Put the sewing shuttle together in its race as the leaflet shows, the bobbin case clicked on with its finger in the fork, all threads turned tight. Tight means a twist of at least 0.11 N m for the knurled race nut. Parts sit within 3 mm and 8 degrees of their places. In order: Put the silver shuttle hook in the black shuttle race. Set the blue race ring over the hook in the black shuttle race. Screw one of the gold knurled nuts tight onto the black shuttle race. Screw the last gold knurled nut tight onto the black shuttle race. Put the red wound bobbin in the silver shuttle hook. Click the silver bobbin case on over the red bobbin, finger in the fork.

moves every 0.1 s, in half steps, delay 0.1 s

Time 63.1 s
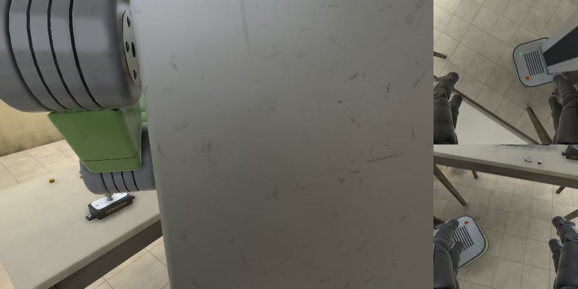C522 R588570425444576532547498588126t518426647i518574647m482574647r482426647e564535357 L486570409540592499479508403126t518574647i518426647m482426647r482574647e467537337

hold
R500494498 L500494498
R500478498e500482500 L500480498e500480500
R500462500e500466500 L500464498e500464500
R500456500e500456500 L498456500e500456500
R498462498e500458500 L498460500e500460500
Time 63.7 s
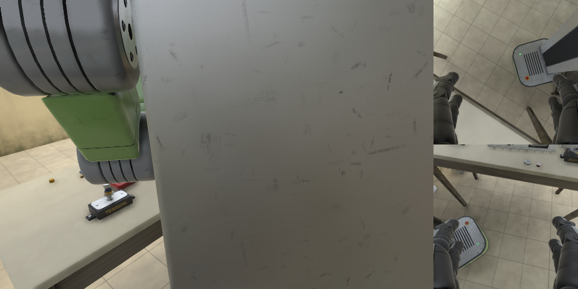C522 R588564425444576532547498588126t518426647i518574647m482574647r482426647e564529357 L486564409540592499479508403126t518574647i518426647m482426647r482574647e467531337

R498476498e498472498 L500474500e500474500
L500490498
hold
hold
hold
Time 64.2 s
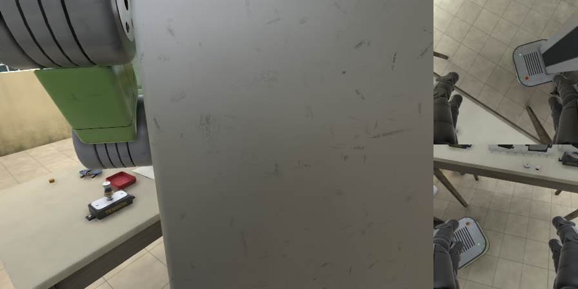C522 R588561425444576532547498588126t518426647i518574647m482574647r482426647e564525357 L486561409540592499479508403126t518574647i518426647m482426647r482574647e467528337

R500498498
R502504512500486498500 L492498508500490504500
R505516536502462494500e547498545 L479492525498472510500
R508528562504436488500e572492578 L465486545497452520500
R510538582506416486500e579476606 L456482561493436528500
R511540592508406486500e546480571 L450480571489428530500e496484558
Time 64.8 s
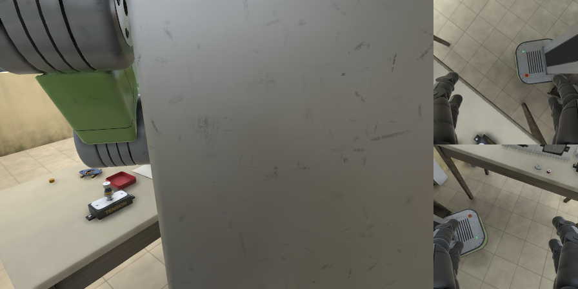C522 R589565433440579514516495599126t518426647i518574647m482574647r482426647e577523371 L480559415530595505502505400126t518574647i518426647m482426647r482574647e466527342

R509538594512402486500e532494567 L446478574489424528500e496484572
R507538594514398486500e522496567 L442478576489422524500e498484580
R503526590514392490500 L438476576492418514500e496482580
R498518582514388492500e512434636 L434474576498416504500e492488578
R494502574514388492500e489438618 L432474578502414500500e488490574
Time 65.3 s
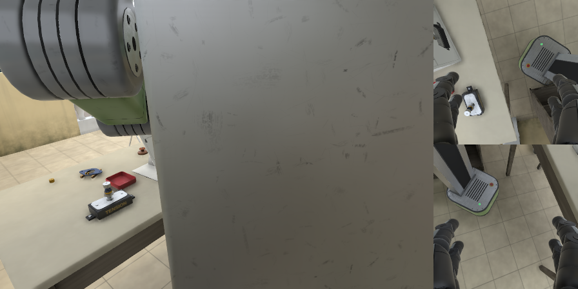C522 R590575455455585473432487572126t518426647i518574647m482574647r482426647e586512406 L466554434508599507565500424126t518574647i518426647m482426647r482574647e465522361

R488494564512388492500e469462597 L432476578504414500500e484484570
R482474553508386490500e450470573 L432474578506414500500e482482567
R475462541508386488500 L432474576514414500500e482492563
R473450531510386490500 L434474574534416499500
R473444523508388490500 L438478570556418502500
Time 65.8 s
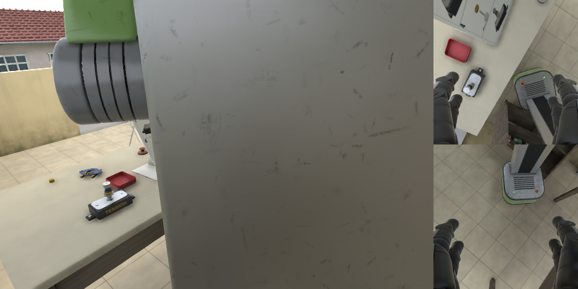C522 R588571470501590456403490479126t518426647i518574647m482574647r482426647e573502421 L448548456501599515600501490126t518574647i518426647m482426647r482574647e460520377

R474444517506388490500 L444480562566424510500
R476448515502388490500 L452480555562434516500
R480456515498386490500 L465484543550448517500
R484460514496388486500 L479490533534464515500
R486464512498388484500 L491496518518482511500
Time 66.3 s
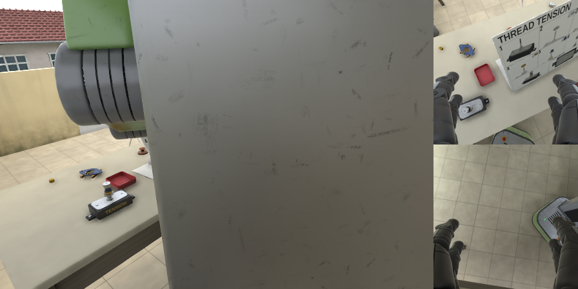C522 R583558476542589483466498406126t518426647i518574647m482574647r482426647e560501407 L435544471472581552588500547126t518574647i518426647m482426647r482574647e463532372

R488464512502390484500 L496498506508494506500
R488464508506392484500 L500498496
R490462506508394486500
R494466504510396488500
R498468508512400490500
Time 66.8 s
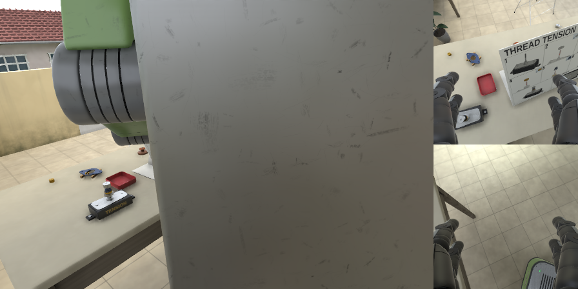C522 R580548480547582534559499419126t518426647i518574647m482574647r482426647e561514382 L434543473467577555586500552126t518574647i518426647m482426647r482574647e463533372

R498476508510420492500
R500482506508444496500
R500492504504470500500
R500498500502490500500
hold
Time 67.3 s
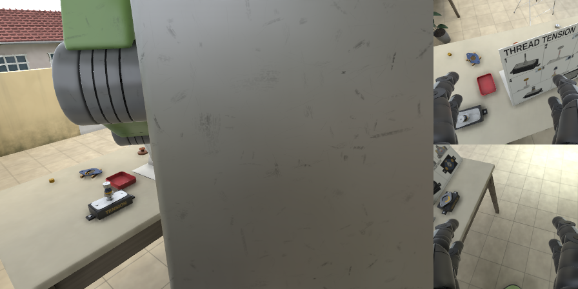C522 R579543483525577559592500461126t518426647i518574647m482574647r482426647e564519373 L434543473467577555586500552126t518574647i518426647m482426647r482574647e463533372

hold
R500498496
hold
R500498496
R500498496 L500498496
hold
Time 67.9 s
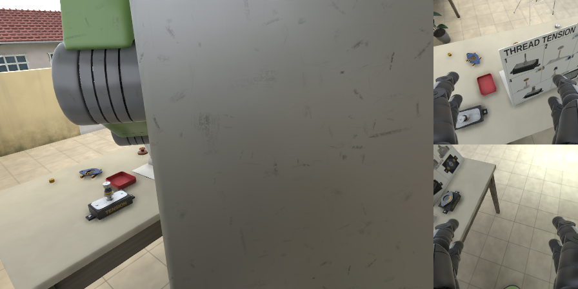C522 R579543483526577559592500461126t518426647i518574647m482574647r482426647e564519372 L434543473467577555586500552126t518574647i518426647m482426647r482574647e463533372

hold
R502498496
hold
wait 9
B501499502
B506497508
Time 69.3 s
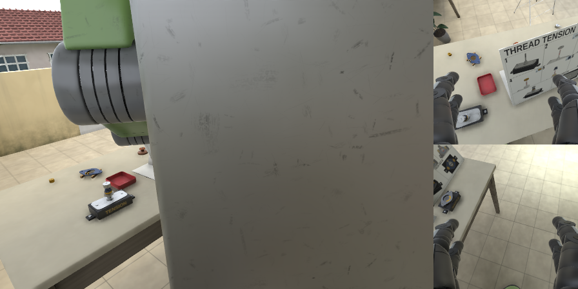C522 R579543482526577559592500461126t518426647i518574647m482574647r482426647e564519372 L434543472467577555586500552126t518574647i518426647m482426647r482574647e463533372

B514494517
L502498502 B522491527
B530488536
B537485545
B544483553
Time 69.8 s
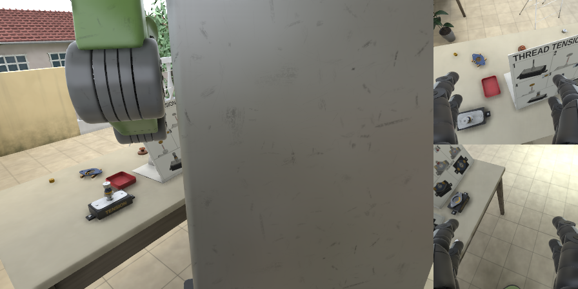C522 R569542497520576561595500469126t518426647i518574647m482574647r482426647e564519390 L426542474462577552581500559126t518574647i518426647m482426647r482574647e463533379

B549481560
B553480565
B557479570
B560478573
B561478574
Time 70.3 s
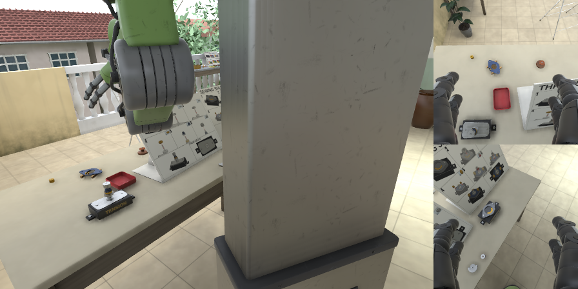C522 R538543533506577564600500491126t518426647i518574647m482574647r482426647e556519428 L403543479451577542566500575126t518574647i518426647m482426647r482574647e461533394

B562478575
B561478574
B558478571
B554480566
B550481561
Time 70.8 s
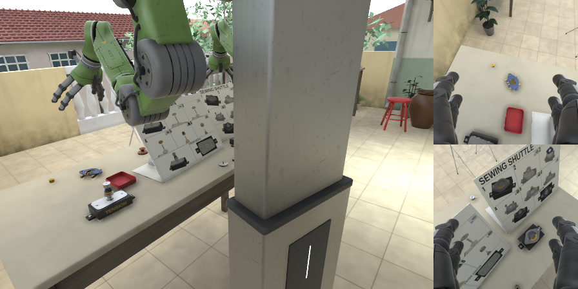C522 R492543564489577563599500517126t518426647i518574647m482574647r482426647e538519466 L376543477442577528544501590126t518574647i518426647m482426647r482574647e455533409

B545483555
B538485548
B531488539
B524490529
B516493520
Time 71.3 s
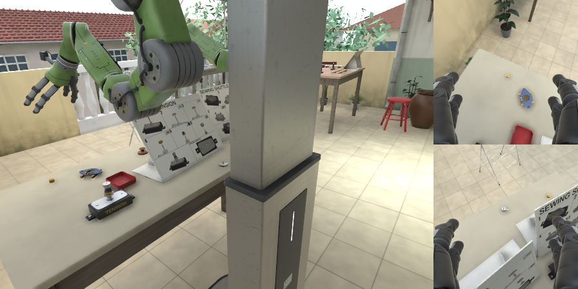C522 R458543577479577560594499534126t518426647i518574647m482574647r482426647e522519487 L359543471438577517527500596126t518574647i518426647m482426647r482574647e449533417

B508496510
hold
hold
R501498496
hold
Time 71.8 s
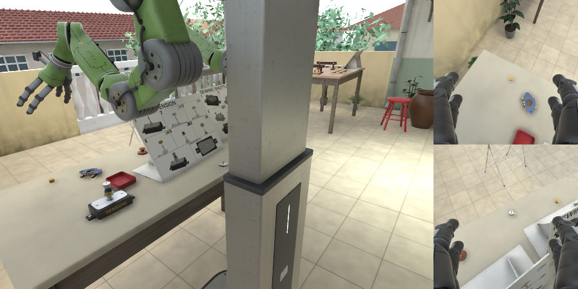C522 R453542578477576560593500536126t518426647i518574647m482574647r482426647e520519489 L357543469438577516525500597126t518574647i518426647m482426647r482574647e448533418

hold
hold
hold
hold
hold
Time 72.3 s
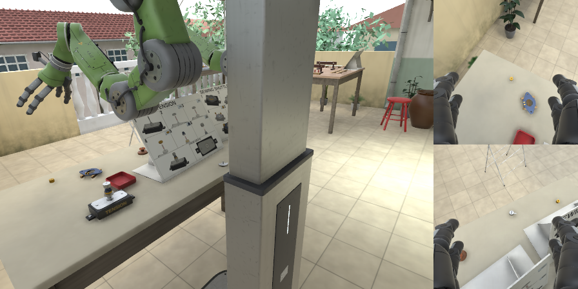C522 R452543579477577560593499536126t518426647i518574647m482574647r482426647e519519489 L356543470438577516525500597126t518574647i518426647m482426647r482574647e448533418

hold
Rt500504500i500496500m500496500r500504500 L503520508500498497500t500496500i500504500m500504500r500496500
Rt500509500i500491500m500491500r500509500 L504546520498496493500t500490500i500510500m500510500r500490500
Rt500512500i500488500m500489500r500511500 L504574531498496490500t500488500i500512500m500512500r500488500
Rt500510500i500489500m500489500r500511500 L507590537497494489500t500490500i500511500m500511500r500489500
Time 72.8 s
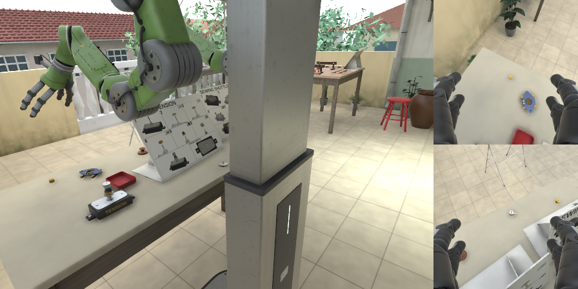C522 R453543578477577560593500536122t518431647i518569647m482569647r482431647e519519489 L357547472439578515524500597122t518569647i518431647m482431647r482569647e448534419

Rt500507500i500489500m500489500r500511500 L508596538497494486500t500493500i500511500m500511500r500489500
Rt500505500i500489500m500489500r500511500 L510596539497494486500t500495500i500511500m500511500r500489500
Rt500505500i500489500m500489500r500511500 L507596539499494486500t500495500i500511500m500511500r500489500
Rt500506500i500489499m500489499r500511499 L509598541499494486500t500494500i500504500m500504500r500496500
Rt500507500i500489494m500489495r500511495 L507598539499494486500t500493500i500504500m500504500r500496500
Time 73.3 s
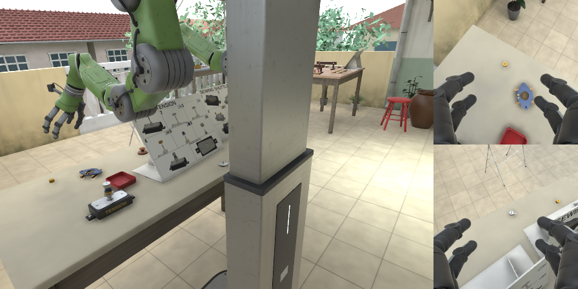C522 R453543578477577560593500536088t518445647i518549647m482549647r482451647e519519489 L358575483450586509518500598088t518555647i518451647m482451647r482549647e444536426

Rt500508500i500488489m500488489r500512489 L507598539498494487500t500492500i500504500m500504500r500496500
Rt500509498i500488485m500488485r500512485 L507598539499494486500t500499500i500507500m500507500r500493500
Rt500509494i500489489m500489489r500511489 L508598538501494487500t500489499i500523497m500523497r500477497
Rt500509491i500490495m500490495r500510495 L507592537501494487500t500499500i500501500m500501500r500499500
Rt500509488i500490499m500490499r500510499 L507584534500494489500t500499500i500494500m500494500r500506500
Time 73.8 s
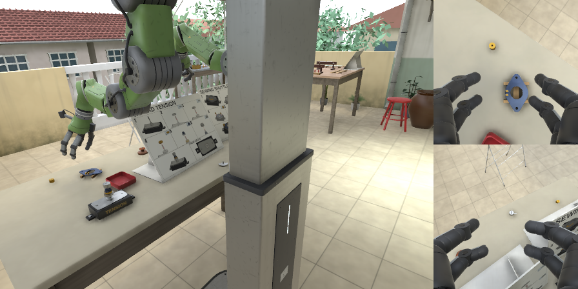C522 R452543579477577560593499536054t518459643i518529631m482530631r482470631e519519489 L360601493461592504512500599062t518543647i518465646m482465646r482535646e437536435

Rt500511490i500488500m500488500r500512500 L507562525500496492500
Rt500509493i500489499m500489499r500511499 L506544517503498494500
Rt500508497i500495500m500494499r500506499 L503520508503500497500
Rt500507499i500497500m500496500r500504500
Rt500510500m500498500r500502500
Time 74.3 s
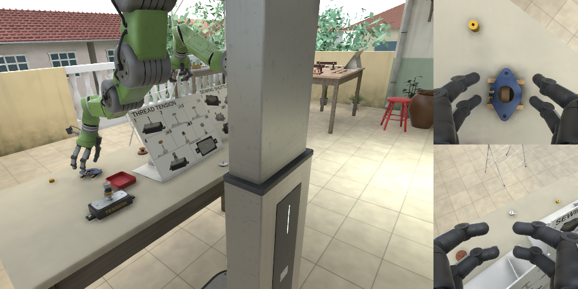C522 R452543579477577560593500536026t518474631i518516631m482516631r482484631e520519489 L361613499466594503509500600074t518545647i518455646m482455646r482545646e432534441

Rt500502499i500497499m500497499r500503499
Rt500507497i500488494m500488494r500512494
Rt500504500i500499500m500501500r500499500
Rt500502501i500501501m500501501r500499501 L499500499
R500498500t500502502i500506503m500506503r500494503 L499500499
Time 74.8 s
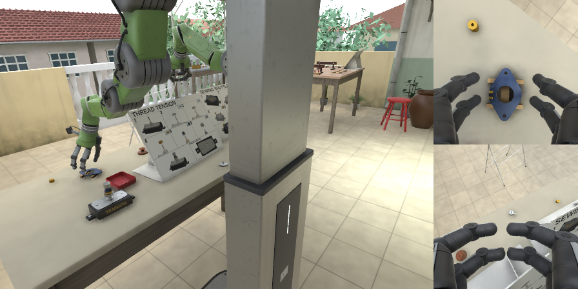C522 R453543578477577560593500536010t518484630i518510629m482510629r482490629e520519489 L361613498466594503509500600074t518545647i518455646m482455646r482545646e432534441

hold
Rt500502500
hold
hold
L501512499
L503526497500502500500
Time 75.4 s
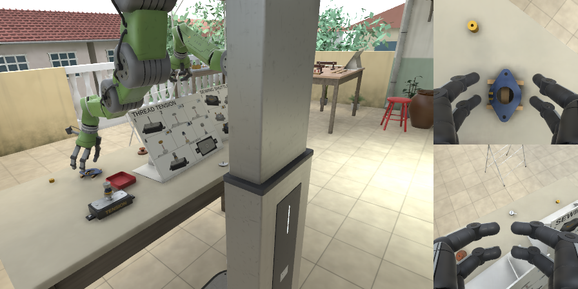C522 R452543579477577560593500536013t518486631i518514631m482514631r482486631e519519490 L361614498466594503509500600074t518545647i518455646m482455646r482545646e432534441

L503530497
L501522499500502500500
L501518499
L501514499
L501508499
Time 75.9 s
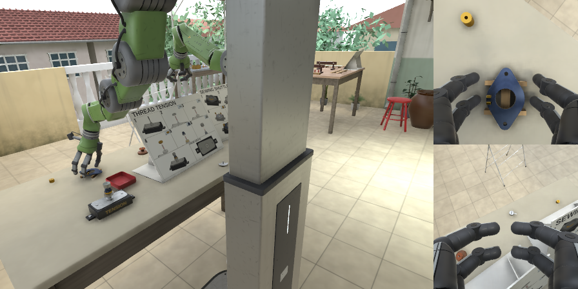C522 R452543579477577560593500536013t518486631i518514631m482514631r482486631e519519490 L361620498466594503510500599074t518545647i518455646m482455646r482545646e431534442

hold
hold
L501498499
Lt500497500i500503500m500503500r500497500
L501500499t500492500i500509500m500509500r500491500
Lt500488500i500512500m500512500r500488500
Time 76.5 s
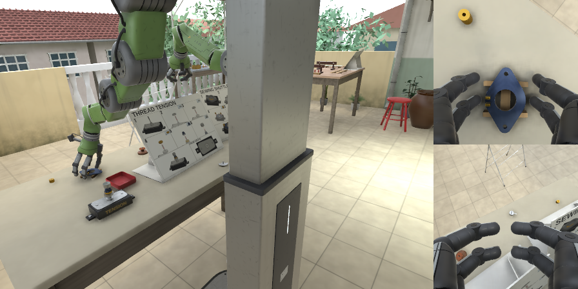C522 R452543579477577560593500536013t518486631i518514631m482514631r482486631e519519490 L361621498466594503510500599071t518543647i518457646m482457646r482543646e430534443

Lt500488500i500512500m500512500r500488500
Lt500498500i500503500m500504500r500496500
Lt500495498i500511498m500514498r500486498
Lt500487496i500521494m500526493r500474493
Lt500481494i500528490m500534489r500466489
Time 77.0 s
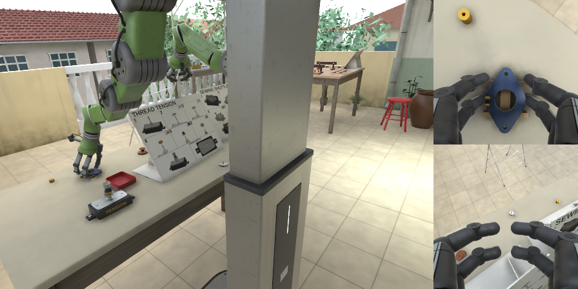C522 R452543579477577560593500536013t518486631i518514631m482514631r482486631e519519490 L361621498466594503510500599034t518527645i518477644m482464647r482536647e430534443

Lt500487496i500519493
L501498499t500497499i500505499m500530491r500470491
Lt500514505i500478508m500508500r500492500
Lt500514505m500509500r500491500
Li500483505m500511500r500489500
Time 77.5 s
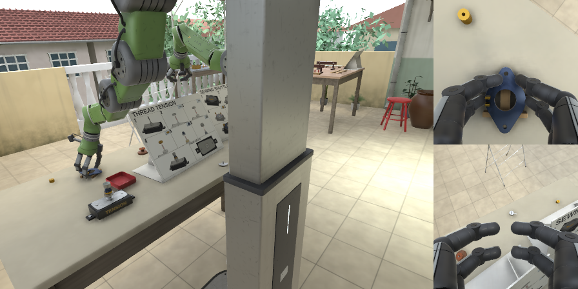C522 R452543579477577560593500536013t518486631i518514631m482514631r482486631e519519489 L361621498466594503510500599033t518526646i518478645m482463647r482537647e430534443

Lm500513499r500487499
L501494499m500515499r500486499
L501472496m500516498r500484498
L500442492501500501500m500518497r500483497
L498414479502502507500m500519497r500481497
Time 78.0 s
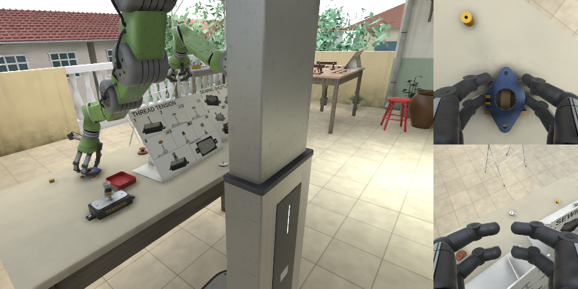C522 R452543579477577560593499536013t518486631i518514631m482514631r482486631e519519490 L361616498466594504511500599041t518529646i518471646m482464648r482536648e432535441

L496396466502506513500m500520496r500480496
L496388458502506515500m500521495r500479495e536514452
L494388456501506514500m500522495r500478495
L491390456501506514500m500523494r500476494
L491392456501506514500m500525494r500475494
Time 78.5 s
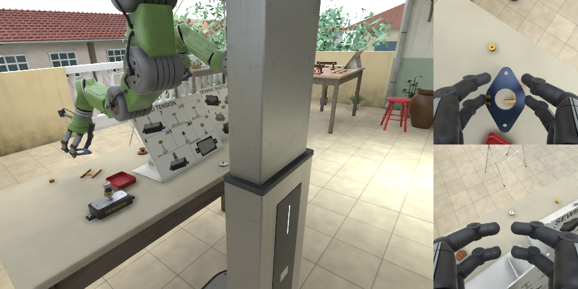C522 R453543579477577560593500536013t518486631i518514631m482514631r482486631e519519490 L359588489455589508516499599042t518529646i518471646m482464648r482536648e441537429

L493392455502504515500m500526493r500474493
L493390455502506515500m500527493r500473493
L491390454502506515500m500528492r500472492
L493390452502506515500m500529491r500471491
L493394455502506515500m500530491r500469491
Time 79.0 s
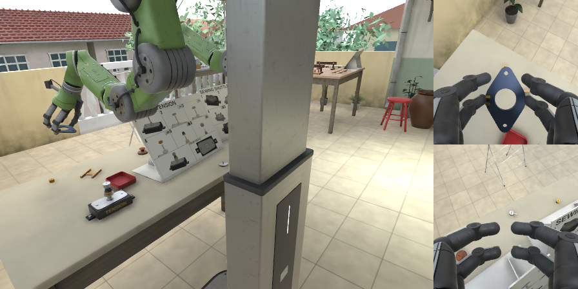C522 R452543579477577560593500536013t518486631i518514631m482514631r482486631e519519490 L357561477444582513522499598042t518529646i518471646m482464648r482536647e447535421

L493402458502504513500m500531490
L495424468502504510500m500532490r500467490
R501500499 L496446477502502507500m500533489r500466489
L500472489m500534489r500465489
L500488494499500501500m500535488r500464488
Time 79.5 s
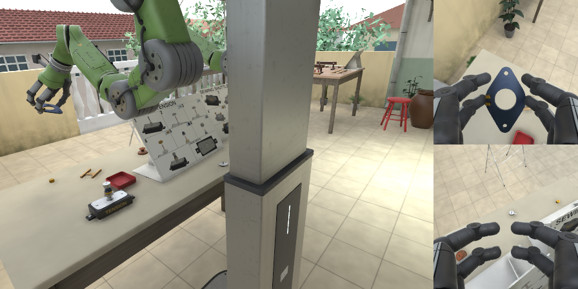C522 R452543579477577560593499536013t518486631i518514631m482514631r482486631e519519490 L355543470438577516525499597042t518529646i518471646m482464647r482536647e448532418

Lm500536487r500463487
Lm500537487r500462487
Lm500538486r500461486
Lm500539486r500460485
L504498498m500540485r500459485
L506498497m500541485r500458485
Lm500542484r500458484
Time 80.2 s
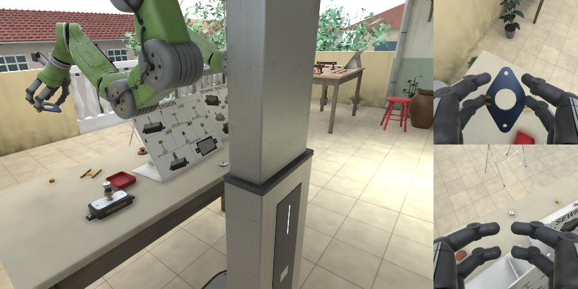C522 R452543579477577560593499536013t518486631i518514631m482514631r482486631e519519490 L356543470438577516525500597042t518529646i518471646m482465647r482536647e448532418

Lr500457484
L501498499m500543484
hold
B499498501
B497493504
B493485508
B488476512
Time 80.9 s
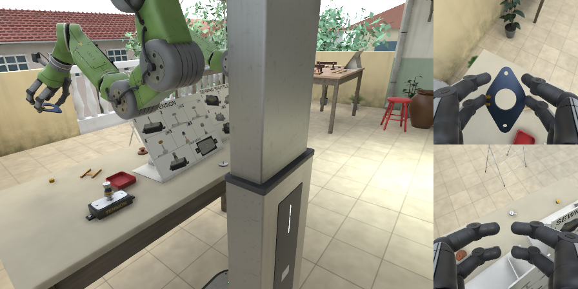C522 R452543579477577560593499537013t518486631i518514631m482514631r482486631e521519491 L357544469438577515524500597042t518529646i518471646m482465647r482536647e451532419

B484467517
B481459521
B479453524
B476447527
B474442530
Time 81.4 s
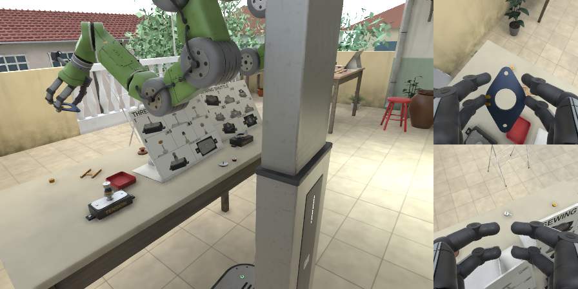C522 R464543584472576558590500544013t518486631i518514631m482514631r482486631e538519501 L377543468437577511516500599042t518529646i518471646m482465647r482536647e473532424

B472438532
B471435534
B470433535
B470433535
B470433534
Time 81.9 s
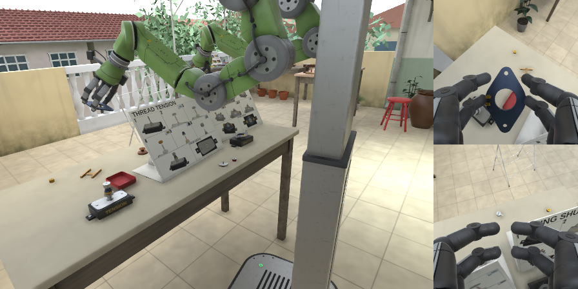C522 R476543592466577555584499554013t518486631i518514631m482514631r482486631e557519516 L403543467436577504506500600042t518529646i518471646m482465647r482536647e500532432

B471434533
B472437532
B474441531
B476447528
B478452525
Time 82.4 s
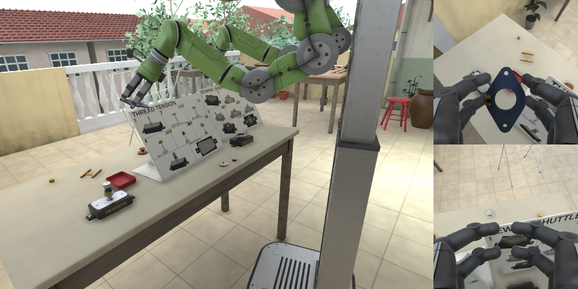C522 R491543604459577550577500564013t518486631i518514631m482514631r482486631e582519540 L433543470436577495493500600042t518529646i518471646m482465647r482536647e537532450

B481460521
B485467517
B488475513
B492483509
B496491505
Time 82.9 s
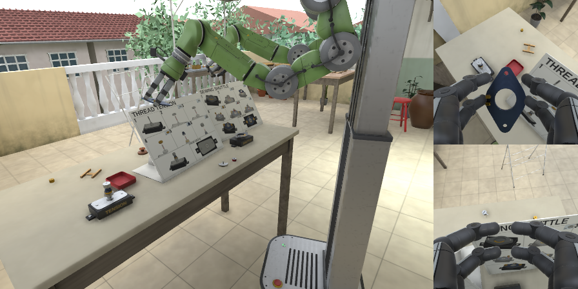C522 R497543610456577547573500568013t518486631i518514631m482514631r482486631e591519551 L447543473436577492487500599042t518529646i518471646m482465647r482536647e551532458

hold
R497498495
hold
hold
hold
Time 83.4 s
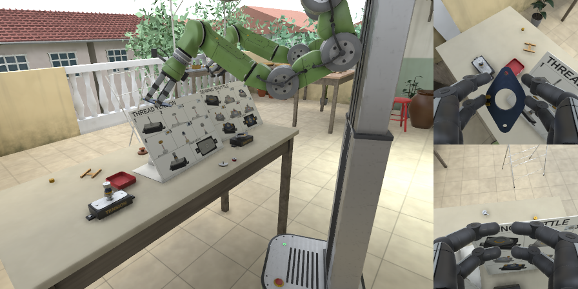C522 R496543609456577547573499568013t518486631i518514631m482514631r482486631e592519552 L447544472437577492487500599042t518529646i518471646m482465647r482536647e552532459

hold
hold
hold
hold
hold
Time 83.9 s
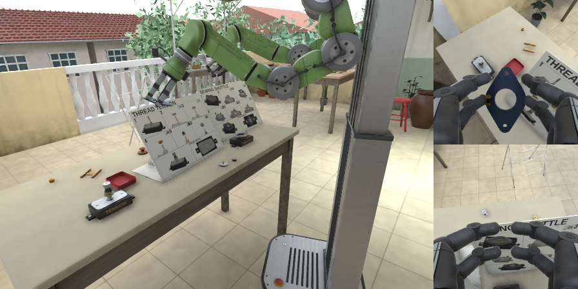C522 R497543609456577547573500568013t518486631i518514631m482514631r482486631e592519552 L447543473437577492487500599042t518529646i518471646m482465647r482536647e552532459

hold
hold
R504512480500494500500e506518495 Le498498501
R504528458500488500500
R504548434499482498500
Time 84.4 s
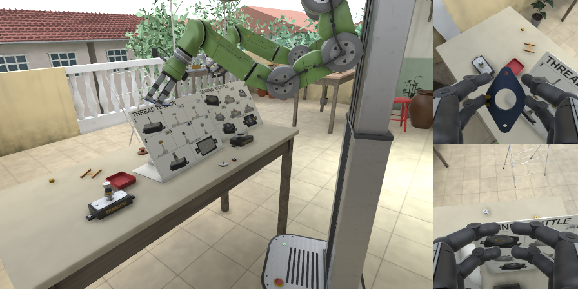C522 R497545607455577546571499570013t518486631i518514631m482514631r482486631e592520551 L447544473437577492487500599042t518529646i518471646m482465647r482536647e552532459

R504554419497478499500
R504562410497476499500
R504564410497476499500
R505564412499474498500
R505564412497474499500
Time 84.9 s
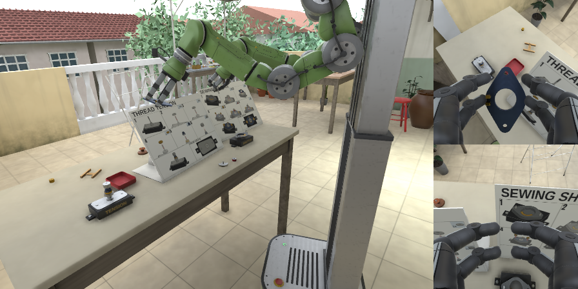C522 R497561583448578535554499584013t518486631i518514631m482514631r482486631e604527546 L447543473437577492487500599042t518529646i518471646m482465647r482536647e552532459

R503562412497474499500
R503562412497474499500
R504562414499474498500
R505564412499472498500
R505564412497472499500
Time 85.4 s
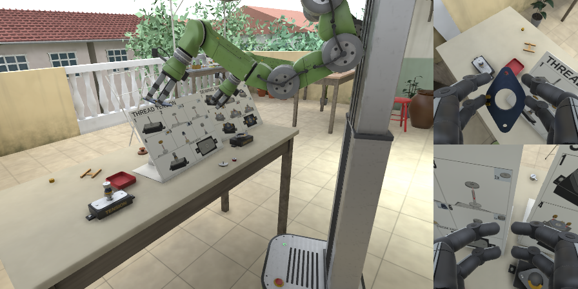C522 R498578560443579522534499594013t518486631i518515631m482514631r482486631e611532546 L447544473437577492487500599042t518529646i518471646m482465647r482536647e552532459

R503562412496474497500
R504564414496476497500
R504564414499476498500
R503566412499476498500
R504566414497476499500
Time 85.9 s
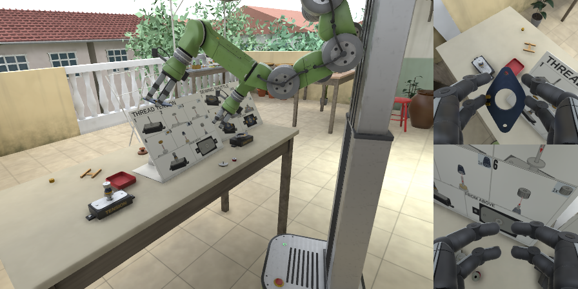C522 R498595537442581509513499599013t518486631i518515631m482514631r482486631e610536547 L447544473437577492487500599042t518529646i518471646m482465647r482536647e552532459

R502566415497476499500
R502564415497476499500
R503562417499476498500
R502558426499478498500
R502544444499482498500
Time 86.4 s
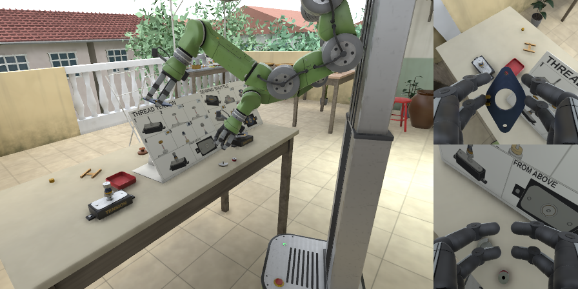C522 R499611516442582497493499600013t518486631i518515631m482514631r482486631e604541545 L447544473437577492487500599042t518529646i518471646m482465647r482536647e552532459

R502528462497488499500
R502512481
hold
R502500499500498500500
hold
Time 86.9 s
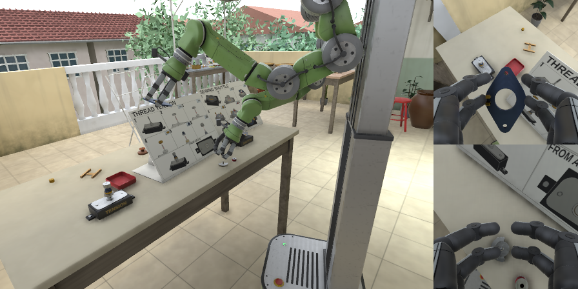C522 R499615511443582493488500599013t518486631i518515631m482514631r482486631e603542544 L447544473437577492487500599042t518529646i518471646m482465647r482536647e552532459

hold
R502512495498504501500t500503500i500497500m500497500r500503500
R502526490498506501500t500503499i500497498m500496498r500504498
R503528492t500507496i500489494m500489494r500511494
R502522495500502500500t500501499i500497499m500497499r500503499
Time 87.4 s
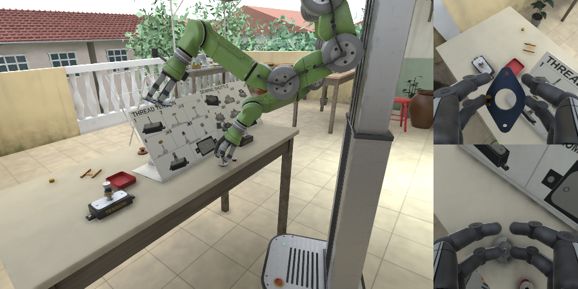C522 R499620509443582494489500599004t518490629i518510628m482509628r482491628e601543543 L447544473437577492487500599042t518529646i518471646m482465647r482536647e552532459

R502518499500502500500t500504498i500493497m500493497r500507497
R503518501t500498502i500504503m500504503r500496503
Rt500498502
Ri500505503
R502500499r500496502
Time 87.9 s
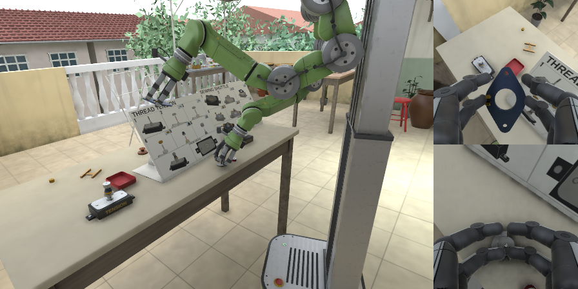C522 R499623509443582494490500600005t518489630i518510630m482510630r482491629e600544543 L447544473437577492487500599042t518529646i518471646m482465647r482536647e552532459

Rr500497502
Rt500503500i500498500m500498500r500500502
Rt500505500i500495500m500496500r500503501
R503502501t500505500m500495500
Rt500504500i500495500m500495500r500504501
Rt500499500i500499500m500499500r500499501
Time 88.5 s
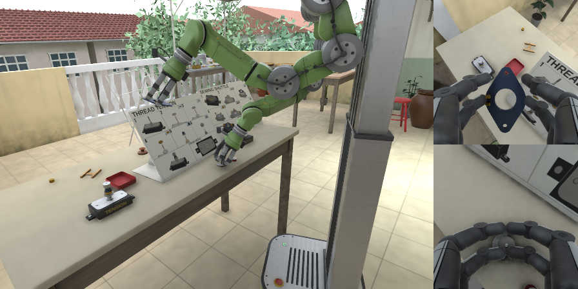C522 R499623509443582494490500600000t518494631i518507631m482508631r482493630e600544543 L447543473437577492487500599042t518529646i518471646m482465647r482536647e552532459

Rt500500499i500497498m500497498r500502499
hold
Rt500506496i500491494m500490493r500508495
Rt500507495i500490493m500488492r500510494
Rt500502499i500497498m500495497r500504499
Rt500499500i500500499m500497498r500502500
Ri500500499
R503498501i500499500
R504478505i500499500
R508452512501506502500
R521438534500536504500t500506497i500491495m500491495r500508495
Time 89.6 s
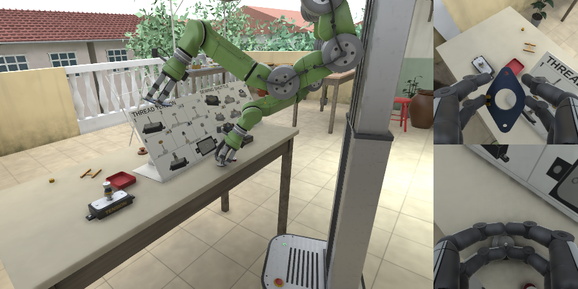C522 R499620510443582494491500600000t518493630i518507630m482507630r482493630e602543544 L447544473437577492487500599042t518529646i518471646m482465647r482536647e552532459

R535438559500570504500t500511493i500485490m500485490r500515490
R542440575503588505500t500511493i500485490m500485490r500515490
R540442580503592507500t500506497i500491495m500491495r500509495
R542448584505594506500t500501499i500497498m500497498r500502499
R543454590506596504500t500499500i500501500m500501500r500499500
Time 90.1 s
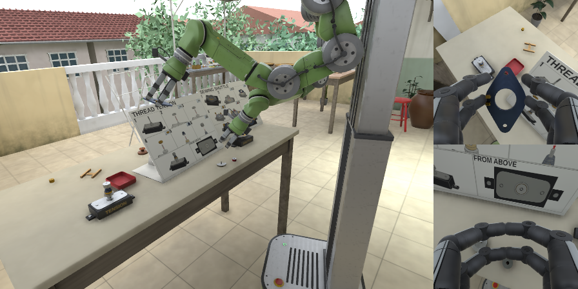C522 R508605527447579530551501586000t518494629i518505629m482505629r482495629e606540546 L447543473437577492487500599042t518529646i518471646m482465647r482536647e552532459

R544464592506596504500t500499500r500499500
R547476595508598503500
R549488599509596500500
R547494599509596500500t500505496i500492495m500492495r500508495
R544500598509600500500t500510493i500485490m500485490r500515490
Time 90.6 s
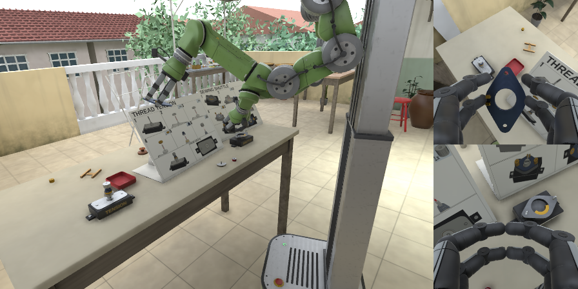C522 R519599550481577561596501528000t518493630i518507629m482507629r482493629e600539543 L447544473437577492487500599042t518529646i518471646m482465647r482536647e552532459

R544508597508604498500i500485490m500485490
R540520589507592497500t500505497i500492495m500492495r500508495
R536532580507574497500t500499500i500499499m500498499r500501499
R528534560505556497500t500498501i500502501m500501501r500498501
R519530540504542498500
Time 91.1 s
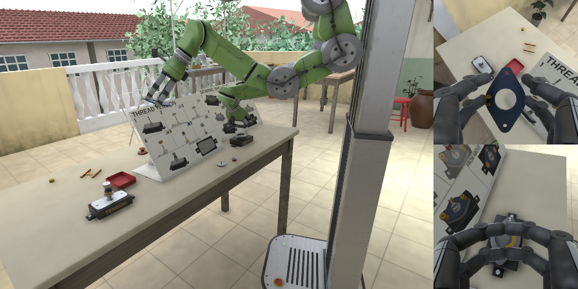C522 R531604575537572558584500446000t518493629i518506628m482506629r482494628e581538544 L447544473437577492487500599042t518529646i518471646m482465647r482536647e552532459

R510516517502522499500m500501500
R504506505t500504497i500493496m500493495r500507496
Rt500509493i500486490m500486490r500514490
Rt500511493i500484489m500484489r500516489
Rt500506496i500491494m500490493r500510493
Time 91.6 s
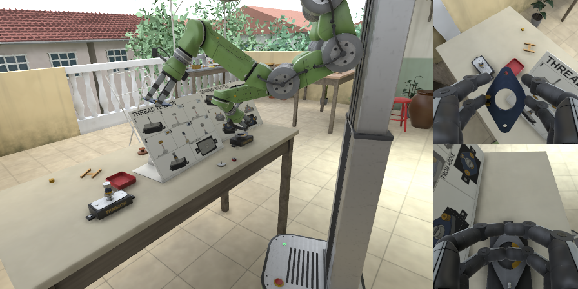C522 R533607578545572553576500435000t518494628i518505627m482506628r482494628e578538545 L447543473437577492487500599042t518529646i518471646m482465647r482536647e552532459

Rt500501499i500497498m500496497r500505497
R501496497500496500500t500499500i500500499m500498499r500502499
R495480485498480501500t500497501i500503501m500501500r500499500
R488464466496460502500t500493502i500508502m500506502r500494502
R479460441497440504500t500492502i500510503m500509502r500492502
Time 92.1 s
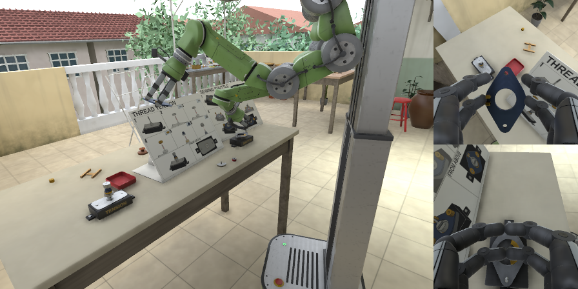C522 R531603575537573558584500446002t518490629i518508629m482508629r482492629e582538544 L447544473437577492487500599042t518529646i518471646m482465647r482536647e552532459

R470468423496428502500i500507502m500507502
R463480413496416500500t500498501i500503501m500503501r500497501
R459490409494406501500t500501500
R459498409494406501500i500499500
R458502407493408499500m500499500r500501500
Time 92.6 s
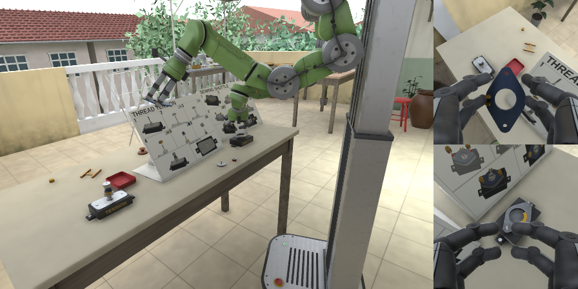C522 R520598553489575565598500517013t518486630i518515630m482514631r482486630e598539542 L447544472437577492487500599042t518529646i518471646m482465647r482536647e552532459

R458508407493408499500t500501500
R456516408493406499500i500499500
R458526411494408496500
R458536416494410496500t500501500i500499500
R459544418494410496500i500499500m500499500r500501500
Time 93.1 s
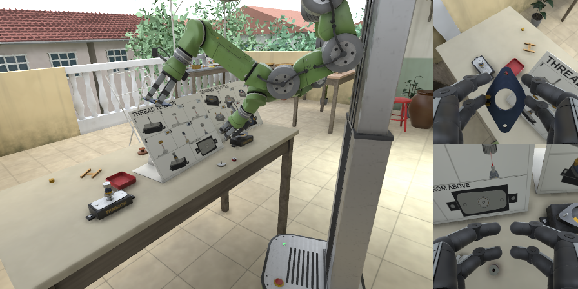C522 R508604529450579535556499583011t518487630i518513630m482513630r482487630e605542545 L447543473437577492487500599042t518529646i518471646m482465647r482536647e552532459

R461548421496410495500
R460548426496414495500
R465544435496424497500
R472534451497442499500
R482522467497460499500
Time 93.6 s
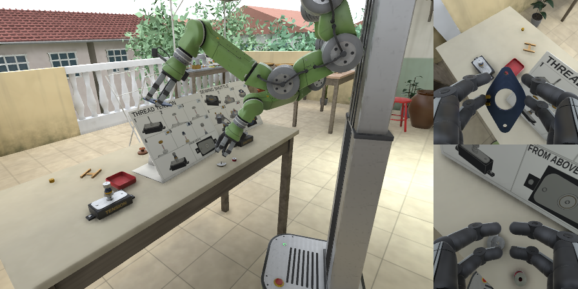C522 R498615511443582496492499600009t518487630i518513630m482512630r482488630e602544544 L447544473437577492487500599042t518529646i518471646m482465647r482536647e552532459

R492510484497478499500
hold
hold
hold
hold
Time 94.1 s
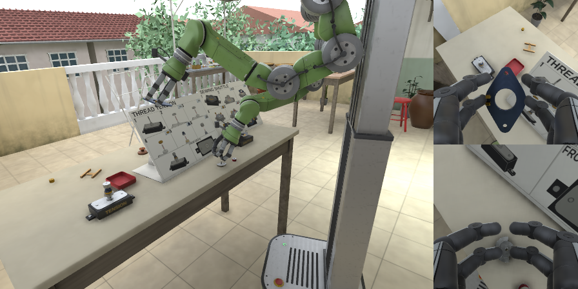C522 R497617508444582490482500598009t518487630i518513630m482512630r482488630e601544543 L447543473437577492487500599042t518529646i518471646m482465647r482536647e552532459

R500500500
R500508500498496501500
R500516500498492501500
R503520501500492500500
R500518500
R502518499
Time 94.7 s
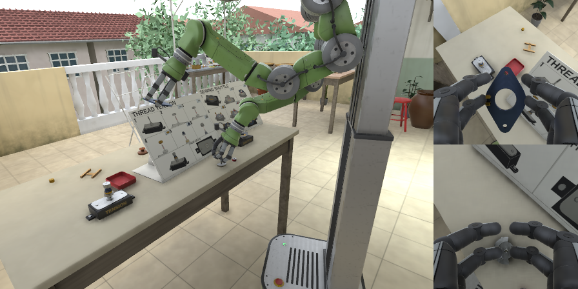C522 R497620508444582487478500597009t518487630i518513630m482512630r482488630e600545543 L447544473437577492487500599042t518529646i518471646m482465647r482536647e552532459

R503518501
R503510501
hold
Rr500500501
hold
R503502501t500502500i500498500m500497500r500502501
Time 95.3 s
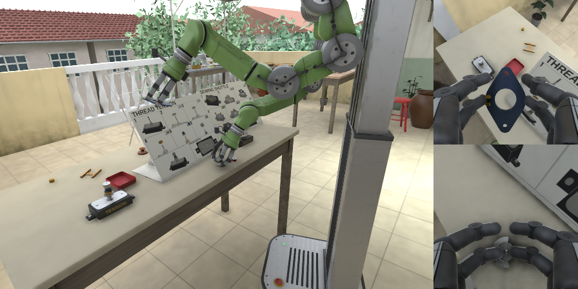C522 R497623508444582487478500597009t518487630i518513630m482512630r482488630e599545543 L447544473437577492487500599042t518529646i518471646m482465647r482536647e552532459

Rt500505500i500495500m500495500r500504501
R503504501
Rt500504500i500495500m500495500r500505500
Rt500504500i500495500m500501500r500499500
Rr500499500
Rt500501498i500496497m500494496r500505497
Rt500500499i500498498m500495498r500504499
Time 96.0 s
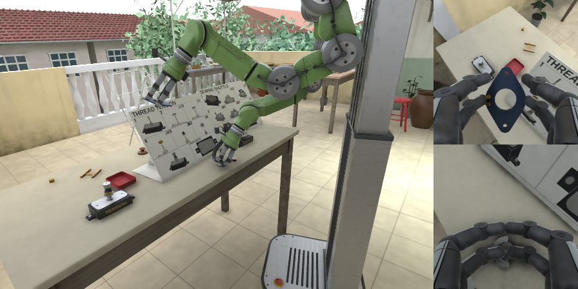C522 R497623508444582487478500597000t518493630i518506630m482508630r482491630e599545543 L447544473437577492487500599042t518529646i518471646m482465647r482536647e552532459

Rt500500499
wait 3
R503496501
R504474505
R508450512501506502500
R523438534499538503500
R537440560500574504500
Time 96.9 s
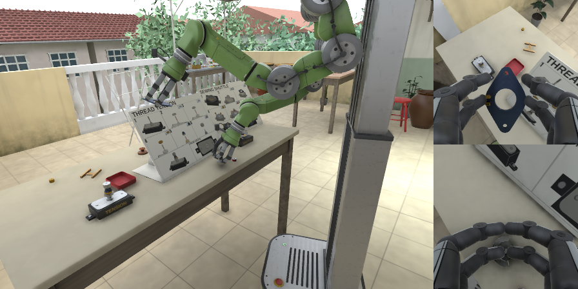C522 R498617510443582489482500598000t518493630i518506630m482508631r482491631e604544545 L447544473437577492487500599042t518529646i518471646m482465647r482536647e552532459

R545440576501594506500
R544440583503598507500
R545446585505598506500
R545454590505598506500
R549468594506600504500
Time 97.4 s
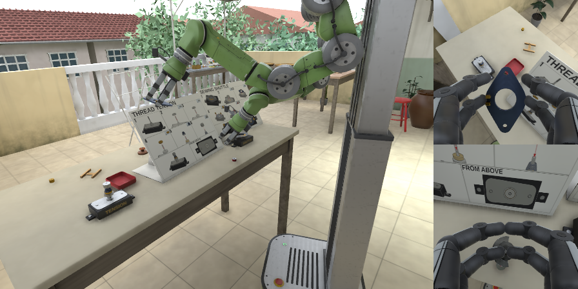C522 R509603532449579535558501582000t518493630i518506630m482508631r482491631e607541546 L447543473437577492487500599042t518529646i518471646m482465647r482536647e552532459

R548478597508602503500
R551486598509602500500
R549494599509600500500
R547500599509604500500
R545506596508606498500
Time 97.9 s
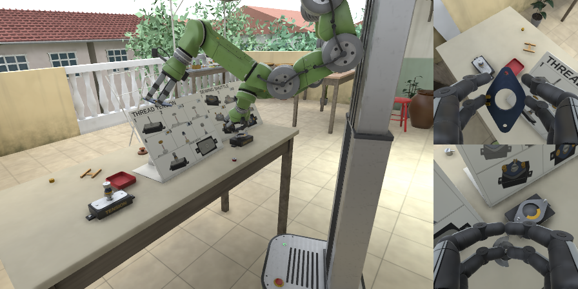C522 R522599558494576565600500509000t518493630i518506630m482508631r482491631e596540542 L447543473437577492487500599042t518529646i518471646m482465647r482536647e552532459

R542520589507596497500
R538532580507580497500
R528536560505560497500
R518530538504542498500
R511518519502522499500
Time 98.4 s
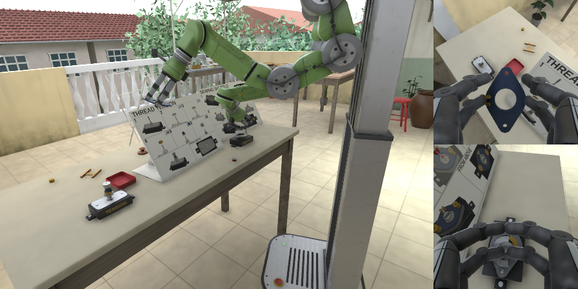C522 R531605576538572558583500445000t518493630i518506630m482508631r482491631e582539544 L447544473437577492487500599042t518529646i518471646m482465647r482536647e552532459

R505504506500508500500
hold
R502498499
hold
hold
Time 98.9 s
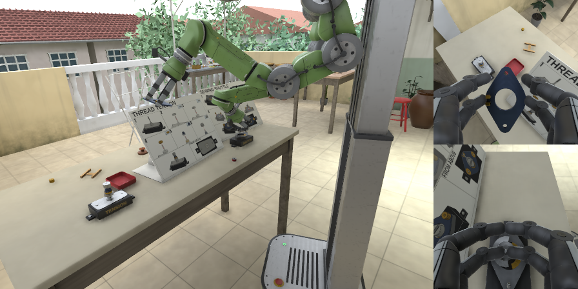C522 R533607578545572554577500436000t518493630i518506630m482508631r482491631e579540545 L447543473437577492487500599042t518529646i518471646m482465647r482536647e552532459

hold
R501500502
hold
hold
hold
R504506494506498504500
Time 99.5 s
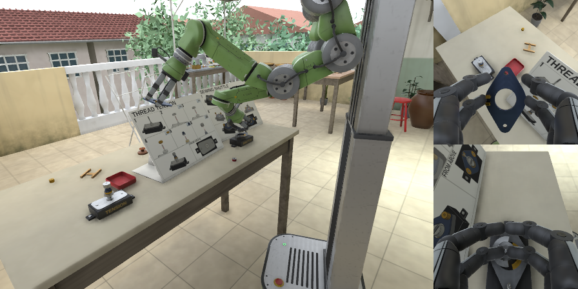C522 R533607579545572554577500437000t518493630i518506630m482508631r482491631e579540545 L447544473437577492487500599042t518529646i518471646m482465647r482536647e552532459

R505514487510496506500
R506516488510498506500
R504512494
R500508496
R498506496
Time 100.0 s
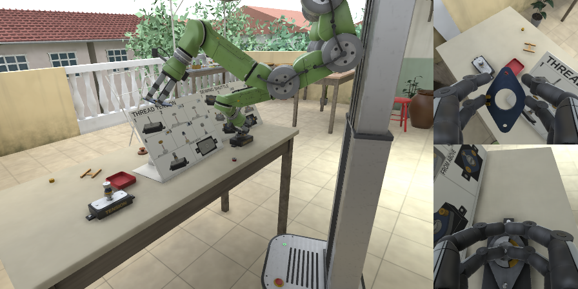C522 R533611577541570558578506438000t518493630i518506630m482508631r482491631e580542544 L447543473437577492487500599042t518529646i518471646m482465647r482536647e552532459

R499504498497500504500
R502506499494500505500
R505508502489500510500
R506508504488500512500
R507508506488500512500
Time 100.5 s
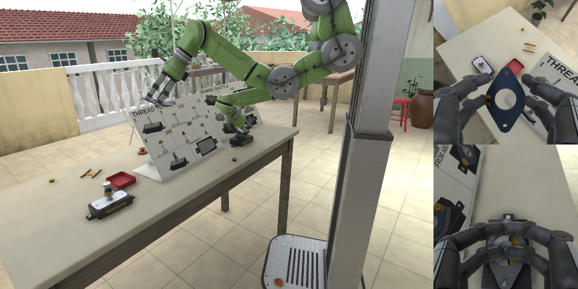C522 R533613576538575555578506437000t518493630i518506630m482508631r482491631e582543545 L447544473437577492487500599042t518529646i518471646m482465647r482536647e552532459

R504508505489498510500
R504504503492500506500
R503502501497500504500
hold
hold
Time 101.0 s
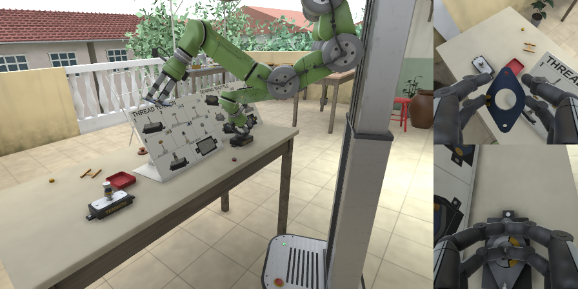C522 R533614577533581549578507437000t518493630i518506630m482508630r482491631e587544546 L447544473437577492487500599042t518529646i518471646m482465647r482536647e552532459

hold
R502500499500500500500
hold
hold
hold
R502498499500500500500
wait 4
R503500501t500500499i500500499m500498499r500502499
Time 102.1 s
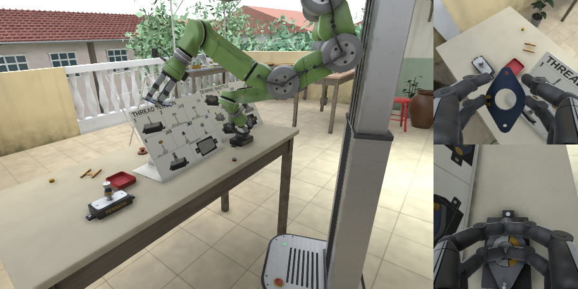C522 R533614577533581549578506437000t518493630i518506630m482508630r482491631e587544546 L447544473437577492487500599042t518529646i518471646m482465647r482536647e552532459

R503500501502500499500t500498500i500503500m500501500r500500499
Rt500496500i500505500m500503500r500498499
Rt500496501m500504501r500498500
Rm500504501r500498500
hold
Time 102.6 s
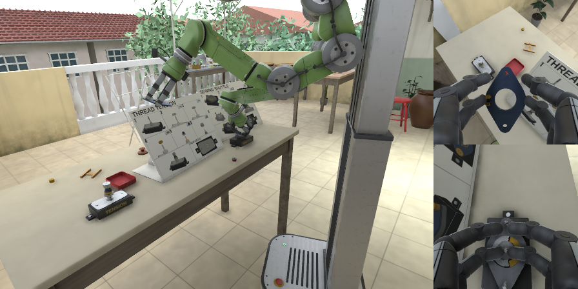C522 R533614577533580550578507437006t518489630i518511630m482510630r482489630e587544546 L447544473437577492487500599042t518529646i518471646m482465647r482536647e552532459

Rm500504501
hold
R502484499
R502464499
R502452499
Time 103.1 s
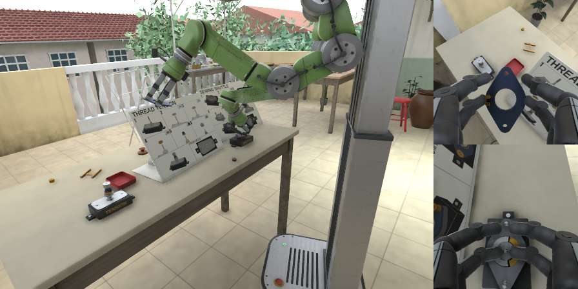C522 R533611577533580550578507437007t518488631i518511630m482513631r482488630e587543546 L447544473437577492487500599042t518529646i518471646m482465647r482536647e552532459

R503456501m500499500
R503472501
R502488499
Rm500499500
hold
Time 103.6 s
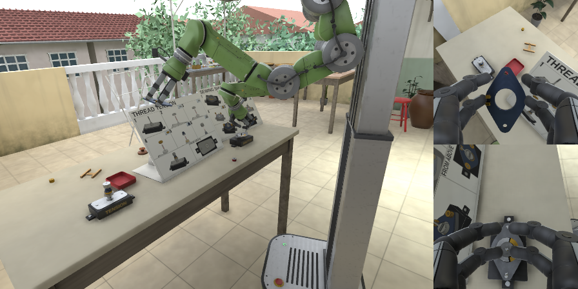C522 R533604577533580550578507437007t518488631i518511630m482512631r482488630e588541546 L447543473437577492487500599042t518529646i518471646m482465647r482536647e552532459

hold
hold
R494486507500490500500t500498500i500503500m500502500r500498500 L518510516499512498500
R484472517500480500500t500492500i500508500m500508500r500492500 L536522534501526497500
R473458526500470500500t500489501i500512500m500511500r500489500 L553536552500538496500
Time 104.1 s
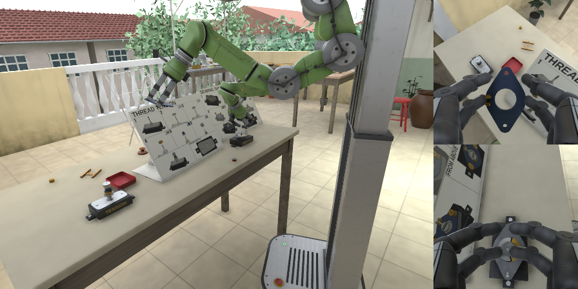C522 R531602578530580552582506442013t518485631i518514630m482514631r482485630e589541546 L450546476437578497495500600042t518529646i518471646m482465647r482536647e555533458

R467448533501464497500m500509500 L563544563499548494500
R463442535501460497500t500496500 L568548569498552492500
R460438537502458499500t500499499 L568550569500554491500
R458434538502458499500 L567550572498554492500
R459430539504460498500 L567550572498554492500
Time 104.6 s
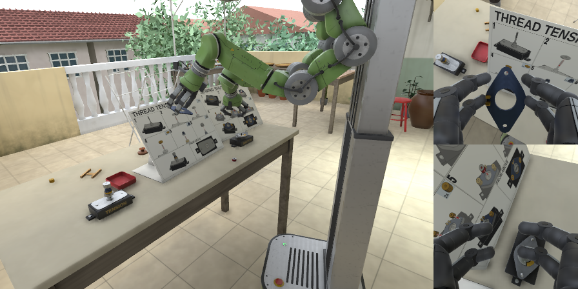C522 R520587587512580559596505474031t518477631i518524630m482523631r482477631e590537546 L466558494446581522539501592042t518529646i518471646m482465647r482536647e567537455

R465434534504460498500 L567548572497554493500
R471444527502460499500 L566550570497554493500
R474448525502460499500 L567550572497554493500
R475446527504460498500 L567550572497556493500
R473442528504460498500 L567548572495558494500
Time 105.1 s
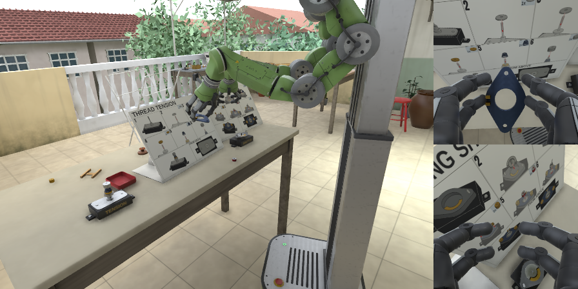C522 R511572595492579561600503509031t518477631i518524630m482523631r482477631e592535547 L484572513466585540577501564042t518529646i518471646m482465647r482536647e571539454

R471440527502460499500 L566548573493558494500
R470438530502458499500 L566546575493560494500e479512517
R470436530503458501500e499484507 L566546575493560494500
R472436529504460500500 L566544575494556496500
R470434530504460500500 L569544576495550498500
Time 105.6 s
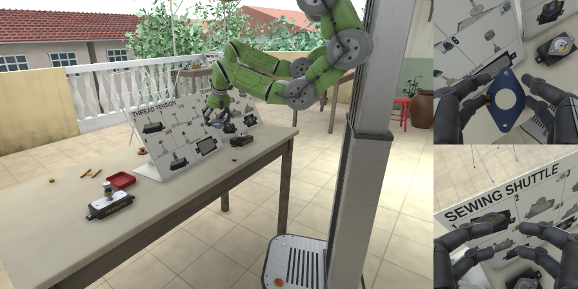C522 R502556603471577556590501544031t518477631i518524630m482523631r482477631e592531549 L501584533492589545598500518042t518529646i518471646m482465647r482536647e566541458

R472440529502462499500 L570546573493546499500
R473440528503464501500 L569542576494548501500
R481454520503472501500 L568542578494550501500
R488468512501480502500e494492507 L570540578494552501500e475508554
R494482507 L570540578494552501500
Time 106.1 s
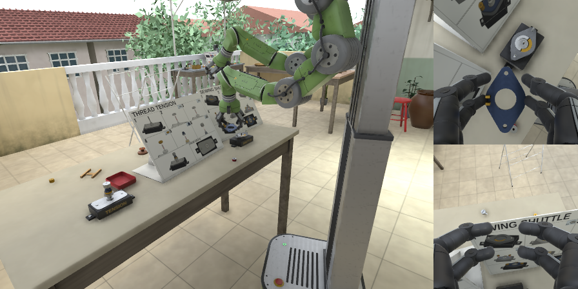C522 R496544609456577547574500567031t518477631i518524630m482523631r482477631e588527553 L519596552510592538597500475042t518529646i518471646m482465647r482536647e561542468

R501494502500496500500 L569538576495552503500
L566534573495550503500
R503500496 L561532568495546503500
L547524553496536502500
L534516535499526503500
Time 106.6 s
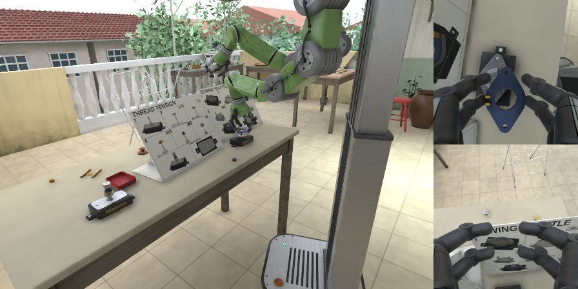C522 R496543609456577547573500569031t518477631i518524630m482523631r482477631e588527553 L534605570521594526579499438042t518529646i518471646m482465647r482536647e556540485

L517506516
L506500504
hold
hold
L502498499500502500500
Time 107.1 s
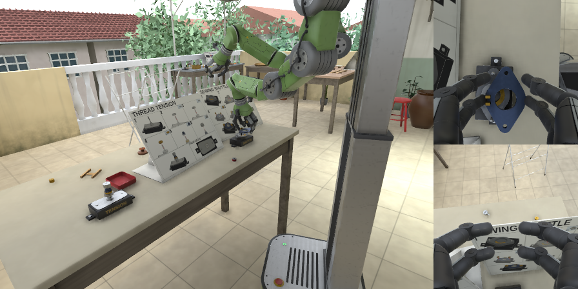C522 R496543609456577547573500569031t518477631i518524630m482523631r482477631e588527553 L536606572522594525575500434042t518529646i518471646m482465647r482536647e556539487

L502498499
L502498499500500500500
R500498496
hold
hold
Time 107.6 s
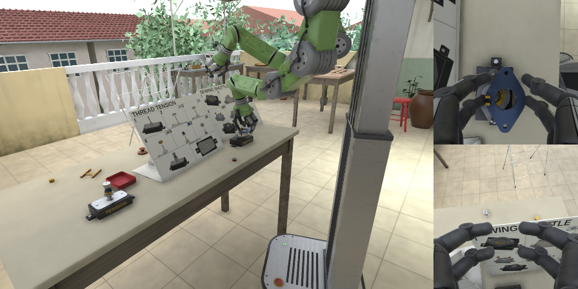C522 R495543609456577547573500569031t518477631i518524630m482523631r482477631e588527553 L537606573522594525575500434042t518529646i518471646m482465647r482536647e556539487

hold
hold
Re502488499 L486502507502500499500e486480513
L474506515503502496500e478476524
L475508516505500497500
L486514507504500498500
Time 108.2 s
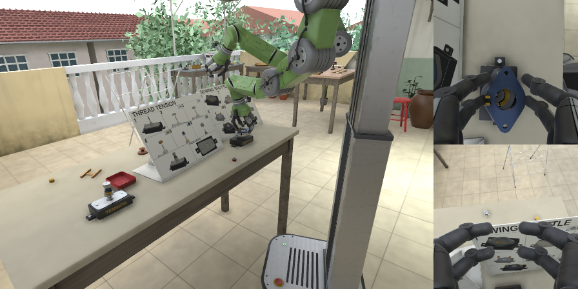C522 R495543609456577547573500569031t518477631i518524630m482523631r482477631e589526553 L534607574524594526574500433042t518529646i518471646m482465647r482536647e554536490

L493512503
L499512498
L501514497
L503514496
L501508497
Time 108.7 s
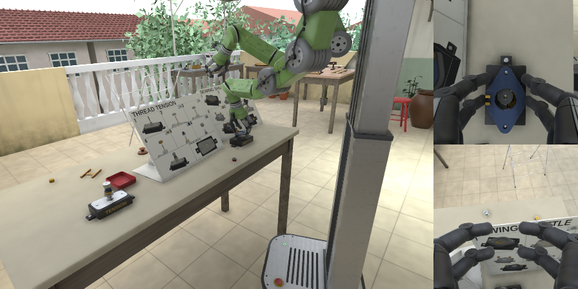C522 R495543609456577547573500569031t518477631i518524630m482523631r482477631e589526553 L532611576524593527574500433042t518529646i518471646m482465647r482536647e552537492

hold
L501500497
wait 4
L499500498
hold
hold
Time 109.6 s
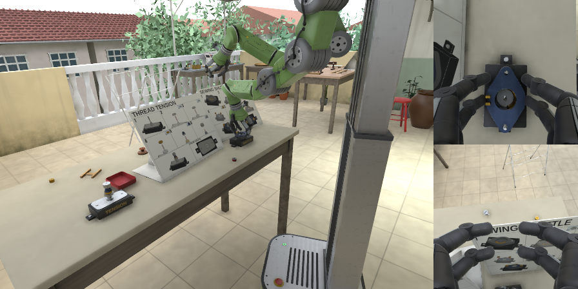C522 R495543609456577547573500569031t518477631i518524630m482523631r482477631e589526553 L532612576524593527575500433042t518529646i518471646m482465647r482536647e552537492

Lt500505500i500495500m500538486r500461486
Lt500510500i500489500m500533488r500466488
Lt500515500i500485500m500527491r500472491
Lt500512500i500487500m500524492r500474492
Lm500522494r500476493
Lm500520495r500478494
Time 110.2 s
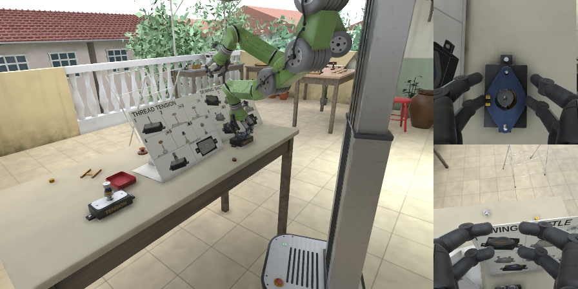C522 R495543609456577547573500569031t518477631i518524630m482523631r482477631e589526553 L532613576524593527575500433070t518543646i518458647m482465646r482536647e552537492

Lm500519495r500479494
Lm500517496r500481495
Lm500515497r500483496
Lm500513497r500485497
Lm500511498r500486497
Lm500509498r500488498
Lm500508499r500490498
Lm500506499r500491499
Lm500504499r500493499
Lm500502500r500495500
Lm500501500r500497500
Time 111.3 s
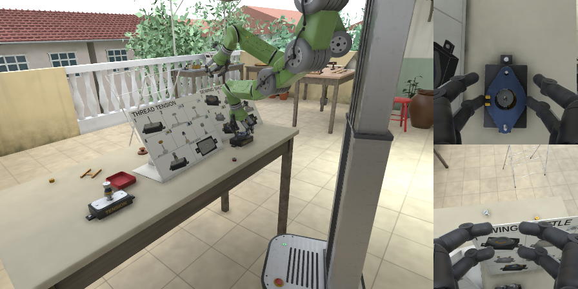C522 R495543609456577547573500569031t518477631i518524630m482523631r482477631e589526553 L532613576524593527575500433075t518546646i518454647m482463646r482537646e552537492

Lm500499500r500498500
L501498497m500498500r500499500
Lm500496500r500501500
Lm500494500r500503500
Lm500494500r500504500
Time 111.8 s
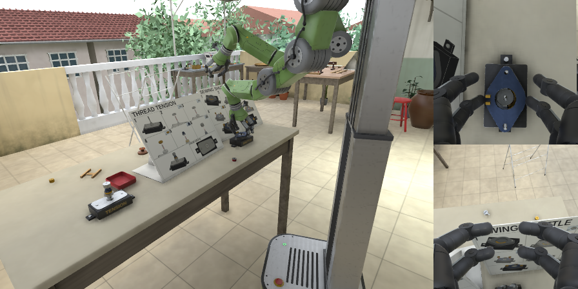C522 R495543609456577547573500569031t518477631i518524630m482523631r482477631e589526553 L532612576524593527575500433075t518546646i518454647m482460646r482538646e552537492

Lr500505500
Lm500497500r500505500
Lr500504500
hold
hold
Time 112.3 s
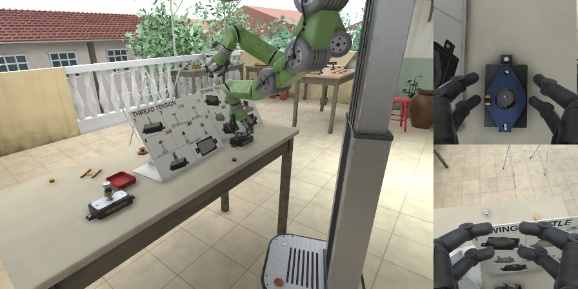C522 R495543609456577547573500569031t518477631i518524630m482523631r482477631e589526553 L532613576524593527574500433075t518546646i518454647m482454646r482545646e552537492

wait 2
L501498497
L501496497
L501484497
L501470497
L501458497
L501454497
L501460497
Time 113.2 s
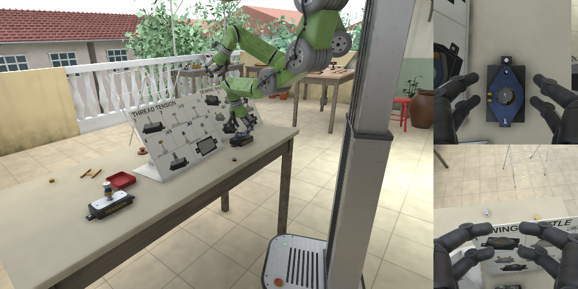C522 R495543609456577547573500569031t518477631i518524630m482523631r482477631e589526553 L531606576524593528575501433076t518546646i518454647m482454646r482545646e553536491

L501470497
L502484499
hold
hold
L501498497
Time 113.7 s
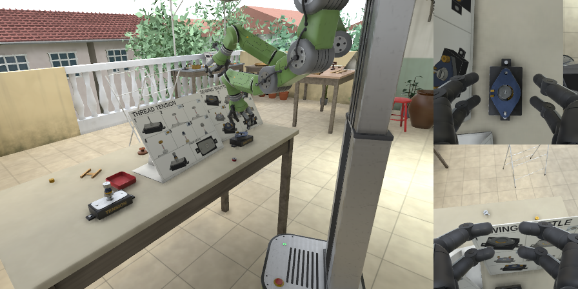C522 R495543609456577547573500569031t518477631i518524630m482523631r482477631e589526553 L532601576524593527575500433076t518546646i518454647m482454646r482545646e553535491

Lr500501500
Lt500504501i500496501m500496501r500505501
Lt500513502i500487502m500487502r500514502
Lt500522501i500478501m500478501r500522501
Lt500521500i500478499m500478499r500522499
Lt500512499i500485498m500485498r500515498
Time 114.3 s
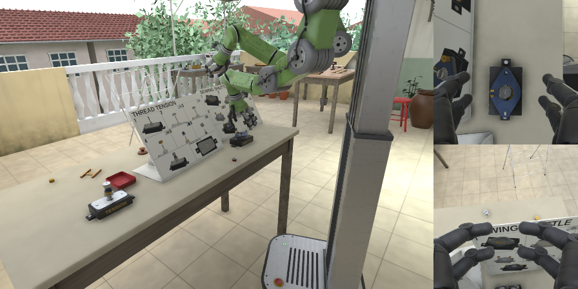C522 R495543609456577547573500569031t518477631i518524630m482523631r482477631e589526553 L532601576524593527574500433119t518568648i518433648m482433648r482567648e553535491

Lt500508499m500493499
Lt500504499
Lt500501499
L499496494500498500500t500496500i500502500m500503500r500497500
L489486481502488499500t500491500i500508500m500509500r500491500
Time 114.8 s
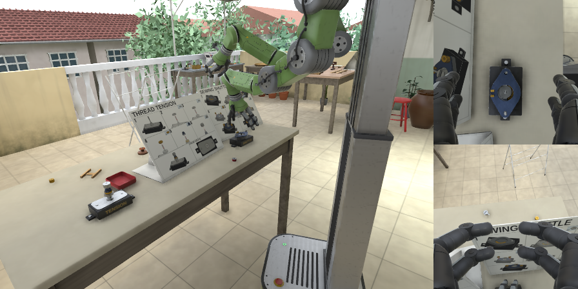C522 R495543609456577547573500569031t518477631i518524630m482523631r482477631e589526553 L531601575524593527575500434126t518573647i518427647m482427647r482573647e553535490

L474472464504476498500t500488500i500512500m500512500r500488500
L457458443505462497500t500490500i500511500m500511500r500489500
L448450427505452496500t500493500i500510500m500511500r500489500
L444446423505448496500t500495500i500511500m500511500r500488500
Re498498501 L442444424505448497500t500495500i500511500m500511500r500488500e519508438
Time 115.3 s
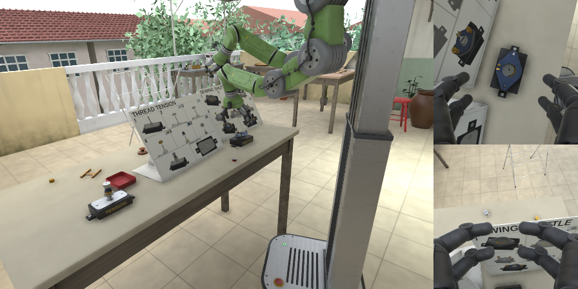C522 R495543609456577546573500569031t518477631i518524630m482523631r482477631e589526553 L522592564517591537591500458101t518559647i518443647m482443647r482556647e555537479

L443444425506448499500t500494499i500511499m500511499r500488498e522506443
L442446424506448499500t500492500i500511496m500511495r500488493e523502449
L440448424506448499500t500492499i500512490m500512489r500487487
L440450424506450499500t500491499i500513485m500513486r500488487
L439450423504452500500t500491495i500511488m500511489r500490491
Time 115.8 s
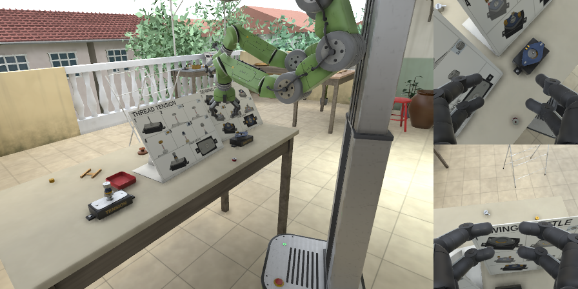C522 R495543609456577546573500569031t518477631i518524630m482523631r482477631e589525553 L505577543497588547600500507065t518546646i518465637m482465636r482533635e563537462

L438452421505452502500t500491491i500510493m500510494r500490496
L438454421505448502500t500490488i500509498m500509498r500492499
L438458421506442504500t500489489i500505500m500506500
L438460421506440504500t500491493i500504500
L438460421504442505500t500492497
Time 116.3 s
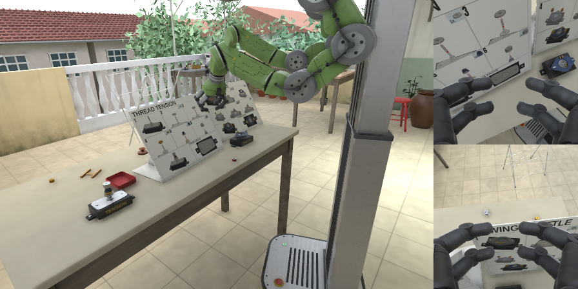C522 R495543609456577547573500569031t518477631i518524630m482523631r482477631e589525553 L488565522473585545585499552037t518529631i518476631m482477631r482523631e568535456

L436460422504444505500t500496500i500501500m500501500
L436464422503444507500t500499499i500506498m500506498r500494498e501500497
L436464420503444507500t500498500i500501500m500500499r500499500e496500500
L436466420503446507500t500497499i500504499m500503499r500497499e490498502
L434462421502446508500t500497501i500498501m500498501r500503501e482494504
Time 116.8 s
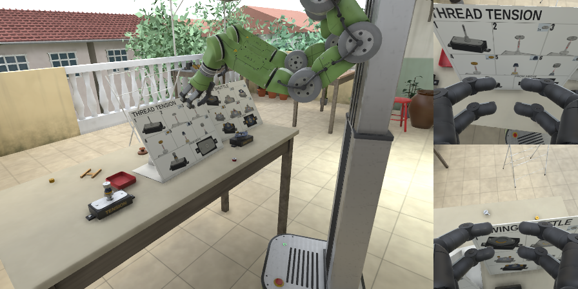C522 R495543609456577547573500569031t518477631i518524630m482523631r482477631e589525553 L471556501451582530551499586028t518524630i518480630m482480630r482520630e567534455

L436466422502446508500e475494508
L436464420502446508500e469492508
L434464421500446509500r500501500e460490510
L436466426499448507500m500499500e455490512
L443470432499452507500
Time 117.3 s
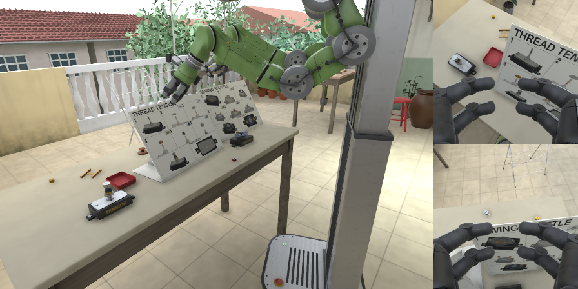C522 R495543609456577547573500569031t518477631i518524630m482523631r482477631e589525553 L454547481438579505507499600028t518522631i518479631m482479631r482522631e559532457

L456476445498462505500t500500499
L471482463498474505500
L486488480499486503500
L497494493
hold
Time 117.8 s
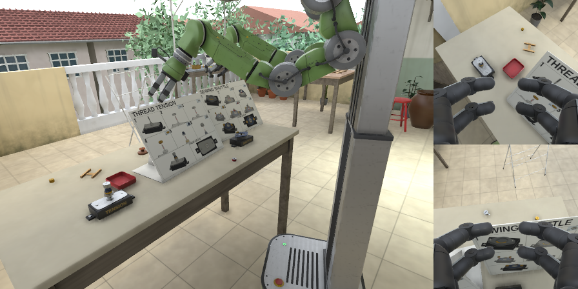C522 R495543609456577547573500569031t518477631i518524630m482523631r482477631e589525553 L447543472437577492487500599028t518522630i518479631m482478631r482522631e553530458

hold
hold
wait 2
L501498502
hold
hold
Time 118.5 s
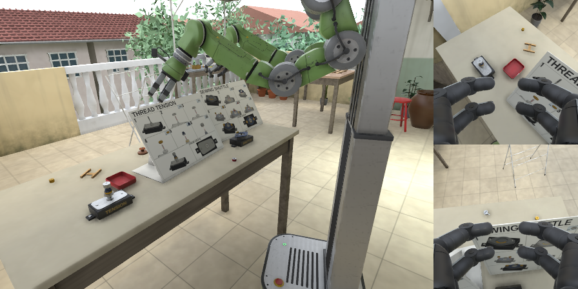C522 R495543609456577547573500569031t518477631i518524630m482523631r482477631e589525553 L447543472437577492487500599028t518522630i518479631m482478631r482522631e553530458

hold
B501502499
B505506496
B511513491
L498502496 B518520487
L495504494500500500500 B524527482
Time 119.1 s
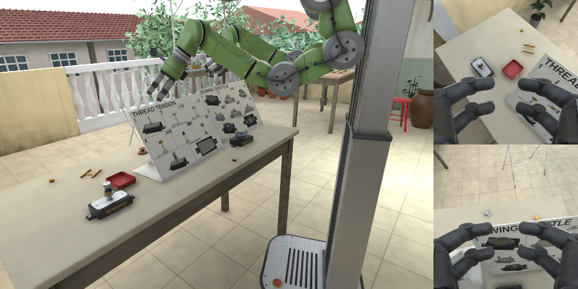C522 R495543609456577547574501567031t518477631i518524630m482523631r482477631e585525550 L444543474436577493489500599028t518522630i518479631m482478631r482522631e547530457

B530534478
B535539475
L496502497 B539543472
B542547469
B546551466
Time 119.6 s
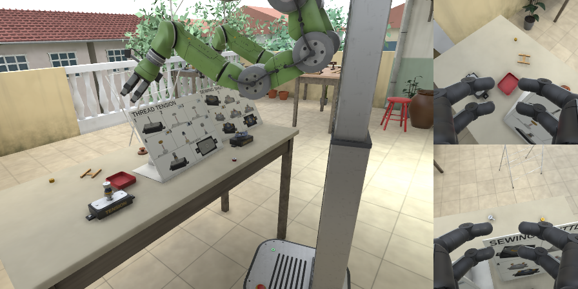C522 R481543606461577551579500561031t518477631i518524630m482523631r482477631e566525539 L419544475436577498497500600028t518522630i518479631m482478631r482522631e520530450

B548553465
B549554464
B549554463
B550554464
B548552465
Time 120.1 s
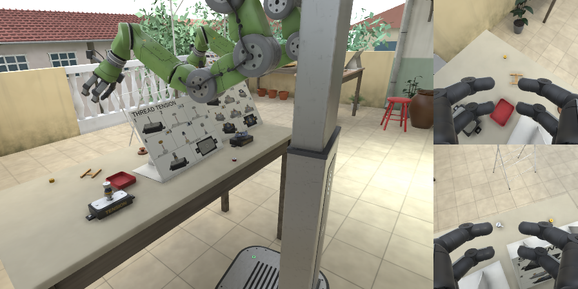C522 R463543605468577556587500550031t518477631i518524630m482523631r482477631e539525528 L385544483436577507510500599028t518522630i518479631m482478631r482522631e481530445

B546550467
B542547468
B538543471
B534538475
B529533479
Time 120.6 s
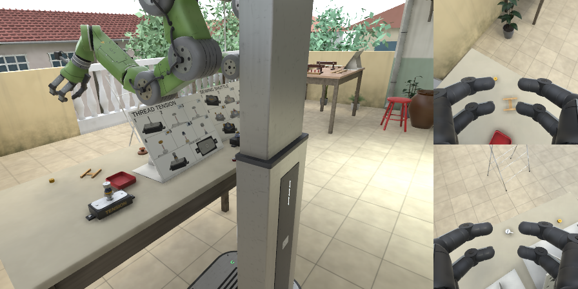C522 R447543605474577559592500540031t518477631i518524630m482523631r482477631e515525521 L356544494437577514521500598028t518522630i518479631m482478631r482522631e449530445

B524527483
B517520487
B511513491
B505506496
hold
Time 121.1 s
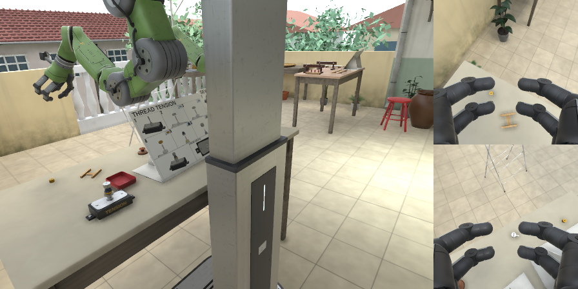C522 R440543606477577560594500535031t518477631i518524630m482523631r482477631e506525519 L343544499438577517526500596028t518522630i518479631m482478631r482522631e436530445

hold
hold
hold
hold
hold
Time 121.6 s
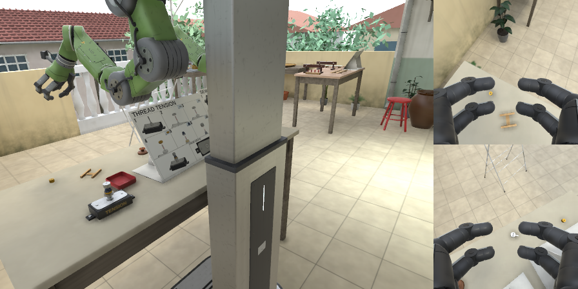C522 R441543607477577560594500535031t518477631i518524630m482523631r482477631e506525519 L344543499438577517526500596028t518522630i518479631m482478631r482522631e436530446

hold
hold
hold
hold
L494522492497524492500
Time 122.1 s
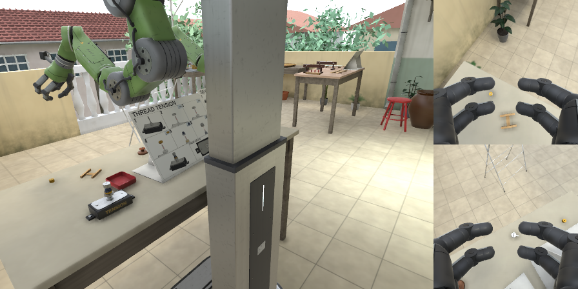C522 R441543606477577560594500535031t518477631i518524630m482523631r482477631e506525519 L344543499438577517526500596028t518522630i518479631m482478631r482522631e436530445

L484550485492552482500
L475578477484580472500
L469594472479598470500
L466600472473606473500
L469600475468608479500
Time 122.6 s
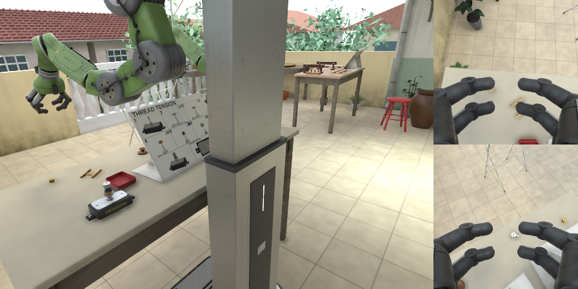C522 R441543607477577560593500536031t518477631i518524630m482523631r482477631e506525519 L339561495470589534576501565028t518522630i518478631m482478631r482522631e422528445

L472598477462608485500
L475596480460606494500
L476596481460604502500
L479600481462604509500
L481604480463606517500
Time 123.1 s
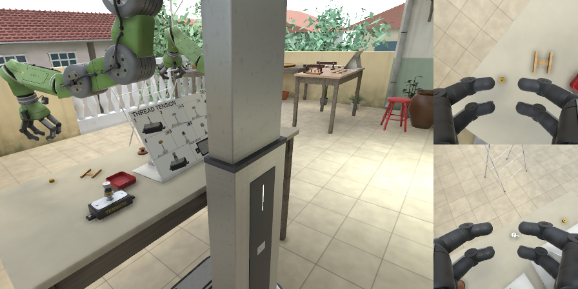C522 R440543607477577560593500535031t518477631i518524630m482523631r482477631e506525519 L332588489504599512597499476028t518522630i518478631m482478631r482522631e401524454

L482606481466606526500
L485602481472602531500
L486594482479596532500
L491574486486576530500
L492550490491552525500
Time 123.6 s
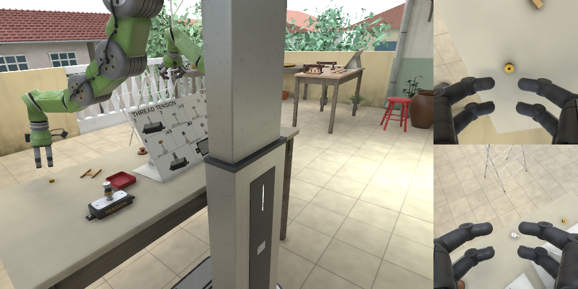C522 R441543607477577560593500535031t518477631i518524630m482523631r482477631e506525519 L327614484483598491542499409028t518522630i518478631m482478631r482522631e406535456

L497524494497528516500
hold
hold
hold
hold
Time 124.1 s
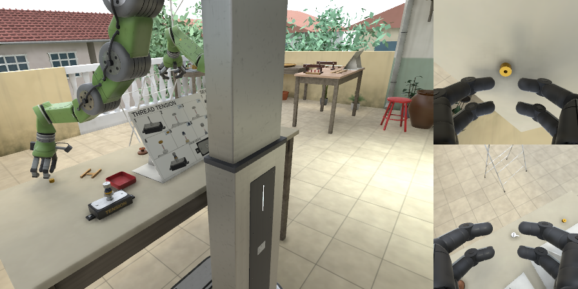C522 R441543606477577560594500535031t518477631i518524630m482523631r482477631e506525519 L326618483473596493526500403028t518522630i518478631m482478631r482522631e409538454

L500512500
L499524499
L499528499
L500522497
L501518499
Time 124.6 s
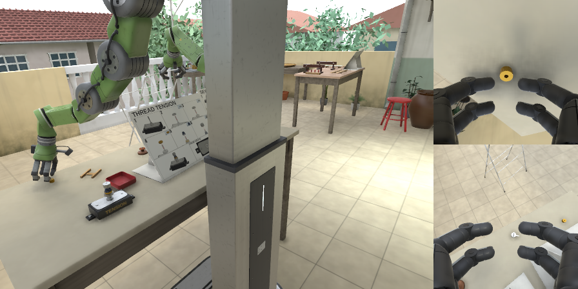C522 R441543606477577560593500535031t518477631i518524630m482523631r482477631e506525519 L325622483473596493526500403028t518522630i518478631m482478631r482522631e408538455

L501514499
L503506500
L504502498
hold
hold
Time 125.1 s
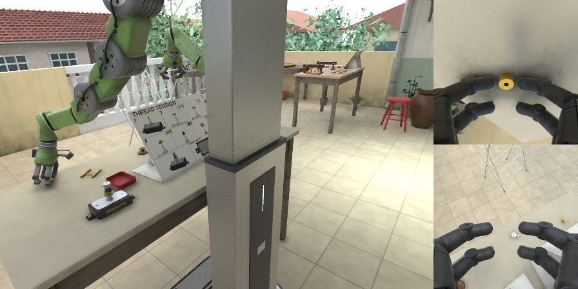C522 R441543606477577560594500535031t518477631i518524630m482523631r482477631e506525519 L325626483473596493526500403028t518522630i518478631m482478631r482522631e407537456

Lt500495500i500505500m500505500r500495500
L501500499
Li500505500m500505500r500495500
Lt500497500i500505500m500505500r500495500
L503498500i500505500m500505500r500495500
Lt500497500i500505500m500505500r500495500
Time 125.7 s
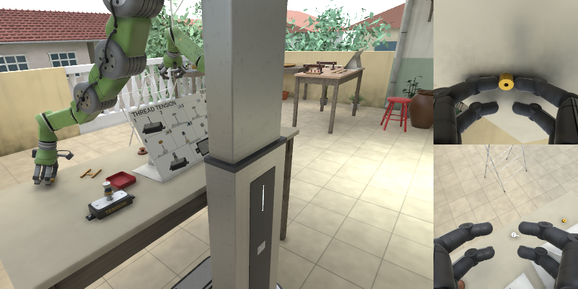C522 R441543607477577560594500535031t518477631i518524630m482523631r482477631e506525519 L325626483473596493526500403017t518517630i518484631m482484631r482516631e406537456

Lt500502500i500499500m500505500r500495500
Lm500505500r500495500
Lm500505500r500495500
Lm500505500r500495500
Lt500497500i500503499m500502499r500498499
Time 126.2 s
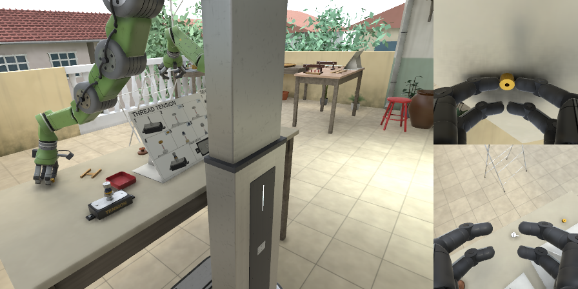C522 R441543606477577560594500535031t518477631i518524630m482523631r482477631e506525519 L325626483473596493526500403017t518518630i518485631m482492631r482508631e406537456

Lt500493498i500508497m500506496r500494496
hold
hold
Lt500495498i500507497m500506497r500494497
hold
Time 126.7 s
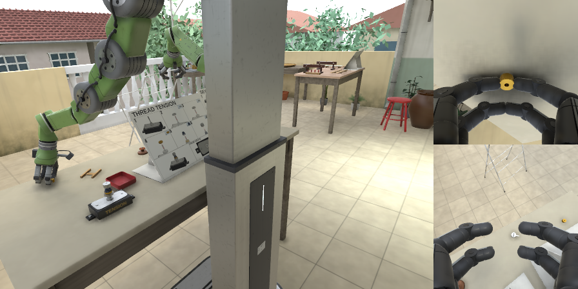C522 R441543606477577560594500535031t518477631i518524630m482523631r482477631e506525519 L325626483473596493526500403013t518515630i518487630m482494630r482506630e406537456

hold
L501494499
L503472500
L504446501501494499500
L510422507506462487500t500495497i500508496
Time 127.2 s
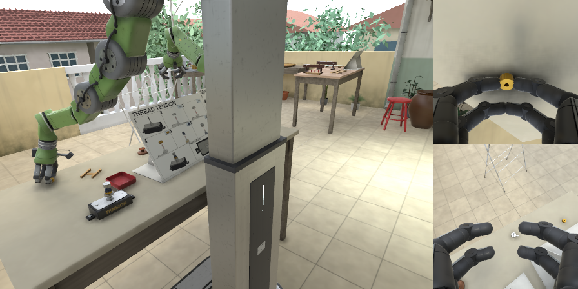C522 R440543607477577560594500535031t518477631i518524630m482523631r482477631e506525519 L325624483473596493526500403013t518515631i518486630m482494630r482506630e407537455

L513408512511428475500t500494497i500510496m500508496r500492496
L515398516520406469500t500493496i500511495m500509495r500491495e451448515
L519394515525398469500t500492496i500512494m500510494r500490494
L522392514530396473500t500491495i500513493m500512493r500488493
L525390514533398478500t500490495i500515492m500513492r500487492
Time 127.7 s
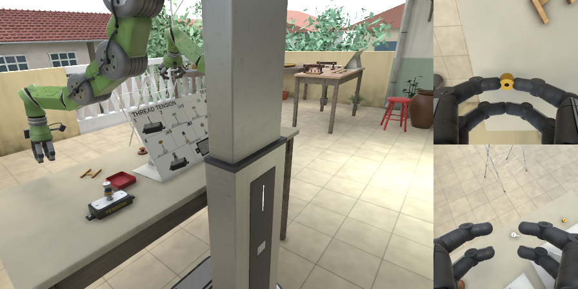C522 R440544607477577560593500535031t518477631i518524630m482523631r482477631e506525519 L330599487497600499582502442012t518515630i518487630m482494630r482506630e402528455

L529392513537398485500
L532396513539398492500i500515491
L533400514540398498500
L532400518538396505500
L534398522536396514500e595518473
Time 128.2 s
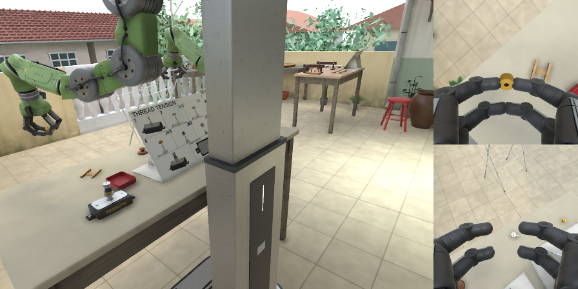C522 R441543606477577560594500535031t518477631i518524630m482523631r482477631e506525519 L336572492489595529596502529011t518514631i518487631m482494630r482506630e417527446

L535400524534398520500e598520481
L535402524528402525500e589516488
L534408522523410526500e566506498
L526428518515428522500e541500505
L518450513509450517500e520498510
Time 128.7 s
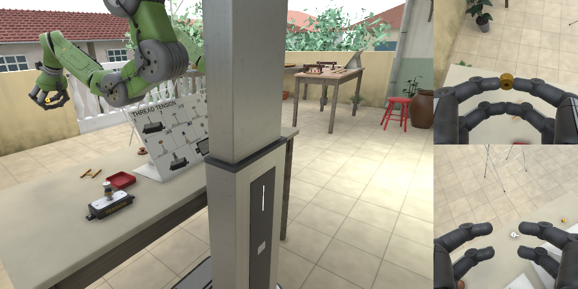C522 R441543607477577560594500535031t518477631i518524630m482523631r482477631e505525519 L344548497446581524541500591011t518514631i518487631m482494630r482506630e436530444

L507476507503474511500e507500507
Le503500503
L501498499
hold
hold
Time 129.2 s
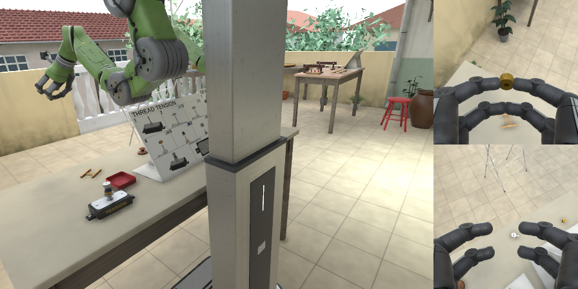C522 R440543607477577560593500535031t518477631i518524630m482523631r482477631e506525519 L344543498438576516526500597011t518514631i518487631m482494630r482506630e437530445

hold
hold
hold
hold
B499499500
L503498497 B498494500
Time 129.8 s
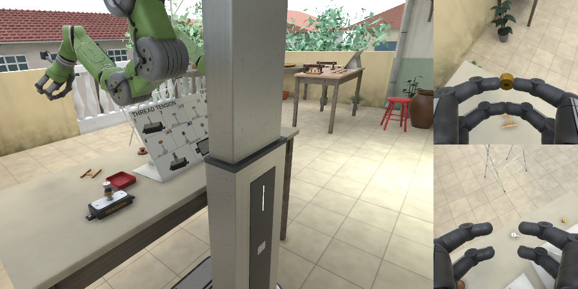C522 R441543607477577560594500535031t518477631i518524630m482523631r482477631e506525519 L345543498438577517526500597011t518514631i518487631m482494630r482506630e438530445

B495487500
B492480500
B489473500
B487466500
B484460500
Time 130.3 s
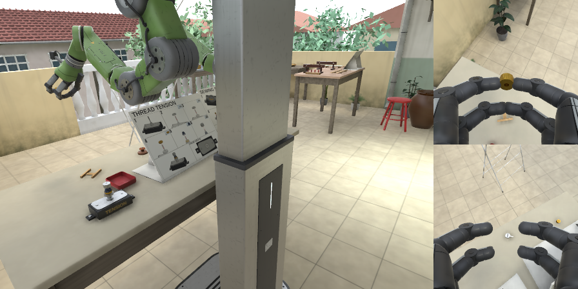C522 R449543611477577560594500535031t518477631i518524630m482523631r482477631e513525522 L353544502438577517526500597011t518514631i518487631m482494630r482506630e445530448

B482454500
B480449500
B478445500
B477442500
B475438500
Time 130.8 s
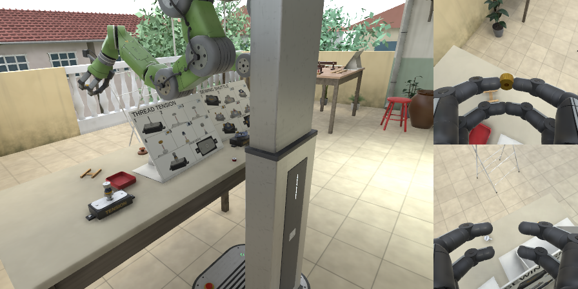C522 R474543623477577560594500535031t518477631i518524630m482523631r482477631e536525534 L378544514438577517526500597011t518514631i518487631m482494630r482506630e468530459

B474434501
B473432500
B473431500
B473431500
B473431500
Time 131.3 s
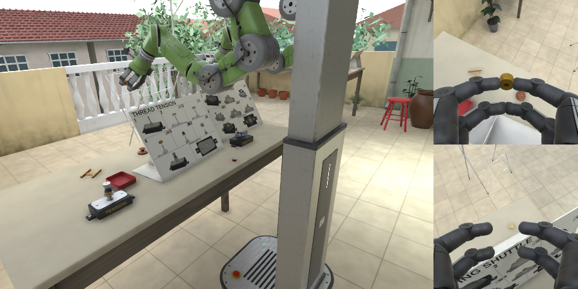C522 R510543641477577560593500536031t518477631i518524630m482523631r482477631e575525553 L415543533438576517526500597011t518514631i518487631m482494630r482506630e507530479

B473432500
B473433500
B475437501
B476440500
B477443500
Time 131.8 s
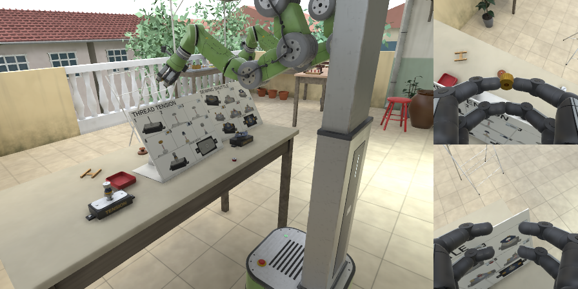C522 R543543657477577560593501536031t518477631i518524630m482523631r482477631e608525569 L447543549438576516526500597011t518514631i518487631m482494630r482506630e540530495

B479447500
B481452500
B483457500
B486464500
B488470500
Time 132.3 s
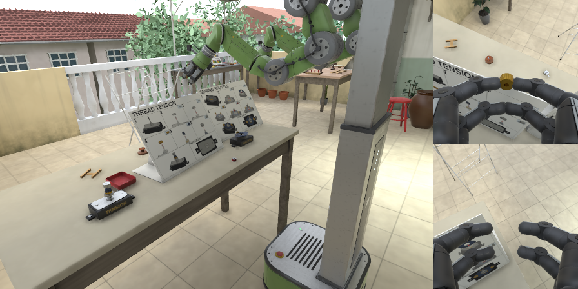C522 R566543669477577560593501536031t518477631i518524630m482523631r482477631e631525581 L470543560437576516526500597011t518514631i518487631m482494630r482506630e563530506

B491477500
B494484500
B497491500
hold
hold
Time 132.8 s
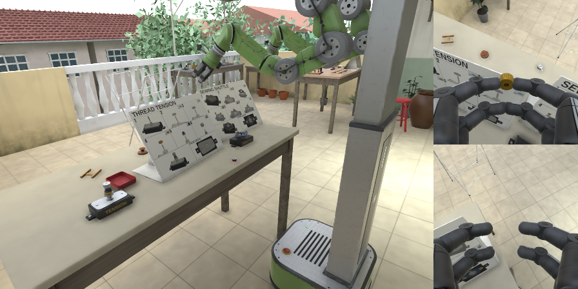C522 R573543672477577560593500536031t518477631i518524630m482523631r482477631e638525584 L477543564438576516526500597011t518514631i518487631m482494630r482506630e570530510

hold
hold
hold
hold
hold
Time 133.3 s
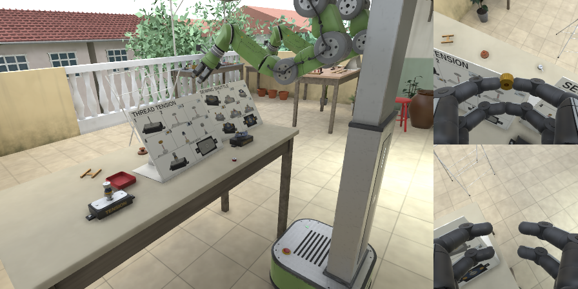C522 R573543672477577560593500536031t518477631i518524630m482523631r482477631e638525584 L477543563438576517526500597011t518514631i518487631m482494630r482506630e570530510

hold
hold
L520518502498500493500
L541536508496500483500
L564558515492502474500
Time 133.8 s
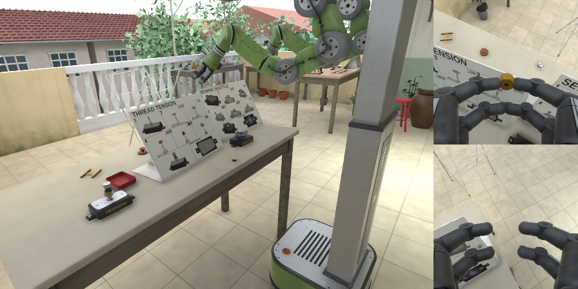C522 R572543672477577560593500536031t518477631i518524630m482523631r482477631e638525584 L481547564442580515526500597011t518514631i518487631m482494630r482506630e571530510

L577568519491502468500
L583576519491502465500
L583576519491502465500
L582578520490502464500
L582578520490500464500
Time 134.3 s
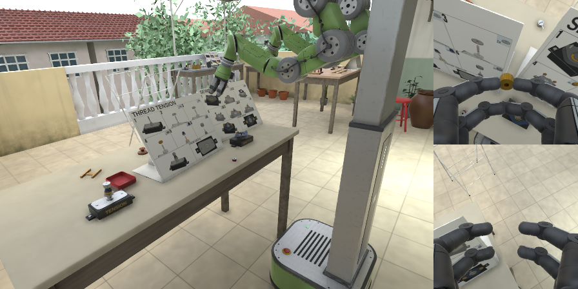C522 R573543672477577560593500536031t518477631i518524630m482523631r482477631e638525584 L502567569468594509527500596011t518514631i518487631m482494630r482506630e573529510

L582576520490500464500
L583576519490502464500
L583576519490502464500
L580576519490502464500
L572570519491502462500
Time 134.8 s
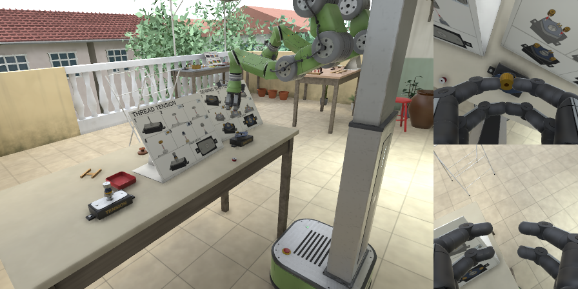C522 R573543672477577560593500536031t518477631i518524630m482523631r482477631e638525584 L523587575498600500528501596011t518514631i518487631m482494630r482506630e572528514

L564564515491502462500
Re499498501 L563562514493500469500e486512528
L566566514495500476500
L557556511496500483500
L541538508498500487500
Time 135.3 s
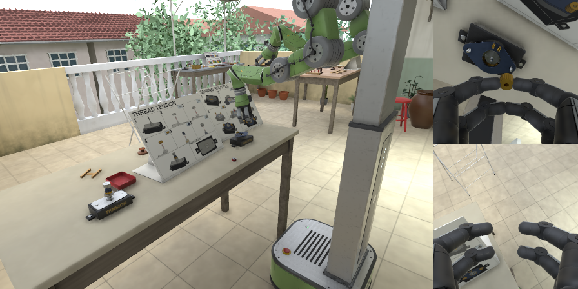C522 R573543672477577560593500536031t518477631i518524630m482523631r482477631e638525584 L540604579524597492529501596011t518514631i518487631m482494630r482506630e569530521

L519518503500500492500
L506504500
hold
hold
hold
hold
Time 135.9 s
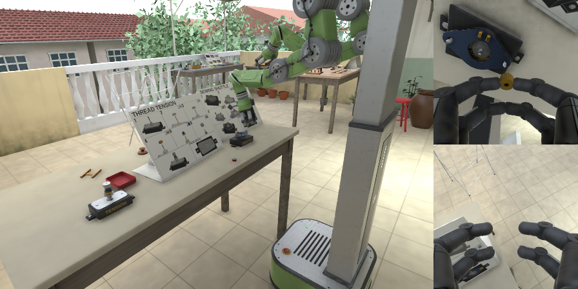C522 R573543672477577560593500536031t518477631i518524630m482523631r482477631e638525584 L543606580527596492529500596011t518514631i518487631m482494630r482506630e568531522

L497514497499500501500
L493528496497500503500
L494530497497500503500
L497522497
L500518497
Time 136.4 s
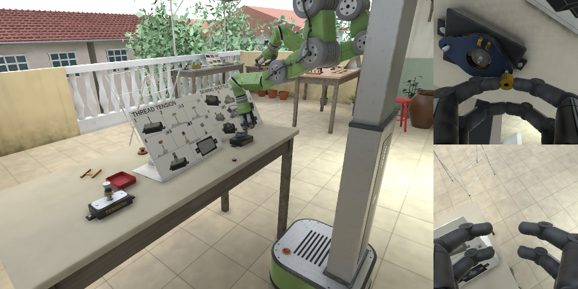C522 R573543672477577560593500536031t518477631i518524630m482523631r482477631e638525584 L541612579526596490529502596011t518514631i518487631m482494630r482506630e567532523

L501514499
L503508497
hold
hold
hold
L500502497499516501500
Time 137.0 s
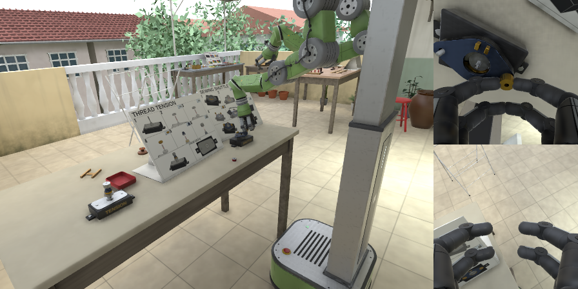C522 R573543672477577560593500536031t518477631i518524630m482523631r482477631e638525584 L541614579526596491529502596011t518514631i518487630m482494630r482506630e567533523

L498502493500536500500
L497502489500572500500
L491502486500604500500
L488502486500622500500
L485500489499624499500
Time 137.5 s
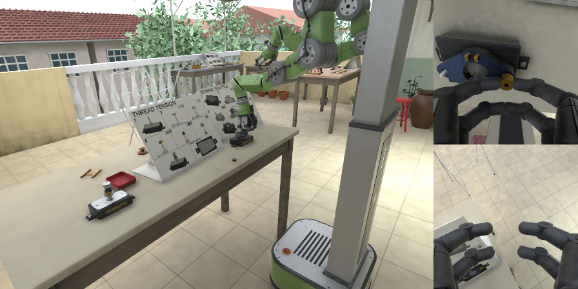C522 R573543672477577560593500536031t518477631i518524630m482523631r482477631e638525584 L540614577516596478576502565011t518514630i518487630m482494630r482506630e569534526

L484502494499624499500
L484502497500626500500
L486502501500626500500
L487502505499626501500
L489502509499626501500
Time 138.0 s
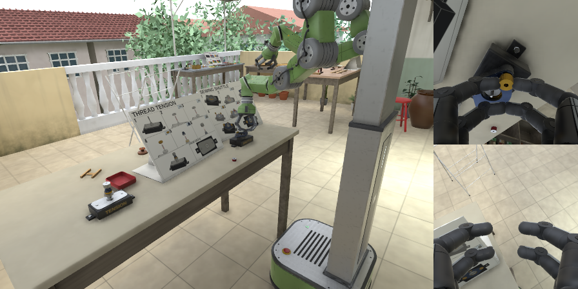C522 R573543672477577560593500536031t518477631i518524630m482523631r482477631e638525584 L534614576488596476592502462012t518514630i518486630m482494630r482506630e574540521

L492502512500628500500
L495502514500626500500
L498502514499626501500
L502502515499626501500
L506502514500626500500
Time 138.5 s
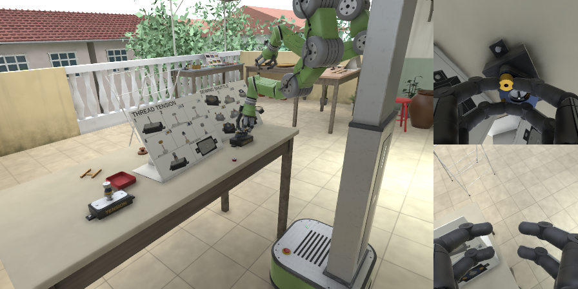C522 R573543672477577560593500536031t518477631i518524630m482523631r482477631e638525584 L531614580473596497518503402011t518514630i518486630m482494630r482506630e579545511

L511502512500626500500
L515502511500626500500
L517502508500626500500
L520502505500626500500
L520502502501624501500
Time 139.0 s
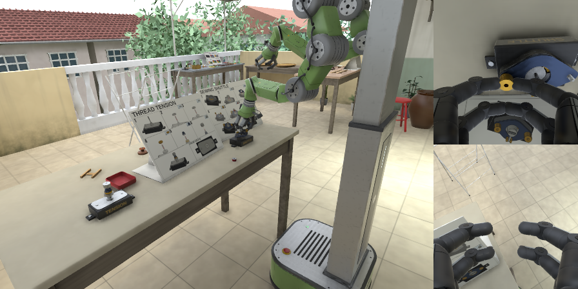C522 R573543672477577560593500536031t518477631i518524630m482523631r482477631e638525584 L534614585488596524414502449011t518514631i518487630m482494630r482506630e581547504

L521502498500626500500
L521502495500626500500
L519502491500626500500
L518502486500626500500
L515502484499624499500
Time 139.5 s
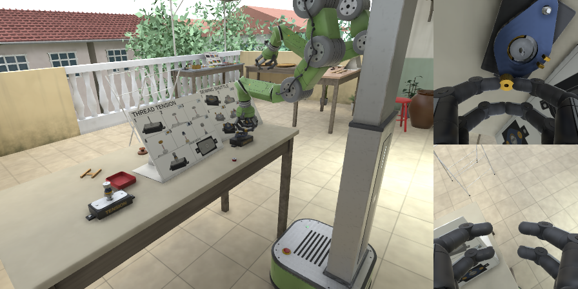C522 R573543672477577560593500536031t518477631i518524630m482523631r482477631e638525584 L539614585516596522416501554011t518514631i518487630m482494630r482506630e575547511

L512502481499624499500
L507502480500618497500
L505502486500576497500
hold
hold
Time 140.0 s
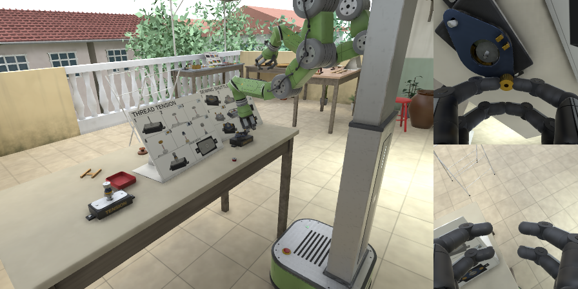C522 R573543672477577560593500536031t518477631i518524630m482523631r482477631e638525584 L542614581527596501488502599011t518514630i518487630m482494630r482506630e570545518

L501502496500500500500
hold
L500502497500498500500t500493496i500512494m500510494r500490494
L500502500499484499500t500498499i500504498m500504498r500496498
L500502503500464500500t500501500i500500501m500499500r500501500
L499502507500428500500t500501500i500499500
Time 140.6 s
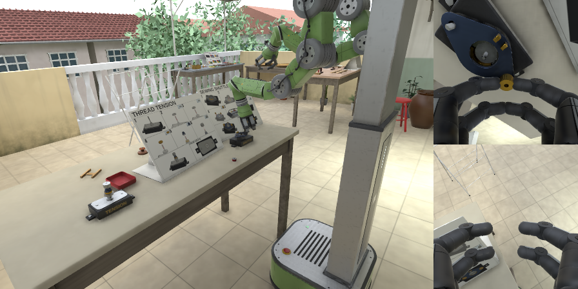C522 R573543672477577560593500536031t518477631i518524630m482523631r482477631e638525584 L542614582527596503482502598012t518515631i518486630m482494630r482506630e570546517

L493502510500396500500t500502500i500498500m500498500r500502500
L489500512500378500500t500502500i500497500m500498500r500502500
L489500509501376501500t500506501i500494500m500493500r500507500
L486500506501376501500m500490500r500510500
L483498504501378501500i500498500
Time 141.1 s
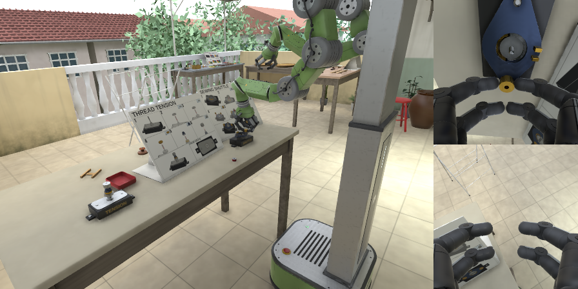C522 R573543672477577560593500536031t518477631i518524630m482523631r482477631e638525584 L539614585513596523410502543022t518519630i518481631m482489630r482511630e577547508

L483500501501378501500i500502499
L484500497501376501500t500501500i500502500
L485502489500376500500
L487502488503376500500
L488500486501378501500t500499500
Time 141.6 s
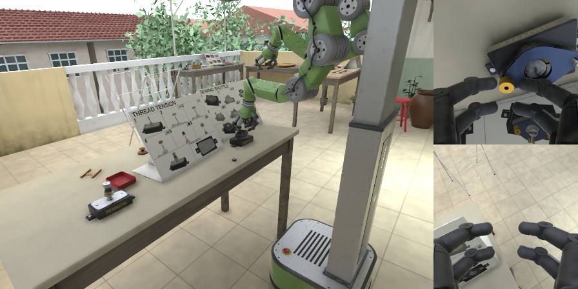C522 R573543672477577560593500536031t518477631i518524630m482523631r482477631e638525584 L534614585485596522421502439024t518522631i518482631m482482630r482518630e581546504

L491500483500378500500t500498500
L495498482500376500500
L499498483501376501500
L503498481501376501500
L508498483500376500500t500499500
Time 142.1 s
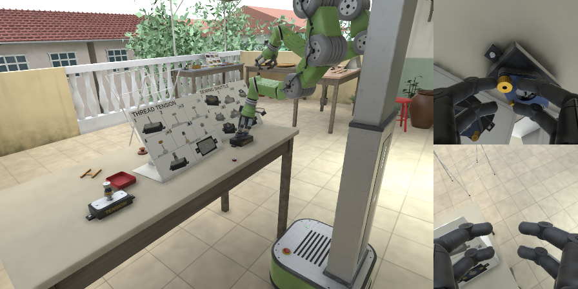C522 R573543672477577560593500536031t518477631i518524630m482523631r482477631e638525584 L532614580473596498517502401022t518520630i518482631m482482630r482518630e579543512

L512498484500376500500t500498500
L512498487500376500500
L514500488500376500500
L517498494500376500500e471478541
L520498496500376500500
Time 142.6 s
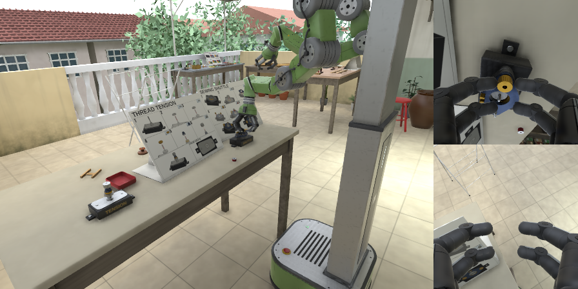C522 R573543672477577560593500536031t518477631i518524630m482523631r482477631e638525584 L535614576487596476591502460020t518518630i518482631m482482630r482518630e574538522

L520498499500376500500
L517498502500376500500
L514498505500378500500
L513498509500378500500
L511500512500386500500e491492486
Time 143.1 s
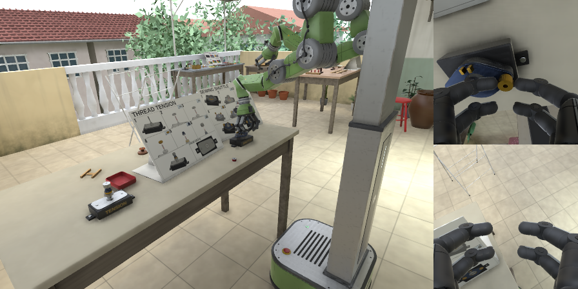C522 R573543672477577560593500536031t518477631i518524630m482523631r482477631e638525584 L540614577518596479570502571020t518518630i518482631m482482630r482518630e567531526

L506500508500424500500
hold
hold
hold
hold
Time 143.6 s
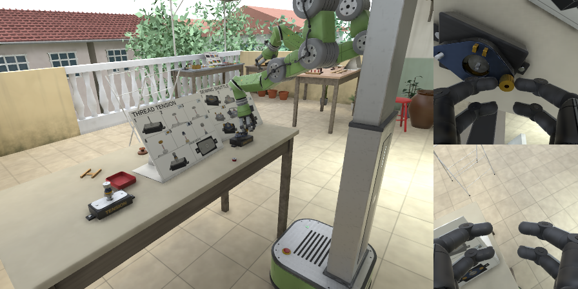C522 R573543672477577560593500536031t518477631i518524630m482523631r482477631e638525584 L541614579525596489533502594020t518518630i518482631m482482630r482518630e567531525

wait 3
L500498497500504500500t500496500i500505500m500505500r500495500
L500498497500508500500
L498500496500520500500t500496500i500505500m500505500r500495500
L498500493500538500500t500500499i500502498m500502499r500499499
L495500490500572500500t500497497i500507495m500506496r500494496
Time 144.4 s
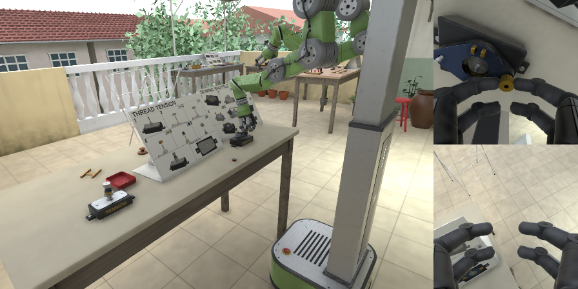C522 R573543672477577560593500536031t518477631i518524630m482523631r482477631e638525584 L541614579524596486543502590014t518515631i518485631m482487630r482513630e567531526

L491500486500602500500t500493496i500512493m500510494r500490494
L487498488501618499500t500492496i500513493m500511494r500489494
L485498492501620499500t500491496i500514493m500509496r500491496
L486498495500620500500t500490495i500515493
L486498498500622500500
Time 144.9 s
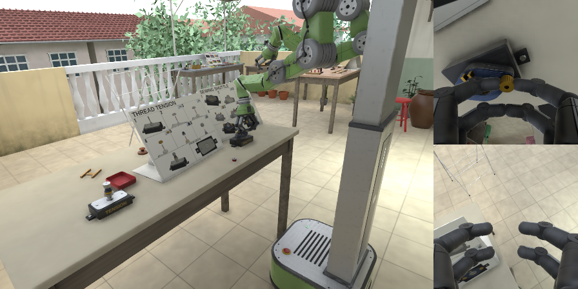C522 R573543672477577560593500536031t518477631i518524630m482523631r482477631e638525584 L537614576504596473598502520011t518514630i518487630m482494627r482506627e570534526

L485498502500622500500
L485498505500622500500
L488498508501622501500t500492496i500514493m500505498r500494498
L491498510500622500500t500493496i500513493r500495498
L494500513500622500500i500512494m500504498r500496498
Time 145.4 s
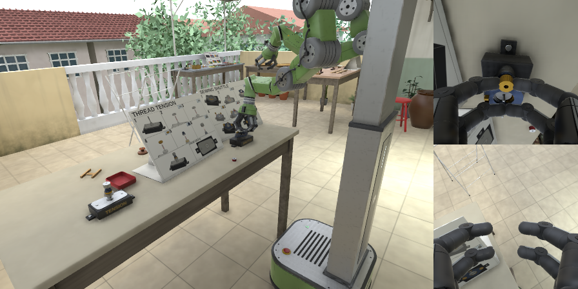C522 R573543672477577560593500536031t518477631i518524630m482523631r482477631e638525584 L532614578478596484563502423011t518514630i518487631m482494627r482506627e577541516

L496500513501622499500t500494497i500511495m500503499r500498499
L501500514501622499500t500495497i500509495m500502499r500499499
L504500514500622500500i500509495m500501499
L508500512501622501500t500496498i500508496r500500499
L512500511501622499500m500500499r500499500
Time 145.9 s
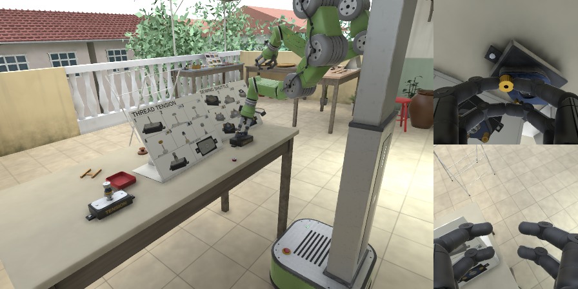C522 R573543672477577560593500536031t518477631i518524630m482523631r482477631e638525584 L532614583476596512461501408012t518514631i518486631m482493628r482507628e581545506

L515500511501622499500
L516500506501622499500t500495497i500510495m500502499r500498499
L517500502501620499500t500494497
L518500501500622500500m500503499r500498499
L520500496500622500500i500510494
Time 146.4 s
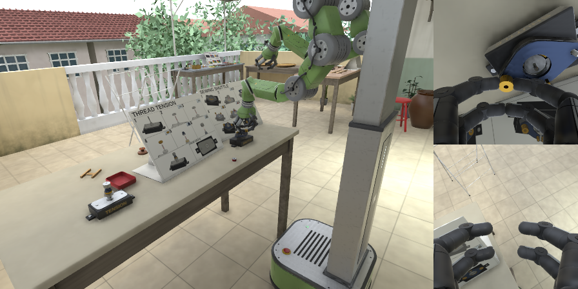C522 R573543672477577560593500536031t518477631i518524630m482523631r482477631e638525584 L535614586497596527402502480012t518514631i518486631m482493627r482507627e580546505

L518500492501622499500
L516500488501622499500
L513500485500622500500r500497499
L512500484500624500500i500511494r500497498
L508498483499614499500m500503498
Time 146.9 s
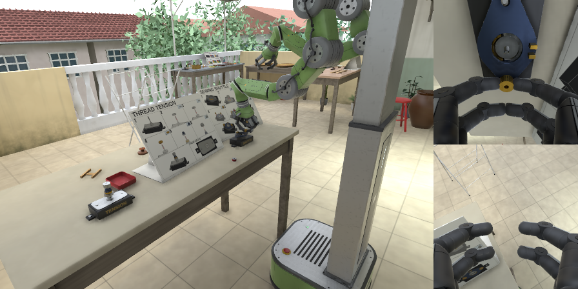C522 R573543672477577560593500536031t518477631i518524630m482523631r482477631e638525584 L541614584523596513445502584012t518514630i518487631m482494628r482506628e572545515

L504498487499574499500t500494497
L503498494500528500500
hold
hold
L500498500500484500500t500495498i500508496m500502499r500498499
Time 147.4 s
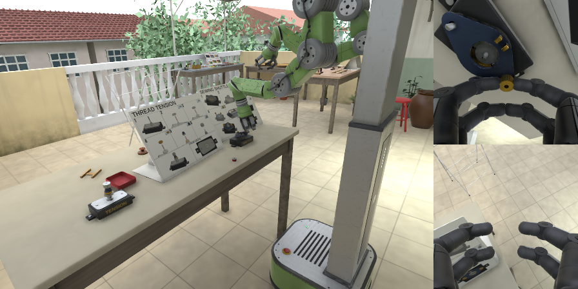C522 R573543672477577560593500536031t518477631i518524630m482523631r482477631e638525584 L542614581527596502486502599011t518514630i518487631m482494627r482506627e570544518

L500500503500464500500t500498499i500503499m500501500r500499500
L498500509500428500500t500501500i500499500m500499500r500501500
L493500510500396500500i500499500r500501500
L489500512500378500500t500502500i500498500m500498500r500502500
L488500511500376500500t500502500i500498500m500497500r500503500
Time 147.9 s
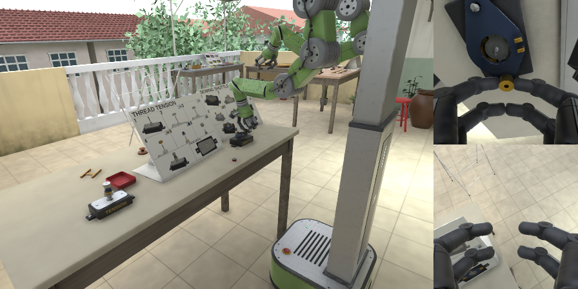C522 R573543672477577560593500536031t518477631i518524630m482523631r482477631e638525584 L541614584523596513443502582015t518516631i518485631m482493628r482507628e572545514

L486500506501376501500t500504500i500496500m500493501r500507501
L485500502501378501500t500504500i500497499m500492501r500508501
L484500499501376501500i500499499m500493502r500506502
L484498497501376501500m500496502r500504502
L484502491500376500500
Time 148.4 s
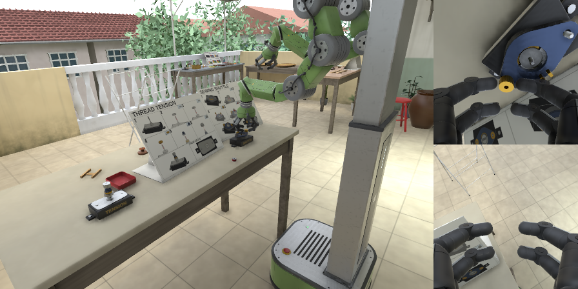C522 R573543672477577560593500536031t518477631i518524630m482523631r482477631e638525584 L535614586495596527403502476023t518520630i518482630m482484629r482516629e581545504

L485500489501376501500t500499500m500499501
L488500486501378501500t500498500
L492500482500376500500t500498500r500501500
L496498480500376500500t500498500
L501498482500376500500t500499501
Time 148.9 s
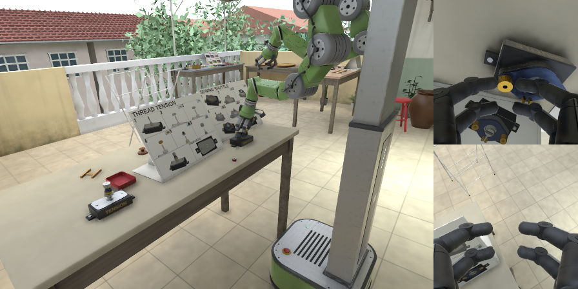C522 R573543672477577560593500536031t518477631i518524630m482523631r482477631e638525584 L531614582474596508477502403021t518518630i518482630m482482630r482518630e580543508

L503498481500376500500
L506498484500376500500
L511500485500376500500
L513498485499376501500
L515498489499376501500
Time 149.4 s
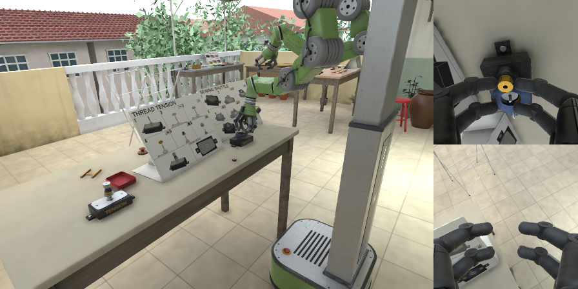C522 R573543672477577560593500536031t518477631i518524630m482523631r482477631e638525584 L533614577481596481576502435020t518518631i518482630m482482631r482518630e575537521

L518498492500376500500
L518498495500376500500
L518498501500376500500
L517498505500376500500
L516500506500376500500
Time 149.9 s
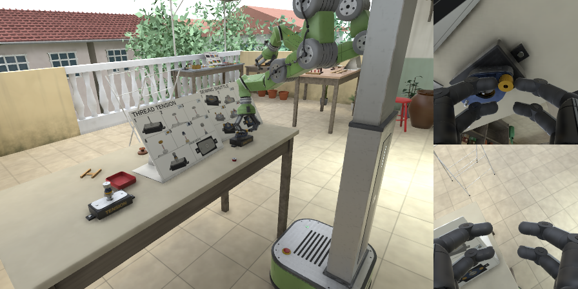C522 R573543672477577560593500536031t518477631i518524630m482523631r482477631e638525584 L538614576508596474593502537020t518518631i518482630m482482631r482518630e568530528

L513498509500376500500
L509498511500386500500
L506498508500426500500
L504500501500470500500
hold
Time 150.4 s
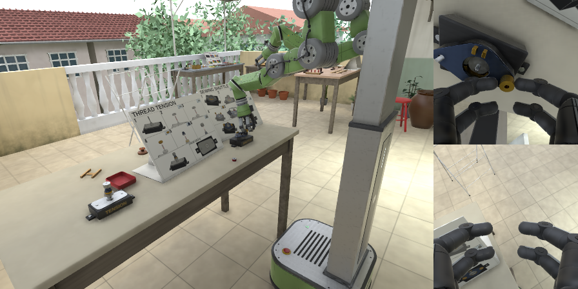C522 R573543672477577560593500536031t518477631i518524630m482523631r482477631e638525584 L541614579526596489530502595020t518518631i518482630m482482631r482518630e566526526

hold
L500500497500506500500t500497499i500502500m500503500r500497500
L500498497500510500500t500495499i500504500m500505500r500495500
L500498494500522500500t500495500i500505500m500505500
L498498493500538500500t500501500i500504500m500504500r500495500
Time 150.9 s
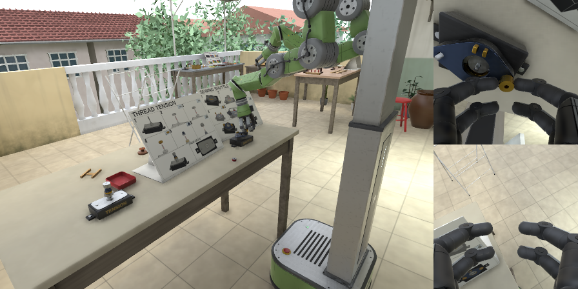C522 R573543672477577560593500536031t518477631i518524630m482523631r482477631e638525584 L541614579525596488534502594015t518515631i518484630m482486631r482515630e566527526

L497500489501570501500t500500499i500502499m500502499r500498499
L491500486501600501500t500495497i500507496m500507496r500494496
L488498486500618500500t500491495i500512493m500511493r500490493
L487498491500620500500t500491495i500513493m500511494r500490494
L484498494500622500500t500489495i500514493m500508496r500491496
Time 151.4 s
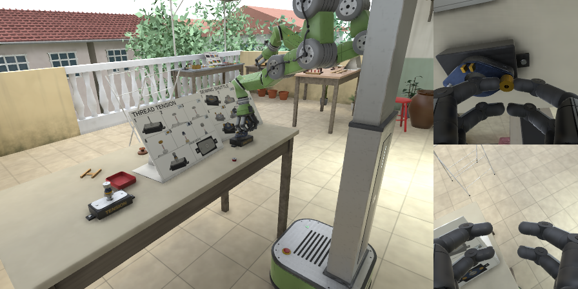C522 R573543672477577560593500536031t518477631i518524630m482523631r482477631e638525584 L539614576513596476585502553012t518515630i518486630m482493627r482508627e567528528

Re499498501 L483498498500622500500r500492497e524530479
L483498501500620500500i500515492
L485498505500620500500
L488500508500620500500t501492495i500514493m500506497r500494497
L488500511500622500500t501493496i500512494m500505498r500496498
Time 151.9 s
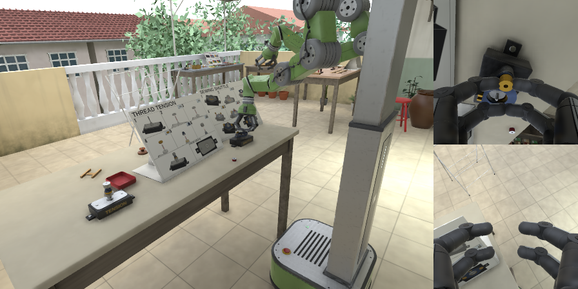C522 R573543672477577560593500536031t518477631i518524630m482523631r482477631e638525584 L534614576485596477587502450011t518513631i518486631m482494627r482506627e574535522

L492500512500622500500t500494496i500511494m500504498r500497498
L497500516500622500500t500494497i500510495m500503499r500498499
L499500516500622500500t500495497i500509495m500502499
L504500514501622499500r500498499
L508500515501622499500r500499499
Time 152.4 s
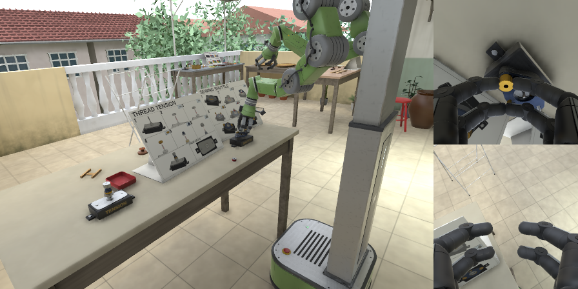C522 R573543672477577560593500536031t518477631i518524630m482523631r482477631e638525584 L531614582473596505486501401012t519514631i518486631m482494628r482507628e580541508

L511500512500622500500m500501499
L515500511501622501500i500508496
L517500508501622499500i500509495m500502499r500498499
L519500503501622499500t500494497i500510495m500503499r500497499
L518500501501622499500t500493496i500511494m500504498r500496498
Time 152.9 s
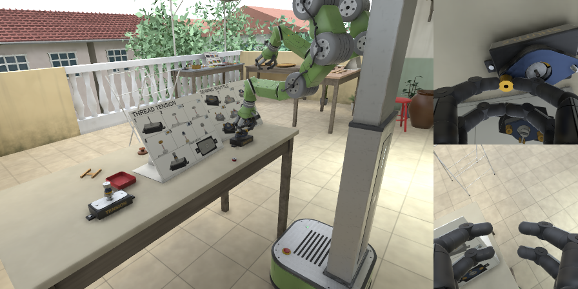C522 R573543672477577560593500536031t518477631i518524630m482523631r482477631e638525584 L535614586492596526406502465012t519514631i518486631m482494628r482507627e580543505

L520500496500622500500
L518500492500622500500t499494497
L518500489500622500500i501510495m500503498r500497499
L515498487499622499500
L512498484499622499500
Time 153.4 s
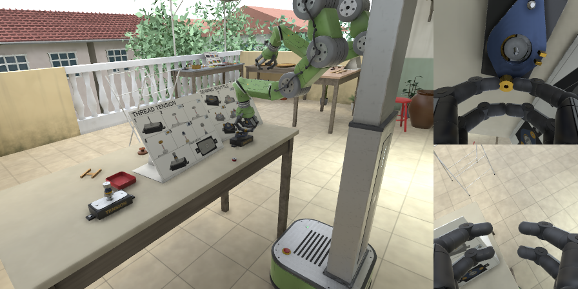C522 R573543672477577560593500536031t518477631i518524630m482523631r482477631e638525584 L540614585519596519425501567012t518514630i518486631m482494628r482507628e573543513

L508498483500614497500
L505498488501572499500
L503498494500528500500
hold
hold
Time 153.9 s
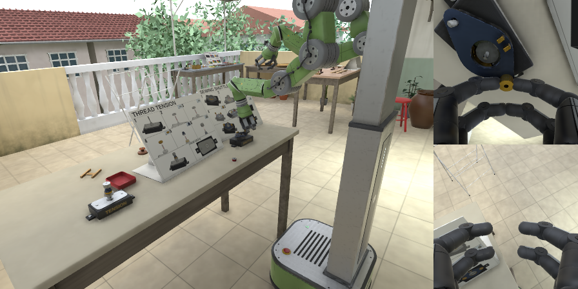C522 R573543672477577560593500536031t518477631i518524630m482523631r482477631e638525584 L541614582527596503482502598012t518514631i518486631m482494628r482507628e570542518

L500500500500484500500t500495498i500507496m500502499r500498499
L500500503500462500500t500498499i500503499m500501500r500499500
L496500507500428500500t500501500i500499500m500499500r500501500
L493500510500396500500t500502500i500499500m500499500
L489500509501380501500t500502500i500498500m500498500r500502500
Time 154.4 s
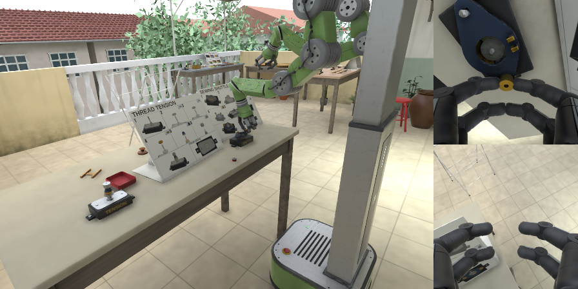C522 R573543672477577560593500536031t518477631i518524630m482523631r482477631e638525584 L541614583525596512448503585014t518515631i518485631m482493628r482508628e573543514

L488500508501378501500t500502500i500498500m500497500r500503500
L486500506500378500500t500504500i500496499m500493500r500507500
L483500504500376500500m500492501r500507501
L482500499501376501500i500499500m500493502r500506502
L483498495501376501500r500504502
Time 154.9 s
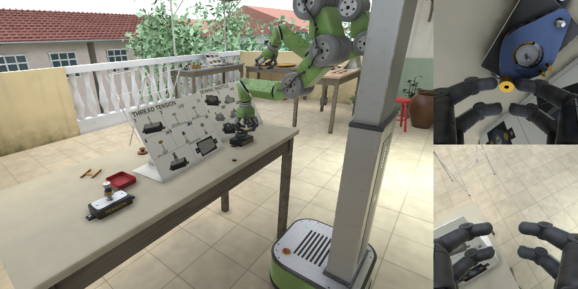C522 R573543672477577560593500536031t518477631i518524630m482523631r482477631e638525584 L536614586500596527400502493022t518519630i518481630m482486629r482514629e580543505

L488502489500378500500
L487500488500378500500t501499501m500498501
L489500485500378500500t501498501
L494500483501376501500t501498500
L498500482500374503500
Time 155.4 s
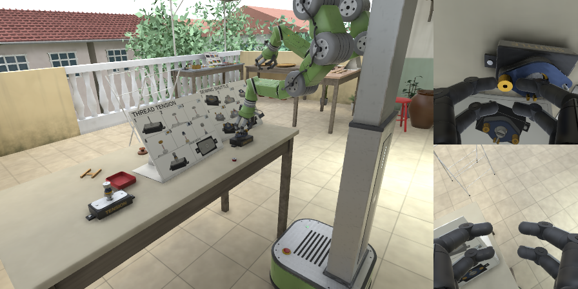C522 R573543672477577560593500536031t518477631i518524630m482523631r482477631e638525584 L532614583477596513460502409021t519518631i518482631m482482631r482517630e580541507

L501500482500376500500t500499500
L503498481500376500500
L508498483500376500500
L511498485500376500500
L514498488500378500500t500501500
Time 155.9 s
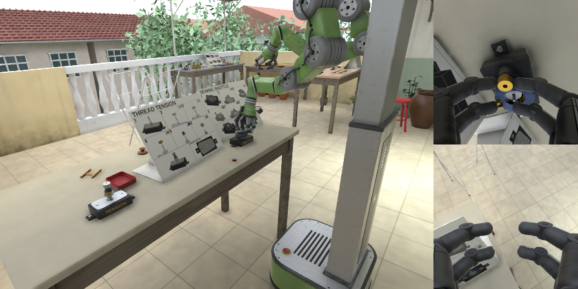C522 R573543672477577560593500536031t518477631i518524630m482523631r482477631e638525584 L533614578478596484563502422019t519517630i518482631m482482631r482517630e575536519

L517498491500376500500
L518498492500376500500
Re499498501 L518498495500376500500e472482528
L518498501500376500500e474484520
L517498505500376500500e476486511
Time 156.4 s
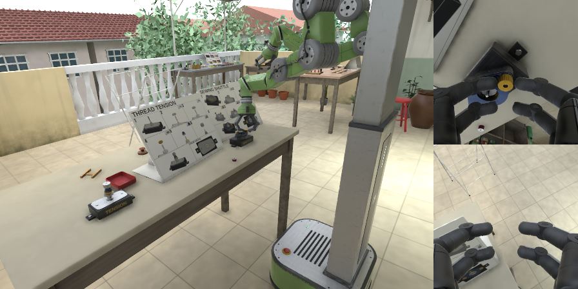C522 R573543672477577560593500536031t518477631i518524630m482523631r482477631e638525584 L538614576504596473598502521020t519518630i518482631m482482631r482517630e569530528

Re497504503 L516500506500376500500e479484502
L513500509500378500500
L511498512500386500500
L506498508500426500500
L501500501500470500500
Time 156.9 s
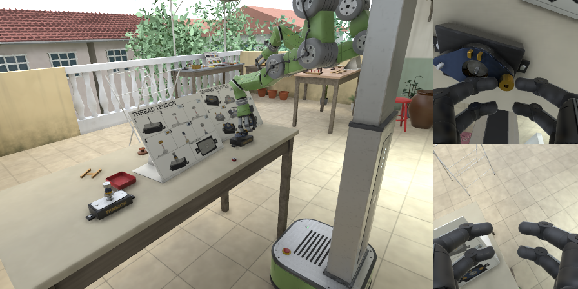C522 R573543672477577560593500536031t518477631i518524630m482523631r482477631e638525584 L541614579525596489531502595020t519518630i518482631m482482631r482517630e566526526

L501500499
hold
Lt500497500i500503500m500503500r500498500
L501498499500506500500t500495500i500505500m500505500r500496500
L500498497500510500500i500505500m500505500r500495500
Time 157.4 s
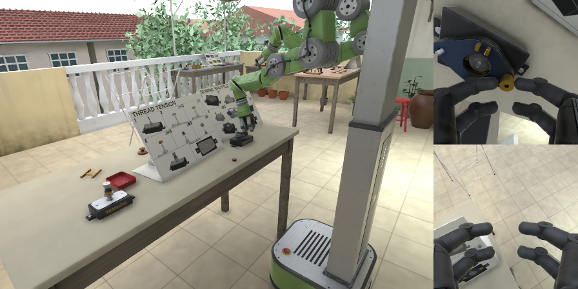C522 R573543672477577560593500536031t518477631i518524630m482523631r482477631e638525584 L541614579526596490527502596016t519516631i518484631m482484631r482516630e566526526

L500500494500522500500t500501500i500505500m500505500r500495500
L500500492500538500500t500499499i500504498m500503499r500498499
L497500489500570500500t500495496i500508495m500507495r500494496
L491498489500602500500t500491494i500512492m500511492r500490493
L488498489500618500500t500491495i500513492
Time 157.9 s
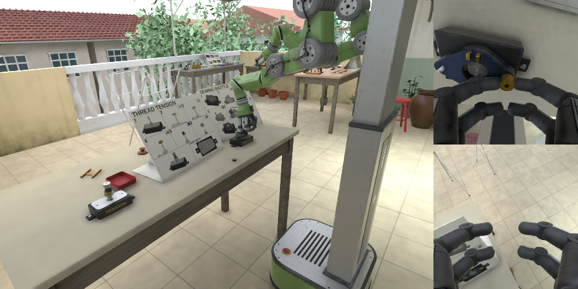C522 R573543672477577560593500536031t518477631i518524630m482523631r482477631e638525584 L540614577518596479569502572012t519515630i518487630m482493626r482507627e566527528

L487498491501622499500t500490496i500514493m500507497r500492497
Re499498501 L484498494501622499500e523528486
L483498498500622500500i500515492
L483498501500622500500
L485498505500622500500t499493497i500512494m500503499r500497499
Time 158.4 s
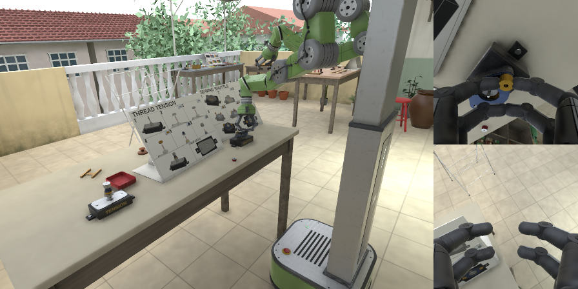C522 R573543672477577560593500536031t518477631i518524630m482523631r482477631e638525584 L536614576494596473599502484011t519514630i518486631m482494627r482506627e571532526

L488498508501622501500t499494497i500511495r500498499
L491498510501622501500t500496498i500508496m500500501r500501500
L492500512500624500500m500499501
L495500514500622500500i500508496
L499500516501622499500m500501499
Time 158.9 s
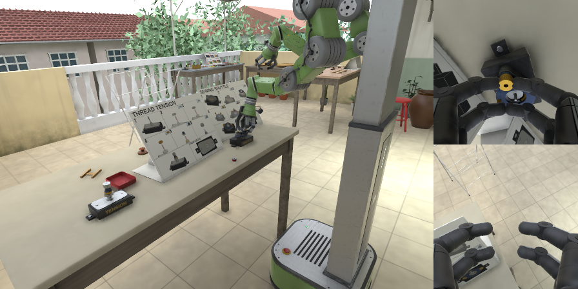C522 R573543672477577560593500536031t518477631i518524630m482523631r482477631e638525584 L531614580473596496521502402012t519514631i518486631m482493628r482508628e578540513

L505500515501622499500t500495497i500509495r500498499
L508500515500624500500i500510495m500502499
L511500512501624501500m500502499
L513500509503622500500t499494497m500503499r500497499
L516500506501622499500
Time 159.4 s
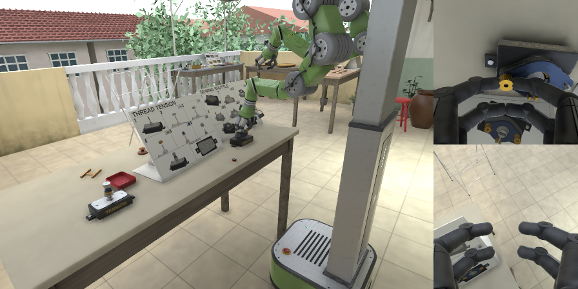C522 R573543672477577560593500536031t518477631i518524630m482523631r482477631e638525584 L533614585484596522423502436012t519514631i518486631m482494627r482507628e581542505

L519500503501622499500i500511494
L518500501501622499500
L520500496501622499500t501495497i500509495m500500499r500500499
L519500493500622500500
L518500489500622500500m500501499r500499499
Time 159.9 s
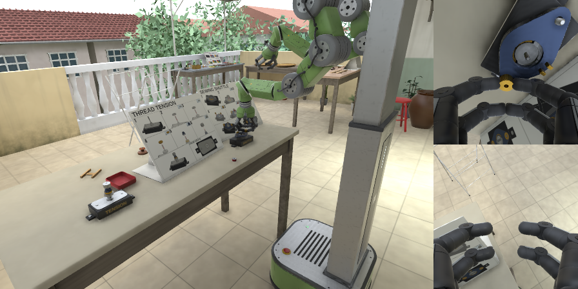C522 R573543672477577560593500536031t518477631i518524630m482523631r482477631e638525584 L538614586512596524407502538012t519514630i518486631m482493627r482507627e577543509

L515500487500622500500t500493497i500511494m500503499r500497499
L512498484500622500500t499492496i500513493m500505497r500495497
L508498483499614499500i500513492m500506497r500494497
L504498487500574497500i500513493
L501498493501530499500t500493497i500511494m500503499r500497499
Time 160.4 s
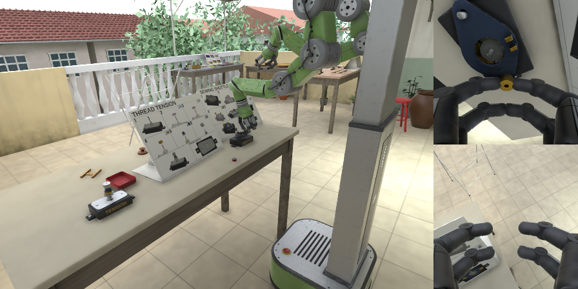C522 R573543672477577560593500536031t518477631i518524630m482523631r482477631e638525584 L541614582527596504478502597011t518514630i518487631m482494627r482506627e570542518

Lr500497498
hold
L501498499500496500500t500495498i500508496m500502499r500498499
L500500500500484500500t500498499i500503499m500501500r500499500
L499500504500464500500t500501500i500499500m500499500r500501500
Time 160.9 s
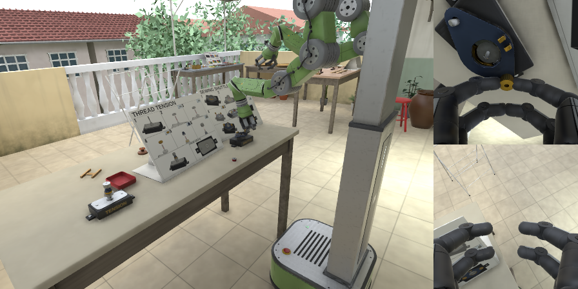C522 R573543672477577560593500536031t518477631i518524630m482523631r482477631e638525584 L541614582527596505476502597012t518514631i518487631m482494628r482507628e570542518

L496500507500428500500i500499500r500501500
L493500510500396500500t500502500i500499500m500498500r500502500
L491500510500380500500t500503500i500498500m500497500r500503500
L488500508500378500500t500505500i500496500m500493501r500507501
L486500506500378500500i500496499m500492501r500507501
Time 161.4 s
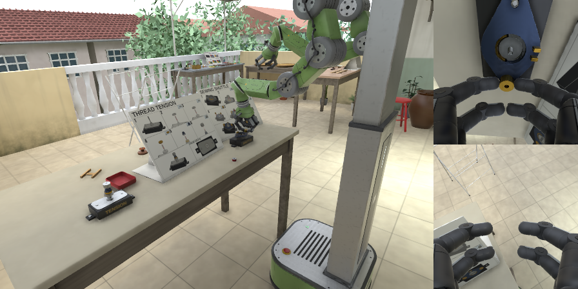C522 R573543672477577560593500536031t518477631i518524630m482523631r482477631e638525584 L539614585514596523411503545019t518518630i518483631m482490628r482511628e576543510

L483500504501376501500i500498499m500493502r500506502
L484500499501376501500r500504502
L484498494501376501500i500501500
L485502489500378500500t501500501m500499501
L487500488500378500500t501498500r500501500
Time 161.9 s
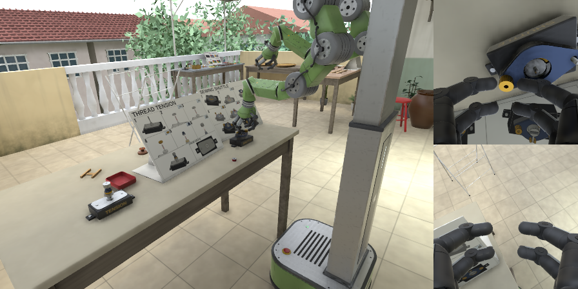C522 R573543672477577560593500536031t518477631i518524630m482523631r482477631e638525584 L533614585486596523419502441023t518521631i518482630m482483630r482517630e581542504

L491500486500378500500
L494500483501376501500t500498500m500499500
L496498483501376501500
Re500498500 L501498482500376500500e485492543
L503498481500376500500
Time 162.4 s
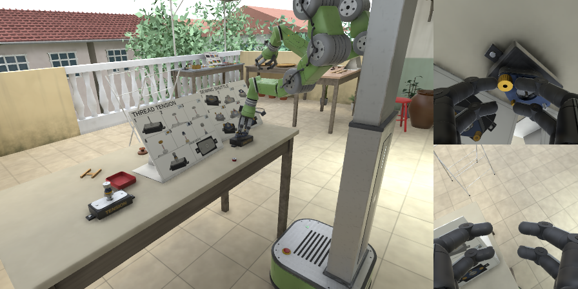C522 R573543672477577560593500536031t518477631i518524630m482523631r482477631e638525584 L531614580473596498515502401020t519518630i518482630m482482630r482518630e579540512

L508498483499376501500
L512498484499376501500
L515498487500378500500
L517498491500376500500
L517498494500376500500
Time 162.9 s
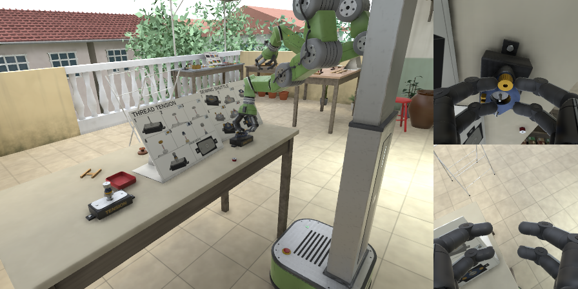C522 R573543672477577560593500536031t518477631i518524630m482523631r482477631e638525584 L535614576489596475595502468020t519518630i518482630m482482630r482518630e573534524

L517498496500378500500
L518498501500378500500
L517500505500376500500
L516500506500376500500e480484498
L512498511500378500500e488492486
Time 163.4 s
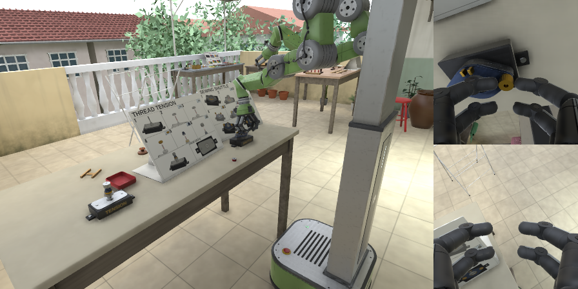C522 R573543672477577560593500536031t518477631i518524630m482523631r482477631e638525584 L540614577517596479572502570020t519518630i518482630m482482630r482518630e567527528

L511498512500386500500
L506500508500426500500
hold
hold
hold
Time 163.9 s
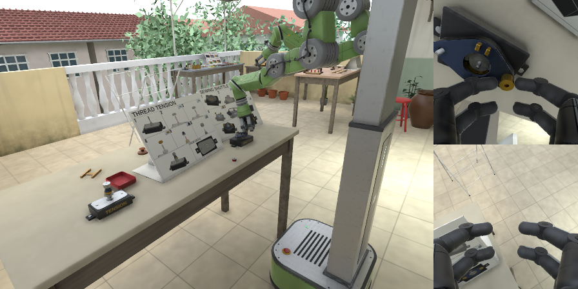C522 R573543672477577560593500536031t518477631i518524630m482523631r482477631e638525584 L541614579526596491525503597020t519518630i518482630m482482630r482518630e566526526

L501500499501504501500t500495500i500505500m500505500r500495500
L501498496501510501500
L500498494500522500500i500505500m500505500r500495500
L498498493500536500500t500500499i500502499m500502499r500499499
L497500489500566500500t500496497i500507496m500506497r500494497
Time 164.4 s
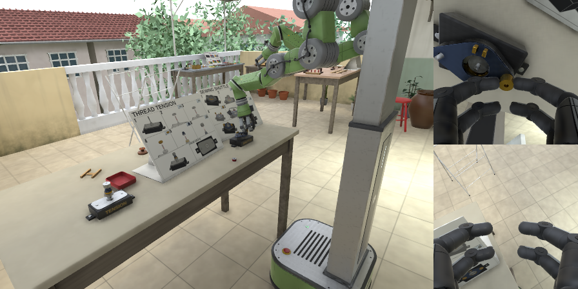C522 R573543672477577560593500536031t518477631i518524630m482523631r482477631e638525584 L541614579524596487539502592014t519515631i518485631m482487630r482513630e566527526

L494500486500596500500t500493495i500512493m500510494r500490494
L489498488500612500500t500491495i500513492m500511493r500489493
L487498491500614500500t500490495i500515492m500509495r500491495
L485498492500614500500m500507497r500493497
L484498497500614500500
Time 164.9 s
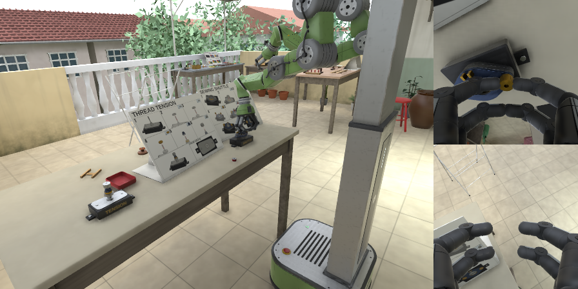C522 R573543672477577560593500536031t518477631i518524630m482523631r482477631e638525584 L537614576504596473597502523011t519514630i518487630m482494627r482506626e569530528

L484498499500614500500
L485498502500614500500
L487498505500614500500t499492495i500514492m500506497r500494497
L489498509500614500500t499492496i500513493m500505498r500495498
L491498510500614500500m500504498r500496498
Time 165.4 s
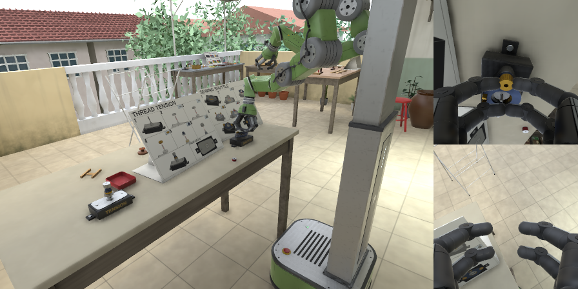C522 R573543672477577560593500536031t518477631i518524630m482523631r482477631e638525584 L533614577479596482571502430011t518514630i518487631m482494627r482506627e575536520

L493498510500608500500t500493497i500512494
L497498506500570500500i500511494m500503498r500497498
L500498500500528500500t500494497m500502499r500498499
L501500499t500495497i500510494m500501499r500499499
Lt500496497i500509495r500499500e501510496
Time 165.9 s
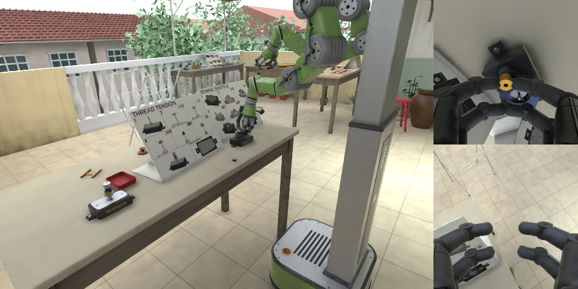C522 R573543672477577560593500536031t518477631i518524630m482523631r482477631e638524584 L531614580473596494527501404011t518514631i518486631m482493628r482506627e578538514

Lt500496498i500508496m500499500r500501500
Lm500501500r500499500
L503498497500504500500t500493496i500513493m500505497r500495497
L501500499500516500500t500488493i500519488m500511493r500489493
L500500503501536499500t500486491i500523484m500514490r500486490
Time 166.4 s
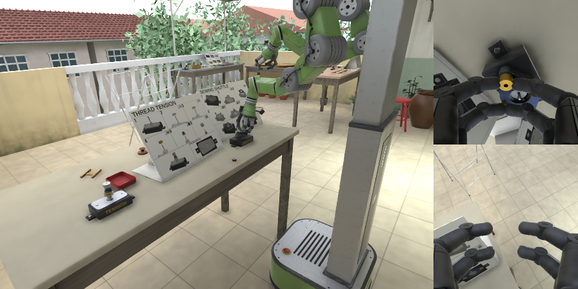C522 R573543672477577560593500536031t518477631i518524630m482523631r482477631e638525584 L532614580473596495525502403011t518514631i518486631m482494627r482506627e578539513

L502500507501570499500
L503498511500602500500t501484491i500525484m500516490r500484490
L506498514500620500500
L511500512500626500500
L515500511501626499500
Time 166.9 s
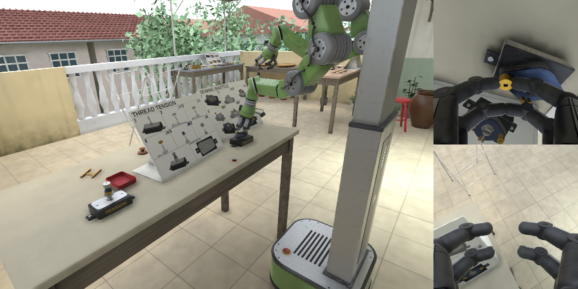C522 R573543672477577560593500536031t518477631i518524630m482523631r482477631e638525584 L532614583478596515450502413011t519513631i518486632m482494628r482506628e580541507

L517500508500626500500
L520500505500626500500i500525482
L521500500501626499500
L520500496501624499500
L521502492500626500500
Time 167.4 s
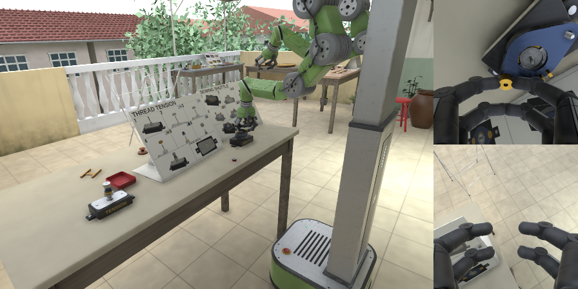C522 R573543672477577560593500536031t518477631i518524630m482523631r482477631e638525584 L537614586506596526401502516011t520513631i518486632m482494628r482505628e578543507

L519502488500626500500
L516500488501618499500
L514500494500576497500
L510500501499532499500
hold
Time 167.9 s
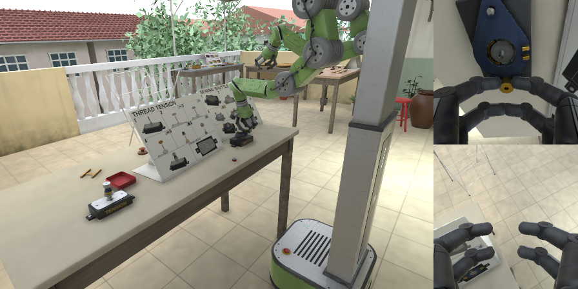C522 R572543672477577560593500536031t518477631i518524630m482523631r482477631e638525584 L539614583523596514441502581010t520513631i518487632m482494628r482505627e572542514

hold
L510500501501516499500
L511500499501530499500
L513502498500536500500
L513502498500536500500
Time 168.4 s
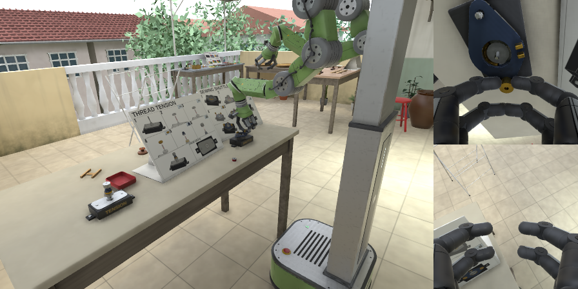C522 R572543672477577560593500536031t518477631i518524630m482523631r482477631e638525584 L540614582525596511455502589010t520513631i518487632m482494628r482505627e571542515

L513502498500538500500
L515500498499536499500
L517500499499524499500
L516500501
hold
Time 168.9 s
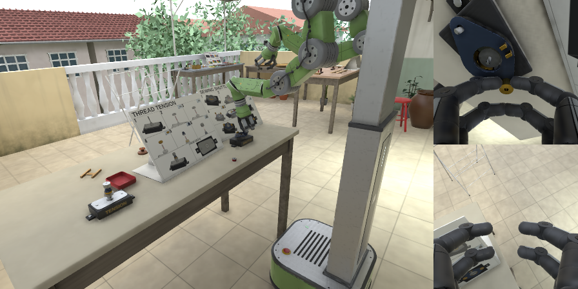C522 R572543672477577560593500536031t518477631i518524630m482523631r482477631e638525584 L539614581527596504477502597009t520513631i518487632m482494628r482505627e570542518

hold
L506496500500500500500
hold
hold
Lt498484488i500523483
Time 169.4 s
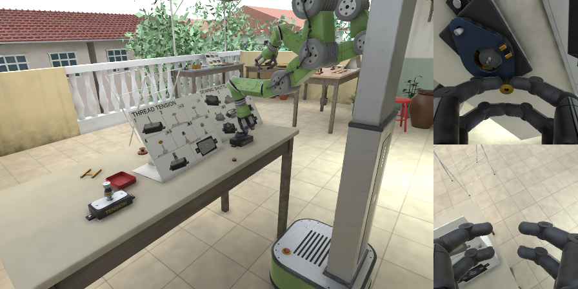C522 R573543672477577560593500536031t518477631i518524630m482523631r482477631e638525584 L539614581527596504478502597009t520513632i518488632m482494628r482505627e570542518

Lt499490494i500515491m500510494r500491494
Lt500498499i500503499m500502499r500498499
Lt501501500i500499500m500499500r500501500
Lt500502500i500498500m500498500r500502500
Lt500502500i500497500m500498500r500502500
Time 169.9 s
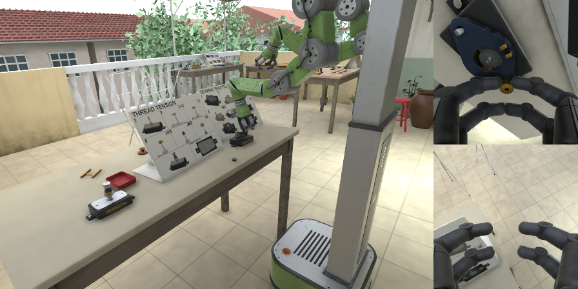C522 R572543672477577560593500536031t518477631i518524630m482523631r482477631e638524584 L540614581527596504478502597011t520514632i518487632m482493628r482506628e570542518

Lt500502500i500497500m500497500r500503500
L500500500t500506499i500493500m500491501r500509501
Lt499510500i500492499m500488502r500513502
Lt499506499i500494499
Lt499501499m500494501r500507501
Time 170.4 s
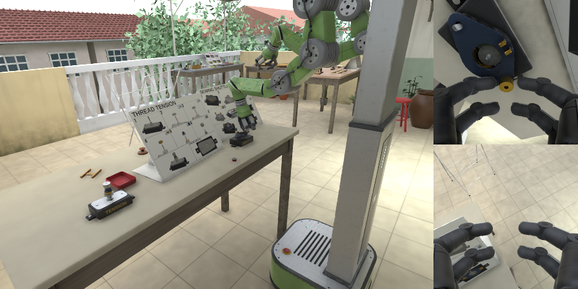C522 R573543672477577560593500536031t518477631i518524630m482523631r482477631e638525584 L540614582527596504477502597029t519524632i518479631m482481630r482519630e570542518

hold
Lm500498500
Lt500499500
hold
L501490499i500501500
L504466498
L503450497499484501500
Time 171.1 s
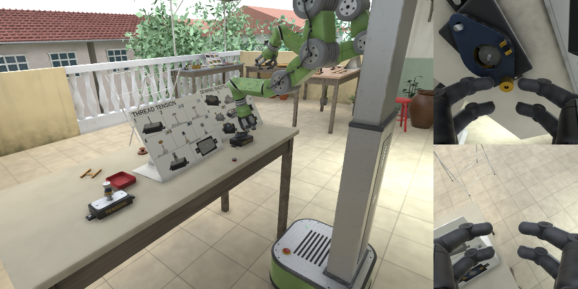C522 R573543672477577560593500536031t518477631i518524630m482523631r482477631e638525584 L540612582527596504477502597028t518522631i518478631m482478630r482522630e570541518

L497450494496442504500
L488456489493406505500
L482456487490390505500
L478454488489386503500
L475454488487384502500
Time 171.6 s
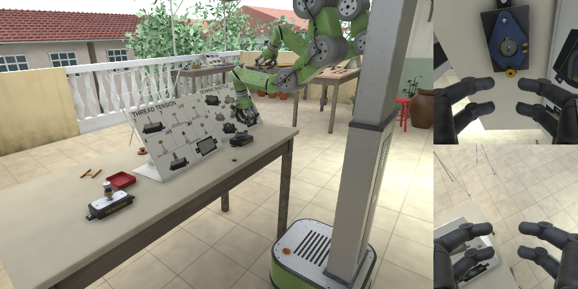C522 R573543672477577560593500536031t518477631i518524630m482523631r482477631e638525584 L537600580517598514422504563028t518522631i518478631m482478630r482522630e575537510

L475454488489386501500
L475452488489384498500
L474448487488384495500
L471444484490384493500
L469440480491386492500e489472509
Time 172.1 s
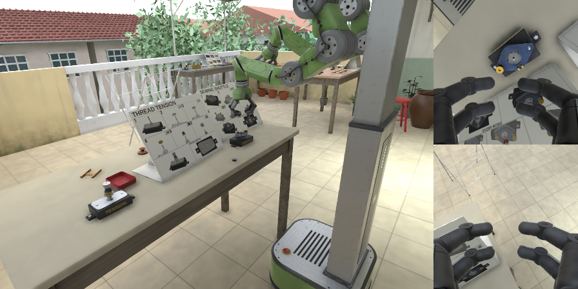C522 R573543672477577560593500536031t518477631i518524630m482523631r482477631e638525584 L530588577503599514407508465028t518522631i518478631m482478630r482522630e576530508

L466438478490386491500e482480516
L465438479487386488500e473484524
L462436479487386488500e465482530
Re499502501 L459432477489386485500e463472526
L458428472492384482500
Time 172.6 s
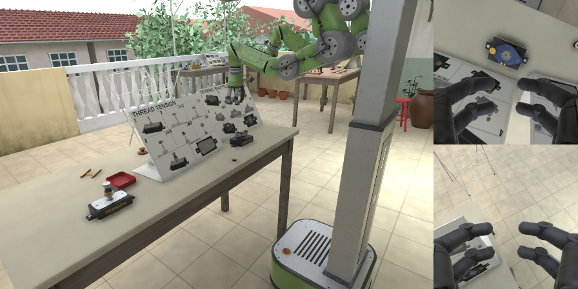C522 R573543672477577560593500536031t518477631i518524630m482523631r482477631e638524584 L522573572502600507471507405028t518522631i518478631m482478630r482522630e572526512

L457428470495386482500e462462512
Re500500500 L457432470499386483500e464480507
L455436473503386484500e465488503
L454442477506386484500e470484497
L454450480511386485500e480492487
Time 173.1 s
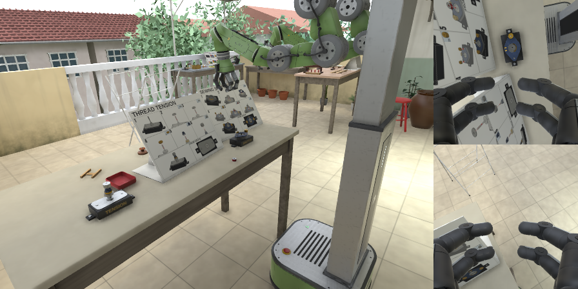C522 R573543672477577560593500536031t518477631i518524630m482523631r482477631e638525584 L510554565510599513574501433028t518522631i518478631m482478630r482522630e562518514

Re499498501 L451454483518386489500e488508484
L447460484525388493500
L444470490531388501500
L440478497533390508500
L439490504531390517500
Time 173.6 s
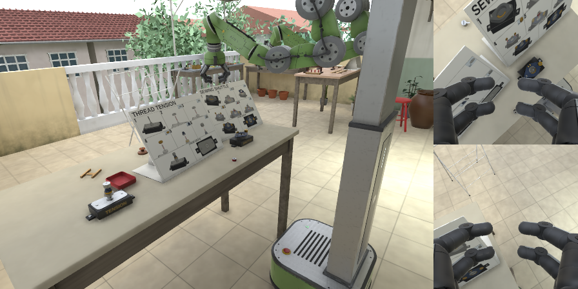C522 R573543672477577560593500536031t518477631i518524630m482523631r482477631e638524584 L495544562491593536596499527028t518522631i518478631m482478630r482522630e563522509

L439498507527392521500
L443502513523394526500
L450502514516408528500
L462500512508430524500
L476500508505456518500
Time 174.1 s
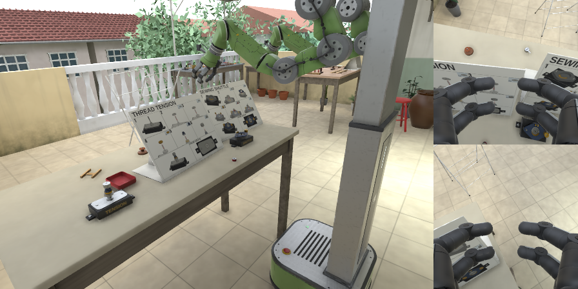C522 R573543672477577560593500536031t518477631i518524630m482523631r482477631e638524584 L479544564445580524540499592027t518522631i518478631m482478630r482522630e568530510

L490500502502478510500
hold
hold
hold
hold
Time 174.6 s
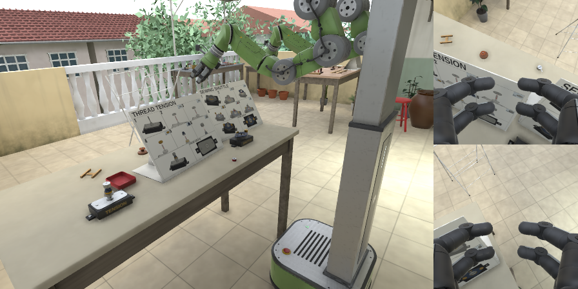C522 R573543672477577560593500536031t518477631i518524630m482523631r482477631e638524584 L476544564438577517526500597027t518522631i518478631m482478630r482522630e569531511

hold
B499497504
B497489512
B495479523
B493469534
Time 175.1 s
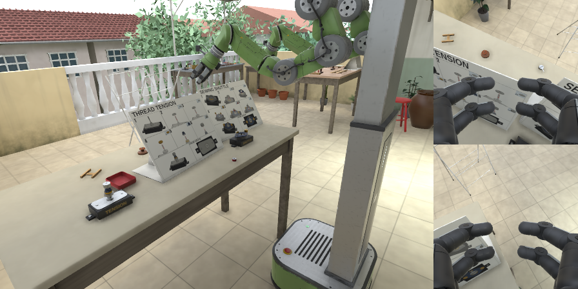C522 R570543671475577559592500539031t518477631i518524630m482523631r482477631e640524586 L477544561438577515523500597027t518522631i518478631m482478630r482522630e572531511

B492461544
B490453552
B489447559
B488440566
B487437570
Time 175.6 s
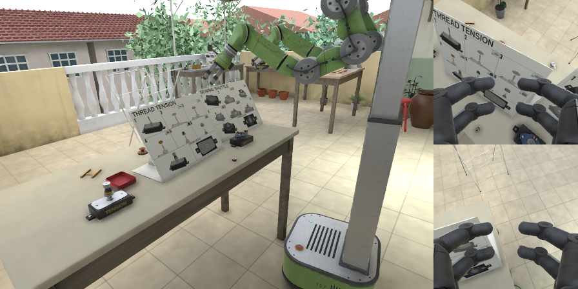C522 R563543673464577553583500555031t518477631i518524630m482523631r482477631e647524602 L493544547436577503504500600027t518522631i518478631m482478630r482522630e595531516

B487434573
B487434574
B487433575
B487435572
B488438568
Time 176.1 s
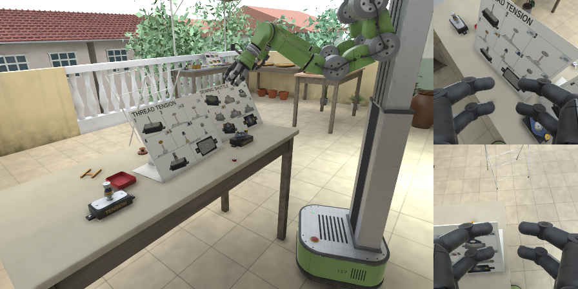C522 R553543673451577542566500575031t518477631i518524630m482523631r482477631e651524626 L518544533437577486478500598027t518522631i518478631m482478630r482522630e624531529

B489444562
B490449557
B491457549
B492465540
B494474529
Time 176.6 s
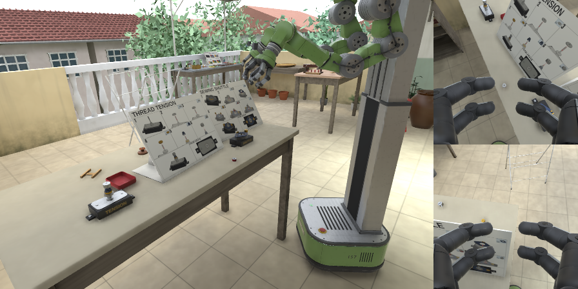C522 R545544671444577532550501586031t518477631i518524630m482523631r482477631e650524643 L537543527441576474460500591027t518522631i518478631m482478630r482522630e642531543

L501500494 B496483518
B498493508
B499497503
B500496503
B499492507
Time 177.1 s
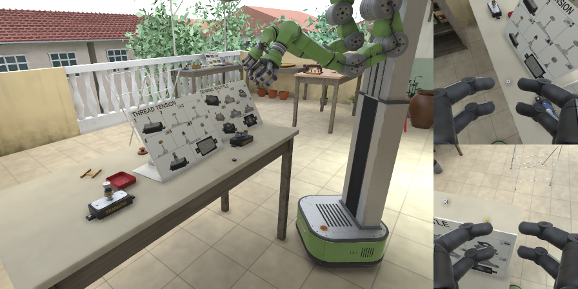C522 R543543669443577530547500588031t518477631i518524630m482523631r482477631e650524647 L540544525442577472456500590027t518522631i518478631m482478630r482522630e645531546

B499489510
B499485512
B499481515
B498478518
B498475521
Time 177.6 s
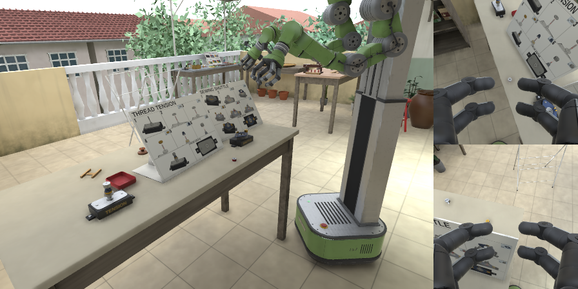C522 R540543671442577527543500590031t518477631i518524630m482523631r482477631e648524653 L545544527444577469452500588027t518522631i518478631m482478630r482522630e649531552

B498472524
B498468527
B497465529
B497462532
B497460534
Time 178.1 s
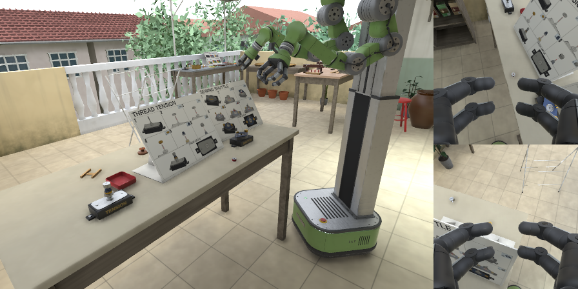C522 R535543673439577522534500594031t518477631i518524630m482523631r482477631e644524666 L553544530447577464444500583027t518522631i518478631m482478630r482522630e654531565

B497456537
B497453539
B497451541
B497449543
B497446545
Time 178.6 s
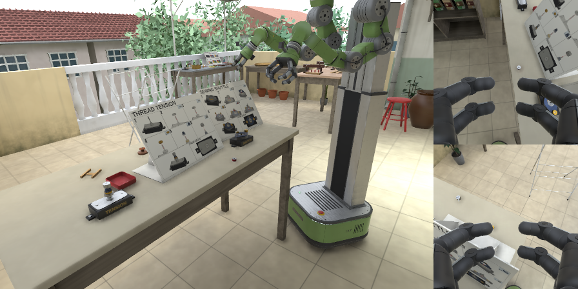C522 R528543675437577514522500598031t518477631i518524630m482523631r482477631e638524679 L564544535452577457434500575027t518522631i518478631m482478630r482522630e659531581

B497444547
B497441549
B497439551
B497438552
B497436554
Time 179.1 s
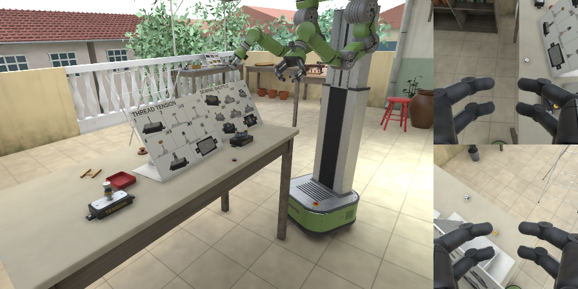C522 R516543676436577501503500600031t518477631i518524630m482523631r482477631e622524703 L579544546461577449421500561027t518522631i518478631m482478630r482522630e663531611

B497434555
B496432557
B496432557
B497431558
B497429559
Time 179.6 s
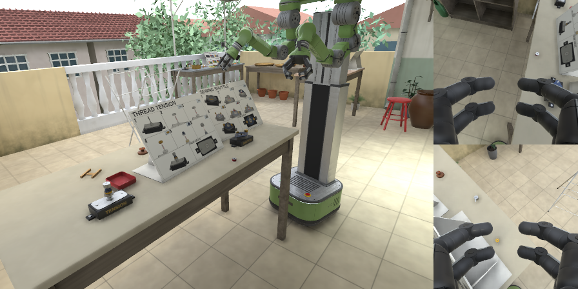C522 R504543674437577488482500598031t518477631i518524630m482523631r482477631e602524722 L592543560472577442410500543027t518522631i518478631m482478630r482522630e661531641

B497429559
B497428560
B497427561
B497427561
B497427561
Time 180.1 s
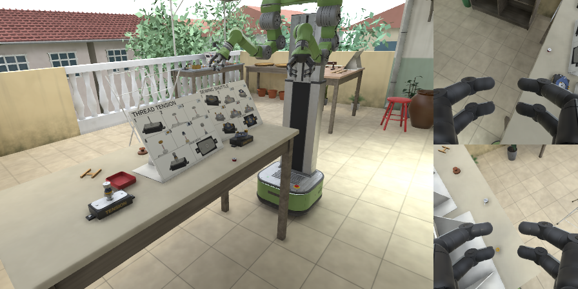C522 R491543670441577475461500592031t518477631i518524630m482523631r482477631e577524738 L602544577485577437403500523027t518522631i518478631m482478630r482522630e652531671

B497427561
B497427561
B497427561
B497428560
B497428560
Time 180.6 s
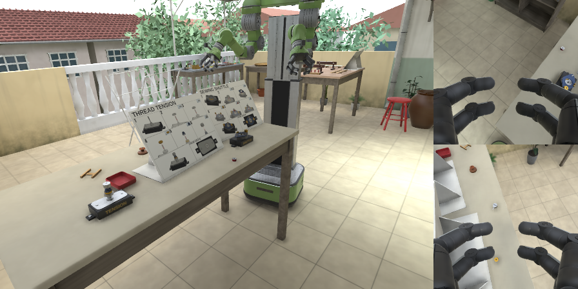C522 R480543664448577463442500582031t518477631i518524630m482523631r482477631e549524748 L608544596499577436400500501027t518522631i518478631m482478630r482522630e637531699

B497429560
B497431558
B497432557
B497432557
B497434556
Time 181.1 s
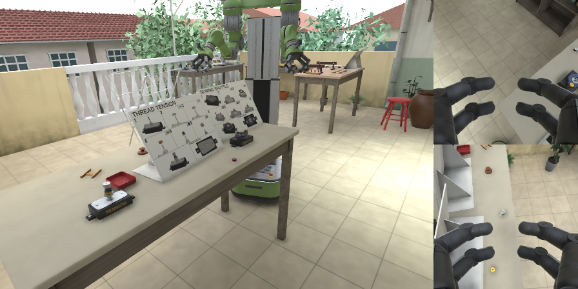C522 R471543655456577453427500568031t518477631i518524630m482523631r482477631e521524752 L610544616513577437402500481027t518522631i518478631m482478630r482522630e617531722

B496436553
B496438552
B497439551
B497442549
B497444547
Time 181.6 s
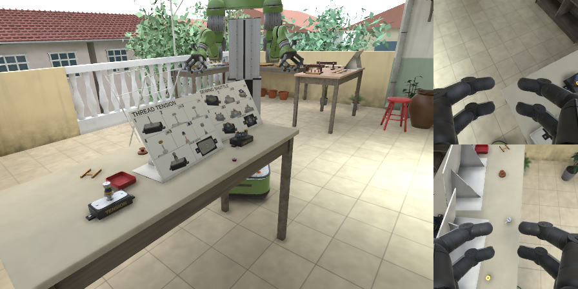C522 R464543646466577445415500553031t518477631i518524630m482523631r482477631e495524750 L608543633524576440407500463027t518522631i518478631m482478630r482522630e595531739

B497447545
B497448543
B497451540
B497454539
B497457536
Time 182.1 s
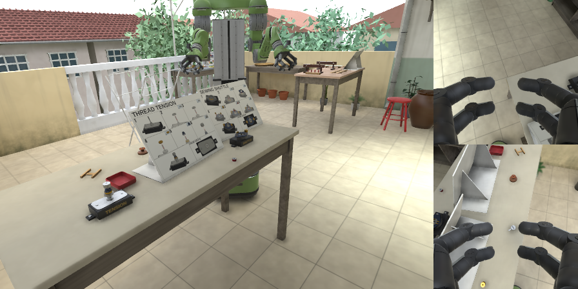C522 R460543637475577441408500540031t518477631i518524630m482523631r482477631e475524746 L604543646533576445414500449027t518522631i518478631m482478630r482522630e576531749

B497459534
B498462531
B498466529
B498469526
B498472524
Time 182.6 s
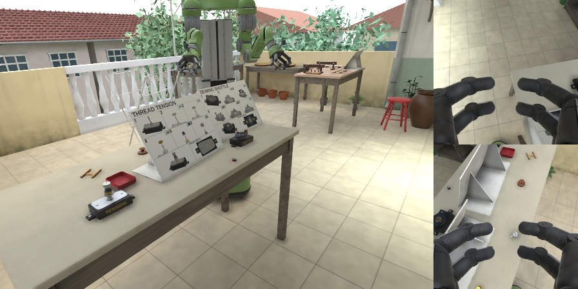C522 R458543631481577439404500529031t518477631i518524630m482523631r482477631e461524740 L600544656539577449420500440027t518522631i518478631m482478630r482522630e561531755

B498475521
B498478518
B498482515
B499485513
B499489510
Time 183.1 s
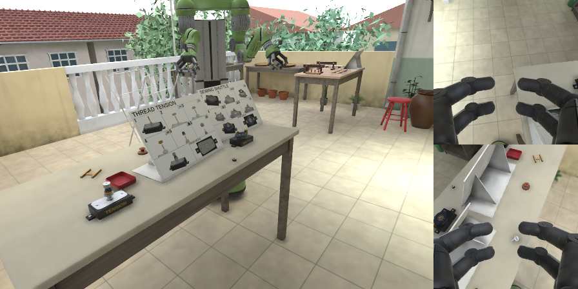C522 R457543627485577437403500523031t518477631i518524630m482523631r482477631e453524737 L597543661542576451424500435027t518522631i518478631m482478630r482522630e552531758

B499492507
B499496503
B500497502
B501494503
B501488507
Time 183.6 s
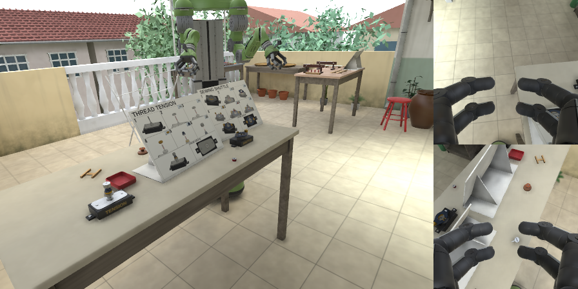C522 R458543626486577437402500522031t518477631i518524630m482523631r482477631e451524735 L597544662543577452425500434027t518522631i518478631m482478630r482522630e549531758

B501482510
B502475514
B503468518
B503461522
B503456524
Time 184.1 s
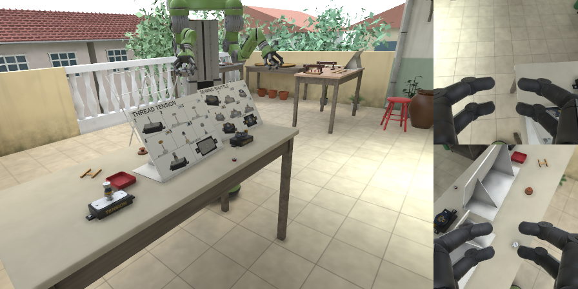C522 R453543620490577436401500516031t518477631i518524630m482523631r482477631e441524729 L591544664545577454429500430027t518522631i518478631m482478630r482522630e537531756

B504452527
B505447530
B506443533
B506439535
B506436536
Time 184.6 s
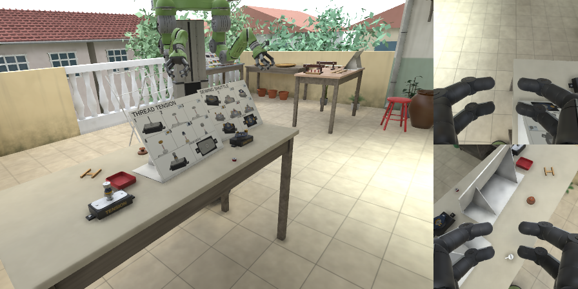C522 R446543607497577436400500505031t518477631i518524630m482523631r482477631e421524713 L577544665550577459437500422027t518522631i518478631m482478630r482522630e515531752

B506433538
B507432539
B507431539
B507431539
B507432539
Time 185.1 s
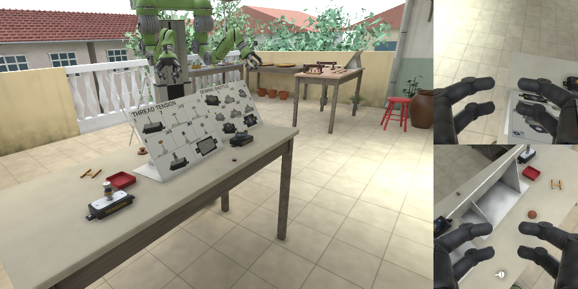C522 R437543589506577436400500492031t518477631i518524630m482523631r482477631e399524691 L560543665555577467448500414027t518522631i518478631m482478630r482522630e486531742

B507433538
B506435537
B506436536
B506439534
B505444531
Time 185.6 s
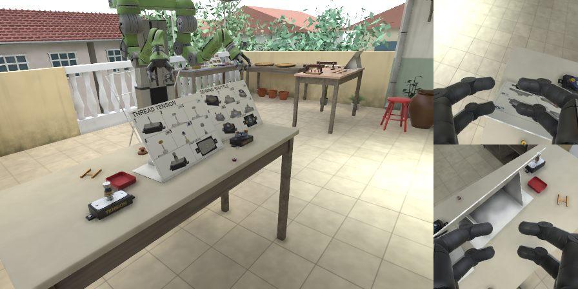C522 R432543571514577437402500479031t518477631i518524630m482523631r482477631e381524668 L544543663559576474460500408027t518522631i518478631m482478630r482522630e461531729

B505448529
B504454527
B504459524
B503464520
B502470516
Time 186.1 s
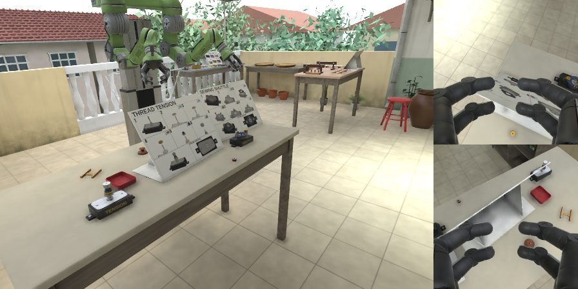C522 R431543558520577439405500470031t518477631i518524630m482523631r482477631e371524650 L533544659561577480469500405027t518522631i518478631m482478630r482522630e444531719

B501477513
B501484510
B501490506
hold
hold
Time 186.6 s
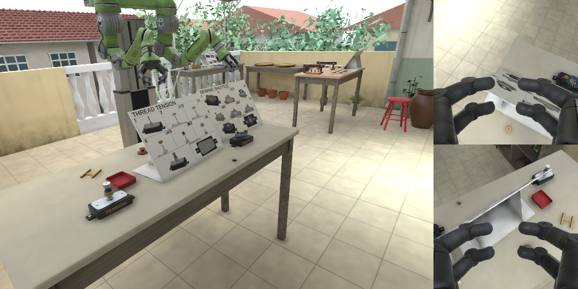C522 R430543554522577440406500467031t518477631i518524630m482523631r482477631e367524644 L529543658562576482472500404027t518522631i518478631m482478630r482522630e439531715

hold
hold
hold
hold
hold
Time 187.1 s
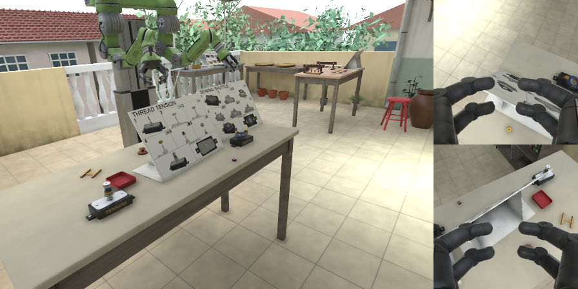C522 R431543554521577439406500467031t518477631i518524630m482523631r482477631e367524644 L530544659562577482471500404027t518522631i518478631m482478630r482522630e439531715

hold
hold
L486508517505522512500
L469520534515548526500
L451530548527572536500
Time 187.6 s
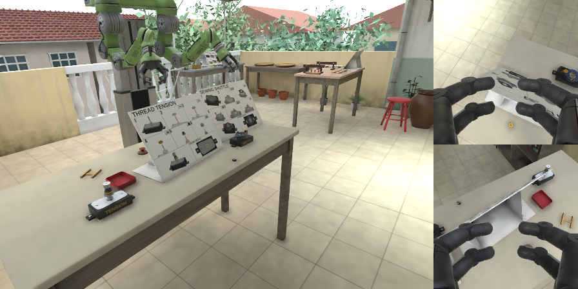C522 R431543554522577439406500467031t518477631i518524630m482523631r482477631e367524644 L527546661552582477457501410027t518522631i518478631m482478630r482522630e439530717

L443540554537588540500
L437554552542598537500
L438572544543598529500
L442586534537594521500
L448596524528590516500
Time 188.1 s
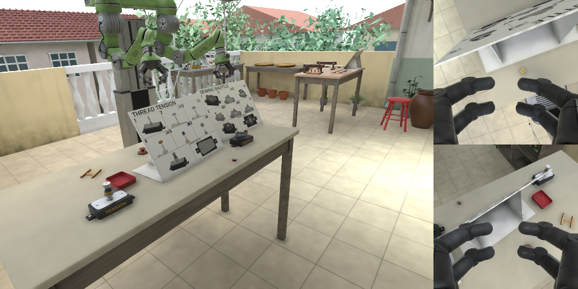C522 R431543554521577439406500467031t518477631i518524630m482523631r482477631e367524644 L511562673510598485405505470027t518522631i518478631m482478630r482522630e441526718

L454604516522586514500
L462608507522582508500
L472610492523584501500
L484610481524586494500
L496610470523586485500
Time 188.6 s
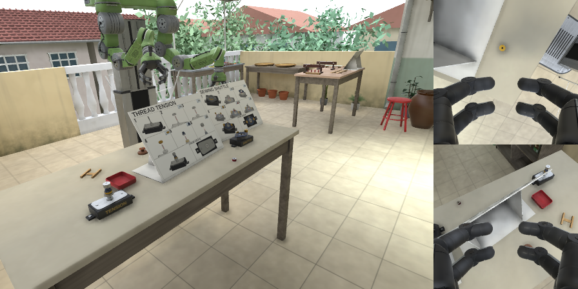C522 R430543554522577439406500467031t518477631i518524630m482523631r482477631e367524644 L502590673499600504411498545027t518522631i518478631m482478630r482522630e441537716

L503608463520584480500
L508600460515580479500
L510592464511574478500
L508572472506558481500
L506548481502540486500
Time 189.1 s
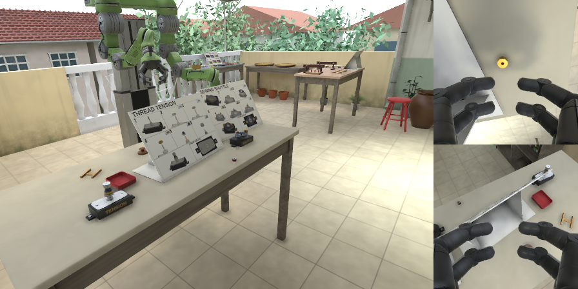C522 R430543554521577439406500467031t518477631i518524630m482523631r482477631e367524644 L505615664521597512457498590027t518522631i518478631m482478630r482522630e438547712

L503522490498520490500
Re501498498 Le495514503
hold
hold
Re499490502 L500510503e503486497
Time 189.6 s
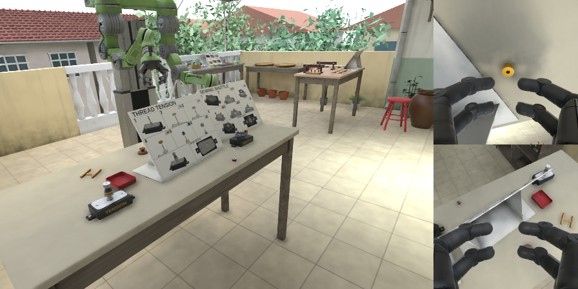C522 R430543554521577439406500467031t518477631i518524630m482523631r482477631e367524644 L506618663526596509465500594027t518522631i518478631m482478630r482522630e437549713

L500526506e503488497
L500528506e503494497
L500524506e501506498
L502516501
L499514502
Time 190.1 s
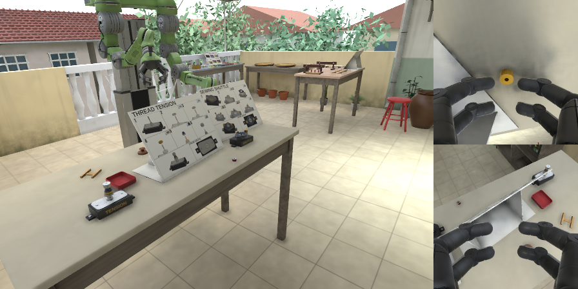C522 R430543554521577439406500467031t518477631i518524630m482523631r482477631e367523644 L506625664526596509465500594027t518522631i518478631m482478630r482522630e438548713

L499508502
hold
hold
hold
R503516518500496500500 L499500502t500495500i500506500m500505501r500496501
R507536535502490501500e488528516 Le501498498
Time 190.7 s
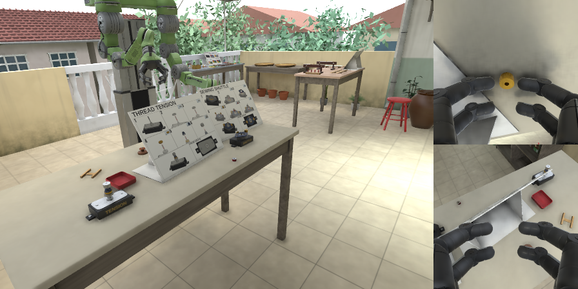C522 R430543554522577439406500467031t518477631i518524630m482523631r482477631e367523644 L506626664526596509465500594027t518522631i518478631m482478630r482522630e438549712

R513558553504486501500 L499500502501500498500t500496500i500506500m500505500r500495500
R516568564504482501500 Lt500497500i500506500m500506500r500495500
R517576572506480502500 Li500506500m500506500r500495500
R518576574506480502500 Lt500500499i500501500m500505500r500495500
R520576572506480502500 Lt500502499i500500499m500506499r500495499
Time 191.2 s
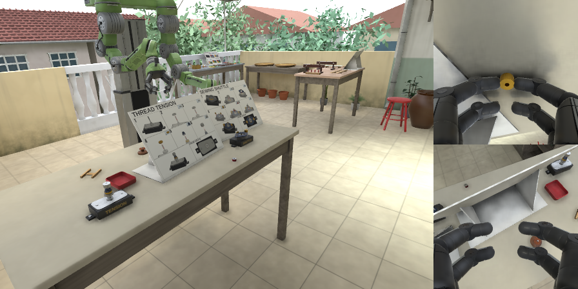C522 R435560569528579446411500454031t518477631i518524630m482523631r482477631e360531653 L506626664526596510465500594014t518516631i518487632m482487631r482514631e438548712

R518578571506480502500 Lm500506500r500495500
R518580571506478502500 Lt500501500m500505500r500495500
R518578571504478501500 Lm500505500r500495500
R517578570503480503500 Lr500495500
R517578570505480504500 Lt500494498i500506497m500505497r500495497
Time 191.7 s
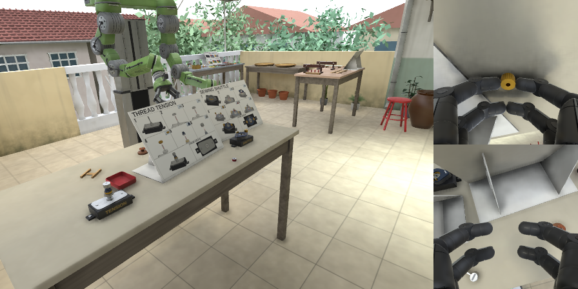C522 R439578586535582454420500440031t518477631i518524630m482523631r482477631e354535657 L506626664526596510465500594016t518518631i518486631m482494631r482508631e438548712

R518578568506480502500 Lt500490496i500511494m500510493r500490493
R518580568506480502500 Lt500488495i500515492m500515490r500486490
R518580568503482503500 Lm500514491r500487491
R516580567503482503500 Li500516492
R516576564503480503500 Li500516491r500487492
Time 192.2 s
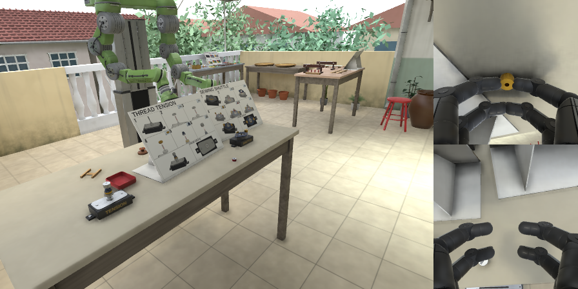C522 R445601606539585464432499426031t518477631i518524630m482523631r482477631e350541659 L506626664526596510465500594011t518514630i518487630m482496630r482506630e438548712

R514570557506482502500 L499494502
R512554544504486501500 L496470502
R506536529502490501500 L492442503498496499500
R503516518 L481414510495474496500
R499504507 L469400518492450493500
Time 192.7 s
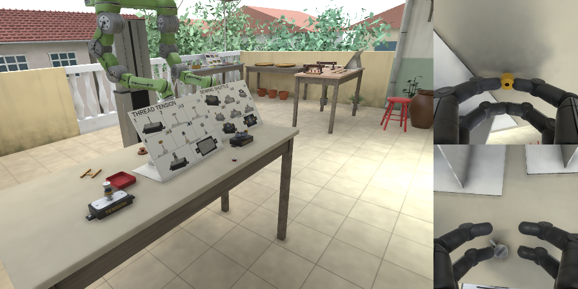C522 R448616617540587471442499418031t518477631i518524630m482523631r482477631e351543658 L505618664527596510463501593011t518515630i518488631m482496630r482506630e436547715

L460390521491438489500e476484519
L458390522492436488500e480482514
Re500504500 L465388520494434489500
L476386516495428490500
L492384512491420498500
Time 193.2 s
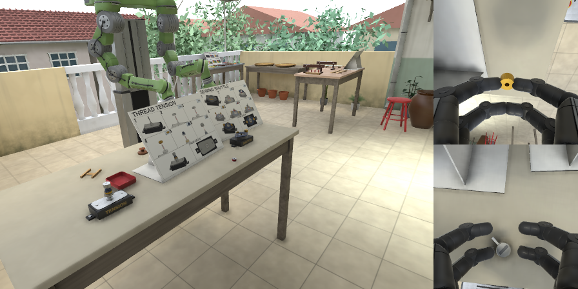C522 R448616617541587471442500418031t518477631i518524630m482523631r482477631e351544658 L496590669529594517421513560011t518515630i518488631m482496630r482506630e431541718

L508382507482414506500
L527384502471408512500
L544388498463402516500
L556396496454398511500e553428487
L565406492450400500500e543464500
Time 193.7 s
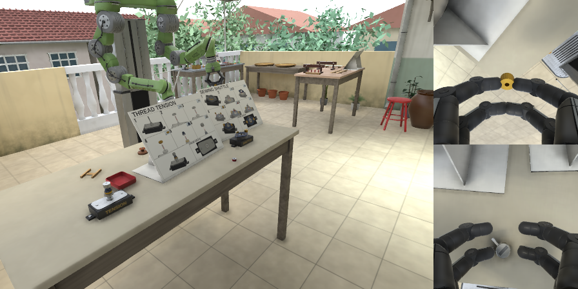C522 R448616617541587471442500418031t518477631i518524630m482523631r482477631e351544658 L500564669511599512401512492011t518515630i518488631m482496630r482506630e439524713

Re500500500 L571420485446404483500e523504507
L575434477445410469500
L574456472448416453500
L571472466455422445500
L556486472469440450500
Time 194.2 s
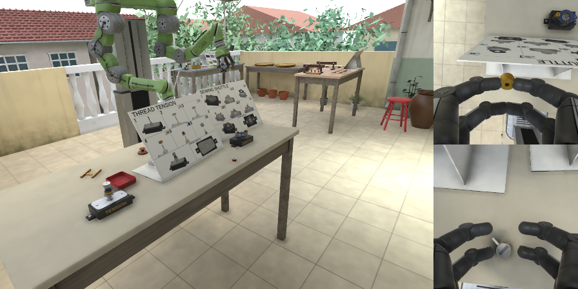C522 R448616618541587471442500418031t518477631i518524630m482523631r482477631e351544658 L522545663537590479448502415011t518515630i518488630m482496630r482506630e442528714

L540490479483460462500
L520494489493480478500
L505498497496492489500
hold
hold
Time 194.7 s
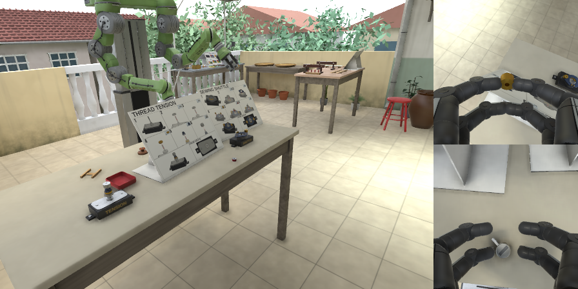C522 R448616617541587471442500418031t518477631i518524630m482523631r482477631e351544658 L530543659561577482472499404011t518515630i518488630m482496630r482506630e440533714

hold
hold
hold
L498500499
R497498500 L497500500
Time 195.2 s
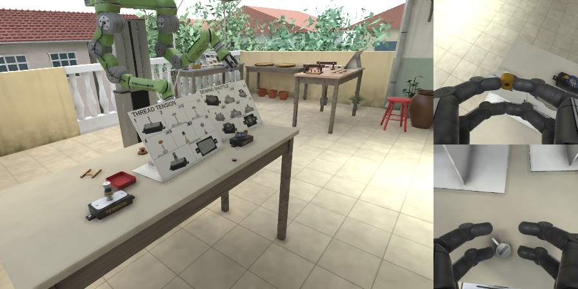C522 R448616617541587471442500418031t518477631i518524630m482523631r482477631e351544658 L530543659561577482472500404011t518515630i518488631m482496630r482506630e440533714

R497498500
hold
hold
R498514506e504490498 Le499488502
R499528510
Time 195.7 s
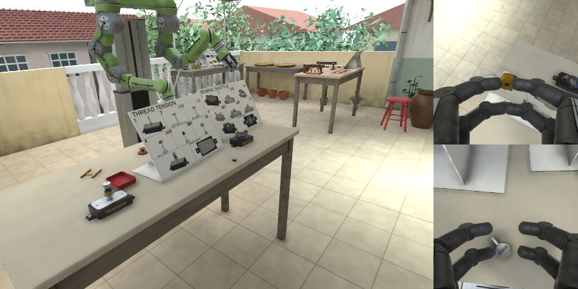C522 R448616617541587471442500418031t518477631i518524630m482523631r482477631e351544658 L529543659561577482472500404011t518515630i518488631m482496630r482506630e439533714

R499530510
R498526506
R499518504501498498500
R497516503
R497508500
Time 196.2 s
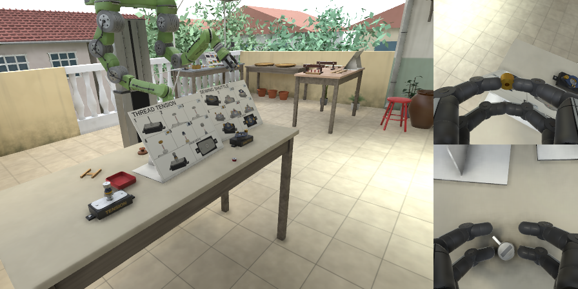C522 R448623619541587472443500418031t518477631i518524630m482523631r482477631e352544658 L530543659561577482472500404011t518515630i518488631m482496630r482506630e439532715

hold
R499500502
hold
Rt500504500i500498500m500497500r500503500
Rt500506500i500495500m500495500r500505500
R497500500m500495500r500505500
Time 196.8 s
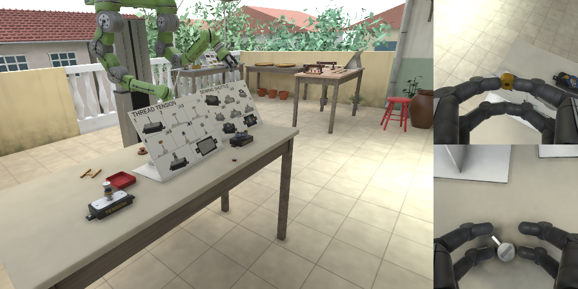C522 R448624619541587472443500418026t518480631i518522630m482521631r482479631e352544657 L529543659561577482472500404011t518515630i518488631m482496630r482506630e439532715

Rt500503500i500495500m500495500r500505500
Rt500502500i500495500m500499500r500501500
R499500502t500502500r500500499
Rt500503500i500495501
Rt500503500i500495501
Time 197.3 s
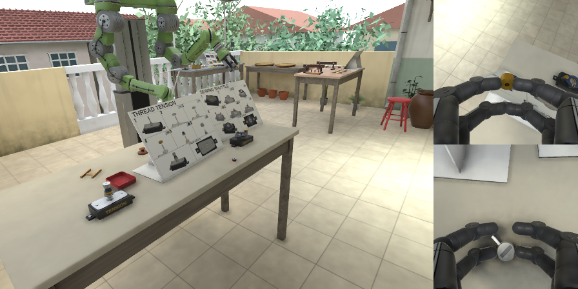C522 R448624619541587472443500418014t518485631i518515631m482519631r482480630e352544657 L529543659561577482472500404011t518515630i518488631m482496630r482506630e439532715

Rt500503500i500495500
Rt500503500i500494500
Rt500503500i500494500
Rt500503500i500495500
Rt500503500i500496500
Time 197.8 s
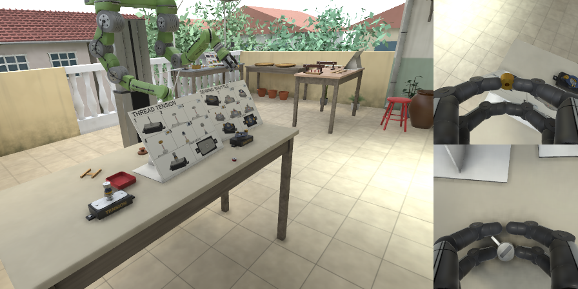C522 R448624619541587472443500418001t518489631i518507631m482519631r482480630e352544657 L529543659561577482472500404011t518515630i518488631m482496630r482506630e439532715

Rt500503500
Rt500503499
Rt500503499i500499499
Rt500504499
hold
Rt500499499i500497498m500498499r500501500
Rt500500498i500495497m500496498r500503499
R500494500
R497472497t500501499
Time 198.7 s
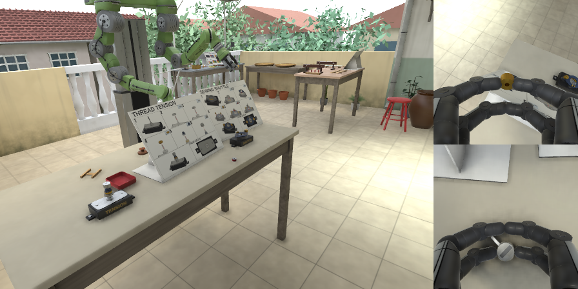C522 R448624619541587472443500418000t518492630i518505630m482518630r482480630e352544657 L529543659561577482472500404011t518515630i518488631m482496630r482506630e439532715

R495444490498502499500
R489422470497510497500
R485414447497518497500
R481410433495520496500
R479410429495522496500
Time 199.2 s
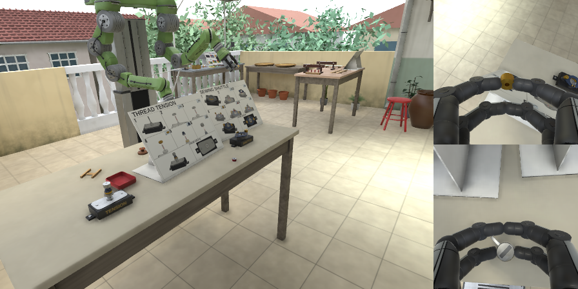C522 R446608611541585467436501423000t518492630i518504630m482518630r482480630e349540659 L529543659561577482472500404011t518515630i518488631m482496630r482506630e439532715

R478410428495522496500
R478410428495520496500
R478412428494520498500
R477412425494522498500
R477412425494522498500
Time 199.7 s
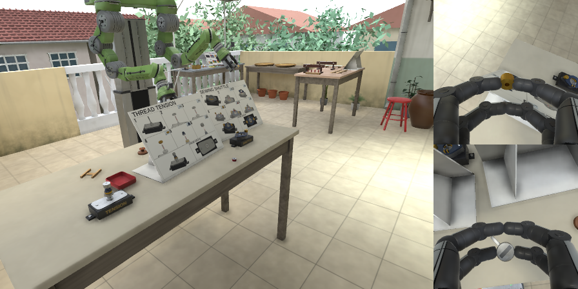C522 R441587595538583459425501434000t518492630i518504630m482518630r482480630e350537659 L529543659561577482472500404011t518515630i518488631m482496630r482506630e439532715

R477414425494522498500
R477414425494522498500
R477414422494522498500
R477414422494522498500
R476416424494522498500
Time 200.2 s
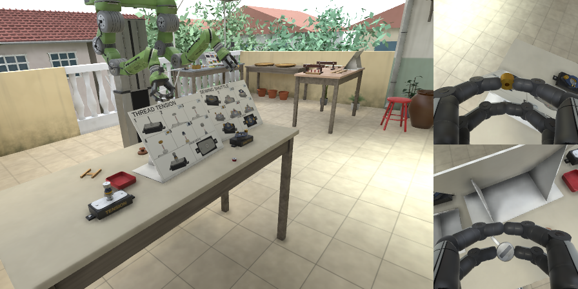C522 R435563572531580448413501450000t518492630i518504630m482518630r482480630e359532653 L529543659561577482472500404011t518515630i518488631m482496630r482506630e439532715

R478418428494522498500
R478426434494520500500
R483442449494514500500
R487458465496510499500
R493478484t500501499
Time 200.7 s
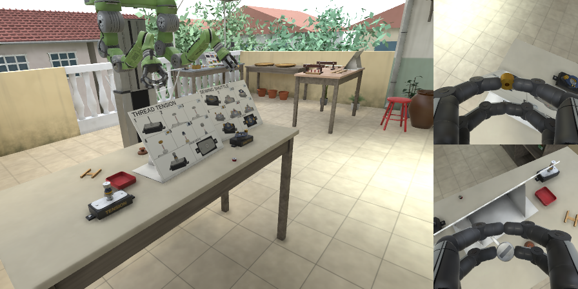C522 R430545555523577440406500465000t518492630i518504630m482518630r482480630e367527644 L529543659561577482472500404011t518515630i518488631m482496630r482506630e439532715

Ri500498498
hold
hold
hold
hold
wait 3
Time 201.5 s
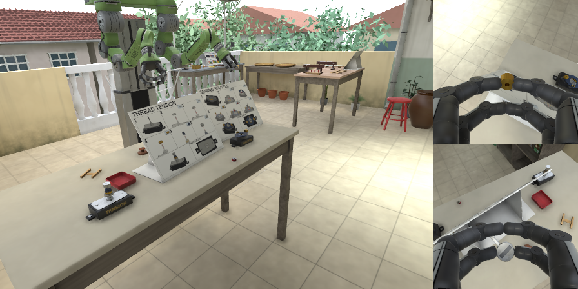C522 R430544554522576439406500466000t518491630i518504630m482518630r482480630e367526644 L529543659561577482472500404011t518515630i518488631m482496630r482506630e439532715

hold
B500503499
B500508496
B500515492
B500522488
B500529485
B501535483
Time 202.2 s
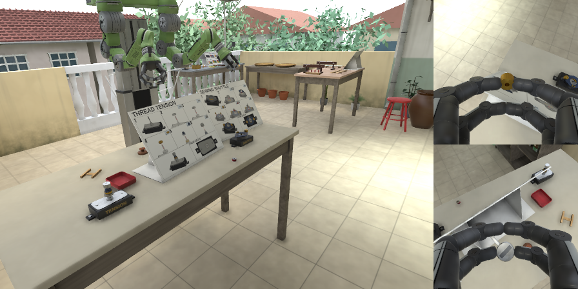C522 R430544557521576439405501468000t518491630i518504630m482518630r482480630e371526650 L532543660561577480469500405011t518515630i518488631m482496630r482506630e445532719

B501541480
Ri500497499 B501547476
B501551473
B501555472
B501560470
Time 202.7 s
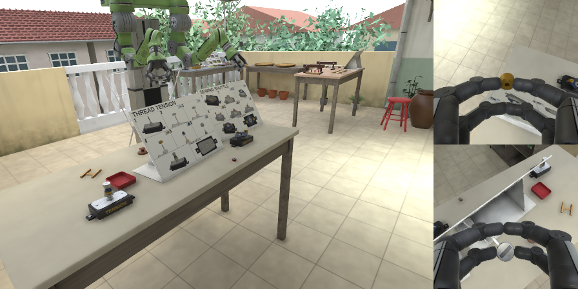C522 R434544569516576437403500476000t518491630i518504630m482518630r482480630e384526668 L545543663559577475462500408011t518515630i518488631m482496630r482506630e463532730

B502563468
B502565467
B502567466
B502569465
B503570465
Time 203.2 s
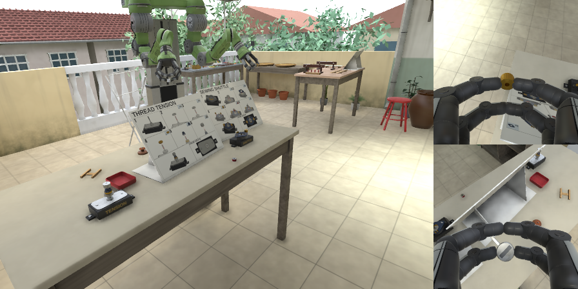C522 R443544586508576436401500488000t518491630i518504630m482518630r482480630e404526690 L563543667556577469451500413011t518515630i518488631m482496630r482506630e490532742

B502570465
Ri500498499 B502569465
L499498502 B502567465
B502565466
B502563468
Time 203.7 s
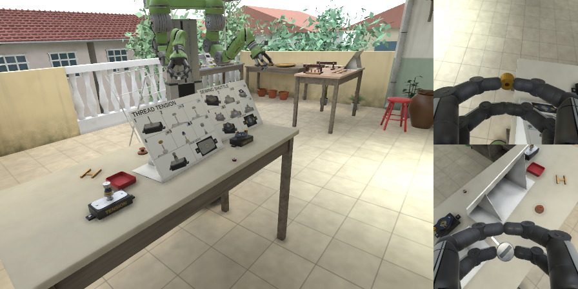C522 R453543603500576435400500500000t518491630i518504630m482518630r482480630e427526710 L583543668551577462441500419011t518515630i518488631m482496630r482506630e519532751

B502559470
B501555472
B501551474
B501546477
B501540480
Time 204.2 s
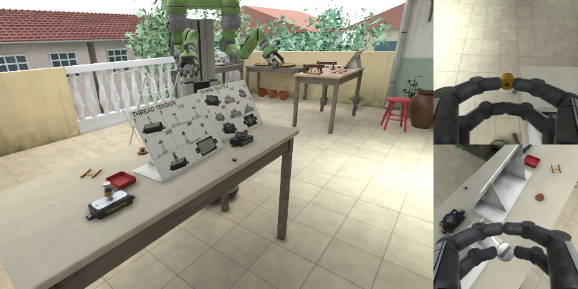C522 R463544615493576436401500511000t518491630i518504630m482518630r482480630e447526724 L599543666547577457433500426011t518515630i518488631m482496630r482506630e543532756

B500534483
B500529485
B500522489
B500515492
B500508496
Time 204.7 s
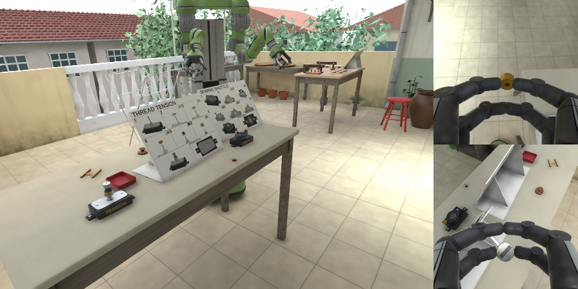C522 R469544621490576436401500516000t518491630i518504630m482518630r482480630e458526730 L607543665545577454429499430011t518515630i518488631m482496630r482506630e555532757

hold
B501503497
B501506494
B501511490
B502514488
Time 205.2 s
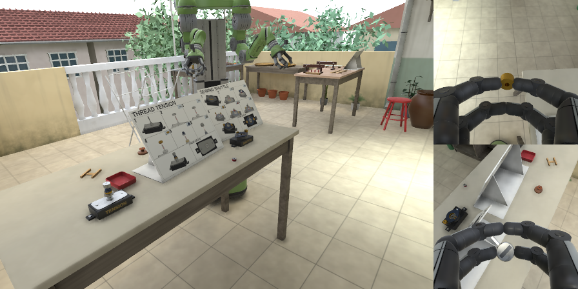C522 R468544622489576436402501518000t518491630i518504630m482518630r482480630e460526732 L607543663544577454428500431011t518515630i518488631m482496630r482506630e558532757

B503518484
B503522481
B503525478
B504528475
B505531471
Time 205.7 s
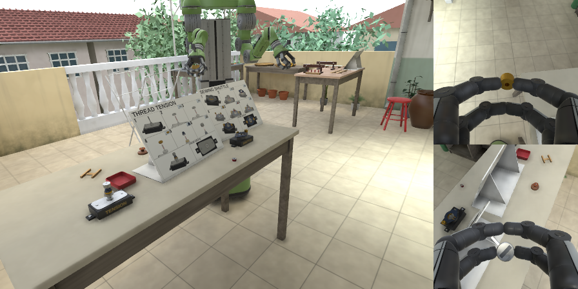C522 R469544626485576437403500524000t518491630i518504630m482518630r482480630e468526736 L611543658541577451423500436011t518515630i518488631m482496630r482506630e567532754

B505535468
B506538466
B507542463
B507544460
B507547457
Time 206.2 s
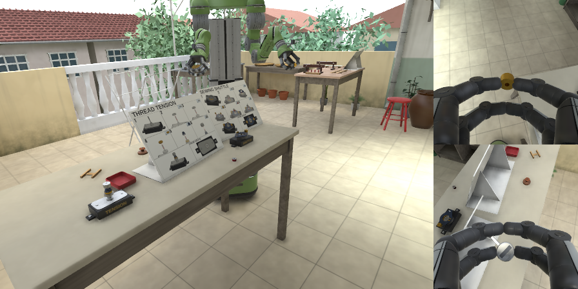C522 R470544633477576439406501535000t518491630i518504630m482518630r482480630e483526742 L614543647535577446416500445011t518515630i518488631m482496630r482506630e583532747

B508549455
B509552453
B510555450
B510558448
Rt500501500 B510559446
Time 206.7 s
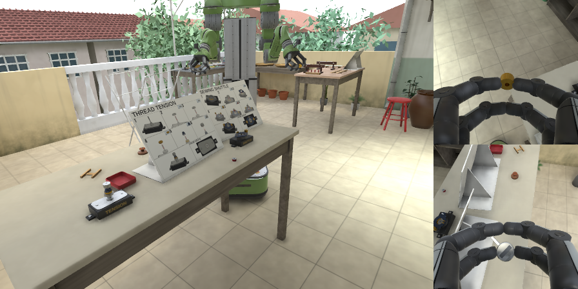C522 R472544642468576444414501551000t518491630i518504630m482518630r482480630e503526747 L616543632525577441408500460011t518515630i518488631m482496630r482506630e604531735

B510561445
B511563443
Rt500501499 B512565441
B512566440
B512568439
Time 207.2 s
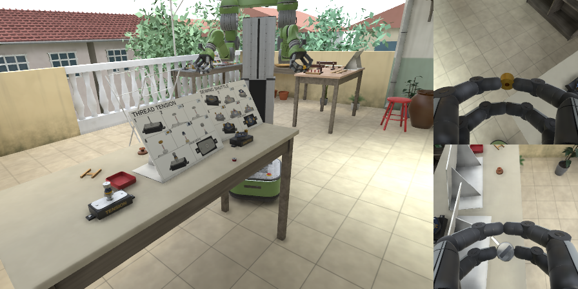C522 R477544652457576452426500567000t518491630i518504630m482518630r482480630e529526749 L616543613513577437402500480011t518515630i518488631m482496630r482506630e625531717

B513569437
B513570437
B513570436
B513572435
B513571435
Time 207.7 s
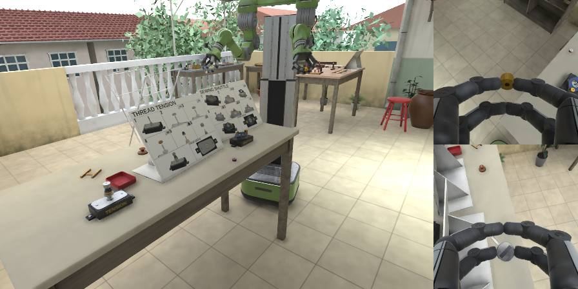C522 R484544662447576463443500582000t518491630i518504630m482518630r482480630e558526744 L612543592498577436400500502011t518515630i518488631m482496630r482506630e643531691

B513572435
B513572435
B513572435
B513572435
B514572435
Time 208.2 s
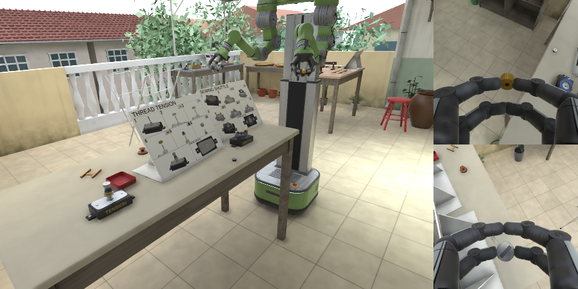C522 R494544670440576476463500593000t518491630i518504630m482518630r482480630e585526733 L602543573483577438403500525011t518515630i518488631m482496630r482506630e656531661

B513571436
B513570436
B512569437
B513568438
Rt500502500i500497499 B512566440
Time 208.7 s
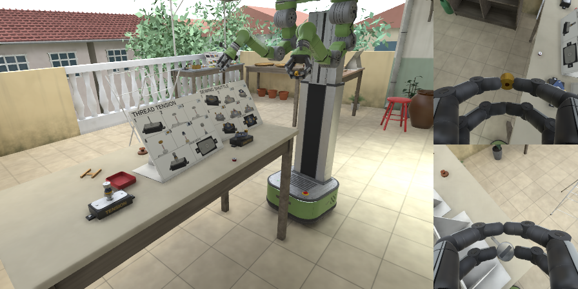C522 R506544675436576490486500599000t518491630i518504630m482518630r482480630e608526716 L589543556470577444412500547011t518515630i518488631m482496630r482506630e661531630

B512564441
B511563443
Rt500502499i500497498 B511561445
B510560446
Rt500501499 B510557449
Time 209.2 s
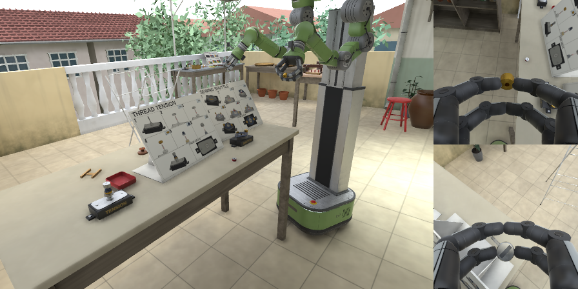C522 R516544677435576504506500600000t518491630i518504631m482518630r482480630e625526697 L573543544459577451423500564011t518515630i518488631m482496630r482506630e660531602

B509555451
Ri500498498 B509551453
B508549455
B508547458
B507544460
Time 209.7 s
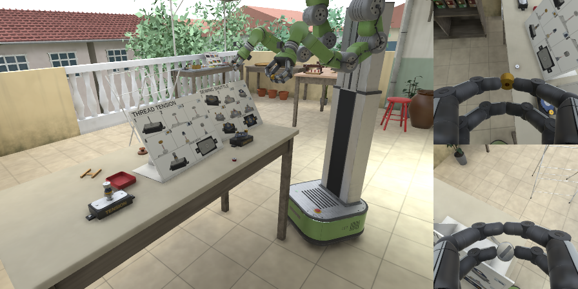C522 R525544678437576514522500598000t518491630i518504630m482518630r482480630e634526683 L560543537452577458434500575011t518515630i518488631m482496630r482506630e655532584

B506541462
B505538466
B505535469
B505531472
B504528474
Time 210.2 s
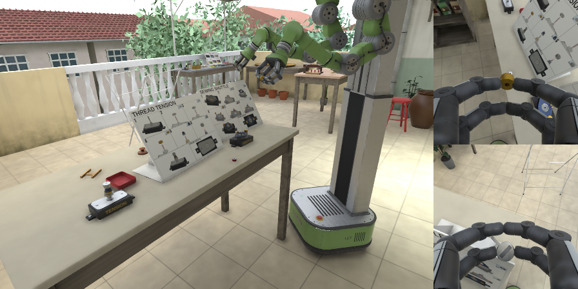C522 R533543677439576523535500594000t518491630i518504630m482518630r482480630e642526665 L548543533446577465445500584011t518515630i518488631m482496630r482506630e648532565

B504524478
B503521481
B503518484
B502514487
B501510491
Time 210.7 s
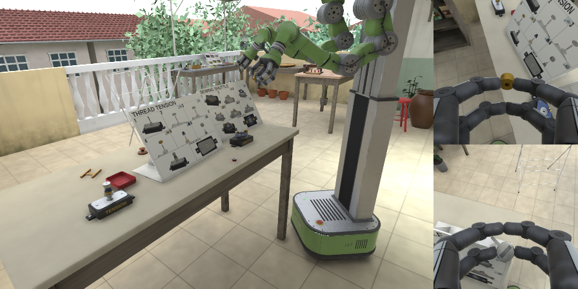C522 R536544676441576527542500591000t518491630i518504630m482518630r482480630e644526658 L541543531444577469451500587011t518515630i518488631m482496630r482506630e644532557

B500506495
B500504497
B501504497
B502508494
B503514488
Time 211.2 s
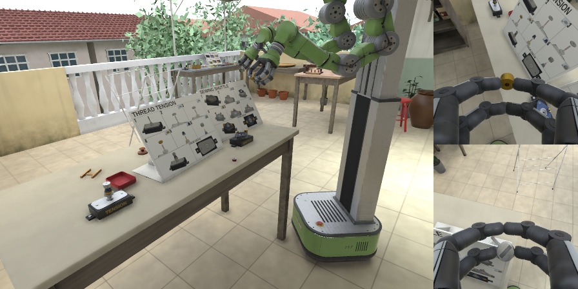C522 R537544676442576528543500590000t518491630i518504630m482518630r482480630e645526656 L540543531443577470453500588011t518515630i518488631m482496630r482506630e643532555

B504522483
B505529478
B507535473
Rt500502499i500497499 B508540468
B509546464
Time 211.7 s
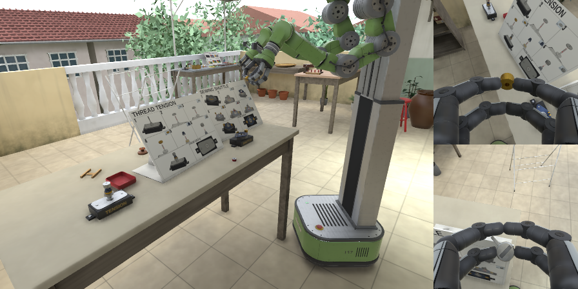C522 R540544673444576532550500587000t518491630i518504630m482518630r482480630e646526643 L532543529441577474460500591011t518515630i518488631m482496630r482506630e635532543

B510551460
Rt500501499 B512554457
B513558454
B514563451
B514565449
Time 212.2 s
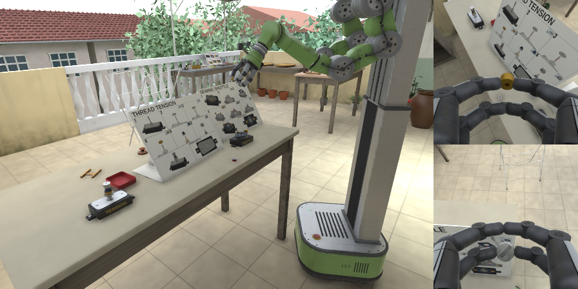C522 R545544668449576539561501579000t518491630i518504630m482518630r482480630e646526625 L517543526438577482472500596011t518515630i518488631m482496630r482506630e623531527

B515566447
B515567446
B515569446
B515569446
B515568446
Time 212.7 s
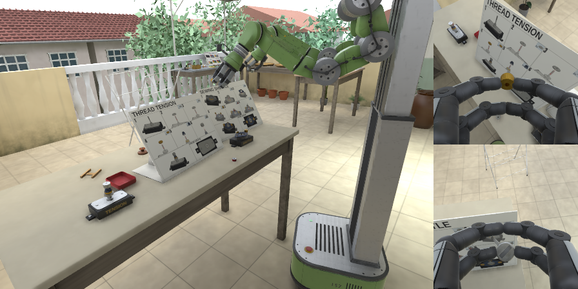C522 R551544657458576549576500565000t518491630i518504630m482518630r482480630e640526592 L494543524436577496493500600011t518515630i518488631m482496630r482506630e596531502

B515567447
B514565449
Ri500498498 B514562451
B513558454
B512555456
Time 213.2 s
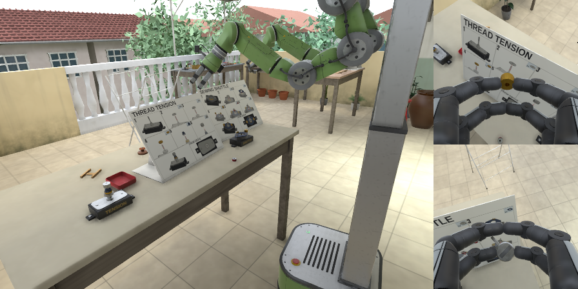C522 R554544648467576556586500551000t518491630i518504630m482518630r482480630e632526572 L475544526436577506510500600011t518515630i518488631m482496630r482506630e575532489

Ri500498499 B510551460
B509546464
B508541468
B507535472
B506529477
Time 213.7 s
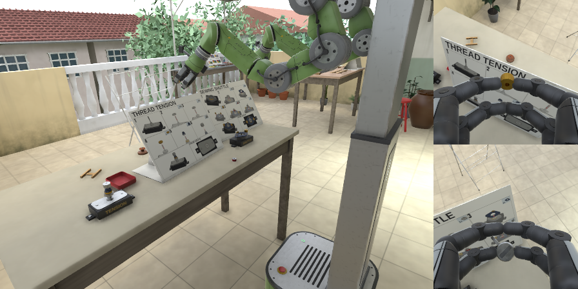C522 R555543640475576560592500539000t518491630i518504630m482518630r482480630e622526554 L461543530438577515523500597011t518515630i518488631m482496630r482506630e554532480

B504522483
B503515488
B502509493
hold
hold
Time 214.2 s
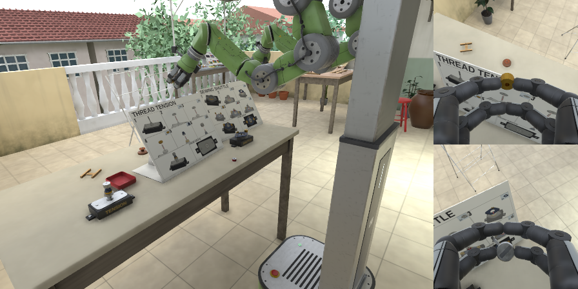C522 R555544637479576561594500533000t518491630i518504630m482518630r482480630e617526547 L454543533439577519529500596011t518515630i518488631m482496630r482506630e545532477

hold
hold
hold
hold
hold
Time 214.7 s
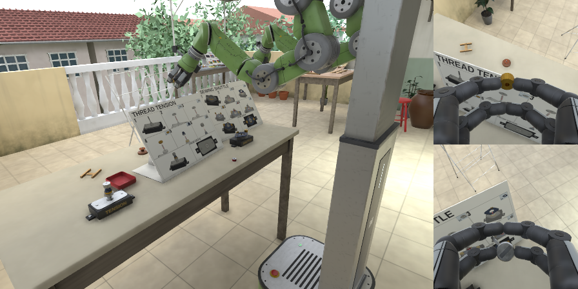C522 R556544638478576561594500533000t518491630i518504630m482518630r482480630e617526547 L455543533439577519529500596011t518515630i518488631m482496630r482506630e545532477

hold
hold
hold
hold
hold
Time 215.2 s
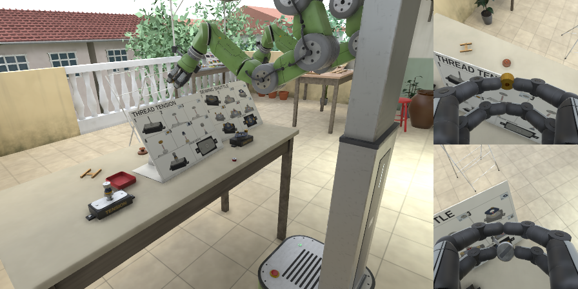C522 R556544638478576561594500533000t518491630i518504630m482518630r482480630e617526547 L455543533439577519529500596011t518515630i518488631m482496630r482506630e545532477

hold
hold
hold
hold
hold
hold
hold
hold
hold
hold
hold
hold
Rt500502500i500497499
hold
hold
Rt500501499
hold
hold
Ri500498498
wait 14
L520514507498500493500
L542532515496502486500
L563548524492504478500
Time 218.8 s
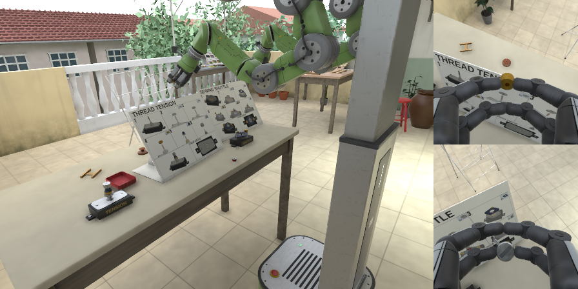C522 R556544638478576561594500533000t518491630i518504630m482518630r482480630e617526547 L456544534440578519529500596011t518515630i518488631m482496630r482506630e545531477

L575558529492504472500
L582566533490504471500
L582568533489504470500
L582566533489504470500
L582566533490502468500
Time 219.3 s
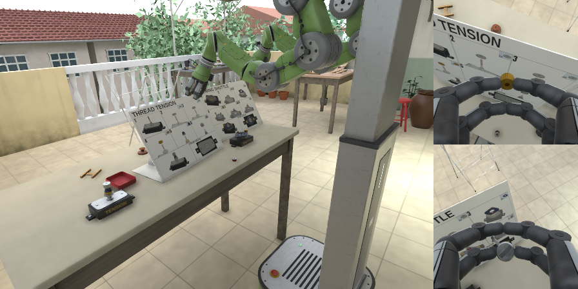C522 R556544638478576561594500533000t518491630i518504630m482518630r482480630e617526547 L477562543462592513532500595011t518515630i518488631m482496630r482506630e548530479

L582566533490502468500
L582566533489504470500
L582566533489504470500
L584568534489504470500
L582568533490504468500
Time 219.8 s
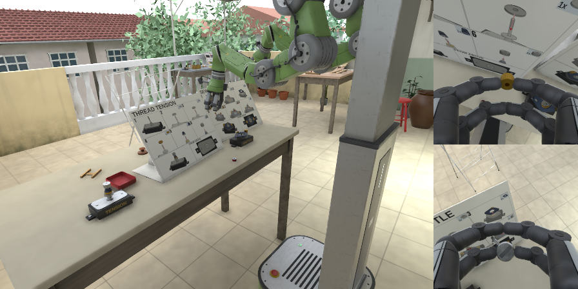C522 R556544638478576561594500533000t518491630i518504630m482518630r482480630e617526547 L499580552488599504535501594011t518515630i518488631m482496630r482506630e547528485

L581566531490504468500
L574562531490504468500
Rt500502499i500497499 L568558528487504468500e482486553
L566558527491504474500e487492547
L565558526494502479500
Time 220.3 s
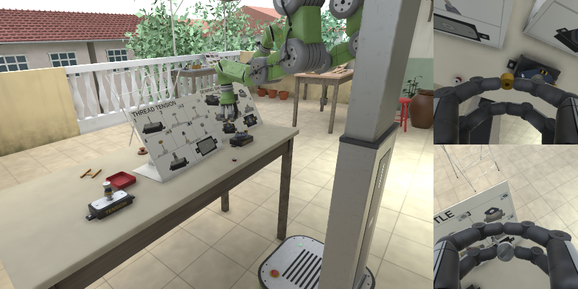C522 R556544638478576561594500533000t518491630i518504630m482518630r482480630e617526547 L519596560515599492538501592011t518515630i518488631m482496630r482506630e544526497

L553552518496500486500
Rt500501499 L537534513498500490500
L519518505500500494500
Ri500498498 L504504501501500496500
L500498497
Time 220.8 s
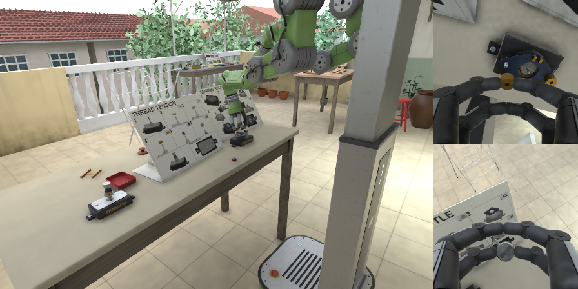C522 R556544638478576561594500533000t518491630i518504630m482518630r482480630e617526547 L529606564525596489539501592011t518515630i518488631m482496630r482506630e543527502

hold
Ri500498499
hold
hold
L498498496
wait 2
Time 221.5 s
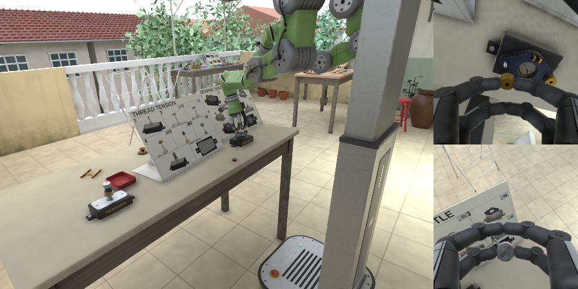C522 R556544638478576561594500533000t518491630i518504630m482518630r482480630e617526547 L529606564526596489539500592011t518515630i518488631m482496630r482506630e543527502

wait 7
Rt500502500i500497499
hold
hold
hold
Rt500501499
hold
hold
Ri500498498 L498514499500500503500
L496528499498500506500
L497530497
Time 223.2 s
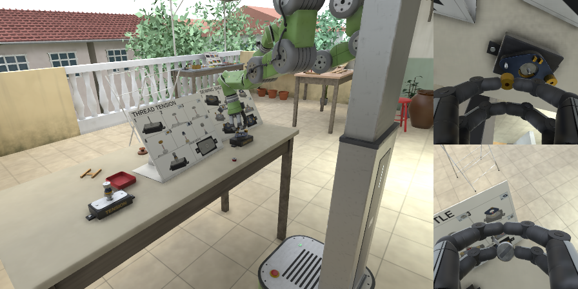C522 R556544638478576561594500533000t518491630i518504630m482518630r482480630e617526547 L528608564525596489539501592011t518515630i518488631m482496630r482506630e543528503

L498520499500500503500
L500516497
L500514497
hold
L501502498
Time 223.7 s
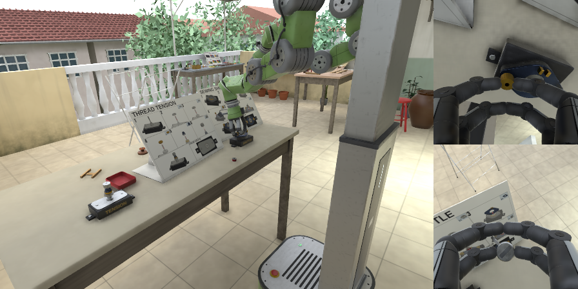C522 R556544638478576561594500533000t518491630i518504630m482518630r482480630e617526547 L528613564523597488539502592011t518515630i518488630m482496630r482506630e543529503

hold
hold
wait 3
L500500497500516500500
L498500493500536500500
L495500490500572500500
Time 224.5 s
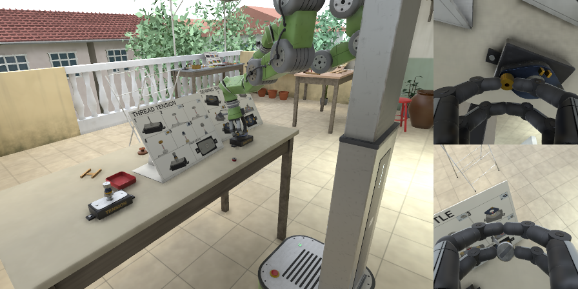C522 R556544638478576561594500533000t518491630i518504630m482518630r482480630e617526547 L528613563522597487545502589011t518515630i518488630m482496630r482506630e543529504

L490502487500604500500
L486500488500622500500
Re499498502 L484500491498626499500e517522504
L484500494498626499500
L484500500500624500500
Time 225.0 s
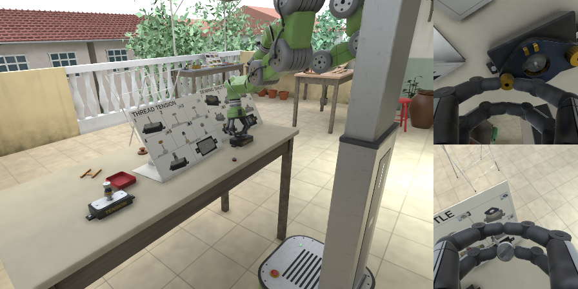C522 R556544638478576561594500533000t518491630i518504630m482518630r482480630e617526547 L524614561502597475599502515011t518515630i518488630m482496630r482506630e547533505

L485502503500626500500
L488502505500626500500
L489502509500626500500
L493502512499626502500
L497502513499626502500
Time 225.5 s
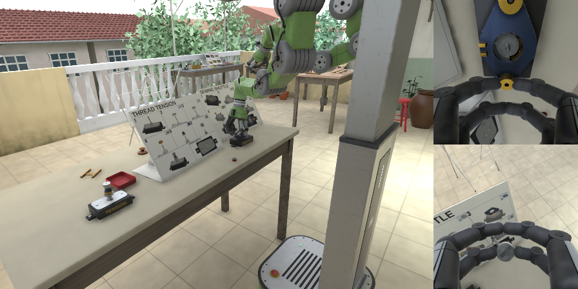C522 R556544638478576561594500533000t518491630i518504630m482518630r482480630e617526547 L519614563479597487558502419011t518514630i518487631m482496630r482506630e552541496

L498502514499626502500
L504502514500626500500
L507502514500626500500
L511502512500628500500
L514502509500626500500
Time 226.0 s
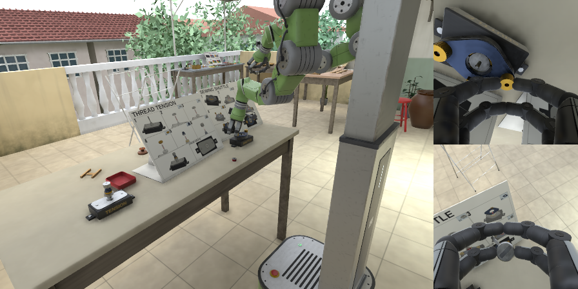C522 R556544638478576561594500533000t518491630i518504630m482518630r482480630e617526547 L519614569478597513454502411011t518514630i518487631m482496630r482506630e554546485

L516502506500626500500
L519502503500626500500
L518502500500626500500
L519502496500626500500
Rt500502499i500497499 L518502491501626498500
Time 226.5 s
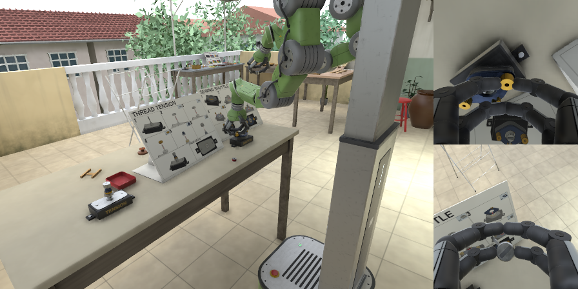C522 R556544638478576561594500533000t518491630i518504630m482518630r482480630e617526547 L523614571499597525400502491011t518514630i518487631m482496630r482506630e552547484

L516502490501626498500
L514502486500626500500
Rt500501499 L511502483500626500500
L507502482500626500500
L503502481500618497500
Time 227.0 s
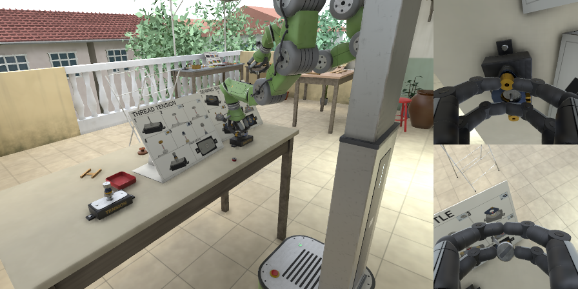C522 R556544638478576561594500533000t518491630i518504630m482518630r482480630e617526547 L528614568523597509457501590011t518514630i518487630m482496630r482506630e546544494

L500500487500576497500
L500502494500532500500
hold
hold
hold
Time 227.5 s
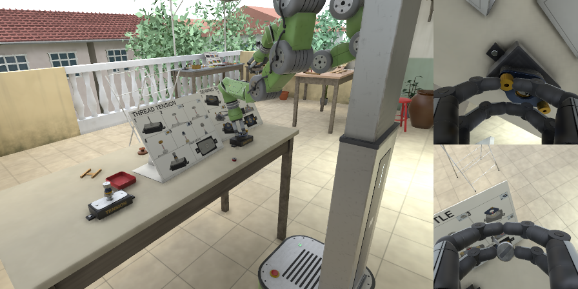C522 R556544638478576561594500533000t518491630i518504630m482518630r482480630e617526547 L528614566525597498501502600011t518514630i518487630m482496630r482506630e545543497

L499500502500484497500t500494497i499511494m500509494r500491495
Ri500498499 L499500504500464497500t500499499i500503499m500502499r500498499
L497502510500428500500t500501500i500499500m500499500r500501500
L494502513500398500500t500502500i500499500m500499500r500501500
L491500514500380500500t500502500i500499500m500499500r500501500
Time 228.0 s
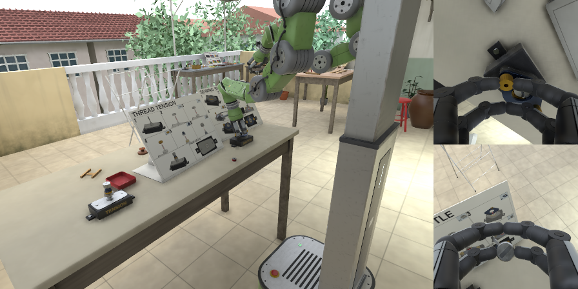C522 R556544638478576561594500533000t518491630i518504630m482518630r482480630e617526547 L528614567525597504476502597013t518515630i518486631m482494630r482507630e545543495

L490498512503376500500t500503500i500499500m500498500r500502500
L489498509502376501500t500505500i500496500m500492500r500508500
L485500506502376501500t500502500i500495499m500489500r500509500
L485500503500378500500t500499500i500497499
L483500499500378500500i500501500
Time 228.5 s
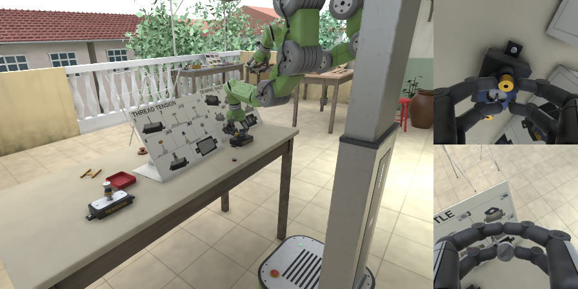C522 R556544638478576561594500533000t518491630i518504630m482518630r482480630e617526547 L524614571505597525401502513023t518520630i518480631m482485631r482515630e552546484

L484498494502376501500r500502500
L485498490502376501500
L488498487502378501500
L490498484500376500500
L494500482500376500500
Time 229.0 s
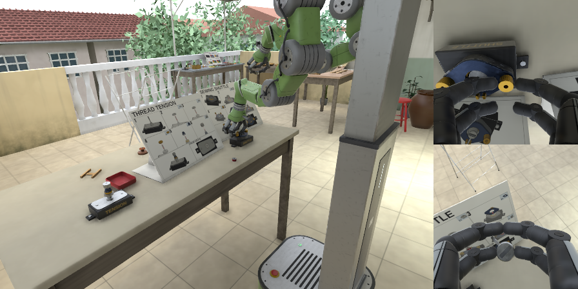C522 R556544638478576561594500533000t518491630i518504630m482518630r482480630e617526547 L519614569480597516442502418020t518518630i518482631m482482631r482518630e554544486

L497498482500376500500
L500498482499376502500
L503498481500376500500
L507498482500378500500
L511498483500378500500
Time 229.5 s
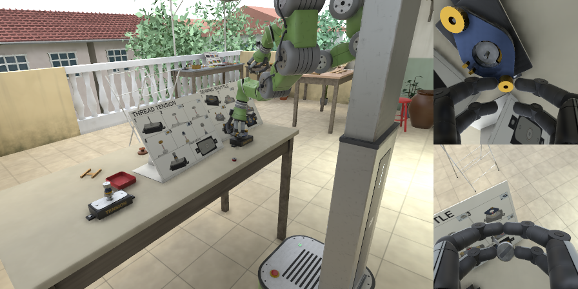C522 R556544638478576561594500533000t518491630i518504630m482518630r482480630e617526547 L519614564477597490547502411020t518518630i518482631m482482631r482518630e552538498

L514498486500376500500
L516498490500376500500
L516498493500376500500
L518498497500376500500
L518498500500378500500
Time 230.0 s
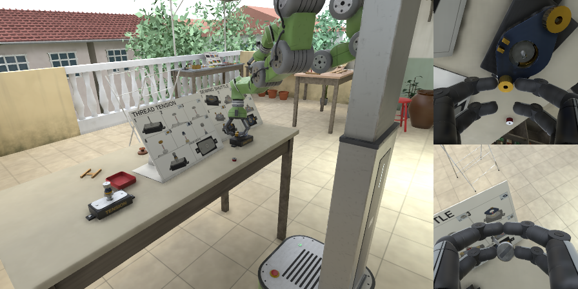C522 R556544638478576561594500533000t518491630i518504630m482518630r482480630e617526547 L523614561498597474600502500020t518518630i518482631m482482631r482518630e546529507

L517498504500378500500
L515498507500378500500
L511498509500384500500
L508500506500426500500
L503500500500470500500
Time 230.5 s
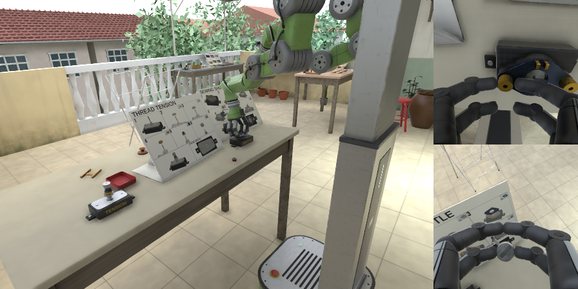C522 R556544638478576561594500533000t518491630i518504630m482518630r482480630e617526547 L527614564521597485550502587020t518518630i518482631m482482631r482518630e542525506

hold
hold
hold
L501498498500504500500t500497500i500504500m500504500r500497500
L500498497500510500500t500495500i500505500m500505500r500495500e500506500
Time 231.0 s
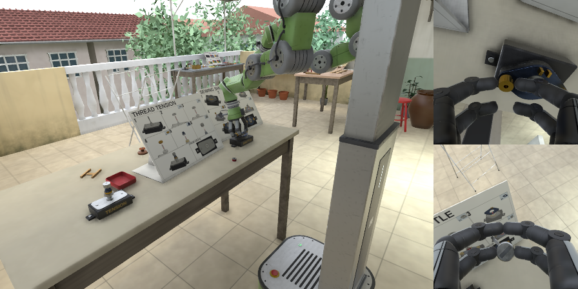C522 R556544638478576561594500533000t518491630i518504630m482518630r482480630e617526547 L528614564522597486546502589018t518517630i518483631m482483631r482518630e542525506

L500498494500522500500i500505500m500505500
L498500493500538500500t500501500i500500499m500504499r500495500
L495498490500570500500t500499499i500505497m500504498r500496498
L489500488501600498500t500495497i500511494m500508495r500492495
L485498490501618498500t500491495i500515492m500512493r500489493
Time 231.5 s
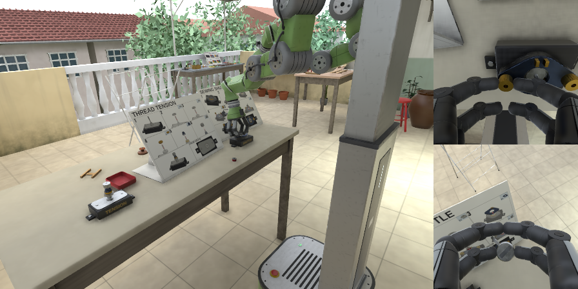C522 R556544638478576561594500533000t518491630i518504630m482518630r482480630e617526547 L526614562515597479576502565014t518515630i518485631m482489629r482511629e543526507

L484498494500622500500m500509494
L484498497502622501500t500490495i500515492m500508496r500493497
L484498500502620501500
L483498504500622500500
L485498508500622500500m500507496
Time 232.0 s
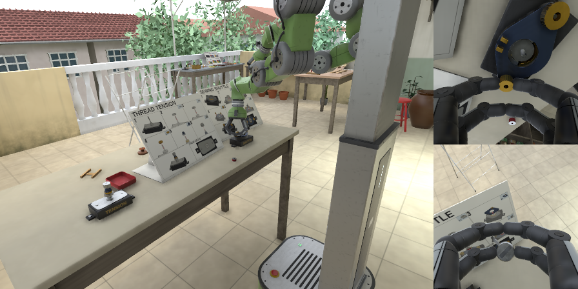C522 R556544638478576561594500533000t518491630i518504630m482518630r482480630e617526547 L521614561487597478589501454011t518514630i518486630m482494627r482507627e549533504

L488498511500622500500t500491495i500514493m500506497r500494497
L491498514502620501500t500492495i500513493m500505497r500495497
L496498515502622501500t500493496i500512494m500504498r500496498
L498498514500622500500r500497498
L503498515500622500500i500511495m500503499r500497499
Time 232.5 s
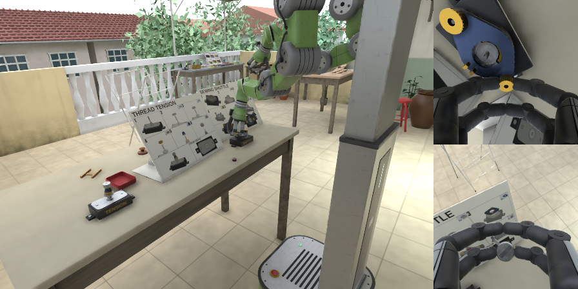C522 R556544638478576561594500533000t518491630i518504630m482518630r482480630e617526547 L518614566474597501502502400012t518514630i518486631m482494627r482507627e553540492

L506500515500622500500t500494497i500510495r500498499
L510500513500620500500m500502499
L511498512500620500500i500509495r500499499
Ri500499499 L514500509501622498500t501495497i500509496r500499500
L516500506501622498500m500501500
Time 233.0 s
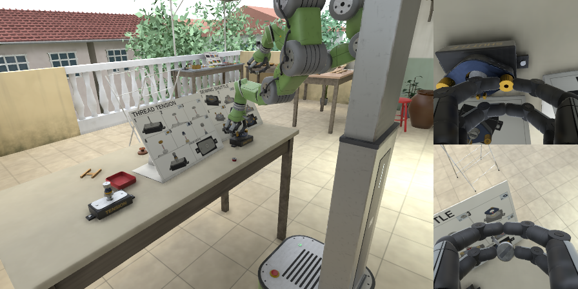C522 R556544638478576561594500533000t518491630i518504630m482518630r482480630e617526547 L521614570489597523413502451012t518514631i518486631m482494628r482507628e553544484

L519498503500622500500
L518498497500622500500
L518500494500622500500
Ri500498499 L516500490500622500500
L516498487500622500500
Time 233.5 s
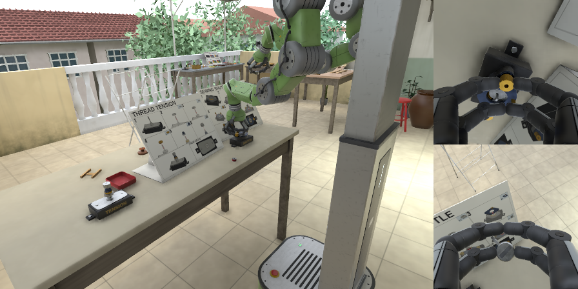C522 R556544638478576561594500533000t518491630i518504630m482518630r482480630e617526547 L526614570515597521415502553012t519514630i518486631m482494628r482507628e549543488

L513498485500622500500
L509498484500622500500
L504498483500614500500
L502498488500574500500
L501498496500530500500
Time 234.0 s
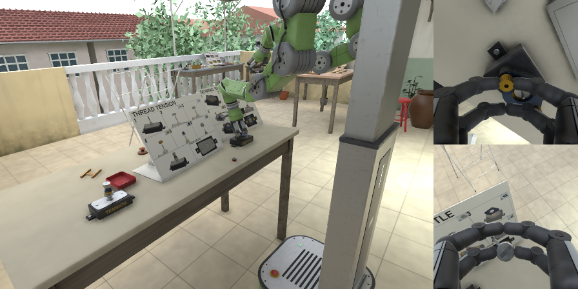C522 R556544638478576561594500533000t518491630i518504630m482518630r482480630e617527547 L528614566526597500495502600012t519514630i518487631m482494628r482507628e545541497

hold
L501498498500500500500
Ri500497499
L500498500500496500500t500496498i500506497m500501499
L499498502500482500500t500499500i500502500r500499500
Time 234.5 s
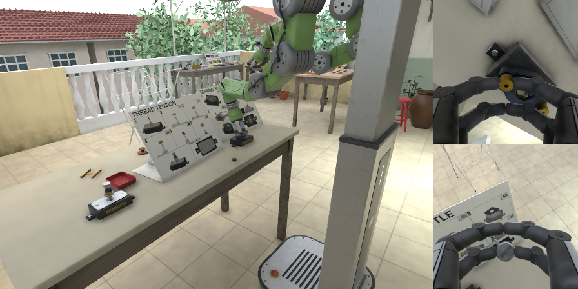C522 R556544638478576561594500533000t518491630i518504630m482518630r482480630e617527547 L528614566526597499496502600012t519514630i518486631m482494628r482507628e545541498

L499498504500462500500t500501500i500499500m500499500r500501500
L498500509500426500500t500502500m500498500r500502500
L495500512500396500500t500502499i500499499m500498500r500503500
L493500512502380501500t500503499i500498499m500497500r500503500
L488498511502376501500t500504500i500496499m500493501r500507501
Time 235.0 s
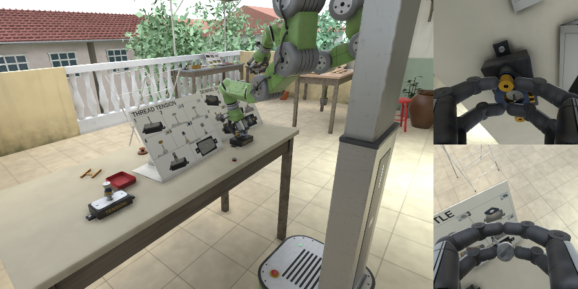C522 R556544638478576561594500533000t518491630i518504630m482518630r482480630e617527547 L527614569520597516433502574018t519517630i518483632m482491628r482510628e548543490

L488498508500378500500t500502500m500492501r500507501
L485500506500378500500t499500501i500499500m500493502r500506502
L483500501500378500500
L483498496502378501500i500501500
L485498493502378501500t500499500
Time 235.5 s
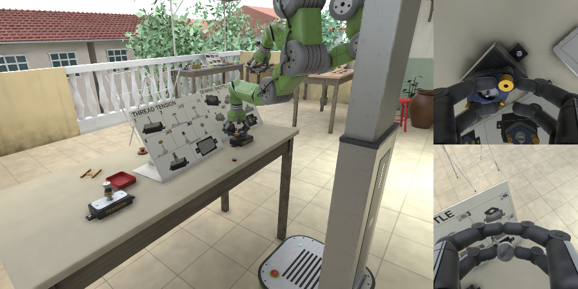C522 R556544638478576561594500533000t518491630i518504630m482518630r482480630e617526547 L522614571496597525403502475021t518519631i518481631m482483630r482517630e553543484

L486500488500376500500m500499500
L488500487500376500500
L490498484499376502500
L494498482499376502500
L497498482502376501500
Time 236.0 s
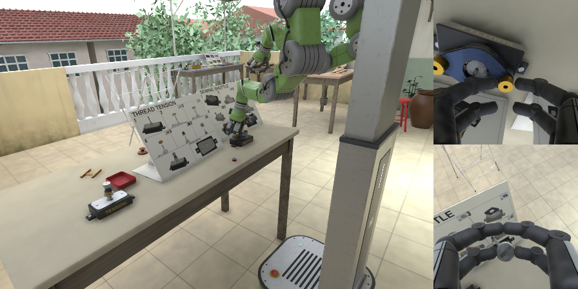C522 R556544638478576561594500533000t518491630i518504630m482518630r482480630e617526547 L518614567476597507478501402020t518518631i518482631m482482630r482518630e554540489

L501500480500376500500
L505500481500376500500
L509498484500376500500
L513498485500378500500
Ri500498499 L514496486500376500500
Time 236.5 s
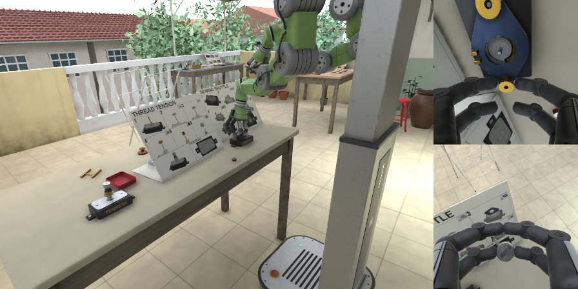C522 R556544638478576561594500533000t518491630i518504630m482518630r482480630e617527547 L520614562482597482577502436021t518519631i518482631m482482630r482518630e550533502

L516496490500378500500
L518496497500376500500t500498499e474476533
L519498505503376500500t500498498e475488521
L518498515503374500500e478494510
L515496523503374500500t501498498e480498502
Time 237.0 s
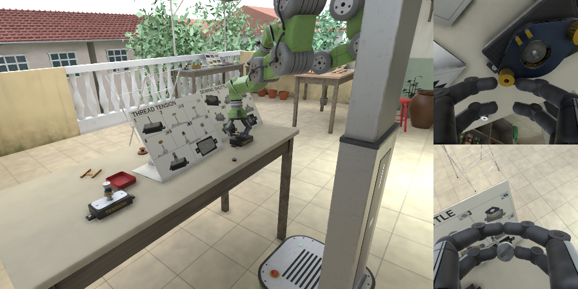C522 R556543637478576561594500533000t518491630i518504630m482518630r482480630e617527547 L526615558508596475593502537021t518519631i518482631m482482630r482518630e545528507

L508494533502374501500e482498493
L499494541503382503500e486498491
L488494542503422503500e488494498
Le491492508
Lt502506501
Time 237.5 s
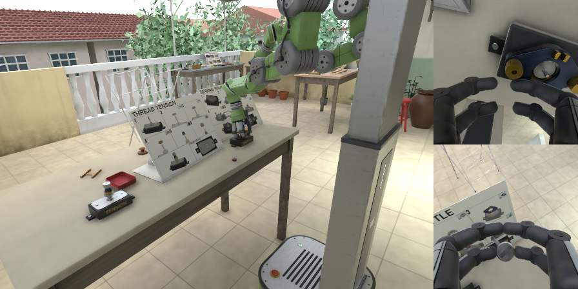C522 R558543636478576561594501533000t518491630i518504630m482518630r482480630e617526547 L532615559523596485544503590014t518512629i518482631m482482630r482518630e544529503

Lt502508501
Lt502510502
Lt501502502i500504499m500504500r500496500
L463490534506500502500t500499503i500505500m500505500r500495500
L460490535504506501500i500505500m500505500r500495500
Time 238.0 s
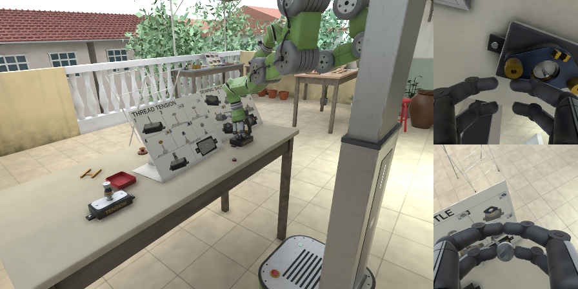C522 R557543637478576561594501533000t518491630i518504630m482518630r482480630e617526548 L532615560523596486544503590009t518510630i518485630m482485630r482515630e544529503

L460492529503518503500t501503501i500501500m500501500r500499500
L458492525503538503500t502500498i500505498m500505498r500495498
L455494522504574501500t502503499i500502500m500502500r500498500
L452494523504604501500
L451494524504616501500i500500501m500500501
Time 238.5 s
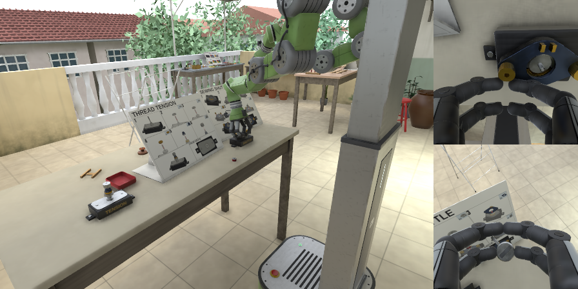C522 R557543636478576561594501533000t518491630i518504630m482518630r482480630e617526548 L528614559514596476583502556009t517513633i518489630m482489630r482511630e544529507

L457494526504620501500
L464496527504618501500t502495496
Re501498498 L471498528503618500500t502491494e519530487
L474498528503620500500t502487493
L477498528504620501500t501484492i500502499
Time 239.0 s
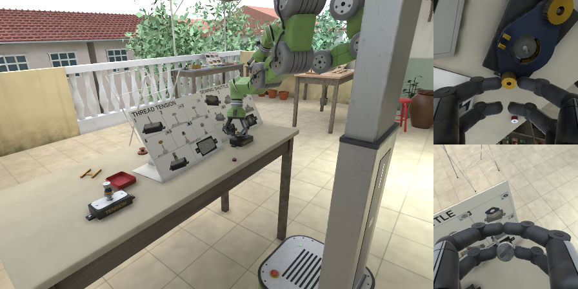C522 R556544637478576561594500533000t518491630i518504630m482518630r482480630e617526547 L520614562488597477588500453018t519522635i518488631m482489630r482511630e548535504

L480496527503622503500t500482491
L482496527503620503500t500485490
L484494528504620501500t499488493i500505498m500505498r500495498
L488494529504622501500t499487493i500510495m500510495r500491495
L493492530504622501500t499485491i500513492m500513492r500487492
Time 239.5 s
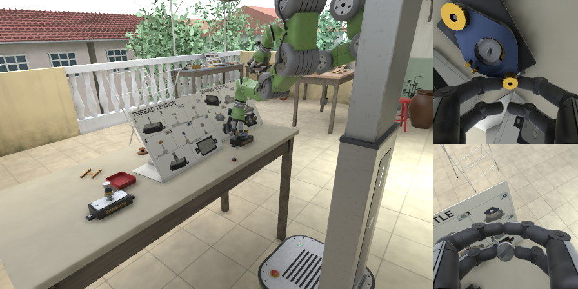C522 R556543637478576561594500533000t518491630i518504630m482518630r482480630e617526547 L516614567475597501500501400010t519518633i518492630m482493629r482507629e552542494

L501496527503624500500t500486492i500510494m500508495r500492495
L510496522501624498500t500492496i500506497m500506497r500493497
L516496516503624500500t500497499i500499501m500502499r500498499
Rt500501500 L515496510503622500500t500501502i500493504m500496503r500504503
Ri500499499 L513498506502622501500t500502501i500493503m500495502r500505502
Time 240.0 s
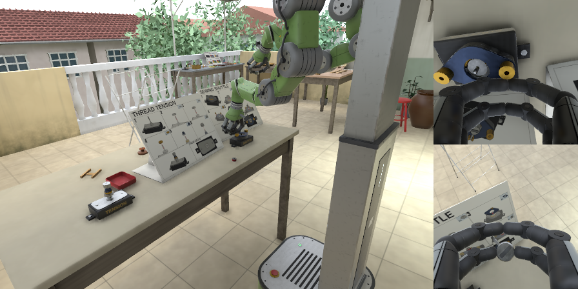C522 R556544638478576561594501533000t518491630i518504630m482518630r482480630e617526547 L518613574490597523411502455000t518509629i518495628m482493629r482507629e552546487

Rt500501499i500499498 L510498503502612501500t500502501
Rt500501499 L507500501500568500500i500496502
hold
Ri500498499
L501500493500500500500
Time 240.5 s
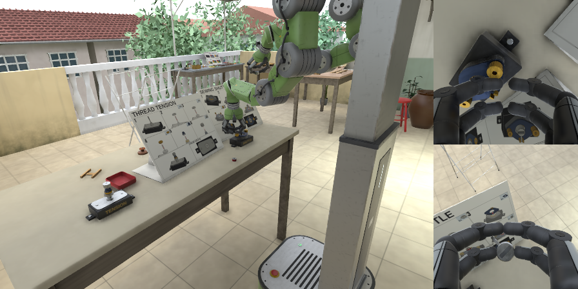C522 R556544638478576561594500533000t518491630i518504630m482518630r482480630e617526547 L520613575503597525400502504006t518511630i518489631m482489630r482511630e550545488

hold
hold
L500498497500500500500
Rt500501500
hold
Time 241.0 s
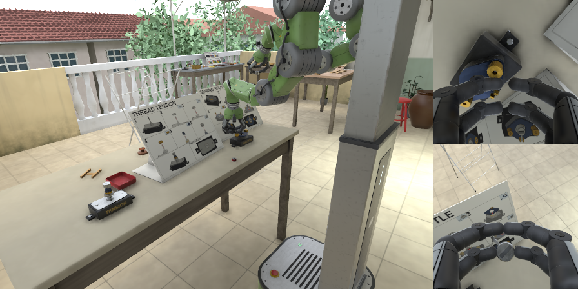C522 R556544638478576561594500533000t518491630i518504630m482518630r482480630e617526547 L520613575503597525400502505006t518511630i518488631m482489630r482511630e549545489

L501500496
Ri500497499
Rt500502499 Li500500499
hold
hold
hold
hold
hold
hold
hold
Li500501500
hold
hold
Ri500498499
hold
hold
hold
hold
hold
hold
hold
Rt500501500
hold
Rt500501499
hold
hold
hold
hold
hold
hold
hold
hold
hold
hold
hold
hold
Li500500501
hold
Rt500502500i500497499
hold
hold
Rt500502499i500497498 Li500500499
Rt500501499
Ri500498498
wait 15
L500492497t500506500i500494500m500494500r500506500
L500486497t500509500i500489500m500491500r500509500
L500482497503492503500i500488500
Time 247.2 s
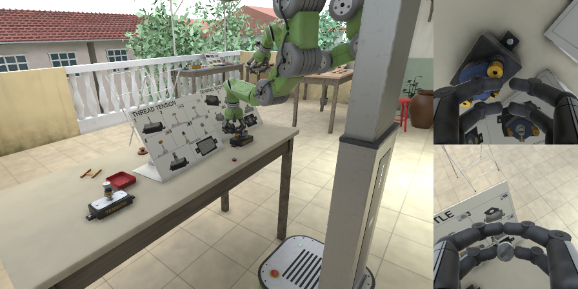C522 R556544638478576561594500533000t518491630i518504630m482518630r482480630e617526547 L520612575503597525400502505012t518514630i518486630m482486630r482514630e550545488

Rt500502499i500497499 L497482497505478504500i500494500
L494486495505440504500i500499500
L491494492503402503500i500502500
L490500487502384501500
Rt500501499 L492498485500378500500
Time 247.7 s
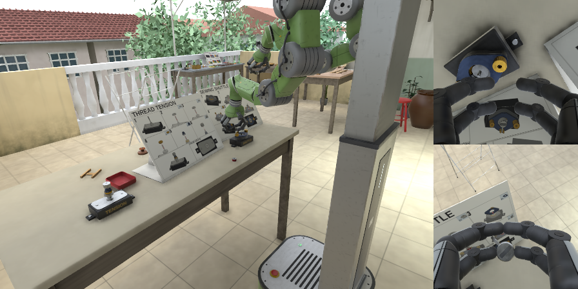C522 R556544638478576561594500533000t518491630i518504630m482518630r482480630e617526547 L518609574488596525410500456025t518520630i518479630m482480630r482520630e553545486

L493500481500376500500
Ri500498498 L494498479500376500500
L498498477500378500500
L504498477500378500500
Ri500498499 L507500477499378502500
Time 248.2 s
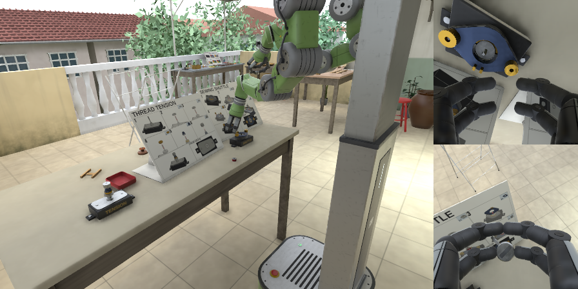C522 R556544638478576561594500533000t518491630i518504630m482518630r482480630e617526547 L516609568473596501497500400024t518520630i518480630m482480630r482520630e553540494

L511498478499376502500
L514498480500376500500
L517498480500378500500
L517498483500378500500
L520498486500376500500e476472529
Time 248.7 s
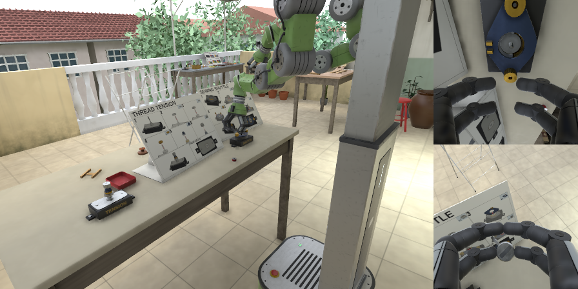C522 R556544638478576561594500533000t518491630i518504630m482518630r482480630e617526547 L520610563484596477581500442024t518520630i518480630m482480630r482520630e550533504

L521498491500376500500
L521498494500378500500
L518498500500378500500e479488498
L517500504500378500500e483502486
L514500509500376500500
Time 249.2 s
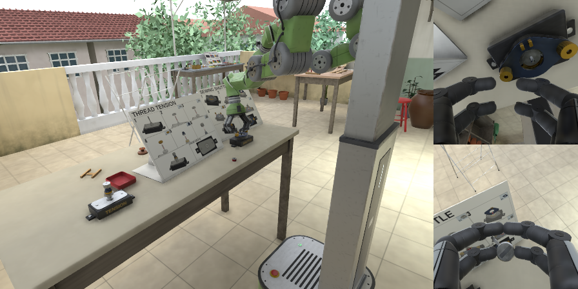C522 R556544638478576561594500533000t518491630i518504630m482518630r482480630e617526547 L526609562515596477584500554024t518520630i518480630m482480630r482520630e543527507

Rt500502500i500497499 L511500509500384500500
L506506505500420500500
Rt500502499 L503512503500456500500
L502514501
Rt500501499 L500514500
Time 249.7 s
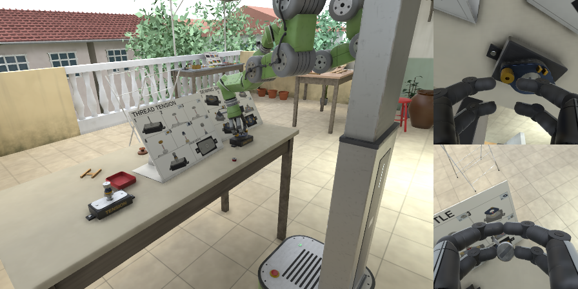C522 R556544638478576561594500533000t518491630i518504630m482518630r482480630e617526547 L528611564527596492526500596024t518520630i518480630m482480630r482520630e542527503

Ri500498498 L501512498
L501508498
L501504498
hold
hold
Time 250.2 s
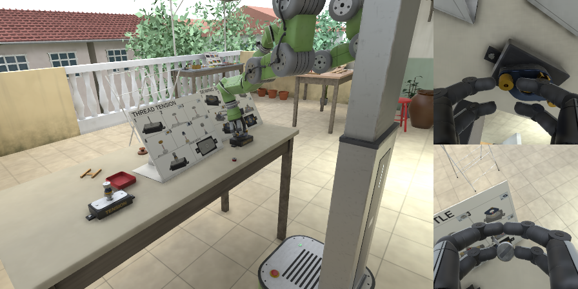C522 R556544638478576561594500533000t518491630i518504630m482518630r482480630e617526547 L528614565527596492527500596024t518520630i518480630m482480630r482520630e542528503

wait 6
Lt500501501
hold
hold
hold
L500500494500514500500t500497500i500503500m500503500r500497500
L498500493500532500500t500495500i500505500m500505500r500495500
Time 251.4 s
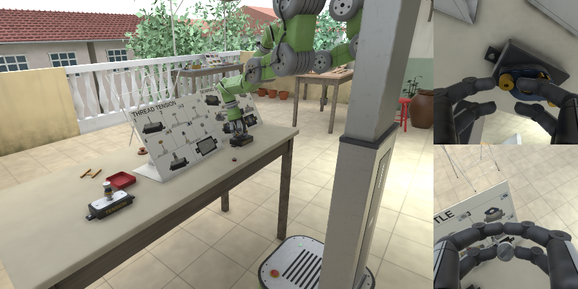C522 R556544638478576561594500533000t518491630i518504630m482518630r482480630e617526547 L528614564527596492527500596024t518520631i518480630m482480630r482520630e542528503

L498500490500556500500i500505500m500505500
L496498492500572500500t500501500i500505500m500505500r500495500
Rt500502499i500497499 L493498489500580500500i500505500m500505500r500495500
L492498491500580500500i500500501m500505500r500495500
L492498491500580500500i500499500m500505500r500495500
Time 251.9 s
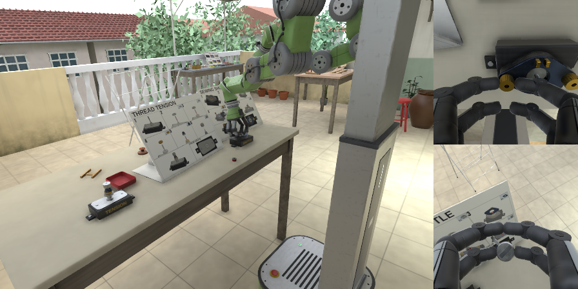C522 R556544638478576561594500533000t518491630i518504630m482518630r482480630e617526547 L526614562519596479575500566016t518518631i518486631m482488631r482512630e542528507

Rt500501499 L491498492500580500500m500505500r500495500
L490498494500582500500m500505500r500495500
L488498498500582500500m500505500r500495500
L488500498500582500500t500494498i500507497m500505497r500496497
Ri500498499 L488498498500582500500t500490495i500513493m500509493r500491493
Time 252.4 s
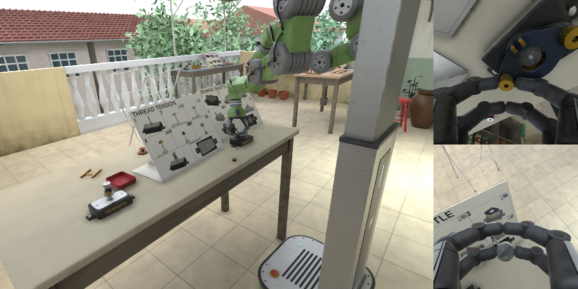C522 R556544638478576561594500533000t518491630i518504630m482518630r482480630e617526547 L523614561500596472600500500018t518518631i518484631m482494631r482507631e546530508

L490498499500582500500t500488494i500516491m500513490r500487490
L490498502500582500500r500488492
L492498504500580500500t500490495i500516491m500513492r500487492
L493498505500580500500
L493498505501582498500
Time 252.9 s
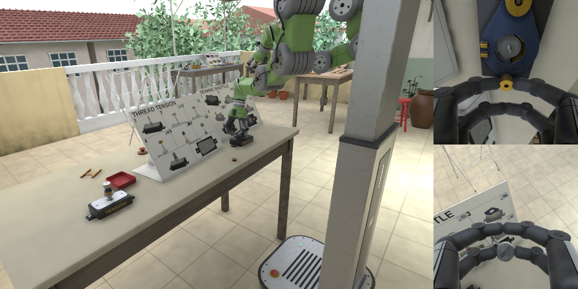C522 R556544638478576561594500533000t518491630i518504630m482518630r482480630e617526547 L519614562480596480570499429012t518514630i518486631m482495629r482505629e551536502

L495500506501582498500t500491495
Re499498502 L496498507502582501500e512530461
L498498509502582501500
L498498509500582500500
L501500508500582500500
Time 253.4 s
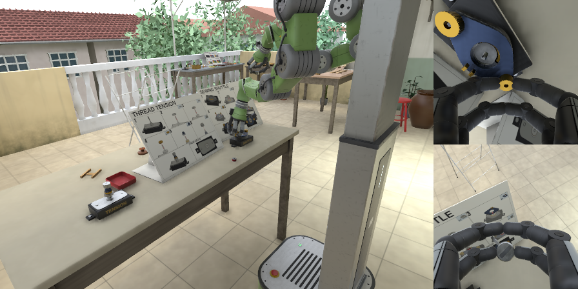C522 R556544638478576561594500533000t518491630i518504630m482518630r482480630e617526547 L518614565472596497512500401012t519514630i518486631m482495629r482505629e553542494

L504500508500582500500
L504500508500580500500
L505500507500580500500
L508500506500582500500
L509500505498582499500
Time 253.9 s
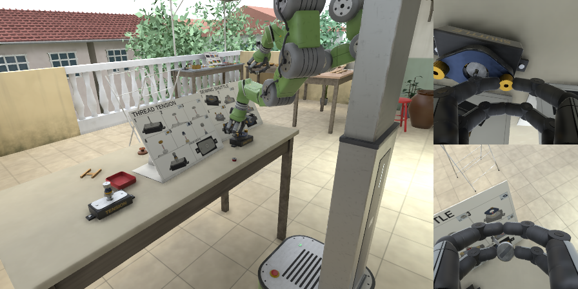C522 R556544638478576561594500533000t518491630i518504630m482518630r482480630e617526547 L519614569477596516443500418012t519514630i518486631m482495629r482505629e555545485

L510500503498582499500
L510500503500582500500
L512500502500582500500
L511498499501582498500
L513498498501582498500
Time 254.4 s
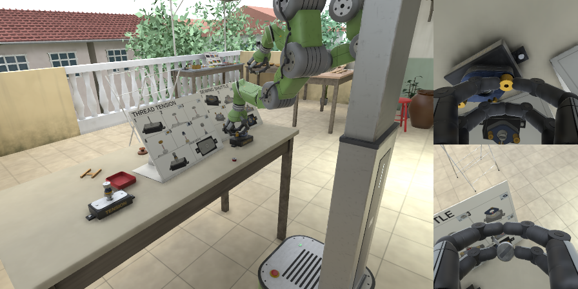C522 R556544638478576561594500533000t518491630i518504630m482518630r482480630e617526547 L522614571495596527401500483012t519514630i518486631m482495629r482505629e553547482

L511498496500582500500
L512498495500582500500
L511498493500580500500
L511498491500582500500
L511498491500582500500
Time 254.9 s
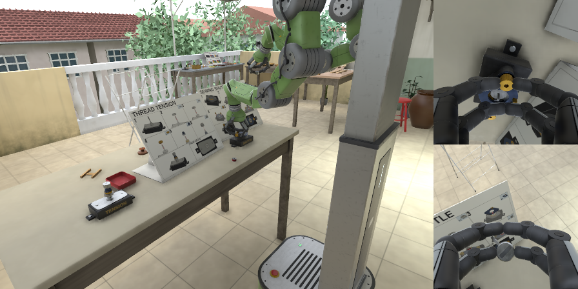C522 R556544638478576561594500533000t518491630i518504630m482518630r482480630e617526547 L526614570515596524415500553012t519514631i518487631m482495629r482505629e550547486

L509498489500582500500
L507498488500582500500
L506498487500582500500
L505498488500580500500
L503498487500576500500
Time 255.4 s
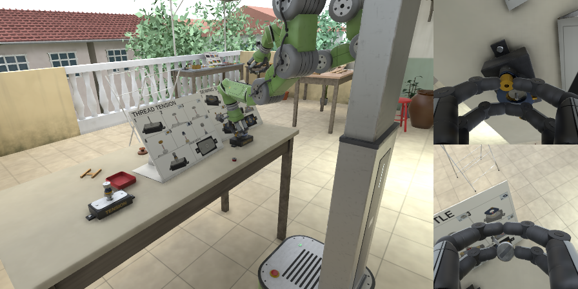C522 R556544638478576561594500533000t518491630i518504630m482518630r482480630e617526547 L528614567527596508472500596012t519514630i518487631m482495629r482505629e546544493

L502498491500550500500
hold
hold
hold
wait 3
L500498500500484500500t500492496i500513493m500510494r500490494
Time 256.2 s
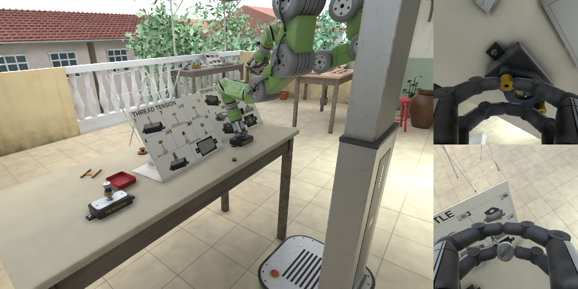C522 R556544638478576561594500533000t518491630i518504630m482518630r482480630e617526547 L528614566528596502493500600012t519514630i518487631m482495629r482505629e545544496

L500498503500466500500t500497499i500505498m500504498r500496498
L499498507500438500500t500501500i500500501m500500501r500500501
L497498510500416500500t500501500i500499500m500499500r500501500
L494500510500404500500t500502499i500498499m500499499r500501499
L492500509500400500500t500502499i500498499m500498499r500502499
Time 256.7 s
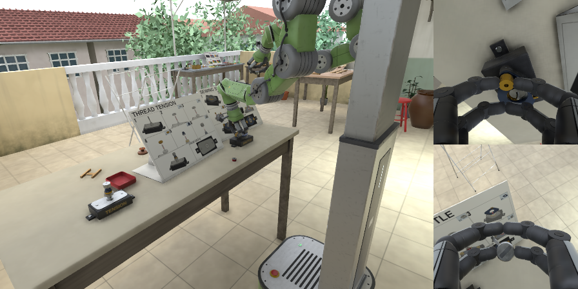C522 R556544638478576561594500533000t518491630i518504630m482518630r482480630e617526547 L528614568525596512455500589015t519516631i518485632m482493631r482507630e546545492

L489500507502400501500t500505500i500495500m500494500r500506500
L488498505500402503500t500504500i500495499m500490500r500509500
L487500502500402500500t500501500i500498500m500491501r500508501
L487498502500400500500t500498500i500501500
L487500497500400500500i500502500r500503501
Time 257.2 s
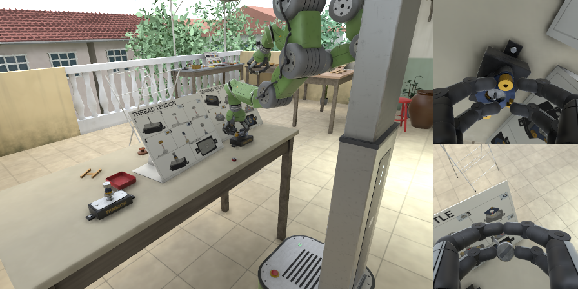C522 R556544638478576561594500533000t518491630i518504630m482518630r482480630e617526547 L524614571504596527401500513024t519520630i518480631m482484630r482516630e552547483

L488498495502402501500
L488500493502400501500
L489500491500400500500
L489498491500402500500
L491498489500402500500
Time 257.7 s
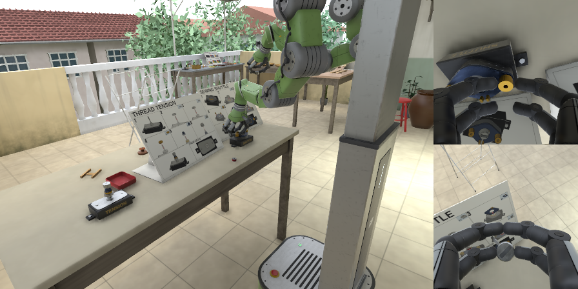C522 R556544638478576561594500533000t518491630i518504630m482518630r482480630e617526547 L520614570483596522421500438021t519518631i518482631m482482631r482518630e554546483

L493498486499400502500
L496498483499400502500
L499498483500400500500
L501498483500400500500
L503500484500400500500
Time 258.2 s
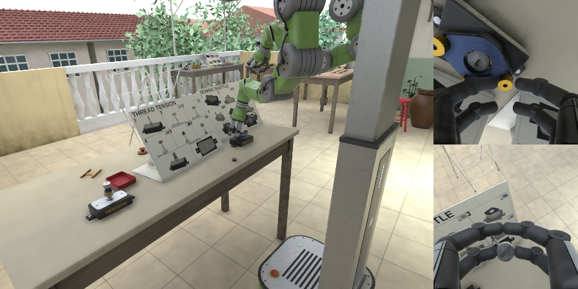C522 R556544638478576561594500533000t518491630i518504630m482518630r482480630e617526547 L518614565472596498506500400020t519518631i518482630m482482631r482518630e553541493

Rt500501499i500499499 L504498485500400500500
L507498485500400500500
L510498488500400500500
Ri500498499 L512498489500402500500
L512498492500402500500
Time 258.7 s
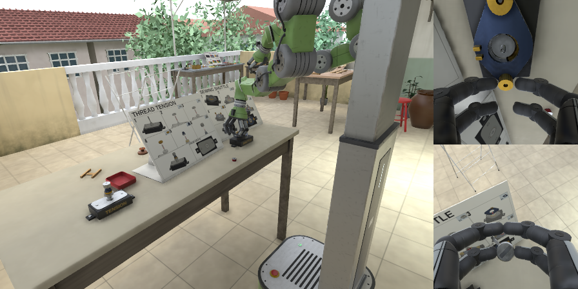C522 R556544638478576561594500533000t518491630i518504630m482518630r482480630e617526547 L520614562484596477581500441020t519518631i518482630m482482631r482518630e549533504

L514498493500400500500
L515498494500400500500
L514498496500402500500
L514498502500402500500
L513498503500400500500
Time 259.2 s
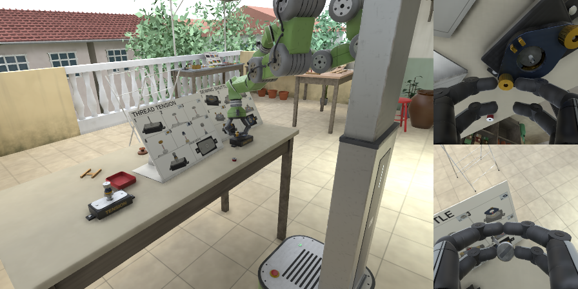C522 R556544638478576561594500533000t518491630i518504630m482518630r482480630e617526547 L524614561507596473597500525020t519518631i518482630m482482631r482518630e544526510

L513498506502400501500
L512500507502400501500
L509500508501408498500
Rt500502500 L505498504501440498500
L503498500500476500500
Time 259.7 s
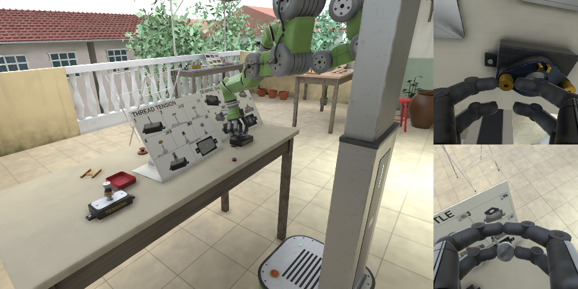C522 R556544638478576561594500533000t518491630i518504630m482518630r482480630e617526547 L528614564525596487546500589020t519518631i518482630m482482631r482518630e541523506

hold
hold
hold
Rt500501499 L500498497500504500500t500497500i500503500m500503500r500497500
Re499498502 L498498496500510500500t500495500i500505500m500505500r500495500e499510502
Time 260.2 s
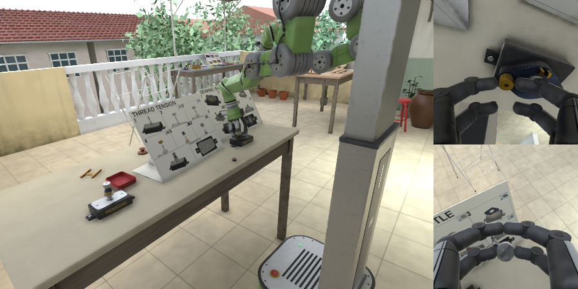C522 R556544638478576561594500533000t518491630i518504630m482518630r482480630e617526547 L528614564525596488542500591020t519518631i518482631m482482631r482518630e541523506

L500500494500522500500t500495500i500505500m500505500r500495500
L498500493500536500500t500501500i500502500m500502500r500498500
L495498490500556500500t500498498i500505497m500504497r500496497
L493500489500572500500t500494496i500510494m500509495r500491495
L492500491500580500500t500491495i500513492m500512493r500488493
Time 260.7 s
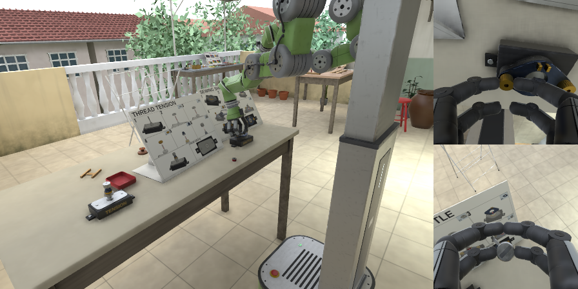C522 R556544638478576561594500533000t518491630i518504630m482518630r482480630e618526547 L527614562520596481568500573013t519515630i518486630m482489629r482511629e542525508

Rt500502499i500497498 L491498492500582500500r500492495
L491498492500582500500t500490495i500515493m500507497r500493497
L490498494500584500500
Ri500497499 L490498497500582500500t500490495
Rt500501499 L490498497500582500500
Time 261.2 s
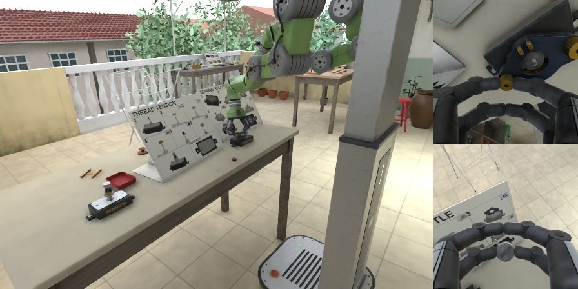C522 R556544638478576561594500533000t518491630i518504630m482518630r482480630e618526547 L523614561502596472600500508012t519514630i518486630m482494627r482506627e546528509

L490498499500582500500
L489500501500582500500t500492495i500513493m500505497r500495497
L490500502501582498500t500493496i500512494m500504498r500496498
L492500504501584498500i500511495m500503499r500497499
L492500506500584500500t500494497r500498499
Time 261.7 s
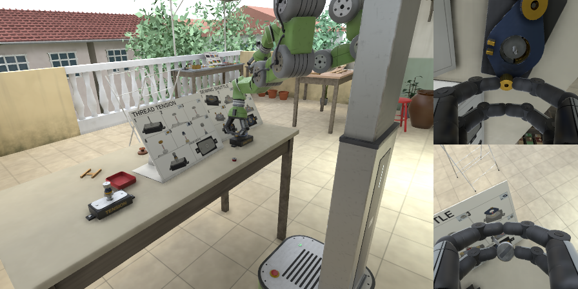C522 R556544638478576561594500533000t518491630i518504630m482518630r482480630e618526547 L520614562483596478580500439012t519514630i518486631m482494627r482506627e550533503

L492500506500584500500i500510495m500502499
Ri500498498 L495500506500582500500
L496500507500582500500i500509495m500501499r500499499
Ri500498499 L498500509500582500500t500495497
Ri500498499 L501500508500584500500
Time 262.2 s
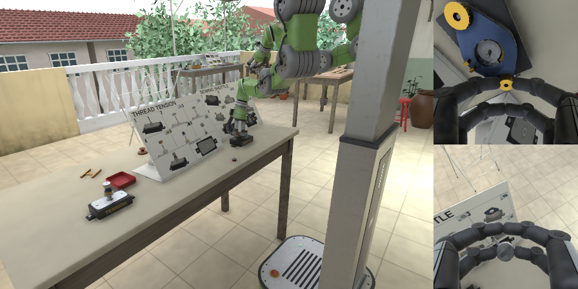C522 R556544638478576561594500533000t518491630i518504630m482518630r482480630e617526547 L518614565473596493525500403012t519514631i518486631m482493628r482507628e553538496

L501498508502584501500
L504500508500582500500t500494497i500510495m500503499r500497499
L506500508500584500500
L506500508500584500500i500511494
L508500506500584500500
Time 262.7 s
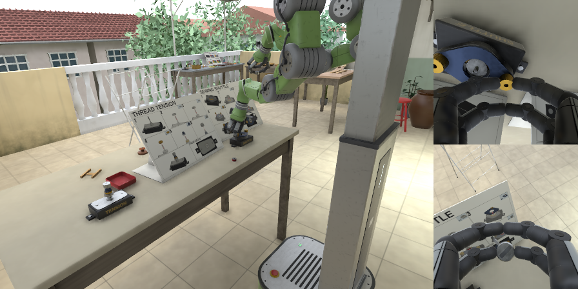C522 R556544638478576561594500533000t518491630i518504630m482518630r482480630e617526547 L519614569476596514447500415012t519514631i518486631m482494628r482506628e554543485

L509500505500582500500
L510500503501582498500
L512498502501584498500i500510495m500502499r500498499
L513498500500584500500
L511500499500582500500
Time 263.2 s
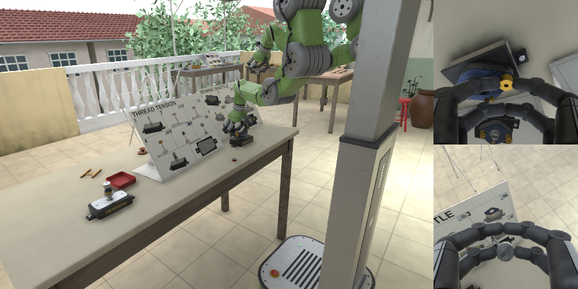C522 R556544638478576561594500533000t518491630i518504630m482518630r482480630e617526547 L522614571493596527404500473012t519514631i518486631m482494628r482506628e553544482

L513500498500582500500m500501499
L512498495500584500500r500499499
L512498495500584500500
L511500493500584500500
L511500491500582500500
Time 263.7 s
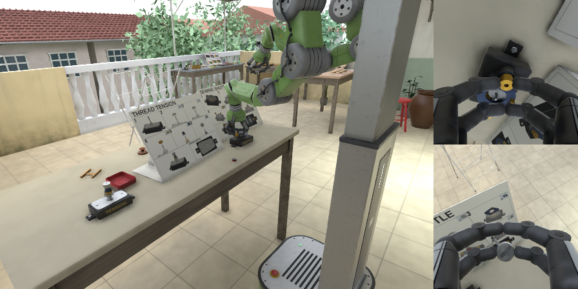C522 R556544638478576561594500533000t518491630i518504630m482518630r482480630e617526547 L525614571510596526408500538012t519514631i518486631m482493628r482507628e551544485

L509498489500582500500i501510495m500503499r500497499
L507498488500582500500
L507498488500582500500t499493496i501510494m500503498
L506498487500584500500
L503498487498578499500
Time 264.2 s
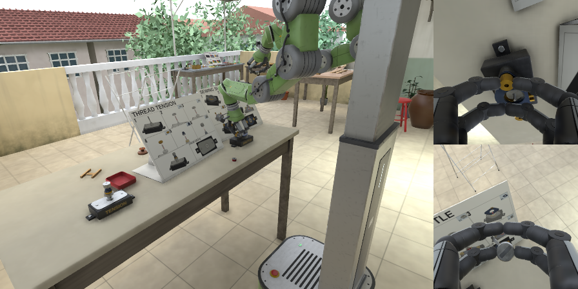C522 R556544638478576561594500533000t518491630i518504630m482518630r482480630e617526547 L528614568525596510464500593012t518514631i518487631m482494628r482506628e546542493

L502498491498550499500t500494497i501510495m500502499
L501498496500520500500
hold
hold
hold
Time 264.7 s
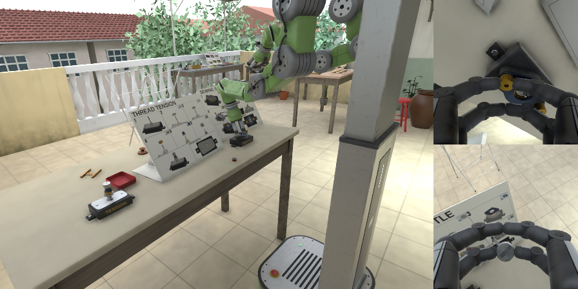C522 R556544638478576561594500533000t518491630i518504630m482518630r482480630e618526547 L528614566528596502493500600012t518514631i518487630m482494628r482506628e544541496

hold
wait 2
L500498500500484500500t500497499i500505498m500501500r500499500
L500498503500464500500t500500499i500501500m500501500r500499500
L499498507500438500500t500501500i500499500m500499500r500501500
L498500509500418500500t500502500i500499500m500498500r500502500
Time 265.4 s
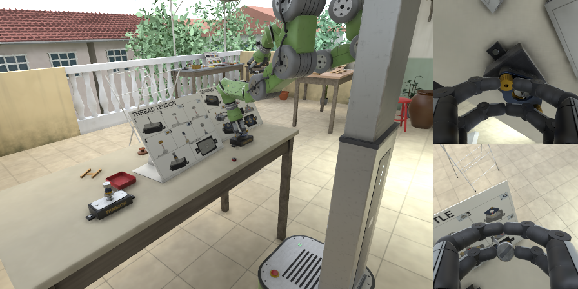C522 R556544638478576561594500533000t518491630i518504630m482518630r482480630e618526547 L528614567527596506476500597014t518515631i518486631m482493628r482507628e545542494

L495500509502406501500t500502500i500498500m500497500r500503500
L494500508502404501500t500503500i500498500m500497500r500503500
L491498508502402501500t500503499i500496499m500493501r500507501
L489498507500402500500t500501499i500497499m500493501r500507501
L487500502500404500500i500499500m500494502r500506502
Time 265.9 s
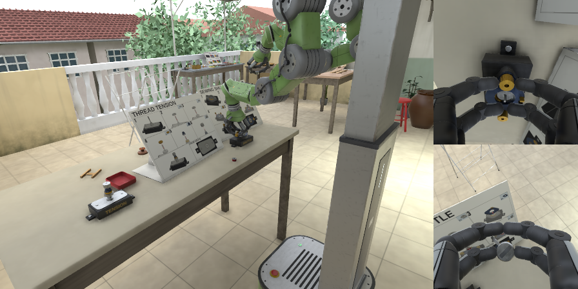C522 R556544638478576561594500533000t518491630i518504630m482518630r482480630e617526547 L526614570513596524412500547021t518519631i518482631m482487629r482513629e551544485

L486500501502404501500t500499500r500504501
L487498500502402501500i500501500m500498501r500502501
L487498497500402500500
L488500493500404500500
L489500491502404501500
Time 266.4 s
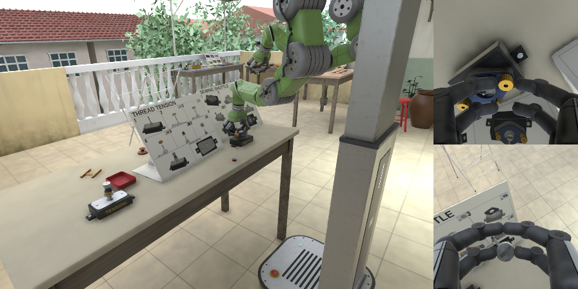C522 R556544638478576561594500533000t518491630i518504630m482518630r482480630e617526547 L521614571490596526407500464021t518518630i518482631m482483630r482517630e554543483

L491500489502402501500r500501500
L491498489500402500500
L493498489500402500500
L496498486500402500500
L497498485500402500500
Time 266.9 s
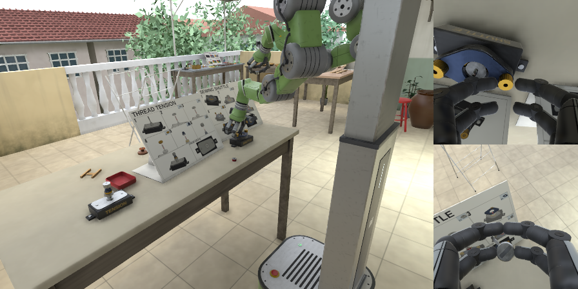C522 R556544638478576561594500533000t518491630i518504630m482518630r482480630e617526547 L518614568474596509467500406020t518518630i518482631m482483630r482518630e554540489

L500498484500404500500
L503500484500404500500
L504498485500402500500
L506498484500402500500
L509498486500402500500
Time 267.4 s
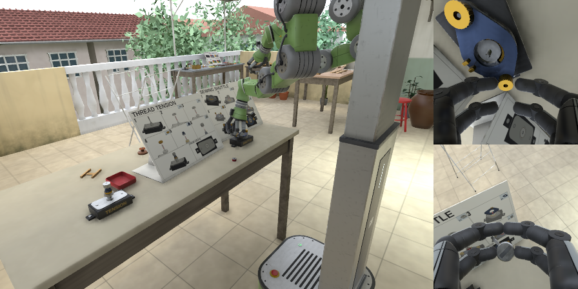C522 R556544638478576561594500533000t518491630i518504630m482518630r482480630e617526547 L519614564475596488543500410020t518518630i518482630m482483630r482518630e552536498

L512498489500402500500
L512496492500402500500
Re499498502 L512498492500404500500e478488529
L514498493500404500500e479496522
L514500496500404500500
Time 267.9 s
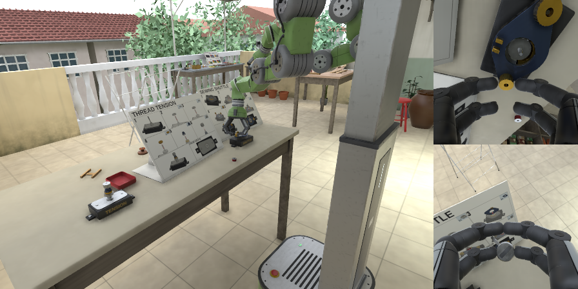C522 R556544638478576561594500533000t518491630i518504630m482518630r482480630e618526547 L522614561495596473598500482020t518518630i518482630m482483630r482518630e547529508

L514498499500402500500
L514498502500402500500
L513498503500402500500
L512498505500404500500
L510498506500410500500
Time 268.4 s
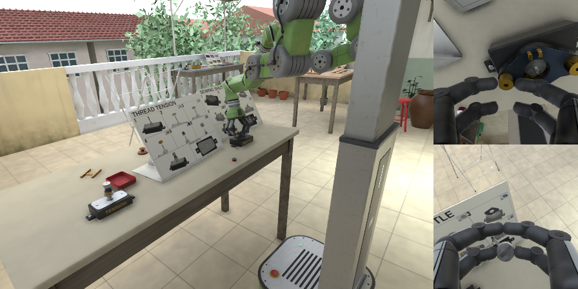C522 R556544638478576561594500533000t518491630i518504630m482518630r482480630e618526547 L526614562517596478577501564020t518518630i518482630m482483630r482518630e542525509

L506498505501440498500
L502498501
hold
hold
hold
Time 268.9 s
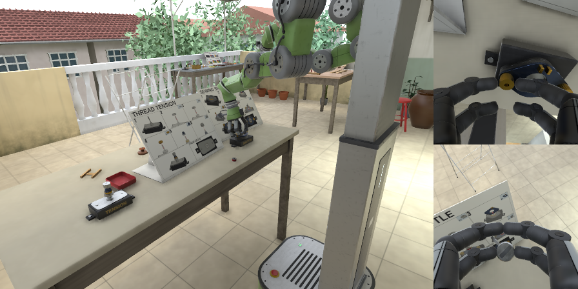C522 R556544638478576561594500533000t518491630i518504630m482518630r482480630e618526547 L527614563525596486551500586020t518518630i518482630m482483630r482518630e541524507

L501498498500504500500t500496500i500503500m500503500r500497500
L500498497500510500500t500495500i500505500m500505500r500495500
Rt500502500i500497499 L500500494500522500500
L498500493502536501500t500501500i500500501m500504500r500495500
Rt500502499i500498499 L495500490502554501500t500499499i500503498m500502499r500498499
L492500491500572500500t500495497i500509495m500507496r500494496
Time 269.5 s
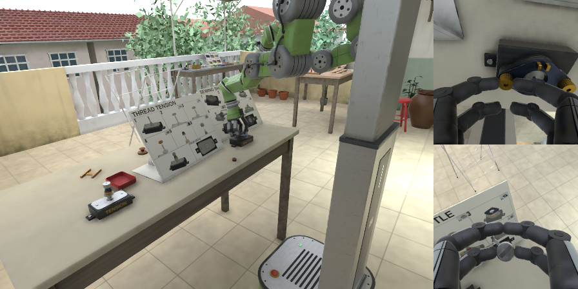C522 R556544638478576561594500533000t518491631i518504630m482518630r482480630e618526547 L527614563521596482567500575015t518516631i518485631m482488630r482513630e542524508

L491498492500580500500t500491495i500514492m500511493r500489493
Rt500501499 L491498492500582500500m500510494
L490498494500582500500t501490495i500515492m500508496r500492496
L488498495500584500500m500507497r500493497
L490498497502582501500
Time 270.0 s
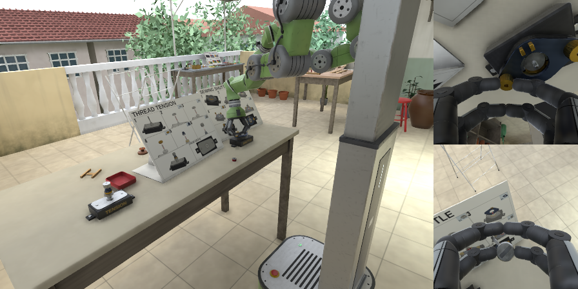C522 R556544638478576561594500533000t518491630i518504630m482518630r482480630e618525547 L524614561504596472599499513012t519514630i518486630m482494627r482507627e545527509

L490498499502582501500
L489498501500582500500
L490498502500582500500
L492498504500582500500t499492495i500514492m500505497r500494497
L493498505500578500500t499492496i500513493r500495498
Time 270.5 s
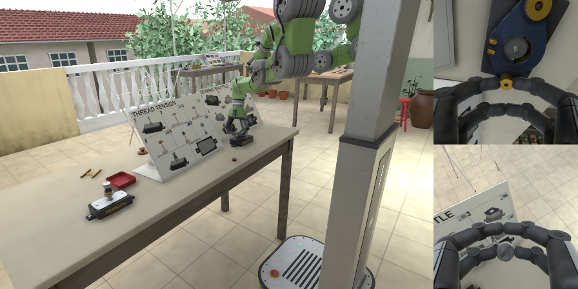C522 R556544638478576561594500533000t518491630i518504630m482518630r482480630e618526547 L520614562484596477582500443012t519514630i518486631m482494627r482507627e550532504

L496498502500550500500m500504498r500496498
Lt500493496i500512494
Lm500503498r500497498
L500500497500500500500t500494497i501511494m500502499
Lr500498499
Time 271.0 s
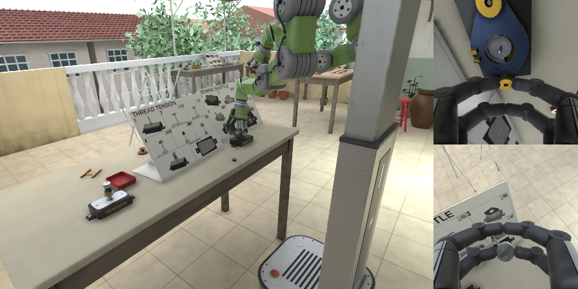C522 R556544638478576561594500533000t518491630i518504630m482518630r482480630e618525547 L519614563478596482562500421012t518514630i518486631m482494627r482507627e551534501

Li501510495e502544488
hold
Lt500495497
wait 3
L500498497500502500500
L498498499500516500500t500490495i501516491m500507496r500493496
L499498502500534500500t500486491i501522485m500514491r500486491
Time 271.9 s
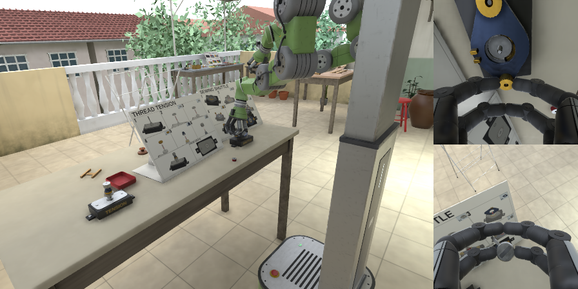C522 R556544638478576561594500533000t518491630i518504630m482518630r482480630e618526547 L519614563478596483561500420012t518514631i518486631m482494627r482507627e551534501

L497498503501556498500t500485491i501523485
L496498507501572498500t501484490i501525484m500516490r500484490
L496498507500580500500
L499498510502582501500
L502500510500584500500
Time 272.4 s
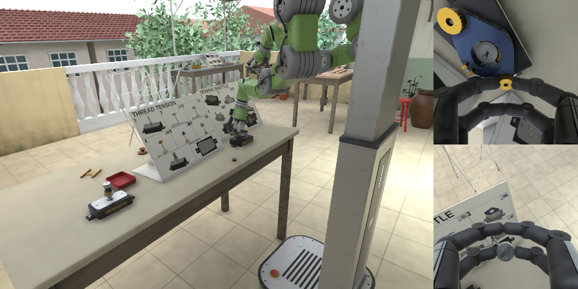C522 R556544638478576561594500533000t518491630i518504630m482518630r482480630e618525547 L518614565472596497509500400012t519513631i518486631m482494628r482506628e554539492

L504500508500584500500
L505500510500584500500
L506500508500582500500
L508500506500582500500
L510500506500584500500
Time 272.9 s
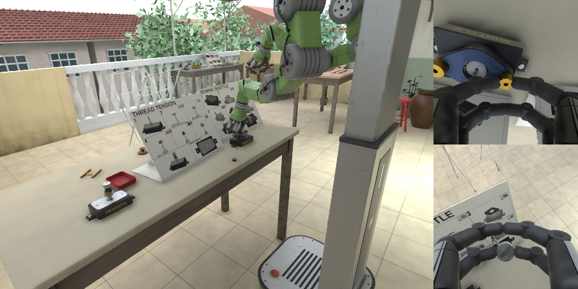C522 R556544638478576561594500533000t518491630i518504630m482518630r482480630e618526547 L519614569478596517440500420011t519513631i518486632m482495628r482506628e554542484

Rt500502499i500497498 L512500505500584500500t499484490i501525482
L512500502500582500500
L513500500500582500500i501525482
Ri500498499 L513500500500584500500i501525482
Rt500501499 L513500498500584500500i501525482
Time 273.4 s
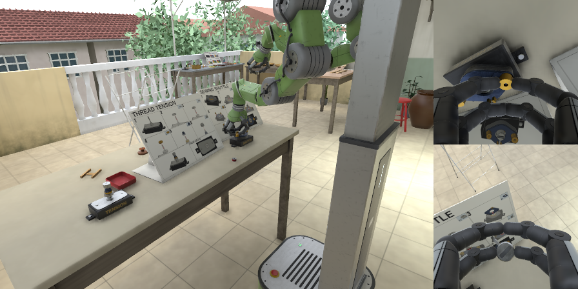C522 R556544638478576561594500533000t518491630i518504630m482518630r482480630e618526547 L522614571495596527402500482011t518513631i518486631m482495628r482506628e553544482

L514500496500584500500i501525482
L512500495500584500500i501525482
L511500493500578500500i501525482
L508500494500550500500i502525482
L504500495500520500500i502525482
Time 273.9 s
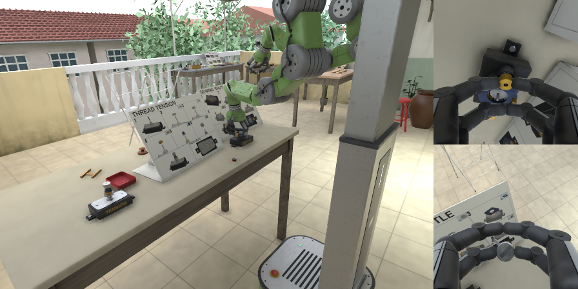C522 R556544638478576561594500533000t518491630i518504630m482518630r482480630e618526547 L526614570514596524413500550011t519513631i518486632m482495628r482506628e550543486

Li502525482
Li502525482
Li502525482
Li502525482
Li502525482
Li502525482
Li502525482
Li502525482
Li502525482
Li502525482
Li502525482
Lt500486491i502523484m500514490r500486490
Lt500493496i501512494m500507496r500493496
Lt500501500i500501500m500501500r500499500
Lt500501500i500499500m500499500r500501500
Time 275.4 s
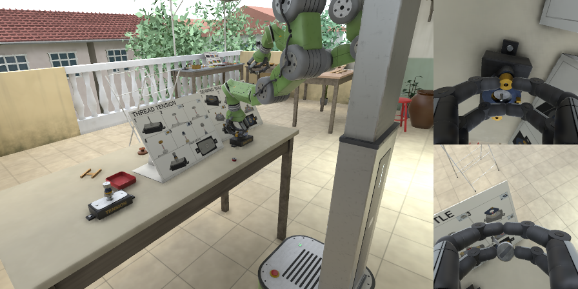C522 R556544638478576561594500533000t518491630i518504630m482518630r482480630e618526547 L526614570515596523415500553012t519514631i518486632m482495628r482506628e550543486

Lt500501500i500498500m500498500r500501500
Rt500502500i500497499 Lt500502500i500498500r500502500
Lt500503500i500496500m500497500r500503500
Rt500502499 Lt500509499i500490499m500488501r500512501
Ri500498498 Lt500506500i500492499m500487502r500512502
Lt500503499i500497499m500489502r500510501
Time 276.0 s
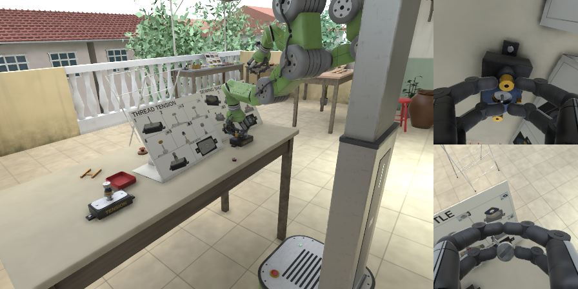C522 R556544638478576561594500533000t518491631i518504631m482518630r482480630e618526547 L526614570515596523415500553024t519520631i518480632m482489629r482512629e550543486

Rt500501499 Lt500499500r500505501
Li500502500
hold
hold
hold
L500480494
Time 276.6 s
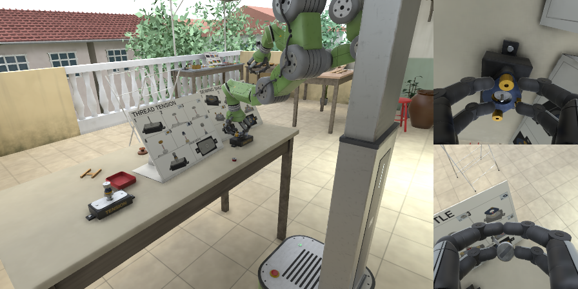C522 R556544638478576561594500533000t518491630i518504630m482518630r482480630e618526547 L526614570515596523415500553028t519522631i518478631m482479630r482521631e550543486

L498456490500498500500
L497452482495468503500
L496466473488426505500
L496476465481398504500
L493476462479390503500
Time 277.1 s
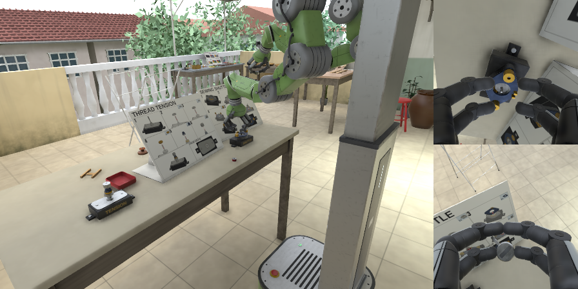C522 R556544638478576561594500533000t518491630i518504630m482518630r482480630e618526547 L525606566505598522402500522028t519522631i518478631m482478630r482522631e553541481

L489478460479388498500
L489480460480388493500
L488482461481388489500
L488484461483388486500
L486486457486388483500
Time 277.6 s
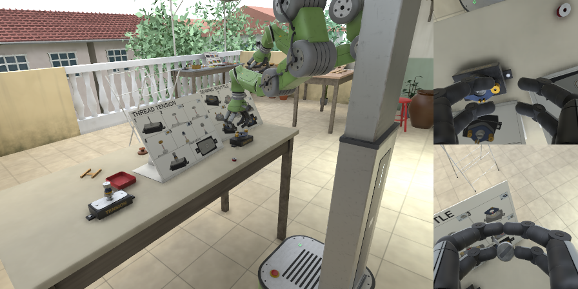C522 R556544638478576561594500533000t518491630i518504630m482518630r482480630e617526547 L522601556498600503428501430028t519522631i518478631m482478630r482522631e553534482

L486486449488388480500
L482494443494388479500
L482506440497390479500
L485516446502390479500
L489520454507388480500
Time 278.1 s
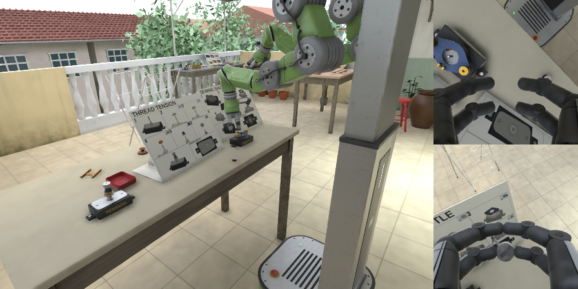C522 R556544638478576561594500533000t518491630i518504630m482518630r482480630e618526547 L518600542515599504520501402028t519522631i518478631m482478630r482522631e552529475

L491524461510388482500
L494526464513388485500
L494526464517390489500
L495530462519390493500
L495532459519390496500
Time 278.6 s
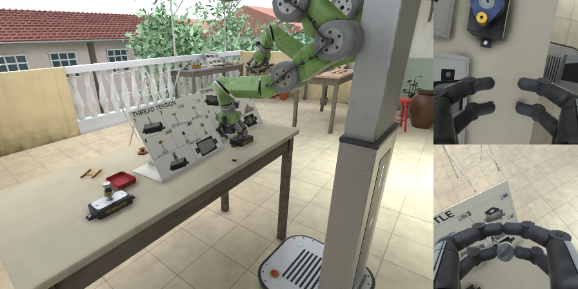C522 R556544638478576561594500533000t518491630i518504630m482518630r482480630e617525547 L516606534512594531593500464028t519522631i518478631m482478630r482522631e564529460

L497534461520390501500
L498534462519392505500
L497532466518398510500
L498524475515418510500
L499518483512440510500
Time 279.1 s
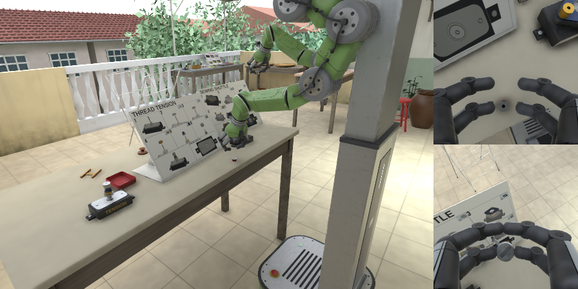C522 R556544638478576561594500533000t518491630i518504630m482518630r482480630e617525547 L514615524474588540584500555028t519522631i518478631m482478630r482522631e577534443

L499508492506466508500
hold
hold
L501500498500500500500
hold
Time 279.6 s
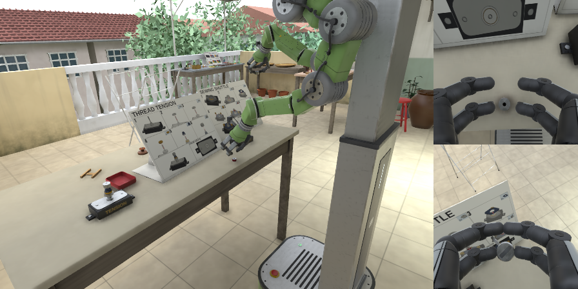C522 R556544638478576561594500533000t518491630i518504630m482518630r482480630e617525547 L513616523463585537571500571028t519522631i518478631m482478630r482522631e576534440

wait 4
Rt500502499i500497499
hold
Re503490497 L501504498e497494503
L500516497
Rt500501499 L500528497
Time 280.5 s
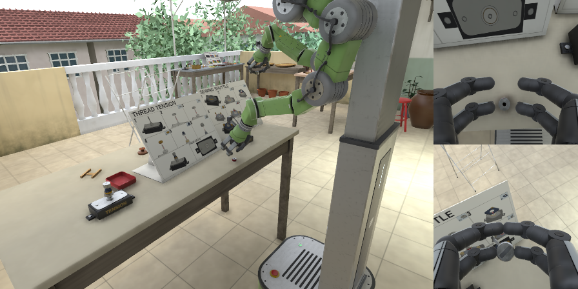C522 R556543638478576561594500533000t518491630i518504630m482518630r482480630e618524547 L513617523463585537571500571028t519522631i518478631m482478630r482522631e576534441

L500530497
Ri500498499 L500522497
L500518497
L501516498
L501510498
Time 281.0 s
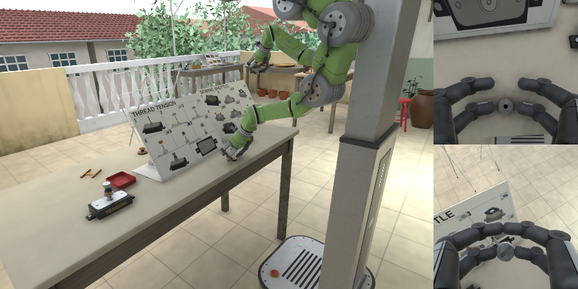C522 R556544638478576561594500533000t518491630i518504630m482518630r482480630e618524547 L513623523463585537571500571028t519522631i518478631m482478630r482522631e575536442

hold
hold
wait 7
Lt500496500i500504500m500503500r500497500
L500502500t500494500i500505500m500505500r500495500
Li500505500r500495500
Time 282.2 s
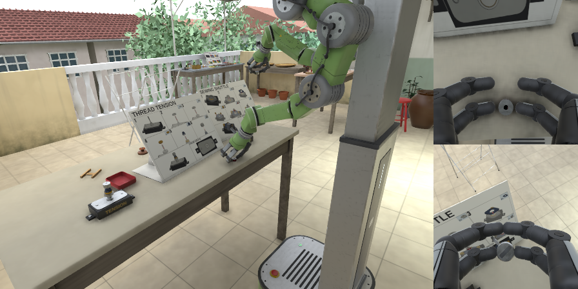C522 R556544638478576561594500533000t518491630i518504630m482518630r482480630e618524547 L513624522463585537571500571026t519521631i518479631m482479630r482521631e575536442

L501500498t500497500i500505500m500505500r500495500
Lt500498500i500505500m500505500r500495500
Lt500497500i500505500m500499500r500500499
Lt500497500i500505500m500499500r500500499
Lt500496500i500505500
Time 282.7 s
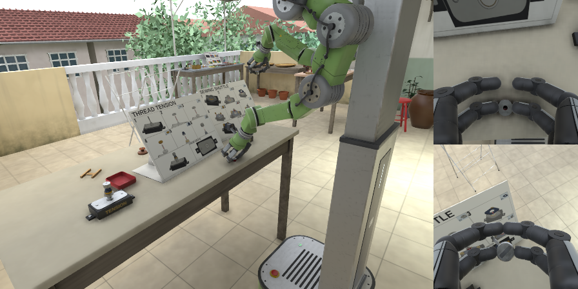C522 R556544638478576561594500533000t518491630i518504630m482518630r482480630e618524547 L513624522463585537571500571012t519515631i518487631m482483631r482516631e575537442

Lt500496500i500505500
Lt500496499i500505499
Lt500496499i500505499
Lt500497500i500503500
Lt500497500
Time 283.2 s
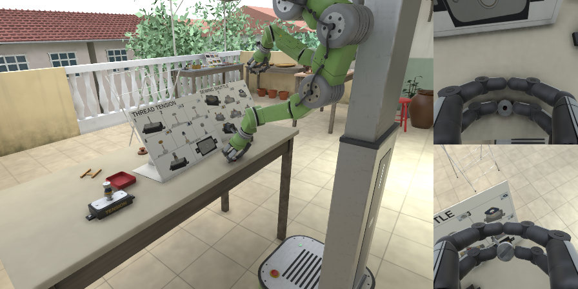C522 R556544638478576561594500533000t518491630i518504630m482518630r482480630e618524547 L513624522463585537571500571000t519508631i518494631m482482631r482517630e575537442

Lt500497500
Lt500501499i500502499m500502499r500499500
Lt500500498i500504497m500504498r500497499
hold
Lt500498499
Lr500497499
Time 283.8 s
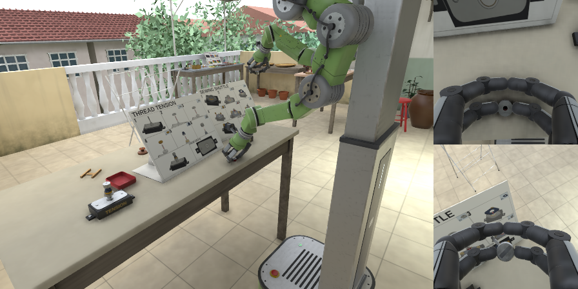C522 R556544638478576561594500533000t518491630i518504630m482518630r482480630e618524547 L513624522463585537571500571000t519508630i518495630m482483630r482516630e575537442

Re500498500 L502494501e502506494
Re500496500 L502472504e504506485
L504446511502502501500
L513430534500514500500
L522426558500528500500
L525426573500538500500
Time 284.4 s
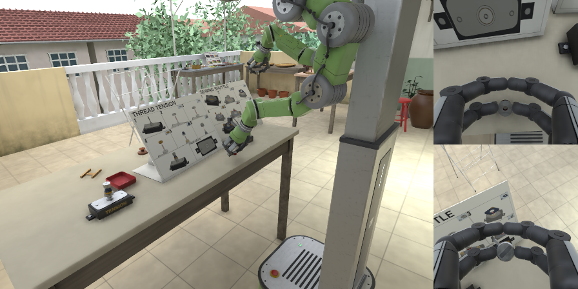C522 R556544637478576561594500533000t518491630i518504630m482518630r482480630e618524547 L514613528465585540575500566000t519508630i518495630m482483630r482516630e574535441

L525432579500540500500
L527442589500538500500
L532460592498536499500
L534488596500536497500
L532512598500536497500
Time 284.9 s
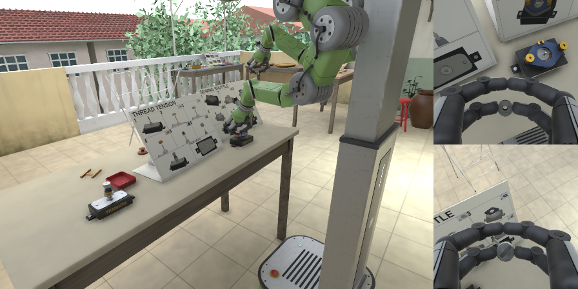C522 R556544638478576561594500533000t518491630i518504630m482518630r482480630e618524547 L522600549479585548592501539000t519508630i518495630m482483630r482516630e566536452

L532530595501536498500t500499499
L530534588501534498500
L526532569501526498500
L517520548500518500500
L510510522500510500500
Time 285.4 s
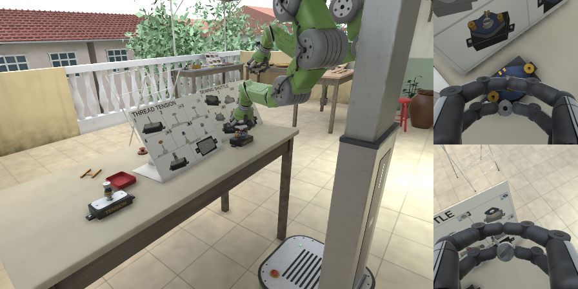C522 R555544638478576561594500533000t518491630i518504630m482518630r482480630e618524547 L529607572494585552599500512000t519508630i518495630m482483630r482516630e559541468

L503502505
hold
hold
hold
hold
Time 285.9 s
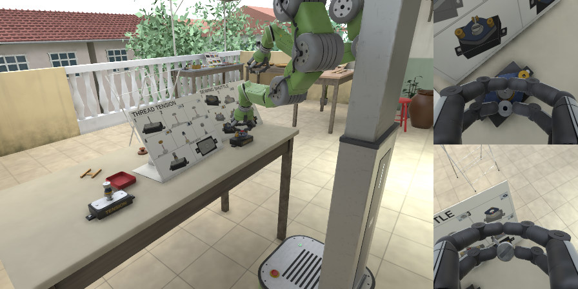C522 R556544638478576561594500533000t518491630i518504630m482518630r482480630e618524547 L530608573495585552600500509000t519508630i518495630m482483630r482516630e558541469

hold
hold
hold
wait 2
Re501488498 L502500501e499488504
L501508514
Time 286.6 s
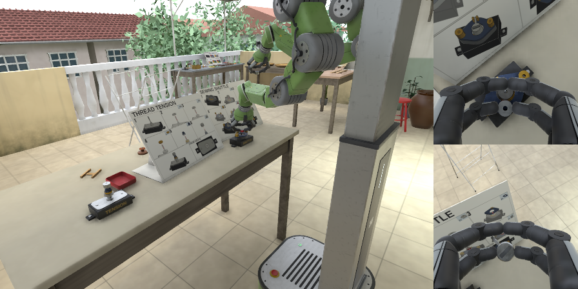C522 R556544638478576561594500533000t518491630i518504630m482518630r482480630e618523546 L530608574495585552600500510000t519508630i518495630m482483630r482516630e558540470

L499514526
L499518526501500498500
L499514517
L500514506
L501514498i500502499
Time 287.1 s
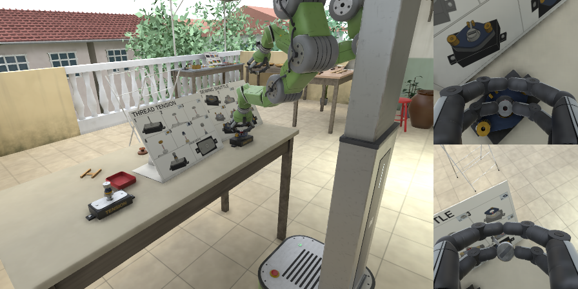C522 R556544638478576561594500533000t518491630i518504630m482518630r482480630e618522546 L529612579496585552600499510000t519508630i518495630m482483630r482516630e557540475

L501508498
L501502498m500503499
hold
hold
hold
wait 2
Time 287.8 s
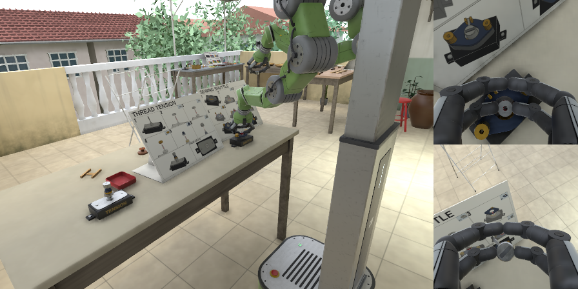C522 R556544638478576561594500533000t518491630i518504630m482518630r482480630e618522546 L529613579496585552600499510000t519508630i518495630m482484630r482516630e557541475

hold
Lt500500499i500501499r500498499
Lt500505500i500494500m500501500r500500499
Lt500510501i500487500m500498500r500503500
Lt500510501i500486501m500497501
Lm500496501r500503501
Lt500502500
hold
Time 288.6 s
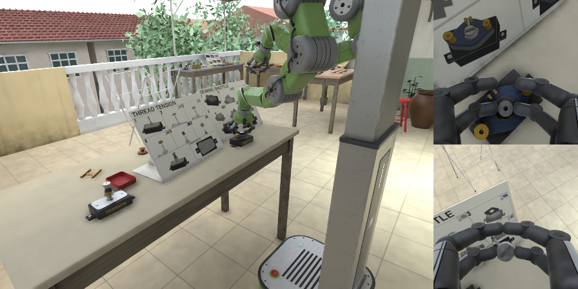C522 R556544638478576561594500533000t518491630i518504630m482518630r482480630e618522546 L529613579496585552600499510023t519520631i518481631m482482630r482518630e557541475

Lm500497501r500502501
hold
Lr500503502
L500490497m500497502
L500470497
L500454500m500500501r500501501
L501452498m500502499r500499499
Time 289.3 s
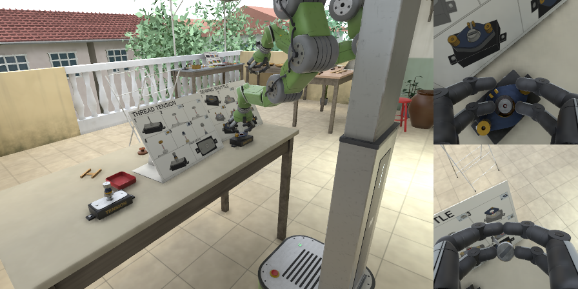C522 R556544638478576561594500533000t518491630i518504630m482518630r482480630e618522546 L529608579496585553600499510023t519519631i518480631m482478632r482521632e557539474

L501466498r500498499
L501484498
L501496498
hold
hold
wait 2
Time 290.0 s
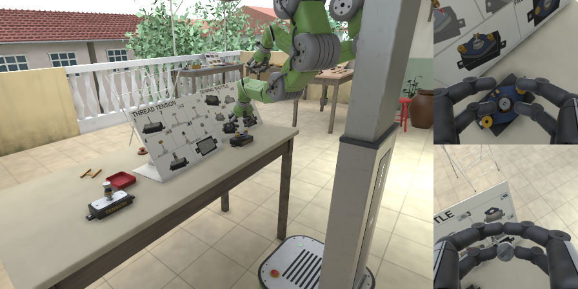C522 R556544638478576561594500533000t518491630i518504630m482518630r482480630e618522546 L529604579496585552600499510023t519519631i518480631m482480631r482520631e557538474

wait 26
R494516479498502499500 L483484489502492501500e501484493
R485536459497504500500 L465470476502486501500
R475556437496506499500 L449456467503482500500
R469570425496508499500 L440452460503478500500
R466572419494508498500 L439448461503472503500
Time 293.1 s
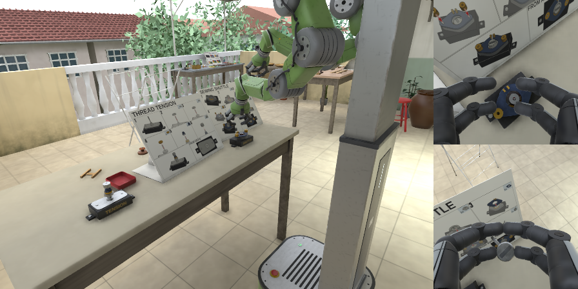C522 R552552629481578560595500530000t518491630i518504630m482518630r482480630e620525542 L521597574490584553598499519023t519519631i518480631m482480631r482520631e558535470

R466576419494508498500 L442450464503466503500
R466576422494508498500 L439448461503464503500
R468578420493508499500 L430442456503464503500
R468576420493508499500 L427438454503464503500
R468576420493508499500 L425436455503464503500
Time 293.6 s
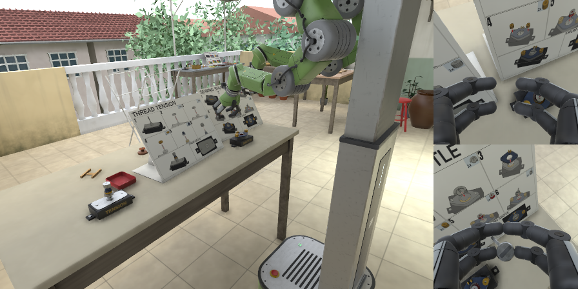C522 R544570610486581557597500523000t518491630i518504630m482518630r482480630e621529539 L506585565476583551590499544023t519519631i518480631m482480631r482520631e559532465

R468574420493508499500 L427438454503464503500
R468574420493508499500i500499499e488508498 L425438455502464504500e496496505
R468576420492508501500e488498498 L424438454502464504500e492504509
R468576423492510501500 L425438455502466504500
R470574427493508499500e477504499 L425436455502466504500e483498517
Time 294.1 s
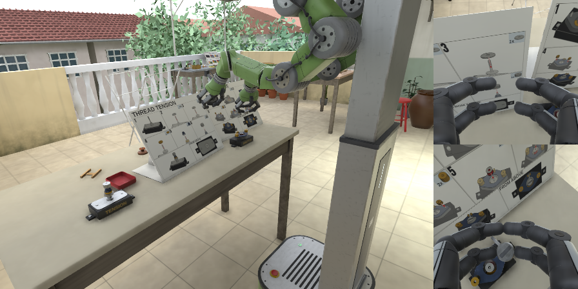C522 R535592588492584553599500515000t518491630i518504630m482518630r482480630e614532537 L484568551458580542569499572023t519519631i518480631m482480631r482520631e558529466

R473568433493506499500i500498499e481500497 L427436457502464504500e479500522
R481556448494504500500 L428436455500464506500
R487538466 L428436455500464506500
R494520482497502500500 L430440459502466504500
L437446463502470504500
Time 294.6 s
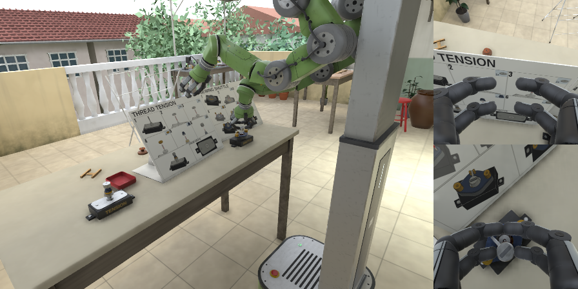C522 R530607574495586551600500510000t518491630i518504630m482518630r482480630e607534536 L464552539444578528544499590023t519519631i518480631m482480631r482520631e551527472

L454456471499476504500
L468470479499484504500
L485482490500492503500
hold
hold
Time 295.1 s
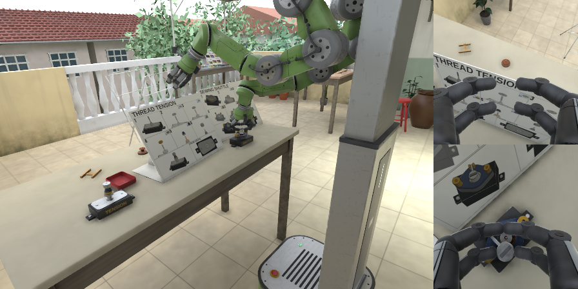C522 R530607574495587550600500509000t518491630i518504630m482518630r482480630e607534536 L454544534439576520530500595023t519519631i518480631m482480631r482520631e547524475

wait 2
Ri500497499
Rt500502500 L504500501
hold
Rt500502499
hold
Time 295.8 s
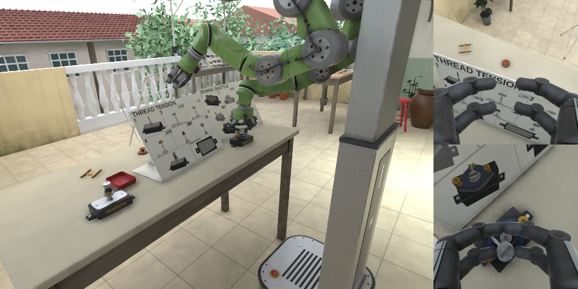C522 R530607574495587550600500509000t518491630i518504630m482518630r482480630e607534536 L455544534438576520530500595023t519519631i518480631m482480631r482520631e548524475

hold
hold
Rt500501499i500498498
hold
hold
Ri500498499
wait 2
R502500504509498502500e500492497 Le501486498
R501504508519496503500
R499506510525496505500
R502508510527496505500
R502504507520498504500
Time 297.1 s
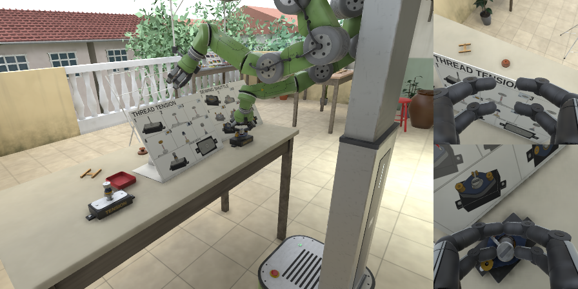C522 R529608576492578562599501512000t518491630i518504630m482518630r482480630e607534535 L455544534439576520530500595023t519519631i518480631m482480631r482520631e548523474

R503504505513498503500
R500504503
R502508501
R502506501
R503506503498500499500
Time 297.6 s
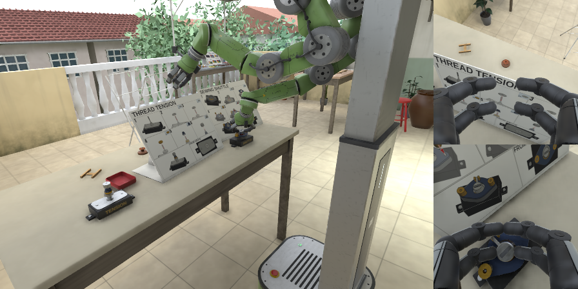C522 R529610578490574567599501513000t518491630i518504630m482518630r482480630e607536535 L455544534438576520530500595023t519519631i518480631m482480631r482520631e548523474

R502504504493500499500
R502506504487500500500
R503506503482500500500
R503508503480500499500
R500506503480500499500
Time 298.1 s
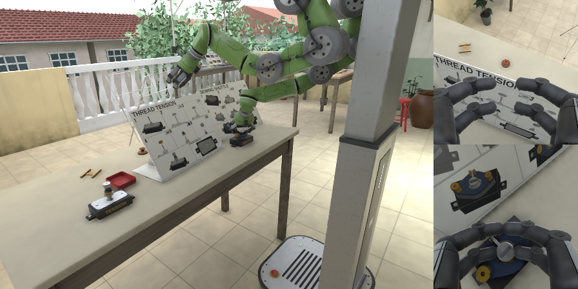C522 R529612578491581557599502512000t518491630i518504630m482518630r482480630e607535536 L455544534439576520530500595023t519519631i518480631m482480631r482520631e548523474

R500504503484500500500
R502502501490500499500
hold
hold
Rt500502499i500497499
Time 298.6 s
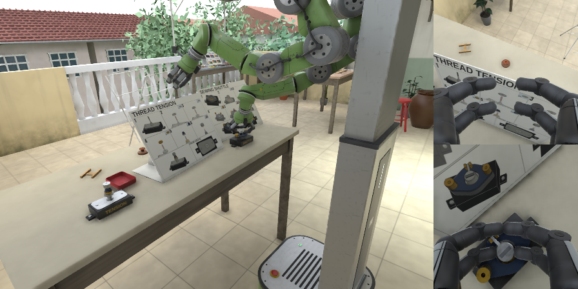C522 R529613578492586551599502512000t518491630i518504630m482518630r482480630e607534537 L455544534438576520530500595023t519519631i518480631m482480631r482520631e548523474

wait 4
Rt500501499i500498498
Rt500498500i500502499m500499500r500502499
Rt500491501i500511500m500502500r500499500
Rt500487501i500518501m500504501r500498500
Rm500505501r500497500
hold
Rm500504501
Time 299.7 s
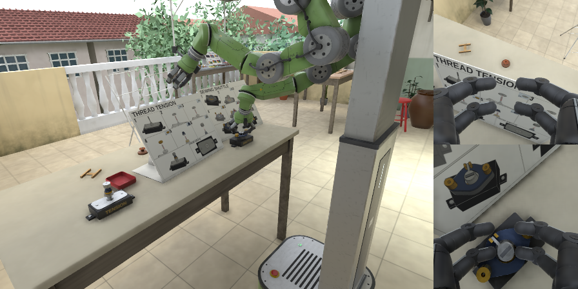C522 R529613578492586551599502512026t518478631i518520631m482520630r482478630e607534537 L455544534438576520530500595023t519519631i518480631m482480631r482520631e548523474

Rm500504502 L503498500
hold
Rm500504502
R503500500
R503492500
R503484500
R500480500m500501501
R501482498m500498500
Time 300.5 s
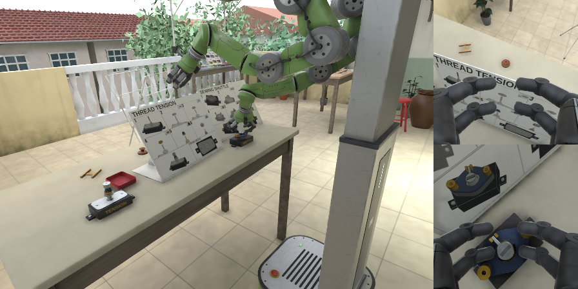C522 R529611578492586551599502512029t518477631i518522631m482525632r482477630e607534537 L455544534439576520530500595023t519519631i518480631m482480631r482520631e548523474

R503490500m500498499
Rm500498499
R500496500
hold
Rt500502500i500497500m500498500r500502501
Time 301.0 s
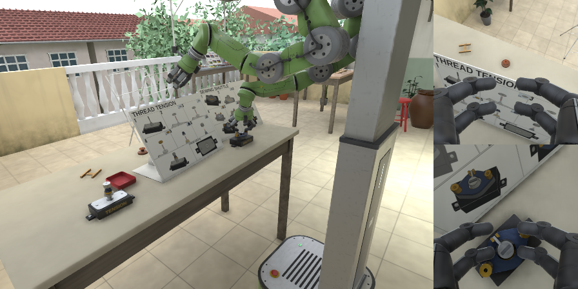C522 R529609578492586551599502512029t518477631i518522631m482523631r482477630e608533537 L455544534438576520530500595023t519519631i518480631m482480631r482520631e548523474

Rt500505500i500495500m500495500r500505501
Ri500495500m500495500r500505500
Rt500504500i500495500m500495500r500506500
Ri500495500m500495500r500506500
Rt500502500i500495500m500495500r500505500
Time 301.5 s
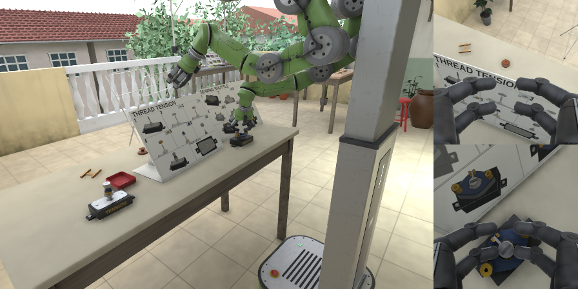C522 R529609578492586551599502512016t518483631i518516631m482516631r482484631e608533537 L455544534438576520530500595023t519519631i518480631m482480631r482520631e548523474

Rt500503500i500495500m500495500r500506500
Rt500504500i500495500m500495500r500506500
Rt500504500i500495500m500495500r500506500
Rt500504500i500495500m500495500r500506500
Rt500504500i500495500m500495500r500505500
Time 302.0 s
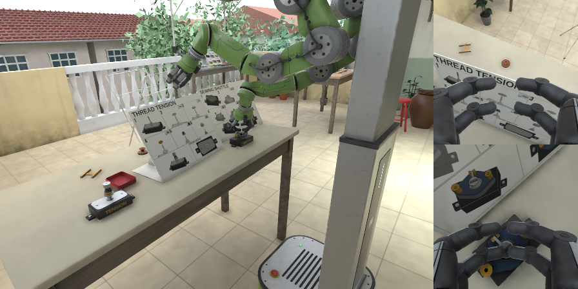C522 R529609578492586551599502512004t518488631i518508631m482509631r482493631e608533537 L455544534438576520530500595023t519519631i518480631m482480631r482520631e548523474

Rt500505500i500496500m500495500
Rt500505499r500502499
Rt500503499i500499499m500498498
Rt500502498i500495497m500495497r500506497
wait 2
R501504498r500505497
R501508498
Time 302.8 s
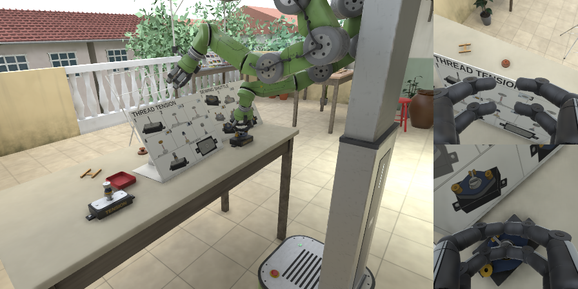C522 R529609578492586551599502512000t518492631i518505631m482507631r482495632e607533537 L455544534438576520530500595023t519519631i518480631m482480631r482520631e548523474

R501510498r500504497
R501510498
R503512497m500496498
R504516498i500497498m500496498
R504520498r500503498
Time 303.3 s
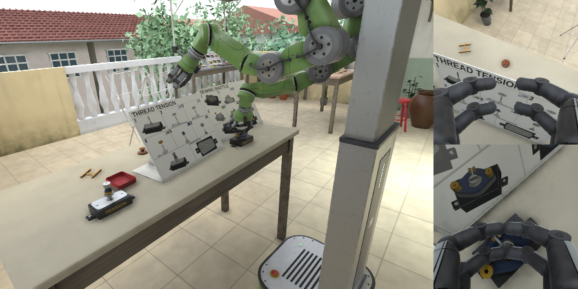C522 R529611578492586551599502512000t518492631i518505631m482507630r482495630e607534537 L455543534438576520530500595023t519519631i518480631m482480631r482520631e548523474

R504524498t500501499m500496499
hold
Rm500496500r500502500
hold
hold
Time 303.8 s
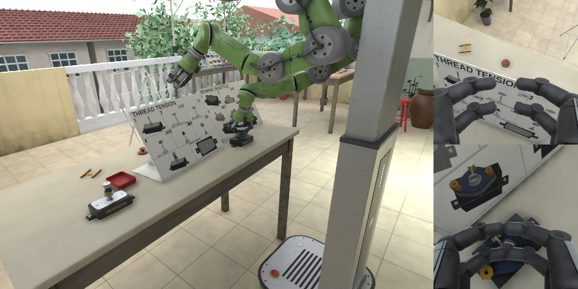C522 R528611578491586551599503513000t518492631i518505630m482508628r482495629e606534537 L455543534438576520530500595023t519519631i518480631m482480631r482520631e548523474

R507502498t500500499i500499499m500498501r500499501
R505480497t500491501i500510501m500508503r500489503
R504446493t500481502i500522501m500522503r500477502
R503416487t500479501i500525500m500525501r500475500
R507404480m500517499
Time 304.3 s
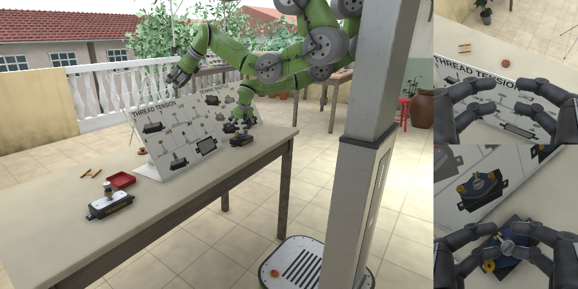C522 R529602577492586551599502513032t518474632i518522631m482525631r482476631e609532536 L454544534439576520530500595023t519519631i518480631m482480631r482520631e548523474

R508406478m500508499
R505412481m500502500r500497500
R503422484
R500442487t500501499r500501500e500486497
R502460491e498494499
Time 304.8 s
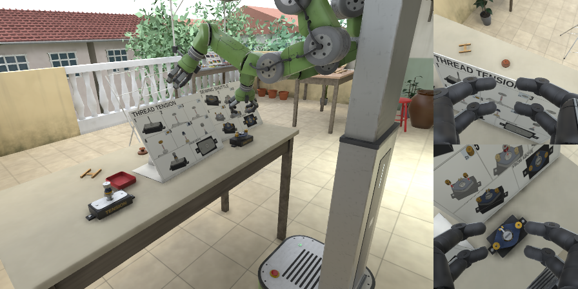C522 R530582572491586551599503513047t518468631i518531631m482532631r482468630e612525535 L455544534438576520530500595023t519519631i518480631m482480631r482520631e548523474

R502480494m500499500
R503490497
L504498498
hold
hold
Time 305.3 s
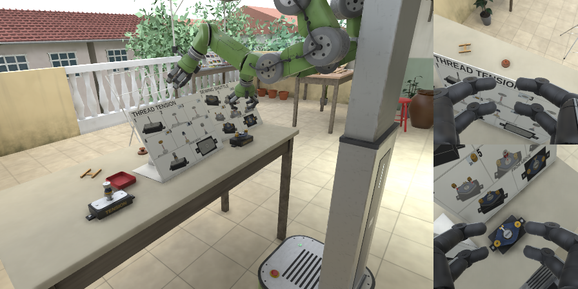C522 R530579572492586551599502512046t518469631i518531631m482531631r482468630e612525535 L455544534438576520530500595023t519519631i518480631m482480631r482520631e548523474

hold
hold
hold
hold
hold
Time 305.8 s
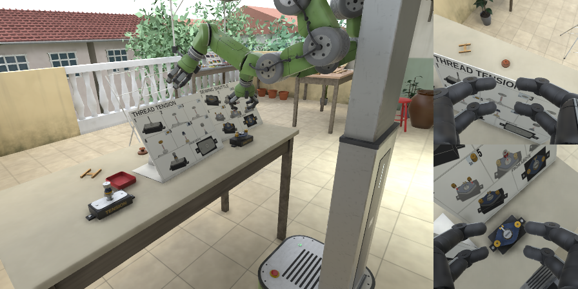C522 R530579572492586551599502512046t518469631i518531631m482531631r482468630e612525535 L455544534439576520530500595023t519519631i518480631m482480631r482520631e548523474

hold
hold
hold
hold
hold
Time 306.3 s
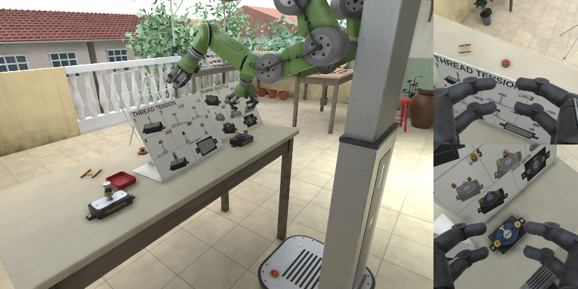C522 R530579572492586551599502512046t518469631i518531631m482531631r482468630e612525535 L455544534438576520530500595023t519519631i518480631m482480631r482520631e548523474

done
